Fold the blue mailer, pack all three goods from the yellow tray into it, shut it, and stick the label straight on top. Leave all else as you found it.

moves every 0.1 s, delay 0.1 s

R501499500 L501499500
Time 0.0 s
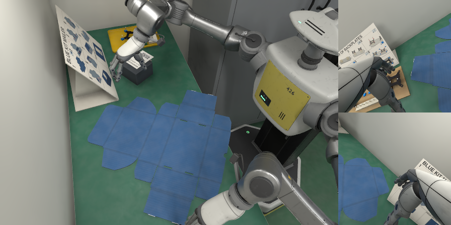C552 R463672435500600500410500457104t509490633i525612635m507613635r489613631e509656522 L527685301500600500590500543104t509510633i525388635m506387635r489387631e620675273

R501498500 L501498500
R501495500e499497498 L501495500e498498501
R501491501e499493499 L501492500e499493500
R501488501e499489499 L501488501e499489500
R501485501e499486499 L501484501e499486500
R501481500e499483498 L501481500e499482501
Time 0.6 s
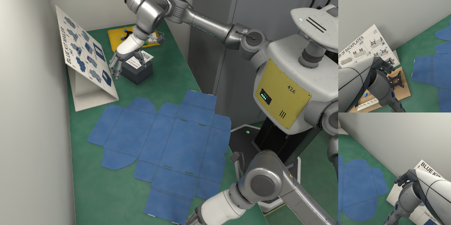C552 R463668435500600500410500457104t509490633i525612635m507613635r489613631e509651522 L527681301500600500590500543104t509510633i525388635m506387635r489387631e620670273

R501477500e499480498 L501478500e499480500
R501474500e498480497 L501475500e497480501
R501474500e498479497 L501474500e497479501
R501475500e499478498 L501474501e498477501
R502477500e499479498 L502477501e499479500
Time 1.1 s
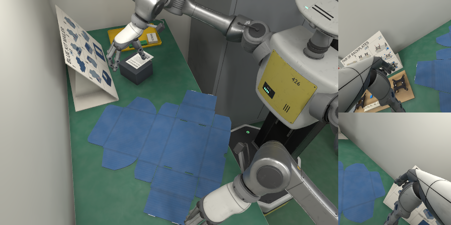C552 R463655435500600500410500457104t509490633i525612635m507613635r489613631e509639521 L527669301500600500590500543104t509510633i525388635m506387635r489387631e619658273

R502480500e499482498 L501480500e499482500
R501483500e499485499 L501483500e498485501
R501481501e499483499 L501482500e498483501
R501479501e499481499 L501479500e499480500
R501479500e499481498 L501479500e499480501
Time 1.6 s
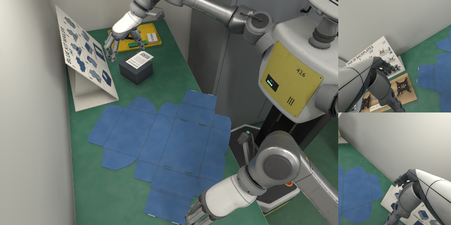C552 R463645435500600500410500457104t509490633i525612635m507613635r489613631e509629521 L527658301500600500590500543104t509510633i525388635m506387635r489387631e619647273

R501480500e498482498 L501479501e498482501
R501478500e499480498 L501478501e498481501
R501480500e499481499 L501480500e499482500
R502479500e499481498 L502479500e499482501
R502479500e499481498 L501479500e499481501
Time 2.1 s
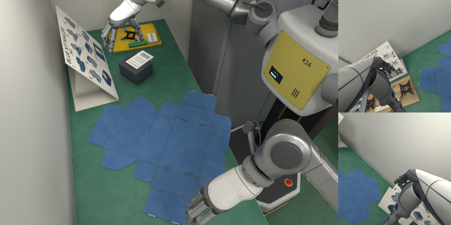C552 R463633435500600500410500457104t509490633i525612635m507613635r489613631e509618521 L527646301500600500590500543104t509510633i525388635m506387635r489387631e619637273

R501479501e499481498 L501479500e498481501
R501479501e499482498 L501479500e499481501
R501479500e499481498 L501479501e499481501
R501480500e499481498 L501480501e499481501
R501478500e499480498 L501478500e499480501
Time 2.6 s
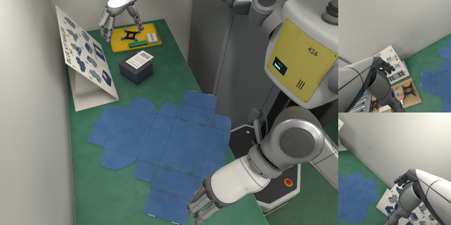C552 R463623435500600500410500457104t509490633i525612635m507613635r489613631e509608521 L527637301500600500590500543104t509510633i525388635m506387635r489387631e619626273

R502478501e499480498 L502478500e499480500
R502481501e499483498 L502481500e499483500
R501483500e498486498 L501484501e498486501
R501480500e498483497 L501481500e498483501
R501480500e499481498 L501480500e498481501
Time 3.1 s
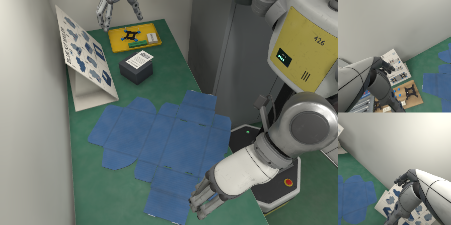C552 R463613435500600500410500457104t509490633i525612635m507613635r489613631e509598521 L527627301500600500590500543104t509510633i525388635m506387635r489387631e619616273

R502481501e499483498 L502481500e498483501
R502480500e498483498 L501480501e498483501
R501478500e498481498 L501478501e498480501
R501477500e499479498 L501477500e499479501
R501478501e499480498 L502478500e499479501
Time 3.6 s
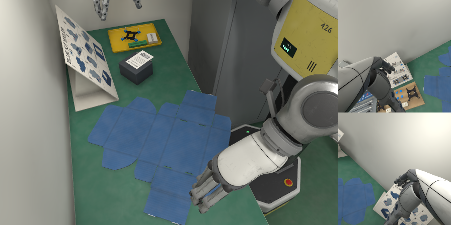C552 R463602435500600500410500457104t509490633i525612635m507613635r489613631e509587521 L527616301500600500590500543104t509510633i525388635m506387635r489387631e619605273

R502478501e499480498 L502478500e498480501
R502479500e499481498 L501479500e498481501
R501480500e498482497 L501480501e498482501
R501480500e498481498 L501480501e498482501
R501482500e499481499 L501482500e499482500
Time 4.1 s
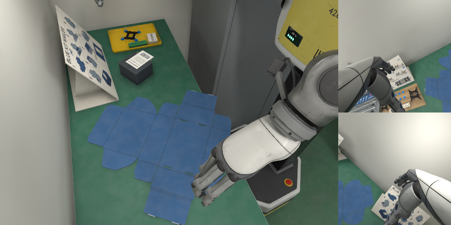C552 R463591435500600500410500457104t509490633i525612635m507613635r489613631e509576521 L527604301500600500590500543104t509510633i525388635m506387635r489387631e619594273

R501485501e499484499 L502485500e500484500
R502488501e499489499 L502489500e499489500
R502491500e499493498 L501492501e498494501
hold
hold
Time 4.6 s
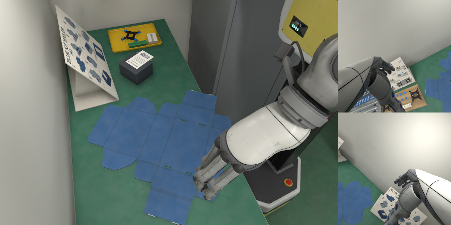C552 R463586435500600500410500457104t509490633i525612635m507613635r489613631e509570522 L527599301500600500590500543104t509510633i525388635m506387635r489387631e620589273

hold
hold
L502498500
hold
R502500498499500500500
R504505491496499498500
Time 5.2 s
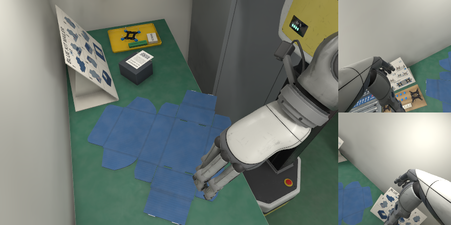C552 R463586434500600499410500457104t509490633i525612635m507613635r489613631e509570522 L527599301500600500590500543104t509510633i525388635m506387635r489387631e620589273

R509512481492498495500
R514519471488498491500e494515493
R520524462483498487500e494518492
R527526454479499482500e494525492
R535527448474500477500e494535490
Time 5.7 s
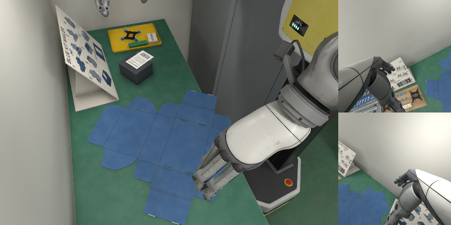C552 R472596416520595475412506453104t509490633i525612635m506613635r489613631e507579519 L527599301500600500590500543104t509510633i525388635m506387635r489387631e620589273

R541524445470503471500e496541491
R544519445468506464500e498547490
R544511448466508456500e501552489
R539503453465511449500e506557491
R529497461466515441500e511561491
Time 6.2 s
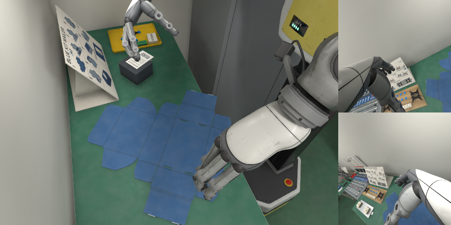C552 R495602386561535429422539451104t509490633i525612635m506613635r489613631e506602514 L527599301500600500590500543104t509510633i525388635m506387635r489387631e620588273

R514495472467519435500e518566492
R496498482468521429500e524568491
R480504493469522423500e530568491
R468512503470522419500
R462522511470521415500
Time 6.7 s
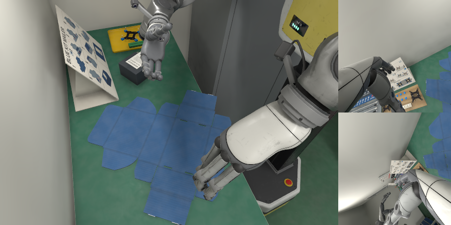C552 R488598377501434425485574435104t509490633i525612635m506613635r489613631e519635510 L527599301500600500590500543104t509510633i525388635m506387635r489387631e620588273

R463535517469519414500
R470553519470518413500
R483572518472517414500
R500584516474516418500
R519588512478515422500
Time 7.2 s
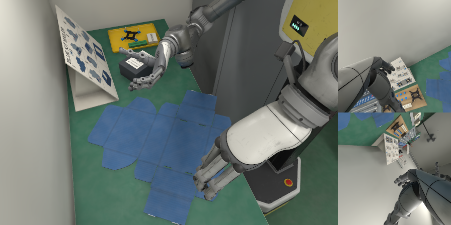C552 R471632388405493469531504405104t509490633i525612635m506613635r489613631e542661502 L527599300500600500590500543104t509510633i525388635m506387635r489387631e620589273

R536586507482514427500
R549577503486513433500
R557564500489512440500
R559550499493510449500e533515485
R556538499495508456500
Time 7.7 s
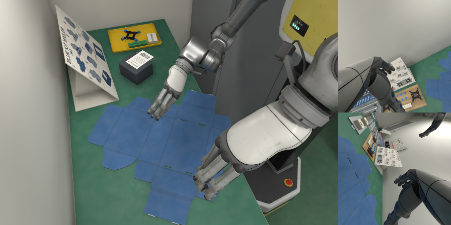C552 R498674389448582477485465408104t509490633i525612635m506613635r489613631e565675493 L527599300500600500590500543104t509510633i525388635m506387635r489387631e620589273

R549527500497506464500
R540517500498504472500
R529510500499502480500
R518505500500501488500
R507502501
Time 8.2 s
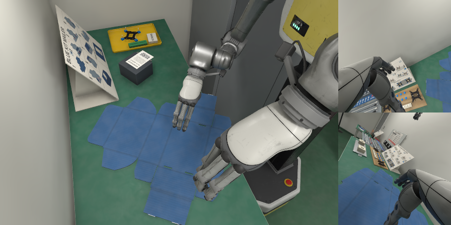C552 R519684388489596476464474411104t509490633i525612635m506613635r489613631e575678489 L527599300500600500590500543104t509510633i525388635m506387635r489387631e620589273

R501500501500500499500
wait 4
R501499502
hold
R501499502
hold
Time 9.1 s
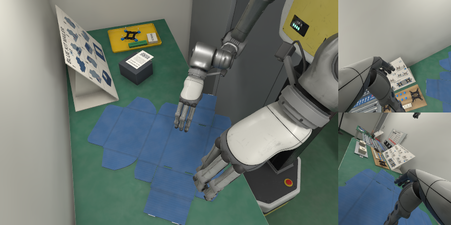C552 R519684389490597476463474411104t509490633i525612635m506613635r489613631e575678490 L527599300500600500590500543104t509510633i525388635m506387635r489387631e620589273

hold
B500501498
B498507492
B496516483
B495526472
B493535462
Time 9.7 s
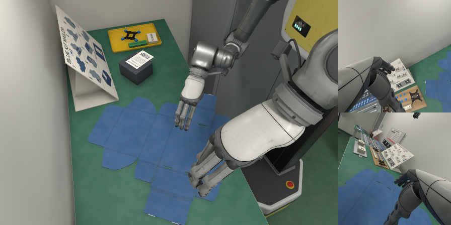C552 R521684390489596476459474413104t509490633i525612635m506613635r489613631e582678487 L524599302500600500592500539104t509510633i525388635m506387635r489387631e616588269

B492544453
B491551445
B490557438
R500499500 B489562432
B489565428
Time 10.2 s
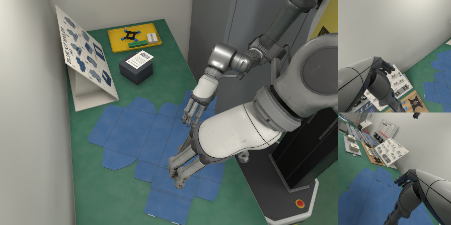C552 R531684391484597479442474423104t509490633i525612635m506613635r489613631e610678474 L515599304500600500598500519104t509510633i525388635m506387635r489387631e598589253

B489568426
B489568426
B489567427
B489565429
B489561433
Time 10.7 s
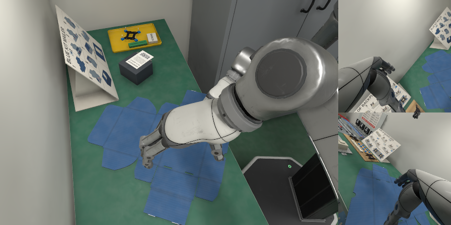C552 R544683389479597485422474444104t509490633i525612635m506613635r489613631e642678448 L504599310500600500599500489104t509510633i525388635m506387635r489387631e571589238

B490556439
B491550446
B492542454
B494533463
B495524473
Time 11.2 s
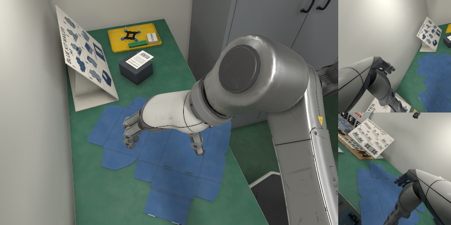C552 R551683386477597489413474457104t509490633i525612635m506613635r489613631e660678426 L498599315500600500596500473104t509510633i525388635m506387635r489387631e550589233

B497514484
hold
hold
hold
hold
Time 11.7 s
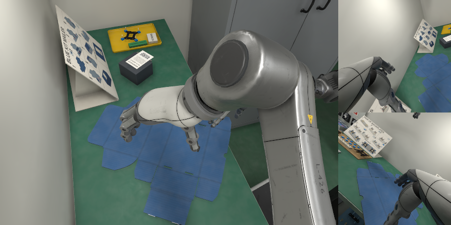C552 R552684387476597489412474460104t509490633i525612635m506613635r489613631e662678422 L498599317500600500595500470104t509510633i525388635m506387635r489387631e546589233

hold
hold
Ri498500500m499490500r500496501
Ri495500500m499463491r499475499
Ri493500500m499442467r499439478
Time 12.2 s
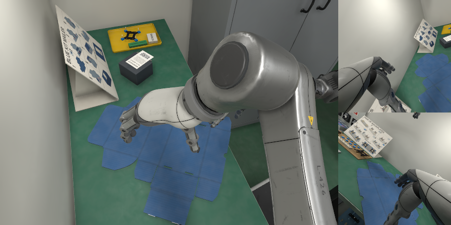C552 R552683386476597489412474460098t509490633i522612635m506596634r488603632e662678422 L497599316500600500595500470104t509510633i525388635m506387635r489387631e547589233

Ri494500499m501452451r500439450
Ri497500500r502466446
Ri498502499m501494484r501492466
Rm500498493
Rm500499495r501500496
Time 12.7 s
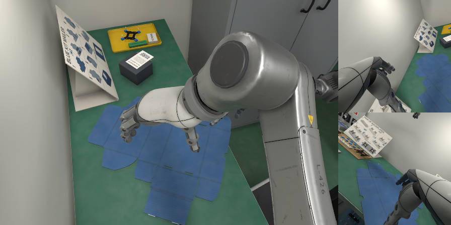C552 R552684386476597489412474460073t509490633i516612634m506547583r489543572e662678422 L498599316500600500595500470104t509510633i525388635m506387635r489387631e547589233

Rm500500496
hold
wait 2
R503503500t501505501i500493502 L503520514500509500500t500497501i500503501m500503500r500503500
R506506499t501508501i500489502 L504540526500517500500t500495501m500501500r500504500
R506508498t502510501i500487501 L504550531500521501500t500483504i500509503m500505501
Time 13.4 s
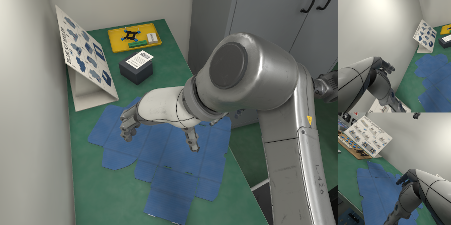C552 R553684386476597489412474460068t509493634i516608635m506547580r490544571e663678422 L498605320501600500593499462103t509508634i525389635m506389635r489389631e546594234

R506508497t502510500i500490500 L504550531501521501500t500499500i500501500m500502500
R506509497t502509499i500492497 L505550532501521500500t499495501i500501500m500502500
R507508498t502509496i500491493 L505550531501521500500t499484501i499506501m500505500
R507508498t502509493i500491490 L505550531501521501500t499505498i500499499m500500499
R506508498t502509491i500496495 L505550531501521501500t498505499i500501500m500501500
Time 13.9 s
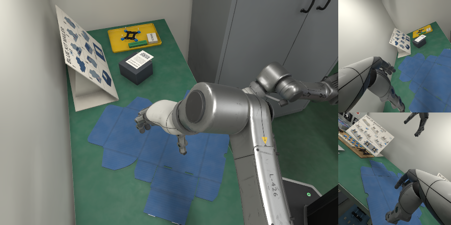C552 R556689385476597489412474460042t512510632i516589631m506547580r490544571e668679420 L499632336500600500572500430080t511492637i524397637m506394636r489391631e547610240

R506508497t501504495i500496495 L504550532501521501500t498513497i501494498m500497500
R506508497t501503496i500497497 L504550531501520501500i500497499
R506508498t500503500i500498500 L505550531501520500500
R506507498t500511500i501490499m500500497r500500498 L505550531501521500500
R506508498t500500499i500499499m501500500r499500500 L504550530501521501500t500501500
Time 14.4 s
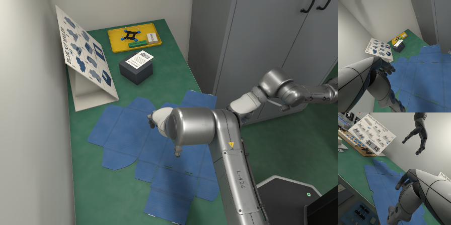C552 R558694383476597489412474460027t514520625i517580625m506547580r490544571e672679418 L501661354501600501537500407098t509506634i525392635m506391635r489391631e546623251

R506508497t499500500i500499499 L504551529501521501500
R506508497t500496498i500505500m500500501r500500501 L503552525501521501500
R506507497 L503554519501521501500
R505504499 L502555511501521501500
L502553505501520501500
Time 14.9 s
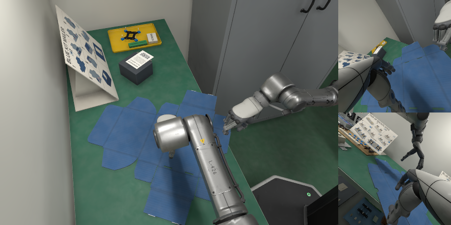C552 R561698382476597489412474460030t514519622i517582624m507547580r489544571e676679416 L502690365500600501498501400099t509507634i525392635m506391635r489391631e545631266

R501500500 L501533501501512501500
L501511500
hold
L502498499500500500500
hold
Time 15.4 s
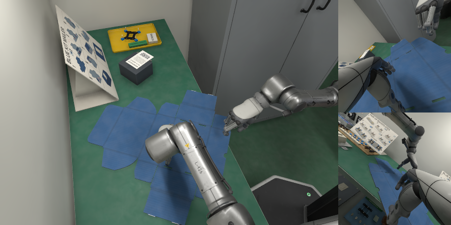C552 R561698382476597489412474460030t514519622i517582624m507547580r489544571e676679416 L503699366500600502487502401099t509507634i525392635m506391635r489391631e546633270

L500499500
R500500500 L500500500
R501505501499504504500 L501507500
R501511502497508508500 L501515499
R502515502497509510500e525500479 L502519499
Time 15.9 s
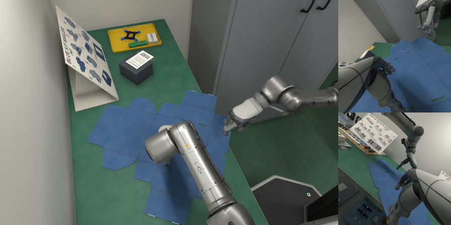C552 R561701382471595489412469465030t514519622i517583624m507547580r489544571e681679412 L502702366500600502487502401099t509507634i525392635m506391635r489391631e547634271

R501515502497509510500e522498484 L502518499
R501515502497510510500e520498484 L501514499
R501514501497509510500e517498482 L500509500
R502509500498505507500e510499487 L501506500
Re503499494 L501505500
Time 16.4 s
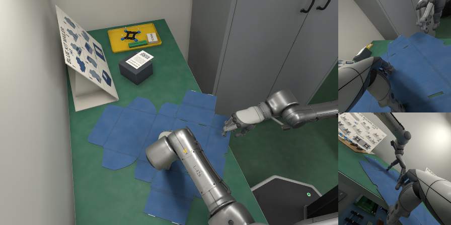C552 R560708383455589490414454479030t514519622i517583624m507547580r489544571e690678404 L502709365500600502487502401099t509507634i525392635m506391635r489391631e548637273

L501506500
L501506500
hold
L501506499
Lt500498500
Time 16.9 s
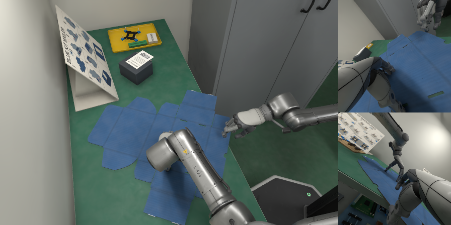C552 R560708383454588490414453480030t514519622i517583624m507547580r489544571e690678404 L502710366500600503487503401100t509508633i525392635m507393635r489391631e548638274

Lm500498500
Lm499497501
Lt500497501
hold
R499499500 Lt500496501m499497501
Lm499496501
R500500500
hold
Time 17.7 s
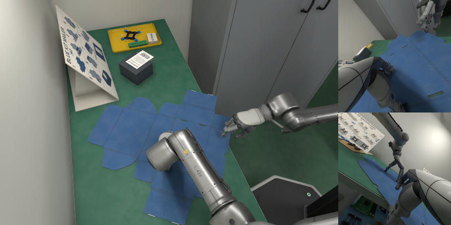C552 R560708383454588490414453480030t514519622i517583624m507547580r489544571e690678404 L502710365500600503487503401099t509507633i525392635m507392635r489391631e549638274

Lt501496501
R497505501
R493514503 L501507500
R489517504 L501508500m499496500
R488513504 L501509500t501495501
R489507504 L501510499m499495500
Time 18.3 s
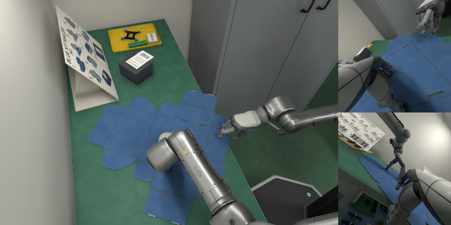C552 R556714384454588490414453480030t514519622i517583624m507547580r489544571e686679404 L502710365500600503487503401100t509508633i525392635m507392635r489391631e548638274

R489502504
R492498503 Lt501494502
R497494501 Lm498495501
R500490500 Lm498494501
R500488500500500499500
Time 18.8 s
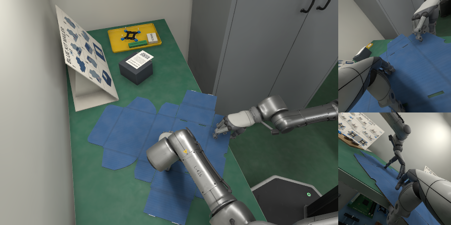C552 R553713385454588490414453480030t514518622i517583624m507547580r489544571e683679405 L502710365499600503487502401099t509507634i525392635m507392635r489391631e548638274

R499487500500499498500 Lt501494501
R497486500501497496500 Lm498494501
R496485501501495495500t500502499
R494483501502494494500 Lm498494501
R492483501502494494500
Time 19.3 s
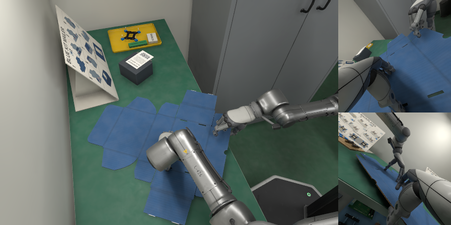C552 R552706385459591489413458475032t514517623i517583624m507547580r489544571e677679414 L502710365499600502487502401100t509507634i525392635m506391635r489391631e548637274

R489483502502494493500t501504499
R487484502502494493500t501505499
R485486502502494493500t501506499 Lt501493501
R484488503502494494500
R482488504502494494500t501506499 L502511499m500496500
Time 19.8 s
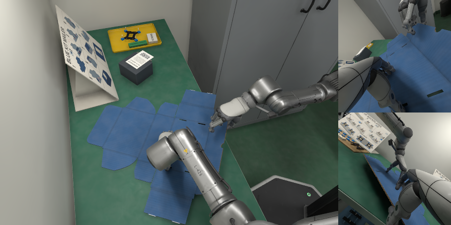C552 R546699386471595489412469464032t514516622i517583624m507547580r489544571e662677427 L502710366499600502488502401100t509507633i525392635m505390636r489391631e548638274

R479491505502496496500t501507499
R476494506 Lt501493502m501497500
R474497508t501506499
R472499509 Lm502497501
R471505509 Lm502498501
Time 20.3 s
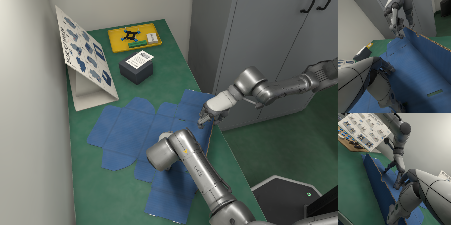C552 R534696390476597489412474460029t515519622i517583624m507547580r489544571e647673433 L502710366499600502488502401099t509506634i525392635m505390635r489391631e548638274

R471510509500500500500t501505500
R474514508 Lm503499501
R478518507
R484519505t500502500
R488520504
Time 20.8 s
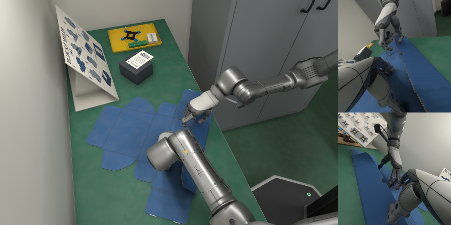C552 R522702393477597490412474460028t515521620i517583624m507547580r489544571e638670433 L502710366499600502488502401100t509506634i525392635m506388635r489391631e549638274

R492520503t500502503 Lt501494501m503502501
R495517502
Rt500501504 Lm503504500
hold
Rt500500505 Lm502505500
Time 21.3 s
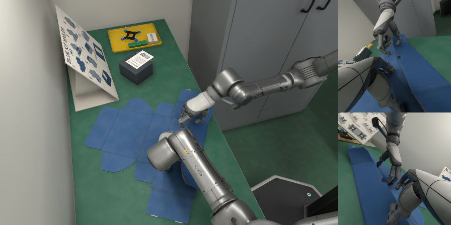C552 R521703394477597491412475460028t515521619i517583624m507547580r489544571e636670432 L502710366499600502487502401101t509507634i525392635m507388635r489391631e548638275

R492519503499497501500 Lm501505501
R485523506499494501500t499500506 Lm501506501
R484525508498494500500
R490525506498496500500t499499507
Rt499497507 Lm501504501
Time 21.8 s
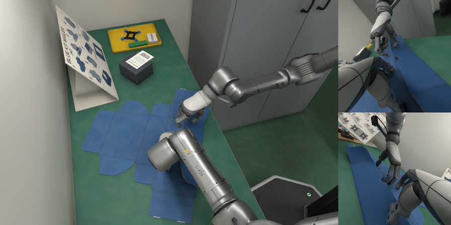C552 R517703395478597490414475456026t515523619i517583624m507547580r489544571e632667436 L503710365498600502487502401099t509507634i525392635m507391635r489391631e548638275

Rt498495507
R495524502t498494508
Rt498493508
Lm501503502
hold
Rt498492507
Lm501503501
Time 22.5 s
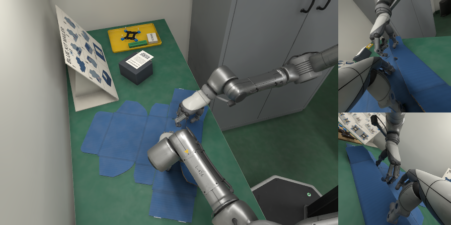C552 R517703395477597490414475455026t515523619i517583624m507547580r489544571e632667436 L503710365499600503487503401099t509506634i525392635m507391636r489391631e549638275

R499517501
R505504500t498492507
R515492497
R526484494t498490505 Lm500502501
R535482492 Lt501492502m498501501
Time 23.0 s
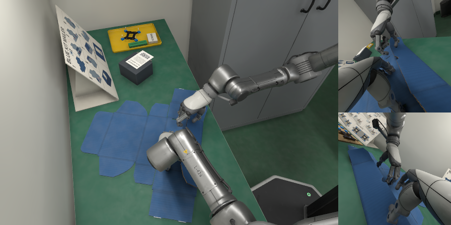C552 R521700394478597489414475455032t514516626i517583624m507547580r489544571e637668438 L502710366500600503488503401099t509508633i525392635m509393635r489391631e548638274

R539488491t500498500
R536497491t500502498 Lm497500501
R530504492t501505496 Lt501492502
R521506494
Rt501503497 Lm497499501
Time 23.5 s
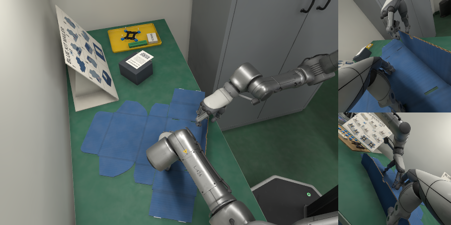C552 R539697390477597488415474455031t514518623i517583624m507547580r489544571e651672438 L502710366499600503487503401098t509507634i525392635m508393635r489391631e548638274

hold
hold
Lt501492501
hold
R501502501 Lm497498501
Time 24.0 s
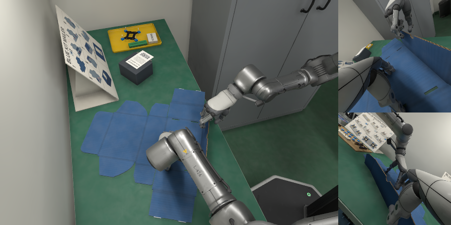C552 R540697390477597488415474454030t514519622i517583624m507547580r489544571e652672438 L502710366499600503486502401099t509507633i525392635m507393635r489391631e548638274

Lm496498502
R500501500
Lm496498502
hold
R500501502 Lm496497501
R500503510502497497500
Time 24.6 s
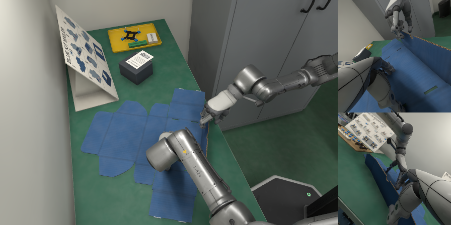C552 R540698390477597488415474454030t515519622i517583624m507547580r489544571e652672438 L502710365499600503486503401099t509507633i525392635m506392636r489391631e548638274

R500505520505493493500
R499505525506492491500 Lt501492502m497497500
R500505525505492491500
R500505524505492491500
R500504522505492492500
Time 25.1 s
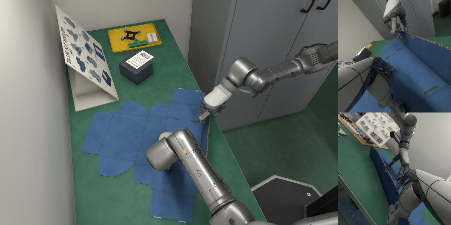C552 R540700401490599495419489443030t515519622i517583624m507547580r489544571e644662452 L502710366499600503486503401099t509507634i525392635m505391635r489391631e548638274

R500502514503495495500 Lm498498501
Lt501491502m499498501
R500500500500500499500
hold
R500500500500498500500
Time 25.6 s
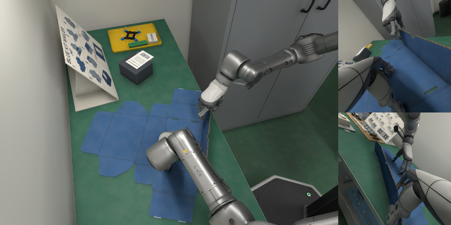C552 R541701406497600498422496438030t515519622i517583624m507547580r489544571e641658456 L502710366499600503487502401099t509506634i525392635m506391635r489391631e548638274

R498501502500488500500
R496502504500478500500e480480515 Lt501492501
R495501505500475500500
R495500504500476500500 Lm499498500
R495499503500477500500 Lm500498501
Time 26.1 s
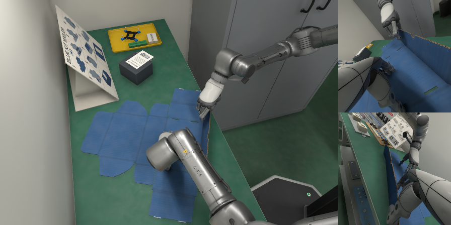C552 R539702407497600498447497415030t515519622i517583624m507547580r489544571e632649462 L502710366499600503487502401099t509507633i525392635m506391635r489391631e548638274

R494499502500478499500 Lt501492502
R493499502500478499500t500500501 Lm500499501
R493500501499478499500
R493500501500480499500
R493500501500481500500
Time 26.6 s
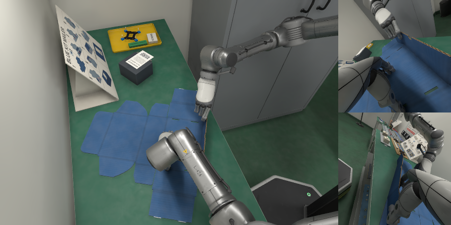C552 R536702408499600497480497402030t514519622i517583624m507547580r489544571e619642462 L502710366499600503487502401099t509507634i525392635m506391635r489391631e548638274

R493499500500482500500t500499500i500500499
R493499500500486500500
R490500499499501500500
R487500498498518500500
R484499498497527500500
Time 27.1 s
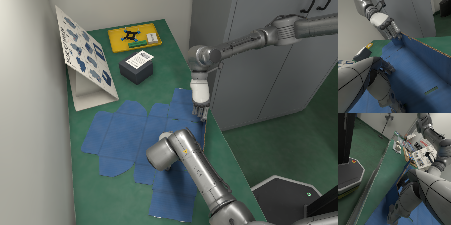C552 R532702408499600496495496400030t514518623i517583623m507547580r489544571e613640459 L502710366499600502487502401099t509507634i525392635m506391635r489391631e548638274

R484498497496528501500t500500499
R484498496496528502500
R485499496496529503500 Lt501493501
R486499496496529504500t500501500
R487500495496528504500t500502500
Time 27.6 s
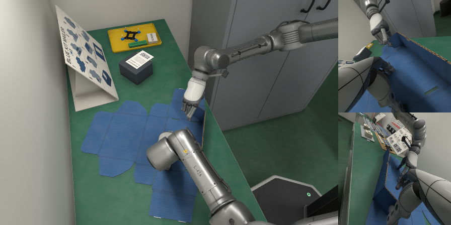C552 R523701406493599490442488420032t514517622i517583623m507547580r489544571e622648457 L502710366499600502487502401099t509507633i525392635m506391635r489391631e549638274

R488500494496528504500
R490500497497528505500 Lm500499501
R498502513499528504500t501503500e527532474
R506503530500528502500 Lt501492502
R514503538501527499500
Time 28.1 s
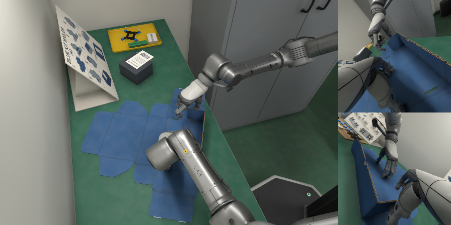C552 R519701409484598491413481455030t515519622i517583623m507547580r489544571e634662447 L502710366499600503487502401099t509507633i525392635m507391635r489391631e548638274

R520503536502525497500 Lm499500502
R528504526502524495500t500499500
R534503516502524494500
R535500503502522495500
R530498492501519498500
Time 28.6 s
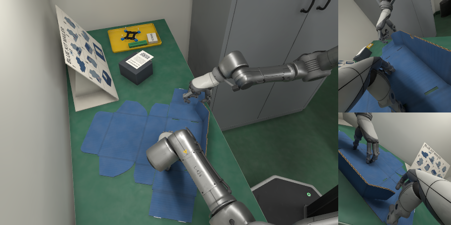C552 R533702423488599499401488497030t515519622i517583623m507547580r489544571e650672436 L502710366499600503487503401099t509507634i525392635m506391636r489391631e549638274

R517498482501512499500
R503500477
R496502476 Lm500500501
R496503477i501495500 Lm500499500
R498501487i500496501 Lm500499500
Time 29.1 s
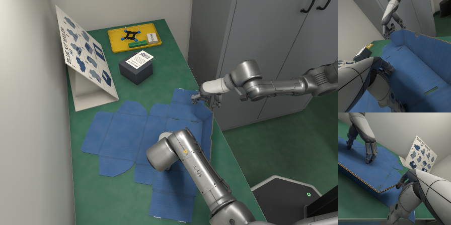C552 R537702413489599501401489512030t515519622i516584623m507547580r489544571e651676425 L502710366499600503487503401099t509507634i525392635m506391636r489391631e549638274

R499500495
hold
Ri500499500 Lm500500501
R502500499t500501500
R508500494t501505500i501496499
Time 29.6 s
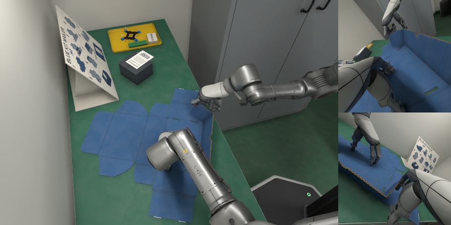C552 R538702411490599501401490511029t515520622i516581624m507547580r489544571e650676424 L502710366499600502487502401099t509507634i525392635m507391635r489391631e548638274

R513500488t501508500i501493499
R509500483t501510500i501490500
R502500480t501510500i501490500
R496501479t500501500i500498500 Lt501493501
R491501480t501510497i502488495m500500498r500500498e487499497
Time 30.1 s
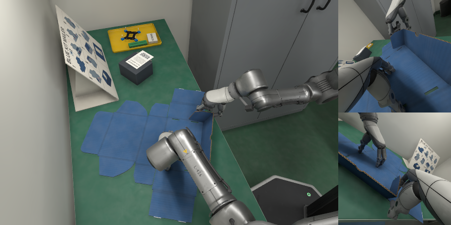C552 R540702403490599501401490511012t516531622i518571624m507547580r489544571e652678419 L502710366499600502487502401099t509507634i525392635m507391635r489391631e548638274

R487500480t502520493i504479490m500500496r500500497e482496505
R484500483t502526490i505475487r500500497e480495504
R485500484t502521492i503486493m500500497r500500497e481495504
R487500483t501519494i501491498m500500497r500500497e482495506 Lt501492502
R492501484t501515496i500496500m500500497r500500497e488497502
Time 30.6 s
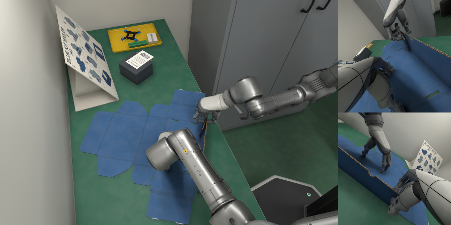C552 R534702395490600502401490512001t517535621i521555618m507549576r489544566e643676422 L502710366499600503487503401097t509507633i525392635m505396635r489391631e548638274

R496502485t501512497i499499501m500500497r500501497 Lt501492502
R498502487t501509497i500503501m500500497r500501497 Lm501494501
R500501490t500507498i499504502m500500497r500501497 Lm501493501
R500501494t500505498i499504501 Lm501492501
Rt500502499i499504501m500499499r500501499 Lm502492501
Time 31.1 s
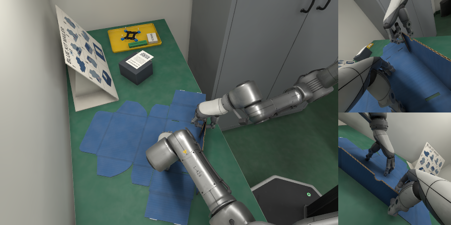C552 R533702390490600501401490511003t517535622i520560621m507551571r489545562e642676420 L502710365499600503488503401096t509505634i525392635m506394635r489391631e548638274

Ri499504501m500497500r500501501
Rt500500501i499506502m500497508r500499507 Lm502492501
Ri499504502 Lm502491501
Rm500499509r500499506 Lt501495501
Rt501502499m500500507r500499504 Lm502491500
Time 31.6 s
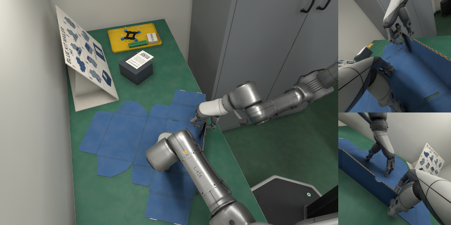C552 R533701390489599501401489511007t517534623i518566624m507547575r489544569e641676420 L502710365499600503488503401097t510505634i525392635m507393636r489391631e549638273

Rt500501499i500502500m500500508 Lt501496501m501491500
R499504501t499496499i499505500m500501509
R499505503t499492499i499508500m500501510 Lm501493500
R499505507t498489500i499510500m499501510 Lt501496500
R499506512t498489500i499510500m499501510
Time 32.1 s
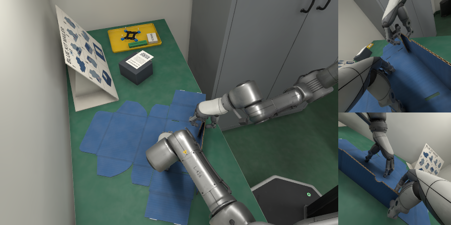C552 R532700391489599502401489511021t515525622i517577624m507547580r489543571e641675420 L502710365499600503487503401099t509505634i525392635m507389636r489391631e548638274

R500507517i499507500 Lm500495499
R501508519 Lt500497501
R502509520
R502509520 Lt501496501m500498500
R502509520m500500505 Lt501495501
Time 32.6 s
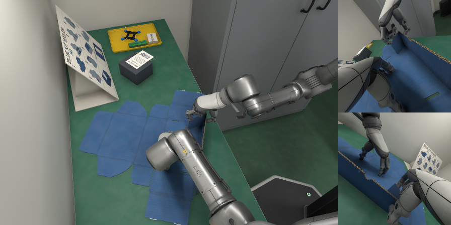C552 R532701399490599502401490511030t515519622i516583624m506547586r489543571e641674425 L502710365499600502487502401100t509506634i525392635m507388635r489391631e548638274

R501505517m500499499 Lm500499501
R500499516m500499495 Lt501494502
R500499517m500500494 Lt501493502m500499501
R501499521
R502500522 Lm500500501
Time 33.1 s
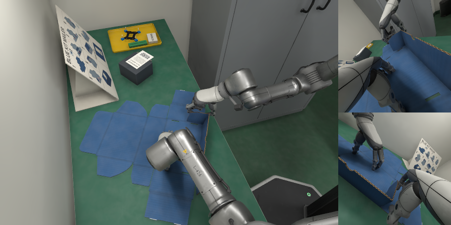C552 R532702408490599501401490511030t515519622i516582624m506547581r489543571e644673430 L502710366499600502487502401100t509506634i525392635m507389635r489391631e548638274

R501499514
hold
R500500500 Lm500501501
R500500500
R500497501500499500500
R498484507500496501500e496492517 Lm500502502
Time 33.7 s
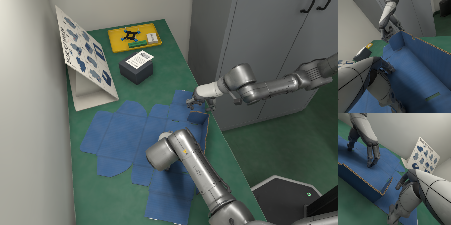C552 R532701412490599501401490511030t515519622i516582624m506547580r489543571e645672433 L502710366499600503487502401100t509507634i525392635m507389635r489391631e548638274

R493472514500492502500
R481471517499488503500 Lm500503502
R469477516499487503500
R459487513499487503500 Lt501494501
R453494511499488503500 Lm500503501
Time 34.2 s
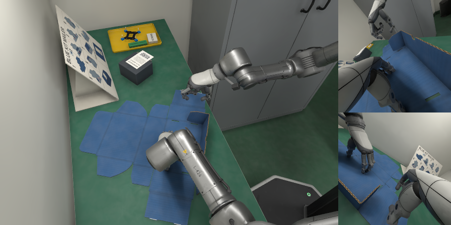C552 R522690419486599499401485493030t515519622i516582624m506547580r489543571e634662446 L502710366499600503487503401100t509507634i525392635m507390636r489391631e549638274

R451497510499488504500 Lm499504501
R451498510499488504500
R452500510499487504500
R453504509499487504500
R462518509499486504500 Lm500504501
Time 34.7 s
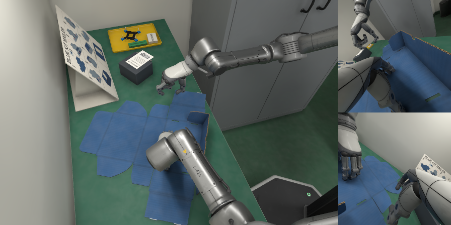C552 R494690424481598493407480468029t515519622i516582624m506547580r489543571e613648450 L502710366499600503487503401101t509508633i525392635m506390635r489391631e549638274

R474532508499485504500 Lt501492502
R488539508499488504500
R496538505499491504500 Lm500505501
R501530501500494502500
R501519499
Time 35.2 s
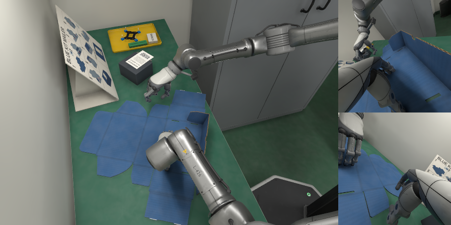C552 R486707427478597487417474451029t515519622i516582624m506547580r489543571e601642445 L502710366499600503487503401101t509508633i525392635m506390635r489391631e549638274

R501512498 Lm500505502
R501510498500500500500 Lt501491502
R501506499
Lm500506502
hold
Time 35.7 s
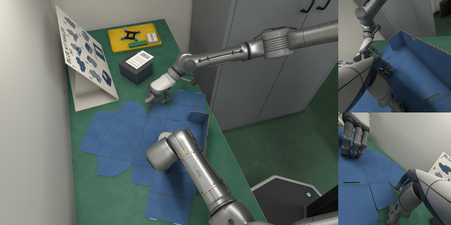C552 R487712427478597487417474450029t515519622i516582624m506547580r489543571e600642443 L502710366499600503487503401100t509507634i525392635m506390635r489391631e549638274

hold
R500501497t500499501
R499501495 Lm500507501
R500501494
R500501494
hold
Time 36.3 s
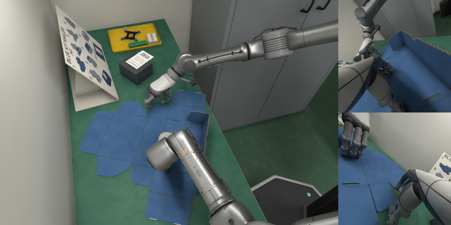C552 R486712426478597487417474450031t514517622i516582624m506547580r489543571e600642442 L502710366499600503487503401101t509508633i525392635m506391635r489391631e549638274

R501501496
R501500496t500502501
hold
R502499496t500503501
R502499496t501504500
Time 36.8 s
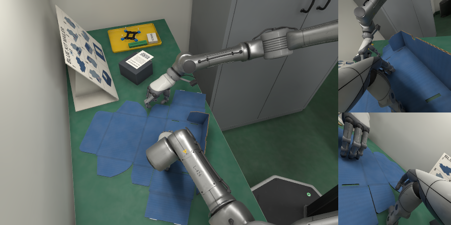C552 R486711425478597487417475450032t514516623i516582624m506547580r489543571e600642442 L502710366499600503487503401101t509508633i525392635m506391635r489391631e549638274

R501498496 Lm500507501
R500496496
R500494496t501505499
R501494495 Lm500507502
R501494495t501506499
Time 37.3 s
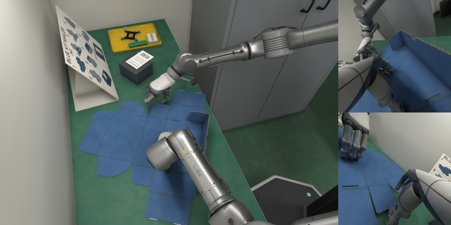C552 R486709425478597487417474450032t514516623i516582624m506547580r489543571e601642443 L502710366499600503487503401101t509508633i525392635m506391635r489391631e549638274

R500493494t501507499
R500491494t501507498
R500490493t501508498 Lm500508502
R499490491t502508498 Lt501490501
R499491490t502508499
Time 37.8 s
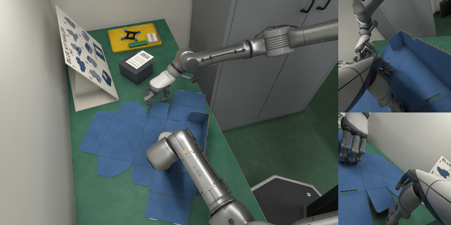C552 R486705424478597488417475450032t514516622i516582624m506547580r489543571e602642445 L502710366499600503487503401101t509508633i525392635m506391635r489391631e549638273

R499490488t502509499
R499491487 Lt502489502
R498491486t502510499
R498493484 Lt502488503
R498494482t502510500
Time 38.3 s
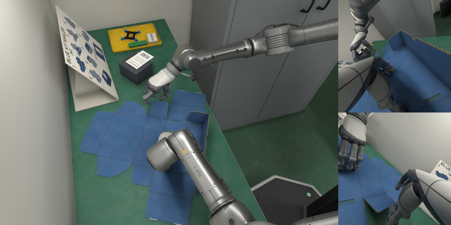C552 R485699421478597488417475450031t514517621i516582624m506547580r489543571e602641446 L502710366499600504487503401101t509509633i525392635m506391635r489391631e549638273

R497495481 Lt502487503
R496497479t501509501
R496500479 Lt502487503m501508501
R496504477t501506503
R496508476t500501503 Lt502487502
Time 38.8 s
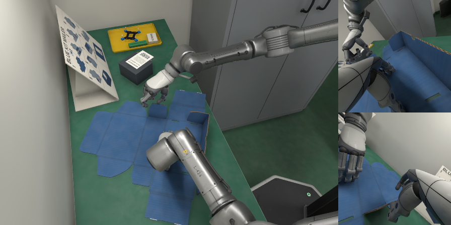C552 R484695412478597487417475450020t516528619i516582624m506547580r489543571e600642443 L502710366499600503487503401100t509507634i525392635m506390635r489391631e549638274

R495513475t499497504 Lt502487502m501509501
R495513474t499494503
R496509475t499494502 Lm500510501
R497511478t499495501
R497513482t499495500
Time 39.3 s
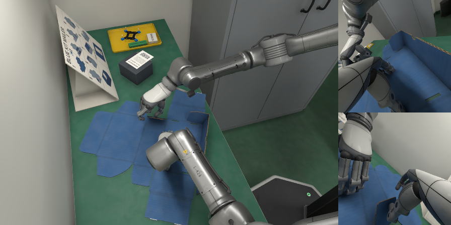C552 R481701399478597487417475450027t515521624i516582624m506547580r489543571e597645434 L502710366499600503487503401100t509507633i525392635m507390635r489391631e549638274

R498514484
R499514488t500498499 Lm500511502
R499512492t500499499 Lt502486503
R500507497
Rt500500499
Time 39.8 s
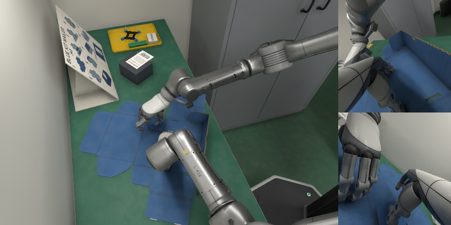C552 R480708393478597487417474450031t514518623i516582624m506547580r489543571e595646428 L502710366499600503487503401100t509507634i525392635m507390635r489391631e549638274

hold
Lm500512501
hold
Rt500501500
R500499500
hold
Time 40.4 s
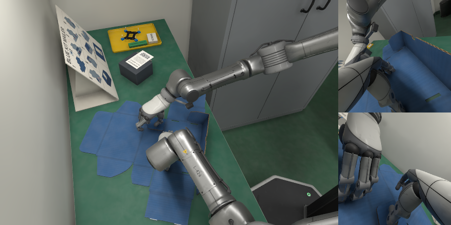C552 R480708394478597487417474450030t514518622i516582624m506547580r489543571e595646428 L502710366499600503487503401100t509507634i525392635m506390635r489391631e549638274

R501499499
hold
Lm500512501
hold
R501493505
R503482512t500501500 Lt502487502m500512502
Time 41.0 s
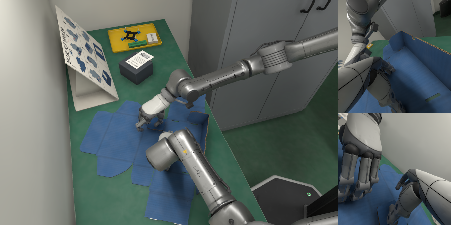C552 R480707393478597487417474450030t515519622i516582624m506547580r489543571e596646428 L502710366499600503487503401100t509507634i525392635m506391635r489391631e549638274

R505474519 Lm500512502
R506473524
R507475530
R510479536500501500500t500499500
R516488540500502500500 Lt502486502
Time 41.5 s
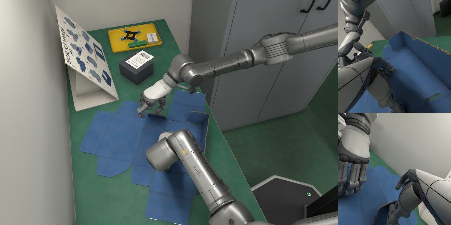C552 R483694406477597488417474450029t515520622i516582624m506547580r489543571e601643442 L502710366499600503487503401100t509508633i525392635m506391635r489391631e549638273

R522499543501504500500
R525507544501505501500
R528512544501505501500 Lt502485503
R528514543502505501500
R528515543502505500500
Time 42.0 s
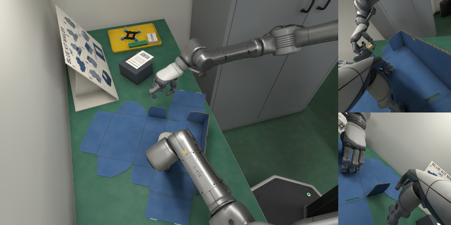C552 R497697432475596492413474457030t515519622i516582624m506547580r489543571e617647455 L502710366499600503487503401100t509508633i525392635m506391635r489391631e549638273

R527515541502505500500
R526515540502505501500 Lt502484503
R521516531502504501500
R512516517501503500500
R505516506
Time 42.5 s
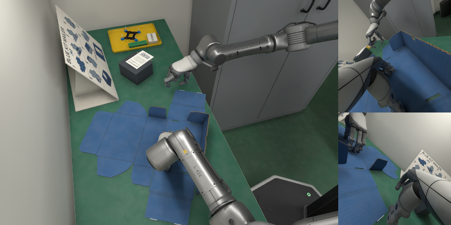C552 R508704449473596497411474463030t514519622i516582624m506547580r489543571e630649461 L502710366499600503487503401100t509508634i525392635m506391635r489391631e549638273

R501514500
R500513499
R500511499
R500509499
hold
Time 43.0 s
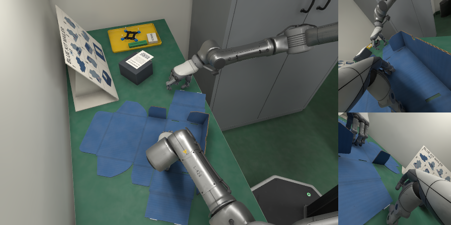C552 R509711450473596497410474464030t514519622i516582624m506547580r489543571e629650459 L502710366499600503487503401100t509508634i525392635m506391635r489391631e549638273

R500501499
hold
Rt500500501
hold
R499500498
R499500496 Lm501511501
R499501495
hold
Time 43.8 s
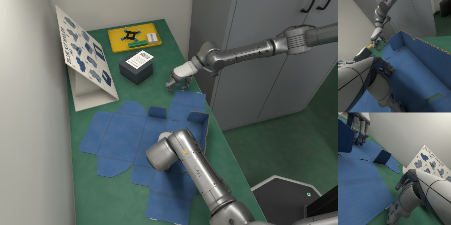C552 R509712449474596497410474464030t514518622i516582624m506547580r489543571e629651459 L502710366499600503487503401100t509508633i525392635m507391635r489391631e549638274

R500500497
Lm500511501
R500499497
R500498497
R500497498
R500496498
R500495498t500503500 Lt503483502
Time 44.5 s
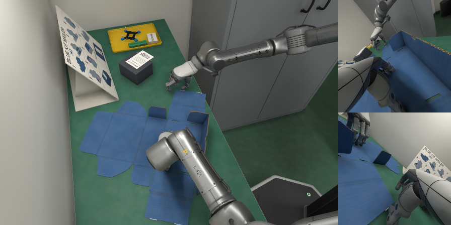C552 R508711449474596497410474464031t514517623i516582624m506547580r489543571e629651459 L502710366499600503487503401100t509508633i525392635m507392635r489391631e549638274

R500495497t501503499 Lt503483502
R500494497 Lt503483503
R500492496t501504499
R500491496
R500490495 Lt503482503m500510502
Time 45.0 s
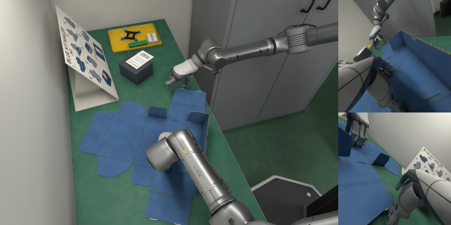C552 R509707448473596497410474464031t514517622i516582624m506547580r489543571e630650460 L502710366499600503487503401100t509508633i525392635m507392635r489391631e549638273

R499489493t501505499
R499489492
R499488491
R498488490t501506499
R498488488 Lt503481503
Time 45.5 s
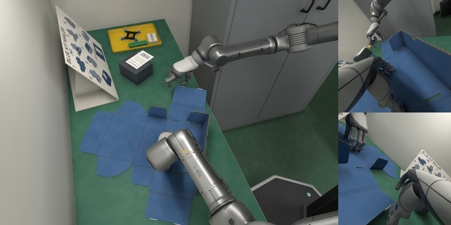C552 R508701446474596498410475463031t514517622i516582624m506547580r489543571e630649461 L502710366499600503487503401100t509508633i525392635m507391635r489391631e549638273

R498488486
R498489484499500500500t501507500
R497490482498499500500t501507500
R497491480498498500500
R498497478497491499500
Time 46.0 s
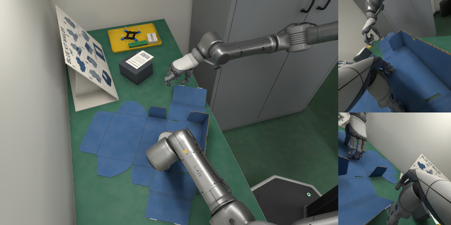C552 R507694440474596496411474462030t515518621i516582624m506547580r489543571e629649461 L502710366499600503487503401100t509508633i525392635m506391635r489391631e549638274

R502508478495480497500
R503516479495475497500 Lt503481503
R503520480496477498500
R502522482498484499500t499498504
R501523488498492500500t498492506
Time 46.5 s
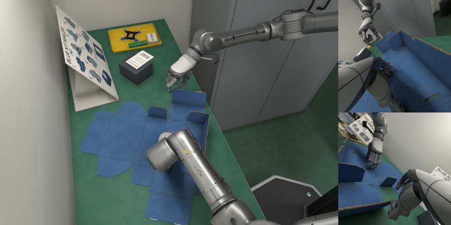C552 R508693431481597484429475434014t518534616i516582624m506547580r489543571e619638465 L502710365499600503487503401099t509506634i525392635m506391636r489391631e548638274

Rt497485507
Rt497485505 Lt502483503
R500498500t499493501
Lt503483503
hold
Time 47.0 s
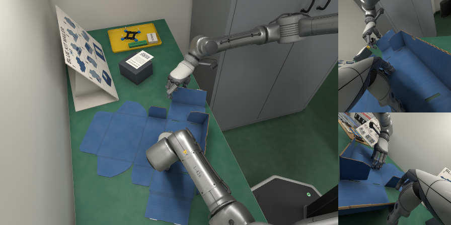C552 R508699429481597482431474433032t514516624i516582624m506547580r489543571e619640463 L502710366499600503487503401098t509506634i525392635m507392635r489391631e549638273

hold
Rt500501499 Lt502484502
R499501501t500502500i500497500 Lm499509501
R498502503i500496500 Lt502485502
R498502503i500495500
R499501503i501495500
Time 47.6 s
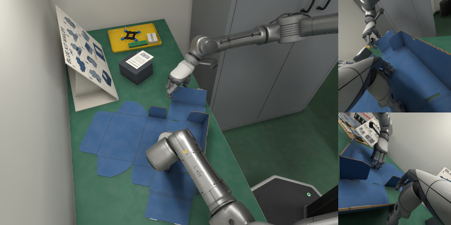C552 R508699430481596482431474433030t514517624i517579624m506547580r489543571e618640463 L502710366499600503487503401099t509507633i525392635m507392635r489391631e549638273

R500500502i501495500
R500499502i501495500 Lm499508502
R500499502i500495500 Lt502484503
R500500502i500495500 Lm499507502
R501500502i500495500 Lt502484503
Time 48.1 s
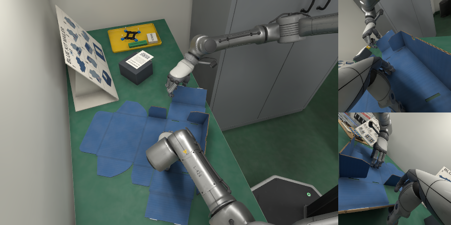C552 R508699432481596482431474433026t514517624i518572624m506547580r489543571e618640463 L502710366499600503487503401099t509507634i525392635m506392635r489391631e549638273

R501500502i501494500
R501500502i501494500
R501500503i501494500
Ri500494500 Lm499507501
R500500502i500494500 Lm499506501
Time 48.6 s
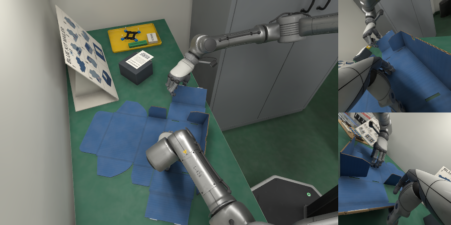C552 R508700433481596482431474433021t514517624i519563624m506547580r489543571e618639463 L502710366499600503487503401099t509507634i525392635m506392635r489391631e549638273

R500500502i500494500
R500499502t500502499i500498499
R501499502t501510497i502493495m500500499r500500499 Lt502485502
R501499501t501519495i503485490m500500497r500500497
R500497499t502527492i505478485m500500496r500500497
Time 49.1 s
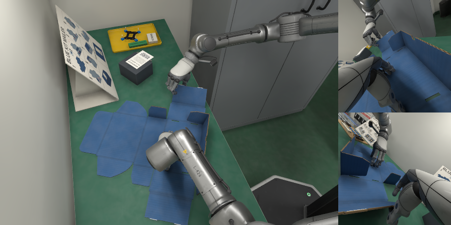C552 R508700434481596482431474433011t515523622i521554621m506547579r489543571e619639464 L502710366499600503487503401099t509507634i525392635m506392635r489391631e549638273

R499493499t501522493m500500497r500500497 Lm499505502
R500490499t501522493i503483490m500500497r500500497
R500487498t502523493m500500497r500500497
R499484497t502524492i504482487m500500497r500500497
R499482496t502525490i504482485m500500497r500501497
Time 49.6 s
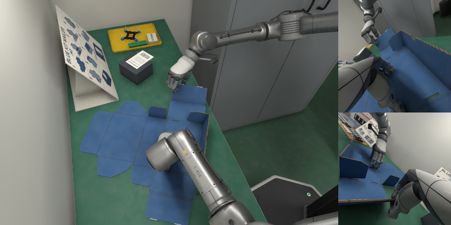C552 R508695433481596482431473433000t516531622i521546619m507547574r489543565e619638465 L502710365499600503487503401099t509506634i525392635m506392635r489391631e549638273

R499481494t502525490m500500497r500501497
R498480492t502525490m500500497
R498480489t502525490m500501497r500501498
R498481487t502525490e494491503
R498485490t502524490i505481484m500501498r500501499e494492502
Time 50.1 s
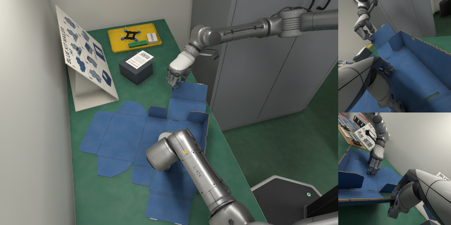C552 R507686428481596482431473433000t517531622i521547620m507548569r489545561e618635467 L502710366499600503487503401098t509506634i525392635m507391635r489391631e548638273

Rt502524490i505481483r499502499
R500495500t502524490
Rt502524490 Lt502487503
Rt502524490 Lm499506501
Rt502524490
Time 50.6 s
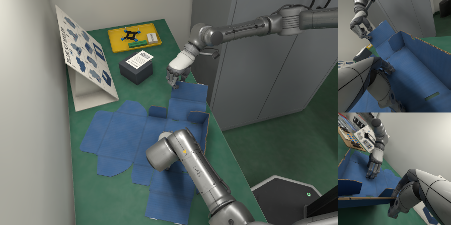C552 R507684426481596482431473433000t516531622i521547620m507548568r488547560e618634467 L502710366499600503487503401098t509506634i525392635m506391636r489391631e549638273

Rt502524490 Lt502488502
Rt502524490
Rt502524490 Lt502489502
Rt502524490
Rt502524490 Lt502490501
R500499503t500513496i502490492 Lm499507501
R501503507t500501500i500499500 Lt501491501
R502508510t500499500i500501500
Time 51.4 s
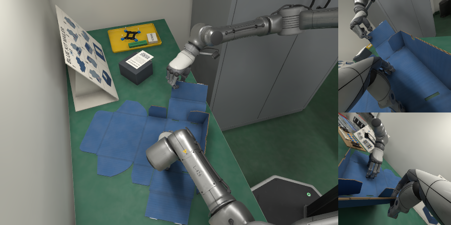C552 R507684427481596482431473433001t516531623i521547620m507548567r488547560e618634467 L502710366499600503487503401099t509506633i525392635m506391635r489391631e548638274

R502511512i500501500
R502512510t500499499i500501500 Lt501490502
R501512507
R501508506t499495500i499505502m500500501 Lm500506502
R502499507t499492500i498514502m500500502r500498505
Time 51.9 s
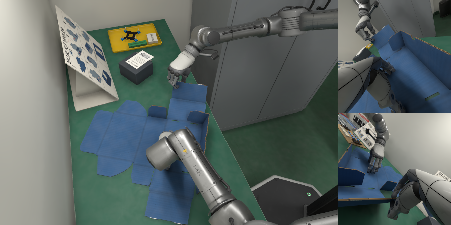C552 R508690432481596482431473433005t516528622i521549621m507548568r488547560e619635467 L502710366499600503487502401099t509507633i525392635m506391635r489391631e548638274

R502485508t498490501i497521502m500499508r500499505
R502468506t498490504i497522501m500499505r500499506
R501467503t498490507i498518501m500497505r501499505
R500481500t497489507i498513500m500500506r501499505
R500495500500500499500t499496504r500499504
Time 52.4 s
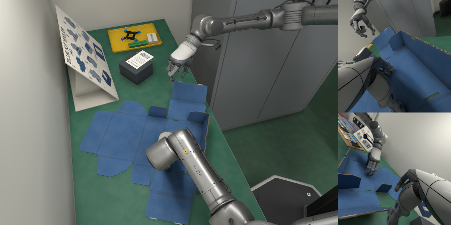C552 R508679435481596482431474433038t512509630i517581623m507546578r489544570e620631471 L502710366499600503487503401099t509506634i525392635m506391635r489391631e549638274

R500500499t500501500r500499502
Rt501503498r500499501
Rt500501499i500501502m500500502
Rt499496502i501508508m499501513r500499505
Rt498488505i503519512m498512535r499501526 Lt501490502
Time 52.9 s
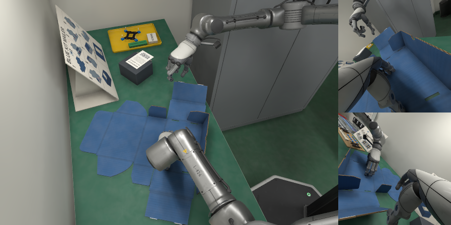C552 R508679435481597482430474433040t512511630i516586627m506547584r489543573e620631471 L502710366499600503487503401099t509506634i525392635m507391635r489391631e549638274

Rt497482504i504524508m499543549r498529553
Rt497484501i506518502m500556538r498559552
Ri506508500m502544516r501558528
Ri504503500m501526502r502535505 Lt502489502
Rr501517498
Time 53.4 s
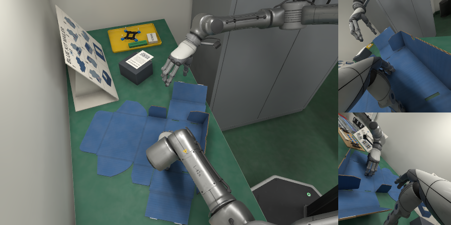C552 R508679435481597482430474433103t509491633i524612635m506607636r489603633e620631471 L502710366499600503487503401098t509506634i525392635m507391635r489391631e548638274

Rt500499500r500510499
R502499487501501499500t501504501i500497501m500494500r500497499 L500504497500496499500
R505497465503504497500t501508501i500494501m500490500r500495500 L496493495502491500500
R507495448504506496500t502510501i500493501m500495500 L491482493504486500500
R508493442504506496500i500497500m500497500r500496500 L486473491506482501500t500497501m500499499
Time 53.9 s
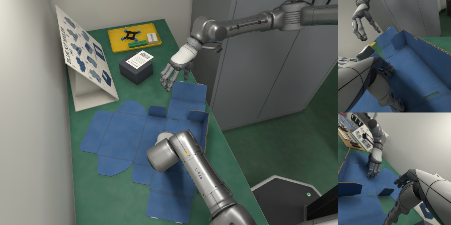C552 R510678423485598486426479436092t510497634i525606636m506604635r489606632e620632470 L500707365499600505498505400086t511496636i525392635m506397637r489391631e550638269

R509493442504505496500i500498499m500497500 L479475486507479502500t499507499m500495499
R509494442504505495500i500498499r500497500 L471482481507478502500t499510498m500495499
R508498444503506495500t500496498i500497500 L465488477507477502500
R507503445504507495500i500499500r500499500 L462490476507477502500
R506517457504506495500t500504501i500496501m500498500 L462490475507477503500
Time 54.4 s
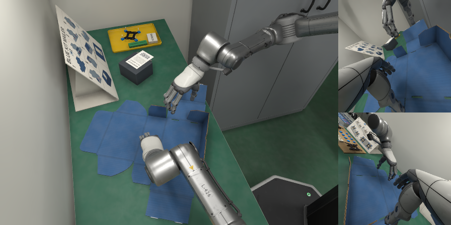C552 R514677393493600495418491444087t510499634i525602636m506601635r489602631e612641457 L483697356492598516537518409098t509506634i525392635m506392636r489391631e554641260

R504534475504506495500t500501500i500499500m501500500 L463490475507477503500t500501500
R503536490503505496500t500504500i500499500m500499500 L472493481506482503500
R502519497502502498500t500509500i500496500m500498500 L487496491503490502500
Rt500499500i500501500m500501500
hold
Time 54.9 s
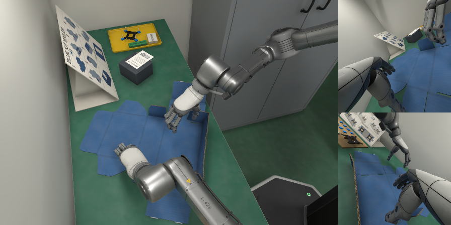C552 R515689387499600500414499449077t511506634i525599636m506599635r489602631e610646449 L471695348485597521558526423099t509507634i525392635m506392636r489391631e558645259

R502500501
hold
hold
L502499501
hold
L502498501
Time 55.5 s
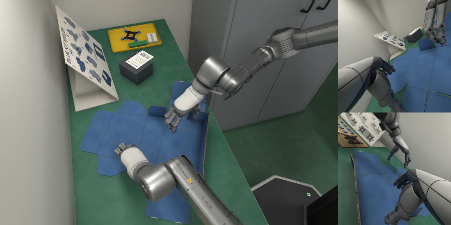C552 R515689387498600500414499449084t510501634i525601636m507601635r489602631e610647449 L471695348484597521558526423099t509507634i525392635m506392636r489391631e558646259

hold
hold
hold
L501499500i499499500m500506499r500502500
Lt500501500i496498500m499531492r499520499
Lt500503499i494497499m499554470r499552483
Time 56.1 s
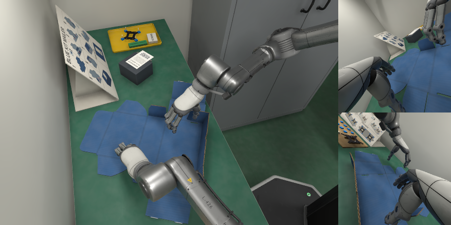C552 R515689387498600500414498449084t510501634i525601636m507601635r489602631e610647449 L471694348484597521558526423094t509507634i523390635m506405633r488398631e558646259

Li494498499m500548454r500559456
Li498498499m500525461r501538444
Lt500501500i498499500m501507481r502512462
Lt500501500m501502492
Lm501500494r500500496
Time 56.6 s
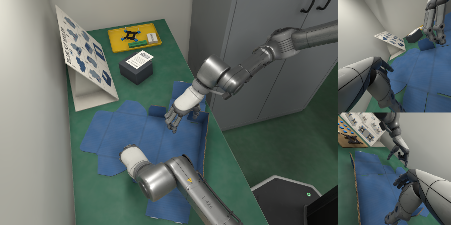C552 R515689387498600500414499449084t510501634i525601636m507601635r489602631e610647449 L471694348484597521558526423074t509510633i517387634m506453584r489457573e558646259

Li499500500
R501501500 L501500500t501495501i499502501
R502511500 L501505496t501492501i499505501
R502522501 L500510492t502490501i500508501
R501527500 L499513490t502490500i500509500
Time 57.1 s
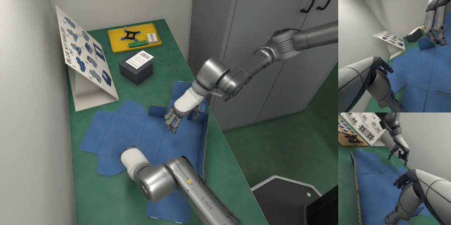C552 R515694387499600500414499448084t510501634i525601636m507601635r489602631e611648448 L471697347484597521558526423063t510502634i516394635m507453580r489457571e559646259

R501527500 L499513491t502490499i500509500
R501527500 L500513491t502490496i500510499
R501526501 L500512491t502490492i500510495
R502521501 L500511493t502491490i500510492
R502515500 L500510495t501496495i500509490
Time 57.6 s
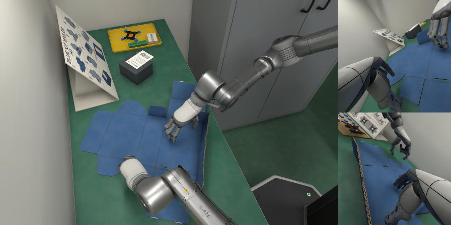C552 R515709387499600500414499449084t510501634i525601636m507601635r489602631e613653444 L470705342484597521558526423034t514483625i516413628m507453580r489457571e560646258

R501512500 L501508498t501497496i500504495
R501510500 L501506499t500498500i500502500
R502510501t500504500i500499500m500499500 L501505500t500490500i501510500m500500498r500499498
Rt500511501i500496500m500498500 L500504501t500501500i500502498m499500500r500499500
Rt501516501i500493501m500497501 L500504501t499500501i500501499
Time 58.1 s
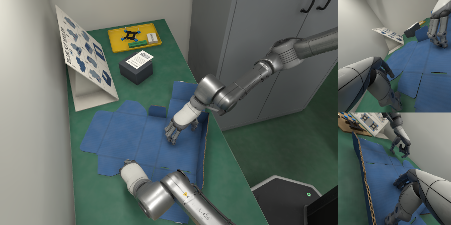C552 R515710387498600500414499448085t510499634i525600636m506600635r489602631e613653442 L470708341484597521558526423026t515479624i517421624m506453579r489456570e560647259

Rt501514501i500494501 L500503500t500502499i500496499m500500501
Rt500511501i500496500m500498501 L500503500t500501498i500497499
Rt500509501i500498500m500499500 L500503501i500498499
Rt500508501 L501503501
Rt500507501 L501503501
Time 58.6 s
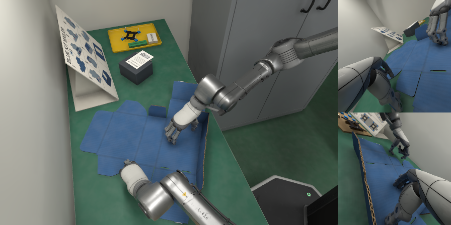C552 R515710387498600500414499448084t510499634i525599636m506600635r489602631e613653442 L470710341484597521558526423030t514481622i517417623m507453580r489456571e560647260

Rt500506501i500501500m500500501 L500503501
Rt500505501 L500503501
L501503501
L501502501
Rt500506500 L501501501
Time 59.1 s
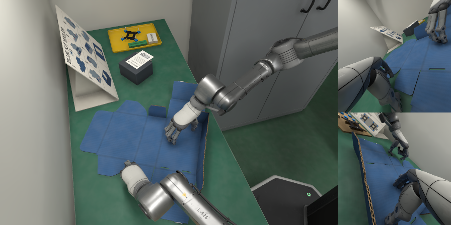C552 R515710387498600500414499448084t510499633i525599636m506600635r489602631e613653442 L470712341484597521558526423030t515481622i517417623m507453580r489456571e560648261

Rt500508500i500499500m500499500
Rt500508501
Rt500507501i500499500
Rt500505501i500501500m500500501 Lt500500501
L501500504
Rt500504501 L502500506
L502500506
L501500505
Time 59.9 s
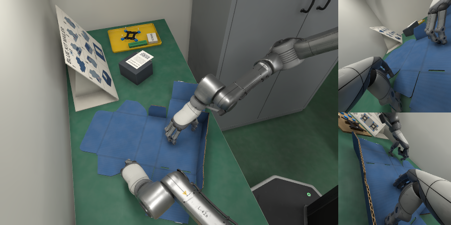C552 R515710387498600500414499448085t510499634i525599636m506600635r489602631e613653442 L471711343484597521558526423030t514481622i517417623m507453580r489456571e560648262

Rt500505500
Rt500507500i500499500 L501499502
Rt500508500
Rt500507501i500499500 L500498501
Rt500506501i500501500 L500497501
Rt500505501 L500497501
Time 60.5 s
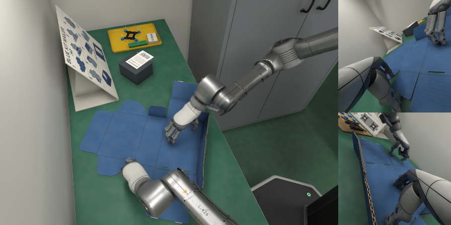C552 R515710387498600500414498448085t510499633i525599636m506600635r489602631e613653442 L471711344484597521558526423031t514482623i517417623m507453580r489456571e560648262

L501497501t500498499
Rt500504501 L501496501
L501495502
L501494502
Rt500506500 L501493503
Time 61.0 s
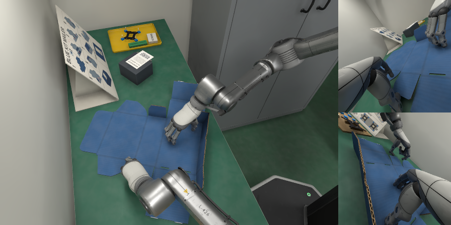C552 R515710386498600500414499448085t510498634i525600636m506600635r489602631e613653442 L471709344484597521558526423031t514482622i517417623m507453580r489456571e560648261

Rt501508500i500499500 L501492503t501498500
Rt501508501m500500501 L501492504
Rt500507501 L501491504t501497499
Rt500505501 L501490506
Ri500501500 L501490507
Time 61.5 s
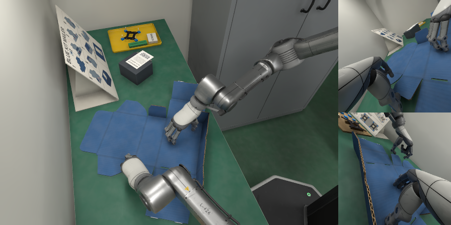C552 R515710387498600500414498448085t510499633i525599636m506600635r489602631e613653442 L471704345484597521558526423031t514482622i517417623m507453580r489456571e560647261

Rm500501501 L502490507
Rt500504501 L502490508
L502490510t501497500
Rm500501500 L502490511
Rt500507500i500499500m500500501 L503491513
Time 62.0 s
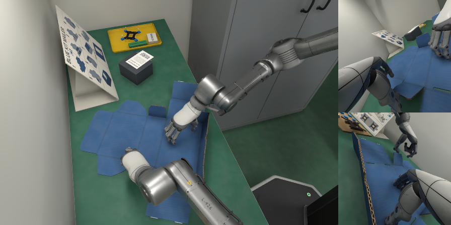C552 R515710386498600500414499448085t510498634i525600636m506600635r489602631e613653442 L472699349484597521558526423030t514482621i517417623m507453580r489456571e559647262

Rt501510500i500497500 L503492515t501497501
Rt501510501m500499501 L503493517
Rt500508501i500498500 L504496518
Rt500506501i500501500m500499500 L504501520
Rt500505501 L504505522
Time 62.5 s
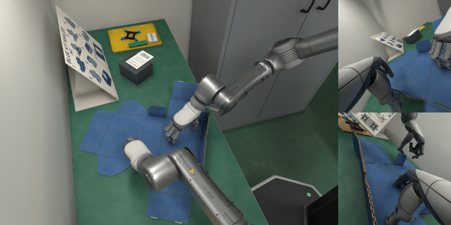C552 R515710387498600500414499448084t510499633i525598635m506600635r489602631e613653442 L473696357485597521558526423028t515480622i517417623m507453580r489456571e558648267

Rm500500501 L504506524
Rt500504501i500502500 L505507525
L505510524t500500501
L505512522t500501500
L504514519
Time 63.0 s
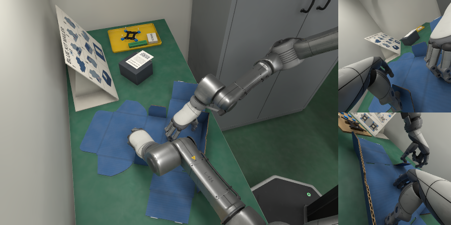C552 R515710386498600500414499448085t510499634i525600636m506600635r489602631e613653442 L476702370485597521558526423029t515480623i517417623m507453580r489456571e559651278

Rt500506500i500499500 L503514516
Rt500507500 L502513512
L502512508
Rt500506501 L502507504t500501500
Rt500505501
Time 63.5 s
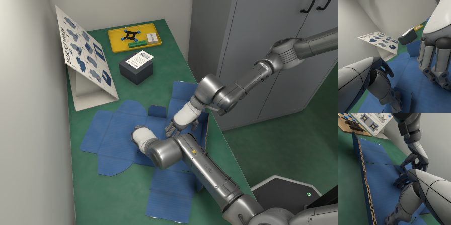C552 R515710387498600500414499448085t510499633i525599635m507601635r489602631e613653442 L477707375484597521558526423029t515480622i517417623m507453580r489456571e561653284

Rt500504501i500501500
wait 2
Rt500504500
L499501500
hold
Rt500503501
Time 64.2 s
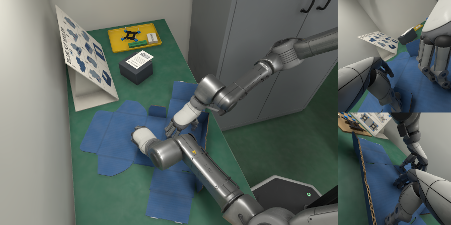C552 R515710387498600500414499448085t510499634i525600636m506600635r489602631e613653442 L476707375484597521558526423030t514481622i517417623m507453580r489456571e561653284

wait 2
L499489492
Rt500504500 L497478484
Rt500506500i500499500 L496472477
L497472475
Rt500505501 L500474470
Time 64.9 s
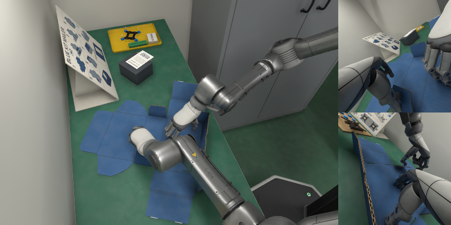C552 R515710387498600500414498448085t510499633i525600635m506600635r489602631e613653442 L475698368484596521558526423030t514481622i517417623m507453580r489456571e559651274

Ri500501500 L506476467499500499500
Rt500504501 L522481470497500497500e506495463
L536484475496500497500e511499464
L545488479496500496500
L548490482496500496500
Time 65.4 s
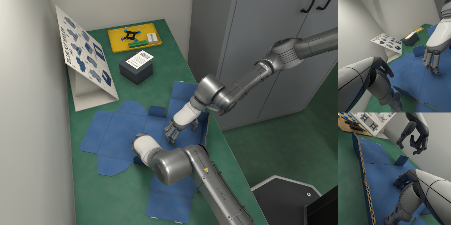C552 R515710386498600500414499448085t510498634i525600636m506600635r489602631e613654442 L486687352486598517559522422030t514481622i517417623m507453580r489456571e564650255

L548491483495501496500
L548492483495501495500
L548494486495500495500
L548498490495500496500
L546504496495501496500
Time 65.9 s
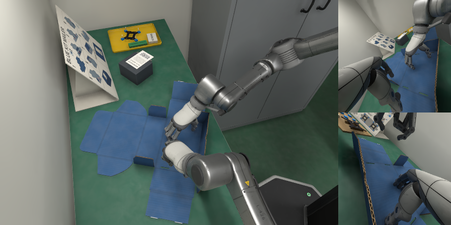C552 R515710386498600500414499448085t510498634i525600636m506600635r489602631e613654442 L514683342493599508560511421030t514481622i517417623m507453580r489456571e574652242

L543510502496501496500
L535514506497500496500
L526516506497500497500
Rt500505500 L513519504498502498500
Ri500499500 L502523502499504499500
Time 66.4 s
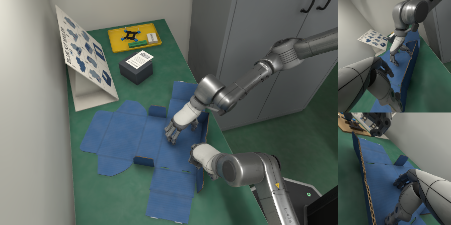C552 R515710387498600500414499448085t510499634i525600636m506600635r489602631e613653442 L530689343497600503560504420030t514481622i517417623m507453580r489456571e581657243

L496527500500507500500
L495528499500508500500
Rt500504501i500501500 L496518499500505500500
hold
hold
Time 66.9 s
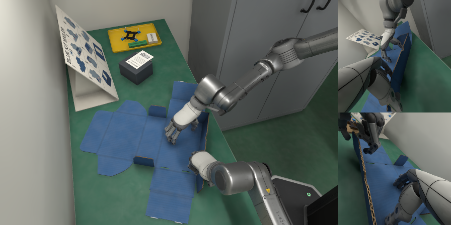C552 R515710386498600500414499448085t510498634i525600635m506600635r489602631e613654442 L528701343498600503552504415030t514481622i517417623m507453580r489456571e581657242

hold
Rt500504500
hold
L499501501500507500500
L497502499500518500500
L494501497500524500500
L494500497500525500500
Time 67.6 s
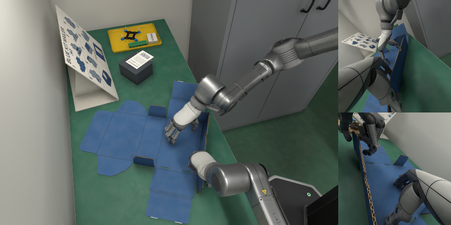C552 R515710387498600500414499448085t510499633i525600635m506600635r489602631e613654442 L528702343498600503537504407030t514481622i517417623m507453580r489456571e574649239

L494499499500524499500
L494498500500522499500
L493498500501521499500
L493499500501522500500
L493499501500521500500
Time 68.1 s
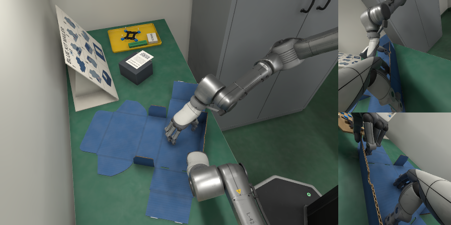C552 R515710387498600500414499448085t510499633i525600635m506600635r489602631e613654442 L525702342500600504496504400030t514481622i517417623m507453580r489456571e559635240

L493499502499520499500
L493499502499519499500
L494499502500518500500
L493499504501507500500
L489499506501489499500
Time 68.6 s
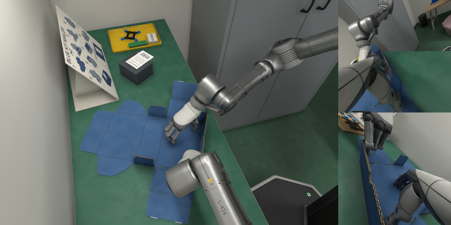C552 R515710387498600500414499448085t510499633i525600635m506600635r489602631e613654442 L521702343501600504463504407030t514481622i516417623m507453580r489456571e552630247

L487499507502476499500
L486498508504473500500
L486498509505472500500
L487499510505472501500
Rt500503501 L488499510505472502500t500499499
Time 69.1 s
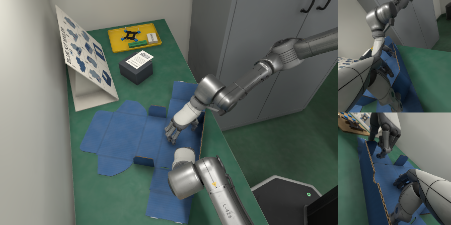C552 R515710387498600500414499448085t510499633i525600635m506600635r489602631e613654442 L513701348499599510511510401031t514482622i517417623m507453580r489456571e559637244

L490499510505472502500
L491500509505471502500
L492500509504471503500
Rt500505500i500499500 L493501498503471504500t500498500
Rt500507500 L493502478501471503500
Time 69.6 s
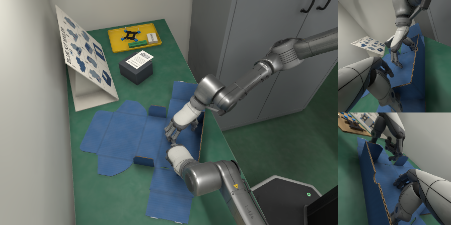C552 R515710386498600500414499448085t510498633i525600635m506600635r489602631e613654442 L508701351490598515559518421031t514482622i517417623m507453580r489456571e576658250

L497503463499472501500
Rt500506501 L503503459498474499500
Rt500504501 L512504463497476497500
L523504470496477495500t500500501
L531502480496477495500
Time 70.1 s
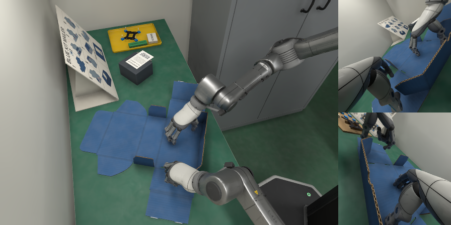C552 R515710386498600500414499448085t510498633i525600635m506600635r489602631e613653442 L512702332489599508588514455029t515480622i517417623m507453580r489456571e596669251

Ri500501500 L533498491497478498500t500501500
Rt500504500 L527497505498484500500
L517498518
L508500524
L503501523499500499500
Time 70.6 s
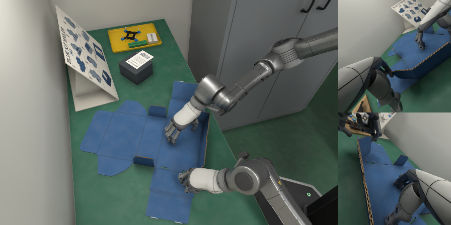C552 R515710387498600500414499448085t510499633i525600636m506601635r489602631e613653442 L523701333489599503596511476030t514481622i516417623m507453580r489456571e607676262

L502500517
Li500501500
L501500502
hold
Li500501500
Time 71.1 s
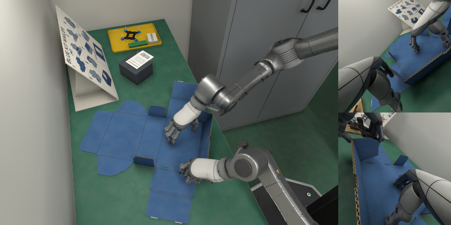C552 R515710387498600500414499448085t510499633i525600636m506600635r489602631e613654442 L523702339490599503597511476030t514481622i516417623m507453580r489456571e606677265

L504500503t501497500i501504500
L512500507t501493500i501507500
Rt500503501 L515500512t501490500i501510500
L512500516t501490500i501511500
L506501519t501490500i501510500
L501501522t501497500i501505500
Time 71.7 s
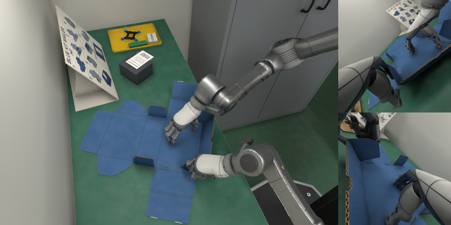C552 R515710387498600500414499448085t510499634i525600636m506600635r489602631e613653442 L529702345490599503597511476011t516469622i518430624m507453580r489456571e609678270

Rt500505500i500499500 L497500523t500501500i500501500
Rt500507500 L493499523t501492497i502509496m500500499r500500499e484497515
L492499521t501482494i503517491m500500496r500500497e477494508
Rt500505501 L493500518t502477492i504520490e478494505
L496500515t501481493i502512494m500500497r500500497
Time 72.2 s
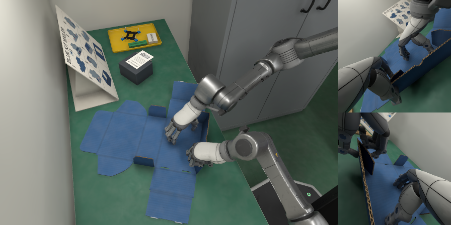C552 R515710387498600500414499448085t510499633i525600635m506601635r489602631e613653442 L526702355490599502597510476001t517465621i520443618m507452578r489456569e601676277

Rt500504501 L500500515t502482494i500506499m500500497r500500497
Ri500501500 L503501514t501486496i499501501
L504501512t501489497i500498502m500500497r500499497e495499503
Rt500504500 L503501509t500492498i499496502m500500497r500499497e493498499
Lt500494499i499496502m500500497r500499497
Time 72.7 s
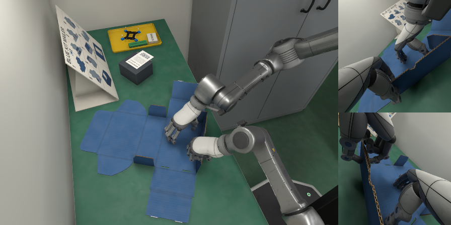C552 R514710387498600500414499448085t510498633i525600636m506600635r489602631e613653442 L527702360490599503597510476004t517466622i520442620m507449573r489455564e598676279

Lt500496499i499496501r500499497
Li499496502m500502499r500500499
Lt500498500i499494502m500505509r501503508
L500500500i499495502m500505510
Lm500503510r500501507
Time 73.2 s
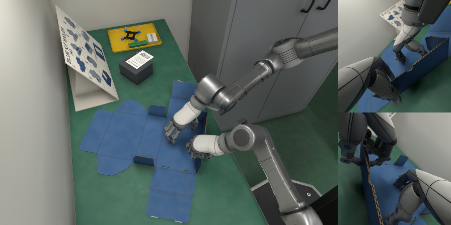C552 R515710387498600500414498448085t510499633i525600635m506600635r489602631e613653442 L527701361490599503596511476007t517467623i519436623m507453574r489457567e598676279

Lt501497499
Lt500500499i499496500m500499508
L498504499t499504499i499493500m500499508
L496505496t499509499i499491500m500498509
L495505491t498512500i499490500m499497508
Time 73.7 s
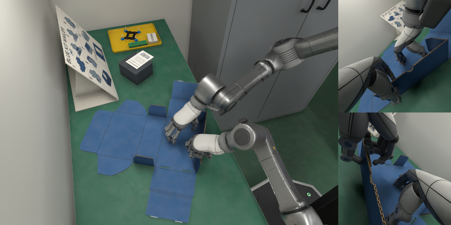C552 R515710387498600500414498448085t510499633i525600635m506600635r489602631e613653442 L526700361489599503596511476011t516469622i518428624m507455578r489457571e597675279

L495506487t498511500i499491500m499497508
L495507483t499506500
L494501484
L494499485m500499502
L494499485m500500501
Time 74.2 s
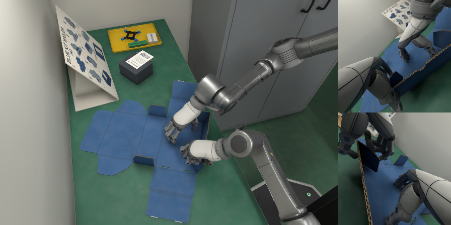C552 R515710387498600500414498449085t510499633i525600635m506600635r489602631e613653442 L523702354490599503597511476031t514482622i516418624m506452587r489457571e598675273

L494499486m500500499
L494499486m500501497
L494500485m500501497
L494500483m500501495e497496485
L494500480
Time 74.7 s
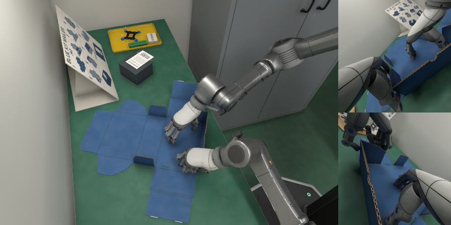C552 R515710387498600500414499448085t510499633i525600635m506600635r489602631e613653442 L520702347490599503597511476030t514481622i516418624m506453584r489457571e597674267

L495499482m500500497
L498500491
hold
L500500500
hold
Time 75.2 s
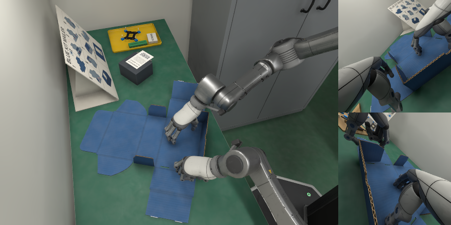C552 R515710387498600500414499448085t510499633i525600635m506600635r489602631e613653442 L518702341490599503597511476030t514481622i516418624m506453580r489457571e598673263

L499492497500506500500
L498479493499516499500
L498470490499523498500
L498468490499526497500
L503474499499526497500
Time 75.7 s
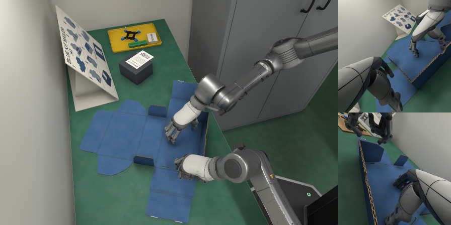C552 R515710387498600500414499448085t510499633i525600635m506600635r489602631e613653442 L518693338492600503588509453030t514481622i516418624m506453580r489457571e588665251

L511486513498526497500
L515497520499524497500
L513505519499519498500
L507511514500513498500
L501518507500509499500
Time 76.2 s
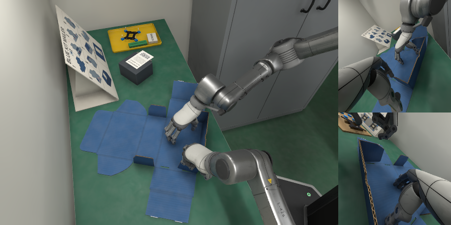C552 R515710387498600500414498448085t510498633i525600635m506600635r489602631e613653442 L523689344497600502563504422030t514481622i516418624m506453580r489457571e579658247

L496523501501507500500
L495528499501508500500
L496523499500506499500
L498511500500503500500
L502508499m500501500
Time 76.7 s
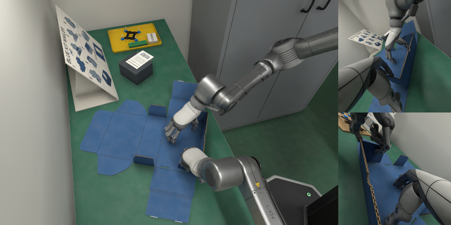C552 R515710387498600500414498448085t510498633i525600635m506600635r489602631e613653442 L521699346497600503552504415030t514481622i516418624m506452580r489457571e578657246

Lm500502500
hold
hold
Lm500502499
L504508498499506498500
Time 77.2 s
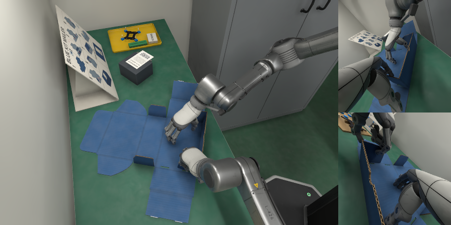C552 R515710387498600500414498448085t510499633i525600635m506600635r489602631e613653442 L521699346497600504552505415030t514481622i516418624m507452581r489457571e578657246

L505509496499517499500m500502499
L505510494498525499500
L502509494498526498500m500503499
L500510496498524498500i500501499
L499510496498522498500
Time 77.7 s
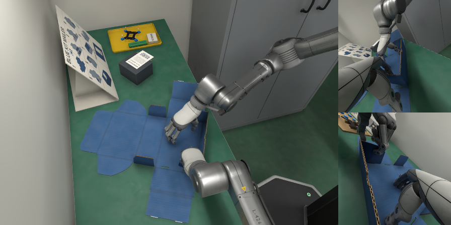C552 R515710387498600500414498448085t510499633i525600635m506600635r489602631e613653442 L520699345497600505512506401030t514481622i516417624m507454580r489457571e566644241

L499510497498522498500
L498510497498522498500
L498510498498521498500
L498510498497521498500m499500500
L498509499497520499500i500502500
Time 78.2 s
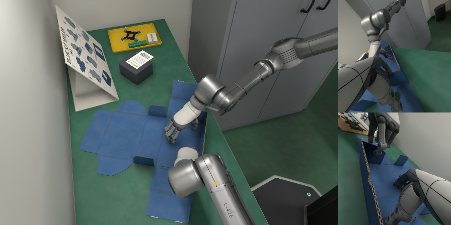C552 R515710387498600500414498448085t510499633i525600635m506600635r489602631e613653442 L517699345500600505478505403030t515481622i516416623m507455579r489457571e555634247

L499509500498518499500i500503500
L502508500499508499500
L507508500499490499500i500504499
L506507501500477499500m499499502
L499506504502473499500
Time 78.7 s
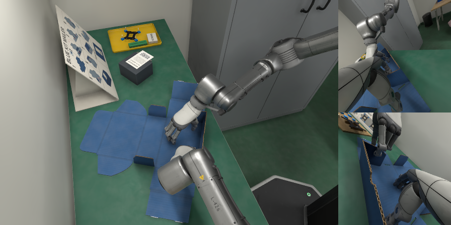C552 R515710387498600500414498448085t510499633i525600635m506600635r489602631e613653442 L516700346501600507481507402029t515481622i516417623m507454579r489457571e555634247

L492505507503473500500i500503500m499499502
L488502509504472501500i500503500m500499502
L488499510504472501500i500500501m500499501
L490499510504471502500i500498500m501500500
L491499509505471503500
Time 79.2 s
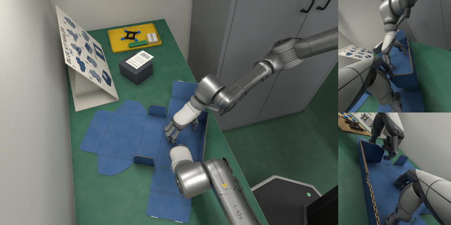C552 R515710387498600500414498448085t510498633i525600635m506600635r489602631e613653443 L511701351496599513531513406029t514481622i517419623m506453581r489457571e566647247

L492500508505471503500
L493501497503471503500m500500499
L494502478501471502500
L497502463499472501500
L503502459498474499500
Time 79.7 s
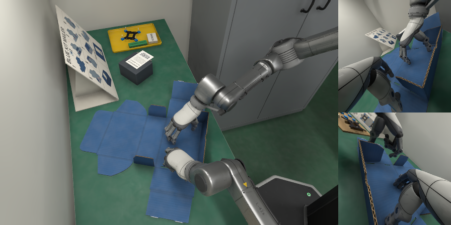C552 R515710387498600500414498448085t510498633i525600635m506600635r489602631e613653442 L507701341487598512576518438029t515481622i517418623m507453580r489457571e586665253

L513503463497475497500
L523503470496475496500
L530501480496477496500
L533498491498479497500
L527497504499484499500
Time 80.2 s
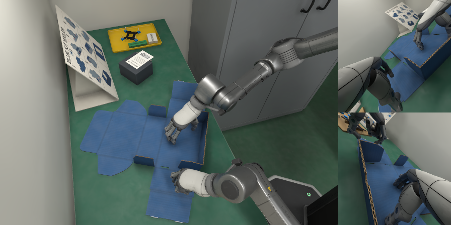C552 R515710387498600500414499448085t510498633i525600635m506600635r489602631e613653442 L519702330490599505595511469030t515481622i517418623m507453580r489457571e606674257

L516498517499491500500
L507499523
L503500523
L501500516
L501499507
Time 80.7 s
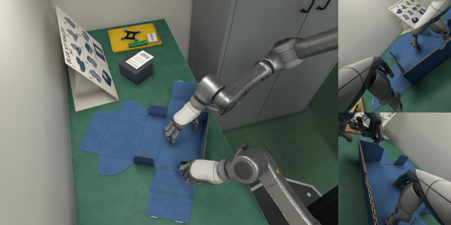C552 R515710387498600500414498448085t510499633i525600635m506600635r489602631e613653442 L523702340490599503597511477030t515481622i517418623m507453580r489457571e609677268

hold
L500500500
hold
L500500503t500497500i500503500
L500500507t501493500i500507500
L501500513t502490500i501509500
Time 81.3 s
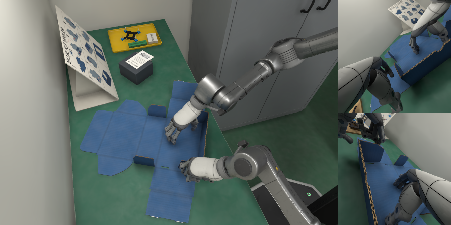C552 R515710387498600500414499448085t510499633i525600635m506600635r489602631e613653442 L523701341490599503597511477027t515479622i517420623m507453580r489457571e608678270

L504500517t502490500i501510500
L505500520
L504500521t500494498i501507498m500500499r500500499e492500512
L502500521t501485495i503515493m500500497r500500497e484497506
L500500520t502476491i504523488m500500496e483496505
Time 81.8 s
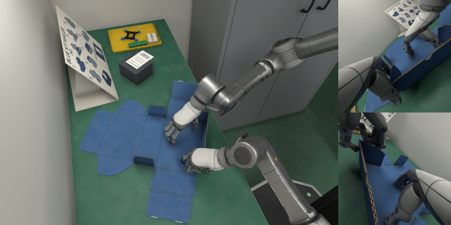C552 R515710387498600500414499448085t510499633i525600635m506600635r489602631e613653442 L525702350490599503597511477009t517468621i518432622m507453579r489457570e605678276

L499500519t502476491i504519490r500500497e488497510
L500500519t502476492i500510497m500500497r500500497e490498510
L502500520t502480493i499505499m500500497r500500497e488497507
L504501518t501485495i499501501m500500497r500499497e488497504
L504501515t501488496i498498501m500500497r500499497e492498504
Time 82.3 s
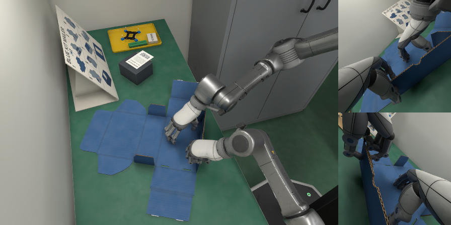C552 R514710387498600501414498448085t510498633i525600635m505599635r489602631e613653443 L525702357490599502597510477002t517466622i521446618m506450575r489457565e599676278

L504501511t501491497i499495502m500500497r500499497
L503500508t500494498i499495502m500500497r500499497
Lt500496499i499495502
Li499495502m500502499r500499500
Lt500499501i499494503m500505509r500502510
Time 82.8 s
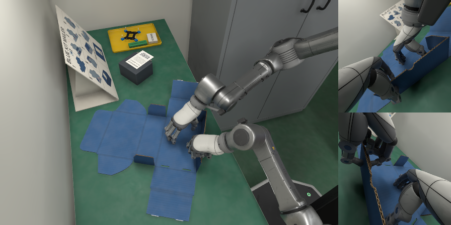C552 R515710387498600500414499449085t510499633i525600635m505599635r489602631e613653443 L527702361490599503597511476006t517466622i519438622m506450571r489455561e598676280

Lt500499500m500504513
Lm500504510
Lm500500509r500500502
Lt501497499m500499508
Lt500501499i499497500m500497510
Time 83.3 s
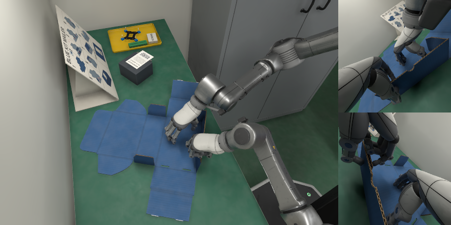C552 R515710387498600500414499449085t510499633i525600635m505600635r489602631e613653442 L527700361489599503597511477006t517466623i519434624m507455577r489457571e598676280

L498506498t499505499i499493499m500498509
L497506496t499510499i499491499m500497509
L496507491t498511500i499490500
L495507487t499510500i499490500m499498507
L495508483
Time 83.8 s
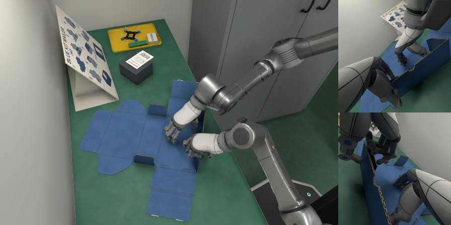C552 R515710387498600500414499449084t510499633i525600635m506600635r489602631e613653442 L525700360489599503596512476026t515478622i517420623m507452582r489457571e597676278

L494508481
L494509480
L495509481i500501500m500500505
L496509482i500503500m500500505
L494504484m500501498
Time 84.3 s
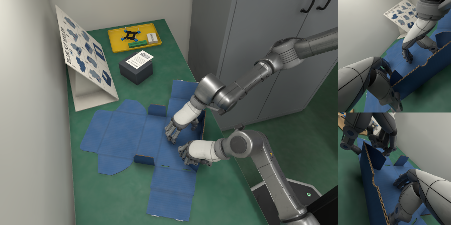C552 R515710387498600500414499449085t510499633i525600635m506599635r489602631e613654442 L522701352490599502597511476030t515481622i516417623m506452586r489457571e598675272

L494499485m500501495e497496486
L494499482t500500501m500501495
L494499479
L495499482
L497500491
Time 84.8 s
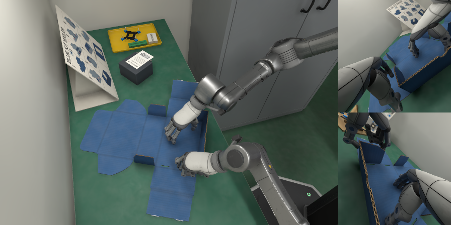C552 R515710387498600500414499449085t510499633i525600636m505599635r489602631e613653442 L519701342490599503597511477030t514481623i516418623m506453581r489457571e598674264

hold
hold
hold
L499501481500507503500
L495501462500514505500
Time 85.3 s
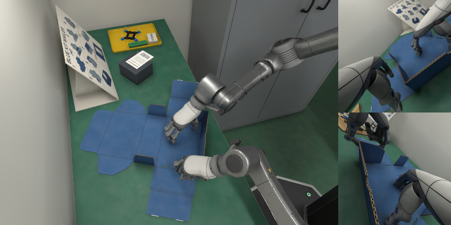C552 R515710387498600500414498449085t510499633i525600636m506599635r489602631e613653442 L518702339488599503596512473030t514481623i516418623m506453581r489457571e598673260

L485498456501518506500
L475494459501518506500e486468444
L470494462501519506500
L470498463501519506500
L479507466501516506500
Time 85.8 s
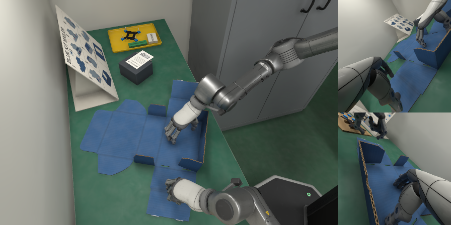C552 R515710387498600500414499449085t510499633i525600636m505599635r489602631e613653442 L506700318479597509579522443030t514481623i516418623m506453581r489457571e592656232

L488515470501513505500
L496517482501508503500
L498515493
L500513499
L500511501
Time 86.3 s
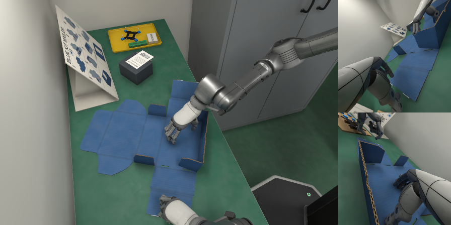C552 R515710387498600500414498449085t510498633i525600635m505599635r489602631e613653442 L502709310476596513571526434030t514481623i516418623m506453581r489457571e593652226

L500511501500500500500
L501510501
L501506501
L501503500
hold
hold
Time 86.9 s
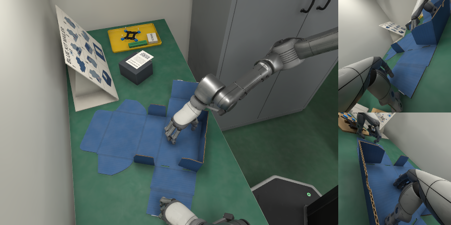C552 R515710387498600500414499449085t510498633i525600635m505599635r489602631e613653442 L502712310476596513570526434029t515480622i516418623m506453581r489457571e593653227

L501502502
L501501503
L501501504t500501501
L501501504t500501501
L501501503
L501501502
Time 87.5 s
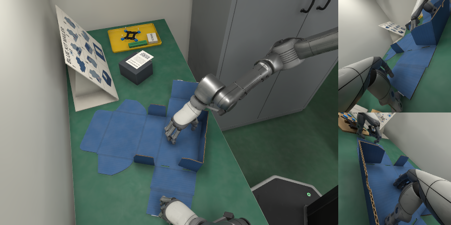C552 R515710387498600500414499449085t510498633i525600635m505599635r489602631e613653442 L502711311476596513570526434029t515481622i516418623m506453581r489457571e593654228

L501500502t500501500
L501499501
L501498501
L500497501
L500496501
L500495501
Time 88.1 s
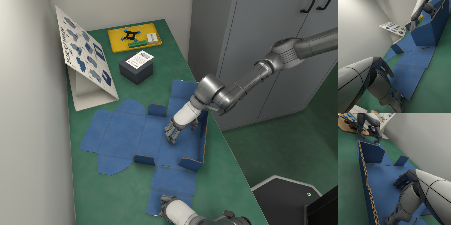C552 R515710387498600500414499449085t510498633i525600635m505599635r489602631e613653442 L503711311476596513570526434031t514482622i516418623m506453581r489457571e593653228

L501494501
L501493501t500499500
L501492502
L500491503
L501490504
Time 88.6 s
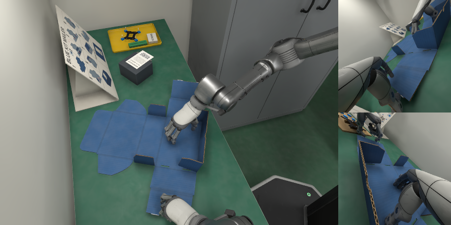C552 R515710387498600500414499449085t510498633i525600635m505599635r489602631e613653442 L503707312476596513570526434031t514482622i516418623m506453581r489457571e592652226

L501489505t500498500
L501488506
L502488508t501497500
L502487510
L502487511t501496500
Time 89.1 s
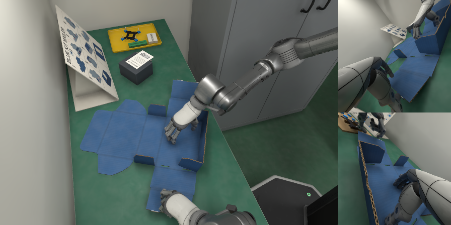C552 R514710387498600500414498449085t510498633i525600636m505599635r489602631e613653443 L503701314476596513570526434032t514484623i516418623m506453581r489457571e591651226

L503488513t501495499
L504489514500501499500t501494499
L504489517501502499500t501494499
L504491519502505499500
L508500519503515497500t501494500
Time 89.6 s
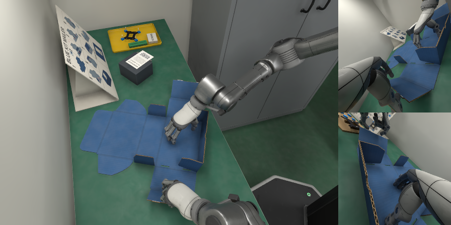C552 R515710387498600501414498449085t510498633i525600635m505599635r489602631e613653442 L504695320477596514569526432031t514483622i516418623m506453581r489457571e586649227

L511510520504524495500
L511517518503524496500
L506512514502519499500
L504505508501511499500
L502501503501504499500t500499500
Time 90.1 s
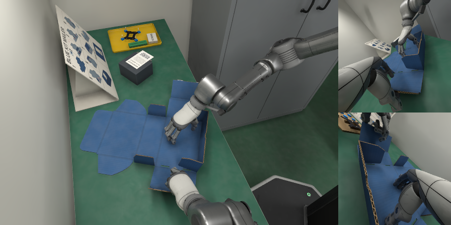C552 R514710387498600500414499449085t510498633i525600636m505599635r489602631e613653443 L509699329488597523541526413027t515479622i516418623m506453581r489457571e571633225

Lt500499500r500500501
Lt500499500
Lt500501500i500502500
L499501500t500502500i501505500
L496502498
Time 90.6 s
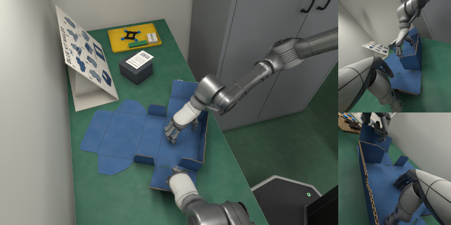C552 R514710387498600500414499449085t510498633i525600635m505599635r489602631e613653443 L509699329489596524541526412028t514481622i517420624m506453581r489457571e570632225

L497502498i501505500
L498500498i500505500
L499500498i500505500
Li500505500
L500499498i501505500
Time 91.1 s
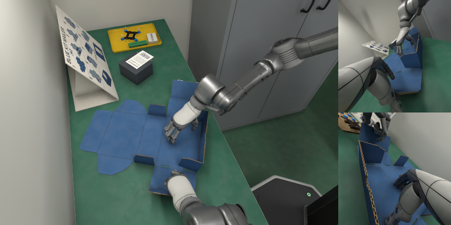C552 R514710387498600500414498449085t510498633i525600635m505599635r489602631e613653443 L508700327489596524541526413025t514482622i518428624m506453580r489457572e570631224

L500499498i501505500
L500500498i501505500
L500500498i500505500
L500499498i500505500
L500499498i500505500
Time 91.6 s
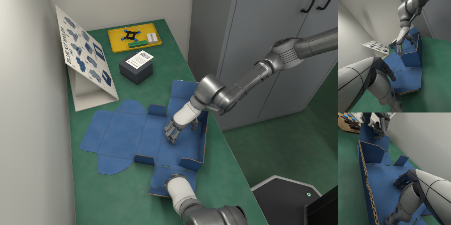C552 R514710387498600500414499449085t510498633i525600635m505599635r489602631e613653443 L508700326489596524541526413021t514482622i519435624m507453580r489457572e570630223

Li501505500
L500500499i501505500
L500500498i500506500
L500500498i500506499
L500499499t501492499i501505497m500500499r500500499
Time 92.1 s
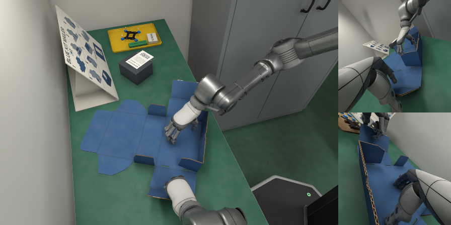C552 R514710387498600500414498449085t510498633i525600635m505599635r489602631e613653443 L507700325489596524541526413017t514481622i520444624m507453580r489457572e570629223

L500498500t502482496i503512491m500500497r500500497
L500495501t502474493i504518486m500500496r500500497
L501492502t502477493i504516488m500500496r500500497
L501488502t501480494i503515492m500500497r500500497
L501485502t501480494i503516491m500500497r500500497
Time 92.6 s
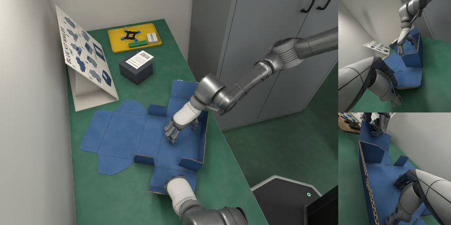C552 R514710387498600500414499449085t510498633i525600635m505599635r489602631e613653443 L508697325489596524541526413000t517469621i521452618m507453575r489457567e570628222

L501482504t502478493i504517489m500500497r500500497
L501481506t502477491i504517486m500500497r500499497
L501480508t502477491m500500497r500499497
L501480509t501478491m500500497r500499497
L502479511t501478490i504518485m500499497r500499498
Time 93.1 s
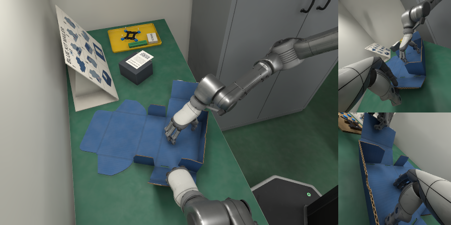C552 R514710387498600500414498449085t510499633i525600635m506600635r489602631e613654442 L508687330489596524540527413000t517468622i521452620m507453570r489456562e568626222

L502481512t501478491
L501486508t501479491m500499499r500498499
L500492503t501479491m500499499
Lt501479491
Lt501479491
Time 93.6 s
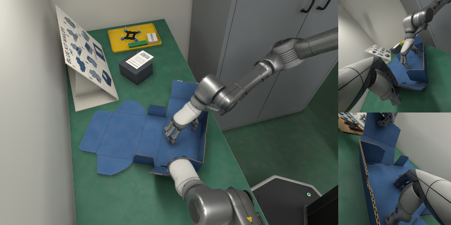C552 R514710386497600500414498449085t510499633i525601635m506600635r489602631e613654442 L509684333489596524540527412000t517468622i521452621m507451568r489453560e567626224

Lt501479491
Lt501479491
Lt501479491
Lt501479491i504518484
Lt501479491
Lt501479491
L499497498t501484494i503514488
L499501494t500494498i501505496
L498505490t500501500i500499500
L498508488
L498511489i500499500
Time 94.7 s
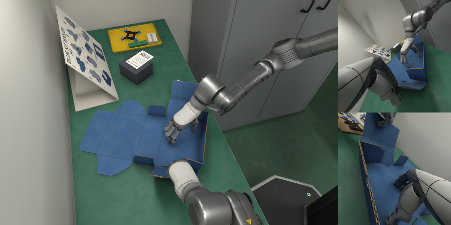C552 R515710387498600500414499449084t510500633i525600635m506600635r489602631e613653442 L508686330489596524541527413002t516469622i521451621m507451568r489453560e568625222

L499513492t500501500
Rm501501500 L499511494t500503499i500497501
L499503493t499507500i499491502m500501503r500501503
L499493492t498511500i497484502m500502506r500501506
L499476493t498511503i497479502m500500506r500501506
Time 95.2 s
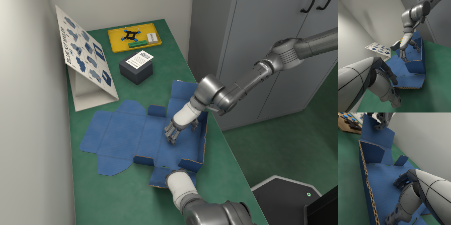C552 R515710387499600500414499449084t510500633i525600635m506600634r489602631e613653442 L507689325489596524541526413014t515477622i520441623m507452571r489454564e569623220

L500464497t498511506i497481501m500500507r500501506
L500472499t497513509i498485500m500500506r500502505
Lt499506506i499491500m500501505
Lt499502501
hold
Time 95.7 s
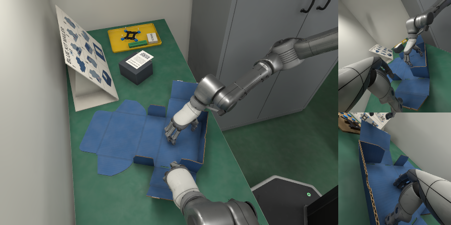C552 R515710387499600500414499449085t510500633i525601635m506601634r489602631e613653442 L507679323489596524541526413039t512491631i517418624m507453579r489457571e568617217

Lt500499498
Lt500500501i500496504m500500504r500500501
Lt499505503i502486510m499497522r500502514
Lt497513505i503477511m498474545r499489542
Lt497517502i507478506m499449546r498458556
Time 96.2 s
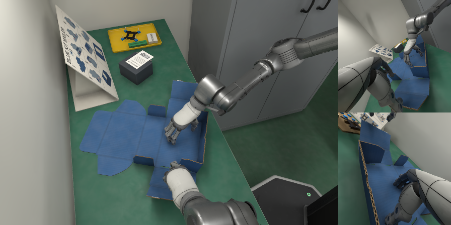C552 R515710387499600500414499449085t510500633i525601635m506601634r489602631e613653442 L507679323489596524541526413056t511497634i518401635m505448607r489458591e568617217

Li506490501m501441528r499433541
Lt499507498i504495499m502466509r501445515
Lt500503499m501482500
Lr501490498
Lr500496499
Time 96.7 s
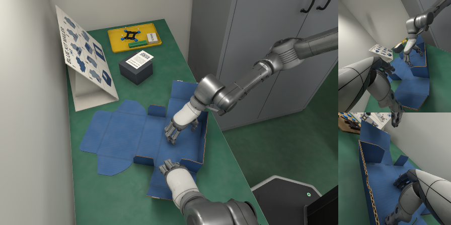C552 R515710387499600500414499449085t510500633i525601635m506601634r489602631e613653442 L507679323489596524541526413104t509510633i524388635m507389635r489390632e568617217

Lm500499500
Lt501491501i501501500
Lt504477502i502508502
Lt505469502i503518504
Lt504473500i501518503
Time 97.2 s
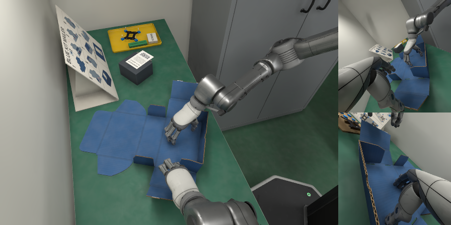C552 R515710387499600500414499449085t510500633i525601635m506601634r489602631e613653442 L507679323489596524541526413080t512488635i527397637m507387635r489387631e568617217

Li499518501
Li499512500
Li499510499
Li499508499
Li499507499
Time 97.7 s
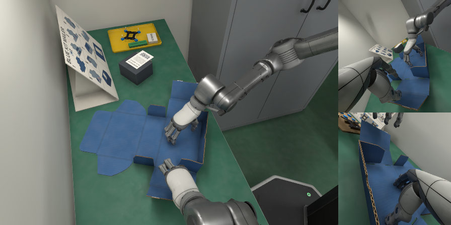C552 R515710387499600500414499449085t510500633i525601635m506601634r489602631e613653442 L507679323489596524541526413053t515472634i525420638m507387635r489387631e568617217

Li500506498
Li500504498
Li500503499
Li500501500
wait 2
L488498517493507503500
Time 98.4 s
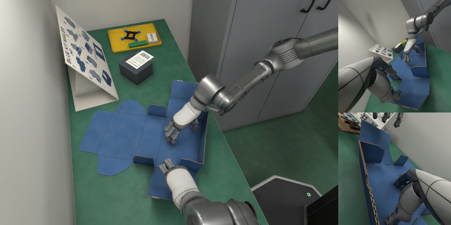C552 R515710387499600500414499449085t510500633i525601635m506601634r489602631e613653442 L507679324489597523540525412049t515472634i525427636m507387635r489387631e568617217

L475496533486515505500
L469494542483518506500
L470495540484517506500
L472498537484517506500
L472502535484517506500
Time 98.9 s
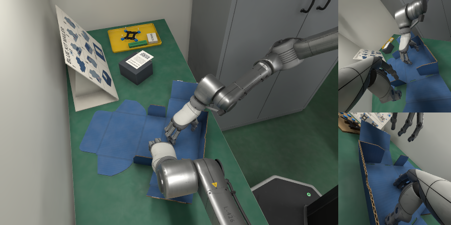C552 R515710387499600500414499449085t510500633i525600635m506601634r489602631e613653442 L492678341483598501511503401049t515472634i525427636m507387635r489387631e544607242

L474508532485516506500
L477514529486515505500
L482519523488512505500
L486521518490510504500
L491521511494507503500
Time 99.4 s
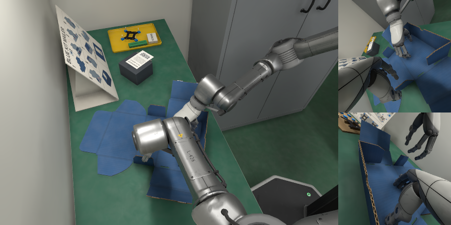C552 R515710387499600500414499449085t510500633i525601635m506601634r489602631e613653442 L480686354473595483486479403049t515472634i525427636m507387635r489387631e535606270

L496519506497503502500
L499518502e501509511
L500517501e501508509
L500516501500500501500
L501513502
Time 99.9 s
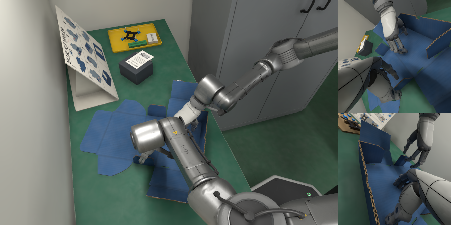C552 R515710387499600500414499449085t510500633i525601635m506601634r489602631e613653442 L478697356470594481483476404049t515472634i525427636m507387635r489387631e535610276

L502508502
hold
L500500500
hold
Lt499505500i500507500
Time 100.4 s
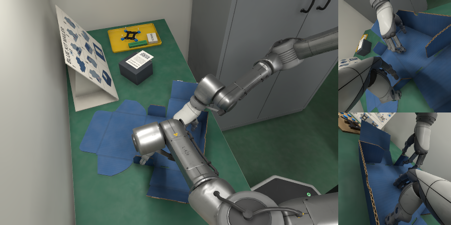C552 R515710387499600500414499449085t510500633i525601635m506601634r489602631e613653442 L479698356470594482483476404049t515472634i525427636m507387635r489387631e535612277

Lt502490500i499515496
Lt505475495i499515495
Lt505473494i498514495
Lt505475492i498513493
Lt506473488i498513493
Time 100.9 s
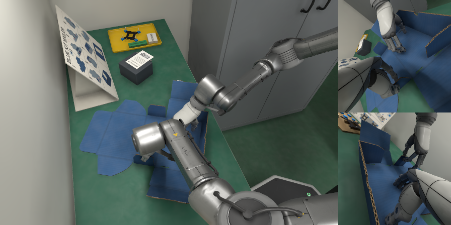C552 R515710387499600500414499449085t510500633i525601635m506601634r489602631e613653442 L479698356470594482484476404025t518454632i524440632m507387635r489387631e535612277

Lt505473489
L501500500t505474488
Lt505474488
Lt505474488i497517493
Lt505474487
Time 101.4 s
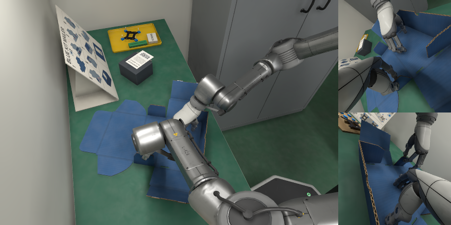C552 R515710387499600500414499449085t510500633i525601635m506601634r489602631e613653442 L478698357470594482484476404022t519450632i525436633m507387635r489387631e535612277

hold
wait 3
L504500499
L506499498
L509498497
L512498496
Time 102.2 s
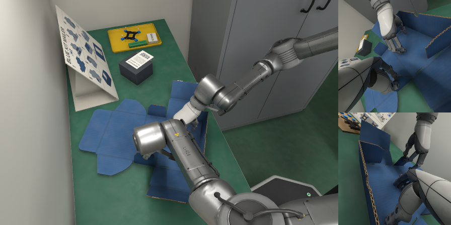C552 R515710387499600500414499449085t510500633i525601635m506601634r489602631e613653442 L480697356470594482484476404021t519449632i525435634m507387635r489387631e535611275

L515498495
L518499495
L520501494
L520502494
L521505496
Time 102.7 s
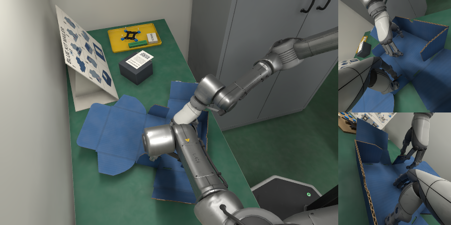C552 R515710386499600500415499448086t510498633i525600635m508600634r489602631e613653443 L487696353469593482484476404021t519448632i524435634m507387635r489387631e537611267

L521508497
L521512497499501498500
L519515496
L516516496
L513518496
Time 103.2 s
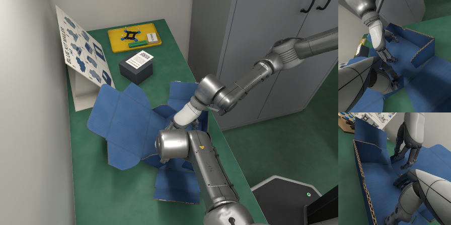C552 R515710386499600500415499448086t510499633i525601635m508601634r489602631e613653442 L496698352469594482484477404021t519448632i524434634m507387635r489387631e538614263

L510518497
L507517497t502489494
L504515497
L502513498
Lt504481491e500502503
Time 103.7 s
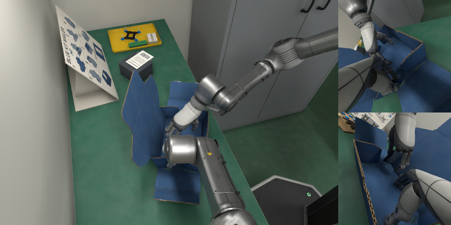C552 R515710386499600500415499448086t510499633i525601635m508601634r489602631e613653442 L500703351470594482483477404025t518455633i524441631m507387635r489387631e540617262

Lt505477490
hold
hold
L501507500
L503509500
L503510500
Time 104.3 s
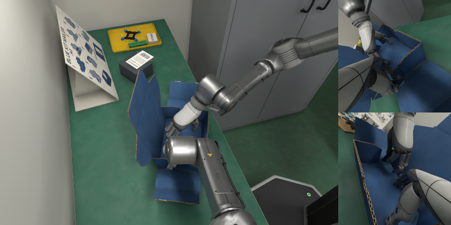C552 R515710386499600500415499448086t510499633i525601635m508601634r489602631e613653442 L501704351470594482483476404025t518455633i524441631m507387635r489387631e540618262

L503509500
L502509500
L502509500
hold
L500506500
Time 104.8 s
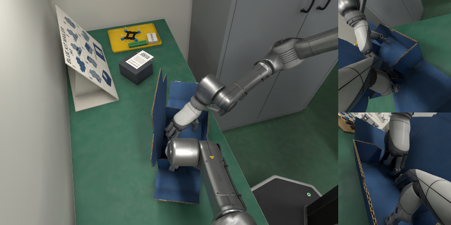C552 R515710386499600500415499448086t510499633i525601635m508601634r489602631e613653442 L502707351470594482483476404024t518455633i524441632m506388635r489387631e541619262

hold
Lm501499501
hold
Lm502498501
hold
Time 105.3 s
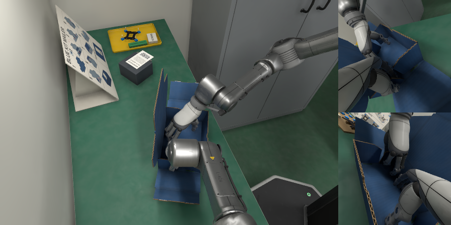C552 R515710386499600500415499448086t510499633i525601635m508601634r489602631e613653442 L502707351470594483483477404024t518455633i524441632m506388636r489387631e541620262

R502508503t501507501i500497500m499496501r500495500
R504500503499498500500t501520501i499490501m499493501
R507491506499496500500t502535498i499482500m499488500
R508483513499497501500t503543494i499478499m499485499
R508478520t498489499i501505499m500501500r500498500
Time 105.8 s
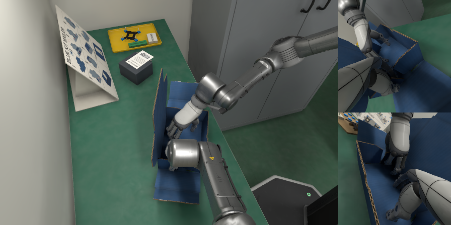C552 R517707389498600500417498445038t516532632i524582635m506589634r489597631e614652447 L502707351470594483483478404024t518455633i524441632m507388636r489387631e541620261

R508481522t496474502i501514500m500507501r500499500
R505488516
Rr500501500
hold
hold
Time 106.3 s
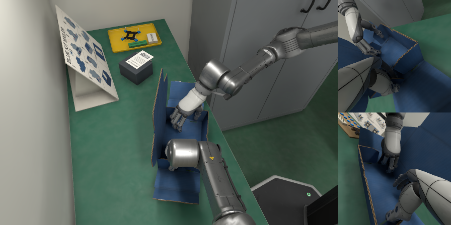C552 R519701396498600499417498445073t511506634i525596635m506596635r489596631e617649453 L502706351470594483483477404024t518455633i524441632m507388636r489387631e541620261

L500500500500500500500
hold
R501499500 Lm499501499
hold
hold
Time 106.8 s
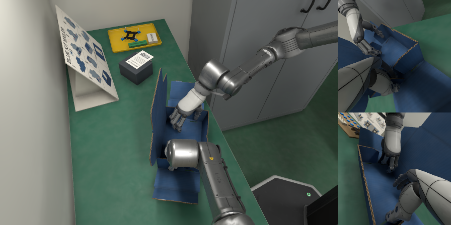C552 R519701395498600499417498445074t511506634i525596635m506596635r489597631e617649453 L502706351470594483484478404024t518454633i524441632m507387636r489387631e541619261

R501499502 L502503500
R501498503 L502505500498501500500
R501497504 L502507500
R501497504 L502507500498500499500
R501493503 L502507499498500499500
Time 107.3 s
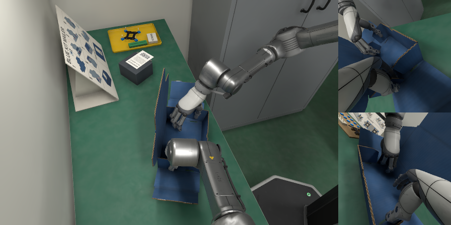C552 R519700397498600499417498445074t511506634i525596635m506596635r489597631e618648454 L502707352470594483483477404024t518454633i524441632m506389635r489387631e541620262

R501487501 Lm501497501
R500480498
R500473497499501500500 Lm502497502
R502463506496507501500 Lm503497501
R503456519493513502500 Lm503496501
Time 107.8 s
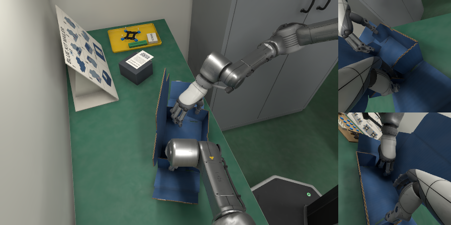C552 R519690397498600498416497446074t511506634i525596635m506596635r489597631e617645458 L502707352470594483483477404024t518454633i524440632m506389636r489387631e541620262

R504460531491517503500 Lm503495500
R504468540490518504500
R504480547490518504500
R504489552490518504500
R504495554490517503500
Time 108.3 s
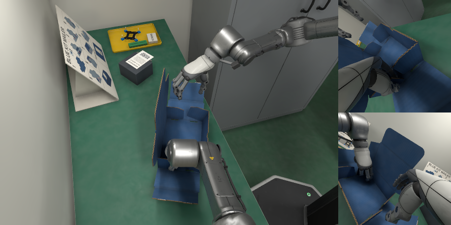C552 R521673418487597482404483480074t511506634i525596635m506596635r489597631e632645466 L502707352470594483483477404024t518454633i524440632m507389636r489387631e541620262

R503497555491517503500
R502502554491518504500
R502510550490518504500
R501523538490515504500
R500534524490512505500
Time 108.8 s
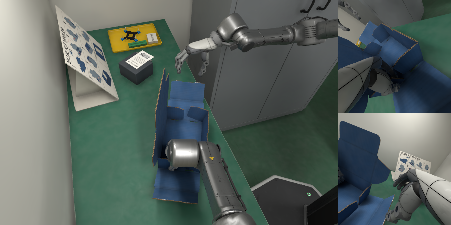C552 R522674443474592471403477511074t511506634i525596635m506596635r489597631e646650467 L502707352470594483483477404024t518454633i524440632m507389636r489387631e541620262

R500539510490509506500
R501538502490506507500
R502536498491504507500
R502533497491503506500
R501520498494502504500
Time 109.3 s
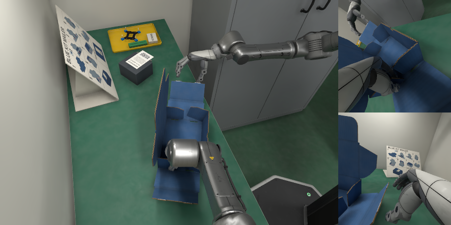C552 R522693446461582459409470528074t511506634i525596635m506596635r489597631e653660457 L502707352470594483483477404024t518454633i524440632m507389636r489387631e541620262

hold
R500501499
R500500499
hold
hold
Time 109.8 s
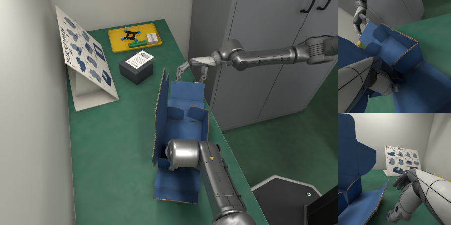C552 R522697446458580456410469530074t511506634i525596635m506596635r489597631e653661456 L502707352470594483483477404024t518454633i524440632m507389636r489387631e541620262

R499499499
hold
R499499499
hold
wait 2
R501513491496503498500
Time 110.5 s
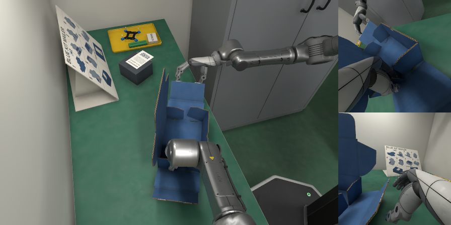C552 R521696446458580456410469530074t511506634i525596635m506596635r489597631e653661456 L502707352470594483483477404024t518454633i524440632m507389636r489387631e541620262

R501525483493505496500
R499523476494504495500
R497514474497502495500
R496506474499501496500
R497501476
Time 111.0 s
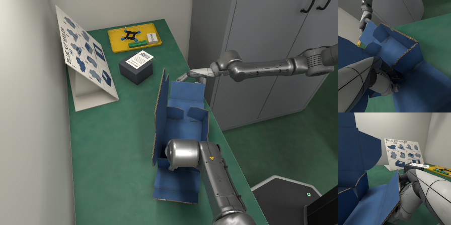C552 R520705434462579452410479537074t511506634i525596635m506596635r489597631e650668444 L502707352470594483483477404024t518454633i524440632m507389636r489387631e541620262

R498496479500500500500
R498492481
R498488483
R498485485
R498485485
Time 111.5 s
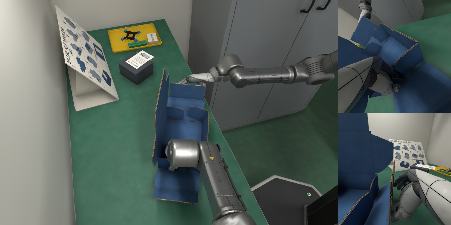C552 R519700424462579452410479537074t511506634i525596635m506596635r489597631e649672437 L502707352470594483483477404024t518454633i524440632m507389636r489387631e541620262

R498484484501499501500
R499485486506498504500
R500488488512497508500
R500490489515496511500
R500491489515495511500
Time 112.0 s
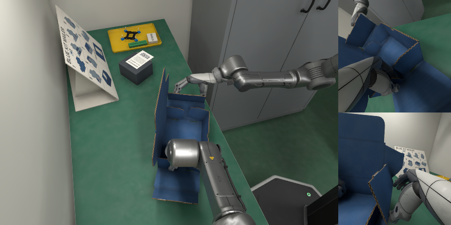C552 R518693418454581464412462528074t511506634i525597635m506596635r489597631e650674432 L502707352470594483483477404024t518454633i524440632m507389636r489387631e541620262

R500493489513491511500
R500494489510487511500i501499500
R499494490509486511500
R499494490509485510500
R498495490508483509500i500499500
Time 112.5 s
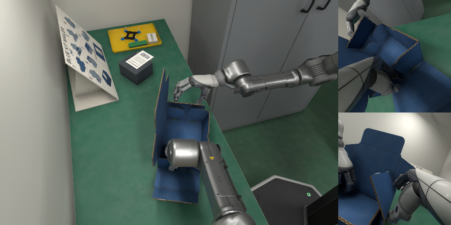C552 R518690412446579469417444501074t511506634i525596635m506596635r489597631e651670441 L502707352470594483483477404024t518454633i524440632m507389636r489387631e541620262

R497497491506481507500
R497498492505480506500
R497498492505479505500
R497499493505478504500
R497500495504478503500
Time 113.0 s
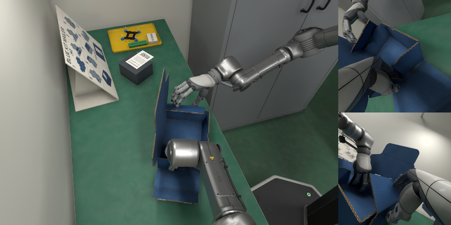C552 R516689406450576459431436466074t511505634i525596635m506596635r489597631e637647466 L502707352470594483483477404024t518454633i524440632m507389636r489387631e541620262

R497500497503478502500
R497499498503478501500e442437511
R496499499504478500500
R496501499505478500500
R496501499505478500500
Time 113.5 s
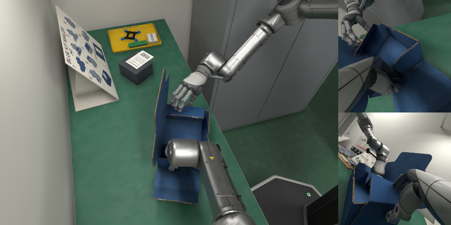C552 R515689405467578447456438436074t511506634i525596635m506596635r489597631e610619471 L502707352470594483483477404024t518454633i524440632m507389636r489387631e541620262

R496501498504479500500
R495501498505481501500
R495503498505483501500
R495503498505484501500
R495503498505485500500i500501500
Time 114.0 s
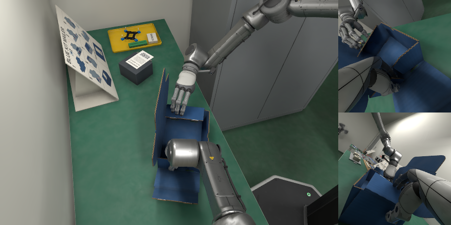C552 R513691404482581445479442422074t511506634i525596635m506596635r489597631e594615459 L502707352470594483483477404024t518454633i524440632m507389636r489387631e541620262

R496501499503490500500
R499500499
hold
hold
hold
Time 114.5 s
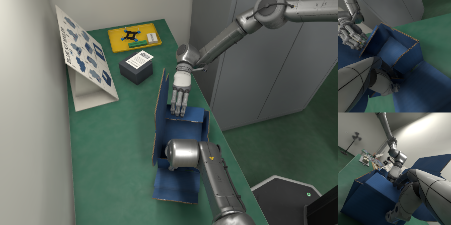C552 R512691404486583445486444419075t511506634i525596635m506596635r489597631e590616454 L502707352470594483483477404024t518454633i524440632m507389636r489387631e541620261

hold
R500502497508500498500t500503500i500496500m500497500r500497500
R500505495516500497500t501504500i500495500m500495500r500495500
R501507495520501497500t501504500i500495500m500495500r500495500
R501509497520501497500t501504500i500495500m500495500r500495500
R500509499517500497500t501504500i500496500m500499500r500496500
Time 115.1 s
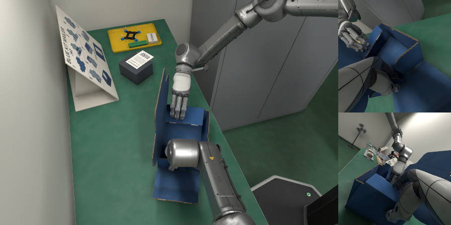C552 R512695403490594469483467407065t512510634i525591635m506592635r489591631e587606455 L502707352470594483483477404024t518454633i524440632m507388635r489387631e541620261

R500508499513499498500t500499500i500499500
R501506500507500499500t500506500i500497500m500498500r500496500
R501503501t500506500
Rt500505500
R501503501t499502500m500498500
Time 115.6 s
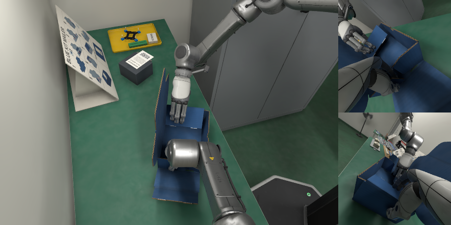C552 R512697403492598480482479404058t513516634i525589635m506592635r489586631e585602453 L502707352470594483483477404024t518454633i524440632m507388635r489387631e541620262

Rt500497500i500498500m500495500r500502500
hold
R501503501501500499500t500501500i500499500m500499500r500498500
R501505502503500499500t501504500m501500500r500495500
R501508502504500499500m501500500
R502511502505500499500t500505499i500496500m500498500r500499500
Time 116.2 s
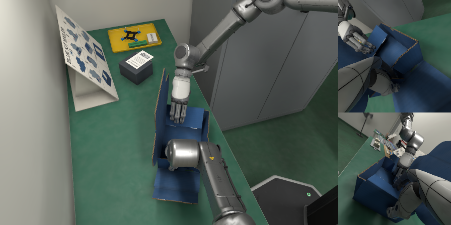C552 R512697404492598482482480404058t513517634i525590635m507592635r489586631e584602452 L502707351470594483484477404024t518454633i524440632m507388635r489387631e541620262

R502514503505500499500t500506499i500495500
R502515503t500505499
R502516504504500498500t500504499r499499500
R502517503t500503500
Rt500503500r499499500
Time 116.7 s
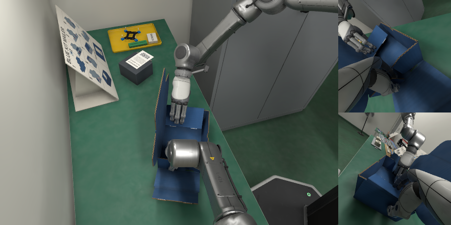C552 R512698404492598483483482403057t514520634i525592635m507594634r489588631e584602452 L502707351470594483484477404024t518454633i524440632m507387635r489387631e541620262

Rt500503500
Rt500503500r500499500
R502515502t500503500 Lm500499500
R502512501503500499500t499500500i499494501m500495501r500499500 L502505500
R502509501502500499500t499496500i499495501r500500501 L501503500
R502506500501501499500t499493500i500496501m500494501 L500501501
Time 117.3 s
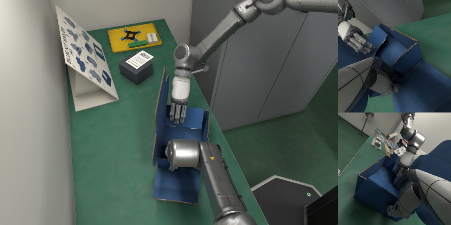C552 R512698404492598481483480403057t514520634i525592635m507594634r489589631e584603452 L502707351470594483483477404024t518454633i524440632m506388635r489387631e541620262

R502503499500501500500t499494500r500501500 L499499501m501498500
R502502499m499494501 L498498501
Ri499497500m499494500 L498496500
Ri499497500m499494500
Rm500494500
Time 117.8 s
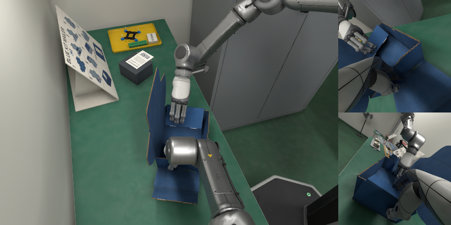C552 R512697403492598480482479404061t512513634i525589636m506591635r489590631e585602453 L501705351470594481483476405025t518454633i524441632m507386635r489387631e540618262

Ri500497500m500494500 L501501501
Rm500494500
Rm500493500
Lt503483493i499510496m500501500
Lt501494498i500504499
L501500501t500501500i500499500m500499500
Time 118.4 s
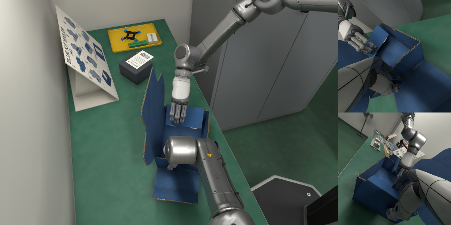C552 R512697403492598480482479404060t512513634i525588635m506590636r489590631e585602453 L501705351470594481483475405025t518455634i525441632m507386635r489387631e540618263

Rm500493499 L501497501t500499500i499500500m500499500
Ri500499500 L501492500m500501500r500501500
L501484500i500501500m500502500r500502500
Rm500493500 L501476501m500503500r500503500
L501470500501499499500i500502499m500503500r500503500
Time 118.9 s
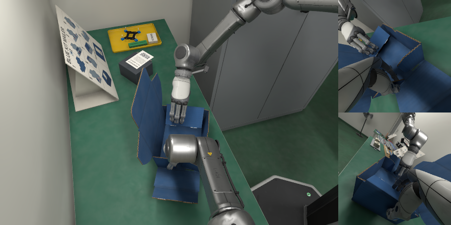C552 R512697403492598480482479404059t512513634i525588635m506589635r489590631e585602453 L501699351470594481483475405027t517456634i524439633m507388635r489389631e539614261

L501468500502496498500t501498499m500503500r500503500
Ri501500500 L501473497507489494500t501497498m500503500r500503500
Rm500494500 L502482495511483490500i500502499m500503500
Ri500501500 L501490492514479488500t499504500i500495501m500503500r500503500
L501493492514478488500t498510501i501488503m500504500r500503500
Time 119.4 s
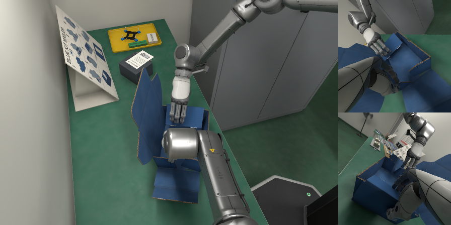C552 R512697403492598480482479404059t512513634i525588635m506589635r489590631e585602453 L502687350483598489499488401022t518454633i524440632m507392635r489393631e541612252

L503496492514479488500t498514501i501486503m500504500r500503500
L503497492514479488500t498514501i500490502m500503500r500503500
L503498492515478488500t498512500i500495501m500503500r500503500
L503498492515478488500t499507500m500503500r500503500
L503499493514479488500i500499500m500503500
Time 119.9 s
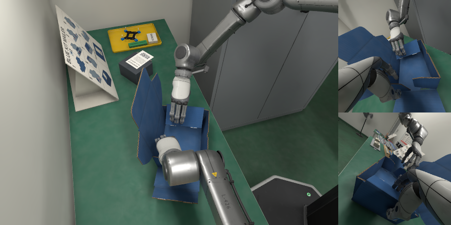C552 R512697403492598480482479404059t512513634i525589635m506589635r489590631e585602453 L504685347508598516543511410046t515474634i525425635m507398635r489398631e551620240

L503500493514479488500i500499500m500503500r500502500
L504500492514478488500t500501500m500503500r500503500
L505499492514478488500m500503500r500503500
L505500493514479489500m500503500r500503500
Rm500494499 L505500493515479489500r500503500
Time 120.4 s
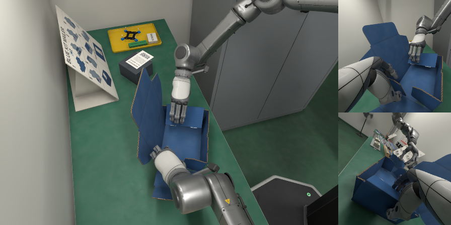C552 R512697403492598480482479404059t512513634i525589635m506588635r489590631e585602453 L505684343517587546577517438046t514475634i525424635m507403635r489402631e566635232

L505500494515478488500m500503500r500503500
L506500494514478488500r500503500
Rm500495500 L506501494514478488500m500503500
L507501494514479489500m500503500r500502500
L507501494514479489500m500503500r500503500
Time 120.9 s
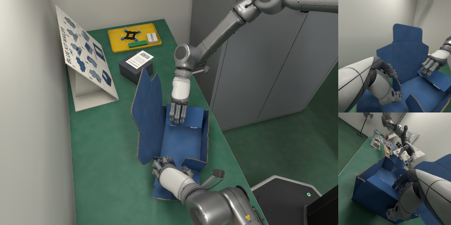C552 R512698403492598481482479404060t512513634i525589635m506589635r489590631e585602453 L507683340511568572597509477044t514475634i525424635m507407635r489406631e588655234

L506501495513479489500m500503500r500503500
L504500498508486493500m500503500r500503500
Lm500503500r500503500
Lr500503500
L501500501500500500500m500502500r500503500
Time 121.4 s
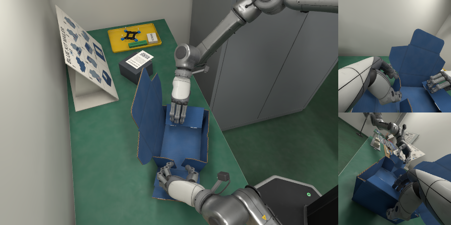C552 R512698403492598481482479404060t512513634i525589635m506589635r489590631e585602453 L508683339502558581600500498042t514475634i525424635m507411635r489411631e600666241

Lm500503500
Lm500503500r500503500
Li500499500m500503500
Lt499507502i501489500m500498500r500501500
Lt495528501i501466496m500482498r500489499
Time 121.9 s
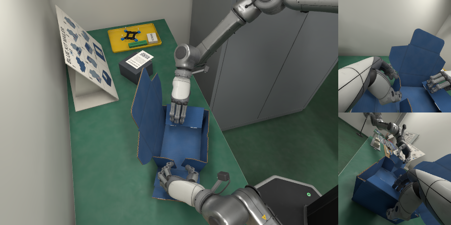C552 R512698403492598481482479404060t512513634i525589635m506589635r489590631e585602453 L508683339502558582600500498041t514476634i525423635m507415635r489415631e601666241

Lt493546493i500450487m500463491r500474496
Lt494548483i499451478m500457483r500457486
Lt496535481m500466482r500456479
Li500486489
Rm500495501 Li500495496m500490493r500487490
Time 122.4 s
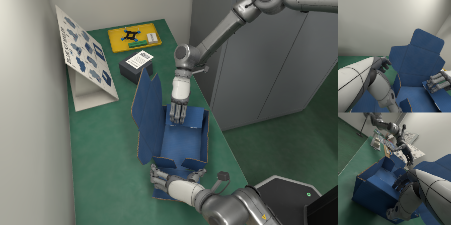C552 R512698403492598481482479404060t512513634i525589635m506589635r489590631e585602453 L508683339502558581600500498104t506536618i525360613m507362616r489361611e601666241

Lt500503496
hold
Rm500495500 Lt500501499
L500502502
L501505504
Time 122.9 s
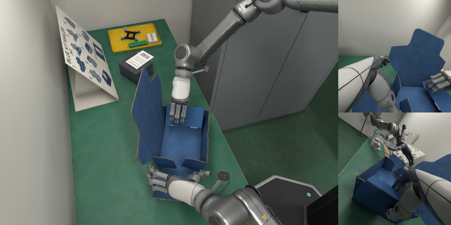C552 R512697403492598480482479404060t512513634i525589635m506589636r489590631e585602453 L508683339502558582600500498104t506539615i525358612m507357613r489357608e601666241

L501507505
L502507505
L502507505
Rm500496500 L502507505
L501507504
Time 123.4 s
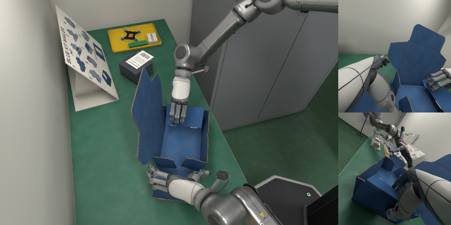C552 R512697403492598480482479404060t512513634i525589635m506589636r489590631e585602453 L509687342502558582600500498104t506539615i525358612m507357613r489357608e602668244

L501506504
L501503503
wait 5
L501499500
hold
hold
hold
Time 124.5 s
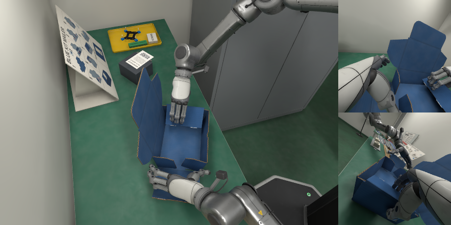C552 R512698403492598481482479404060t512513634i525589635m506589635r489590631e585602453 L509689343502558581600500498104t506539615i525358612m507357613r489357608e602668245

Rm500496499 Li503498501m498504507r493504507
hold
Li502497500m498504507r496504506
Rm500496500 Li501495497m500503506r499499502
Li501495496m500501504
Li501495496m500498502r500496499
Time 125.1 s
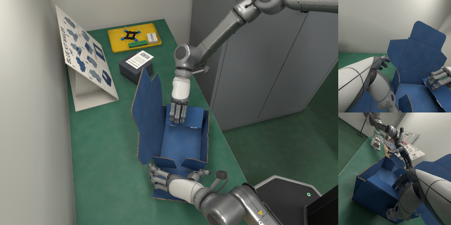C552 R512698403492598481482480404060t512513634i525589635m506589635r489590631e585602453 L509689343502558581600500498104t506539615i528351610m505362623r482359615e602668245

Rm500495501 Li500496496m500495499r499495498
Li500496497m500495499r499495497
Li500497498m500495499r499495497
Li500499499m500495499r500495497
L501499501m500495499r500496497
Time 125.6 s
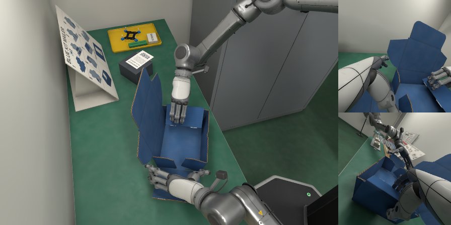C552 R512698403492598481482479404060t512513634i525589635m506589635r489590631e585602453 L509689343502558581600500498104t506539615i529345605m505355622r481351611e602668245

Lm500495498r500495496
L501501501m500494497r500495496
L502513503m500494497r500496496
L504525507501501500500m500495498
L505528511m500495497
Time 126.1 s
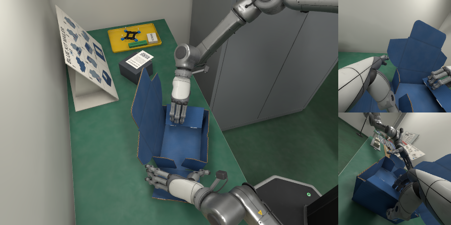C552 R512698403492598481482479404060t512513634i525589635m506589635r489590631e585602453 L510695344503557582600500497104t506539615i529346605m505344618r481344605e603669247

L504526514m500495497
L504519516m500495496
L503511515m500495496
L502506513m500495496
L502504511m500497497
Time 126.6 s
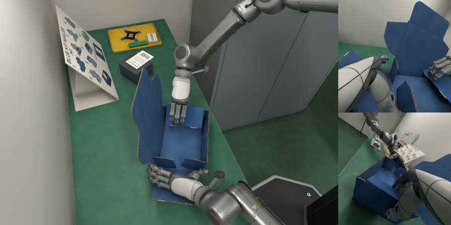C552 R512698403492598481482479404060t512513634i525589635m506589635r489590631e585602453 L511704351503557582600500497104t506539615i529346605m505336612r481343605e605673255

L498503508
L494501506m500497497
Rm501496500 L494500506
L496500507
Rt501504500m501498499 L499500509e496502509
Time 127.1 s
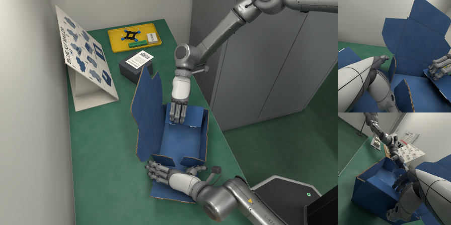C552 R512698404492598481482480404063t512509634i525589635m507587636r489590631e585602453 L509705355503557582600500496104t506540614i529346605m505333609r481343605e603674258

Rt501507500 L501499510e499503511
R502501498i500498500m500498500r500497500 L502499508e501503510
Rt501516500i500494500m499498500r500493500 Le502503508
Rt502524499i499491499m499497500r500493500
Rt502527498i499491499m499496499
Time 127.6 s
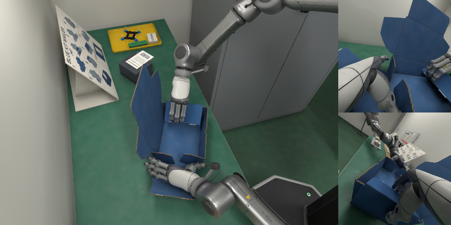C552 R512698405492598482482481403063t511506633i525584635m507585635r489583631e585602453 L509705357504557582600500495104t506540614i529346605m505333609r481343605e602674259

Rt502522499i500496500m500497500
Rt501517500i501500500m500499500
Rt501518499 L500499501t500499501i496524519m501520517r505524518
R501500496t502529497i499494499m500496499 L502495495500499500500t500496503i496529522m502555527r507540525
R500500498500500500500t503539494i499487498m500493499 L503491488500500500500t501492505i497526518
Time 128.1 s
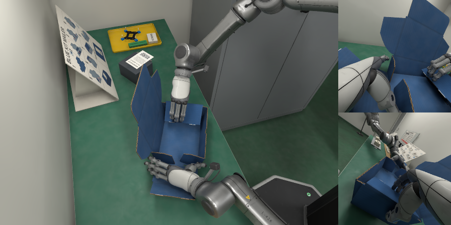C552 R512698405492598482482481403059t512509634i525583635m506585635r489582631e585602453 L509704356504557582600500495104t506539615i524361618m506359629r486367623e601673258

Rt503536494m500492499 L504489486t501491509i501520513r503517507
R500499497t502531495i499487498m500489499r500498500 L506487486t501489509i502515509m502514502r501507503
Rt501521497i499491499m499491499r500496500 L508479484t501488507i503503501
Rt500513499i499495500m499492499 L510472483499500501500t501488505
Rt499507499i499499500m499495499r500499500 L510468486494499501500t501490504
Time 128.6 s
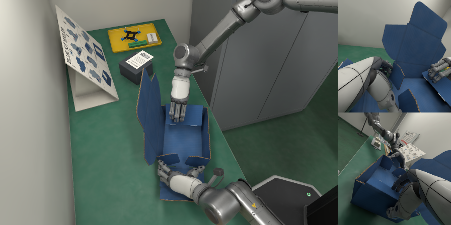C552 R511698405492598481483480404052t513515634i525581635m507585636r489580631e585602453 L511697348504558582600500496104t507522627i524379630m507387635r489386631e604671249

Rt499506499 L509467492487499502500t501491505e492494493
Rt499505499i499500500 L505473501479498503500e479495504
Rt499504499m500496499 L500479509474498503500t500496502i500502501e468496517
Rt499503500i500501500r500501500 L497484514472497503500t500484503i500511505m500505501e460495527
Rt499503500m500497500 L497487515471497503500t500498500i500502501m499500500e457493532
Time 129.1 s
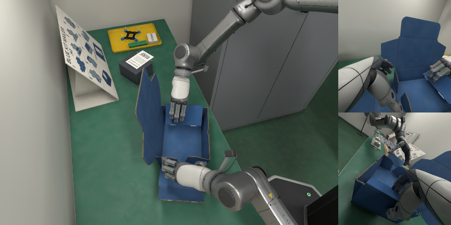C552 R511698404492598482483481403054t512513634i524582635m507585635r489580631e584602453 L513684347498581559600503499104t509511633i525377629m507387635r489386631e594669254

Rt499502500i501501500 L497488516471497503500t500502499i500502501
Rt500505500m500496500r500499500 L497489517470498503500i500502502m500498500
Rt500506500i500499500 L496494519471498503500i500503502
Rt500506500 L497499521474498502500t500501500i500504503
Rt500505500 L498508522482498501500i500504502
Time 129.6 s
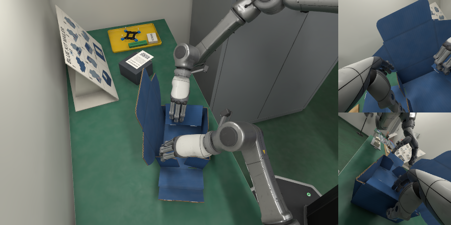C552 R511698405492598482482481403054t513514634i525583635m507586636r489581631e584602453 L510681355490599507599510501104t509510633i525384633m507388635r489386631e574664275

L500514519i500504502e490495523
Rt500504500 L500511511e496498510
Rt500503500i499500500
Rt500502500
L501499499
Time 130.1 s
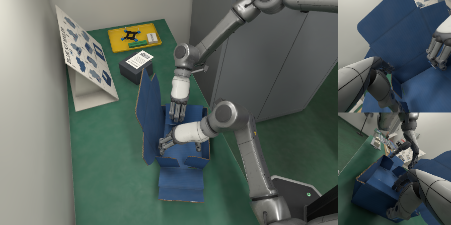C552 R511698405492598482482481403055t512513634i524583635m507585636r489580631e584602453 L510685360490599500599510502104t509510633i525388635m507388635r489386631e572663281

Rt500504499i501499500
Rt500506499
Rt500506500i500498500
Rt500505500i500499500
Rt500504500
Rt500503500i500501500
Rt500502500
Rm499496499
Rt500503500i500499500 L500500499t499509497
Rt500505500i500498500 Lt498519492
Rt500507500i500497500m500495500 L501499499t498519491
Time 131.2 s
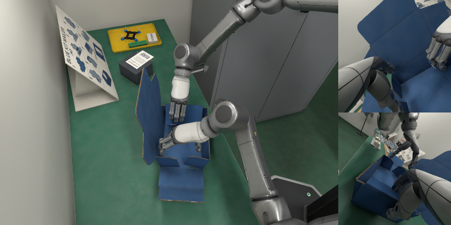C552 R511698404492598482482481403055t512513634i525584635m507585636r489581631e584602453 L510686360490599500599510501104t508516631i525388635m507388635r489386631e572663281

hold
Rt500506499m500495499
Rt500504499i500499500
Rt500503500i500500499m499496499
Rt500502500i500501500
hold
Rt500505499i500499500
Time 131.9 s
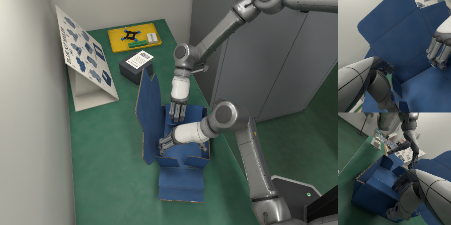C552 R511698405492598482482481403054t513514634i525583635m507585636r489580631e584602453 L510685360490599500599510501104t506531624i525388635m507388635r489386631e572663281

Rt500507500i500497500
Rt500507500m500495500
Rt500506500i500498500
Rt500504500i500499500m500496500 L502499498500499499500
Rt500503500i499500500m500496499 L506499495500498497500
Rt500502500i500501500 L508500493500498495500
L508502493500498495500
L506504495500498496500
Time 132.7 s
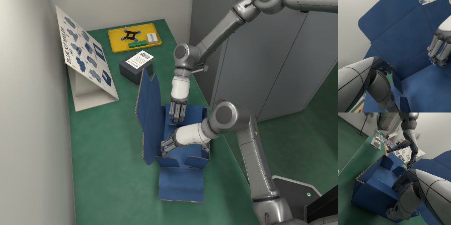C552 R511698405492598482482481403055t512513634i525584635m507585636r489580631e584602453 L513686357496600500600504505104t506531624i525388635m507388635r489386631e574664280

Rt500504500i500499500 L504505497
Rt500505500i500498500 L502504499500499499500
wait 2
Ri500499500 L501499499
Rt500503500
Ri499500500 L501501499
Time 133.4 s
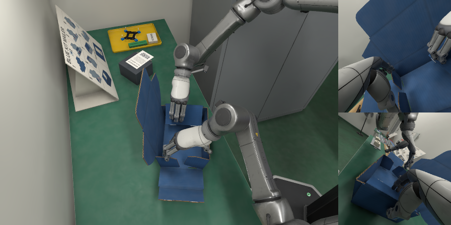C552 R511698405492598482482481403054t512514634i525583635m507585636r489580631e584602453 L514688357498600500600502506104t506531624i525388635m507388635r489386631e575665280

L501504499
L501506499
Rt500504500i500499500 L501505499
L502505499
Rt500505500 L503505499t500501499
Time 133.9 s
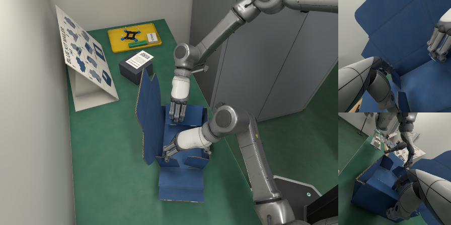C552 R511698405492598482482481403055t512514634i524584635m507585636r489580631e584602453 L514689356497600500600503506104t506531624i525388635m507387635r489386631e576665280

Rt500505499 L505505499
Rt500504499 L506506499
Rt500503500 L508506499
Rt500502500i501500500 L508507500500501499500
Rt500502500 L508508500500501500500
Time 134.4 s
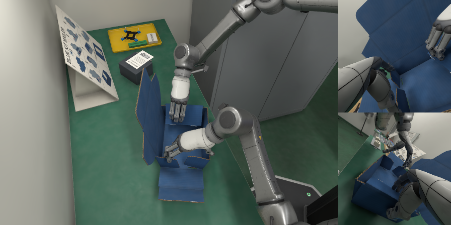C552 R511698405492598482482481403055t512513634i525584635m507585636r489580631e584602453 L517691356494600500600506505104t506532622i525388635m507378633r489386631e578666279

Rt500503500 L508509499500500501500
L507508499500500500500
Rt500504500
L503505499
hold
Rt500503500
L500502499500500495500
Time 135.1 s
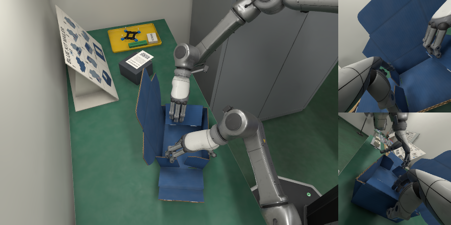C552 R511698405492598482482481403054t513514634i525584636m507585636r489580631e584602453 L518692356490600500599510505104t506532623i525388635m507374632r489386631e579667278

L494498499500499492500
L489494500501499490500e485491508
L485492500501500488500
L481491499501500487500
L479489499501500486500
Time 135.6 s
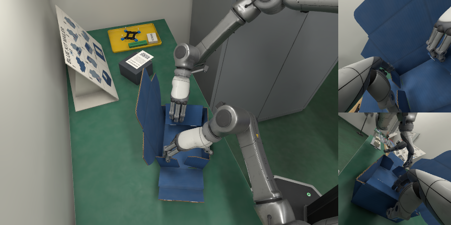C552 R511698405492598482482481403055t512514634i525584636m507585636r489580631e584602453 L513689356503600500600497506104t506532622i525388635m506387635r489386631e572663282

L484489499501500489500
L493492499
hold
hold
hold
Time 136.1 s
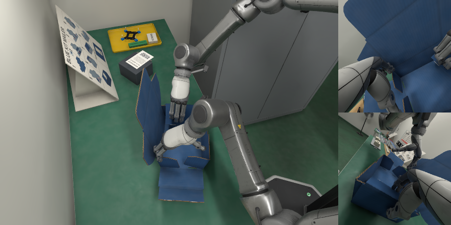C552 R511698405492598482482481403055t512514634i525584636m507585636r489580631e584602453 L508685356515599501599485506104t506532623i525388635m507388635r489386631e568660284

Li501498499m500515500r500510501
Li502502500m500517501r500514502
Li501500500m500517500r500513501
Li501497499r500510500
Lr500507499
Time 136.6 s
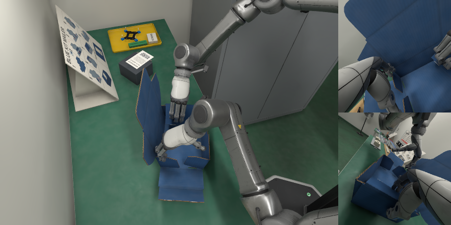C552 R511698405492598482482481403055t512514634i525584636m507585635r489580631e584602453 L508685356515599501599485506104t506532623i526391636m507407636r489401633e568660284

Li500498499r500506499
hold
Li500497499
hold
hold
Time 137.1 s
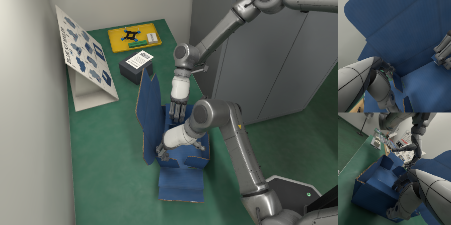C552 R511698405492598482482481403055t512514634i525584636m507585635r489580631e584602453 L508685356515599501599485506104t506532623i526391636m507409636r489408632e568660284

L498500499500500496500
L496501499500500492500
L497501499501500491500
L499501499501500491500
L502502499501500493500
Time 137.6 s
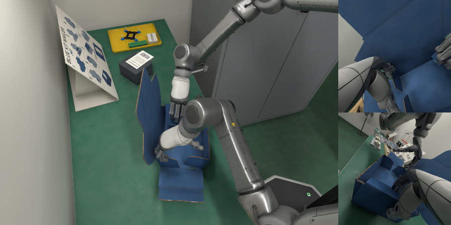C552 R511698405492598482482481403055t513514634i525584636m507585635r489580631e584602453 L507686356526597502596474506104t506532623i526390636m507409636r489408632e566658287

L504503499500500495500
L506506499500500497500m500501500
L506506499
Rt500502500 L508506499m499498501
L509507499500500501500m499496501
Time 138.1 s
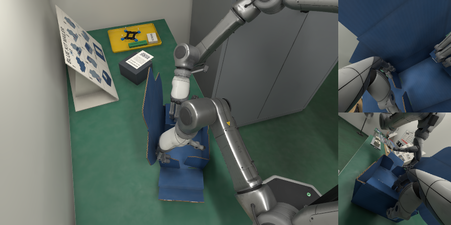C552 R511698405492598482482481403054t513514634i525584636m507585635r489580631e584602453 L509687356531595502595469506104t506532623i526390636m507410634r489408632e567659287

Rm500497500 L510507500500500503500m499495502
L510507499500500505500i500499499m500494502
L510508499500500506500m501493502
L509508499499500507500i501497499m502492502
Rt500501500 L510509500499500508500m503493502
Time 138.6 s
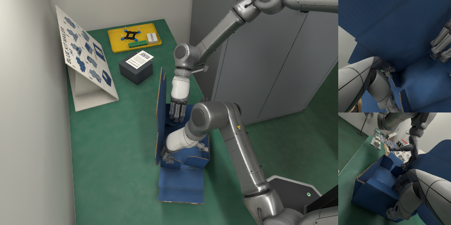C552 R511698405492598482482481403054t513514634i525584636m507584636r489580631e584602453 L513689356519598501598481506104t506532623i526392636m506408635r489408632e572662284

Ri499501500 L510509500500500507500m503495502
L507509500500501503500i500498499m502498502
L504508500500501500500m501502502
Rt500503500i500499500 Lm499507503
R501500500t500505500i500498500 L503507500501500497500i500495499m499509503
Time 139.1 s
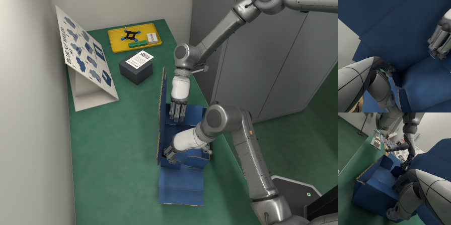C552 R512698404492598482482481403055t512513634i524584635m507584636r489580631e584602453 L514690356509600500599491506104t506532623i526393636m508405635r489408632e574664282

L503507500m498510502
Li500498499m499512500
Rt500502500i500501500 Li500504501m499513499
Rt500501500 L504506499500500500500i500506501m500507498
L504501499500501504500i500506501m501495498e501500494
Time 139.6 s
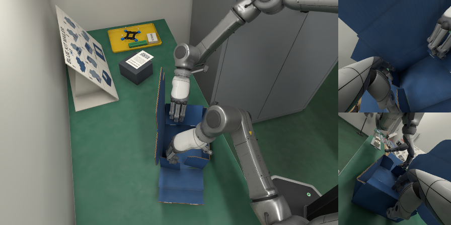C552 R511698405492598482482481403054t513514634i524584636m507584636r489580631e584602453 L515692356510599500599490506104t506532623i526392636m505420635r489408632e575665282

L506501499500501506500i499505500m502489499
L506502499500500506500i499506500m501490500
L506503499500500506500i499506500m500495501
L506502500500500507500i500507500
L505502500500500507500i500507500m499501501
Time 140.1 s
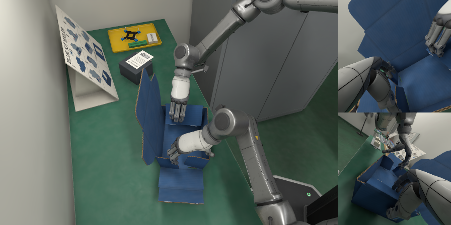C552 R512698405492598482482481404054t512513634i524584636m507584636r489580631e585602453 L517693356500600500600500505104t506532623i525401636m507408635r489408632e578666279

L505502500500500506500i500506499
L504502499500500505500
L503501499500500505500
L501501499500500504500
hold
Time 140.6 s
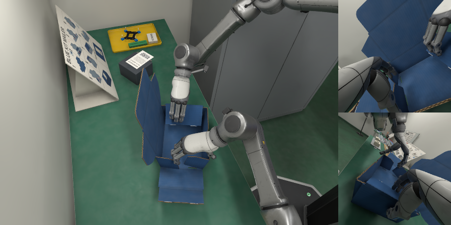C552 R512698405492598482482481404054t512513634i524584636m507584636r489580631e584602453 L518694356489599500599511505104t506532623i525409635m506409636r489408632e580668277

L501500500
Lt500497502
L501498500500500499500t500496503
L500491499500500496500t501494503
L498484499500500492500t501495503
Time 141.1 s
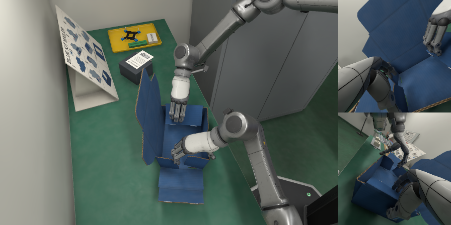C552 R512698405492598482482481404054t512513634i524584636m507584636r489580631e584602453 L518692356493600500600507505102t507528625i525409635m506409636r489409632e580667277

L493482499501500488500t500500501
L489484500501500486500t500504498e480488512
L485487500501500485500t499506496
L483489499501500485500t499508495
L483490499501501485500
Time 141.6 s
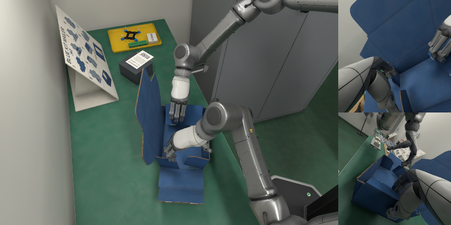C552 R511698405492598482482481404054t512514634i524584636m507584636r489580631e585602453 L512686356516599501599484505104t506531623i525409635m506409636r489409632e571662284

L484490499500501487500
L491493500500500492500
L498497500
hold
hold
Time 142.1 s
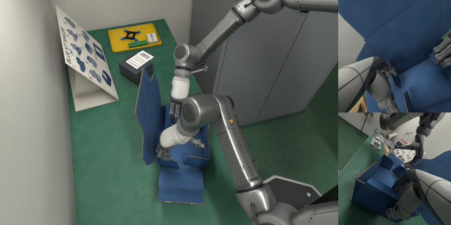C552 R511698405492598482482481404054t512514634i524584636m507584636r489580631e585602453 L509683356529596501596471505104t506532622i525409635m506409636r489409632e566658287

Li500491500m501489500r500489500
hold
Li500492500
hold
hold
hold
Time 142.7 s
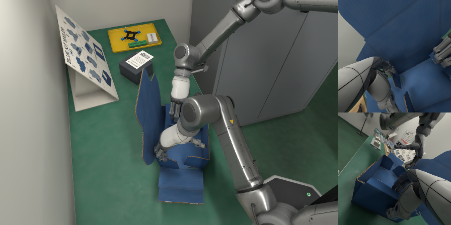C552 R511698405492598482482481404054t512514634i524584636m507584636r489580631e585602453 L509683356529596501596471505104t506532623i525398635m507399636r489398632e566658287

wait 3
L499501499501499496500
L497504498501499492500
L498504498500499492500
L500503499500500493500
L503504499500500495500m499499500
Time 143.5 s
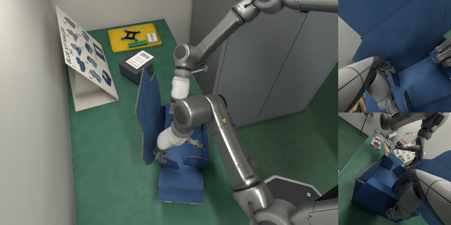C552 R511698405492598482482481403054t512514634i524584636m507584636r489580631e585602453 L508684355539592502592461505104t506532622i525398635m507399635r489398632e564656290

L506506499500500497500
L508507498m499496501
L510509498500500500500m499494501
L510509498500500501500m499492501
Rt500501500 L510509499500499502500m500491501
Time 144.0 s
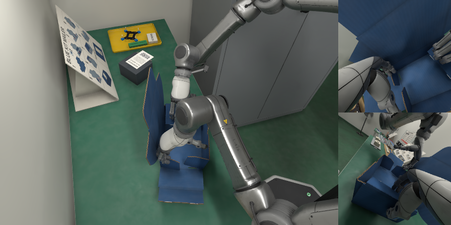C552 R512698405492598482482481403054t512514634i524584636m507584636r489580631e584602453 L511686355537593502593463505104t506532623i525398635m506400635r489398632e567658289

L510510499500499504500m501491501
L510510498500500506500m502491501
L510510498500500507500m503492501
L509511499499500506500m503493501
L508511500499500506500m502495502
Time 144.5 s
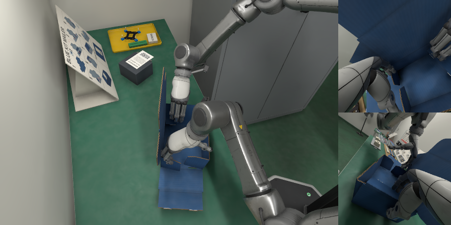C552 R512698405492598482482481403054t512513634i524584636m507584636r489580631e584602453 L514688355521598501598479507104t506532623i525398635m508396634r489398632e572663285

L508510500500501506500m501498502
Lm499501503
Lm499504503
Lm498509503
L503508499m499511502
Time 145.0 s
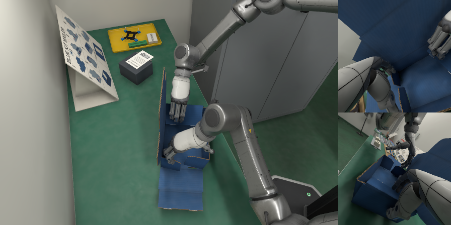C552 R512698405492598482482481403054t512513634i524584636m507584636r489580631e584602453 L515689355514599501599486506104t506532623i525398635m506395636r489398632e574664283

L503508499500500497500m499514501
L505510498500500500500m500515500
L506510498500500504500m500514499e505503493
L507509498500500506500m501505499e506503491
L505505499500500508500m502489500
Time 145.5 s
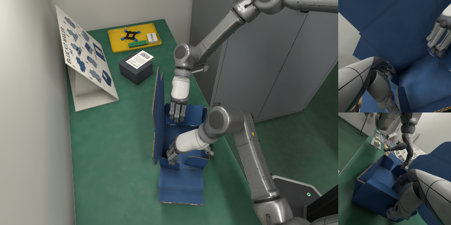C552 R512698405492598482482481403054t512513634i524584636m507584636r489580631e584602453 L516692355505600500600495506104t506532623i525398635m506411634r489398632e576665280

L504505499500500509500m503483501
L503504500500500509500m502483500
L503503499500500508500m499495500
L503503499500500507500m497502499
L502501499500500505500m496507499r500500499
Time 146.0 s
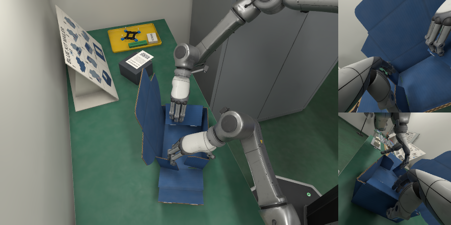C552 R512698405492598482482481404054t512513634i524584636m507584636r489580631e584602453 L517694355491600499599509506104t506532622i525398635m507395635r488397632e580667277

Lt500499501m496509499r500501499
Lt500497502m497508500r500502499
Lt500496502m500503501r500501500
L500499500500500499500m502497501r500500501
L500492500501500496500m503495501r500499501
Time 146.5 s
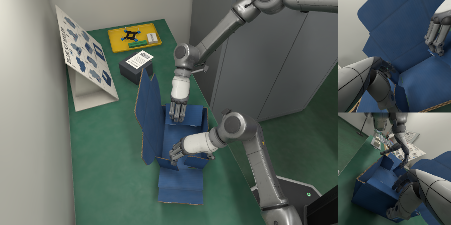C552 R512698405492598482482481404054t512513634i524584636m507584636r489580631e584602453 L517693355491600499599509506104t506530623i525398635m505402635r488398631e580667277

L499485499501500492500t500497502m502495500
L495482499501500488500t500500501
L490483500501500486500t500502499
L486487500501500485500t500503498
L484490499500500485500t499505497
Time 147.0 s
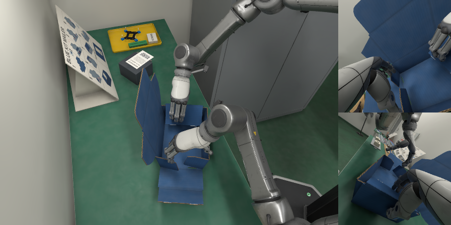C552 R512698405492598482482481404054t512513634i524584636m507584636r489580631e584602453 L514686355512599501599488506104t506530624i525398635m506398635r488398631e573664283

L483491499500500485500e477483514
L484492500501500487500
L490494499501500492500
hold
hold
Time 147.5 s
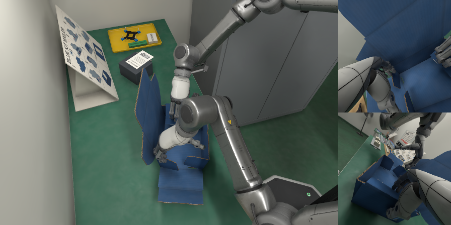C552 R511698405492598482482481403054t512513634i524584636m507584636r489580631e585602453 L508683355531595502595469505104t506529624i525398635m506398635r488398631e566658287

hold
L500501499500499497500
L499503499500498494500
L500504499501499493500
L501503498501500494500
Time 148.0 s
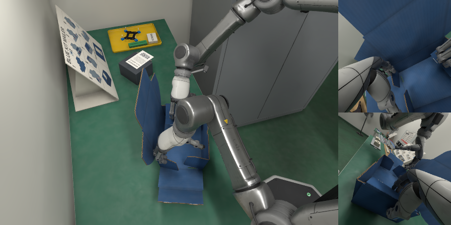C552 R512698405492598482482481404054t512513634i524584636m507584636r489580631e585602453 L508684355538592503592462506104t506529624i525398635m507398635r488398631e565657289

L503504498500500495500
L505507499m500500501
L507507499m500497502
L510508499500500500500m499495502
L511509499500500502500m499493501
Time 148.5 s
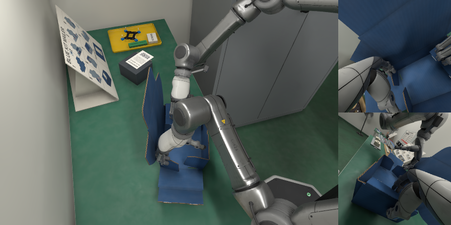C552 R512698405492598482482481403054t512513634i524584636m507583636r489580631e584602453 L510686355539592503592461507104t506529624i525398635m506401635r488398631e566658289

L511510498500500504500m499490501
L510511498500500506500m500488500
L510511498499500507500m501487500
L510512498499500507500m501486499
L509513498500500508500m501488500
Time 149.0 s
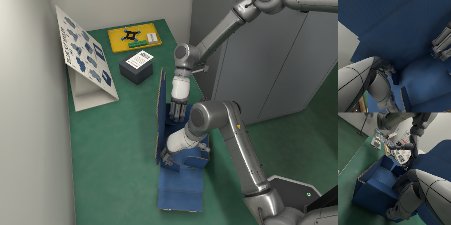C552 R512698405492598482482481403054t512513634i524584636m507583636r489580631e584602453 L514688354522598501597478507104t506529624i525398635m507396634r488398631e572662285

L508514499500500509500m501491501
L508514499499500508500m500496502
L506512499500500503500m499500503
Rm500499500 Lm499505504
Lm498507504
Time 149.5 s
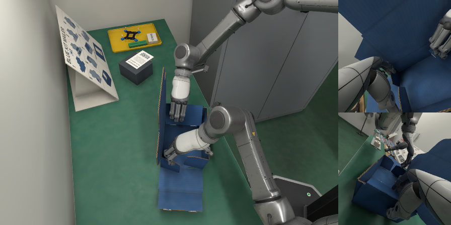C552 R512698405492598482482481403054t512513634i524584636m507583636r489580631e584602453 L515690355508600501599492507104t506529624i525398635m507395634r488398631e576665281

L502510498m498507504
Lm499509503
L504512497500500497500m499509503
L505513498500500500500m500510502
L505514498500500501500m500511502
L505514498500500500500m501512501e503502495
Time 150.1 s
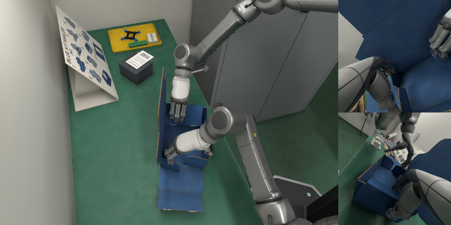C552 R512698405492598482482481403054t512513634i524584636m507583636r489580631e584602453 L515690355503600500600497507104t506529624i525398635m506397636r488398631e577666280

Lm501513501
hold
L504511499501499495500m499513501
Lm498513501
Lm497512501
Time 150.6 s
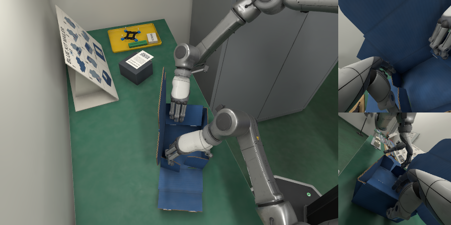C552 R512698405492598482482481403054t512513634i524584636m507583636r489580631e584602453 L515691355499600500600501507104t506529624i525398635m507398635r488398631e577666279

Lm498506502
Lm499504502
Lm500502502
L504510498500500495500m501501503
L503510498m502502503
hold
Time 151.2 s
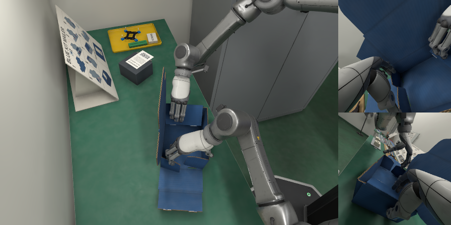C552 R512698405492598482482481403054t512513634i524584636m507583636r489580631e584602453 L516691354499600500600501507104t506529624i525398635m508395635r488398631e577666279

Lm502503503
hold
Lm500502503
Lm499502503
Lm498501502
Lm498501502
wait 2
L503512498501500497500m500500501
L503513498500500499500
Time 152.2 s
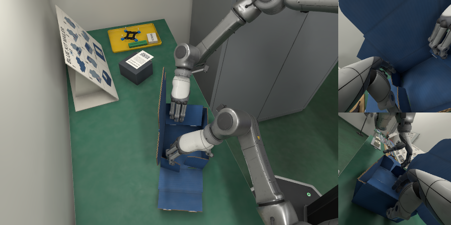C552 R512698405492598482482481404054t512513634i524584636m507583636r489580631e584602453 L516691355498600500600502507104t506530624i525398635m507395635r488398631e578666279

L503513498500500500500m501500501
L503512498500500500500m501501502
Lt500503498m502502503
L501510498501500497500t500503498m501505504
Lt500503498m501507504
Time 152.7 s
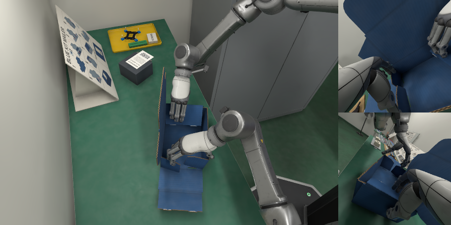C552 R512698405492598482482481403054t512513634i524584636m507583636r489580631e584602453 L516692354491600499599509507104t506532623i525398635m508395634r488398631e579667278

Lt500501499m500507504
Lt500498501m499506503
L502511499t501487507m498506503
Lt502483509m498505502
Lt503477510m498505501
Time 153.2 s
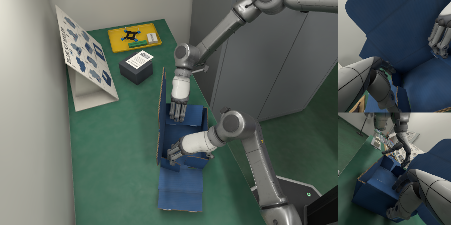C552 R512698405492598482482481403054t512513634i524584636m507583636r489580631e584602453 L516692355491600500599509507104t507527625i525398635m507395636r488398631e579667278

Lt503479508m498505500
Lt502485505m499505500
hold
Lm500509501
Lm501511503
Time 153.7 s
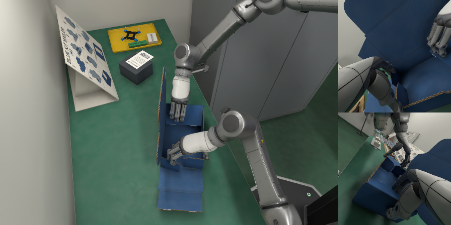C552 R512698405492598482482481403054t512513634i524584636m507583636r489580631e584602453 L517692355492600500599508507102t508513632i525398635m507393633r488398631e579667278

hold
hold
R500504502501496499500t500508499i500497499m500497499r500499500
R500507505502493499500t500508499
R500509505503495499500t500506499i500498500
R500509503t500505500i500496500m500494499r500499500
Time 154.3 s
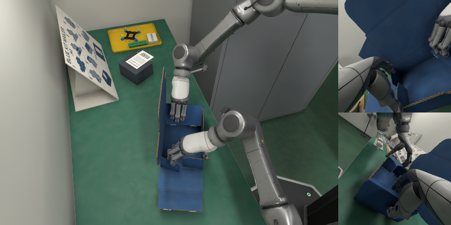C552 R512700406494598484488483402046t514520634i524582635m507582635r489579631e583605449 L517692354492600500599508507102t508513632i525398635m508393634r488398631e579667278

R499509503503500499500t500504500
R499509503t500504500i500496500m500495500
R499508502502500500500t500504500i500496500m500495500r500499500
R500507502t500503500i500496500
R500505502t500504500i500496500m500495500
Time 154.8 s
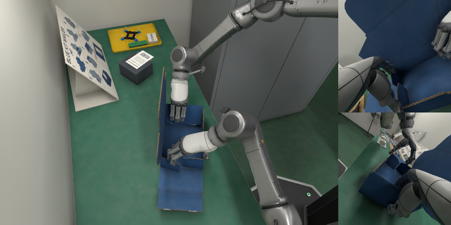C552 R512704408495599486489486402035t514525634i524577635m507576635r489578631e582608447 L517692354491600500599509507102t508513632i525398635m508393634r488398631e579667278

R500503501t500504499i500496500m500495500r500499500
R500502501t500506499i500495500m500494500
Rt500506499i500494499m499494499r500499500
R500500499500500500500t500507499i500493499m499494499r500498500 L499500500500500500500
Rt500509498i499493498m500493498
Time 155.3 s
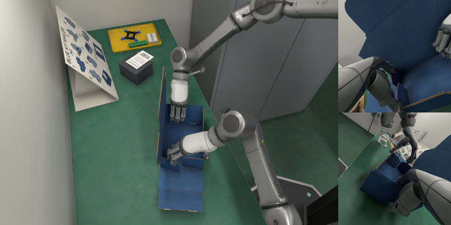C552 R512705408495599486489486402027t515529633i525572635m506573635r489576631e583608447 L517692354490600499599510507096t509510633i525398635m508398636r488398631e579667278

Rt500511498i499493499r500498500 Lm499498499
Rt500512497i499493498m500494499r500498500 L502499499
Rt500513497i500492498 Lm500494499
Rt500514496i500491497m500493498r500498500
Rt501516496i499491498m500493498r500498499
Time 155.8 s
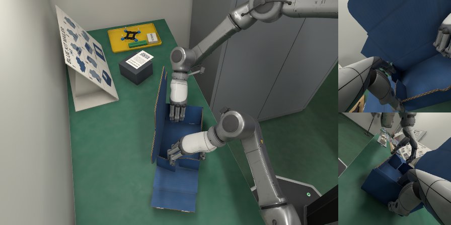C552 R511705408495599486488486402024t515530633i525571635m506571636r489574631e583607448 L516692354491600500599509507090t510503635i525398635m507396635r488398631e580667278

R501499499t501517496i499490498m500493498r500498499
Rt501518495m500493498r500498500 L501501499500500499500
R502499499t501519494i499488496m500491497 L501503499500500498500
R503499499t501520494i499487496m499490497 L502505499501500497500
R503499499t501521494i499486496r500498500 L502505498
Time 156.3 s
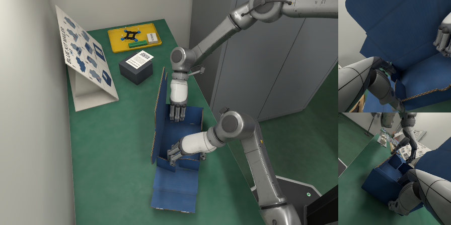C552 R512705408495599486488486402020t516533633i525569635m507569636r489571631e583607448 L517694354494600500600506507090t510503635i525398635m508396635r488398631e580667278

R503500500t501521493i498486496m499490496r500497499 L502504498500500498500
R502501501t501521492i498485495m500489495 Lm499499500
R502501502t501521492i498484494m500488495r500498500
R502500502t500521492i498483494
R502500503t500521492m499488495r500498500 Lm498498499
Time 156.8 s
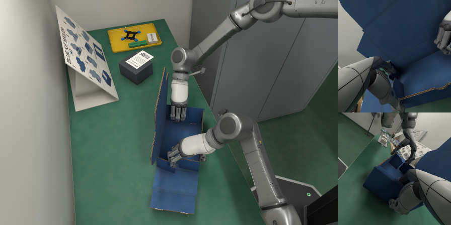C552 R512706409495599486489486402014t517538632i525568635m507567635r489568631e583608448 L517695354496600500600504507090t510503635i525398635m508395635r488398631e580668278

R501499503t500521492i498483494r500497499
R502499503t500522492i498482494m500488495
R502499503t500523491i497482493m500487495r500497499 Lm499499500
Rt500524491i497481493 Lm500501501
R502499502t500525490i497480492m499486494 Lm500502502
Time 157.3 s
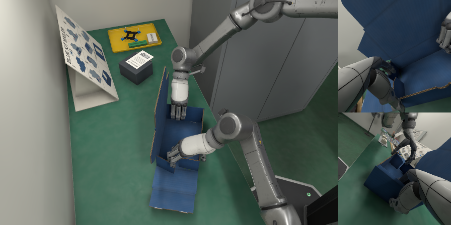C552 R512706410495599486489486402010t517539632i524566635m507566636r489566630e583608449 L517695354496600500600504507090t510503635i525398635m507394634r488398631e580668278

Rt500526489i498479492m499486494 Lm501502502
R501498500t500526488i498479491r500497499 Lm501502501
Rt500527488i497479491m499486494 Lm501501500
Rt500528487i496479491m499486493 Lm500499499
Rt500529486i496478490 Lm499498499
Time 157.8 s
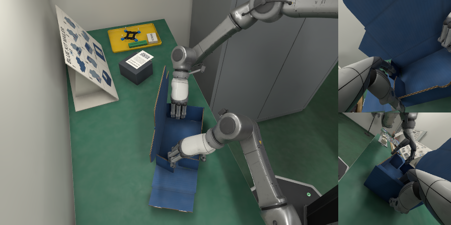C552 R512706411495599487489486402009t517540632i525565635m507564636r489565630e584608449 L517695354496600500600504507089t510503635i525398635m508397636r488398631e580668278

Rt500529486m499486493
Rt499528487 Lm499499500
Rt499528487 Lm499499500
Rt499528487i499477490m500486493r500499500
Rt498528487
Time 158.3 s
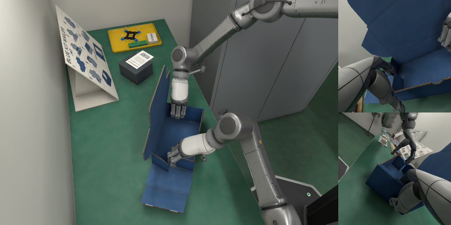C552 R512706411495599486489486402008t517541632i523565635m506564635r489564629e583608449 L517695354496600500600504507090t510503635i525398635m507395635r488398631e580668278

Rt498528487
Rt498528487i494480491r500497499
Rt498528487 Lm500499500
R504498499t498528487
Rt497528487i498479490
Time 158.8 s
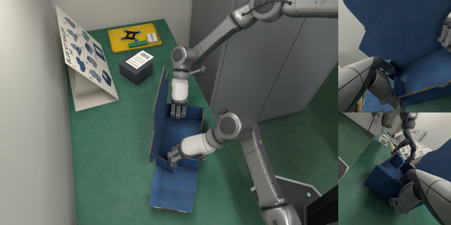C552 R512706411495599486489486402007t517541632i523564635m507563635r489563629e584608449 L517695354496600500600504507090t510503635i525398635m506394635r488398631e580668278

Rt497528487i499478490r500499500
Rt497528487
Rt497528487
Rt496528487 L500498498
Rt496527487 L499496493500502501500
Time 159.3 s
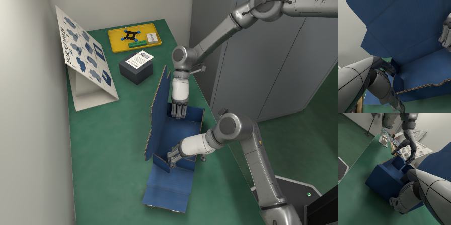C552 R513705411495599486489486402006t517540632i523564635m507563635r489563630e584607449 L517695354496600500600504507090t510503635i525398635m506394635r488398631e580668277

Rt496527487 L499495486500505501500
Rt495527487 L499498475500511501500
Rt495527488 L497502468501516500500e500490453
Rt495527488 L492507469501517500500e498486452
Rt495527488 L487509475500516500500
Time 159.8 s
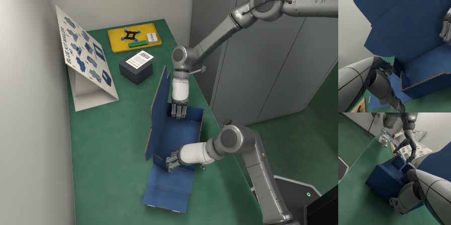C552 R513705411495599486489486402006t517541632i523564635m507563635r489563630e584607449 L515695343495600501599505489090t510503635i525398635m506394635r488398631e580664259

Rt494527488m499487493 L483508487500514500500
Rt494527488 L482507499501512500500
R501499501500500500500t494527488i498479491 L490505509
Rt494527488 L498502514
R502498500t493527488 L503500515
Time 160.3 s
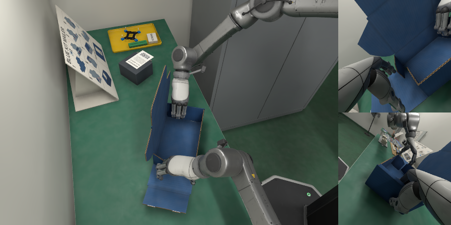C552 R513706411495599487489486402006t517540632i522564635m506562635r489563630e584608449 L508699341496600502595505470090t510503635i525398635m506394635r488398631e577660255

Rt493527487i500479490 L504499512
Rt493527487r500499500 L503499509
Rt493527488i498480491r500498500 L502497506500501500500
Rt493527488i496483493 L501490501500502500500
Rt493527487i496483492r500496499 L501481496500503501500
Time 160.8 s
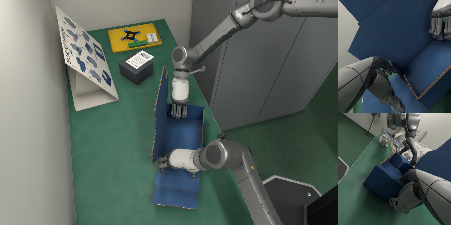C552 R513705411495599487489486402006t517540632i525562634m506562635r489563630e584607449 L509698346496600502595505469090t510503635i525398635m506394635r488398631e576661258

Rt493527488i497482492 L504469496502508504500e492488483
Rt493527488 L507461499505515508500
Rt493527487i498481491r500497499 L510466507507520510500
Rt493527487i499480491 L512476515509524510500
Rt493527488r500497499 L513485520510526509500
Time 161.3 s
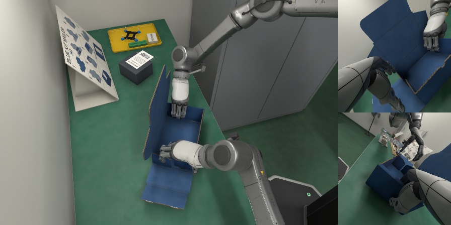C552 R513705411495599487489486402006t517540632i522563635m506561635r489561630e584607449 L511682348485598512584519448090t510503635i525398635m506394635r488398631e574655247

Rt493527488m500488493 L513490522511527509500
Rt493527488 L512492523511526509500
Rt493527487 L512492523511526509500
Rt493527488 L512491523511527508500
Rt493527488 L511492521510524507500
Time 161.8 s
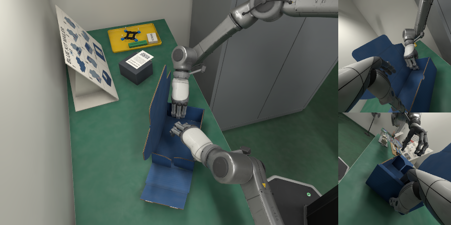C552 R513705411495599487489486402005t517540632i523563635m506561634r489560630e584607449 L518677362482590540541544420090t510502635i525398635m506394635r488398631e570647240

Rt493527488 L506495512507514504500
Rt493527488
Rt493527488 L501499500501501500500
Rt493527488r500497499
Rt493527488 Lt500499500i500499500
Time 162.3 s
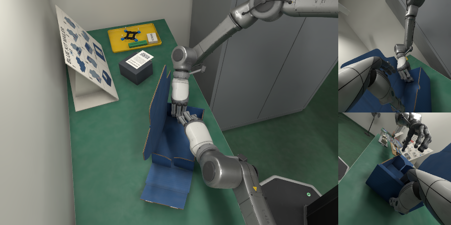C552 R513705411495599487489486402005t517540632i523563635m506561634r489560630e584607449 L520675366484586548529550419090t510502635i525398635m506394635r488398631e566642239

Rt493527488 Lt502485503i500489497m500495500r500499500
Rt493527488 Lt507455501i502472490m500482498r499488498
Rt493527487 Lt514423487i503461480m499458488r497476495
Rt493527487 Lt517414466i503466479m498451478r494458482
Rt493527488 Li501481485m498469482r495466482
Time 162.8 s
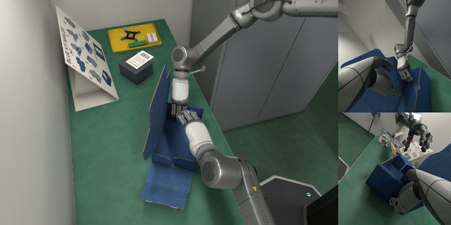C552 R513705411495599487489486402005t517540632i523563635m506561634r489560630e584607449 L519675366484586548529550419056t523425625i528357616m506350624r485369625e566642239

Rt493527488r500496499 Li500491491m499486488
Rt493527488m500489494 Lt502492492i500496495m500494494r499494495
Rt493527488 Lt500501499i496511510m500507506r499501500
Rt493527487r500496498 Lt498515500i490544528m499551524r500526514
Rt493527487i499481491 Lt495534494i491580527m500599505r504580510
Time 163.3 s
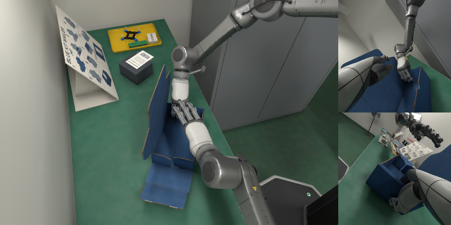C552 R513705411495599487489486402005t517540632i523563635m507561634r489560630e584607449 L519675366484586548529550419033t530399604i525357616m505343619r482353613e566642239

Rt493527487 Lt494548484i496580512m502598461r507598470
Rt493527487 Li500552499m503556446r506567447
Rt493527488i498482492 Lt498518486r503522455
Rt493527488 Lt499505497
Rt493527487 Lt500502499i501505499m500500497r500501494
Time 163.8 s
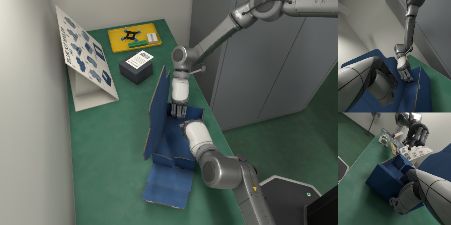C552 R513705411495599487488486402005t517540632i525562634m507561634r489560630e584607449 L519675366484586548529550419000t523450588i518445635m506453581r489456573e566642239

Rt493527487 L503500505t500502499i500502499m500500499
Rt493527488m499490495 L508503523i500502499r500500499
Rt493527488 L513505541
Rt493527488r500495498 L516506550
Rt493527488 L516507551500499500500i500498501
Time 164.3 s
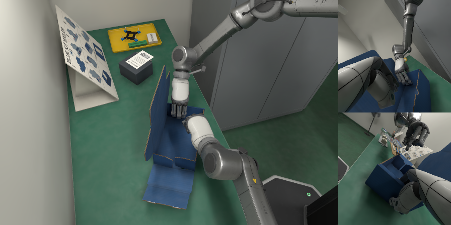C552 R513705411495599487488486402005t517540632i525562634m508561634r489560630e584607449 L524678380484586548529550419000t522453587i519450634m506453580r489457571e567651252

Rt493527488 L517506550e504523550
R502498499t493527488i497483493 L516506546500499501500e505519547
Rt493527488 L512509535e507515538
Rt493527488i498483492 L508512524e508511527
Rt493527488i498482492 L505513514e507508518
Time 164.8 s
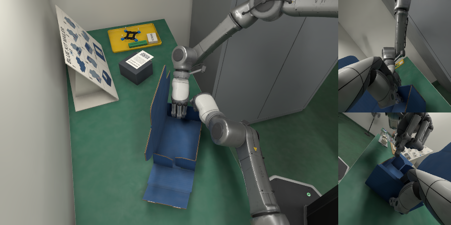C552 R513705411495599487489486402005t517540632i525562635m508561634r489560630e584607449 L530683402483587547530550419000t523452587i519448635m506453580r489457571e570661273

Rt493527488 L503512508e506506512
Rt493527488i497484493 L502507503e503503507
Rt493527488i498483492 Le500500503
Rt493527488
Rt493527488
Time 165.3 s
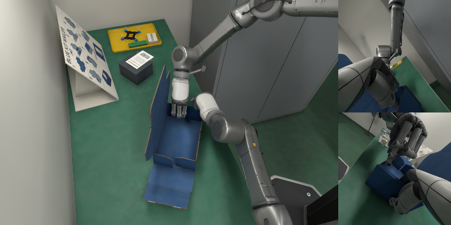C552 R513705411495599487489486402005t517540632i525562635m508561634r489560630e584607449 L531686404483586547530550419000t523452587i519448635m506453580r489457571e572662276

Rt493527488i497484493r500494497 L501500500500499500500
Rt493527488i496485493 L500504501
Rt493527488 L500508501499498500500
R501499499t493527488 L500508500
R501501499t493527488i498483492 L501507499
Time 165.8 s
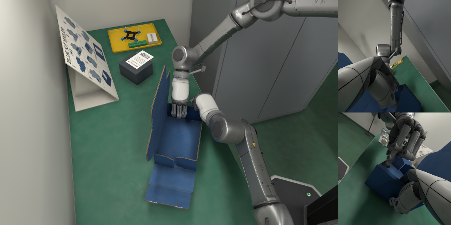C552 R513705411495599487489486402005t517541632i524562634m508561634r489560629e584607449 L530689404482587546532549419000t523452587i519448634m506453580r489457571e574664278

R502501499t493527488i498482492r500495498 L501507499
R502502499t493526488i498483492 L501509499500500500500
R502503499t493528487i497482492m498489495 L500511499
R502504499t493528487 L500512499i500502499
Rt493528488i497482493m499489495 L499513499i500504499
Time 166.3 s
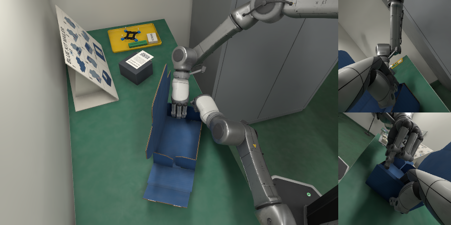C552 R513706411494599487489486402003t517541632i525561634m506560634r489559629e584609448 L531690404482586548531551420000t523452587i518445635m506453580r489457571e576665278

Rt493528487m500488494r500495498 L499513499i500503499
R501505499t493528487 Li500505499
R502505499t493529487i496484493m499490495
Rt493529487 L498513500i501507498
Rt493529487
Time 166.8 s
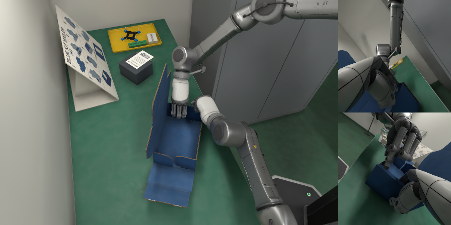C552 R513706411494599487488486402003t517541632i526560635m507559634r489559629e584609448 L531690404481586548531552420000t523452587i518445635m506453580r489457571e576665277

Rt493529487i496483492 Li501507498
Rt496520492i497488495m499493497r500496498 Li501508497
R502503499t498506498i500496499m500498499r500499500
R502501499t500499500i501500500m500501500r500501500 Li501510497
R502499499i501501500 Li501508497
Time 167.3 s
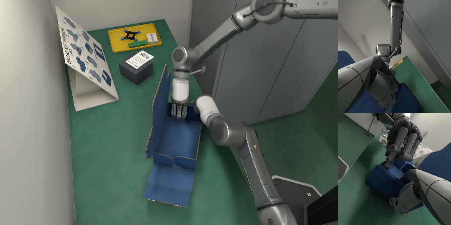C552 R513706411494599487489486402006t517539632i526561635m507560635r489559630e584609448 L531690404481586548531552420000t523452587i518445635m506453580r489457571e576665278

R501497500m500501500r500501500 Li502510497
R501496500t500500499i500501500m500501500r500501500 L500513499
Rt500498500i500503500m500503500r500503500 Li501508497
Rt499493501i500509500m500509500r500509501 L500515499
Rt498488502i499512500m500512501r500512501
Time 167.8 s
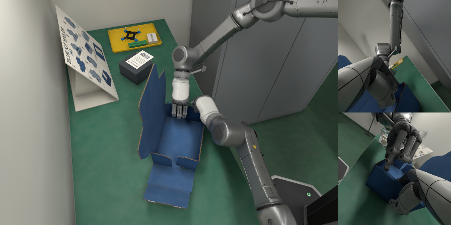C552 R513705410495599487489486402014t516535632i526566635m507565635r489564630e584608449 L531690404481586548531552420000t523452587i518446635m506453580r489457571e576665277

Rt498486501i499512500m500513500r500512501 Li502510496
Rt499492501r500510501 L500514500i502511496
L500510500
L500506501
L501501501i502511496
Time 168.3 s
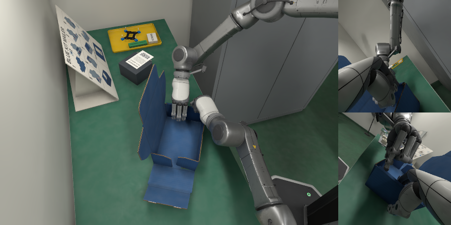C552 R513705411495599487489486402039t514523634i525578635m507578635r489579631e584608449 L530690404481586548531551420000t523452587i519448634m506453580r489457571e575665278

L502496500
L502491500
L502489499i501507497
Ri499500500m499501501 L502492499i500502499
Li499498501
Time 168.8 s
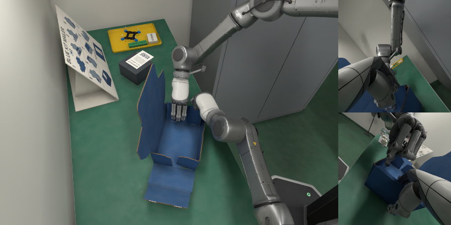C552 R513705411495599487489486402040t514523634i525579635m507578635r489579631e584607450 L530687404482587546532550419000t522453587i520455632m506453580r489457571e574664277

Li499496502
Ri500499500 Li499494502
hold
Li500498501
Ri500498500
R501500500
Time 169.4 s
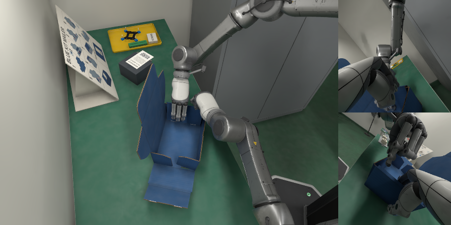C552 R513705411495599486489486402040t514523634i525579635m506579636r489579631e584607450 L530687404482587546532550419000t523452587i519449634m506453580r489457571e574663278

hold
hold
L500497497
L495485482499498499500
L489473467498495497500
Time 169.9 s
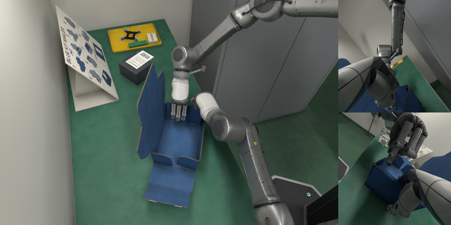C552 R513705411495599486489486402040t514523634i525579635m506579636r489579631e584608449 L529684402482587546533549419000t523452587i519449634m506453580r489457571e573662275

L485476461495488493500
L483486463492481489500e494493490
L483494467489478486500e494495499
L482496469488477485500e492495506
L482497470489477485500e491495510
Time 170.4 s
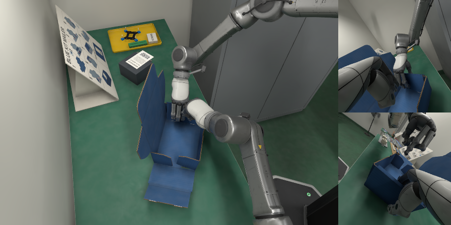C552 R513705411495599486489486402040t514523634i525578635m506579636r489579631e584608449 L519677380490596525569525432000t523452587i519449634m506453580r489457571e570659269

L482498470489477486500e489494511
L482498470488477486500
L482499470488477485500
L482502471488477485500
Ri501499500 L482505473488477485500
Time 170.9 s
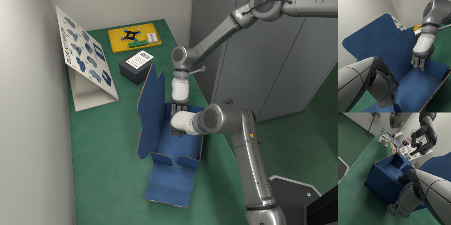C552 R513705411495599487489486402040t514523634i525578635m506579636r489579631e584608449 L511678366508599508592495461000t523452587i519449634m506453580r489457571e564656275

L482512476487477485500
L483517480488478487500
Ri500499500 L490512488492486492500
hold
Ri499499500
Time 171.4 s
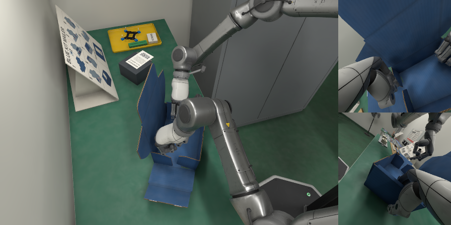C552 R513706411495599486489486402040t514523634i526578636m506579636r489579631e584607449 L505684357526596498596474491000t523452587i519449634m506453580r489457571e561653282

hold
Lt501490506i501493502m499505501r499504502
Lt501487508i502493502m498500506r498500508
Lt501487508i502492502m499497509r498498509
Lt498505516i502492501m500496510r499497509
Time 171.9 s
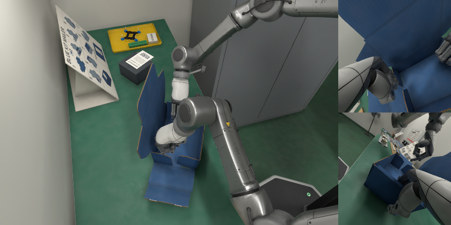C552 R513705411495599486489486402040t514523634i525578636m506579636r489579631e584608449 L505684357526597497596474491000t524441596i521436638m505453588r487457580e561653282

Lt495520520i502492501m500495510r500496509
Lt495520519i501492500m500494509r500496509
Lt496518515i501492500m500494509r500495509
Lt496519512i501492500m501493509r500494509
Lt495527509i501491500m501492509r501493509
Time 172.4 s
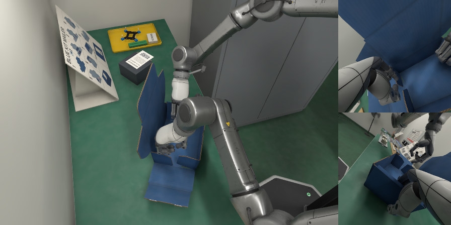C552 R513705411495599486489486402040t514523634i525578636m506579636r489579631e584608449 L505684357526597497596474491023t516473625i524424638m506443604r487449595e561653282

Lt494536503i500490500m501491508r501493508
Ri500499500 Lt495532500i500490499m500490508r500492508
Ri500500499 Lt496522499i501489499m500490507r500491508
Ri500500499 Lt498512500i501488499m500489507r500490507
L501500499500499500500t499508500i501487498m500488506r500490507
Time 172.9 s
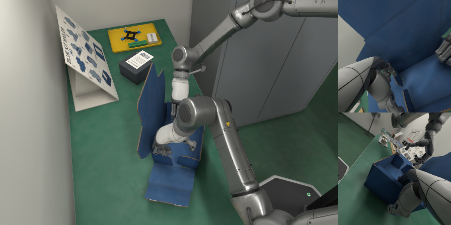C552 R513705411495599486489486402040t514523634i525579635m506579636r489579631e584608449 L505684357526597497596474491077t509511627i524408637m506428616r488437607e561653282

Ri500500501 L500500498500498499500t499506500i500490498m500489505r500489506
Ri500499501 L500499498500497499500t499506500i500495499m500492505r500491505
L500499497500496499500t499505500m500495504r500493504
L501499497500495498500t499505500m500496504r500495504
L501499497500495498500t499505500m500496504r501496504
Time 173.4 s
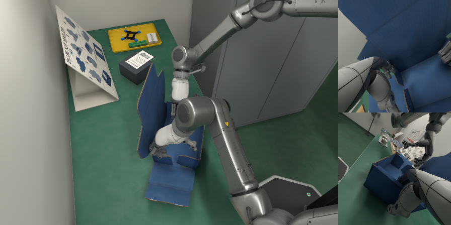C552 R513705411495599486489486402040t514523634i525579636m506579636r489579631e584608449 L505684356528596499596472497097t508520627i525398635m506415624r488423616e561654283

L501499497500496498500t499505499m500496504r501497504
L500499497500496498500t499506498m500496503r500497504
L500499498500496499500t499506497m500496503r500496503
L501499499t499505497m500496503r500496503
Lt500504498m500496503r500496503
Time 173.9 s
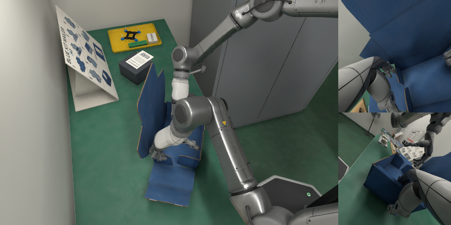C552 R513705411495599486489486402040t514523634i525579636m506579636r489579631e584608449 L505684355531595501595469504104t507529625i525398635m506408630r488416622e561654284

Ri500498499 L501499499500500500500m500495503r500496503
Lm500495503r500496503
Lm500495502r500496503
Lt500502499m500495502r500496502
R501499499t500502500i500501500m500498500r500498500 Lm500498501
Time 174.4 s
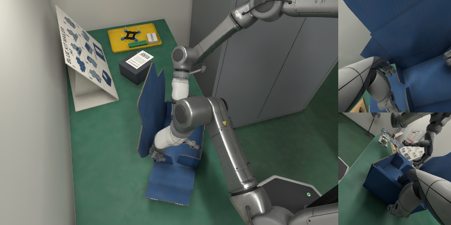C552 R513706411495599487489486402039t514523634i525578635m506579636r489579631e584608449 L505684355531595501595469504104t506530624i525398635m506399635r489409628e561654284

R500499498m500499500r500496500 L501500501500500499500m500498501r500497501
R500499497t500507499i500497500m500498499r500495500 L500501502500500498500
Rt501512497i499493499m500497498 L500500502500500498500r500498501
Rt501515496i499491498m500496498 L500500502500499498500r500498501
Rt500512497 Lr500498501
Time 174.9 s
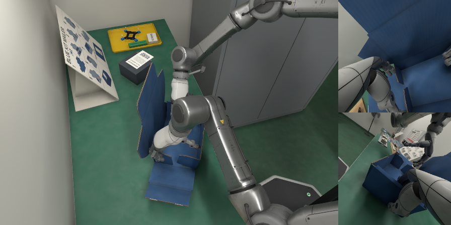C552 R512706410495599487489486402026t516533632i525575634m506575634r489573631e583608449 L504684356534594501594466505104t506529625i525398635m506398635r489405629e561653286

Rt500510498i499492499m500497500r500498500 Lr500498501
Rt499508498i499491498m500497500 Lr500498501
Rt499508498m500497500r500498500 Lr500498501
Rt499505499i500495499r500498500 Lr500497501
Rt498502500i500497500m500499500
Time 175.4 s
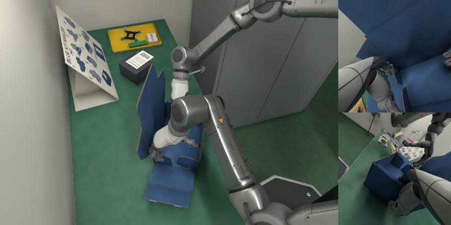C552 R512706410495599487489486402024t516533633i525574635m506573634r489571631e583608449 L504684356534594501594466505104t506529625i525398635m506398635r489401631e561653286

Rt498499500i500499500m500500501 L500499498500501499500r500497500
Rt498498500i500499500m500501500 L500499495r500497500
Rt498498500m500501500 L500500493501500498500
Rt499500500i500499500r500498500 L500503495501500496500
Rt499500500 L501505498500500496500
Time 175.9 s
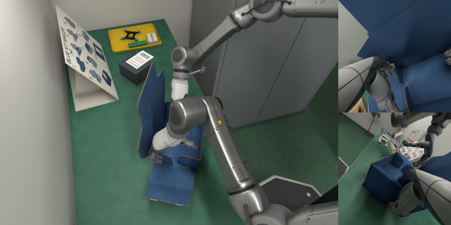C552 R512705410495599487489486402029t515528634i525574635m506574635r489570632e583608449 L504685354538592502592462504104t506529625i525399635m506398635r489398631e560653285

Rt499501500i501500500 L504506499
R501499500t499501500 L507508499500500500500i501497500
L509509498500500502500
Rt500499500i499500500r500502500 L511511498499500504500i501493499e507506493
Rt500500501m500500501r500499500 L511512498499500507500i501492499
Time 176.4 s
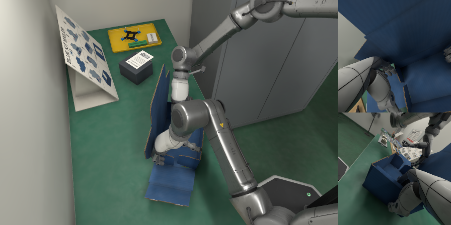C552 R512705410495599486489486402030t515528634i525574635m506574635r489571632e583608449 L507687354531595502595469504104t506529625i525401635m506398635r489398631e563655283

Rr500499500 L511514498499500509500i500492499
L511516498498500511500i499493499
Rt500499500m500501500r500506499 L510516499498500510500i498494499
L507516499498500509500i498497500
Rt500502499i500498500m500498500r500499500 L504516499498500508500i499499500
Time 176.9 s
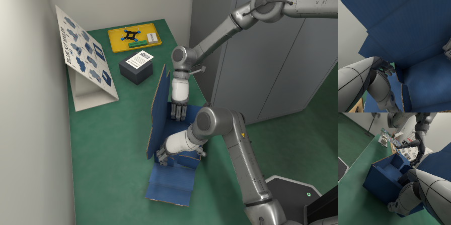C552 R513705410495599486489486402031t515527635i524575635m506575635r489575631e583608448 L510690354508600502600492504104t506529624i524396634m506398635r489398631e569660277

Rt500499500i501500500m500501500r500501500 L503516499498500507500
Rm500501500 L503515499499500506500i500499500
Ri500501500 L503514498499500505500
Rt500499500 L502513498498500502500
hold
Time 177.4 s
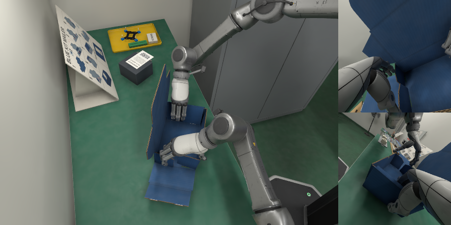C552 R513705410495599486489486402033t515526635i525576635m506575635r489575631e583608448 L510692354490600501599510504104t506529624i523395634m506398635r489398631e574663274

hold
Ri500499500
hold
Lt501492504
hold
Lt501492504
Ri500499500 Lt501492504
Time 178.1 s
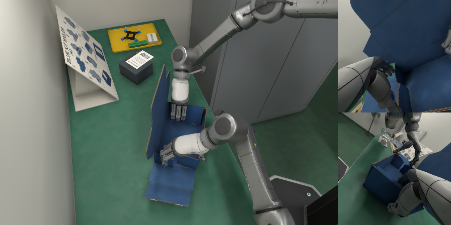C552 R513705410495599486489486402033t515526634i525576635m506575635r489575631e583608448 L510693354490599500599510504104t507525627i523395634m506398635r489398631e574663274

hold
Ri500498500
Lt500499500
hold
hold
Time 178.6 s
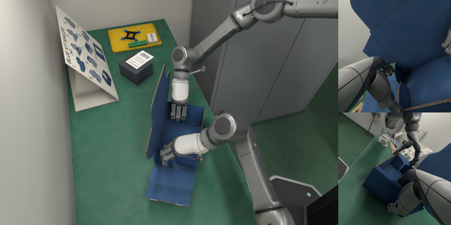C552 R513705410495599486489486402033t515526634i525575636m506575635r489575631e583608448 L510693354490599500599510504104t508519630i523395634m506398635r489398631e574663274

hold
R501500501t501504500m500496500r500497500
Rt501506500m500495500r500496500
R502500502m500495500r500496500
R502500502t501505500m500500499r500496500
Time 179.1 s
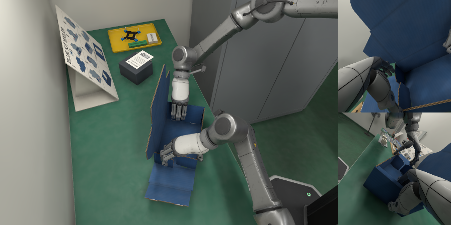C552 R513705411495599487489486402026t515531634i525574636m506572636r489572631e584608449 L510693354490599500599510504104t508519629i523395634m506398635r489398631e574663274

R501500502t500506498i500495499m500497499r500495500
R501500502t502520493i499487496m500493497
R501500502t503532486i498480494m500489496
R502499501t503532484i498482493m500490496 Li501500500
R501499500t502526487i498484494m500492498
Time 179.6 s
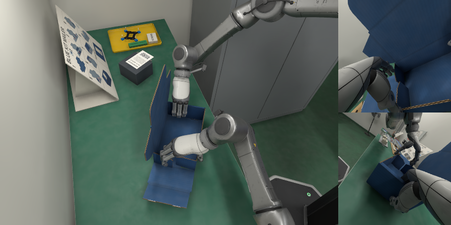C552 R514705412495599486488486402003t518545630i524565633m507565633r489567631e584608450 L510693354490599500599510504104t508519629i522393633m506398635r489398631e574663274

Rt501524488i498483494r500498500
Rt501525488i498482493m499491497r500497500 Li501502501
Rt501526487i498481493m499490496r500496500
Rt501527487 Li501502501
R500500500t501527487i498480493m500489496r500497500
Rt501528486i497480492r500494498
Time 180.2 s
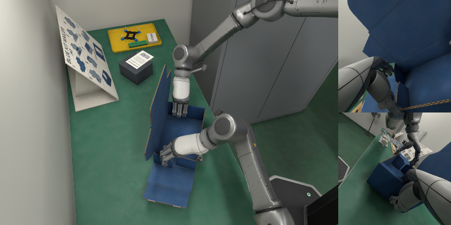C552 R514705412495599486489486402003t518545631i525565634m506564634r489563632e584608450 L510693354490599500599510504104t508519629i522392633m506398635r489398631e574663274

Rt501528486m500488495
Rt501529486
Rt501529485 Li500501500
Rt501529485
Rt500528485 L501506500
Rt500528485m499488494 L501503501i501501501
Rt500528485r500495498 L501500502500500496500
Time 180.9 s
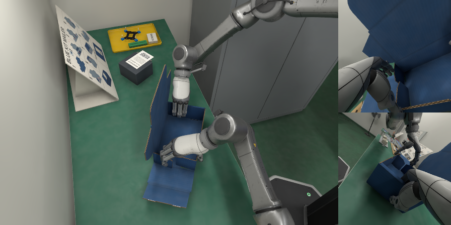C552 R514705412495599487489486402003t518545632i523564634m507563634r489562631e584608450 L510693354491600500599509504104t508519629i521391633m506398635r489398631e574663275

Rt500528486 L501498503i501501500
Rt500528486 L501495503e493496505
Rt499528486 L502490504e492495505
Rt499528486 L502481504e491494507
Rt499528486 L503474504500501500500
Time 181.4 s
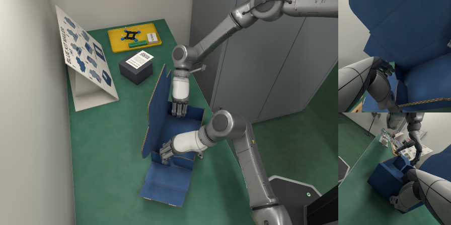C552 R513706413495599487489486402003t518544632i523564634m506563634r489561631e584608450 L510690356493600500600507504104t508519629i522393633m506398635r489398631e571662277

Rt499528486m499488494 L504471504501506502500
Rt498528486 L505473504502511504500
Rt498528486 L507481505504517505500
Rt498528486 L508489505505523507500
Rt498528486 L509495505506525508500e501492463
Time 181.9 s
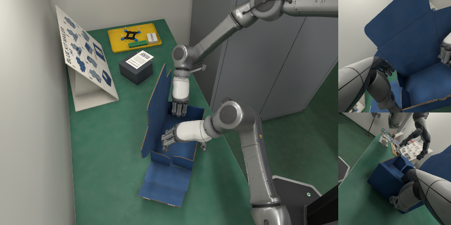C552 R513706413495599487489486402003t518544632i523564634m505562634r489561631e584608450 L513677359486599507597515480104t508519629i522393633m506398635r489398631e569659270

Rt497528486i499481492m500488493 L509497504506525508500
Rt497528486 L509499504506526508500
Rt497528486 L509499504507526508500
Rt497528486 L509499504507526508500
Rt496527486 L508500504507525508500
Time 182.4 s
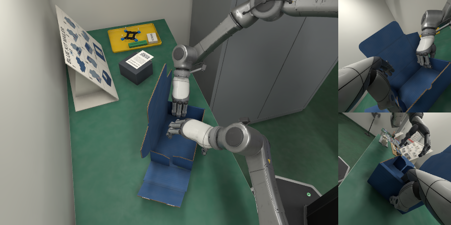C552 R513706413495599487489486402003t518544632i524564634m506562634r489561631e584608450 L516676362479595523578530445104t508519629i522392633m506398635r489398631e570653251

Rt496527486 L507500505507525508500e494480474
Rt496527486m500487493 L507500505507526508500
Rt496527486 L507499505507526508500
Rt495527486 L507499504506524508500
Rt495527486 L505499502504515505500
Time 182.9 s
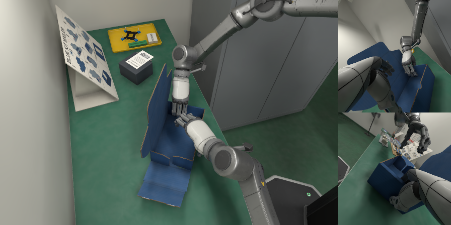C552 R513706413495599487489486402003t518544632i524564634m506562634r489561631e584608450 L520676366480588543539547421104t508519629i522392633m506398635r489398631e565642240

Rt495527487i499482493 L502500500
Rt495527487
Rt494527487
Rt494528486i497484493
Rt495528486
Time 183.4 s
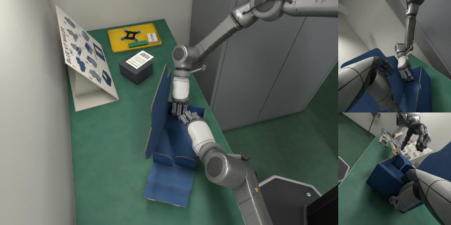C552 R513706413495599487488486402003t518543632i526563635m506562634r489561631e584608450 L521675366482587547531550419104t508519629i522392633m506398635r489398631e564640239

Rt495528487
Rt495528487
Rt495528486 L502499500
Rt495528486
Rt495528486m500487492r500496498
Rt495528486
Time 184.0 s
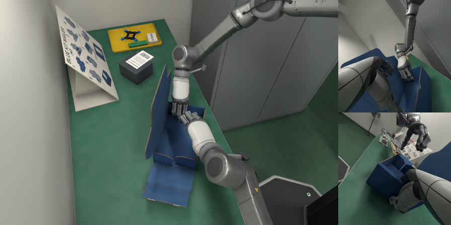C552 R513706413495599487489486402003t518543632i526563634m507562633r489561631e584608450 L521675366482587547531550419104t508519629i522392633m506398635r489398631e564640239

Rt495528486 Lt505468504i496528506m499545476r499546482
Rt495528486i497485494 Lt511442487i497557501m500555445r500560446
Rt495528486 Lt513442458i498550499m500539450r501544447
Rt495528486 Li500524497m501509474
Rt495528486 Lt504491474i500505499m501501494r501501492
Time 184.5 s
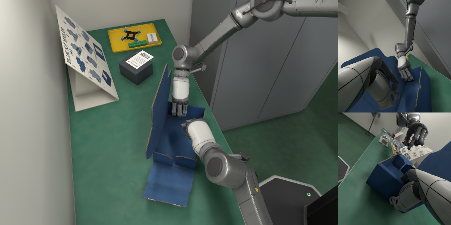C552 R513706413495599487489486402003t518543632i525563634m508562633r489561631e584608450 L521675366482587547531550419000t522453597i518446635m506453582r489457577e564640239

Rt495528486 Lt501499490i500502499r501499494
Rt495528486
Rt495528486
Rt495528486m498486492
Rt495528486 L504501512
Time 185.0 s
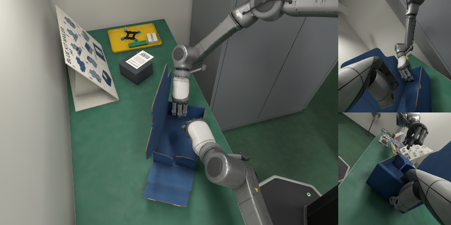C552 R513706413495599487489486402003t518543632i525563635m508562633r489561631e584608450 L521675366482587547531550419000t523452587i519448634m507453580r490456571e564640239

Rt495528487 L509504532
Rt495528487 L513507547
Rt495528487 L514507552
Rt495528486 L514506551
Rt495528486 L514506550
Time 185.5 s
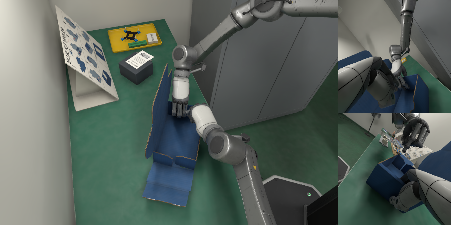C552 R513706413495599487489486402003t518543632i525563635m508562633r489561630e584608450 L526679389482587547531550419000t523452587i519448634m507453580r490456571e564651260

Rt495528486 L513508543
Rt495528486 L510511532
Rt495528486m498486491 L507513520e504508522
Rt495528486 L504513512e504506514
Rt495528486 L502509506
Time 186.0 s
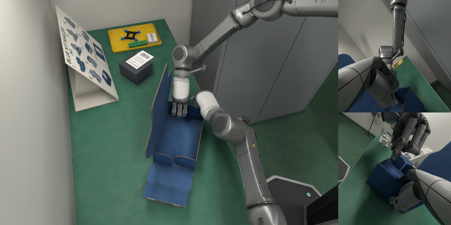C552 R513706413495599487489486402003t518543632i525563635m506562633r489561630e584608450 L531685405482587546531550419000t523452587i519448634m507453580r490456571e567658276

Rt495528486 L501504502
Rt495528486m499485491
Rt495528486
Rt495528486
Rt495528486
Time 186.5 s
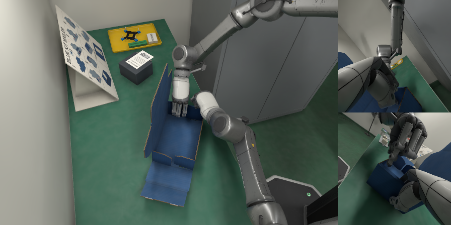C552 R513706413495599487489486402003t518543632i525563635m504561633r489560630e584608450 L531687406482587547531550419000t523452587i519448634m507453580r490456571e567659277

Rt495528486i497484493
Rt495528486 L501499498
Rt495528486
Rt495528486i498483493
Rt494528486
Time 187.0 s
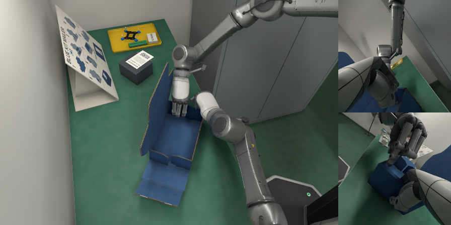C552 R513706413495599487489486402003t518543632i523564635m504561633r489560630e584608450 L531687405482587547531550419000t523452587i519448634m507453580r490456571e567659276

Rt494528486
Rt494528486 L500499499500501500500
Rt494528486 L499501498500504500500
Rt494528486 L498503496500507500500
Rt494528486 L498505497500506500500
Rt494528486 L499505498
R502499499t494528486 L501505499
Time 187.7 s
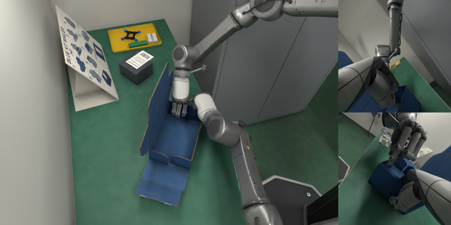C552 R513706413495599487489486402003t518543632i523564635m504561633r489560630e584608450 L530689405486587548525550417000t523452587i519448634m507453580r490456571e563655274

R502500500t494528486 L502506499i499497501
R502501499t494528486 L501507498
R502502499t494528486i499482493 L500509498i500498501
R502502499t494529486 L500510499i500501500
R502503499t494529486i499483493 L500511499
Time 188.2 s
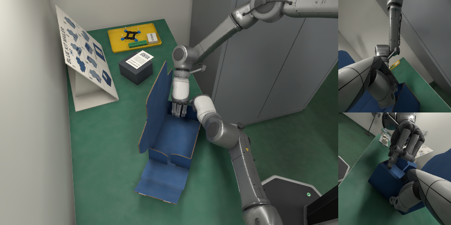C552 R513706413495599487488486402003t517543632i524563635m504560632r489559630e584609450 L530690404486586549524551417000t523452587i518442636m507453580r490456571e564656274

R502504498t494529486 L499511500i501506498
Rt494529485i498484493 L499512500i501508498
R502504498t494529485
Rt494529485r500499500 L498512499498499499500i501509497
Rt494529485 Li502511497
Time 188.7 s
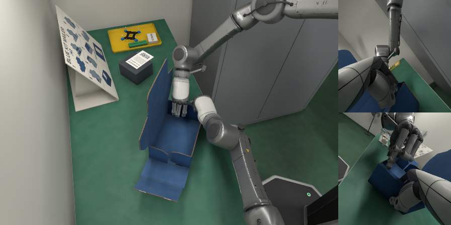C552 R513707413494599487488486402003t517543632i525563634m504560632r489559630e584610449 L530690404485586550524552418000t523452587i517441637m507453580r490456571e565656274

Rt494529485 Li502511497
Rt494529486r500498499 Li502512496
Rt494529486 Li502514495
Rt494529486
Rt496520492i498488496m502490495 Li502512496
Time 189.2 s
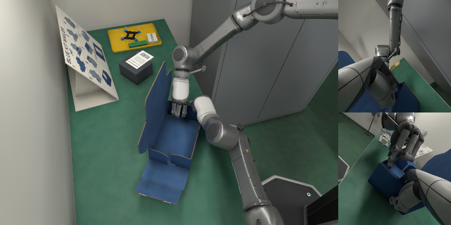C552 R513707413494599487488486402003t517543632i525563634m504560632r489559630e584610449 L530690404485585550524552418000t523452587i518446635m507453580r490456571e565656274

Rt498506498i499497499m501497499r500499500
R503502499t500499500i500500499m499500500r500501500
R503501499i501500500m499500499 L501512498i502513495
R502500500i501500500m499500499r500501500
R501498500t500500499i500501500m500501500r500501500 Li502513495
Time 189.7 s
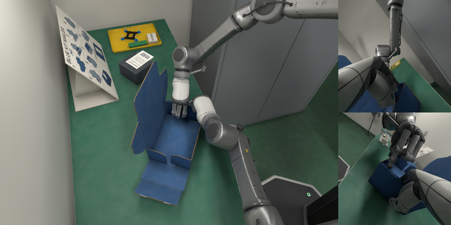C552 R513707413495599487488486402007t517540632i526565635m504562633r489560630e584610449 L529690404485586550524552418000t523452587i518446635m507453580r490456571e564656274

R501497500t500499500m500501500r500502500 Li503514494
R501497500r500501500
R501497500 Li502515494
Rm500499500 Li499516494
R501499500 Li501515494
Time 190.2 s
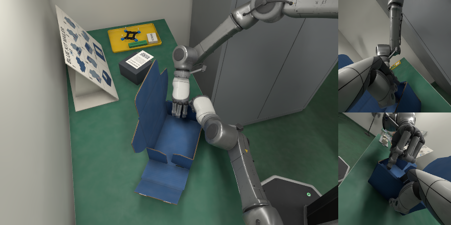C552 R514706413495599487489486402009t517539632i525566635m503563633r488561630e584609450 L530690404485586550524552418000t523452587i518447635m507453580r490456571e565656274

hold
Rm500498499
hold
Ri500499500
Rt500501500i500498500
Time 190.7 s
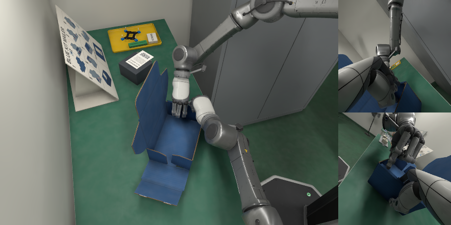C552 R514706413495599487489486402009t517539632i525566635m503562633r488561630e584609450 L529690404485586549524552418000t523452587i523448635m507453580r490456571e564656274

Rt500501499
hold
Rt500501499
L503513500
L502514501
Rt500502500
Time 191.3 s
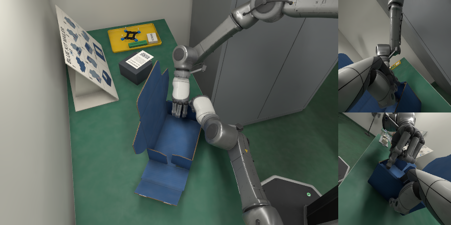C552 R514706413495599487489486402008t517539632i526565635m504562632r488561630e584609450 L529690404485586550525552418000t523452587i523448635m507453580r490456571e564656274

Rt500502499 L502515500
Rt501503499
Ri499499499
Rt501504499
L502515499
Rt501505499 Li498513494
Rt501505498i500499500 Li498513494
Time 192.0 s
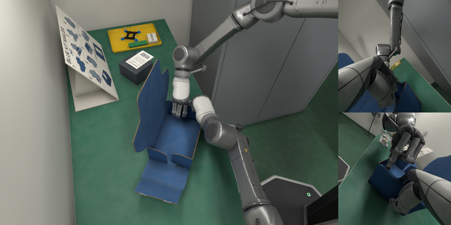C552 R514706413495599487489486402007t517540632i525565634m504562632r488561630e584609450 L529690404485585550524552418000t523452587i523448635m507453580r490456571e564656275

Rt501505498
Ri501499500
Li496511494
Rt499496502i499500500m503505502r500504501 L503517499i495509495
Rt499499502i499498500m503503502r500502501 L500515500i496509495
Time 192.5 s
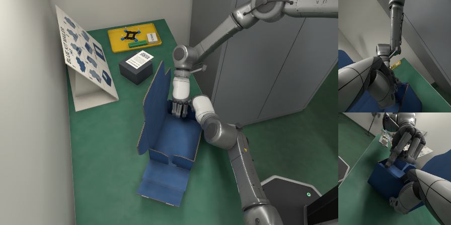C552 R514706412495599487489486402007t517542631i526566635m504563633r488562630e584609450 L529690405486585550525552418000t522452587i521452634m507453580r490456571e564656275

Rt499501501i499497499 L495513499
Rt499494502i500501500m501502501r500504501 L495511499i502510495
L495509498
Ri500502501r500504500 L495506497i501508496
L496503496
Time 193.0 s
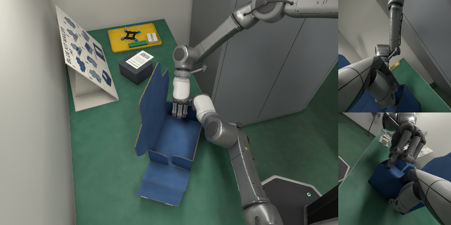C552 R514706413495599486488486402018t516534634i525569636m507568635r488568632e584609450 L529690405486586549525551417000t523452587i520454632m507453580r490456571e563655275

L499500497i501506497
L500496498i500505498
Ri500498499 L501492498i500504499
L502491499i498497502
Li499496502
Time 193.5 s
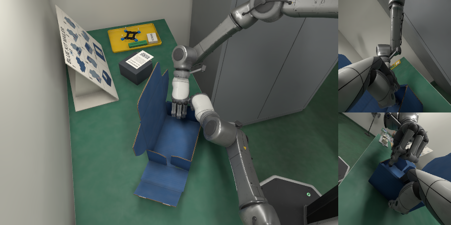C552 R513706413495599486489486402018t516534634i525568635m507568635r488568631e584608450 L528688404486587548525550417000t523452587i520456632m507453580r490456571e562653274

Li499497501
Li500497501
hold
hold
Rt500498500i500502500m500502500r500502500 L497484480
Rt499494500i500506500m500506500r500505500 L492471460499499499500
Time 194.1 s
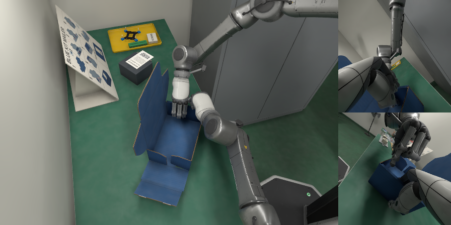C552 R513706413495599486489486402020t516532634i525569635m507569635r488570631e584608450 L527683399485587548525550417000t522452587i519451634m507453580r490456571e561652271

Rt499492500i500510500m500509500r500508500 L486476448495495498500
R501497498i500507500 L481490445492492496500
R502485499i500503500m500503500 L478499446490490495500
R502471500 L476502446489489495500e492471467
R502463500500501500500t500499500 L476502446489488495500e493470470
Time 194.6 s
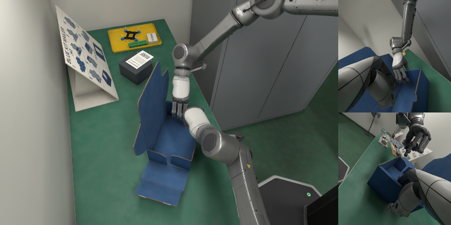C552 R513700412494599487489486402035t514525634i525577635m507577635r488577631e585602453 L517680373486593533540536416000t522452587i519451634m507453580r490456571e556638250

R503464500500504500500 L478502449489489496500
R506470500498514501500 L487501468493493497500
R510477500496525501500 L496500489
R512482501495530501500
R513485500495532502500
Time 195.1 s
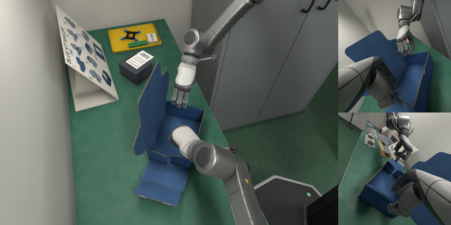C552 R516686412489598486459483411036t514525634i525577635m507577635r488577631e595589468 L511681359487597523550526418000t522452587i519451634m507453580r490456571e555631242

R512487497495532502500
R512488493495532502500
R512488484495531502500
R512488475496529502500
R510490461498521502500
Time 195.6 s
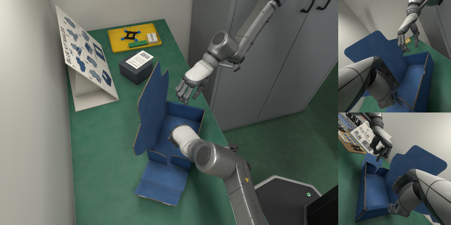C552 R522678404478597488416475452036t514525634i525577635m507577635r488577631e613602479 L511681359487597522550526418000t522452587i519451634m507453580r490456571e555631242

R507493452499512501500
R503497465
R502499485
R502500498
hold
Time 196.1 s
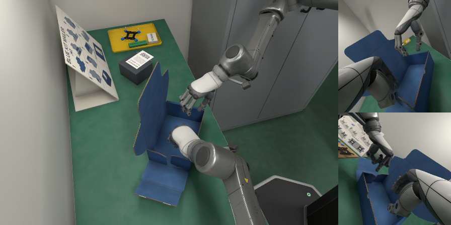C552 R523677393477597489413474458036t514525634i525577635m507577635r488577631e610610475 L511681359487597522550526418000t522452587i519451634m507453580r490456571e555631242

hold
hold
R500500499
hold
R500499500
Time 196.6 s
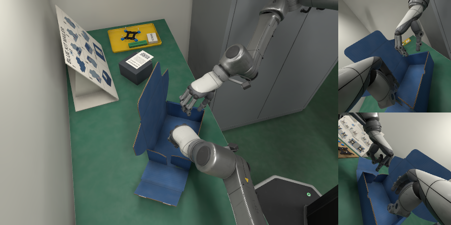C552 R523677393477597489413474458036t514525634i525577635m507577635r488577631e610610475 L511681359487597522550526418000t522452587i519451634m507453580r490456571e555631242

hold
R501499500
hold
Rt500503500i500504501m500501500
Rt503516500i501522500m500515504r500506501
Rt508544492i503553489m500544502r499526502
Rt513566475i503560478m499563491r496549495
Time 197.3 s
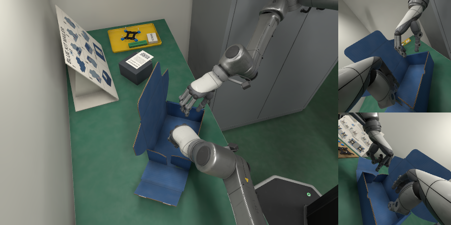C552 R523677393477597489413474458041t518544634i526605634m507597640r488587633e610610475 L511681359487597522550526418000t522452587i519451634m507453580r490456571e555631242

Rt512558470i502545475m498562476r494559482
Rt508535475i501524481m498537479r495544479
Rt503512490i501512489r497522485
Rt500501499i499501499m499502499
Rt498492503i493476520m499480512r500492506
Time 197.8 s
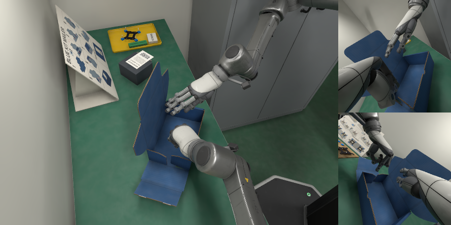C552 R523677393477597489413474458039t529601605i529653607m505659617r482650612e610610475 L511681359487597522550526418000t522452587i519451634m507453580r490456571e555631242

Rt497477498i489441532m499423515r502453519
Rt494459487i492415523m502397477r505408498
Rt494456482i497428506m503424452r507411456
Rt497471484i501461498m503470453r506450447
Rr502488468
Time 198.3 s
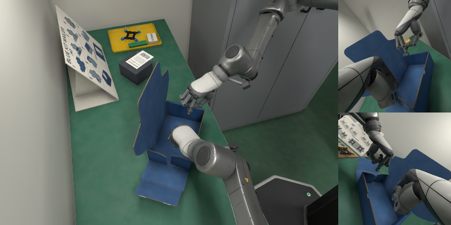C552 R523677393477597489413474458000t523552590i518559636m506549587r489544585e610610475 L511681359487597522550526418000t522452587i519451634m507453580r490456571e555631242

Rt500495497i500494499
Ri500494498r500500494
R493506502r500501495 L501502499
R478517506 L501507499
R473528507i500499500r500500499 L500511500
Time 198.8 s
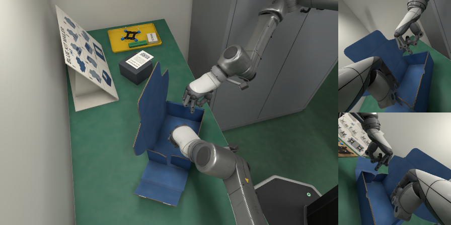C552 R517682395477597489413474458000t522547587i519552634m506547580r489544572e608612473 L511683359487597522550526418000t522452587i519451634m507453580r490456571e556631242

R479536505 L500512500
R490539503 L501511499
R498540501 L502510499
R501538500e505532485 L502510500
R502534500e505528485 L501511500
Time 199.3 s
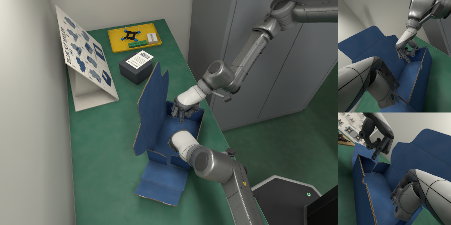C552 R512703396477597489413475458000t522547587i519551634m506547580r489543572e608627465 L511689359487597522550526418000t522452587i519451634m507453580r490456571e558635243

R501526500e505523487 L500512499
R501517500e503516491 L500511499
R501511499 L501511499
R501509500 L501511500
R501506500 L499508498
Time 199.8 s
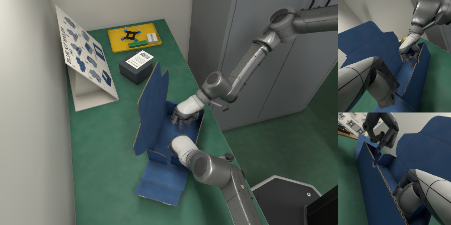C552 R512710396477597489413474458000t522547587i519551634m506547580r489543572e610635461 L510695358487597522550526418000t522452587i519451634m507453580r490456571e560639245

Ri500501500 L495504494
L493500491
R501506500i500502501 L493499490
L494499490
Ri499503501 L496499489
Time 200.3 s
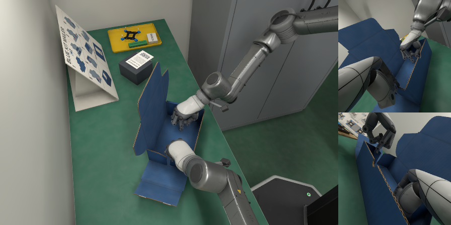C552 R512710396476596489413474458000t522547587i519550634m506547580r489543572e611636461 L507696354487597522550526418000t522452587i519451634m507453580r490456571e560637242

Ri499503501 L497498491
L499497496
Ri499503501 L500490500
L501481503
Ri499504501 L498473498500496499500
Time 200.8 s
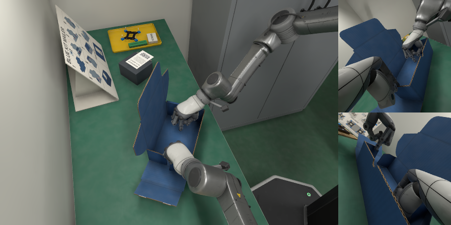C552 R512710396476596488413473458000t522547587i519550634m506547580r489543572e611636461 L507692352487597522550526418000t522452587i519451634m507453580r490456571e559634240

L492469486501491496500
L485470471503484494500e502482481
Ri499505502 L477474458504478491500e508484476
L473477450505474490500e511487476
L472478448505473489500
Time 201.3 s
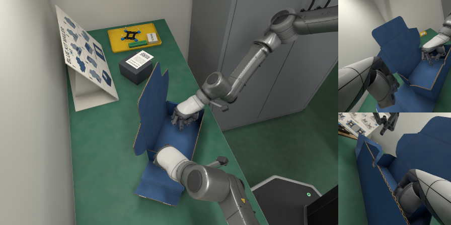C552 R512710396476596489413474458000t522547587i519551634m506547580r489543572e611635461 L497677336492597525577522440000t522452587i519451634m507453580r490456571e561626229

L479483460503479492500
L489491481501490496500
L497498496500497499500
L500500501
hold
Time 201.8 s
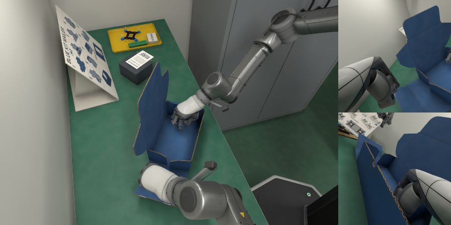C552 R512710396476596488413473458000t522547587i519551634m506547580r489543572e611635461 L492673325494596527588517456000t522452587i519451634m507453580r490456571e563623225

Lt500500503i499495502m500500501
Lt498501519i499484504m499499512r500501505
Lt493519541i498466506m498486536r499498528
Lt489543542i503452502m499454549r498477552
Lt489553524i504456498m500441538r498441551
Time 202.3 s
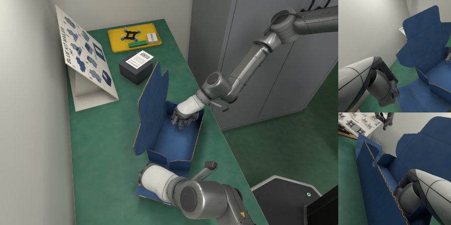C552 R512710396476596489413474458000t522547587i519551634m506547580r489543572e611635461 L492673325494596526588517456028t515472628i518418640m505436620r488453604e563623225

Lt494533506i503472496m501453515r500435527
Lt498516498i504484496m501479502
Lt499507498m501492499r501483498
hold
L498505492503497500500t501496501i501499500m500504500r500504500
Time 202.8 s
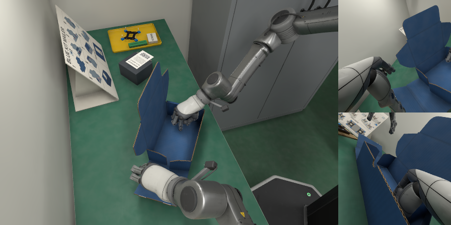C552 R512710396476596489413474458000t522547587i519551634m506547580r489543572e611635461 L492673325494596526588517456103t509509633i524392636m506388635r488387631e563623225

L494515476509491500500t501491501i501503499m500509500r500509500
L492523466513487500500t502488500i500506499m500511500r500511500
R502506500 L492527466514487500500t502490500i500508499m500510500r500510500
L494529474514489500500t500497500i500504500m500505500r500505500
L497531484514492500500t500498500i500505500m500504500r500503500
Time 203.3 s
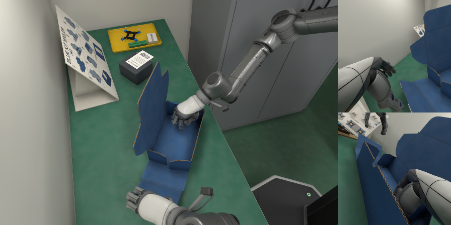C552 R512710396476596489413474458000t522547587i519551634m506547580r489543572e611635461 L487686311488588547595524480079t511496634i525400636m506402635r488402631e579636220

L500531492512494501500t500496500i500502500m500501500
L501530497511496501500t501487500i500506500m500503500
L502529500511497501500t500499500i500502500m500501500r500501500
L502529501511497500500t499504500
Ri499503501 L502523501508497500500t499506500i500499500m500499500
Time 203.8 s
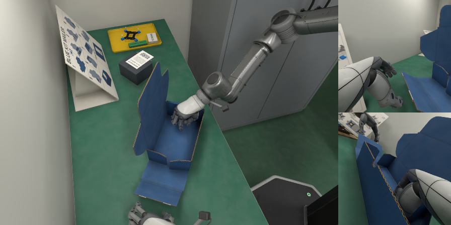C552 R512710396476596489413474458000t522547587i519551634m506547580r489543572e611635461 L488700310485577562596527490071t512492634i525405635m506405635r489403631e590652227

L501511501
Ri500503500
L500499501500500500500
hold
Ri499506502
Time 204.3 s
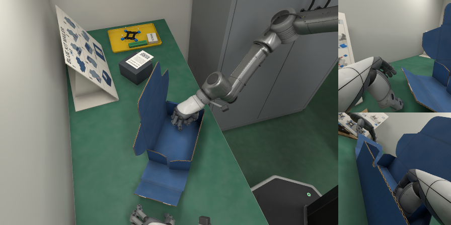C552 R512710396476596489413474458000t522547587i519552634m506547580r489543572e611635461 L488703310484575564596527493074t511494634i525404635m506404635r489403631e592655229

Ri500499500 L501499500
Ri500497500
Ri500496499 L501499501
Ri501495498
hold
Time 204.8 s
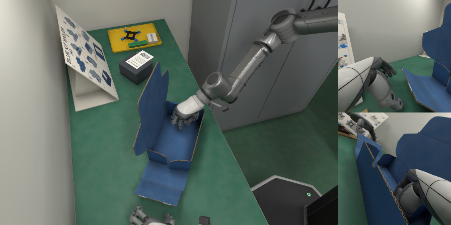C552 R512710396476596489413474458000t522547587i519551634m506547580r489543572e611635461 L488703310484575564596527492074t511494634i525404635m506404635r489403631e592655229

hold
hold
L507505520504498500500
Ri501495498 L512511538507497500500
Ri501494498 L514510543505497500500
Ri501493497 L512505537
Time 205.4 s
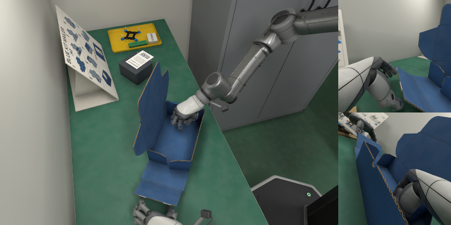C552 R512710396476596489413473458000t522547587i519550634m506547580r489543572e611636461 L491706320482571568596527497074t511494634i525404635m506404635r489403631e598665240

Ri501491496 L509501530501500499500
Ri502490495 L507499524500500498500
Ri502490496 L506494521498499498500e496503511
Ri502490496 L506489520496499498500e494501509
Ri502489495 L505485519493499497500e490499508
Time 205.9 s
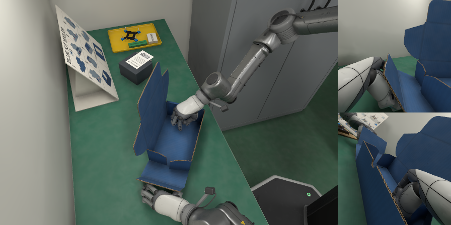C552 R512710396476596489413473458000t522547587i520547633m506547580r489543572e610635461 L495704335483573567597524498074t511494634i524404635m506404635r489403631e598669249

L505483518490498496500i501500500e486498508
Ri501494497 L505482518e486498507
L505482517496500500500e491500507
L505485514495502507500e498503508
Ri500496498 L505487511492504513500e504505509
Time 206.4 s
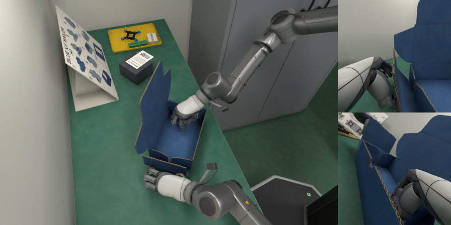C552 R512710396476597489413474458000t522547587i521542630m506547580r489543572e610635461 L497697343484580558597522497075t511495634i525404635m506404635r489403631e595669252

L505490510490505515500
Ri500497498 L505490510491505516500t500500499
Ri500499499 L505492510493508515500
Ri499500500 L504493511495512514500
Ri499502501 L503494511496514514500
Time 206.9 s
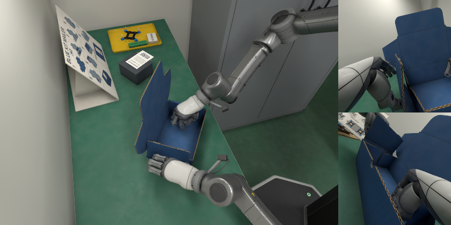C552 R512710395477597489413474458000t522547587i521541630m506547580r489543572e610635461 L499692347467581549586547481074t511494633i525404635m506404635r489403631e597671255

Ri499503501 L503494510496515513500t500500501
L503495510496517511500
Ri498503501 L502496510497519509500
L501497509497520508500
L500497508497521507500
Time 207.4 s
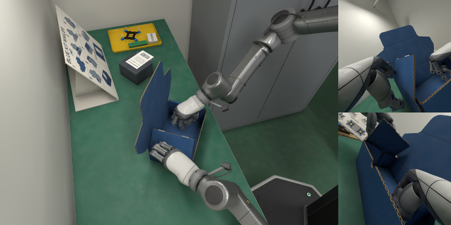C552 R512711395477597489413474458000t522547587i520542630m506547580r489543572e610635461 L500689353466577554564561454074t511494634i525404635m506404635r489403631e587664248

L500498508498522506500
L499499507498522504500
L499500506497522503500
L498500506497523503500
L498500505497522502500
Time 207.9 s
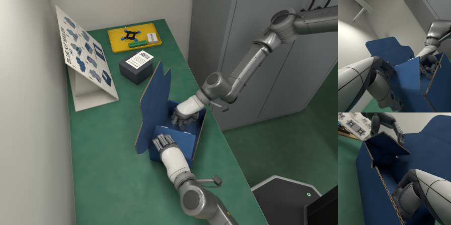C552 R512711395477597489413474458000t522547587i520542630m506547580r489543572e610635461 L500689358480577561534563431075t511494634i525403635m506404635r489403631e567647244

Ri499503501 L497500504497521502500i501501500e466472515
L497501503497521502500
Ri499502502 L498502504496521502500
Ri499502502 L497502504496519503500
Ri499502501 L496502503496517503500
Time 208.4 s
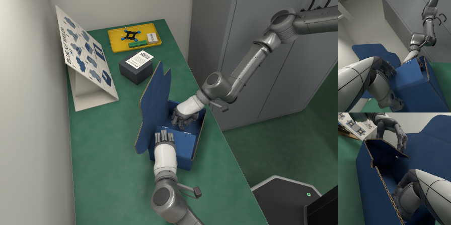C552 R512710395477597489413474458000t522547587i521541630m506547580r489543572e610635461 L499690359500579561502561421075t511494634i525403635m506404635r489403631e552635253

Ri499501500 L496503504496516503500
Ri499503501 L496502504496514503500i500502500
L498501503497509501500
Ri498504502 Li499501500
hold
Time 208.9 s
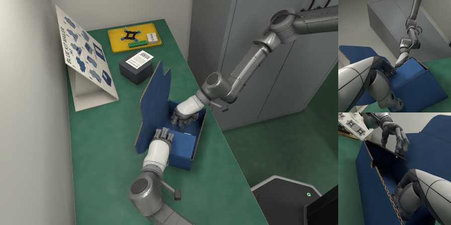C552 R512711395477597489413474458000t522547587i520542630m506547580r489543572e610635461 L498691360510582556481557420074t511494634i525405635m506404635r489403631e546631264

hold
Ri498504502 L502503504492501502500i500503500m500502500r500502500
L503505507484501504500t501497499i500506500m500505500r500505500
Ri498505502 L502507508480501505500r500505500
L502510506480501505500t501496500i500506500m500505500r500505500
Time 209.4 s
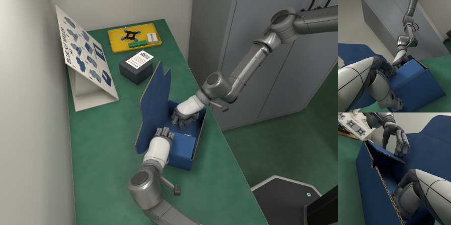C552 R512710395477597489413474458000t522547587i520542630m506547580r489543572e610635461 L498693362507590543479543413068t512492634i525409635m506407635r489407631e542624266

L502510503483501505500t501494500i500501500m500501500r500505500
Ri498505502 L502510501487502504500m500499500r500505500
L502510500490502502500t501495500r500505500
L502510500492502502500t501495500r500505500
L502509499495502502500r500501500
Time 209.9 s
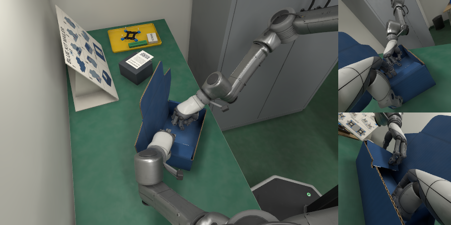C552 R512711395477597489413474458000t522547587i520542630m506547580r489543572e610635461 L499700362502598517473517405059t513484634i525410635m506408635r489415631e537616272

L502509498497502501500t501496500r500499500
L501508498498502500500
L501508498499502500500t500497500
Ri498504502 L501507498500502500500
L501505498500502500500t500498500
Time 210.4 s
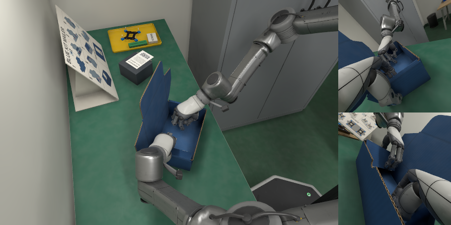C552 R512711396477597488413474458000t522547587i520543630m506547580r489543572e610635461 L499704361501599515470514406055t514480634i525410635m506408635r489414631e538618274

L500504498500502500500t500498500
L500503498499502500500t500498500
Ri499503502 L500501498499502500500t500498500
L500500498500502501500
L500500497500502500500t500498500
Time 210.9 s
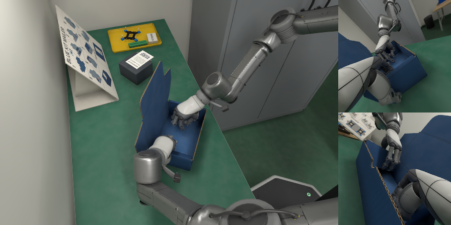C552 R512710396477597488413474458000t522547587i520542630m506547580r489543572e610635461 L499705360502599514467514407052t514477634i525410635m506408635r489414631e538619275

L500500496500503500500
L500500497i500501500
Ri498505502 L500499497500502500500t500498500i500501500
L500499496500502500500
Ri498506502 L499499496500502500500i500501500
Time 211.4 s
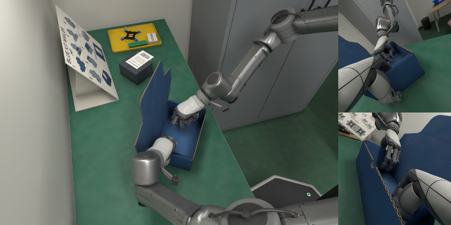C552 R512710396477597488413474458000t522547587i520542630m506547580r489543572e610635461 L498705358502599515463514408051t514475634i525409635m506408635r489413631e538620276

Ri498507503 L499500497
Ri497507503 L500499498t500499500i500501500
L500499498
Ri497508503
Lt500499500i500501500
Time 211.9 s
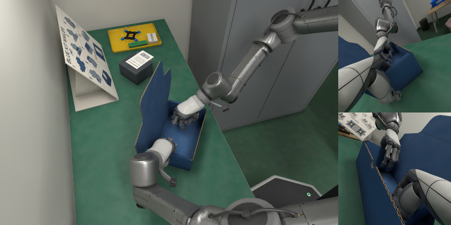C552 R513710396477597488413474458000t522547587i520543630m506547580r489543572e611635461 L498705357502599515461514409050t515473634i525408635m506408635r489413631e538620276

hold
hold
Lr500501500
Ri498507503
Ri498506503
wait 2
Lt499503500r500501500
Lt500492498i500507500m500503500r500502500
Lt502478493i499516499m500508499r500504499
Lt503465487i499523497m500512498r500506499
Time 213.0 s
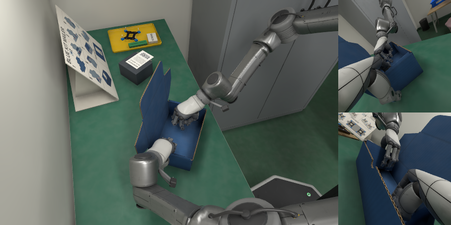C552 R513710396477597488413474458000t522547587i520543630m506547580r489543572e610635461 L498705357502599515461514409036t516464631i524413635m506412635r489415631e538620276

Ri498507503 Lt502473488i499520497r501500500
Lt501477490i499521496m500509499r500505500
Ri497508503 Lt501478490i498521495m500508499r500505500
Lt501478490i498521495m500508499
Lt501477489i499520495m500507499r500505499
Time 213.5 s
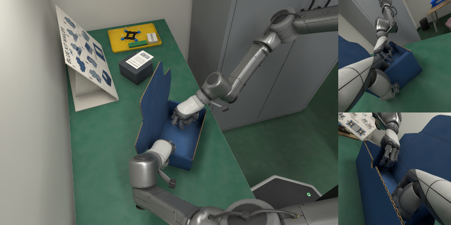C552 R512710396477597489413474458000t522547587i520542630m506547580r489543572e610635461 L498706356502599514462514409016t518454629i524421635m506422634r489421631e538620276

Lt501476489i499520495m500507499r500505499
Lt502475488m500507498
Lt502475488i498519495r500503500
Ri498507503 Lt501475487i498519494
Lt501475487r500503500
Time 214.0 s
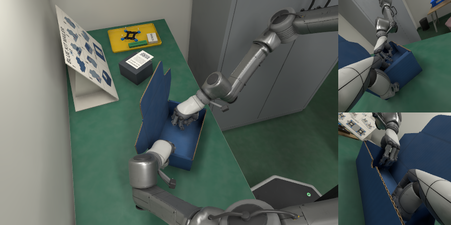C552 R512711396477597489413474458000t522547587i520543630m506547580r489543572e610635461 L497706356502599514462514409012t518452630i524424635m506425634r489426630e538619276

Lt501475487m500506498r500503500
R502494501 Lt501475487r500504500
R503476502i498506503 Lt501475487
R503459502500501501500i499503502 Lt501477488i499521494m500508498r500505499
R504453501i499502502 Lt500479489r500505499
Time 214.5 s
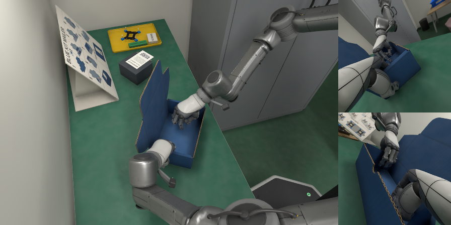C552 R513704396477597489413474458000t522547587i519549633m506547580r489543572e610629466 L498706357503599514461514409007t519448629i524424635m507425634r489428631e538619276

R505454496e490464514 Lt500479489i498522494m500508498r500505499
R505456489499498501500i500501500e490467510 Lt500478488r500505499
R505464477497495504500 Lt500477488i498521493m499508497
R506478462496492506500 Lt500477488i498521493
R507490451495491507500i500502501 Lt500477488r500505499
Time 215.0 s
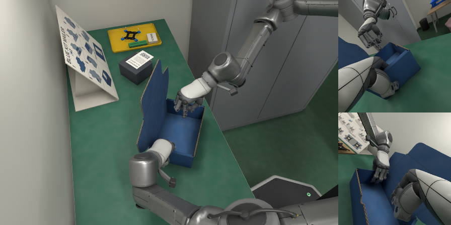C552 R515683389473595485416469456000t522547587i519549634m506547580r489543572e607619469 L498705357502599514461514409006t519448629i525426635m506427634r489429631e538619276

R506495448494490508500 Lt500477488
R506497448494490509500 Lt500477488i498522493
R506498448494490509500e498534473 Lt499477487
R505502457495492507500e498529475 Lt499477487
R502507469497495505500 Lt499478487
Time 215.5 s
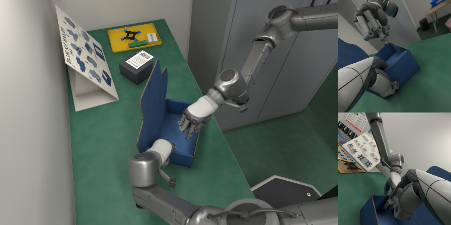C552 R517680362463588471431453445000t522547587i519551634m506547580r489543572e606635457 L498705357502599514461514409005t519448630i525426635m506427634r489430631e538619276

R500511481 Lt499478487
R498512488 Lt499478487
R499509492 Lt498478488
Lt498478488
R501500500 Lt498478488
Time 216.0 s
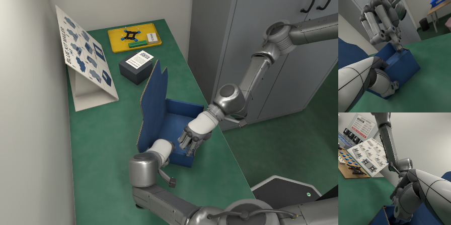C552 R516686353462587468434450444000t522547587i519551634m506547580r489543572e606642450 L498705357502599514461514409005t519448630i525426635m506427634r489430631e538619276

Lt498478488
Lt498478488
Lt498478488r500504499
Lt498478488
R502499501 Lt497478488
Lt497479488
Lt497479488
Lt497479488
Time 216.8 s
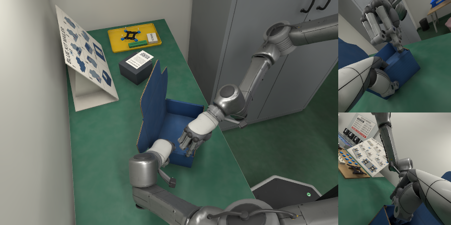C552 R516686353461587468433450444000t522547587i519551634m506547580r489543572e606642451 L498706357502599514461514409005t519448630i525426635m506428634r489430631e538619276

Lt497479489m500507498
R501499501500499500500 Lt497479489
R501500505500496500500 Lt496479489r500504498
R500501510500494500500 Lt496478488i498522492m500508497r500507498
R500502509 Lt496477488r500506498
R500503506 Lt496477488
R501505503 Lt496477488r500506498
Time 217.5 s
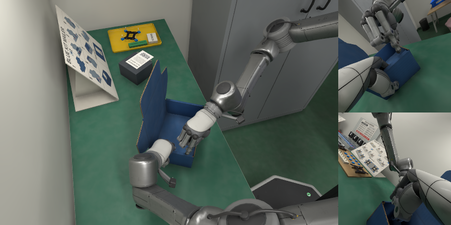C552 R516687356464587466437450441000t522547587i519551634m506547580r489543572e606640453 L498706357502599514461514409005t519448630i525426635m506428634r489431631e538619276

R502505502 Lt496477488
R502506501 L502500500t496478487
R501506501 L502501500t496478487
R500507501i499501500 L501501500t496478488
R500508501500500500500 L501501500t495478489
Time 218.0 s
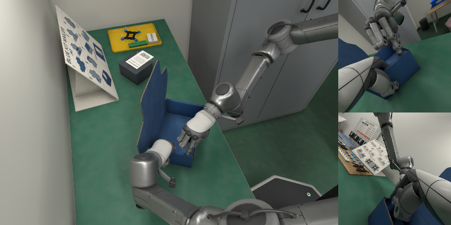C552 R516689357463587466437450441000t522547587i519551634m506547580r489543572e608642452 L498706357502599514461514409003t519447629i525427635m506429634r489431631e538620276

R500510501 L502502500t495479489
R500511501i499502501 L501503500t495479488m500506498
R499512502 Lt495479488
R499513502 L501504501t495479489
Ri500498499 Lt494479489
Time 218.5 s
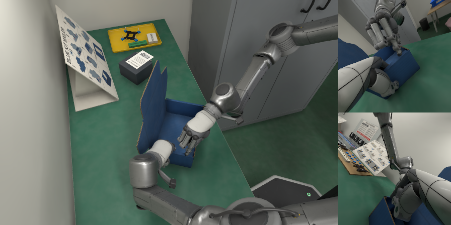C552 R516690357463586465438449441000t522547587i518555635m506547580r489543572e609643452 L498706357502599515462514409003t519447629i525428635m507429634r489432631e539621277

Ri500499500 Lt494479489i497520493
Ri501495499 Lt494479489
Ri501493498 Lt494479489i498520493
Ri501491497 L501503500t500501500i500495500m500495500r500495500
Ri501493498 L501503500499500500500t500501500i500491500m500491500r500491500
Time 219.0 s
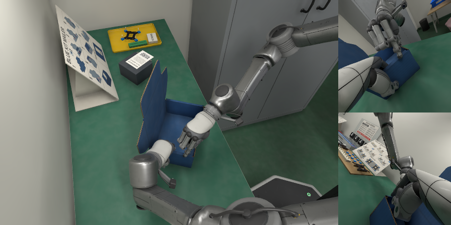C552 R516691357463586465438449441000t522547587i518558636m506547580r489543572e609644451 L498706357503599515461515409003t519447629i525428635m507429634r489432631e539621277

Ri501492498 Li499491499m500491499r500490499
Ri501491497 Lt500499500i499492499m500496500r500497500
Ri501490497 Li499497499m500503500r500503500
Li500503500m500507500r500505501
Li501506501m500510500r500508500
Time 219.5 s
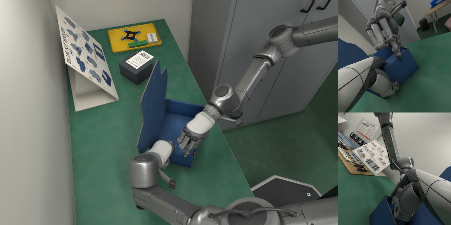C552 R516691357463586465438449441000t522547587i517560637m506547580r489543572e609644451 L498707357503599514461514409014t519449630i523416634m507422634r489424630e539621277

Ri502487496 Lm500510500r500508500
Ri502486496 Lm500510499r500503500
Ri502485495 Li500501500m500506498r500500499
Ri503484494 Li500501500m499502498r500497499
Ri503483494
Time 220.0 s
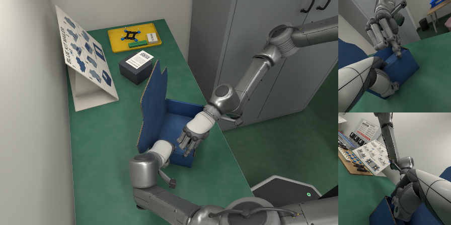C552 R516691357463586465438449441000t522547587i518558636m506547580r489543572e609644451 L498707357503599514461514409008t519449630i524422635m507429634r489430630e539621277

Ri503483494
R501508504i503483494
R501502503i503482493 Lm501496500
R501497501501500499500i502481492 Lm502494499
R501489500i500487494 Lm502494499
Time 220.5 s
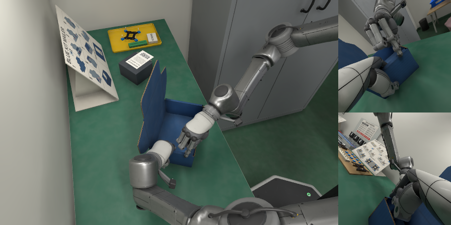C552 R515691357463587466437450441000t522547587i521545632m506547580r489543572e608643451 L498707357503599514461514409009t519449630i524421635m507426634r489428630e538621277

R503487500i502491496 Li500503500m500499500
R503492501i500499499 Li500505499m499503500
R502498502i499503501 Li500507499m499504501
R501502501i499505502
R501505501i499506502 Li500507499
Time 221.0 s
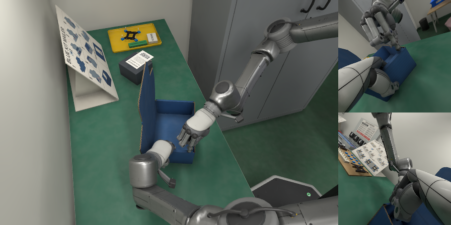C552 R516688358464587466437450440000t522547587i520544631m506547580r489543572e607641453 L498707357503599514461514409009t519449630i524423635m507425634r489428630e538621277

R501507501i499506502 Li500505499
R501508501i499504502
R501507501i499504502
R501507502i500502501
R500507502i500498500
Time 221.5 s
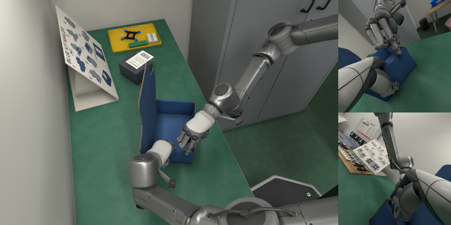C552 R516692358464587465437450440000t522547587i518555636m506547580r489543572e609643452 L498707357503599514461514409009t519450631i525424635m507426634r489428630e538621277

R500506502
R500504502
R500503502i500499500
Ri500498499
hold
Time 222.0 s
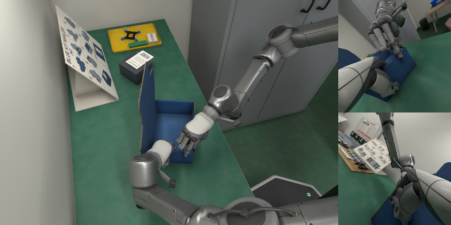C552 R516694358464587466437450440000t522547587i518556636m506547580r489543572e609645450 L498707357503599514462514409009t519449630i525424635m507426634r489428630e538621277

Ri501495499
Ri501494498
Ri501493498
hold
Ri501493498
R501499501500498500500i501492497
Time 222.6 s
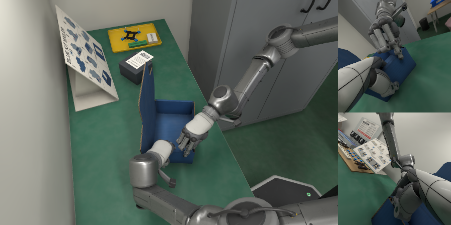C552 R515694358464587466437450440000t522547587i518554635m506547580r489543572e609645450 L498707357503599514462514409009t519449630i525423635m507426634r489428630e538621277

R500494498500489500500i501491497
R499488497500482500500 Li499498500
R500483500500486500500i501496498
R502483504 Li499498500
R504487507i500502501 Li500501500
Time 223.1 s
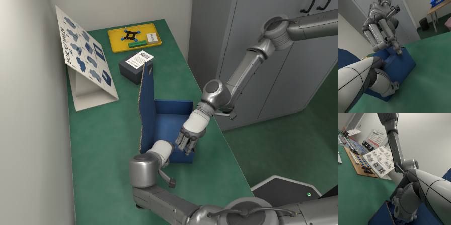C552 R515689357470587460450450430000t522547587i520545632m506547580r489543572e602634454 L497707357503599514461514409010t519449630i524420635m507426634r489428630e538620277

R504492509i499506503 Li501503500
R503497508 Li502506500m500500499
R502500506i499503501
hold
Li499500499
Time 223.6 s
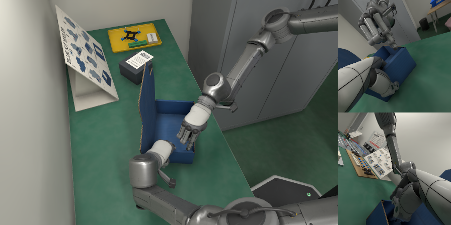C552 R516687361471587459450450430000t522547587i519551634m506547580r489543572e603632457 L498707357503599514461514409009t519450630i525423635m507426633r489428630e538621277

Li498500499
Li497500498
Li498502499
Li500507501m500505502r500506501
Li503508501
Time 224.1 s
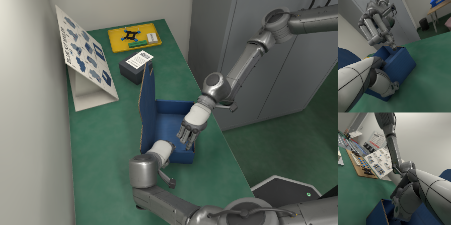C552 R516687361471587459450450430000t522547587i519552635m506547580r489543572e603632457 L498707357503599514461514409010t519449630i522421634m507425633r489428630e538621277

Li504508501m500505501
Li503508501m499506501
Li502508500m499506500
Li500507499
hold
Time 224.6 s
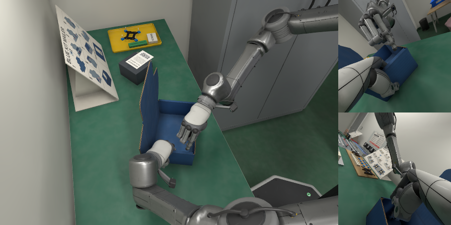C552 R516687361471587459450450430000t522547587i519552635m506547580r489543572e603632457 L498707357503599514461514409005t518452631i528428637m506433636r489434631e538620277

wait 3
Lt500501500i500498500m500494500r500499500
Lt500501500i500497500m500491500
Lt500499500i500497500m500490500
Lt500499500m500498500
L502499500i500503500m500503500
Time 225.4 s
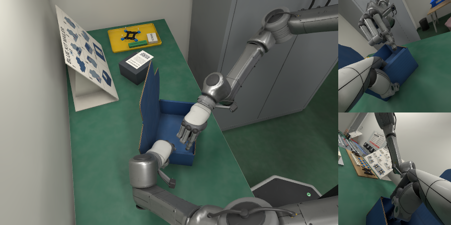C552 R516687361471587459450450430000t522547587i519552635m506547580r489543572e603632457 L498707357503599514461514409013t518453632i527423637m506423636r489433631e538621277

Li500506499m500505500
hold
hold
hold
Li495498498m501502499r500501500
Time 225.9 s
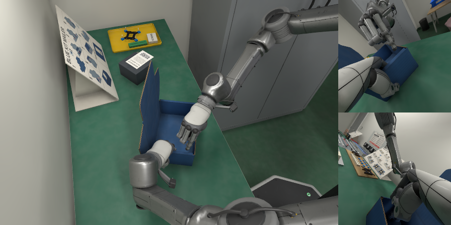C552 R516687361471587459450450430000t522547587i519552635m506547580r489543572e603632457 L498707357503599514461514409010t518453632i528426636m506428636r489432631e539621277

Li495495499
Li495496498r500501500
Li499500499m500503499
Li501503500m499504498r500501500
Li502503501m499505498r499502500
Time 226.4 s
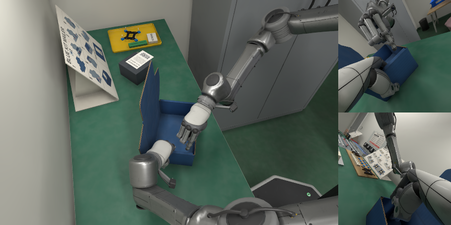C552 R516687361471587459450450430000t522547587i519552635m506547580r489543572e603632457 L498707357503599514461514409010t518453632i523424635m506430635r489434631e539621277

hold
hold
hold
R502500497500504500500
R502501494500508500500
R502502494500506500500
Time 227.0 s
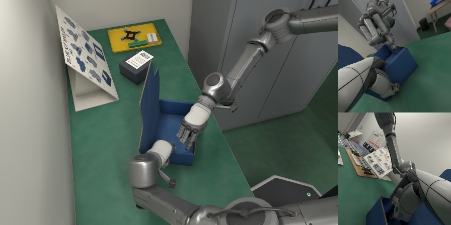C552 R516687360469587461447450432000t522547587i519552635m506547580r489543572e604634456 L498707357503599514461514409009t518453632i524425635m506431635r488435631e538621277

R502504497
R501504499
R501504500
R501502500
R501501500
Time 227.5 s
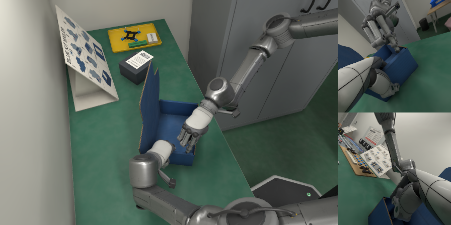C552 R517689359468587462444450433000t522547587i518552635m506547580r489543572e605637455 L498707357503599514461514409010t518453632i524425635m506431635r488435631e538621277

hold
hold
R501501500 L501498500t498509502i501501500m501499500r501502500
R501502500 L501497500i501504500r501505500
Ri500499500 L501497499i500505500
R501502500 Li499500500r500497500
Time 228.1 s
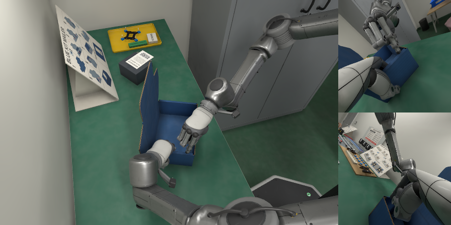C552 R517689359468587461445450434000t522547587i518553635m506547580r489543572e605637455 L498707357503599514461514409017t517462634i525427636m507430635r489438632e538620277

L501498499t500495499i499502499m500501500
Lt501489497i500505498m499503499
R501503500i500498499 Lt501487496i500508498m499504499
Ri500497499 Lt500492497
R501505500i501497499 L501499500t500495498i499504499r500501499
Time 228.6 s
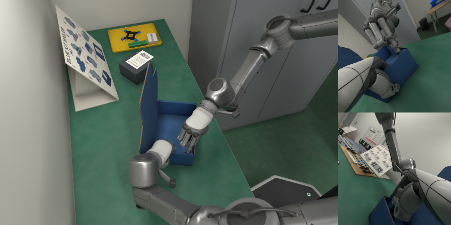C552 R517690359468586461445450434000t522547587i518553635m506547580r489543572e606637455 L498707357503599514461514409007t518455632i525430635m506434634r489433632e538620276

R500508500i500498499 L501500500t500495498r500502499
R500510501i501497499 L501501501t500495498i500504499
R500512501i500498499 L501502501t499495498
R499513501i500498500 L501502500t500494498i500504499
R499514501 L501503500t500493498m500501500r500501500
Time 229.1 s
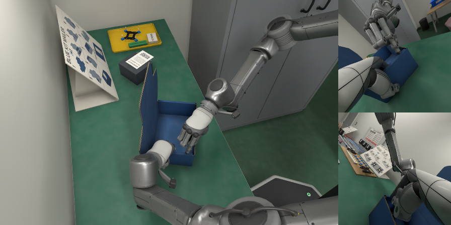C552 R517690359467586461445449434000t522547587i518554635m506547580r489543572e606639454 L498707357502599514461514409007t518455632i525430634m506434634r489435631e539621277

R499514501i501496499 Lt500493498
R498514501i501495498 L501503501t500494498i499505499
Lt500493498
Ri501493498 Lt500493498
Ri501494498 Lt500493498
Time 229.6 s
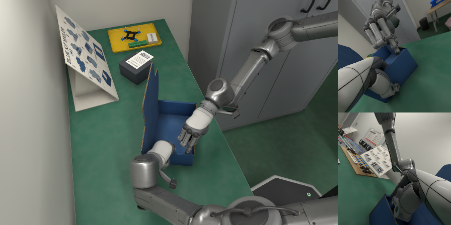C552 R517690359467586460446448434000t522547587i518554635m506547580r489543572e606639454 L498707357502599514462514409006t518455632i524431635m506434634r489436631e539622278

Ri501493498 Lt500493498m500501500r500501500
Lt500494498i500503499
Ri501492497 L500501501t500498499i500501500r500499500
L500500501t500501500i500499500m500499500r500499500
Ri501493497 L500499500r500498500
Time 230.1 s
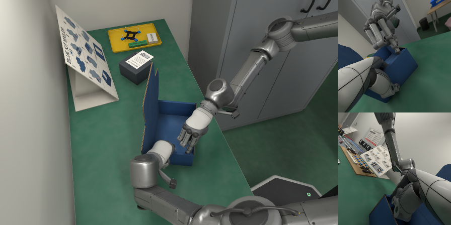C552 R516690359467586460446448434000t522547587i519552634m506547580r489543572e606639454 L498707357502599514461514409008t518456633i524429635m506434634r489436631e539621278

R500514500 L500499500t500501500i500499500m500498500
R501514500i501494498 L500499500t500501500i500499500m500498500r500498500
Lt500503500i500497500m500496500r500497500
R502511500i501494498 L500499500t498511500i500493500m500493500r500491500
R502508500i501495498 Lt497517501i500491501m500492501r500490500
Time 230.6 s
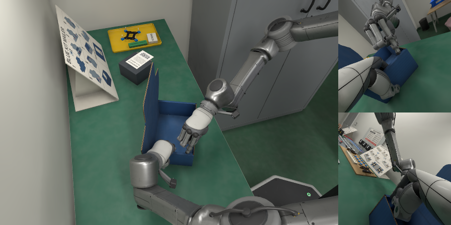C552 R517690359467586461445449434000t522547587i518553635m506547580r489543572e606639454 L498707357502599514461514409017t517461633i524425635m506429634r489431631e539621277

R501505500i501493498
R501501500i501493497 Li501498501
R502497500i501494498 Li501501500
R502493500i501493498
R502488500 Li500502499
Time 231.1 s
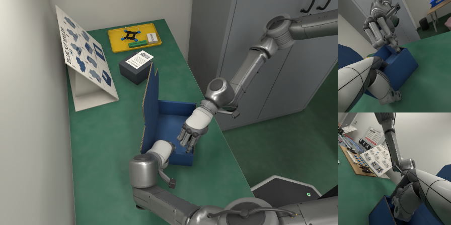C552 R517689359468587462444450434000t522547587i519547633m506547580r489543572e606637455 L498707357502599514461514409036t514475634i525420636m506424635r489423631e538621277

R502485500i500502501 Li500502500
R502489500i499505502 Li500502500
hold
Ri499502501
hold
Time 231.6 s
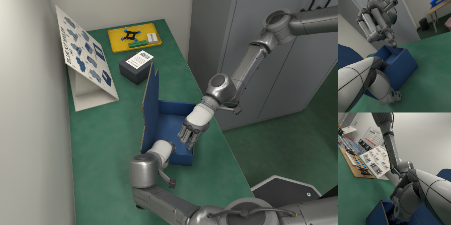C552 R517685359468587462444450433000t522547587i519550634m506547580r489543572e604634457 L498707357503599514461514409035t514475634i525423635m506424635r489423631e538621277

R501499500 L502499500500499500500i500502500m501501500r500501501
R501494500 L502499501500495500500t501496500i500505500m501505500r500504501
R501489500 L502498501500490500500i500505500m500505500r500505500
R502486501 L502498501500487500500i500505500m500505500r500506500
R503484502500501500500 L502498501500487500500t500497501i500505500m500505500r500506500
R506484509500505499500 L502498502500487501500i500505500m500505500r500505500
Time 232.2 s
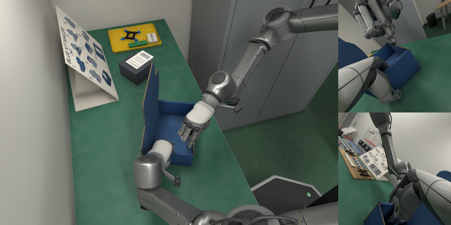C552 R517681360468587462444450434000t522547587i519550634m506547580r489543572e603629459 L498707357501599514476514404025t515471634i525429635m507430635r489430632e539619271

R511487518500509497500 L501498502501488501500t501496500i500505500m500505500r500506500
R516492525500512495500e514489519 L502498501501492500500t501495500i500505500m500505500r500506500
R519497529501514495500 Lt501495500i500505500m500505500r500506500
R519499531501515495500 L501499500t501495500i500505500m500505500r500506500
R519500532501515494500 Lt501495500i500506500m500505500r500500499
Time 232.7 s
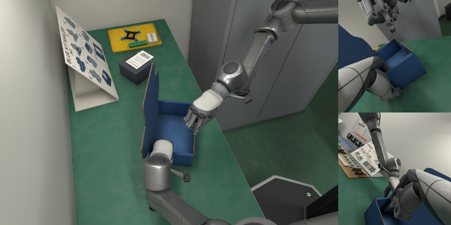C552 R525676373467590470427456448000t522547587i519550634m506547580r489543572e613625469 L498706358499599514490514402010t516464635i525438636m507439635r489439632e539619267

R518500532501515494500 Lt500499500i500506500m500505500
R518500531501515494500 Lt500498499i500503499m500501499r500501499
R519501531501515494500e519493515 L500500496500498500500t501488496i498505497m500503498r500501500
R519500531501515494500e517491514 L500500491500495500500t502478492i498509495m499505497r500502499
R519500531501516494500e517492512 L500499486500491501500t503473489i497513494m499507496r500503499
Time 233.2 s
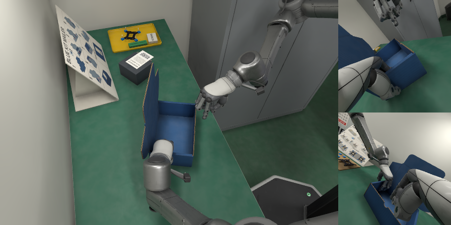C552 R534677389470593479412464468000t522547587i519550634m506547580r489543572e624622478 L498707357498599514492514401005t516462634i525441635m507440635r489439631e540618265

R517500529502515495500e515493510 L501499482500488500500t503475490m499508496
R511500518502509497500 L500499479500486500500t502476491
L499499478500486500500t502476491
L499499479500486500500t502476491r500503499
L500499481500488500500t502476491
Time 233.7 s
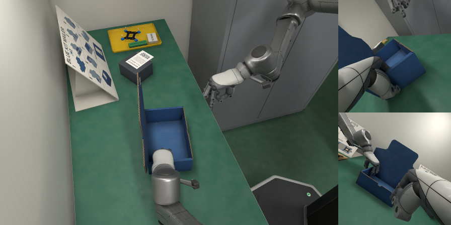C552 R539677399472595485406470483000t522547587i519550634m506547580r489543572e629620481 L497706346494599513517514402004t517461634i524441635m506441635r489440631e542615253

L500499485500490500500t502476491
L500499489500493500500t502476490
L501499494500496500500t502476490
Lt501476490
Lt501476491
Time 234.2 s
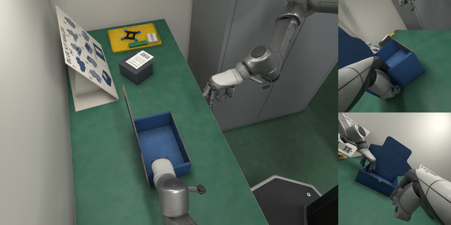C552 R539677399472595485406470483000t522547587i519550634m506547580r489543572e629620481 L496707341493599512528514405004t517461634i524441635m506441635r489440631e543613249

Lt501476491
Ri500502501 Lt501476491
Rt499501508i498511503 Lt501476490
Rt496493530i497530505 Lt501476490r500503499
Rt491468545i498547502 Lt501476490
Rt488449535i498546497 Lt501476491
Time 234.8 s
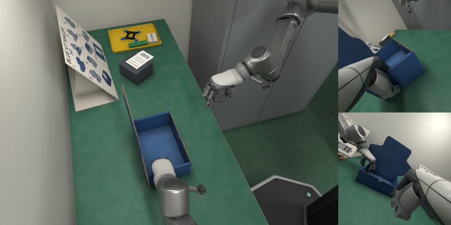C552 R539677399472595485406470483010t518538619i516582639m506547580r489543572e629620481 L496707341493599512528514405004t517461634i524441635m506441635r488440631e543613249

Rt491453514i500531495 Lt500477491
Lt500477491
Rt498489498i501504499 Lt500476491
Lt500476491
Rt500503500i500498500 Lt500482493i499510496m500506497
Rt501508501i500495501 Lt500494498i500503499m500502499r500501500
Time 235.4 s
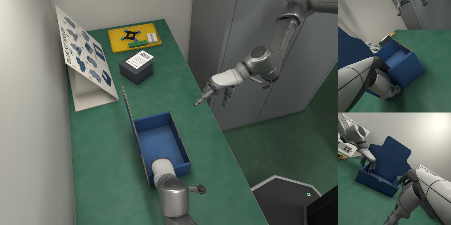C552 R539677399472595485406470483073t509490633i516612634m506547580r489543572e629620481 L496707341493599512528514405004t517461634i524441635m506441635r488440631e543613249

Rt502510501i500493501 Lt500501500i499500500m500499500r500499500
Rt502510500i500491501 Li499499500
Rt502510499i500490500 Lm500499500r500499500
Rt502509496i500490498 Lt500500499i500499500m500499500r500499500
Rt502508495i500490495 Lt500502500i500497500m500497500r500497500
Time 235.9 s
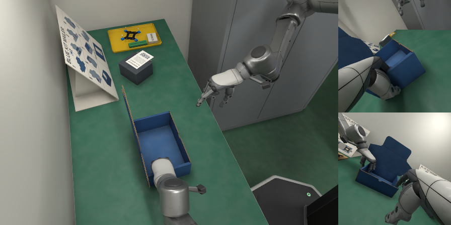C552 R539677399472595485406470483047t512508633i516596635m506547580r489543572e629620481 L496707341493599512528514405009t516463634i524439636m506439635r488439631e543613249

Rt501505495i500495496 Lt499506500i500492500m500493500r500492500
Ri500496495 Lt499509500i501489500m500490500r500489500
Rt500505500i500495500m500500499r500500499 Lt499508500i501490500m500490500r500490500
Rt500501499i500499499m501500500r500500499 Lr500494500
Ri500500499m501500500r499500500
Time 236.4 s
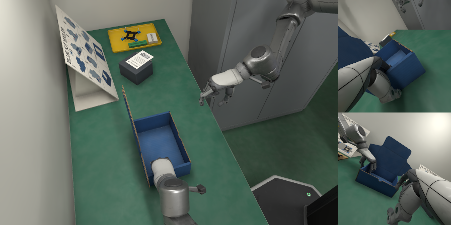C552 R539677399472595485406470483035t513516628i516587630m507547580r489543571e629620481 L496707341493599512528514405031t515473634i525426635m506426635r488426631e543613249

Rt500498499m500500501r500500501
Rm499500500
hold
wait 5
L501497500
L501485500
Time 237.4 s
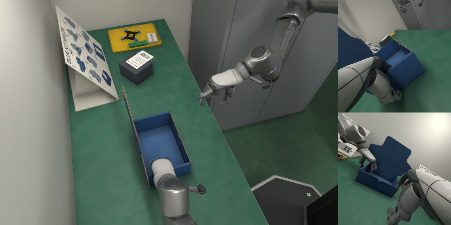C552 R539677399472595485406470483037t513514627i516588629m506547580r489543572e629620481 L496707341493599512528514405032t515474634i525425635m506426635r488425631e543613249

L501473500
L501467500
L502465500
L506463499
L511461499
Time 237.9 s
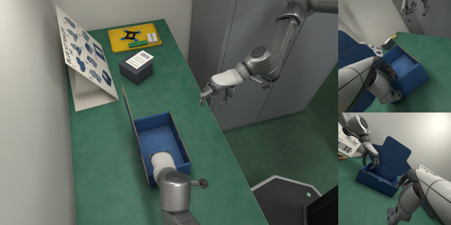C552 R539677399472595485406470483037t513514627i516588629m506547580r489543572e629620481 L497692341493599512528514405032t515474634i525425635m506426635r488425631e540597246

L517459499
L519461498
L514475499
hold
hold
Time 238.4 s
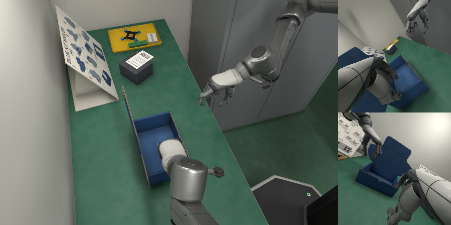C552 R540677399472595485406470483037t513514627i516588629m506547580r489543572e629620481 L504675341493599512528514405032t515474634i525425635m506426635r488425631e540581243

hold
hold
hold
L502498501
L502497508502500501500
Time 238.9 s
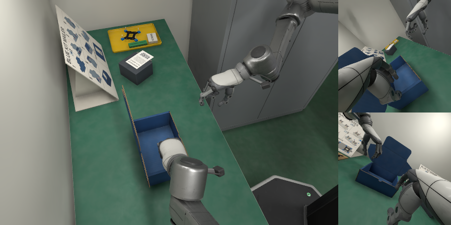C552 R539677399472595485406470483037t513514627i516588629m506547580r489543572e629620481 L504675341493599512528514405032t515474634i525425635m506426635r488425631e540581244

L502494520506500503500
L502489532509499505500
L502483542512497506500
L503478549514494507500e498535511
L502474550515491507500e501543510
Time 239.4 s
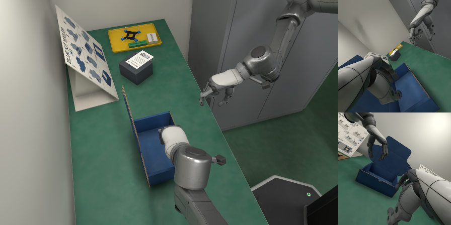C552 R539677399472595485406470483037t513514627i516588629m506547580r489543572e629620481 L504668360484595529530532410032t515474634i525425635m506426635r488425631e539591247

L501471546515488507500e504550511
L498470537514485506500e508555511
L496472524511482503500e513560510
L494477510508480499500e519563510
L494485495504479495500e524562509
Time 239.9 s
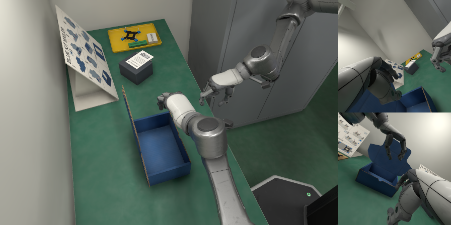C552 R539677399472595485406470483037t513514627i516588629m506547580r489543572e629620481 L501654377470586541550551430032t515474634i525425635m506426635r488425631e544618252

L496493481500480492500e528561509
L500502469496483489500e532557507
L505510462494486487500e534552507
L510514458492489485500e535546507
L514517457492492485500e534540506
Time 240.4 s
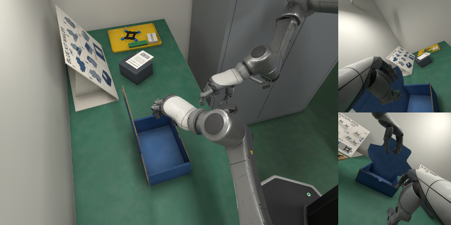C552 R539677399472595485406470483037t513514627i516588629m506547580r489543572e629620481 L502656361480594527577532445032t515474634i525425635m506426635r488425631e560645254

L516517459492495486500e531532505
L517516463493498487500e527526504
L516513469494499490500e521519503
L513509478496500493500e515513503
L508505487497500496500e507507503
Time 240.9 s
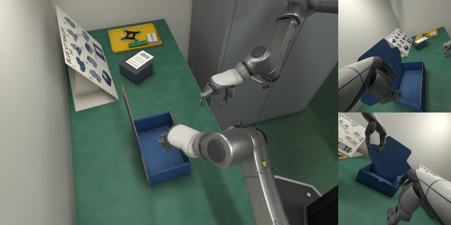C552 R539677399472595485406470483037t513514627i516588629m506547580r489543572e629620481 L511663343499598518584511447032t515474634i525425635m506426635r488425631e574658255

L504502495498500498500
hold
hold
L501499499500500500500
R499496497500501501500e499505497
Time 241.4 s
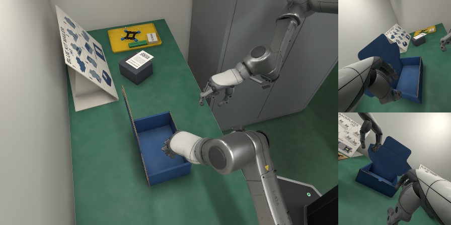C552 R539677399472595485406470483037t513514627i516588629m506547580r489543572e629620481 L511664342501599516584508447032t515474634i525425635m506426635r488425631e575659255

R495491495500502503500e500513494
R490486493500503504500e500522489
R487482493501505506500e502530485
R486478497501508507500e506538480
R486476505501511506500e509544475
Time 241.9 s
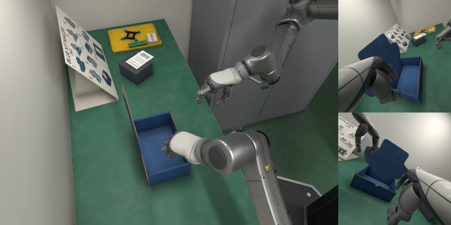C552 R534671397465593487407464488037t513514627i516588629m506547580r489543572e630632475 L511664342501599516584508447032t515474634i525425635m506426635r488425631e575659255

R489476516502514504500e514549469
R495480528502517502500e519551464
R503487541501519499500e524550461
R513497552501521495500e527548458
R524507560500522491500e530545455
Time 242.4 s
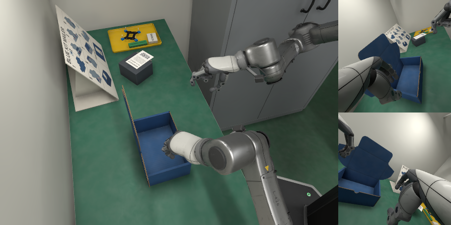C552 R531661412462592498408462514037t513514627i516588629m506547580r489543572e641657457 L511664342501599516584508447032t515474634i525425635m506426635r488425631e575659255

R535517562499522488500e531539455
R544524559499520486500e530532457
R549527552499517485500e527526460
R550527543498515485500e523519465
R545524532498512487500e518513471
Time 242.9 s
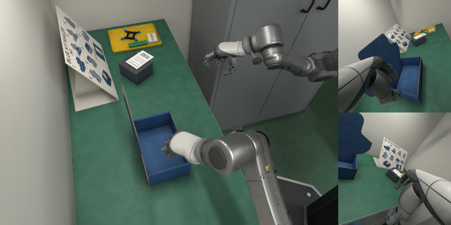C552 R553672442485599503412485546037t513514627i516588629m506547580r489543572e658673436 L511664342501599516584508447032t515474634i525425635m506426635r488425631e575659255

R535518521498509490500e512508479
R522511512499505493500e506505488
R510504505
hold
hold
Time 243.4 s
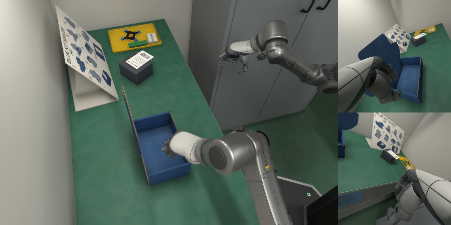C552 R566679450498600501416498555037t513514627i516588629m506547580r489543572e662676430 L511664342501599516584508447032t515474634i525425635m506426635r488425631e575659255

hold
hold
B500499502
B500495508
B499489517
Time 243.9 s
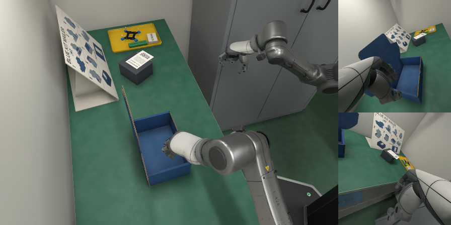C552 R565679449498600501416497554037t513514627i516588629m506547580r489543572e661676431 L511664341500599516585508447032t515474634i525425635m506426635r488425631e576659255

B498483526
B498477535
B498472544
B498467552
B498462560
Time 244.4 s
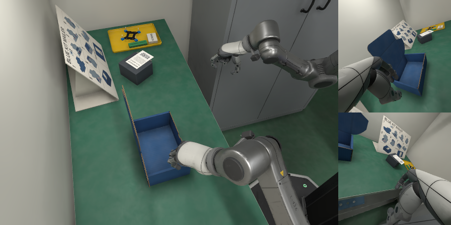C552 R555679446498600501409497542037t513514627i516588629m506547580r489543572e653676442 L517664332498599516591508460032t515474634i525425635m506426635r488425631e592659256

B498458566
B498454571
B498451576
B499449580
B499448581
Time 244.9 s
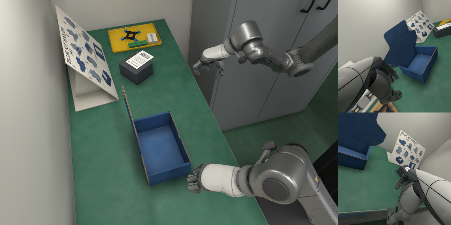C552 R536679437497600500401497516037t513514627i516588629m506547580r489543572e631676458 L530664316494599515599508486032t515474634i525425635m506426635r488425631e623659263

B498447583
B498448583
B499448581
B498449579
B498452575
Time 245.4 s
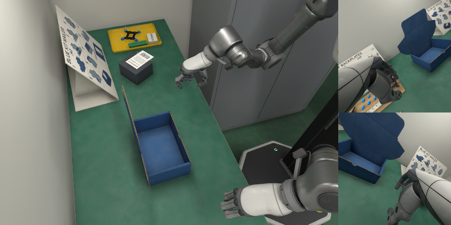C552 R517679418498600500402498483037t513514627i516588629m506547580r489543572e603676469 L551664303489599512598508519032t515474634i525425635m506426635r488425631e654659281

B498455571
B498458566
B498462560
B499467552
B499472544
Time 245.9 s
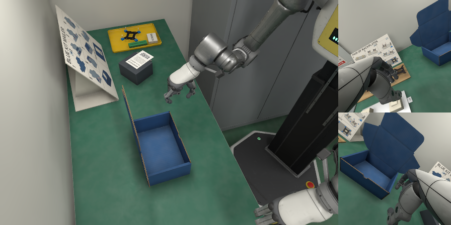C552 R509679404498600499407498463037t513514627i516588629m506547580r489543572e580676472 L566664298487599510592508539032t515474634i525425635m506426635r488425631e673659300

B498477536
B498483526
B499489517
hold
hold
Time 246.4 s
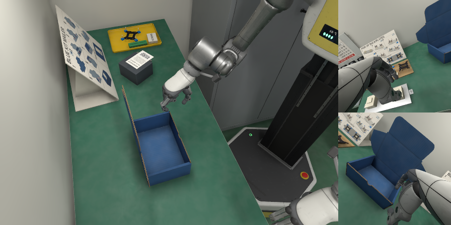C552 R506679398498600499411498455037t513514627i516588629m506547580r489543572e571676471 L572664297486599508588508546032t515474634i525425635m506426635r488425631e679659309

hold
hold
hold
hold
hold
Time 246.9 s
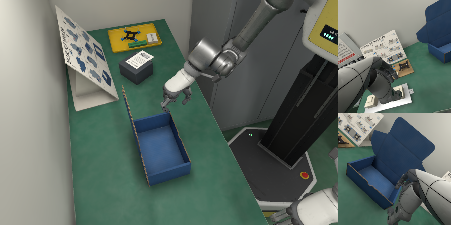C552 R506679398498600499411497455037t513514627i516588629m506547580r489543572e571676471 L572664297486599509588508546032t515474634i525425635m506426635r488425631e679659308

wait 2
R498499503
R492499508501501501500e497499500
R482499516503502501500e495498500
R472498526505503502500e492497500
R464497537506504502500e490496502
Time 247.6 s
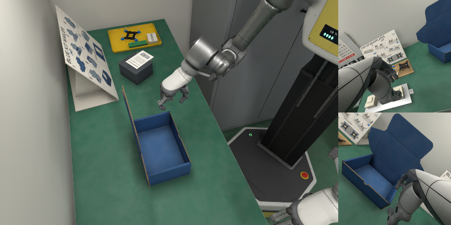C552 R501679403497600502410498457037t513514627i516588629m506547580r489543572e569675472 L573664297486599509588508546032t515474634i525425635m506426635r488425631e679659308

R458496547507504502500e488496503
R453495558508505502500e486494503
R450493569509506501500e484493504
R451491580509507500500e483491505
R456490588508507500500e483491507
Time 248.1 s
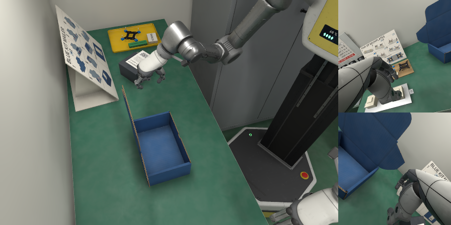C552 R476676433496599516406502465037t513514627i516588629m506547580r489543572e562672475 L572664297486599509588508546032t515474634i525425635m506426635r488425631e679659308

R462490595507507499500e483491508
R470491601505507498500e483490508
R480492602503507498500e484489508
R490495601501506498500e485489509
R499499597499504498500e486489509
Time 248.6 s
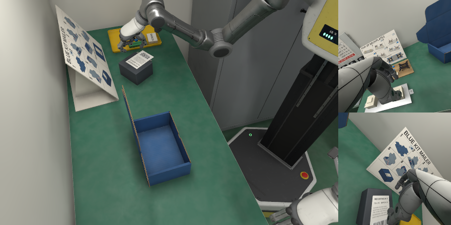C552 R460673490504597522403509477037t513514627i516588629m506547580r489543572e554666480 L572664297486599509588508546032t515474634i525425635m506426635r488425631e679659308

R507503591497504498500e487490509
R514507582496503500500e488490508
R518510571495502501500e490491507
R521512561494501502500e491492507
R521514550494500502500e492493506
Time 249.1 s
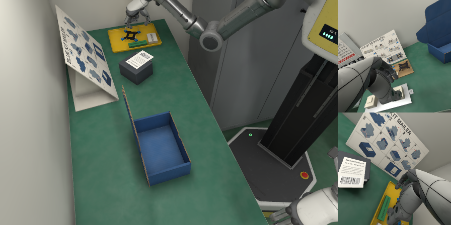C552 R467677531505599511402507480037t513514627i516588629m506547580r489543572e548661485 L572664297486599509588508546032t515474634i525425635m506426635r488425631e679659308

R520515540494500503500e493494504
R518514531495500504500e494494503
R516513523496500504500e496496502
R512510517497500503500e497497502
R509507511498500502500e497498502
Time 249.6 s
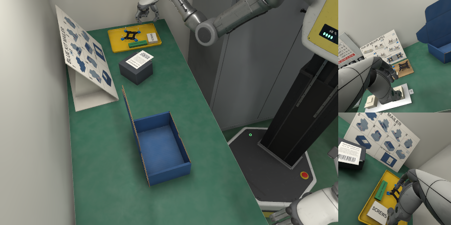C552 R474685546499600501402499479037t513514627i516588629m506547580r489543572e545658487 L572664297486599509588508546032t515474634i525425635m506426635r488425631e679659308

R505503505499500501500
R503500501
hold
hold
hold
hold
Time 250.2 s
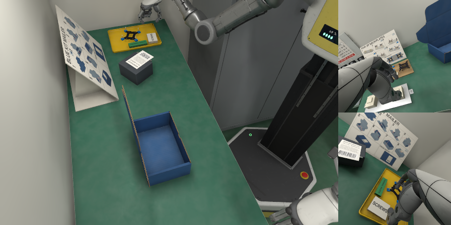C552 R476686548498600500402498479037t513514627i516588629m506547580r489543572e545658487 L572664297486599508588508546032t515474634i525425635m506426635r488425631e679659308

hold
hold
R502498499
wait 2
R501499500
R501502500
R501514501
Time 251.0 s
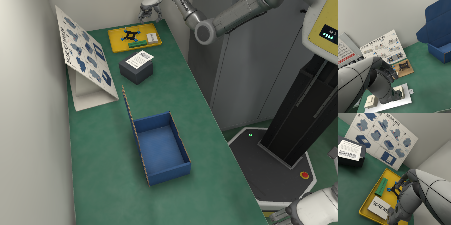C552 R476687547498600500402498479037t513514627i516588629m506547580r489543572e545658487 L572664297486599509588508546032t515474634i525425635m506426635r488425631e679659308

R501528501500499500500
R501534501
R501534500e506505498
R502530500500500501500e504504497
R502524499
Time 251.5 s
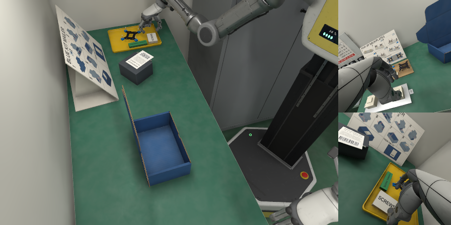C552 R476704548498600499402498478037t513514627i516588629m506547580r489543572e549661487 L572664297486599509588508546032t515474634i525425635m506426635r488425631e679659308

R502516500
R501510500
R500505500
R498503499
R497502499
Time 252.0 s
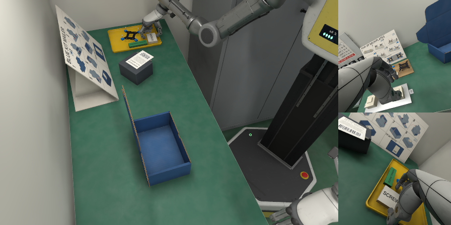C552 R475710548498600499402497478037t513514627i516588629m506547580r489543572e550661487 L572664297486599509588508546032t515474634i525425635m506426635r488425631e679659308

R497502499
R498502499
R499502499
hold
R501501500
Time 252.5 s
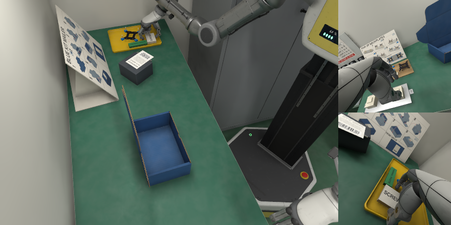C552 R474711547498600499402498478038t513513627i516588629m506547580r489543572e549661488 L572664297486599509588508546032t515474634i525425635m506426635r488425631e679659308

Rt500502500
hold
Rt501503499i500498498
R502501500t501506496i500495495
R503501500t501505496
Rt501503497i500496497
Ri500496499
Rt500500502i500499500
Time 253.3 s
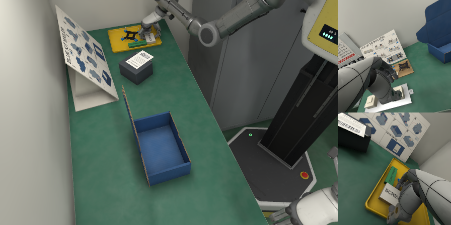C552 R474712547498600499402497478031t514518622i516582624m506547580r489543572e549661487 L572664297486599508588508546032t515474634i525425635m506426635r488425631e679659308

Rt499503503i500497499m500500499r500500499
R502498500t500507502i501494498m501500496r500500497
R502494500t500510500i501491498
R502490500t500510499m500500497r500500497
R502484500t500511497i501491498m500500497r500500497
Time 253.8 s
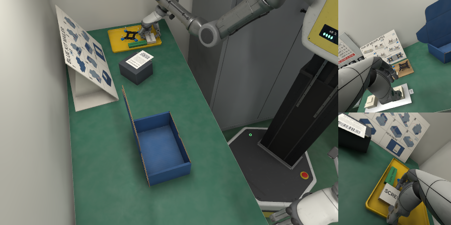C552 R474710548497600499402497478029t514519625i517580623m507547577r489543569e549661487 L572664297486599508588508546032t515474634i525425635m506426635r488425631e679659308

R503477501t500510496i501490498m500500497r500500497
R502465500t500510497m500500497r500500497e492495498
R502454499500501500500t500510498m500500497r500501497e488493497
R503451493500502500500t500510498m500500497r500501497e489494493
R506453484499502500500t500510498m500500497r500501497e490497487
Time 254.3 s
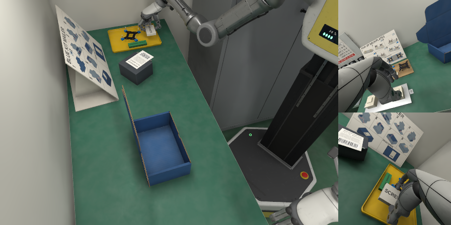C552 R475693547497600500402497479028t514519624i517580623m507547572r489544564e546660485 L572664297486599508588508546032t515474634i525425635m506426635r488425631e679659308

R511463469499502499500t500510498m500501497e494504474
R514475460499502499500t500510498r500501498e499509465
R510487470t500510498m500501498
R504495488t500510498m500501499r500502499
R501500499499500499500t500510498
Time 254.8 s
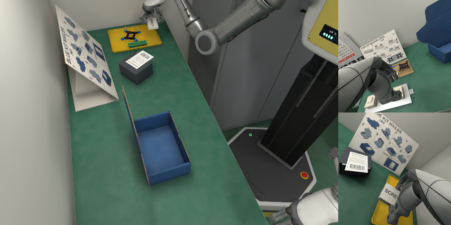C552 R479679533497600500402497483029t514519624i517580624m507548567r489546560e545662474 L572664296486599509588508546032t515474634i525425635m506426635r488425631e679659308

R501500501t500510499
Rt500510499
R500496498t500510498
R497493494t500510498i501491498e501500499
R492488488t500510498e502501500
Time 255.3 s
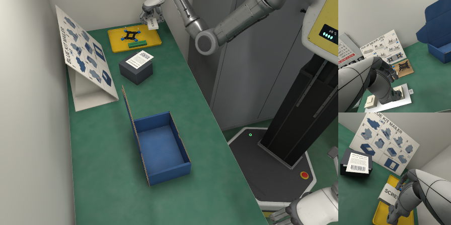C552 R478679532498600499402497483029t514519624i517580624m507549567r489547560e545662474 L572664297486599509588508546032t515474634i525425635m506426635r488425631e679659308

R487484481t500510498e503502500
R484480472t500510498e503503499
R481478462t500510498e504504497
R480478452t500510498e506505496
R481480441t500510498e509506495
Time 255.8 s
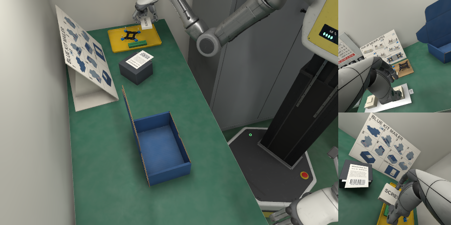C552 R469669515498600500402498483029t514519623i517580624m507549567r489547560e547664473 L572664297486599508588508546032t515474634i525425635m506426635r488425631e679659308

R485484431499498501500t500510498e512508494
R490490421499497501500t500510499e514510494
R497495415499496501500t500510499e516511494
R505500411499495500500t500510498e519511496
R514505410499494500500t500510498e520511498
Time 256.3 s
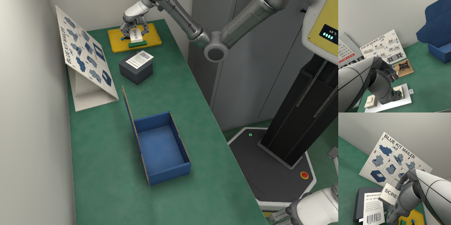C552 R464665478498600500402498479029t514519624i517580624m507549567r489547560e555669471 L572664297486599508588508546032t515474634i525425635m506426635r488425631e679659308

R523509412498494501500t500510498e521511499
R531512416498493501500t500510498e521510500
R537513421498493500500t500510498e519508502
R541514428499493500500t500510498e517507503
R544514436499493500500t500510498e515506503
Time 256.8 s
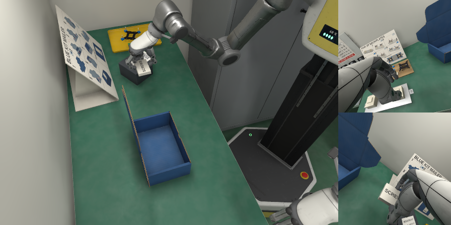C552 R478671433497600500405498468029t514519623i517580624m507549567r489547560e566674471 L572664297486599509588508546032t515474634i525425635m506426635r488425631e679659308

R544513444498494499500t500510498e513504503
R543511453498495499500t500510498e510503502
R540509461499495499500t500510498e508502501
R535507469499495499500t500510498e506502500
R528505476t500510498e504501500
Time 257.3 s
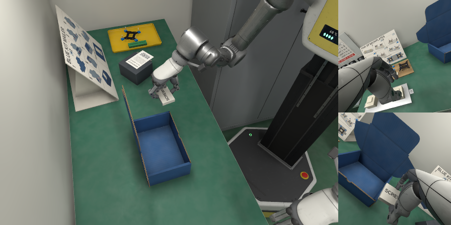C552 R500677406498600500409498459029t514519623i517580624m507549567r489547560e571676472 L572664297486599509588508546032t515474634i525425635m506426635r488425631e679659308

R521504483499498500500t500510498e502501500
R514502490500498500500t500510498e501501500
R507500497t500510498
Rt500510499
Rt500510499
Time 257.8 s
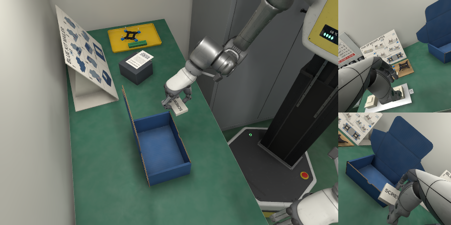C552 R507679400497600499410497456029t514519623i517580624m507549567r489547560e572676472 L572664297486599509588508546032t515474634i525425635m506426635r488425631e679659308

Rt500510498
Rt500510498
Rt500510498
Rt500510498
Rt500510498
R500499501t500510498
Rt500510498
Rt500510498
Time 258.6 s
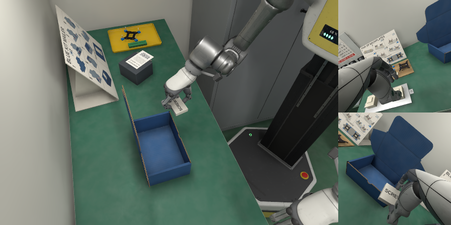C552 R507679400498600499410498456029t514519623i517580624m507549567r489547560e572676473 L572664297486599509588508546032t515474634i525425635m506426635r488425631e679659308

Rt500510498
R498500498t500510498
R485503487t500510498
R472506477t500510498
R466507472t500510498
R466508472t500510498
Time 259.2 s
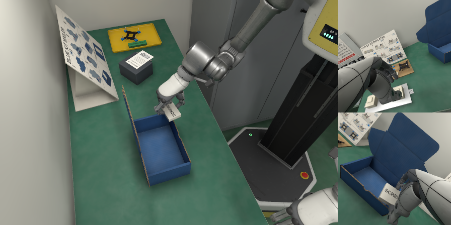C552 R495682390498600500410498456029t514519623i517580624m507549567r489547560e565674465 L572664297486599509588508546032t515474634i525425635m506426635r488425631e679659308

R470512474499500501500t500510498
R476517479t500510498
R486525488t500510499
R495532496t500510499
R500535500t500510498
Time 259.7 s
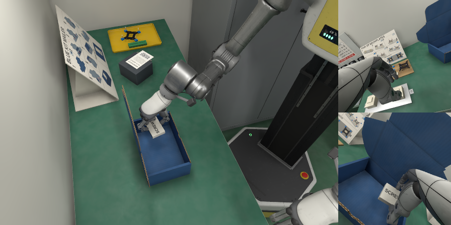C552 R486695382498600499410498456029t514519623i517580624m507549567r489547560e561673459 L572664297486599509588508546032t515474634i525425635m506426635r488425631e679659308

R501535501t500510498
R501532500t500510498e508503504
R501529501t500510498
R501521501t500510498
R501513501t500510498
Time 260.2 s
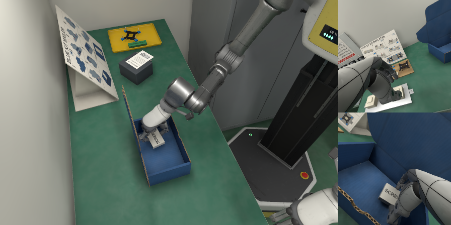C552 R486709382498600499410498456029t514519623i517580624m507549567r489547560e566675460 L572664297486599509588508546032t515474634i525425635m506426635r488425631e679659308

R501506501t500510498
R501504501t500510498
Rt500510498
Rt500510498
Rt500510498
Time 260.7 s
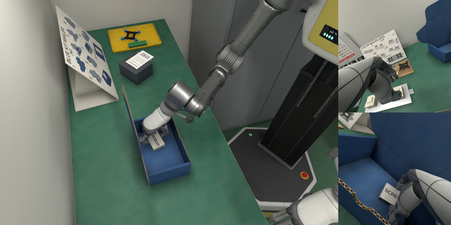C552 R486712382497600499410497456029t515519623i517580624m507549567r489547560e566675461 L572664297486599509588508546032t515474634i525425635m506426635r488425631e679659308

Rt500510498
Rt500510498
Rt500507499i501493499
Rt500502500i500498500
Rt500500501i500501500
Rt500499501
Rt500499501
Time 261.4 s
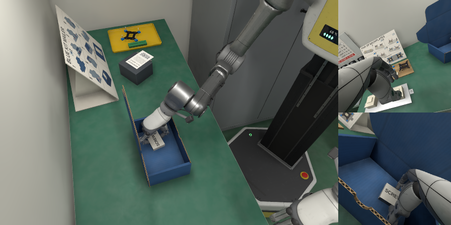C552 R486712382497600499410497456031t514518624i516582624m507549567r489547560e566675461 L572664297486599509588508546032t515474634i525425635m506426635r488425631e679659308

Rt500499502i500501500
Rt499497504i500503502
Rt499497503i499504502
Rt499496502i500502501
hold
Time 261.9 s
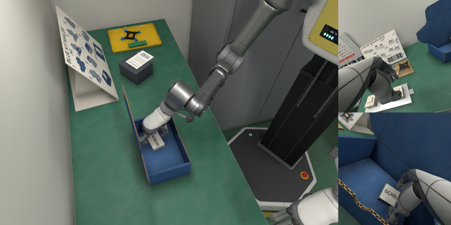C552 R486711382498600499410497456034t514517627i516586626m507549567r489547560e566675460 L573664297486599509588508546032t515474634i525425635m506426635r488425631e679659308

Rt499495500
Rt499494499
R501499501t499492499
R501488501t499492499
R501474501t499496501i500501501m500499502r500499502
R501459501t501503501i500501502m500499506r500498505
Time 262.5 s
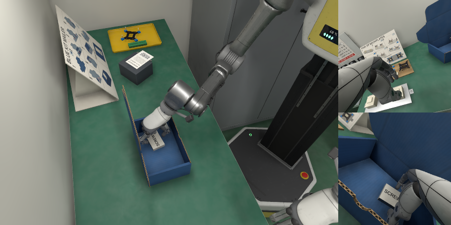C552 R486706382497600499410497456043t512508626i516586626m507549568r489547561e565675460 L572664297486599509588508546032t515474634i525425635m506426635r488425631e679659308

R501449501t501506500m500499506r500499506
R503444503m500500507r500499506
R509448507m500500506r500499505e484493497
R524463519t500501500m500500505r500498504
R538480533
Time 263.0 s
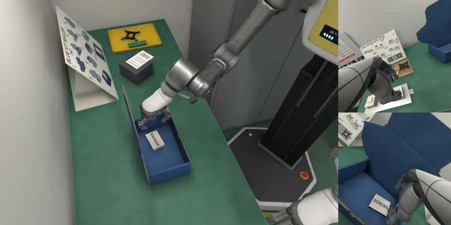C552 R489682384497600498410496456036t513514626i516587628m507547578r489544569e561673461 L572664297486599509588508546032t515474634i525425635m506426635r488425631e679659308

R547491540
R545496537m500500501r500500501
R527499523
hold
R501501501
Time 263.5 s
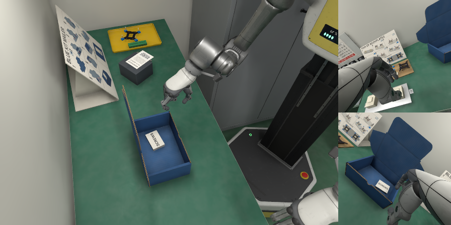C552 R508679400497600498410496456036t513515626i516587628m507547580r489543571e573676473 L573664297486599509588508546032t515474634i525425635m506426635r488425631e679659308

hold
R501499501
R497498504
R487499510502502501500
R474499518504503503500e490497501
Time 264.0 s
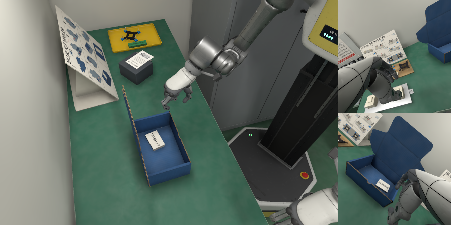C552 R506679401497600499410497456036t513515626i516587628m507547580r489543571e572676473 L573664297486599509588508546032t515474634i525425635m506426635r488425631e679659308

R461498529505505504500e488496500
R450495540506506504500e485494501
R441493552508508505500e481492502
R436490565509509505500e478490503
R433487579509511504500e476489504
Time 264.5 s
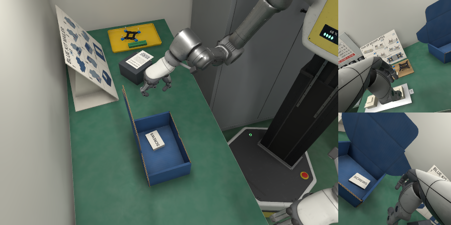C552 R481677422492599511406496466036t513515626i516587628m507547580r489543572e563672474 L572664297486599509588508546032t515474634i525425635m506426635r488425631e679659308

R435484590509512504500e475487505
R441483600508512503500e475486506
R449483609506512502500e475485506
R460485614504513501500e475483507
R473489614502512500500e476483507
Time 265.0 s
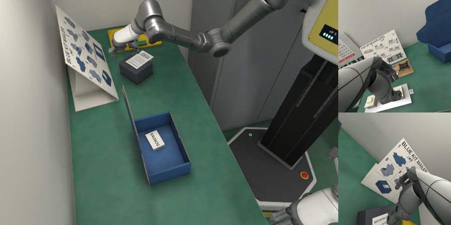C552 R449670473493597524401497486036t513515626i516587628m507547580r489543572e549664478 L572664297486599509588508546032t515474634i525425635m506426635r488425631e679659308

R485494609500511499500e477483507
R495500601498510499500e479483506
R504507591496509500500e482483506
R510513577494507500500e484484505
R513518563493505500500e486486505
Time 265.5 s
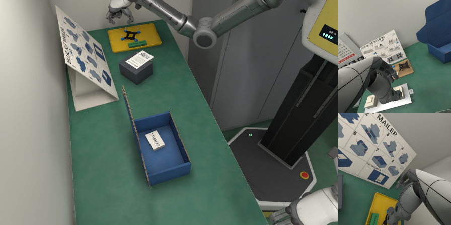C552 R445670526500598518400499504036t513515626i516587628m507547580r489543572e538654482 L572664297486599509588508546032t515474634i525425635m506426635r488425631e679659308

R514521550493504501500e488487504
R513521537493503501500e490488503
R512519526494501501500e491490502
R509517518495501502500e493493501
R507513511496501502500e495495501
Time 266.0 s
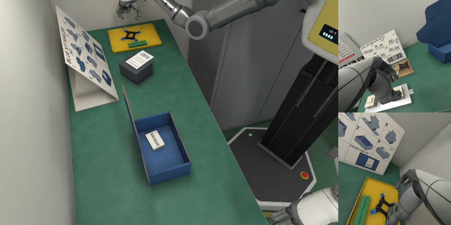C552 R451682547499600503400499508036t513515626i516587628m507547580r489543572e533648485 L572664297486599509588508546032t515474634i525425635m506426635r488425631e679659308

R505508506e497496500
R503503503499500500500
hold
hold
hold
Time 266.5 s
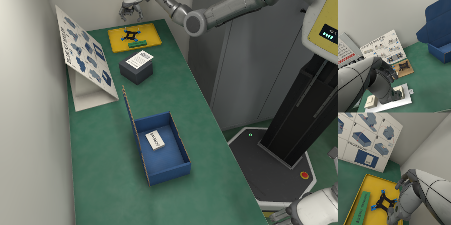C552 R452685550498600500400498509036t513515626i516587628m507547580r489543572e532647485 L572664297486599509588508546032t515474634i525425635m506426635r488425631e679659308

hold
hold
R502497499
hold
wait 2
R495512506500501501500t500502499
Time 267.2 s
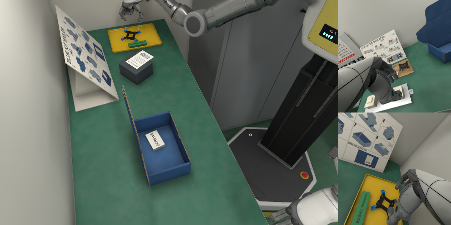C552 R452685550498600500400498509036t513515626i516587628m507547580r489543572e532647485 L572664297486599509588508546032t515474634i525425635m506426635r488425631e679659308

R489525512500502501500t500504500i500496500m500500499r500500499
R488530513500503500500t500501499i500499499m500499500r500500499
R491529510t500501500i500499500
R495526506501501501500t500504499i501496499m500500498r500500498
R499523503t500509499i501490498m500500496r500500497
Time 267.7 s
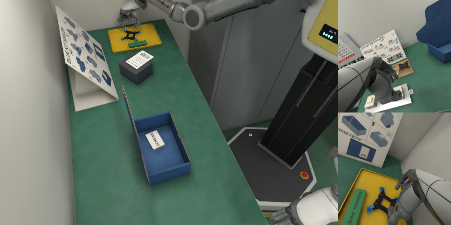C552 R446700555498600500401498512031t514518626i517584627m507547579r489543570e532643493 L572664297486599508588508546032t515474634i525425635m506426635r488425631e679659308

R501523501t500509499i501491498r500500497
R502522500t499496500i499505500m500500502r500500502
R501516500t499496498i499504498m500500504
R501510500t499494498i499506499r500500503
R501507500t500496500i500503500
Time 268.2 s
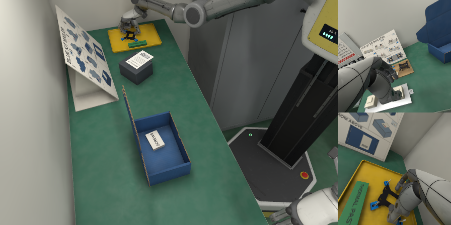C552 R446710555497600500401497512028t515520623i516581624m507547580r489543571e532642495 L572664297486599509588508546032t515474634i525425635m506426635r488425631e679659308

R502506500i500503501
R502504500
hold
hold
hold
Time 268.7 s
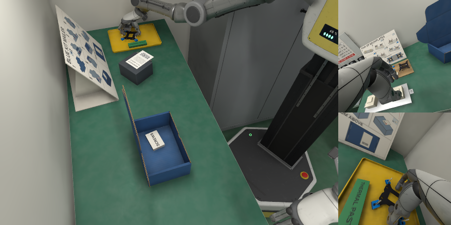C552 R446712555497600500401497512032t514517624i516584625m507547580r489543571e532641496 L572664297486599509588508546032t515474634i525425635m506426635r488425631e679659308

Ri500497498
Ri500496498
Ri500496499
Ri501496500
Ri501495500
Ri501495500
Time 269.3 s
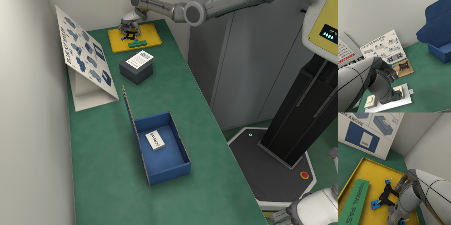C552 R446712555497600500401497512029t514517624i517577624m507547580r489543571e532641496 L572664297486599509588508546032t515474634i525425635m506426635r488425631e679659308

Ri500495500
Rt500501500i500499500
Rt500505499i500497499m500500498r500500499
Rm500500496r500500497
Rt500505499i500496499
Rt500505499m500500497r500500497
Rt500505499m500500497r500500497
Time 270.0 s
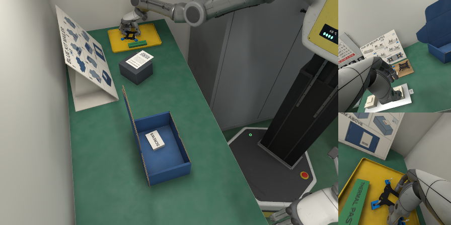C552 R446712555497600500401497512027t514518623i517575623m507547577r489543568e532641496 L572664297486599509588508546032t515474634i525425635m506426635r488425631e679659308

hold
Rt500504500i501496499m500500497r500501497
R502500499
hold
hold
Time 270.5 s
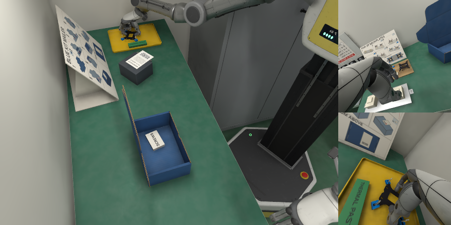C552 R446712555497600500401497512026t514518623i518575624m507547572r489544564e532641496 L572664297486599509588508546032t515474634i525425635m506426635r488425631e679659308

R502500499
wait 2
R501500499
hold
R500500500
R499500500
hold
R500500499
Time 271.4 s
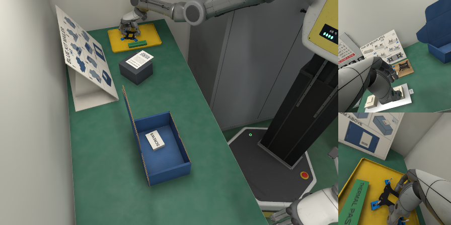C552 R445712555497600500401497512026t514518623i518574624m507547572r489544564e532640497 L572664297486599509588508546032t515474634i525425635m506426635r488425631e679659308

R500500499
hold
hold
hold
R501496500
R501491500
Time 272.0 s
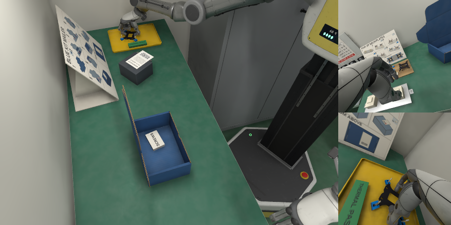C552 R445711555497600500401497512026t514518623i518574624m507547572r489544564e532640497 L572664297486599509588508546032t515474634i525425635m506426635r488425631e679659308

R501483500t500504499i500495498m500501499r500501499
R502474499e497504490
R502463499500499500500e495501490
R503454498500497500500e495499492
R510450493500495500500
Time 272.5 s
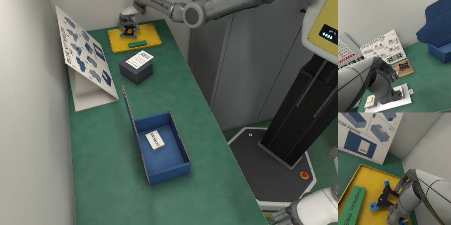C552 R445699555497600501401497511026t514518623i517574623m507548571r489545563e531642492 L572664297486599508588508546032t515474634i525425635m506426635r488425631e679659308

R519455486500494500500
R531468476499493499500t500504499i500498500
R539480468499494499500
R534490473499495499500t501502500i500500502m500499509r500498508e511520474
R517496486t501504501i500498502
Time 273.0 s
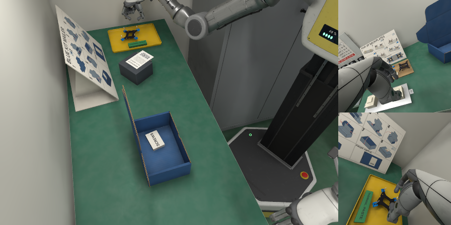C552 R458682544496600502400496501018t515524622i518569622m507548572r489545563e536653479 L572664297486599508588508546032t515474634i525425635m506426635r488425631e679659308

Ri500497501
R501500501t501505500i501495500r500500502
Rt501505500i501495500
Rt501505500i501495500
Rt501505500i500495500
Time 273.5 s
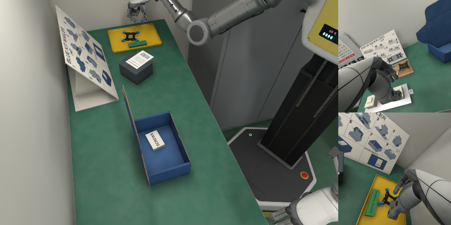C552 R460681542497600500400497499008t516531622i519564624m507547580r489543571e536653479 L572664297486599508588508546032t515474634i525425635m506426635r488425631e679659308

Rt501505500i500495500
Rt501505500i500495500
Rt501505500i501495500
Ri500502500
R497503504t500498500i499509500
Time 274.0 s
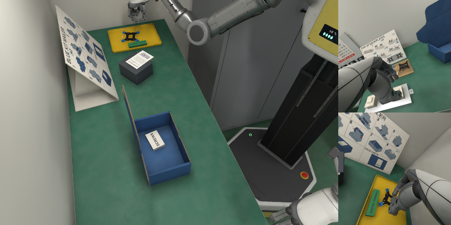C552 R460681542497600500400497499000t518538622i520556624m507547580r489543571e536653479 L572664297486599508588508546032t515474634i525425635m506426635r488425631e679659308

R490510508500499499500t499493500i498512500
R485514512t498490500i498512500
R484514512500499499500t498489500i498511500
R484514512t498489500i498511499
R484514512501499499500t498489500i499511500
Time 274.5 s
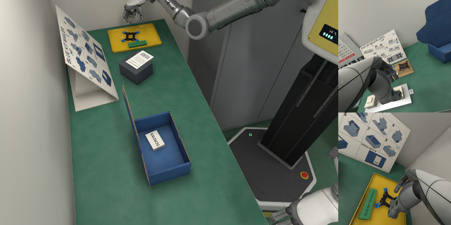C552 R454688547500600499400500498017t516527622i517574624m507547580r489543571e533648487 L572664297486599509588508546032t515474634i525425635m506426635r488425631e679659308

R486514511
R488515510
R492518507500500500500
R497519504
R500519502
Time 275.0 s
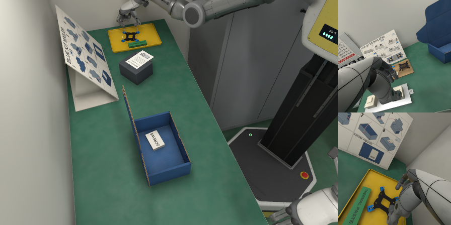C552 R447697552502600499400502497031t514518622i516583624m507547580r489543571e531640495 L572664297486599509588508546032t515474634i525425635m506426635r488425631e679659308

R501519500501500501500
R501518499
R501517500
R502513500
R502509500
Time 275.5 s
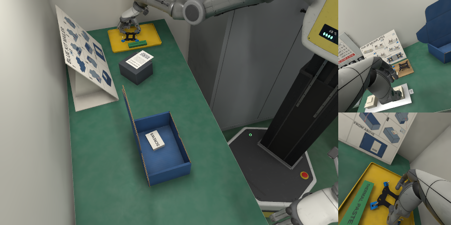C552 R447708552502600500400502497031t514518622i516583624m507547580r489543571e531639498 L572664297486599509588508546032t515474634i525425635m506426635r488425631e679659308

R502507499
R502506500
R502504500
R501501500
R501499500
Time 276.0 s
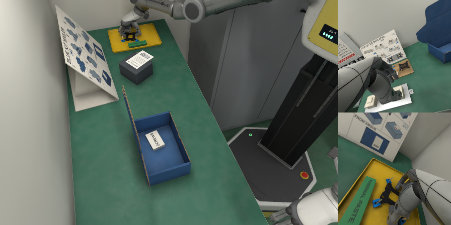C552 R447712552501600500400501497031t514518622i517583624m507547580r489543571e531638499 L572664297486599509588508546032t515474634i525425635m506426635r488425631e679659308

hold
hold
R502499500
R503500500500501501500
R503500500500502501500
R503500500500501501500
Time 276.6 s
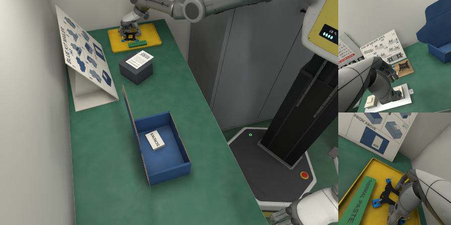C552 R447712552500600500400500498031t514518622i517584624m507547580r489543571e532640498 L572664297486599509588508546032t515474634i525425635m506426635r488425631e679659308

hold
Ri499499500
Rt500501500
Rt501505500i501495500
Ri501494500
hold
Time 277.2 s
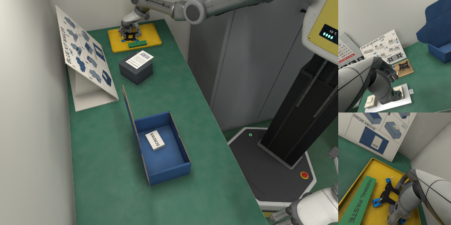C552 R447712552500600500400500498027t515521622i517581624m507547580r489543571e532640498 L572664297486599509588508546032t515474634i525425635m506426635r488425631e679659308

Rt500499500i500498499
Rt500502500i501496499m500500497r500500498
R501499499t500503500r500500497
Rt500505499i500495499m500500496r500500497
Rt500505499i500495499m500500497r500500497
Rt500505499m500500497r500500497
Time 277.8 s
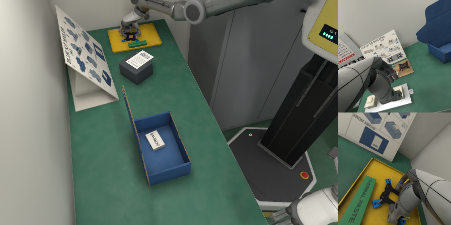C552 R447712552500600500400500498025t515522622i517579623m507547575r489543567e532640498 L572664297486599509588508546032t515474634i525425635m506426635r488425631e679659308

Rt500505499m500500497r500500497
Ri500496499m500500497r500500497
R501499500m500500497r500501497
R501497500
R501494500m500501498r500501499
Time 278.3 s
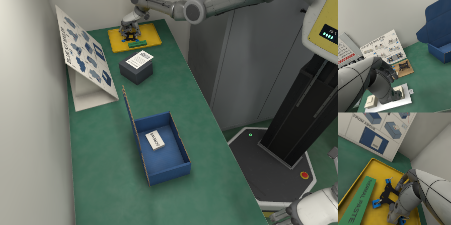C552 R447712552500600500400500498025t515522622i517578623m507547571r489544563e532640498 L572664297486599508588508546032t515474634i525425635m506426635r488425631e679659308

R502492499r500502499
R502490499
R502489500
R501488500i501495499e496497496
R501489500
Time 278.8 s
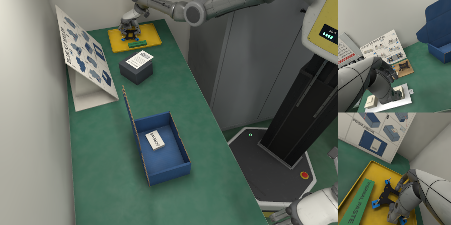C552 R447707552500600500400500498025t515522622i517578623m507548570r489546562e532641496 L572664297486599508588508546032t515474634i525425635m506426635r488425631e679659308

R501492499
hold
hold
hold
R501491500
R501484500
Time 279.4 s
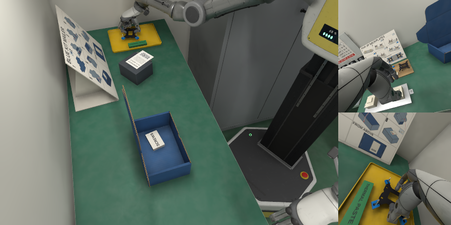C552 R447706552500600500400500498024t515522622i517578623m507548570r489546562e532641495 L572664297486599508588508546032t515474634i525425635m506426635r488425631e679659308

R502477500
R502473500500499500500
R502469500
R504468498500498500500
R509470494
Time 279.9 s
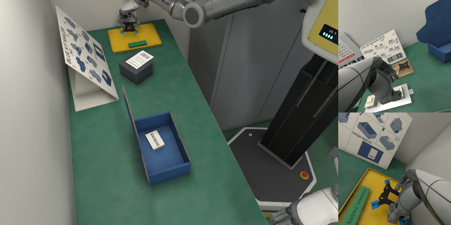C552 R447693552500600500400500497024t515522622i517578623m507548570r489546562e531642493 L572664297486599508588508546032t515474634i525425635m506426635r488425631e679659308

R515473489499498500500
R522480483499498500500e504515480
R526486479499498500500e506518476
R529490478499498500500e509520476
R529492478499498500500e510518477
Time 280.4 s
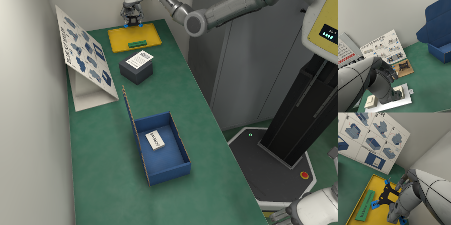C552 R457682544498600500400498494024t515522622i517578623m507548570r489546562e535651482 L572664297486599508588508546032t515474634i525425635m506426635r488425631e679659308

R529493477499497500500
R527494479
R518496487
R507498495
hold
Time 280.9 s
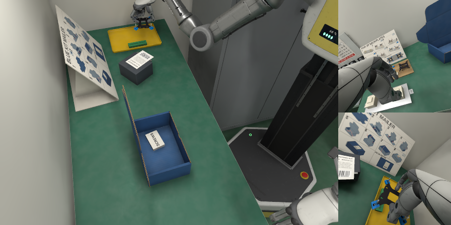C552 R469679535498600500400498491024t515522622i517578623m507548570r489546562e539657474 L572664297486599509588508546032t515474634i525425635m506426635r488425631e679659308

hold
hold
hold
R502497499
R500495497
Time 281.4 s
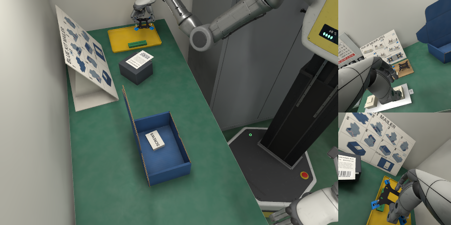C552 R468679535498600500400498491024t515522622i517577623m507548570r489546562e539657474 L572664297486599509588508546032t515474634i525425635m506426635r488425631e679659308

R496490492e501501500
R491484485e503502502
R488479476e504503501
R485476466e504504499
R484475455500499500500e506505498
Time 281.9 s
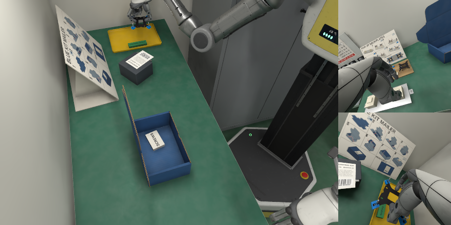C552 R464672527499600500400499491024t515522622i517577623m507548570r489546562e540658474 L572664297486599508588508546032t515474634i525425635m506426635r488425631e679659308

R484477443500498501500e509507496
R487481431499497501500e512510494
R493488420499496500500e515513493
R500494412499494500500e518514493
R509500406499493501500e522515493
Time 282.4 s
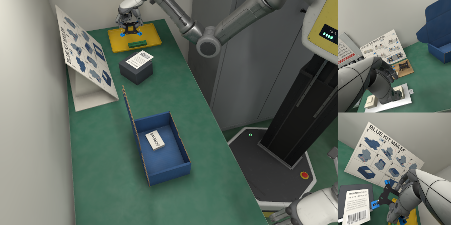C552 R457663486499600501401499485024t515522622i517577623m507548570r489546562e547664471 L572664297486599508588508546032t515474634i525425635m506426635r488425631e679659308

R519506404498492501500e525516495
R529511405498492500500e526516498
R537514409498492500500e526514500
R543515416498491500500e525512501
R548516424498491500500e523510502
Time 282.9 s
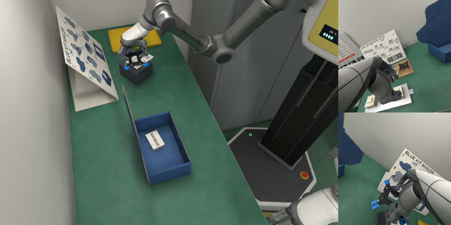C552 R469668442498600501404498473024t515523622i517577623m507548570r489546562e561672470 L572664297486599509588508546032t515474634i525425635m506426635r488425631e679659308

R551515433498492500500e521508504
R550514442498493500500e517506503
R548512452499493499500e514505502
R544510460499494499500e511504501
R538507468499495499500e508503501
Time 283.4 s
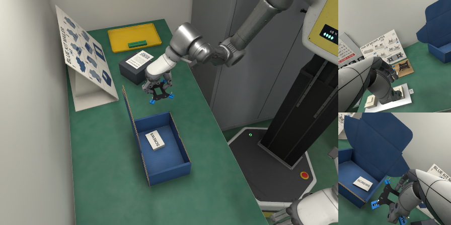C552 R495676410497600500408497461024t515523622i517577623m507548570r489546562e570675472 L572664297486599509588508546032t515474634i525425635m506426635r488425631e679659308

R531505477499496499500e506502501
R523503484e504501500
R515502490499498499500e502501500
R507501496
hold
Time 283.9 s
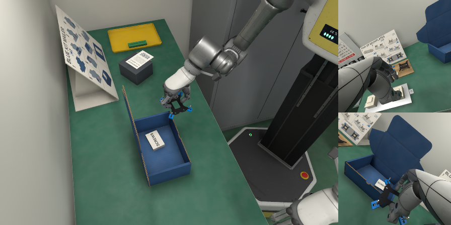C552 R507679400498600499410497456024t515523622i517577623m507548570r489546562e572676472 L573664297486599509588508546032t515474634i525425635m506426635r488425631e679659308

R501499501500500500500
hold
hold
R497499490
R492501473
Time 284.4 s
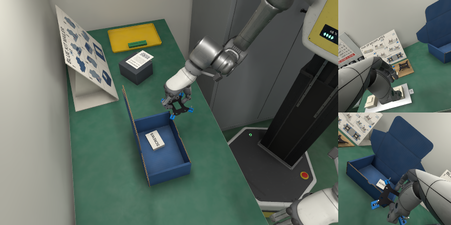C552 R507679398498600499410498456024t515523622i517577623m507548570r489546562e572676471 L573664297486599509588508546032t515474634i525425635m506426635r488425631e679659308

R488502461
R487503458
R487502459500500500500
R488501460
R488501460
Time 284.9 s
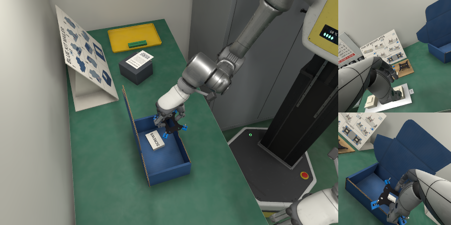C552 R499681374499600500410499456021t515524621i518575622m507548570r489546562e563674453 L572664297486599509588508546032t515474634i525425635m506426635r488425631e679659308

R487502459t500505499i500495499
R488507463500500500500t500504500i500497500
R490514469t500500501i500501502m500499510r500497509e491492479
R494521480t500502501i500499501e497497490
R498515492t500504501i500497501e501500498
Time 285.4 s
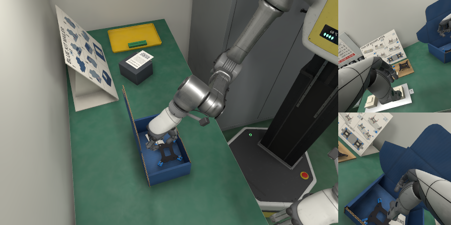C552 R494687358500600501410500456016t516528622i518573623m507547578r489543569e558670440 L572664296486599509588508546032t515474634i525425635m506426635r488425631e679659308

Ri501495500r500500502
Rt501505500i501495500
Rt501505500i501495500
Rt501505500i500495500
Rt501505500i500495500
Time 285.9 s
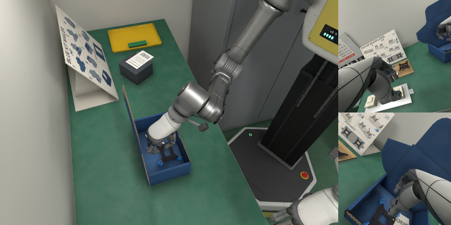C552 R494688358499600500410499456004t517535622i519565624m507547580r489543571e559670440 L573664297486599509588508546032t515474634i525425635m506426635r488425631e679659308

Rt501505500i500495500
Rt501505500i501495500
Rt501505500i501495500
Rt501505500i501495500
Rt501505500i500499501m500500501
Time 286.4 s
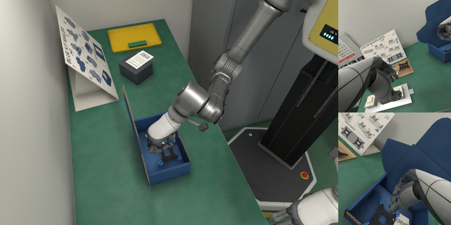C552 R494688358499600500410499456000t518543622i520558624m507547580r489543571e559670440 L573664297486599509588508546032t515474634i525425635m506426635r488425631e679659308

Rt502511502i498524508m499499512r500499506
Rt506536496i499557505m497527547r499506532
Rt509547487i506581486m495582550r495547557
Rt509544480i508563477m499614511r489601533
Rt506526483i508532481m501586480r490598500
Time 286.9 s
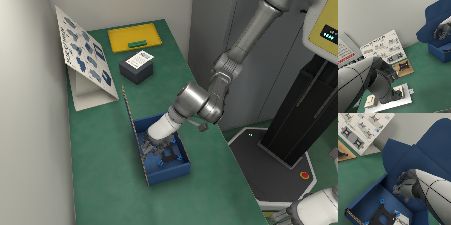C552 R494689358499600500410499456027t527591614i524639619m503628634r481595631e559670440 L573664297486599509588508546032t515474634i525425635m506426635r488425631e679659308

Rt503513488i505511491r500555481
Rt501504495i501503497m501502498r502515489
Rt499495500i495482515m499482512r503500500
Rt497479500i490446528m499426519r503457518
Rt494460492i492415523m501396483r506408501
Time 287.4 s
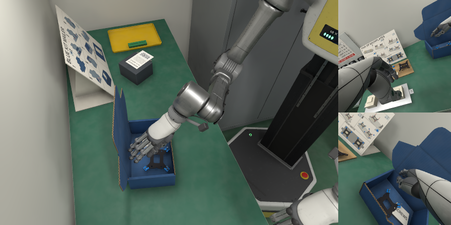C552 R494688358499600500410499456002t528591602i519612634m504607635r482619628e559670440 L572664297486599509588508546032t515474634i525425635m506426635r488425631e679659308

Rt494455485i497428508m503417453r508407461
Rt496470485i502456497m503465455r506448445
Rt499486487i502480496r502487463
Rt500497495i501493498m500498493
Rt500499498m500500495r500499495
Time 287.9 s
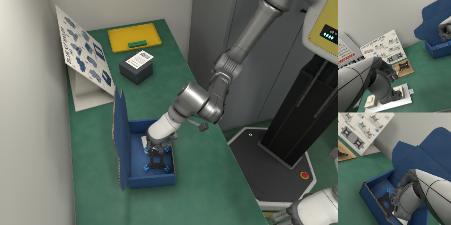C552 R494688358499600500410499456000t522548589i519552634m507547584r489544573e559670440 L573664297486599509588508546032t515474634i525425635m506426635r488425631e679659308

R498502501501504497500t500500498e493496496
R491508503503512491500i499501500e484490490
R486513505504518488500e484487482
R485515505504519487500t500501498e489488478
R489517504503515490500i500502501e492490483
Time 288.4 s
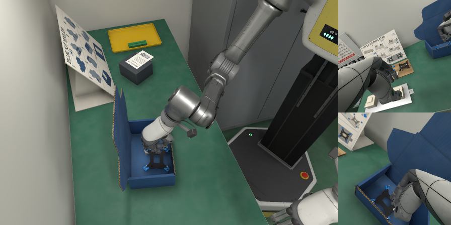C552 R489695360517598503404518480000t522547588i519550634m507547580r489543571e554666434 L572664297486599509588508546032t515474634i525425635m506426635r488425631e679659308

R495519503502508495500i500502501e491494496
R499521503501504498500e493498505
R501521502e498501505
R501518502
R501513501
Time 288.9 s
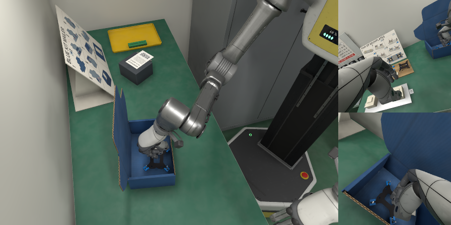C552 R488706360521598503403521486000t523548586i519552635m507547580r489543571e552665435 L572664297486599509588508546032t515474634i525425635m506426635r488425631e679659308

R501510501
R501508501
R501506500
R499503497
R497501495499500501500
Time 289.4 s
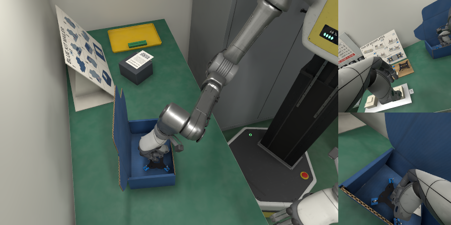C552 R488709360521598503403521486000t523548586i519552635m507547580r489543571e553665434 L573664297486599509588508546032t515474634i525425635m506426635r488425631e679659308

R496499494499500503500
R496499493499500505500
R496499491499499506500
R496499491499500507500
R496500491498500507500
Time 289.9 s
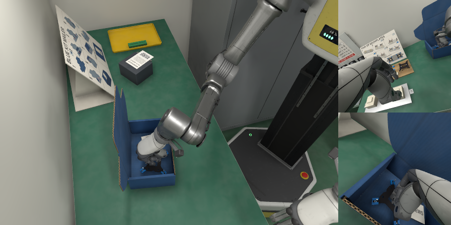C552 R485709355512599502402513485000t523548586i519551634m507547580r489543571e552665432 L572664297486599509588508546032t515474634i525425635m506426635r488425631e679659308

R496500491498500507500
R496499492499500508500
R496499493499500507500
R497499496499500504500
R499499498499500502500i499501500
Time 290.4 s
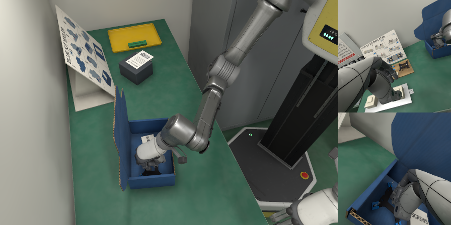C552 R482709351501600500401501485000t523548586i519551634m507547580r489543571e553665431 L573664297486599509588508546032t515474634i525425635m506426635r488425631e679659308

hold
R500500501500500501500
Ri500499500
Ri499500500
R501496501i500499500
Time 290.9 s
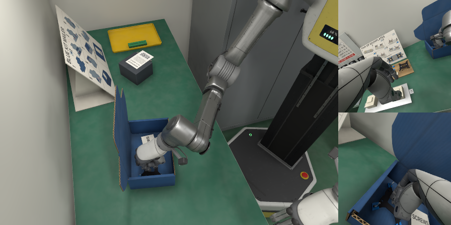C552 R482710351500600500401500485000t523548586i519550634m507547580r489543571e553665431 L573664297486599509588508546032t515474634i525425635m506426635r488425631e679659308

R501490502i499502501
R502480503
R502469503500499500500i500501500
R501460502e490493499
R501454502500499500500i500502501
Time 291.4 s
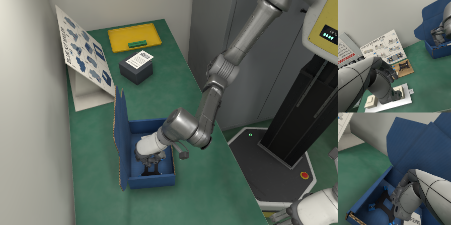C552 R483697351500600500401499484000t523548587i519550634m507547580r489543571e551664432 L573664297486599509588508546032t515474634i525425635m506426635r488425631e679659308

R505456508500498500500i500502501
R512461520500498501500
R519471534500498501500
R525484544500498500500
R528494550501498500500e514515540
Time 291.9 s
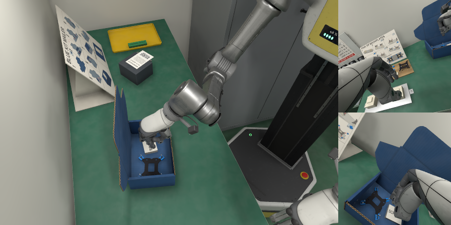C552 R490680364498600498402498480000t523548586i519552635m507547580r489543571e553667441 L573664297486599509588508546032t515474634i525425635m506426635r488425631e679659308

R529497551501498500500e516514543
R529498550501498499500e519512543
R529498550501498499500e521511542
R524498542501498500500e518508535
R513499523e509503518
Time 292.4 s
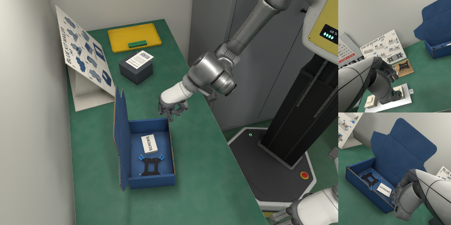C552 R505679390496600499403496477000t523548586i519552635m507547580r489543571e564674464 L573664297486599509588508546032t515474634i525425635m506426635r488425631e679659308

hold
hold
hold
hold
hold
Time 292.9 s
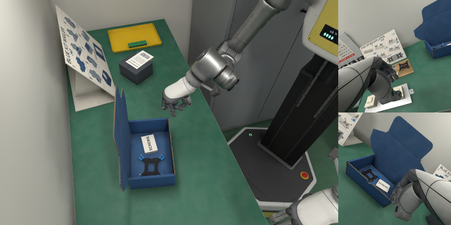C552 R505679390497600499403497477000t523548586i519552635m507547580r489543571e564674465 L572664297486599509588508546032t515474634i525425635m506426635r488425631e679659308

R502500502
R501501502
hold
hold
hold
Rt500500502i499503501
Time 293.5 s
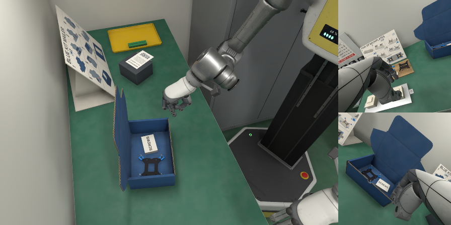C552 R505679391497600499403497477000t523548586i519552635m507547580r489543571e564674466 L572664297486599509588508546032t515474634i525425635m506426635r488425631e679659308

Rt499500514i498516504
Rt494486538i497531505
Rt489457544i498549500
Rt489446528i500537498
Rt493459507
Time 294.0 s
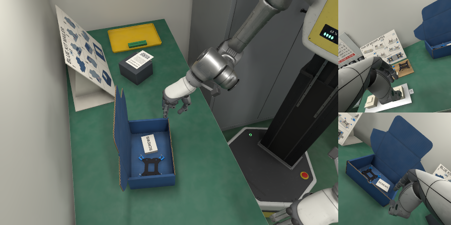C552 R505679391497600499403497477049t512509635i516601637m507547580r489543571e564674466 L572664297486599509588508546032t515474634i525425635m506426635r488425631e679659308

Ri500512497
hold
R501499501t500498499
Rt500498500e502501496
Re508504490
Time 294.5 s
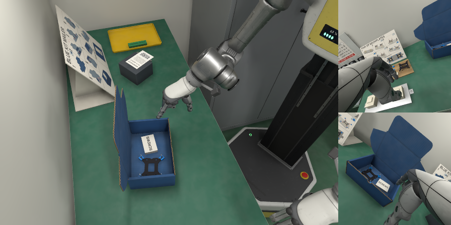C552 R505679391497600499403497477073t509490633i516611635m507547580r489543571e565674465 L572664297486599509588508546032t515474634i525425635m506426635r488425631e679659308

Re509504489
hold
hold
hold
R498499521500502500500t501505501i500497501
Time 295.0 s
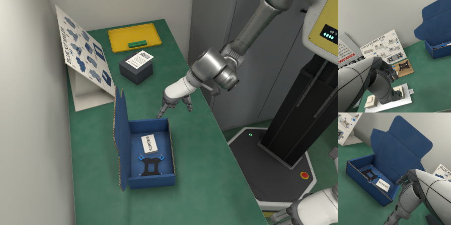C552 R505679391497600499403497477073t509490633i516611635m507547580r489543571e567675463 L572664297486599509588508546032t515474634i525425635m506426635r488425631e679659308

R495499542500503500500t501508501i500493501
R494499551500504500500t502510500i500491500
R493499551500504500500t502510500i500490500
R494500550500504500500t502510499i500491499
R494500546500504500500t502510496i500490496
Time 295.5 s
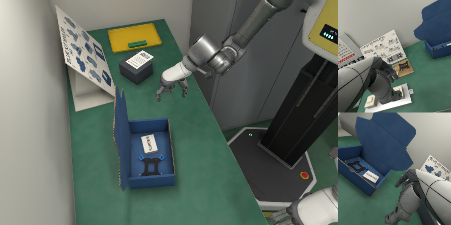C552 R502679415497600499401497483051t511505634i516597635m507547580r489543571e573675480 L573664297486599509588508546032t515474634i525425635m506426635r488425631e679659308

R497499529t502510492i500490492
Rt503510490i500491490
R501499501501501500500t502509493i500491493
Rt501506498i500500501
Rt499501502i500498501m500500499r500500499
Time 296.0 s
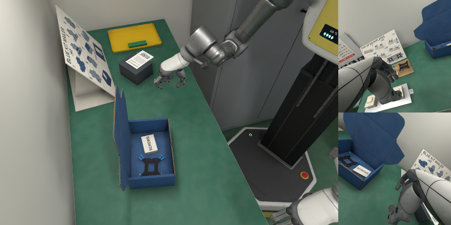C552 R501679422498600500401498486029t515521624i516584627m507547580r489543571e575674485 L572664297486599509588508546032t515474634i525425635m506426635r488425631e679659308

Rt499495502i500500498m500499500r500500501
Rt500498498i500498497r500500501
Rt500502497i500498498
Rt501504498i501497500
R499499501t501504500i501497500m500501500
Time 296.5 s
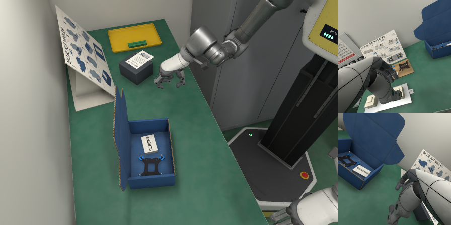C552 R501679423498600500401498486027t515520622i517580624m507546580r489543572e575674485 L572664297486599509588508546032t515474634i525425635m506426635r488425631e679659308

R493496504500502502500i500498500
R481491510500505504500
R467485518500509507500e487498494
R454478527500513510500t500501500e484498490
R444470537500516513500e480496487
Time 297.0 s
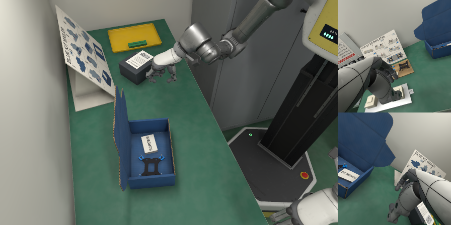C552 R487673430488599500401488498024t515523623i517578624m507547580r489543572e570673483 L572664297486599509588508546032t515474634i525425635m506426635r488425631e679659308

R437463550500520515500e477495484
R436458563501524516500e474493482
R439456576501526515500e471491480
R445456587501529514500e470489478
R456461596500530513500e470488477
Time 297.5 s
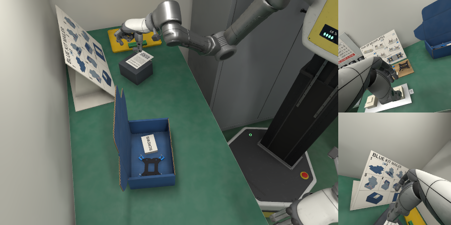C552 R454652466467594510415466539023t515523623i517578624m507547580r489543572e556669474 L572664297486599509588508546032t515474634i525425635m506426635r488425631e679659308

R469470601500531510500e470486476
R483483601499531506500e471485476
R495497597498530502500e472483476
R505513587497527499500e474483476
R512527574495524496500e476482476
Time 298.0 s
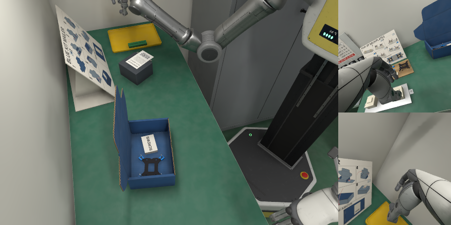C552 R445646517470593522449464578023t515523623i517578624m507547580r489543572e540660462 L572664297486599508588508546032t515474634i525425635m506426635r488425631e679659308

R517539558494520493500e478482477
R519546541493516491500e481482478
R518550526492513490500e483483480
R515549513492510491500e485484482
R513546503492506492500e488486484
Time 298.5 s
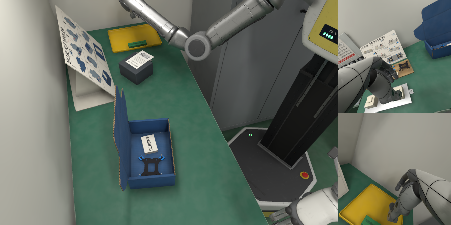C552 R454671537489599513468485594023t515523623i517578624m507547580r489543572e530650452 L572664297486599508588508546032t515474634i525425635m506426635r488425631e679659308

R510540496493503493500e490488487
R508532493494502494500e492491490
R505522492496501495500e494493493
R503512495498501497500e497496496
R502504498
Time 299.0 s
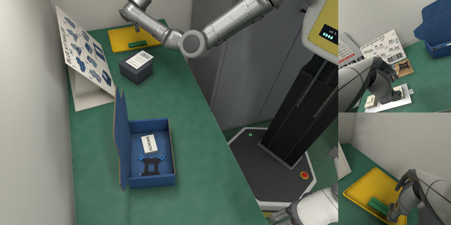C552 R457687534499600503471497596023t515523623i517578624m507547580r489543572e526646447 L572664297486599509588508546032t515474634i525425635m506426635r488425631e679659308

hold
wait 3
R502498499
R502498498
hold
hold
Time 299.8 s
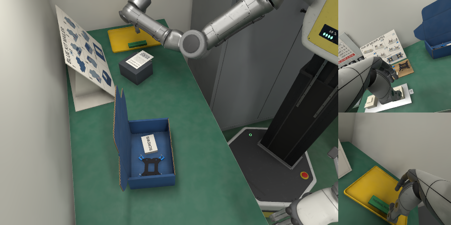C552 R458687533499600503471497596023t515523623i517578624m507547580r489543572e526646447 L572664297486599509588508546032t515474634i525425635m506426635r488425631e679659308

hold
R501514502499500500500
R501529504498500500500
R501534504498500500500
R500531503
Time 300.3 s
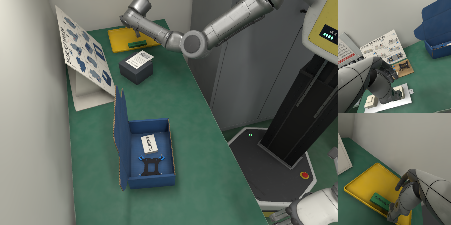C552 R457697535500600501471499596023t515523623i517578624m507547580r489543572e528649450 L572664297486599509588508546032t515474634i525425635m506426635r488425631e679659308

R501528501499500500500
R502523500
R502516500
R501511500
R501505502
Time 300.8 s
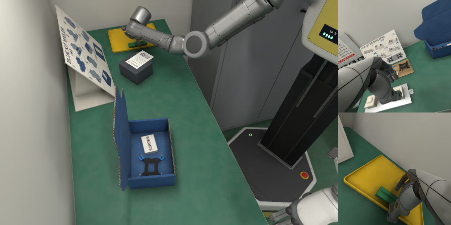C552 R457709535500600500471500596023t515523623i517578624m507547580r489543572e531652454 L572664297486599509588508546032t515474634i525425635m506426635r488425631e679659308

R500501503
R500500504
R500501504
R500503504
R500503505
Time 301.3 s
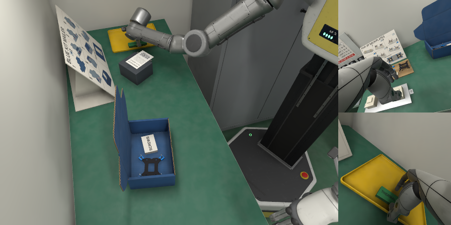C552 R457711537500600500471500596023t515523623i517578624m507547580r489543572e530651457 L572664297486599509588508546032t515474634i525425635m506426635r488425631e679659308

R500502505
R500501505
hold
hold
hold
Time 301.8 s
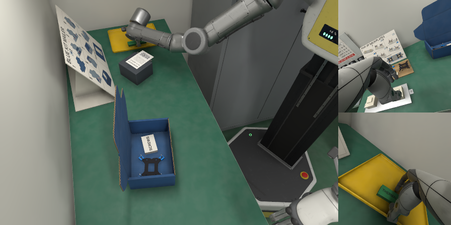C552 R456712539500600500471500596023t515523623i517578624m507547580r489543572e530651459 L572664297486599509588508546032t515474634i525425635m506426635r488425631e679659308

R501499499t501504499i501496500
Rt501506499i501495500
Ri501495500
Rt501504500i501495500
Rt500504500i500495500
Rt500502500i500498499m500500499r500500499
Rt500505498i500494497m500500497r500500497
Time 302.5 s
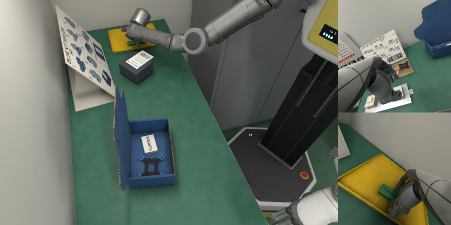C552 R456712539500600500471500596014t516529622i518572624m507547580r489543572e530651459 L572664297486599509588508546032t515474634i525425635m506426635r488425631e679659308

R502495500t500509497i501491496m500500496
R502490500t501509498r500500497
R501484500t501510498i502491497m500500497r500500497
R501479500500499500500t500509498m500500497r500500497
R501471500500491500500t500509498m500500497r500500497e494493489
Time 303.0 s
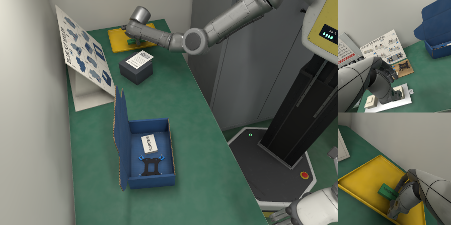C552 R456707539500600500471500596013t516530622i518571623m507548575r489543567e529650457 L572664297486599508588508546032t515474634i525425635m506426635r488425631e679659308

R501464500500481501500t500509498m500500497r500501497
R504461499500475501500t501509498m500500497r500501497
R507461498500472500500
R512466495500470500500t501509498m500500497r500501497
R518472491500470500500
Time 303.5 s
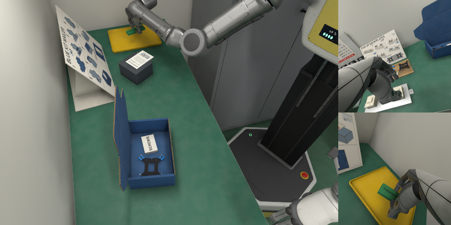C552 R458689538499600500436499577013t516530622i519571623m507548571r489545563e528649452 L572664297486599509588508546032t515474634i525425635m506426635r488425631e679659308

R526480486500470500500
R532485483499469501500t501509498m500501498r500501499
R536488481499469500500
R535491482499472500500
R523495488498482500500
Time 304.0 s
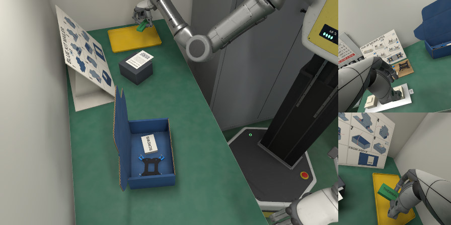C552 R474680528497600502404497527013t516530622i519571623m507549567r489546560e536657452 L572664297486599509588508546032t515474634i525425635m506426635r488425631e679659308

hold
hold
R501500500499500499500
hold
R501497499
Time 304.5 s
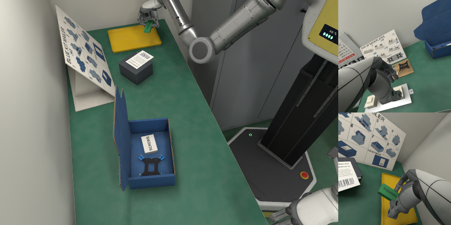C552 R476680527498600500402498521013t516530622i519571623m507549567r489546560e537657453 L572664297486599509588508546032t515474634i525425635m506426635r488425631e679659308

R498493497
R493487493e500500502
R488481488500499500500e502502504
R485476482e502502504
R482472474500498500500e502502503
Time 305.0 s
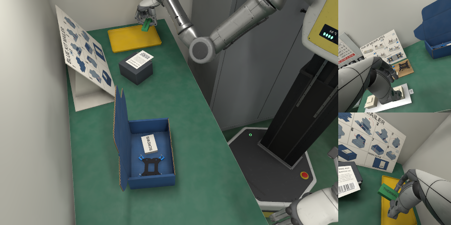C552 R471672522498600500402498520013t516530622i519571623m507549567r489546560e537658455 L572664297486599508588508546032t515474634i525425635m506426635r488425631e679659308

R480470465500498501500e503503503
R479470454499497501500e505504501
R480473443499496501500e507505500
R484477433499495500500e509507498
R490483424499494500500e512509496
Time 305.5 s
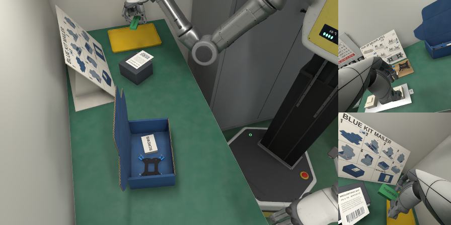C552 R460658496498600501401498514013t516530622i519571623m507549567r489546560e540660455 L572664297486599508588508546032t515474634i525425635m506426635r488425631e679659308

R496489415499493501500e516512495
R504497409499492501500e520514495
R514505407499491500500e523515496
R524512408498491500500e526516498
R533516412498491500500e528516500
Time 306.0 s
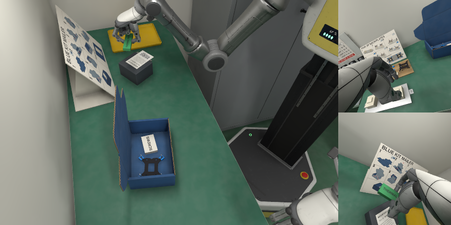C552 R461657454498600502400498502013t516530622i519571623m507549567r489546560e551667454 L572664297486599509588508546032t515474634i525425635m506426635r488425631e679659308

R540519418498491500500e527515502
R545522425498491500500e526514504
R548523434498492500500e525512506
R549521442498493499500e523509506
R549520451498493499500e520507506
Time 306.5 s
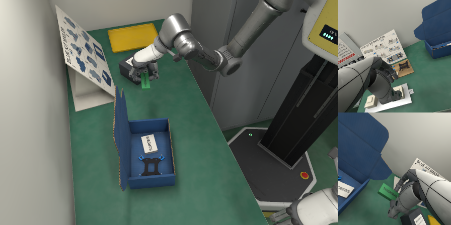C552 R483668413497600501401497488013t516530622i519571623m507549567r489546560e565674456 L572664297486599509588508546032t515474634i525425635m506426635r488425631e679659308

R546518459498494499500e517506506
R542516467499495499500e513505505
R537512473499496499500e510503504
R531510480499496499500e508503503
R523507486e506502502
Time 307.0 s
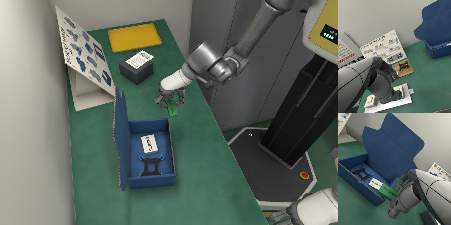C552 R506677393497600500402497478013t516530622i519571623m507549567r489546560e572677459 L573664297486599509588508546032t515474634i525425635m506426635r488425631e679659308

R515504492e503501501
R508502496499499500500
hold
hold
R500499501500500499500
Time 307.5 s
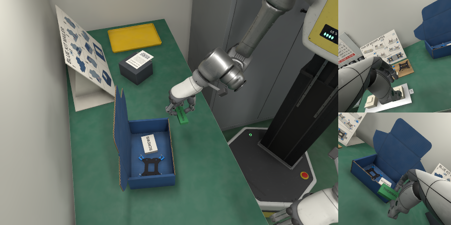C552 R511679391497600499403497477013t516530622i519571623m507549567r489546560e574677460 L572664297486599509588508546032t515474634i525425635m506426635r488425631e679659308

hold
R493500497
R477503490
R463506484
R458506481
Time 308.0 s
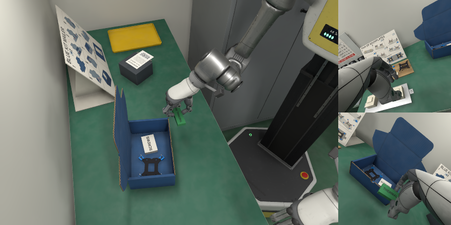C552 R504680388498600499403498477013t516530622i519571623m507549567r489546560e568675456 L573664297486599509588508546032t515474634i525425635m506426635r488425631e679659308

R459506481
R460507482
R466512485
R476521490e488494496
R487529495
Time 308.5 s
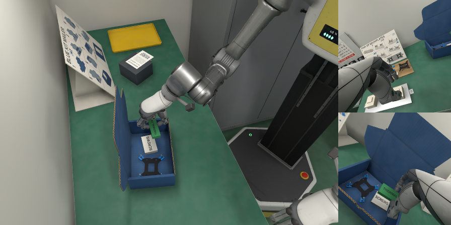C552 R483687378499600500403499477013t516530622i519571623m507549567r489546560e557670449 L572664297486599509588508546032t515474634i525425635m506426635r488425631e679659308

R496534499
R501535500
R502533501
R501527501
R501519501
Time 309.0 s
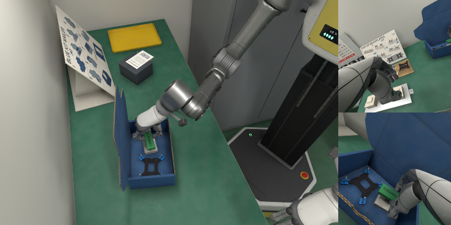C552 R481703377498600500403498477013t516530622i519571623m507549567r489546560e561672451 L573664297486599509588508546032t515474634i525425635m506426635r488425631e679659308

R501511501
R501506501
R501503501
hold
hold
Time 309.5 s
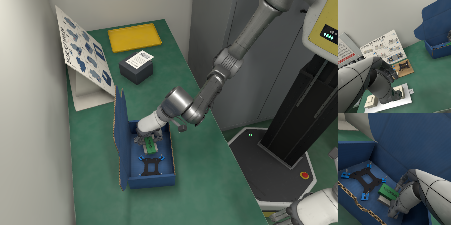C552 R481708377498600499403498477013t516530622i519571623m507549567r489546560e562673451 L572664297486599509588508546032t515474634i525425635m506426635r488425631e679659308

hold
hold
hold
R500499501
hold
hold
hold
R501499499
R501499496t502510497i501492498
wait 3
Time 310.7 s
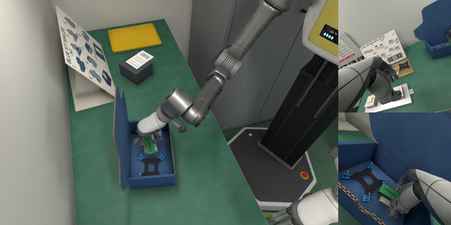C552 R481708376498600499403498477013t517531622i518572624m507549567r489546560e562673450 L572664297486599509588508546032t515474634i525425635m506426635r488425631e679659308

Rt501506498i500493497
Rt500502499i500497499
Rt500499500i501500500
Ri501501500
Ri500501500
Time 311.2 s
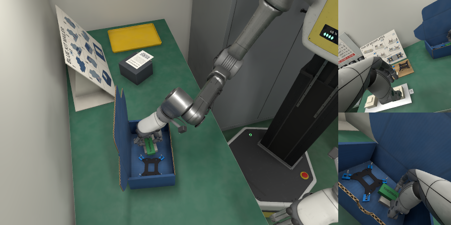C552 R481708376498600499403498477015t516529622i518573624m507549567r489546560e562673450 L572664297486599509588508546032t515474634i525425635m506426635r488425631e679659308

Rt500499500i500501500
Rt499497500i499503500
Rt499494500i499505499m500499504r500499503
Ri499503499m500498507r500498506
Rm500498508r500498508
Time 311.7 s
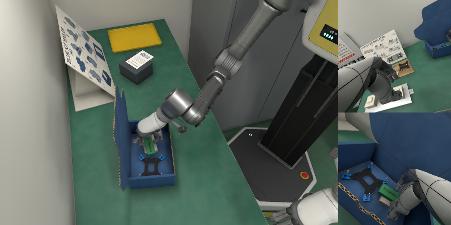C552 R481708376498600499403498477021t516525622i518578624m507548570r489545562e562673450 L572664297486599509588508546032t515474634i525425635m506426635r488425631e679659308

Rm500500507r500499506
Rm500501505r500499505
R501497501m500501504
R501489501
R500478501
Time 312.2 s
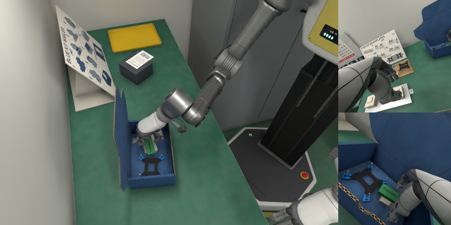C552 R481707376498600499403498477023t515523622i517578623m507547580r489543571e562673450 L572664297486599509588508546032t515474634i525425635m506426635r488425631e679659308

R500466500
R501458500501500500500e486493495
R502453501
R505451503
R520462509
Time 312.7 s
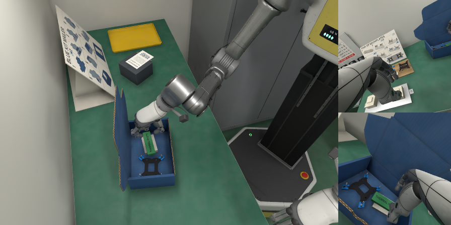C552 R481688376497600500403497477023t515523622i517578623m507547580r489543571e556670448 L572664297486599509588508546032t515474634i525425635m506426635r488425631e679659308

R533474514
R526487512
R511495505
hold
hold
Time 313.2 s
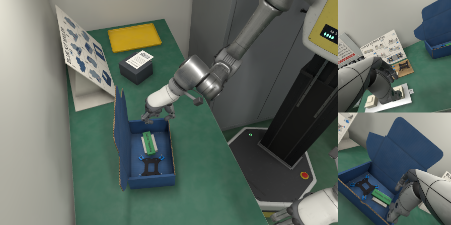C552 R491678380497600500403497477023t515523622i517578623m507547580r489543571e560672450 L573664297486599509588508546032t515474634i525425635m506426635r488425631e679659308

hold
hold
B500503496
B502510486
B504521471
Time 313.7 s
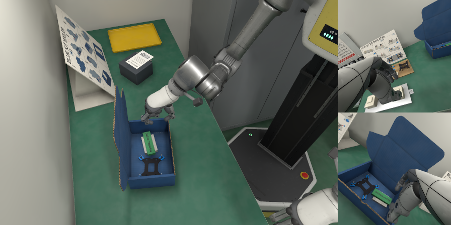C552 R491678382498600500402498478023t515523622i517578623m507547580r489543571e561672450 L571664297486599509589508545032t515474634i525425635m506426635r488425631e678659307

R501499499 B506532456
B508541444
B510547436
B511550430
B511552427
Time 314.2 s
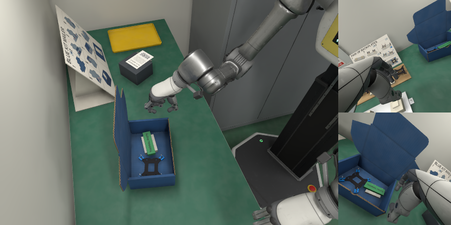C552 R496678397498600500400498499023t515523622i517578623m507547580r489543571e578672449 L556664297488599511596508525032t515474634i525425635m506426635r488425631e663659285

B511550429
B510547435
B508540444
B506532455
B504521470
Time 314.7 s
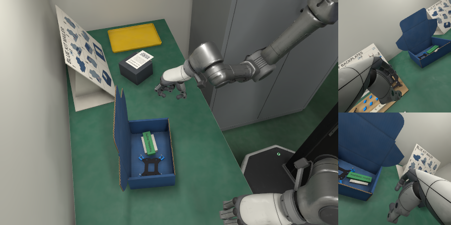C552 R504678411498600501402498520023t515523622i517578623m507547580r489543571e596672445 L542664301491599514600508504032t515474634i525425635m506426635r488425631e642659266

B502511486
hold
hold
hold
hold
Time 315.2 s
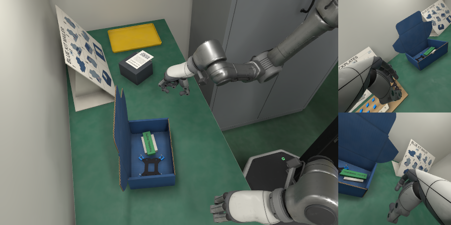C552 R505678414498600501403498524023t515523622i517578623m507547580r489543571e598672444 L539664302492599514600508500032t515474634i525425635m506426635r488425631e639659263

hold
Rt500500501i500501501
Rt499496505i500507506m499500508r500500503
Rt497486511i502519512m498509531r500499520
Rt495474511i503524510m499538549r498522550
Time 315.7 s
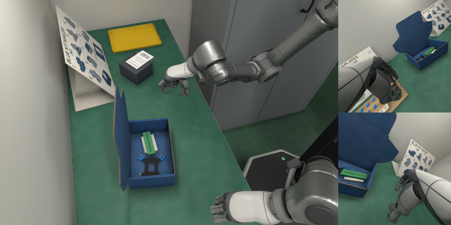C552 R505678414498600501403498524034t514517628i517588632m506548594r489541578e598672444 L539664302492599514600508501032t515474634i525425635m506426635r488425631e640659263

Rt495474505i507523503m500555540r499559554
Ri506513500m502546520r499562534
Rt499492498i504507499m501526503r501544507
Rm500514501r501518499
Rm500508500r501508499
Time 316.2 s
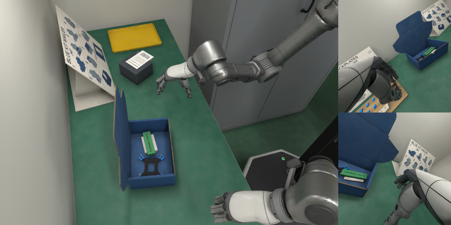C552 R505678414498600501403498524102t509491633i525612635m506607635r488608632e598672444 L539664302492599514600508501032t515474634i525425635m506426635r488425631e640659263

Rt500499500
hold
R499499499500496500500t501506501i500495501m500497500r500498500
R494500495499485501500t502510501i500492501m500493500r500494500
R490500492499476502500t502512500i500490500m500490500r500491500
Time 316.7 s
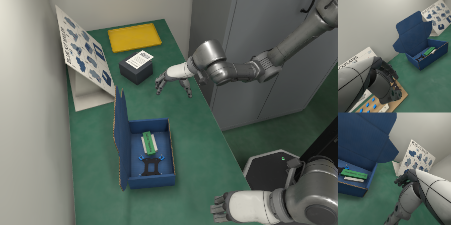C552 R505679413498600501402498519100t509494634i525609636m506611635r489611632e598671446 L539664302492599514600508501032t515474634i525425635m506426635r488425631e640659264

R489500490499473502500t502511500i500490500m500490500r500490500
R489500490499472503500t502510500i500490500m500490500r500490500
R488500490498472503500t502510500i500490500m500490500r500490500
R488500490498472502500t502510500i500490499m500489500r500490500
R488499490498472502500t502510500i500490499m500489500r500489500
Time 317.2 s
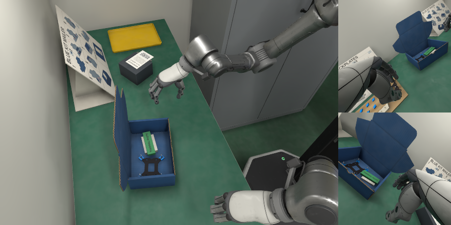C552 R497679407495600498407494465062t512513634i525590635m506592635r489593632e593666457 L539664302492599514600508501032t515474634i525425635m506426635r488425631e640659263

R489500490498472502500t502510500i500490500m500489500r500489500
R488500490498473502500t501509500i500490500m500490500r500489500
R488500490498473502500t501508500i500490500m500490500r500490500
R488500490498472502500t500501500i500496500m500495500r500495500
R488500490498472502500t500501500i500497500m500496500r500496500
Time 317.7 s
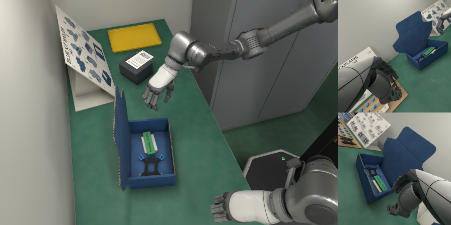C552 R491680402494600494432492427034t514526634i525575635m506577635r489577632e582656466 L539664302492599514600508501032t515474634i525425635m506426635r488425631e640659264

R488499490498472502500t500499500i500501500m501500500
R488499490498472502500t500503500i500499500m500499500
R488499490498472502500t500499500i500501500
R488499489498473502500t500502500i500499500m500499500
R488499489498473502500t500504500i500499500m500499500
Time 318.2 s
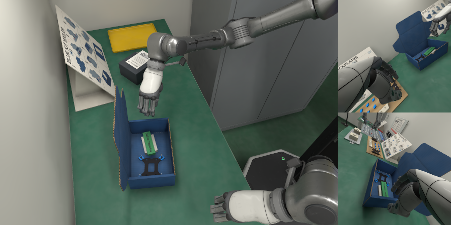C552 R484681397496599489478488403033t514525634i525575635m506575635r489575632e566643462 L539664302492599514600508501032t515474634i525425635m506426635r488425631e640659264

R490499491499477502500t500500501i500501500
R495498495500487501500t500499500i500501500
R500498498500496500500t500499500i500499500
R502498500t500501500
hold
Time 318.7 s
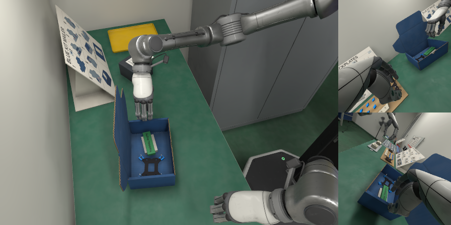C552 R481681393497599486505486401031t515527634i525574635m506574635r489575632e559636456 L539664302492599514600508501032t515474634i525425635m506426635r488425631e640659263

hold
R501509500
R501519500
R501523500
R501521500
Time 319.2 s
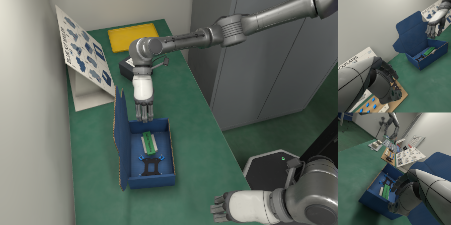C552 R481686393497599486504486401030t515528634i525574635m506574635r489575632e559638454 L539664302492599514600508501032t515474634i525425635m506426635r488425631e640659263

R502521500
R502521500
R501520500
R501518500
R502511500
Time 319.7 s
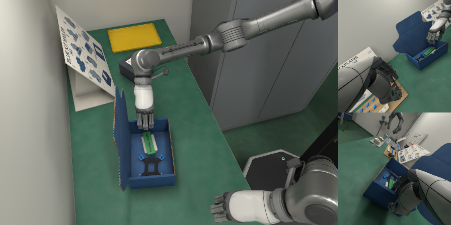C552 R481699393498599486504486401030t515528634i525574635m506574635r489575632e560640449 L539664302492599514600508501032t515474634i525425635m506426635r488425631e640659263

R502503500
hold
hold
Rt500502500m500499500r500498500
Rt501505500i500496500m500495500r500494500
Rt501505500
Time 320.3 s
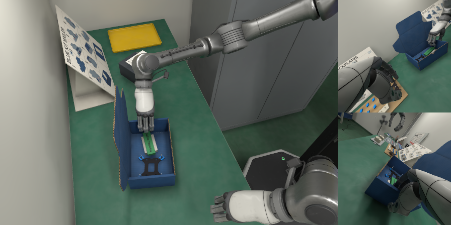C552 R481700393497599486504486401026t515530634i525573635m506572635r489572632e560640449 L539664302492599514600508501032t515474634i525425635m506426635r488425631e640659263

Rt501505500i500496500m500495500r500494500
Rt501504500i500496500m500495500r500494500
Rt501504500i500496500m500495500r500494500
Rt501504500i500496500m500495500r500494500
Rt501504500i500496500m500495500r500499499
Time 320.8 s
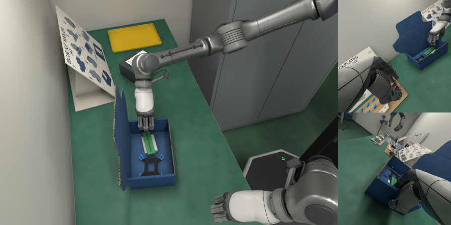C552 R481700393497599486504486401013t516536634i525566635m506564635r489564632e560640449 L539664302492599514600508501032t515474634i525425635m506426635r488425631e640659263

Rt501504500i500496500m500495500r500500499
Rt500499500i500496500m500500499
Ri500496500m500500499
Ri500495500
Rt501507498i499498499m500497499
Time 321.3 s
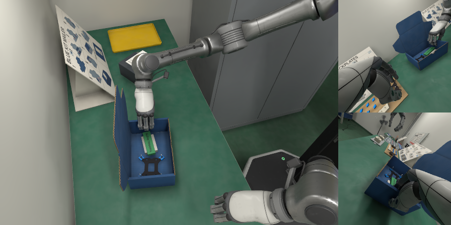C552 R481700393497599486504486401009t516537635i525561636m507563635r489564631e560640449 L539664302492599514600508501032t515474634i525425635m506426635r488425631e640659263

Rt502517495i498493497m500495498r500498499
Rt503525490i498489494m500493497r500497499
Rt502525490i498487494m499492497r500497499
Rt502524491
Rt502523491
Rt502523491r500497499
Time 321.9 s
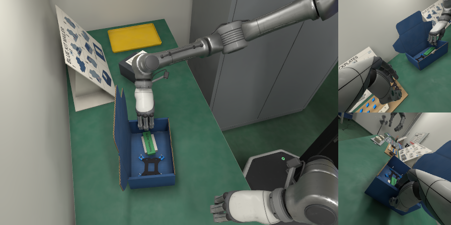C552 R481700393497599486504486401004t517540634i524560635m506561635r489563631e560640449 L539664302492599514600508501032t515474634i525425635m506426635r488425631e640659263

Rt502523490m500492496
Rt502523490
R502498500t501523490 L500497503t500498500i500502500m500502500r500501500
R506498502500499500500t501523491 L492486518500498502500t500495499m500501499r500502500
R510498504500498500500t501523491 L484473534500497503500t500498500m500501500r500501500
R511499506500498500500t501523491r500497499 L479467544499496503500
R511499506500497500500t501523491 L479466545499496503500
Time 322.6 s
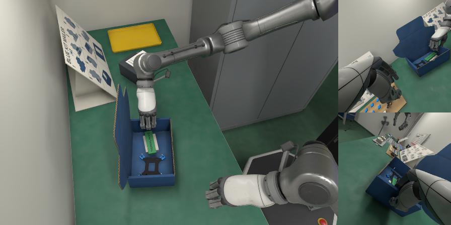C552 R484700395497599486507487401004t517541634i524561635m506561635r489562631e562642452 L532653317487598513599512505028t515471634i525427635m506427635r488426631e627658271

R512499505500497500500t501523491 L480467544499496504500
R513498504500497500500t501523491 L480467542499496504500
R513498505500497500500t500522491 L480466542500496504500
R512499505500497500500t500522491 L479467543500496504500
R512498504499497500500t500522491 L478468543500496504500e461476530
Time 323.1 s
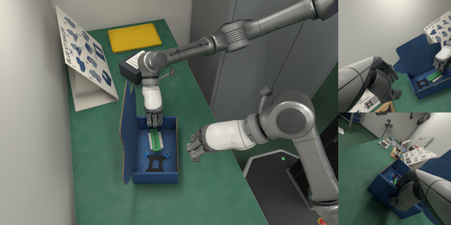C552 R489700397498599486512487402004t517541634i524562635m506561635r489561630e566644457 L521638337481598511598518512028t515471634i525427635m506427635r488426631e604650289

R512498504499496500500t500522491 L477469542499496504500e461465517
R512499504500496499500t500522491 L470475539499496504500e462457508
R512498503500497499500t500522491 L463483534500496504500e465456507
R512498504500497500500t500522491 L457490530501497504500e469455506
R512498504500497500500t499522491 L453494528500497505500e471452507
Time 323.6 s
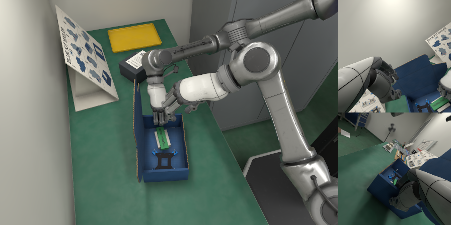C552 R496700400499599486518486403004t517541634i524562635m506561635r489561630e569646461 L499627360474596508595524519028t515471634i525427635m506427635r488426631e585629296

R508498502t499522491 L451496526500496505500e475456516
Rt499522491 L455497524501496505500e481469528
Rt499522491 L472498514
Rt499522491 L491499504
R502498499t499522491
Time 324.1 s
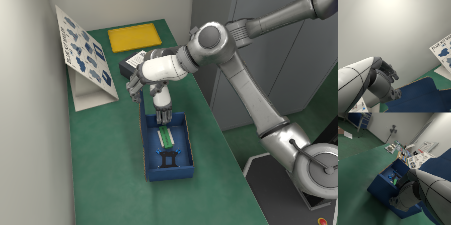C552 R497700400499599486519486403004t517541634i524562635m506561635r489561630e570646462 L483626368469595506593529523028t515471634i525427635m506427635r488426631e576614305

Rt499522491
Rt499522491
Rt498522491
R500498499500498500500t498522491 L501500499
R499498497500495500500t498522491 L501500497
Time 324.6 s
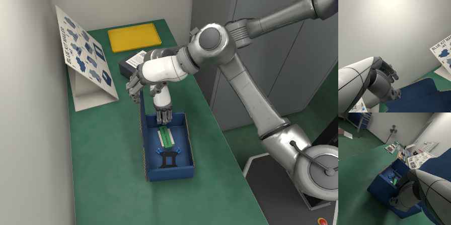C552 R497700400500599486520486403004t517541634i524562635m506561635r489561630e569646462 L484626368469595506593529523028t515471634i525427635m506427635r488426631e576615304

R498498495500493501500t498522491 L501501495500499501500
R498498495500492500500t498522491 L500501494
R499498495500492500500t498522491 L500502494
R498498495500492500500t497522491 L501501495500499500500
R499498496500493500500t497522491 L501501496
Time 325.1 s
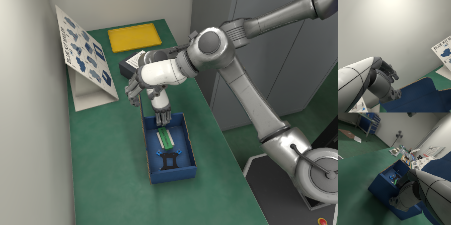C552 R495700398501599485532486406004t517541634i524562635m506560634r489560630e564642456 L483627366468595506592530525028t515471634i525427635m506427635r488426631e577616303

Rt497522491
Rt497522491 L502499499
Rt497522491
Rt497522491
Rt497522491
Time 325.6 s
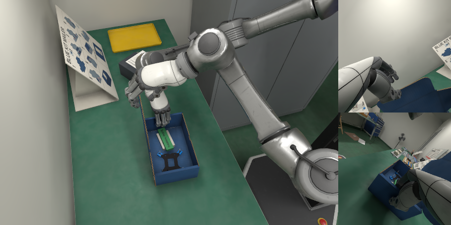C552 R495700398502599486535486408004t517541634i524562635m506560634r489560630e563641455 L483627365468595506592530525028t515471634i525427635m506427635r488426631e577616303

Rt496521491
R502497499t496521491 L502499498
Rt496522491
Rt496522491
Rt496521491
Rt496521491i499486495
Rt496521491 L501500499t500499500i500502500m500502500r500501500
Rt495521491 L499505500500502500500t501496500i500505500m500505500r500504500
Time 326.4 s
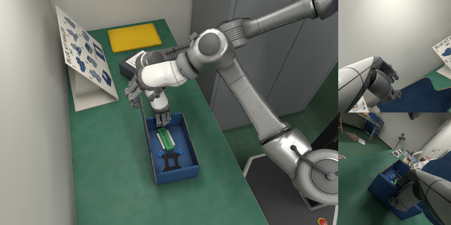C552 R495700398502599486535486408004t517541634i525562635m506560635r489560630e563641455 L483628365468595506592530525026t515471634i525429635m506428635r488427631e577616303

Rt495521491 L497511501500504499500i500505500r500504500
Rt495522491i498487495r500499500 L498513500500504499500t501496500i500505500m500505500r500504500
Rt495522491 L500512500501502499500t500499500i500501500m501500500r500504500
Rt495522491 L502510499t500494499i499504499m500502500
R502498499t495522491r500498500 L503509500500500502500t500499500i500501500r500501500
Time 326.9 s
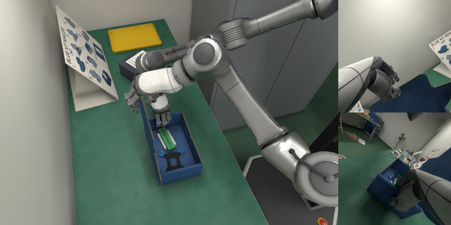C552 R495700398502599486535486408004t517541634i525561635m506560635r489560630e563641455 L481634366470595508594528521016t516466634i525434635m507433635r488433631e578619303

Rt495522491 L503509500499500503500t500498500i500502500m500501500r500501500
Rt495522491r500498499 L502509499499500503500t501491498i500505499m500503499
Rt495522491r500497499 L502508499500500503500t500499500i500501500m500501500
Rt495522491 L502508499500500503500t500503501i500497500
Rt495522491r500498499 Lm500499500
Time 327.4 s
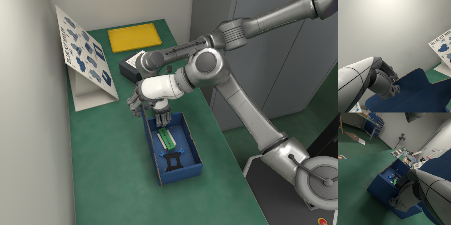C552 R495700398502599486535486408004t517540634i525561635m506560634r489560631e563641455 L482639366465593507592533521010t516462634i525436635m506435635r488434631e580623302

Rt494522491 L502501500m500499500
Rt494522491
Rt494522491
Rt494522491 Lt500498500m500501500r500501500
Rt494522491 Lt501494500i500504500m500505500r500504500
Rt494522491i498488495 Lr500504500
Rt494522491 Lt501495500i500504500m500505500r500504500
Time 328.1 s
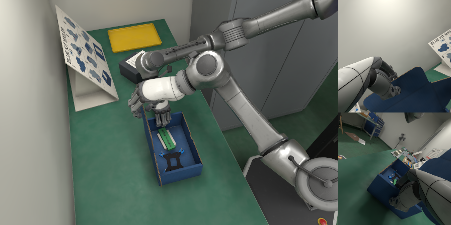C552 R495700398502599486535486408004t517541634i525561635m506560634r489560630e563641455 L482640366465593507592533521008t517461635i525436635m506437635r488437631e581624302

Rt494521491 Lt501495500i500504500m500505500r500504500
Rt494521491 Lt501495500i500504500m500505500r500504500
Rt494521491 Lt500500499i500505500m500501500r500505500
Rt493522491 Lt502485494i499507497m500504497r500504500
Rt493522491r500497499 Lt504470486i497514493m500508495
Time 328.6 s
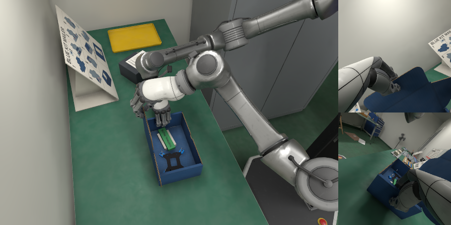C552 R495700398502599486535486408004t517540633i525561635m506560634r489560630e563641455 L482640366465593507592533521001t517459635i525441636m506442636r488443631e581623302

Rt493521491 Lt506459478i496519490m499511494r500506498
Rt493521491 Lt505462479r500507497
Rt493522491 Lt505463479
Rt493522491m500494497 Lt505463480r501507497
Rt493521491 L501497499t505463480
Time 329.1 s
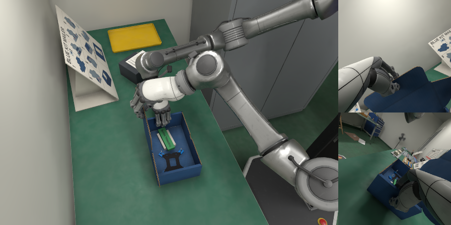C552 R495700398502599486535486408004t517540633i525561635m506560634r488559630e563641455 L482640366465593507592533521000t518456634i529442635m506443635r488443632e581624302

Rt493521491 Lt505463479
Rt493521491 Lt505462479
Rt493521491 Lt505462479i492519490
Rt492521491 Lt505463479r500508496
Rt492521492 Lt505463480
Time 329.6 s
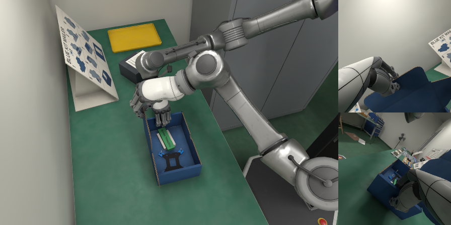C552 R495700398502599486535486408004t517540633i525561635m507560634r488559630e563641455 L482640366465593507592533521000t518455634i526441635m505443635r489443632e580623302

Rt492521492 L503498499499500504500t505463480
Rt492522492r500497499 L504499499497500511500t505463480e504507495
Rt492522492 L506500500497500515500t505463480e507511493
Rt492522492 L507501500497500517500t505463480e509514494
Rt492522491 L507501500497499516500t505464480i496521489e508513496
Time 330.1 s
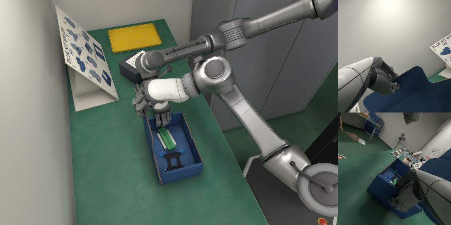C552 R495700398502599486536486408004t517540634i525561635m507560634r488559630e563641455 L483640366446584502583553518000t518455634i525440635m505443635r489444632e583628299

Rt492522491r501496498 L505501500497499515500t505464480e507512498
Rt492522491 L502501500497500515500t505464480
Rt492522491r500496498 L501503499497500515500t504464480
Rt492522491 L503504499497500515500t504464480
Rt492522491 L505505499497499515500t504464481
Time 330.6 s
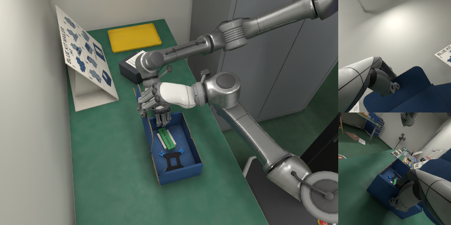C552 R495700398502599486536486408004t517540634i525561635m507560634r489559630e562641455 L483641366428569498569571514000t518455633i522439635m505442635r489443632e587634298

Rt492522491i499489496 L506507500498499515500t504465481
Rt492522491 L507511500498500515500t504465481
Rt492521491 L507516500497500515500t503465481
Rt492521491 L508521499497499515500t503466482r500510495e505509505
Rt492521491 L507525498498499514500t503467482
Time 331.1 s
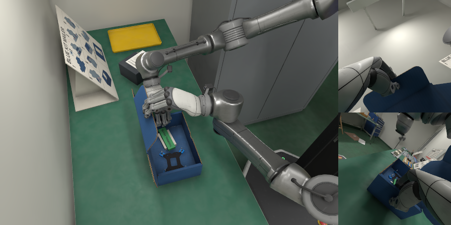C552 R495700398502599486535486408004t517540633i526561635m507560634r488559630e562641455 L486645367412548495547588509000t518453633i522440635m505441635r488442632e591639299

Rt492521492 L506527498498499514500t502467482i499522490m500513493
Rt492521492 L505528498498499513500t502467482i499520490
Rt492521492 L504527497498499513500t502466482i499519491m500512494
Rt492521492m499494498 L501524497498500512500t502465481i497517492r501509496
Rt492521492 L499522496499500510500t503464481r501508496
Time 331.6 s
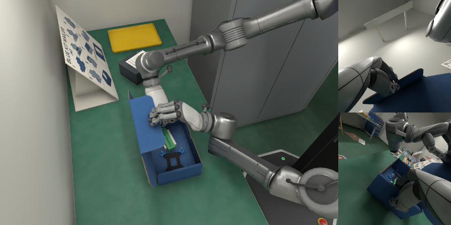C552 R495700398502599486535486408004t517540634i526561635m506560635r488559630e562641455 L488657368403524493523597504000t517456634i523443633m505442635r488443631e593644306

Rt492521491 L498518496500500508500t503463480
Rt492521491 L498514496500499505500t503462480i494514494
Rt492521491 L500508497t503462479r500508496
Rt492521492 L503500498502500495500t503462480i492515493
Rt492521492 L505496498502500493500t503463480
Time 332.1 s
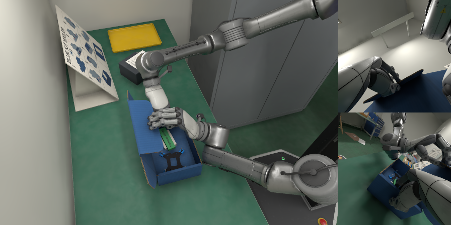C552 R495700398502599486535486408004t517540633i526561635m506560635r488559630e562641455 L488659368401515493515599503000t517456634i523442634m505441635r489442631e593644311

Rt492521492 L504498497502500494500t503463480r500508496
Rt492521491 Lt503463480
Rt492521491 Lt502463480
Rt492521492 Lt502463480
Rt492521492 L501501497t500480492i502509496m500507497r500504498
Rt492521492 L503498497502499496500t500499500i500501500m500501500r500501500
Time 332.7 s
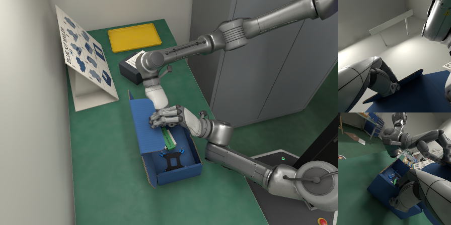C552 R495700398502599486535486408004t517540634i526561635m506560635r488559630e562641455 L488659368402518493518598503000t517456634i521442634m505441635r488442631e593644308

Rt492521492 L505494497503499493500t500501500i499499500m500499500r500499500
Rt492521492 L506491498504500491500
Rt492521492 L508487499504500489500t500500499i499499500m500499500r500499500
Rt492521491 L509483499503499487500i500499500m500499500r500499500e501497485
Rt492521491i497489496r500496498 L510481500503499487500t499505500i499495500m500495500r500495500
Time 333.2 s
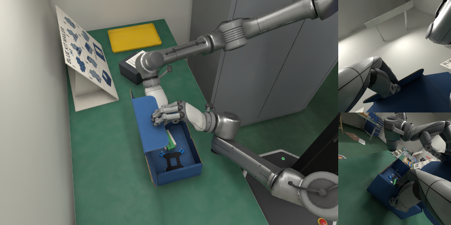C552 R495700398502599486535486408004t517540634i526561635m506560635r488559630e562641455 L492653368407537493537593508004t517459634i520439634m505439635r488439631e594645301

Rt492521491 L511480501504500487500t498510500i502489500m500490500r500490500
Rt492521492 L513481502503500488500t498512500i502486500m501489500r500489500
Rt492521491 L515483502502500491500i504490501m501493500r500492500
Rt492521491 L516484503501500495500i503497501
Rt492521491 L518484503501500498500
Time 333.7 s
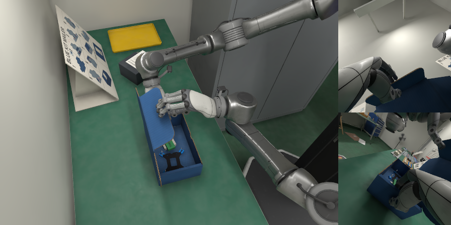C552 R495700398502599486536486408004t517540633i525561635m506560635r488559630e562641455 L498646369415552496552585511029t515471634i523425635m506427635r488427631e596645297

Rt492521492 L520485503i501502500e501500498
Rt492521492 L522486504
Rt492521492 L518489504i501501500
Rt492522492 L510494501
Rt492522491
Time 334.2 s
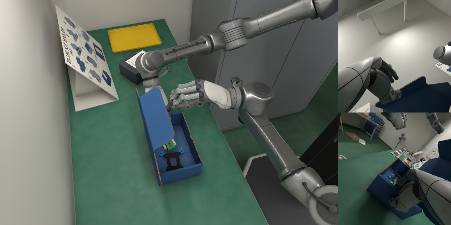C552 R495700398502599486536486408004t517540634i525561635m506560635r488559630e562641455 L507640371415553496552585512028t515472634i525427635m506427635r488427631e597646296

Rt492522491
Rt492521491
Rt492521491
Rt492521492
Rt492521492 L502499500
Rt492521492m500494497
Rt492522492
Rt492522491
Rt492522491
Rt495516494i499492497m500496498 L502500498500500499500t500501500i500499500m500499500r500499500
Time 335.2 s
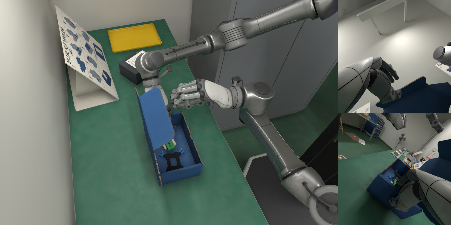C552 R495700398502599486536486408004t517540634i525561635m506560635r488559630e562641455 L507640371415553496552585512028t515472634i525427635m506427635r488427631e597646296

Rt498506498i500497499m500498499r500499499 L508500488502501496500
Rt500499500i500501500m500501500r500501500 L514500477505502493500e511503477
L517500472507502491500e514503472
Ri500501500m500501500r500501500 L517501472507501491500e514502473
Rt500500499i500501500m500501500r500501500 L516501472507501491500
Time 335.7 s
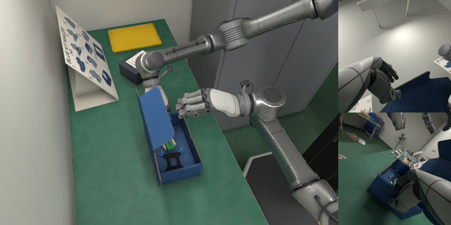C552 R495700398502599486536486408009t516537634i525563636m506561635r488560630e562641455 L513641361423563503563576517030t515473634i525427635m506426635r488426631e603648285

R501496500t500498500i500503500m500503500r500503500 L515502472507502491500
R501484500t499494500i500506500m500507500r500507501 L515502472507502490500
R502471500500501501500t498491500i500509500m500510500r500511501 L514503471507502490500e516496472
R503465501500506500500i500508500m500509500r500510501 L511505471507502490500e515493471
R503466502498513499500 L508507470507502491500e516493473
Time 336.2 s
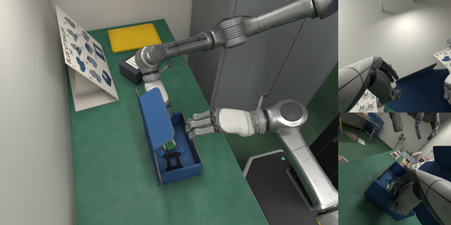C552 R495690398501599486532486406027t515529634i525572636m506572635r488571631e563640460 L520644346436575515576561523030t515473634i525427635m506426635r488426631e613647270

R503474504496522499500 L504510471506502491500e516492474
R504482506495529499500 L501511471506502490500e515490475
R504487507495532499500 L500512471507501490500e514490476
R504488508495532499500 L499512471507501491500e513489477
R503486510494532497500 L496512471507502490500
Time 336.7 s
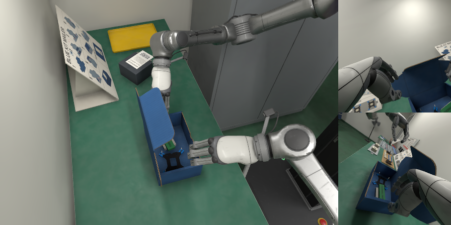C552 R496680401494598480483479404030t515528634i525574636m506574635r488574631e578649473 L521651332450583527586543527030t515473634i525427635m506426635r488426631e621643257

R501482513494532495500 L493512471507502490500
R498476520494531492500e519511505 L487510473507502489500
R494469527493529488500 L481508476508502489500
R487465531491526484500 L476504482508502490500
R480465531491524481500 L473502485507502490500
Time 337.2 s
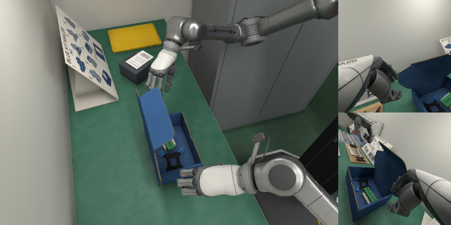C552 R493666412499595470432478430030t515528634i525574636m506574635r488574631e586652477 L513657319469586541594521528030t515473634i525427635m506426635r488426631e621633249

R468471521490523480500 L470499488506502490500e475472499
R457480507490523480500 L470498489506502491500
R449489494491522481500 L470499489507502491500
R449493488492521483500 L473499489506501491500
R468496491496513489500 L483498493503501495500
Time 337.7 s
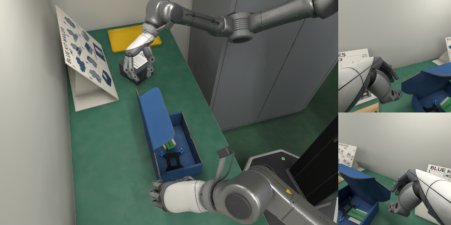C552 R471657415517585450406499466030t515528634i525574636m506574635r488574631e568642467 L497657314486584552597500525030t515473634i525427635m506426635r488426631e608619250

R490498496499505497500 L496498498501500499500
hold
hold
hold
hold
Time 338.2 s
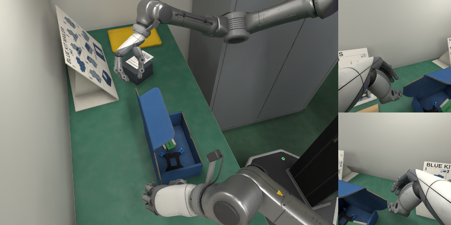C552 R468656414517584448404501471030t515528634i525574636m506574635r488574631e566640465 L496657314487584553597499525030t515473634i525427635m506426635r488426631e607618251

L499501500
R500501499 L499500500
L501500500
R501499500
hold
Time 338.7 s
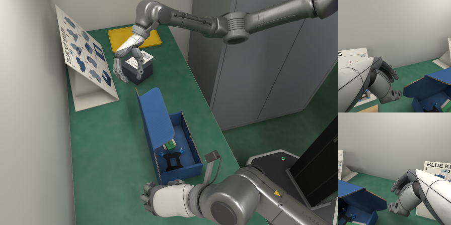C552 R467657414517584448404501470030t515528634i525574636m506574635r488574631e566640465 L496657314487584553597499525030t515473634i525427635m506426635r488426631e607619251

hold
R503506495i500498500m500499500r500499500 L500506504t500499500i500501500m500501500
R505513491500501501500t501504501i500496500m500496501r500497500 L500513509t501496500i500504500m500504500r500504500
R506516490t500504500m500499500 L500515511t500495499i500503499m500501500
R506514491500501500500t500500501m500499500r500499500 L500514510t500499500i500501500r500500501
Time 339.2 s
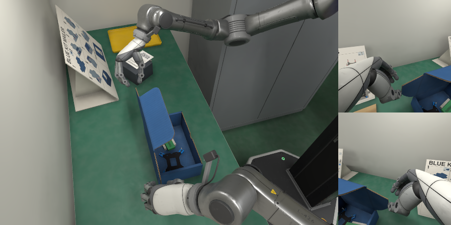C552 R468662411516584448404501471024t515530634i525571636m506571636r488571631e568643463 L495662317487584553597498525024t515469634i525430635m506428635r488429631e606622254

R505512492500501500500t500501500m500498500r500499500 L500513508m501500500r500501500
R504511492t500507498i500496499m500497499 L500512508t500493498i499504499m500503499
R504511492t500502500i500499500m500499500 L500511508t500500501i500501500m500501500
R504511492i500501500 L499511507t500499500
R504510492 L499511507500499501500t500493498i500504499m500502499
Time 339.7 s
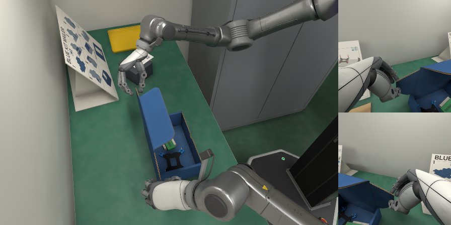C552 R470669407516584448404501472021t515532634i525569635m506570635r488570631e570647461 L494669321487584553597499525021t516467634i525431635m507429635r488430631e605627258

R503510493t500499500i500501500 L499509507t500499500i500499500m500499500e496505508
R503506496 L501505505t499503501i500499501m500501501
R502501498 L501501501
hold
hold
hold
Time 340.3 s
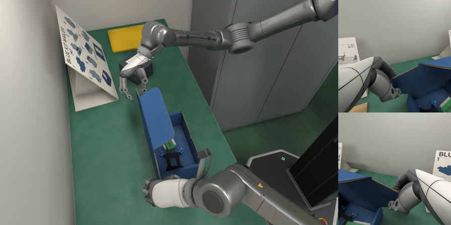C552 R471672405516584448404501472022t515532634i525570635m506570635r488570631e571648460 L494672323486584553597499526021t515468634i525431636m507430636r488430631e604628260

hold
R502498501 L502498500
R503497501 L502497500
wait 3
Rt500503500i500498500m501497500r500498500 Lt500498500i500504500m500503500r500502500
Rt501505500i500495500m501495500r500496500 L502499500t501495500i500506500m500506500r500504500
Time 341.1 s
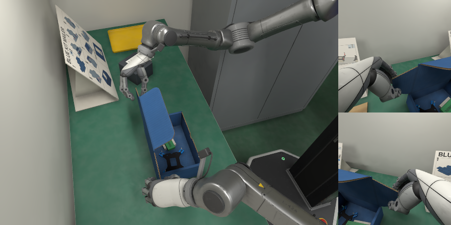C552 R471671405516584448404501472022t515532634i525570635m506570635r488570631e571649460 L494671323486584553597499526021t515468634i525431636m507431636r488430631e604628259

Rt501505500m500495500r500495500 Li500507500m500506500r500504500
Rt501505500i500495500m500495500r500495500 Lt501496500i500507499m500506499r500504500
Rt501504500i500495500m500495500r500495500 Lt501496500i500507499m500506499r500504500
Rt501504500i500495500m500495500r500495500 Lt501496500i500506500m500505500r500504500
Rt501504500i500495500m500494500r500495500 Lt501496500i500505500m500504500r500504500
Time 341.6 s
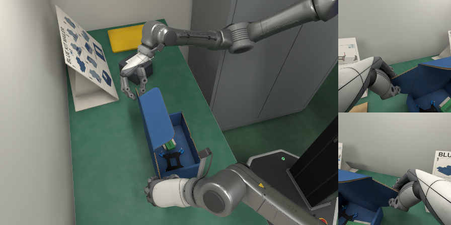C552 R471671405516584448404501472006t517539634i525562636m507561636r488562631e571649460 L494671323486584553597499526004t517461634i525442635m507440635r488436631e605628259

Rt501504500i500495500m500494500r500495500 Lt501496500i500502500m500504500r500504500
Rt500501500i500497500m500499500r500495500 Lt500495498i499504498m500501499r500506500
Rt501509497i499496498m500498498r500495500 Lt501487495i498508496m500502498r500508500
Rt502517493i498493496m499496497 Lt502480492i497512495m499504497
Rt502521491i498490495m499494496 Lt502480492
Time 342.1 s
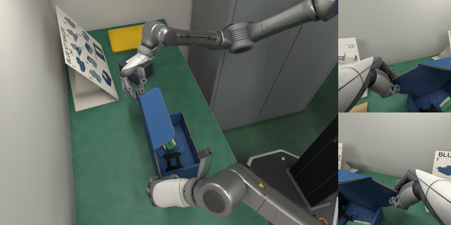C552 R471671405516584448404501472000t517542634i525557635m507558635r488555631e571649460 L494671323486584553597499526000t517458634i525444635m507443635r488446631e605628259

Rt502519492 Lt502481493i497513495m500505498r500502500
Rt501518493i498489496m500493497r500499500 Lt501482493m500506498
Rt501518493 Lt501482493
Rt501518493 Lt501482492
Rt501518493 Lt501481492
Rt501519492 Lt501481492
Rt501519492 Lt501481493e493485496
Rt501519493 Lt501481493e489472491
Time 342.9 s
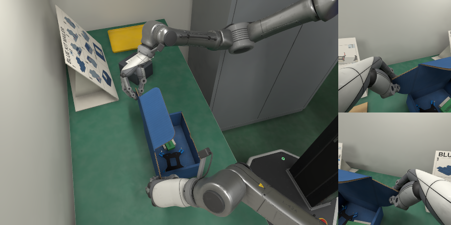C552 R471671405516584448404501472000t517543634i525557635m507558635r488553631e571649460 L494671323486584553597499526000t517458634i525444636m506443635r488449631e604626258

R501498500t501519493 Lt501481493e487468492
Rt501519492 Lt501481492m500505497e488469494
R502498500500501500500t501519492 Lt501481492e489473497
R505499501500506500500t501519492 L505499501499495500500t501481492
R510499501500512501500t501518492m499492496 L510499502499488500500t501482493e504511502
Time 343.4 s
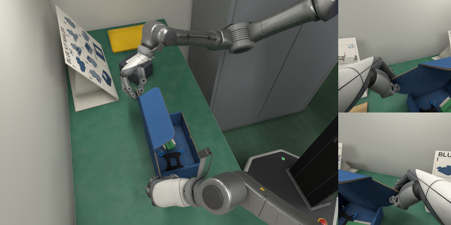C552 R471671405514584447403501476000t517544634i525557635m507558636r488553631e572650460 L494671323485584552596500529000t517458634i525444636m507443635r488449631e600614255

R514499502500518501500t501518492 L514499505500482500500t500482493e506521505
R516499501500521501500t501518492 L515499506500478501500t500482493e505526510
R518499499500524501500t501519493i498491496 L515500508500476501500t500482493i498512495e502528516
R519500497499525501500t501519493 L515500511500475502500t500482493i498511495m499507497e499528521
R519501495498524502500t501519493 L515501513500476503500t500482493e496526525
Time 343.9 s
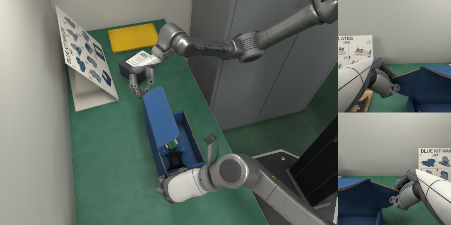C552 R477671407493584446401499511000t517543634i525556635m506559636r488553631e587663455 L500671325467584543580501560000t517457634i526445635m507442635r488449631e603627259

R518501494498522502500t501518493 L513501514500478503500t500482493
R517501492499520502500t500518493i498490496 L512501515500479502500t500482493
R516501491499519502500t500517493 L510502515500481502500t500483493
R516503491498518503500t500517493e520513474 L510503516500482504500t500483493e492518531
R517505490497516505500t500517493e522512484 L511505517500483506500t500483493e494518531
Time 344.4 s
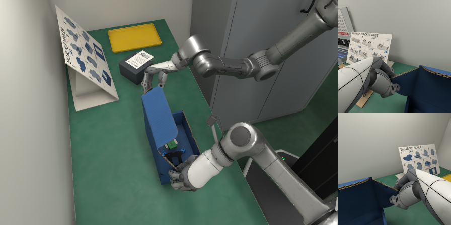C552 R485671405469582451412496548000t518544634i525558635m506558635r488553631e600672441 L505671330449582527551504586000t517457633i526444636m506442635r488449631e601637273

R518507490496514507500t500517493e523510492 L511507518499485508500t500483494
R517508490496512508500t500518493i497488495m500493497e524509496 L510509518499488509500t500483494i496513495
R516509489496510508500t500518493e523508498 L509510518499489509500t500483493
R515510488496509508500t500518493e521506500 L508511518499490509500t500483493i497514494
R514511488495509508500t500518493m499495498e518505500 L506511517500491509500t500483493
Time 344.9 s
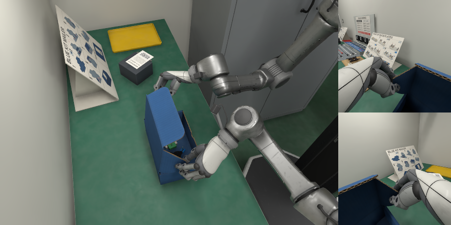C552 R493674401445571456429488570000t517544634i524559636m507556635r488553631e612677439 L511674339430571509525512596000t517457634i525442636m506444634r488449631e601646287

R512511487495508508500t500518493e516504500 L505511516500492509500t500483493m500504498
R511511488495507508500t500518493i498486494e513503502 L504511514500493509500t500482493i497514494
R509511489495506509500t500518493i498487495e510502504 L503511513499494510500t500482493m500503499
R508512492495504509500t499518492m500497498e508501511 L504512510499495510500t499482493m500502499e507514521
R507513495496502510500t499518492e507500516 L505512507498497510500t499482493e513517518
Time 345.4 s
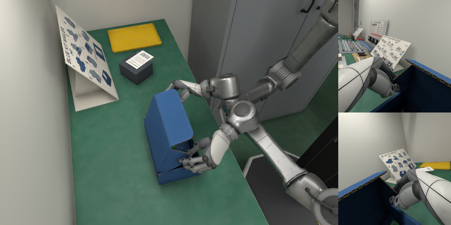C552 R498678397428557460442485580000t517543634i524561636m506555634r488553631e620679441 L513679344418557499509515598000t517458634i526441636m507445634r488449631e603653299

R506513498497500510500t499518492e506499517 L505512505497500510500t499482493i496516494e514515513
R505512498497499509500t499518493e504499515 L504511504497501509500t499482493e512512509
R504511496499498506500t499518493m500497499 L503510503497501505500t499483493e509509509
R503509496501499502500t499518493 L502508503498500502500t499483493e506507509
R502506496502499500500t499518493 L501505503498500500500t499482493e503504507
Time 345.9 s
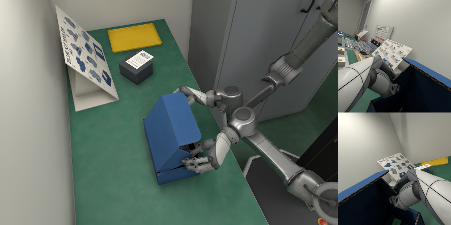C552 R500682397421545459446480582000t517543634i524561636m506555635r488553631e623679447 L515683345411545495504520598000t517458634i525441637m507445634r488449631e609659304

Rt498518493 Lt499482493
Rt498518492 Lt499482493
Rt498518492i499485494m500498499 Lt499482493i497517493
Rt498518492 Lt499486495i498514495m500501500
Rt498518493 Lt500494498i499505498
Rt498518493 Lt500500499i500499500m500499500
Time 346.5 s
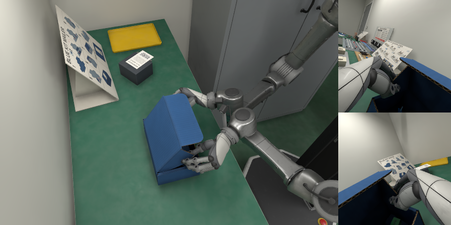C552 R500683397421545459446479582000t517543634i525561636m506555635r488553631e623679447 L515683346411545494504521598000t517459634i525440637m507445634r488449631e609660305

Rt498518493 Lt500500499r500499500
Rt498518492 Lt500501500i500501500m500499500r500498500
Rt498518493 Li499502499m500498500r500498500
Rt498518493 Lt500502500i499500499m500497500r500497500
Rt497518493 Lt499506500i499496498m500492500r500492500
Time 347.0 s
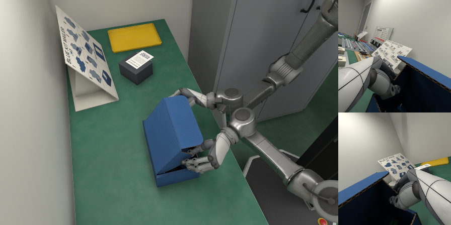C552 R500683397421545459446479581000t517543634i525560636m506556635r488553631e623679447 L514683346411545494505521598006t517461634i525436637m507442634r488446631e609659305

Rt497518493 Lt498510500i499492498m500489501r500485501
Rt497518493 Li499491497m500489501r500489500
Rt497518493m500498499 Lt499504500i500493498r500490500
Rt497518492
Rt497518492 L501499499500501500500i501500499
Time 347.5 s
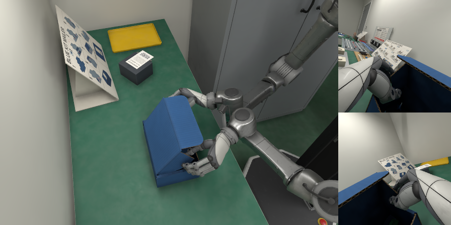C552 R500683397421545459446479581000t517543634i525560636m506556635r488553631e623679447 L514684346411546495505521598028t515470634i524424634m507429635r488429631e609659305

Rt497518493 L504497498498505500500i501503501e506503491
Rt497518493 L509494497495510501500i501504501e512505481
Rt497518493 L514491495493514500500i500505501e514502470
Rt497518493 L517489493492516499500i500505500e515500463
Rt497518493i497485494 L517486488491518494500i500504500e517497455
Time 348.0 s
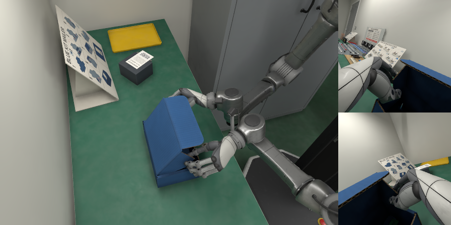C552 R500683396421545459446479581000t517543634i525560636m506556635r488553631e623679447 L520680344413548509526531591025t515470634i525429635m507429635r488428631e615661293

Rt497518493 L517482482491520488500
Rt497518493 L511478474492519481500i500499500
Rt497518493 L504477470494517476500e497465446
Rt497518493m500499500 L499477470495516473500e490457451
Rt497518493 L496478472494517473500e485450456
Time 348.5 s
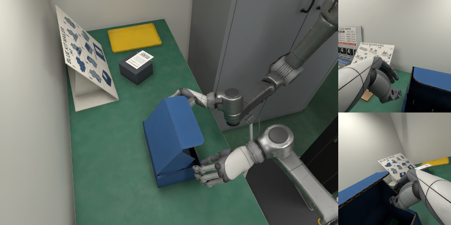C552 R500683396421545459446479581000t517543634i525560636m506556635r488553631e623679447 L524671332440576525562525574025t515470634i525429635m507429635r488428631e617647265

Rt497518493 L489480478493521475500
Rt497518492 L481482485493524479500
Rt496518492 L473484493494527484500
Rt496518493 L467487499494530489500
Rt496518493 L463488503495531492500e471451500
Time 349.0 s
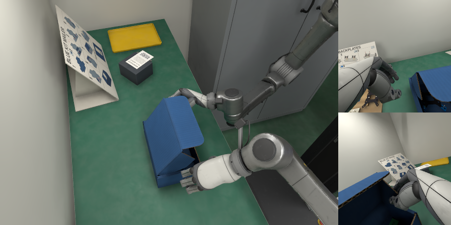C552 R500683396421545459446479581000t517543634i525560636m507556635r488553631e623679447 L514664326483594531593506535025t515470634i525429635m507429635r488428631e606620252

Rt496518493 L460489507495531493500
Rt496518492i497484493 L460491513495531493500
Rt496518492 L461494521496530494500
Rt496518493 L468497533497524496500
Rt496518493 L476501543498517498500
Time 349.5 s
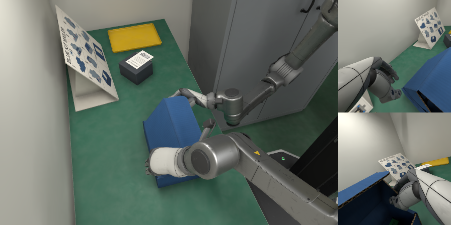C552 R500683396421546459446479581000t517543634i524559635m506556635r488553631e623679447 L496661336511596525598494481025t515470634i525429635m507429635r488428631e587598265

Rt496518493 L483505549499513499500
Rt496518493 L486507550499511500500e476502550
Rt496518493 L488508549499509500500e479502551
Rt496518493 L489508547500508500500
Rt495518493 L496510535500506500500
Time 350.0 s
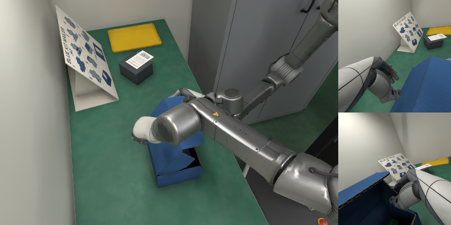C552 R500683396421545459445479581000t517542634i524559635m506556635r488553631e623679447 L488665363518596521591491460025t515470634i525429635m507429635r488428631e575599291

Rt495519493 L504511521499504500500
Rt495519492i498485494 L509511510
Rt495519492 L510509503
Rt495519493 L507506501
Rt495519493
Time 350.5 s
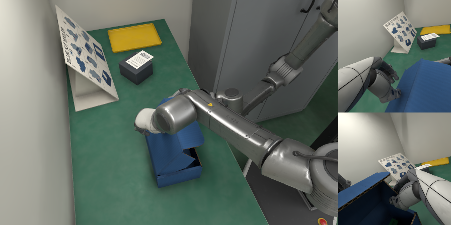C552 R500683396421546459445479581000t517542634i524559635m506556635r488553631e623679447 L490669367518596519590491458023t516468633i525429635m507429635r488428631e574602295

Rt495519492
Rt495519492
Rt496516494i499489496 L503501500t499503501
Rt498506498i500496498
Rt500499500i499500500m500501500
Ri499501500r500501500 Lt499504501
Rm500502500r500502500
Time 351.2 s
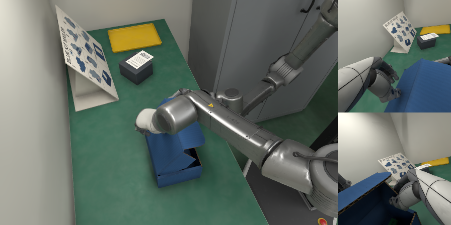C552 R500684396421546459445479581002t517540634i523560636m507556635r488553631e623679447 L490670368519596519590491458023t515468634i525429635m507429635r488428631e574602295

Rt500499500i500501500r500502500 Lt499505501
Rt500498500i500502500m500503500r500503500
Rt499494499i501506499m500508500r500508500
Rt499492500i501510500m500511501r500512500
Rt498490500i501511500m500512500r500515500 Lt499505501
Rt498489500i501510500m500512500r500515500
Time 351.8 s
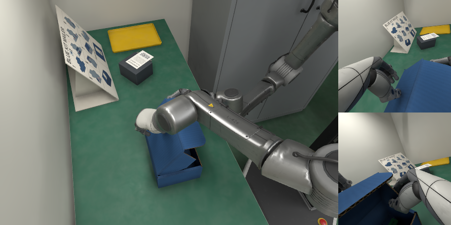C552 R500684396422546459445479581019t516533634i524569635m507567635r488565631e623679447 L490670368519596520590491458024t515469634i525429635m507429635r488428631e574602295

Ri500507500m500509500r500511500
hold
Ri500501500
R502498500
R505496501502495502500
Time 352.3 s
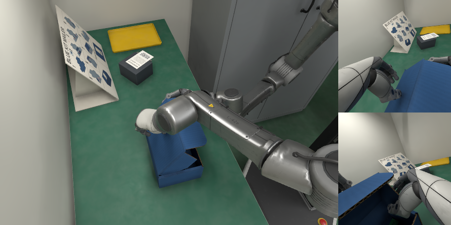C552 R500684396422546459445479581038t514524634i525578635m507578635r488578631e623679447 L491670368519596520590491458026t515471635i525429635m507429635r488428631e574602295

R508493502504490504500 Lt500502500
R511490506507486505500
R513488512509484504500
R517481519512484504500e501482555 Lt500501501
R520474524514485506500e501476560
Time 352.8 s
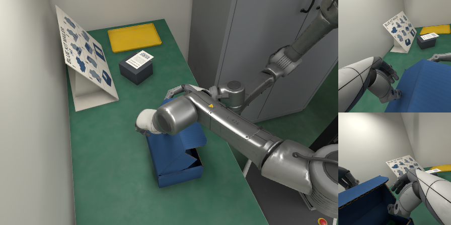C552 R505679399429547448431467564038t514524634i525577635m507578635r488578631e626674467 L491670368519596520590491458026t515471634i525429635m507429635r488428631e574602295

R523467527516487507500e503472558
R524462526518490509500e504471552
R526463512521492511500e501474541 Lt500501500
R528468494523491512500e495479528
R526479472522492512500e488492508 Lt500500499
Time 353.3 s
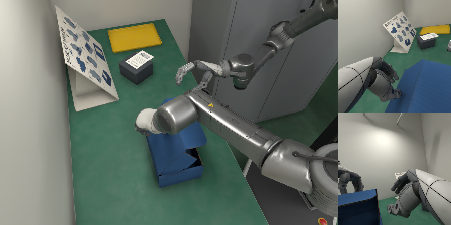C552 R518662410431554452428439534038t514524634i525577635m507578635r488578631e627660492 L491670368519596519590491458025t515471635i525429635m507429635r488428631e575602295

R521491455520492511500e481505489
R518497446518493510500e478512477
R518498445517493509500e477512474
R519498446517493509500e476512472
R519498448517493508500e477511471
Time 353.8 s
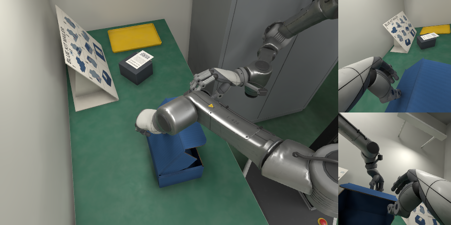C552 R528658386427557462439421499038t514524634i525577635m507578635r488578631e617665481 L490670368519596520590491458025t515470634i525429635m507429635r488428631e574602295

R513499465511495505500e484507480
hold
R502499497 Lt500501501
R501498499500499500500
L502499500
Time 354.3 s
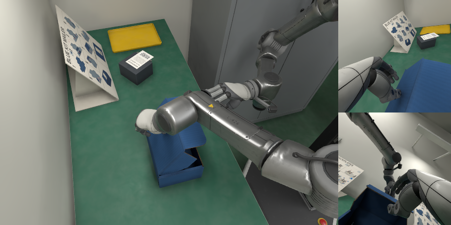C552 R532658375425557466444418485038t514524634i525577635m507578635r488578631e613667476 L491670368519596520590491458024t515470634i525429635m507429635r488428631e574602295

hold
R500500499 Lt500502500
R494503498499500502500
R488507496499500504500
R484510494499500505500
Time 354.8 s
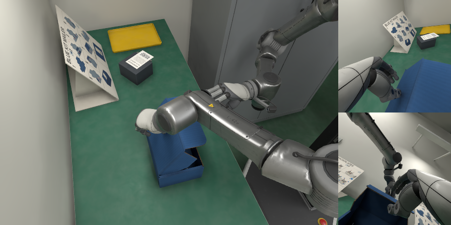C552 R530659374424555465446417486038t514524634i525577635m507578635r488578631e612667475 L491670368519596520590491458024t515469634i525429635m507429635r488428631e574602295

R484510494499500505500
R488510496499500505500
R493511497498500504500
R497511498499500504500
R499510499499499504500
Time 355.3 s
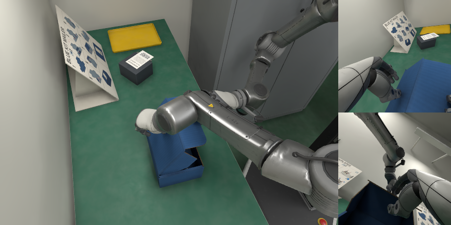C552 R523666372419547464454412488038t514524634i525577635m507578635r488578631e610668473 L491670368519596520590491458025t515470634i525429635m507429635r488428631e574602295

R500507500
hold
R501500499 Lt500502500
Rm500499500
hold
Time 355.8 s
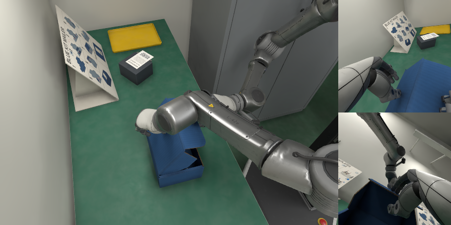C552 R522668372419545463456411488038t514524634i525577635m507578635r488578631e609667473 L491670368519596520590491458025t515470634i525429635m507429635r488428631e574602295

Lt500503501
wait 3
R500508498500500501500 L504499495
R499518498500500502500m500498499 L507500492
R500527498499500502500 L510503494
R503531499499500502500 L512505499
R505528500500500501500m500498500 L512507502
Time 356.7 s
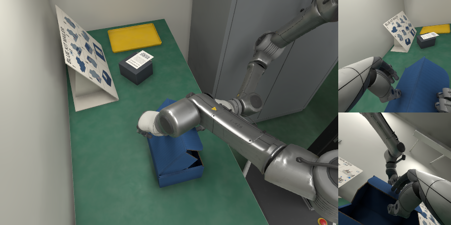C552 R522676372417542463459410489038t514524634i525577635m507578635r488578631e609668472 L493671366519596520590491458025t515470634i525429635m507429635r488428631e576603291

R505523501 L512508503
R505520501 L511508502
R505520501 L511509502e502504498
R504519500m499499501 L510509502
R502517500 L510509502500500501500t500501500
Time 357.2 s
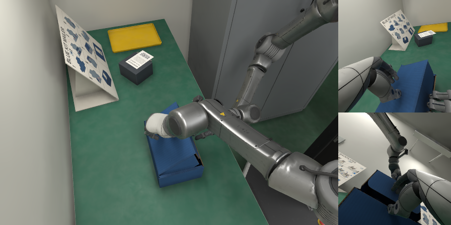C552 R525688372417541463460409489037t514524634i525577635m507577635r488578631e610668471 L498676367518596520590491458026t515471635i525429635m507429635r488428631e577606289

R502513500 L509509501500500504500
R502510500 L508507501500500505500
R501505500m500502501 L505504500500500504500
R500501500m501503501
hold
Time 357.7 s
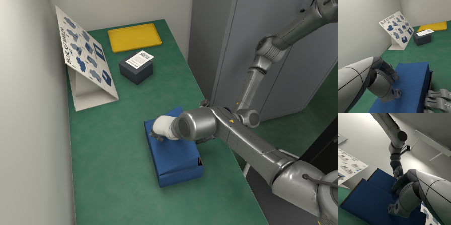C552 R526694373417542463459409489036t514524634i525577635m506575635r488578631e610669470 L501679368513597519591496458025t515470634i525429635m507429635r488428631e579610286

Rm501504501
R501498499t500501500i500499500m500500501r500499500 L502501500
R505497500t501504500i500496500m500497500r500496500 L503503500500500502500
R510494504i500496500r500496500 L505506500499500505500
R512490514t501504500i500496500r500497500 L506508500499500507500
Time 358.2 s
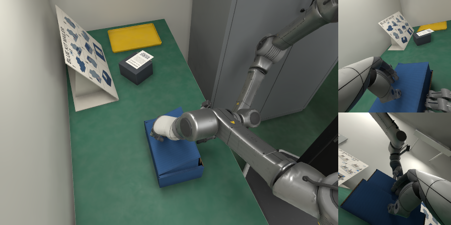C552 R528693374417542463459410489030t515527634i525574635m507572635r488574631e611669471 L502681368509598518591500458025t515470634i525429635m507429635r488428631e580611285

R511485527t500501500i500499500r500498500 L507510501499500507500
R504480542t500507498i500497499m500498499 L507511501499500508500
R498477554t500501500i500499500m500500501 L507511501499500508500
R496475559t500504500i500498500m500499500 L506510501500500508500e509519498
R496476555t500510498i499494499m500497499 L505510501500500507500
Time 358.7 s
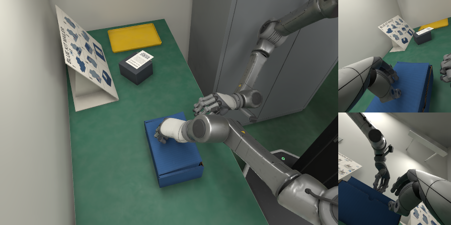C552 R529682400417543463458410489022t516532633i525570635m507571635r488572631e615657493 L504686369496599516590511458025t515470634i525429635m507429635r488428631e585621283

R498484535t500499501i500501501m500501500 L504509500500500506500
Rm500502501 L503507500500499505500
Ri501503501m500502501 L502506499
L501502499
L501489499
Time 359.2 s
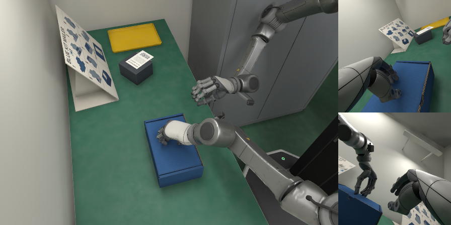C552 R528679406417542463459409489025t515530634i525571636m507572635r488572631e616650499 L505689369490598516590516458025t515470634i525429635m507429635r488428631e588627283

R501499500 L501477499
L501470499t500499500
L501471499
L501481499
hold
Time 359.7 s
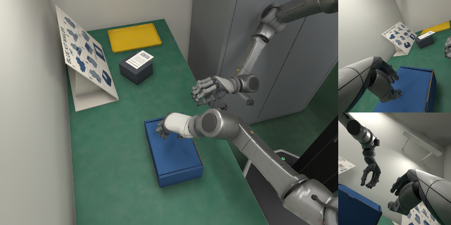C552 R528679406417542463459409489025t515530634i525571636m507572635r488572631e616650499 L504677369490598516590516459025t515470634i525429635m507429635r488428631e586620280

hold
hold
R500499499
R495498500501501500500
R486496501503503501500
R475494503504505501500e496507491
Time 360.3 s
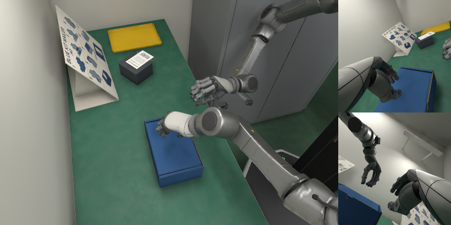C552 R525678406416542466459409488025t515530634i525571636m507572635r488572631e615651499 L505677369490598516590516459025t515470634i525429635m507429635r488428631e586620280

R464492506506506500500e498512487
R456489511507507499500e499514484
R450485517507509499500e498516481
R447484525507510498500e498518477
R446483534507511497500e499520474
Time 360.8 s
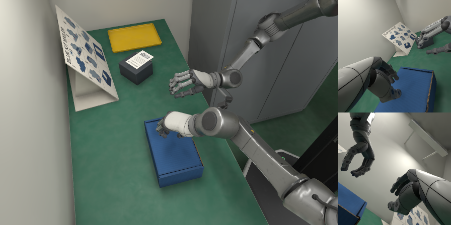C552 R500673415413547483455412483025t515530634i525571636m507572635r488572631e614658490 L504677369490598516590516459025t515470634i525429635m507429635r488428631e586620280

R448484543506510495500e500520471
R453486551505509494500e500520469
R462490558503509494500e501519467
R472495563501508495500e502519466
R483501566499506496500e502518465
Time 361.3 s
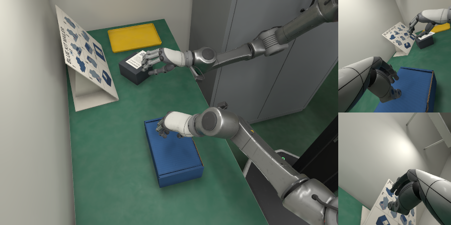C552 R476669447418557500443419486025t515530634i525571636m507572635r488572631e614668475 L504677369490598516590516459025t515470634i525429635m507429635r488428631e586620280

R494508566498505497500e503517465
R504513562497504499500e503515464
R512518557496504500500e503513465
R519521551496504502500e503511467
R524523544496504503500e503509470
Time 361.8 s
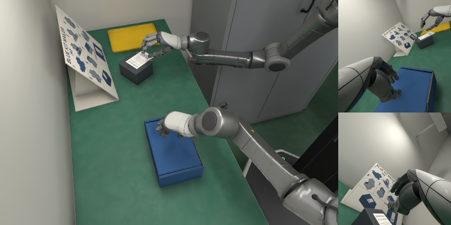C552 R481678478418558500442419494025t515530634i525571636m507572635r488572631e617675458 L504677369490598516590516459025t515470634i525429635m507429635r488428631e586620280

R526522537496504503500e503507474
R525520529497504503500e502505478
R522517522498503503500e501504482
R518513515499503503500
R512508509
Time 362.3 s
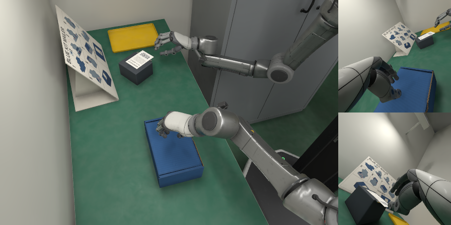C552 R492687490415553502447415501025t515530634i525571636m507572635r488572631e620678448 L504677369490598516590516459025t515470634i525429635m507429635r488428631e586620280

R506503504
hold
hold
hold
R501499499
R499500499
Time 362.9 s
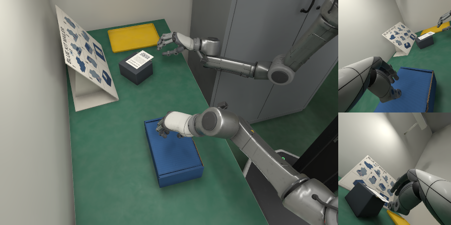C552 R493688491415553502447415501025t515530634i525571636m507572635r488572631e620678447 L504677369490598516590516459025t515470634i525429635m507429635r488428631e586620280

R491504499
R483508500
R480511500499501500500
R480510500
R482507499500500500500
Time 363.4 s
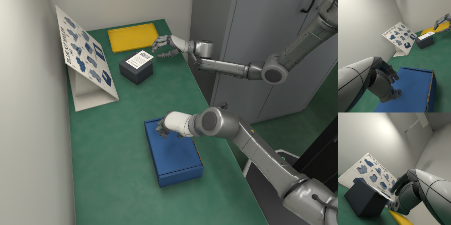C552 R484693491415553502447415502025t515530634i525571636m507572635r488572631e610676446 L504677369490598516590516459025t515470634i525429635m507429635r488428631e586620280

R485503500
R488500500
R489499500
R489498499
R491498499
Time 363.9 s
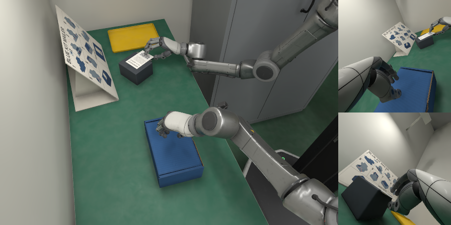C552 R476695492415553502447415502025t515530634i525571636m507572635r488572631e602673447 L504677369490598516590516459025t515470634i525429635m507429635r488428631e586620280

R495498499
R499499500
R501498500
hold
hold
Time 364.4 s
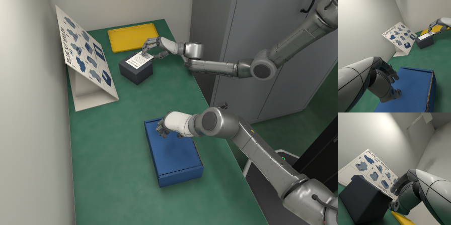C552 R475694492415553502447415502025t515530634i525571636m507572635r488572631e600672448 L504677369490598516590516459025t515470634i525429635m507429635r488428631e586620280

Rt500501500i500498500m500499500
Rt501505500i500495500m500496500r500497500
Rt501506500i500494500m500495500r500496500
Rt501505500i500494500m500495500r500496500
Rt501505500i500493500m500495500r500496500
Rt501504500i500493500m500495500r500496500
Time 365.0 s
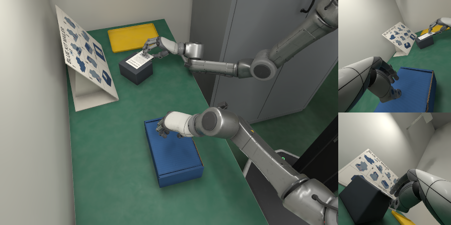C552 R475694492415553502447415502011t516537634i525563636m507565636r488567631e600672448 L504677369490598516590516459025t515470634i525429635m507429635r488428631e586620280

Rt501504500i500493500m500494500r500496500
Rt501504500i500494499m500494500r500496500
Rt500501500i499498499m500494500r500496500
Rt500502499i499496498m500499499r500495500
Rt501508497i498493498m500499498r500493500
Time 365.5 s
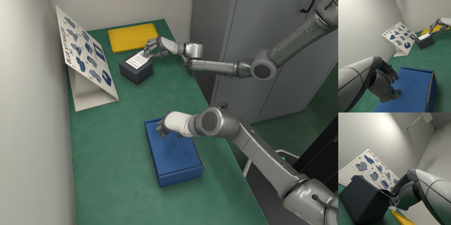C552 R475694492415553502447415502002t517539635i525558636m507559636r488559631e600672448 L504677369490598516590516459025t515470634i525429635m507429635r488428631e586620280

Rt501514495i498491497m500498498r500491500
Rt501514495i498490496m500496498
Rt501513495r500498499
Rt501513496r500496498
Rt501513496i498491497m499497499
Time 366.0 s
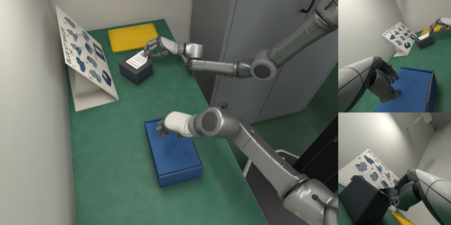C552 R475694492415553502448415502000t517542634i525556636m507558635r488555632e600672448 L504677369490598516590516459025t515470634i525429635m507429635r488428631e586620280

Rt501512496r501497499
Rt500512496 Lt500499500i500499500r500501500
R501496499t500512496 L501498493499505499500t501496500i500503500m500504500r500504500
R501491499t500512496 L500497483498513499500t501495500i500504500m500505500r500505500e493468487
R501485499t500512496i498492497r500496498 L499495475497518498500t501495500i500504500m500505500r500505500e490454485
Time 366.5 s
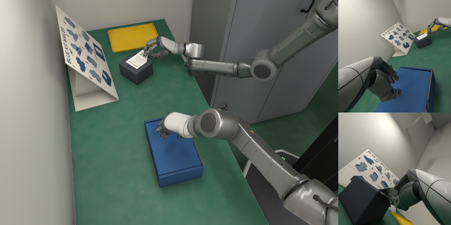C552 R475693492415553502447415502000t517542634i525555635m506558635r489555632e601672448 L504677366492599515586514451019t516467634i525431635m507432635r488432631e585615277

R502481500t500513496i499494498m500498499 L500494472497520498500i500504500
R502475500t500512496e503501503 L501494473497520498500t500495498i499502499
R502468500t500510496r500499500e505501506 L500494472497519498500t500499500i500501500e487444505
R502464500t499510496i498493497e507500512 L498493472497519498500t500498500i500501500m500501500e492467505
R502463500500500501500t499510496e508499517 L499493474497519497500t500492498i499504499m500503499e498496502
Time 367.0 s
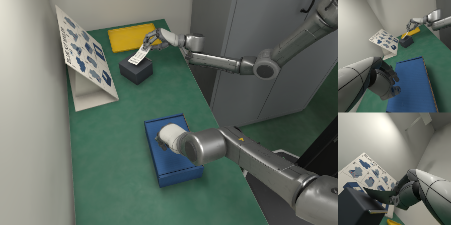C552 R475679492416553502447415502000t517544633i525554636m506558635r489552631e605673452 L503675351500599511563508423011t516462634i525435635m507435635r488435631e580591274

R501462499t499510496i498494497e507498520 L502494475497520497500t500501500i500500501m499500500e501513501
R501463499t499510496e506496523 L502495474497520497500t499504501i500499501m500499500
R502463500t499510496e506493528 L501495474497520497500
R502462500t499510497e506490533 L501495475496520497500
R502472500t498509497e503492526 L502496482497515498500
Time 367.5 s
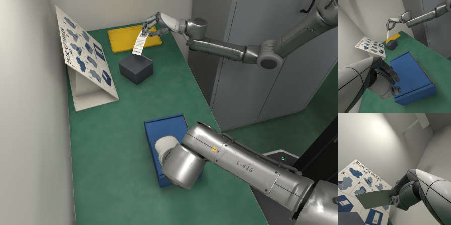C552 R475660492415553503447415502000t518544633i525555635m506558635r489552631e611670467 L503673338507600504532501405012t516463634i525435636m507435635r488435631e581596275

R502487500t498509497e499496510 L502497491499507499500
R501495499t498510496m500496498e496499499
Rt498510496e496500497
Rt498510497
Rt498510497
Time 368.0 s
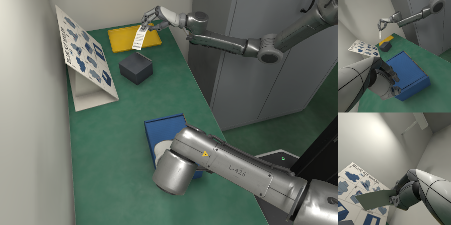C552 R475657492415553502447415502000t518544633i525555635m507558635r489552631e611669470 L503672336508600502526500403012t516463634i525435636m507435635r488435631e580597276

Rt498510497
R505500486501501501500t498510496
R511501464503504502500t497510496
R515502450505506502500t497510496
R516501446505506502500t497510497
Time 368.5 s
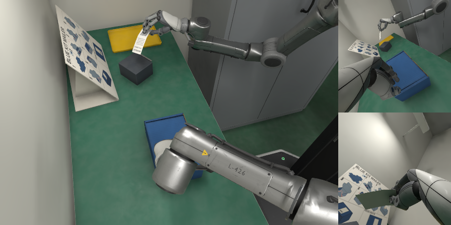C552 R479658477414551510449414501000t518544633i525555635m507558635r489552631e617673465 L503672336508600502526500403012t516463634i525435636m507435635r488435631e580597276

R515502447505505503500t497510497e513514462
R515502448504505503500t497510497e509516444
R514503447504505502500t497510496e510511458
R514501447505505502500t497510496e511504485
R515502448505505503500t497510496e508502500
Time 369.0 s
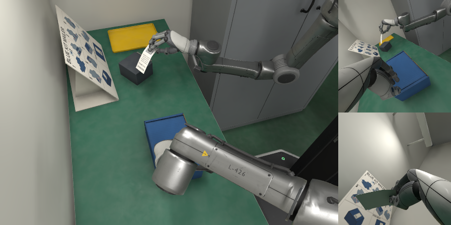C552 R485660452414546522452412499000t518544633i525555635m507558635r489552631e624679448 L503672335508600502526500403012t516463634i525435636m507435635r488435631e580597276

R516502448504505503500t496510496e504500504
R515503448504505503500t496510497e497499503
R514504448505505502500t496510497e492498501
R514504448505505502500t496510497e487498499
R514504448505505502500t496510496e482498496
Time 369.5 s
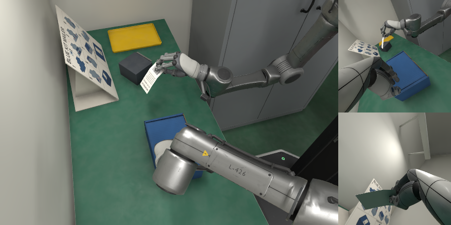C552 R494662422415539536457410496000t518544634i525555635m507558635r489552631e624679448 L503672336508600502526500403012t516463634i525435636m507435635r488435631e580597276

R514504448504505502500t496510496e477497493
R514503448504505502500t496509496e473496489
R514503448505505502500t496509496e470495484
R513504448505505502500t495510496e468494480
R513504448505506502500t495510496i499493498e473494470
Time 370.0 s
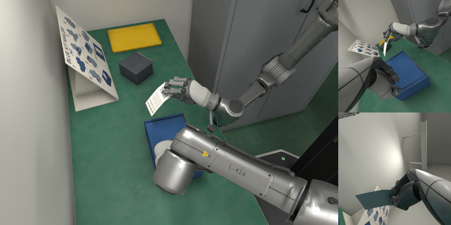C552 R500664398417532546461408492000t518544633i525555635m506558635r489552631e611677442 L504672336508600502526500403012t516463634i525435636m507435635r488435631e580597276

R514504448505506501500t495510497e483496458
R514503448504505501500t495510497
R514503448504505502500t495510496i498494498
R511502461503504502500t495511496
R505500483t495511496
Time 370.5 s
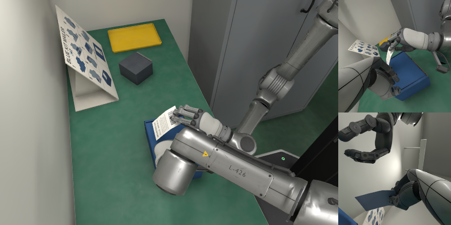C552 R507665372421524556464407489000t517544634i525555636m506558635r489552631e605674420 L504672335508600502526500403012t516463634i525435636m507435635r488435631e580597276

R501500498500500499500t495511496
Rt495511496
Rt495511496
Rt495511496m500496499
Rt494511496
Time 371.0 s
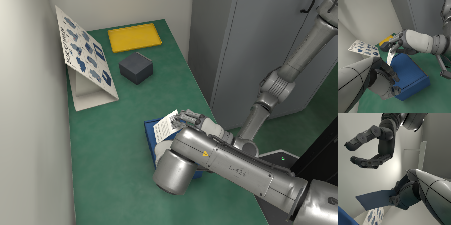C552 R507666371421525556463408489000t517544634i525555636m507558635r489552631e605674419 L504672335508600502526500403012t516463634i525435636m507435635r488435631e580597276

R500499502t495511496
Rt495511496i498493497
Rt495511496
Rt495511496
Rt495511496
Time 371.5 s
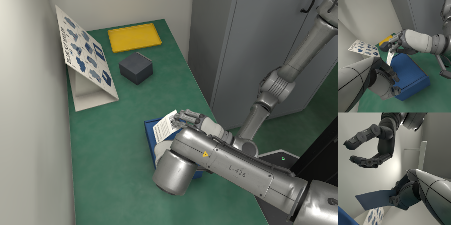C552 R507666372421525556463408489000t517543634i525555636m507557635r489552631e605674419 L504672335508600502526500403012t516463634i525435636m507435635r488435631e580597276

R501502500500500499500t495511496 L501500503
R501511501501499495500t495511496 L498502514500499500500
R501518501502497492500t495511496 L494505525500497500500
R501518502501498494500t495511496 L492506530499496500500
R502516502500499497500t495511496 L493507531499496500500
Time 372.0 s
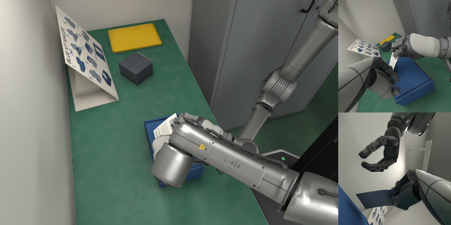C552 R507673372422531555456412486000t517543634i525555636m507557635r489552631e607675420 L501675346509600502530499405012t516463634i525435636m507435635r488435631e577599283

R505514502501500498500t495511496i499494498 L494507530499496500500
R507514502501500496500t495511496 L494508530500496501500e491505529
R508514502501500494500t495511496 L494508529500497501500
R508514502502500494500t495511496 L494509529500497501500
R506513501502500494500t495511496 L494511529
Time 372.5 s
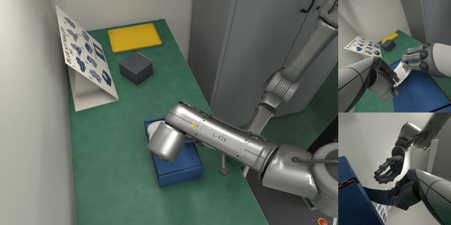C552 R510681373424535555449415484000t517543634i525555636m507557635r489552631e611677421 L497679360509600502535499406012t516463634i525435636m507435635r488435631e574601298

R504511501501500494500t495511496 L496513525
R503505501501500496500t495511496 L499515515
Rt495511496 L502515505
R501499499t495511496 L503512500
Rt495511496 L502509499
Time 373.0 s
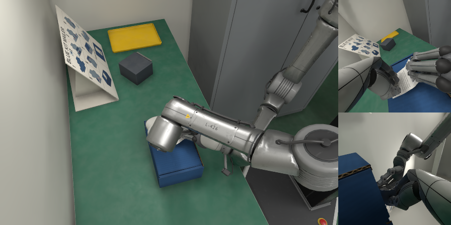C552 R511684373427539556444419483000t517543634i525555636m507557635r489552631e613677421 L495687367509600503536499407012t516463634i525435636m507435635r488435631e573607309

Rt495511496m499496498 L502507499
Rt495511496 L502506500
Rt495511496
Rt495511496 Lm500499501
Rt495511496 L503504499
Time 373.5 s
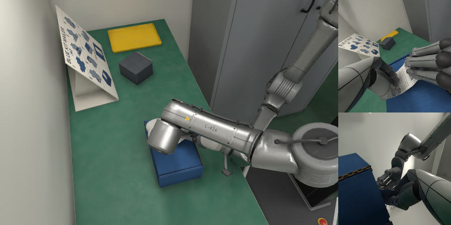C552 R511684373427538556444419483000t517543634i526555636m506557635r489552631e613677420 L495689367508600502536499407012t516464634i525435635m507436634r488435631e574609311

Rt495511496 Lm500499502
Rt495511496
Rt496508497i499495498m500497498 Lm500498502
Rt499502500i500499500m500499500
Rt500499500i500501500m500501500 Lt500499500
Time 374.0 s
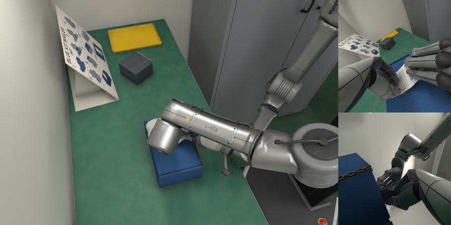C552 R511684373427538556444419483000t517543634i526556636m506557635r489552631e613677420 L495689367508600503536500407012t516464635i525435636m507437634r488435631e574609311

Rr500501500 Lm499497503
Rt500499500i500503501m500501500r500502500
Rt500499500i500503500m500502500r500502500 Lt500498499m500496503
Rt500497500i500506500m500504500r500504500
Rt499491500i500510499m500507500r500509500 Lm500495503
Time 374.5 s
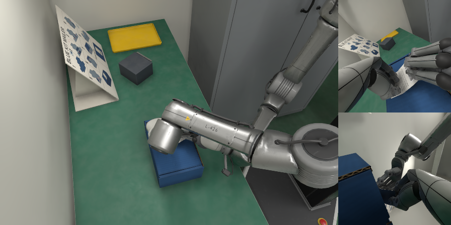C552 R511684373427539556444419483003t517540634i525559636m506561635r489556630e613677420 L495689367508600503536500407010t516462634i525435636m506437635r488435631e574609310

Rt498487500i500512500m500509501r500514501 Lt500501500
Rt498487500i500508500r500510501 Lm500494503
Rt498490500m500503500r500506500
Rt499493500 Lm500493504
Rr500502500
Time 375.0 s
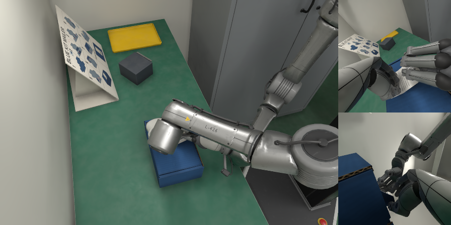C552 R511684373427538556444419483025t515528633i525569636m506568635r489568631e613677420 L495689367508600503536500407011t516463634i525435636m506437634r488435631e574609310

R505499501 Lm500492504
R507499501t500498501
R508498502
R510498502t500498501 Lm500491505
R511499503t500499501
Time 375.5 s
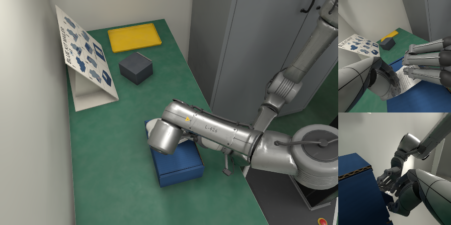C552 R513684374427538556444419483025t515527634i525569636m506568635r489569631e614677421 L495689367508600503536500407011t516463634i525435636m506437634r488435631e574609310

R511499503t500502500
R510500503t501505500 Lm501491504
R509500503t501505500
R506500502
hold
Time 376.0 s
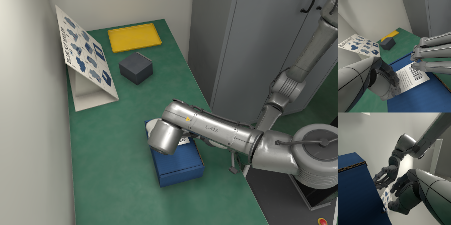C552 R518684375427539556444419483020t515532635i525569636m506568635r489569631e618679423 L495689367507600503536500407012t516463634i525435636m507436635r488435631e574609310

Lt500500501
hold
Lt500501501m500490505
Rt500501500i500499500 L503504500
R503497501t500497500i500503500m500504500r500503500 L504499500
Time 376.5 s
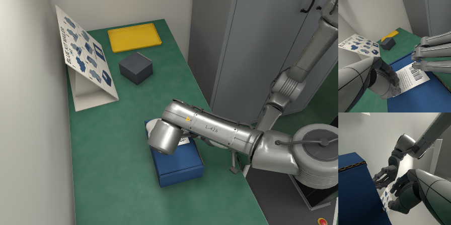C552 R518684375427538556444419483020t516532635i525569636m506568635r489569631e618679423 L495689367507600503536500407012t516464635i525435636m506436635r488435631e574609310

R509494502t499494500i500506500m500507500r500507500 L506492501e498492494
R513491505t499491499i500510499m500510500r500509500 L511487504
R515489509t498490499i500510500m500510500r500510500 L517485505t500499499m500498500
R512486516t499491500i500509500m500508500r500508500 L521490505m500507497
R507484523e504502521 L521499504m500508496
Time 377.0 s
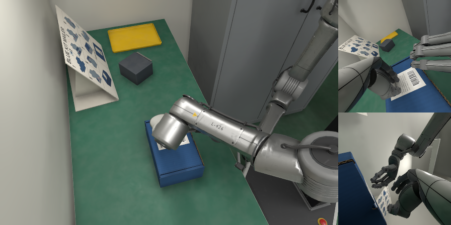C552 R524678380427539556444419483047t513519634i525583635m506582635r489583631e624680428 L502684369508600502536499407014t516463634i525435636m507431638r488435631e573603300

R501484528e493500529 L515507503
R499485530e489498532 L508511502
R499485531e492496531 L503512501
R500485530e498497527 L502511500
R501484530e501497524 L502506500
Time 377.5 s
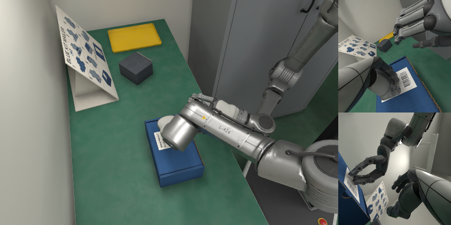C552 R523671395427539556444419483050t513518634i525584635m506583635r489584631e622679444 L504689370508600503536500407011t516463634i525435636m507436635r488435631e574605299

R500484529
R499484529 L503498499
R499484529 L504491499
R500484529 L508484501m500499501
R501484530 L514481503
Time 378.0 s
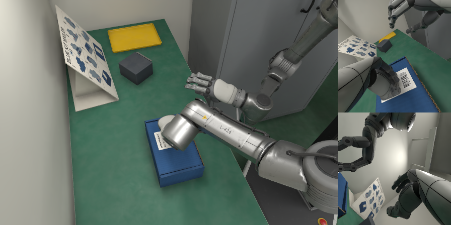C552 R522663411427539556444419483050t513518634i525584635m506583635r489584631e625677457 L506686370508600502536499407012t516463634i525435636m507435635r488435631e574603296

R501487522 L519487504e499484489
R502494509 L521497504
R501498501 L517507503
L509513501
L504514500
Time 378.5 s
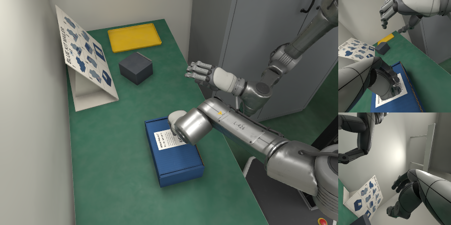C552 R522660417427539556444419483050t513518634i525584635m506583635r489584631e626676462 L513687372508600502536499407012t516463634i525435636m506435636r488435631e575599292

L502513500
L502509500
hold
L502498498
L502489498
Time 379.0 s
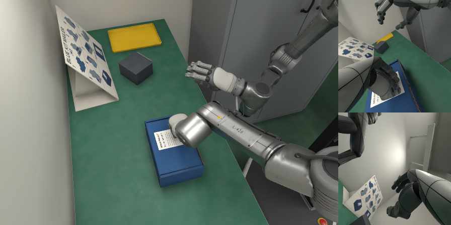C552 R522660417427539556444419483050t513518634i525584635m506583635r489584631e626676462 L514689372508600503536500407011t516463634i525435636m506436635r488435631e575602293

L502486499
hold
hold
hold
hold
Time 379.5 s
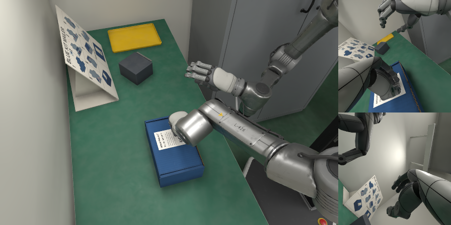C552 R522660417427539556444419483050t513518634i525584635m506583635r489584631e626676462 L514686372508600502536499407012t516463634i525435636m506435636r488435631e575599292

R501499499
hold
R502498498
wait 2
L501495499t500501500
L503478495t499504500i500496500m500496500r500496500e498483494
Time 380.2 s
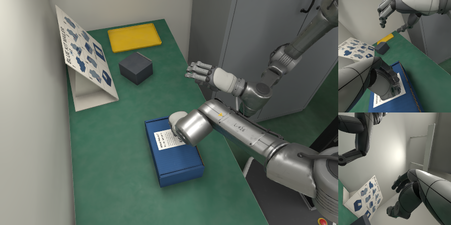C552 R522660416427539556444419483050t513518634i525584635m506583635r489584631e625676461 L514686372508600502536499407012t516463634i525435636m506435636r488435631e575599291

L507461488t499508500i500493500m500493500r500492500
R502499499 L514461474t498510500i500490500m500490500r500490500
L520471460t498511500i500489500m500490500r500490500
L522479453t498511500i500489500m500489500r500490500e520482455
L523482451t499508500i500492500m500492500r500492500e522482457
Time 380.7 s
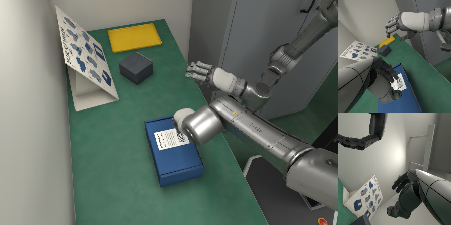C552 R523660416427539556444419483050t513518634i525584635m506583635r489584631e625676461 L519671359507600502536500407037t514476634i525422636m506423636r488422631e580585273

Re496499501 L523484452
L523484452
L523484452
L524484451
L523483452e531490468
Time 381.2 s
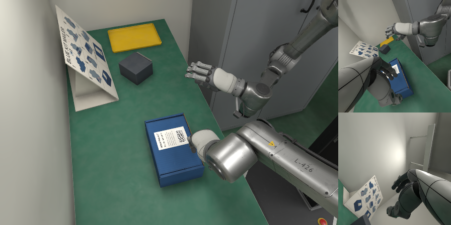C552 R523660416427539556444419483050t513518634i525584635m506583635r489584631e625676462 L530662334507600503536500407049t513482634i525416636m506416636r488416631e595577252

L522485455e529490473
L514490472
hold
L501500500
hold
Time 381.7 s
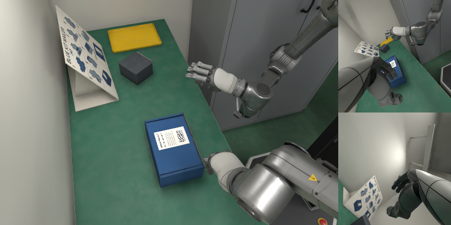C552 R523660416427538556444419483050t513518634i525584635m506583635r489584631e625676462 L537657319508600503536500407049t513482634i525416636m506416636r488416631e604574244

hold
hold
hold
hold
hold
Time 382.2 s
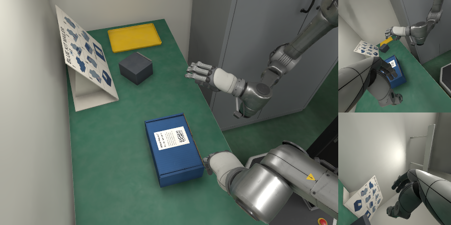C552 R523660416427538556444419483050t513518634i525584635m506583635r489584631e625676462 L537657319508600503536499407049t513482634i525416636m506416636r488416631e604574244

hold
hold
hold
hold
hold
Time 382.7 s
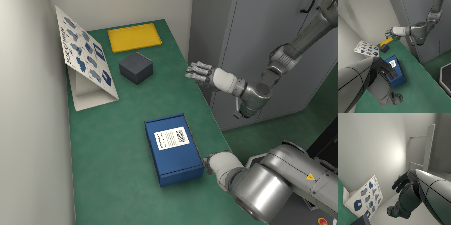C552 R523660416427538556444419483050t513518634i525584635m506583635r489584631e625676462 L537657319508600503536499407049t513482634i525416636m506416636r488416631e604574244

hold
hold
hold
hold
hold
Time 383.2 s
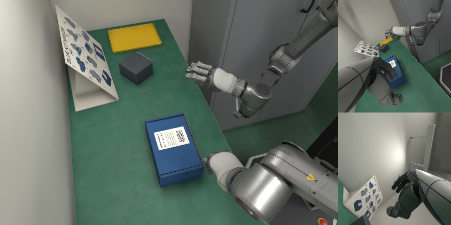C552 R523660416427538556444419483050t513518634i525584635m506583635r489584631e625676462 L537657319508600503536499407049t513482634i525416636m506416636r488416631e604574244

done
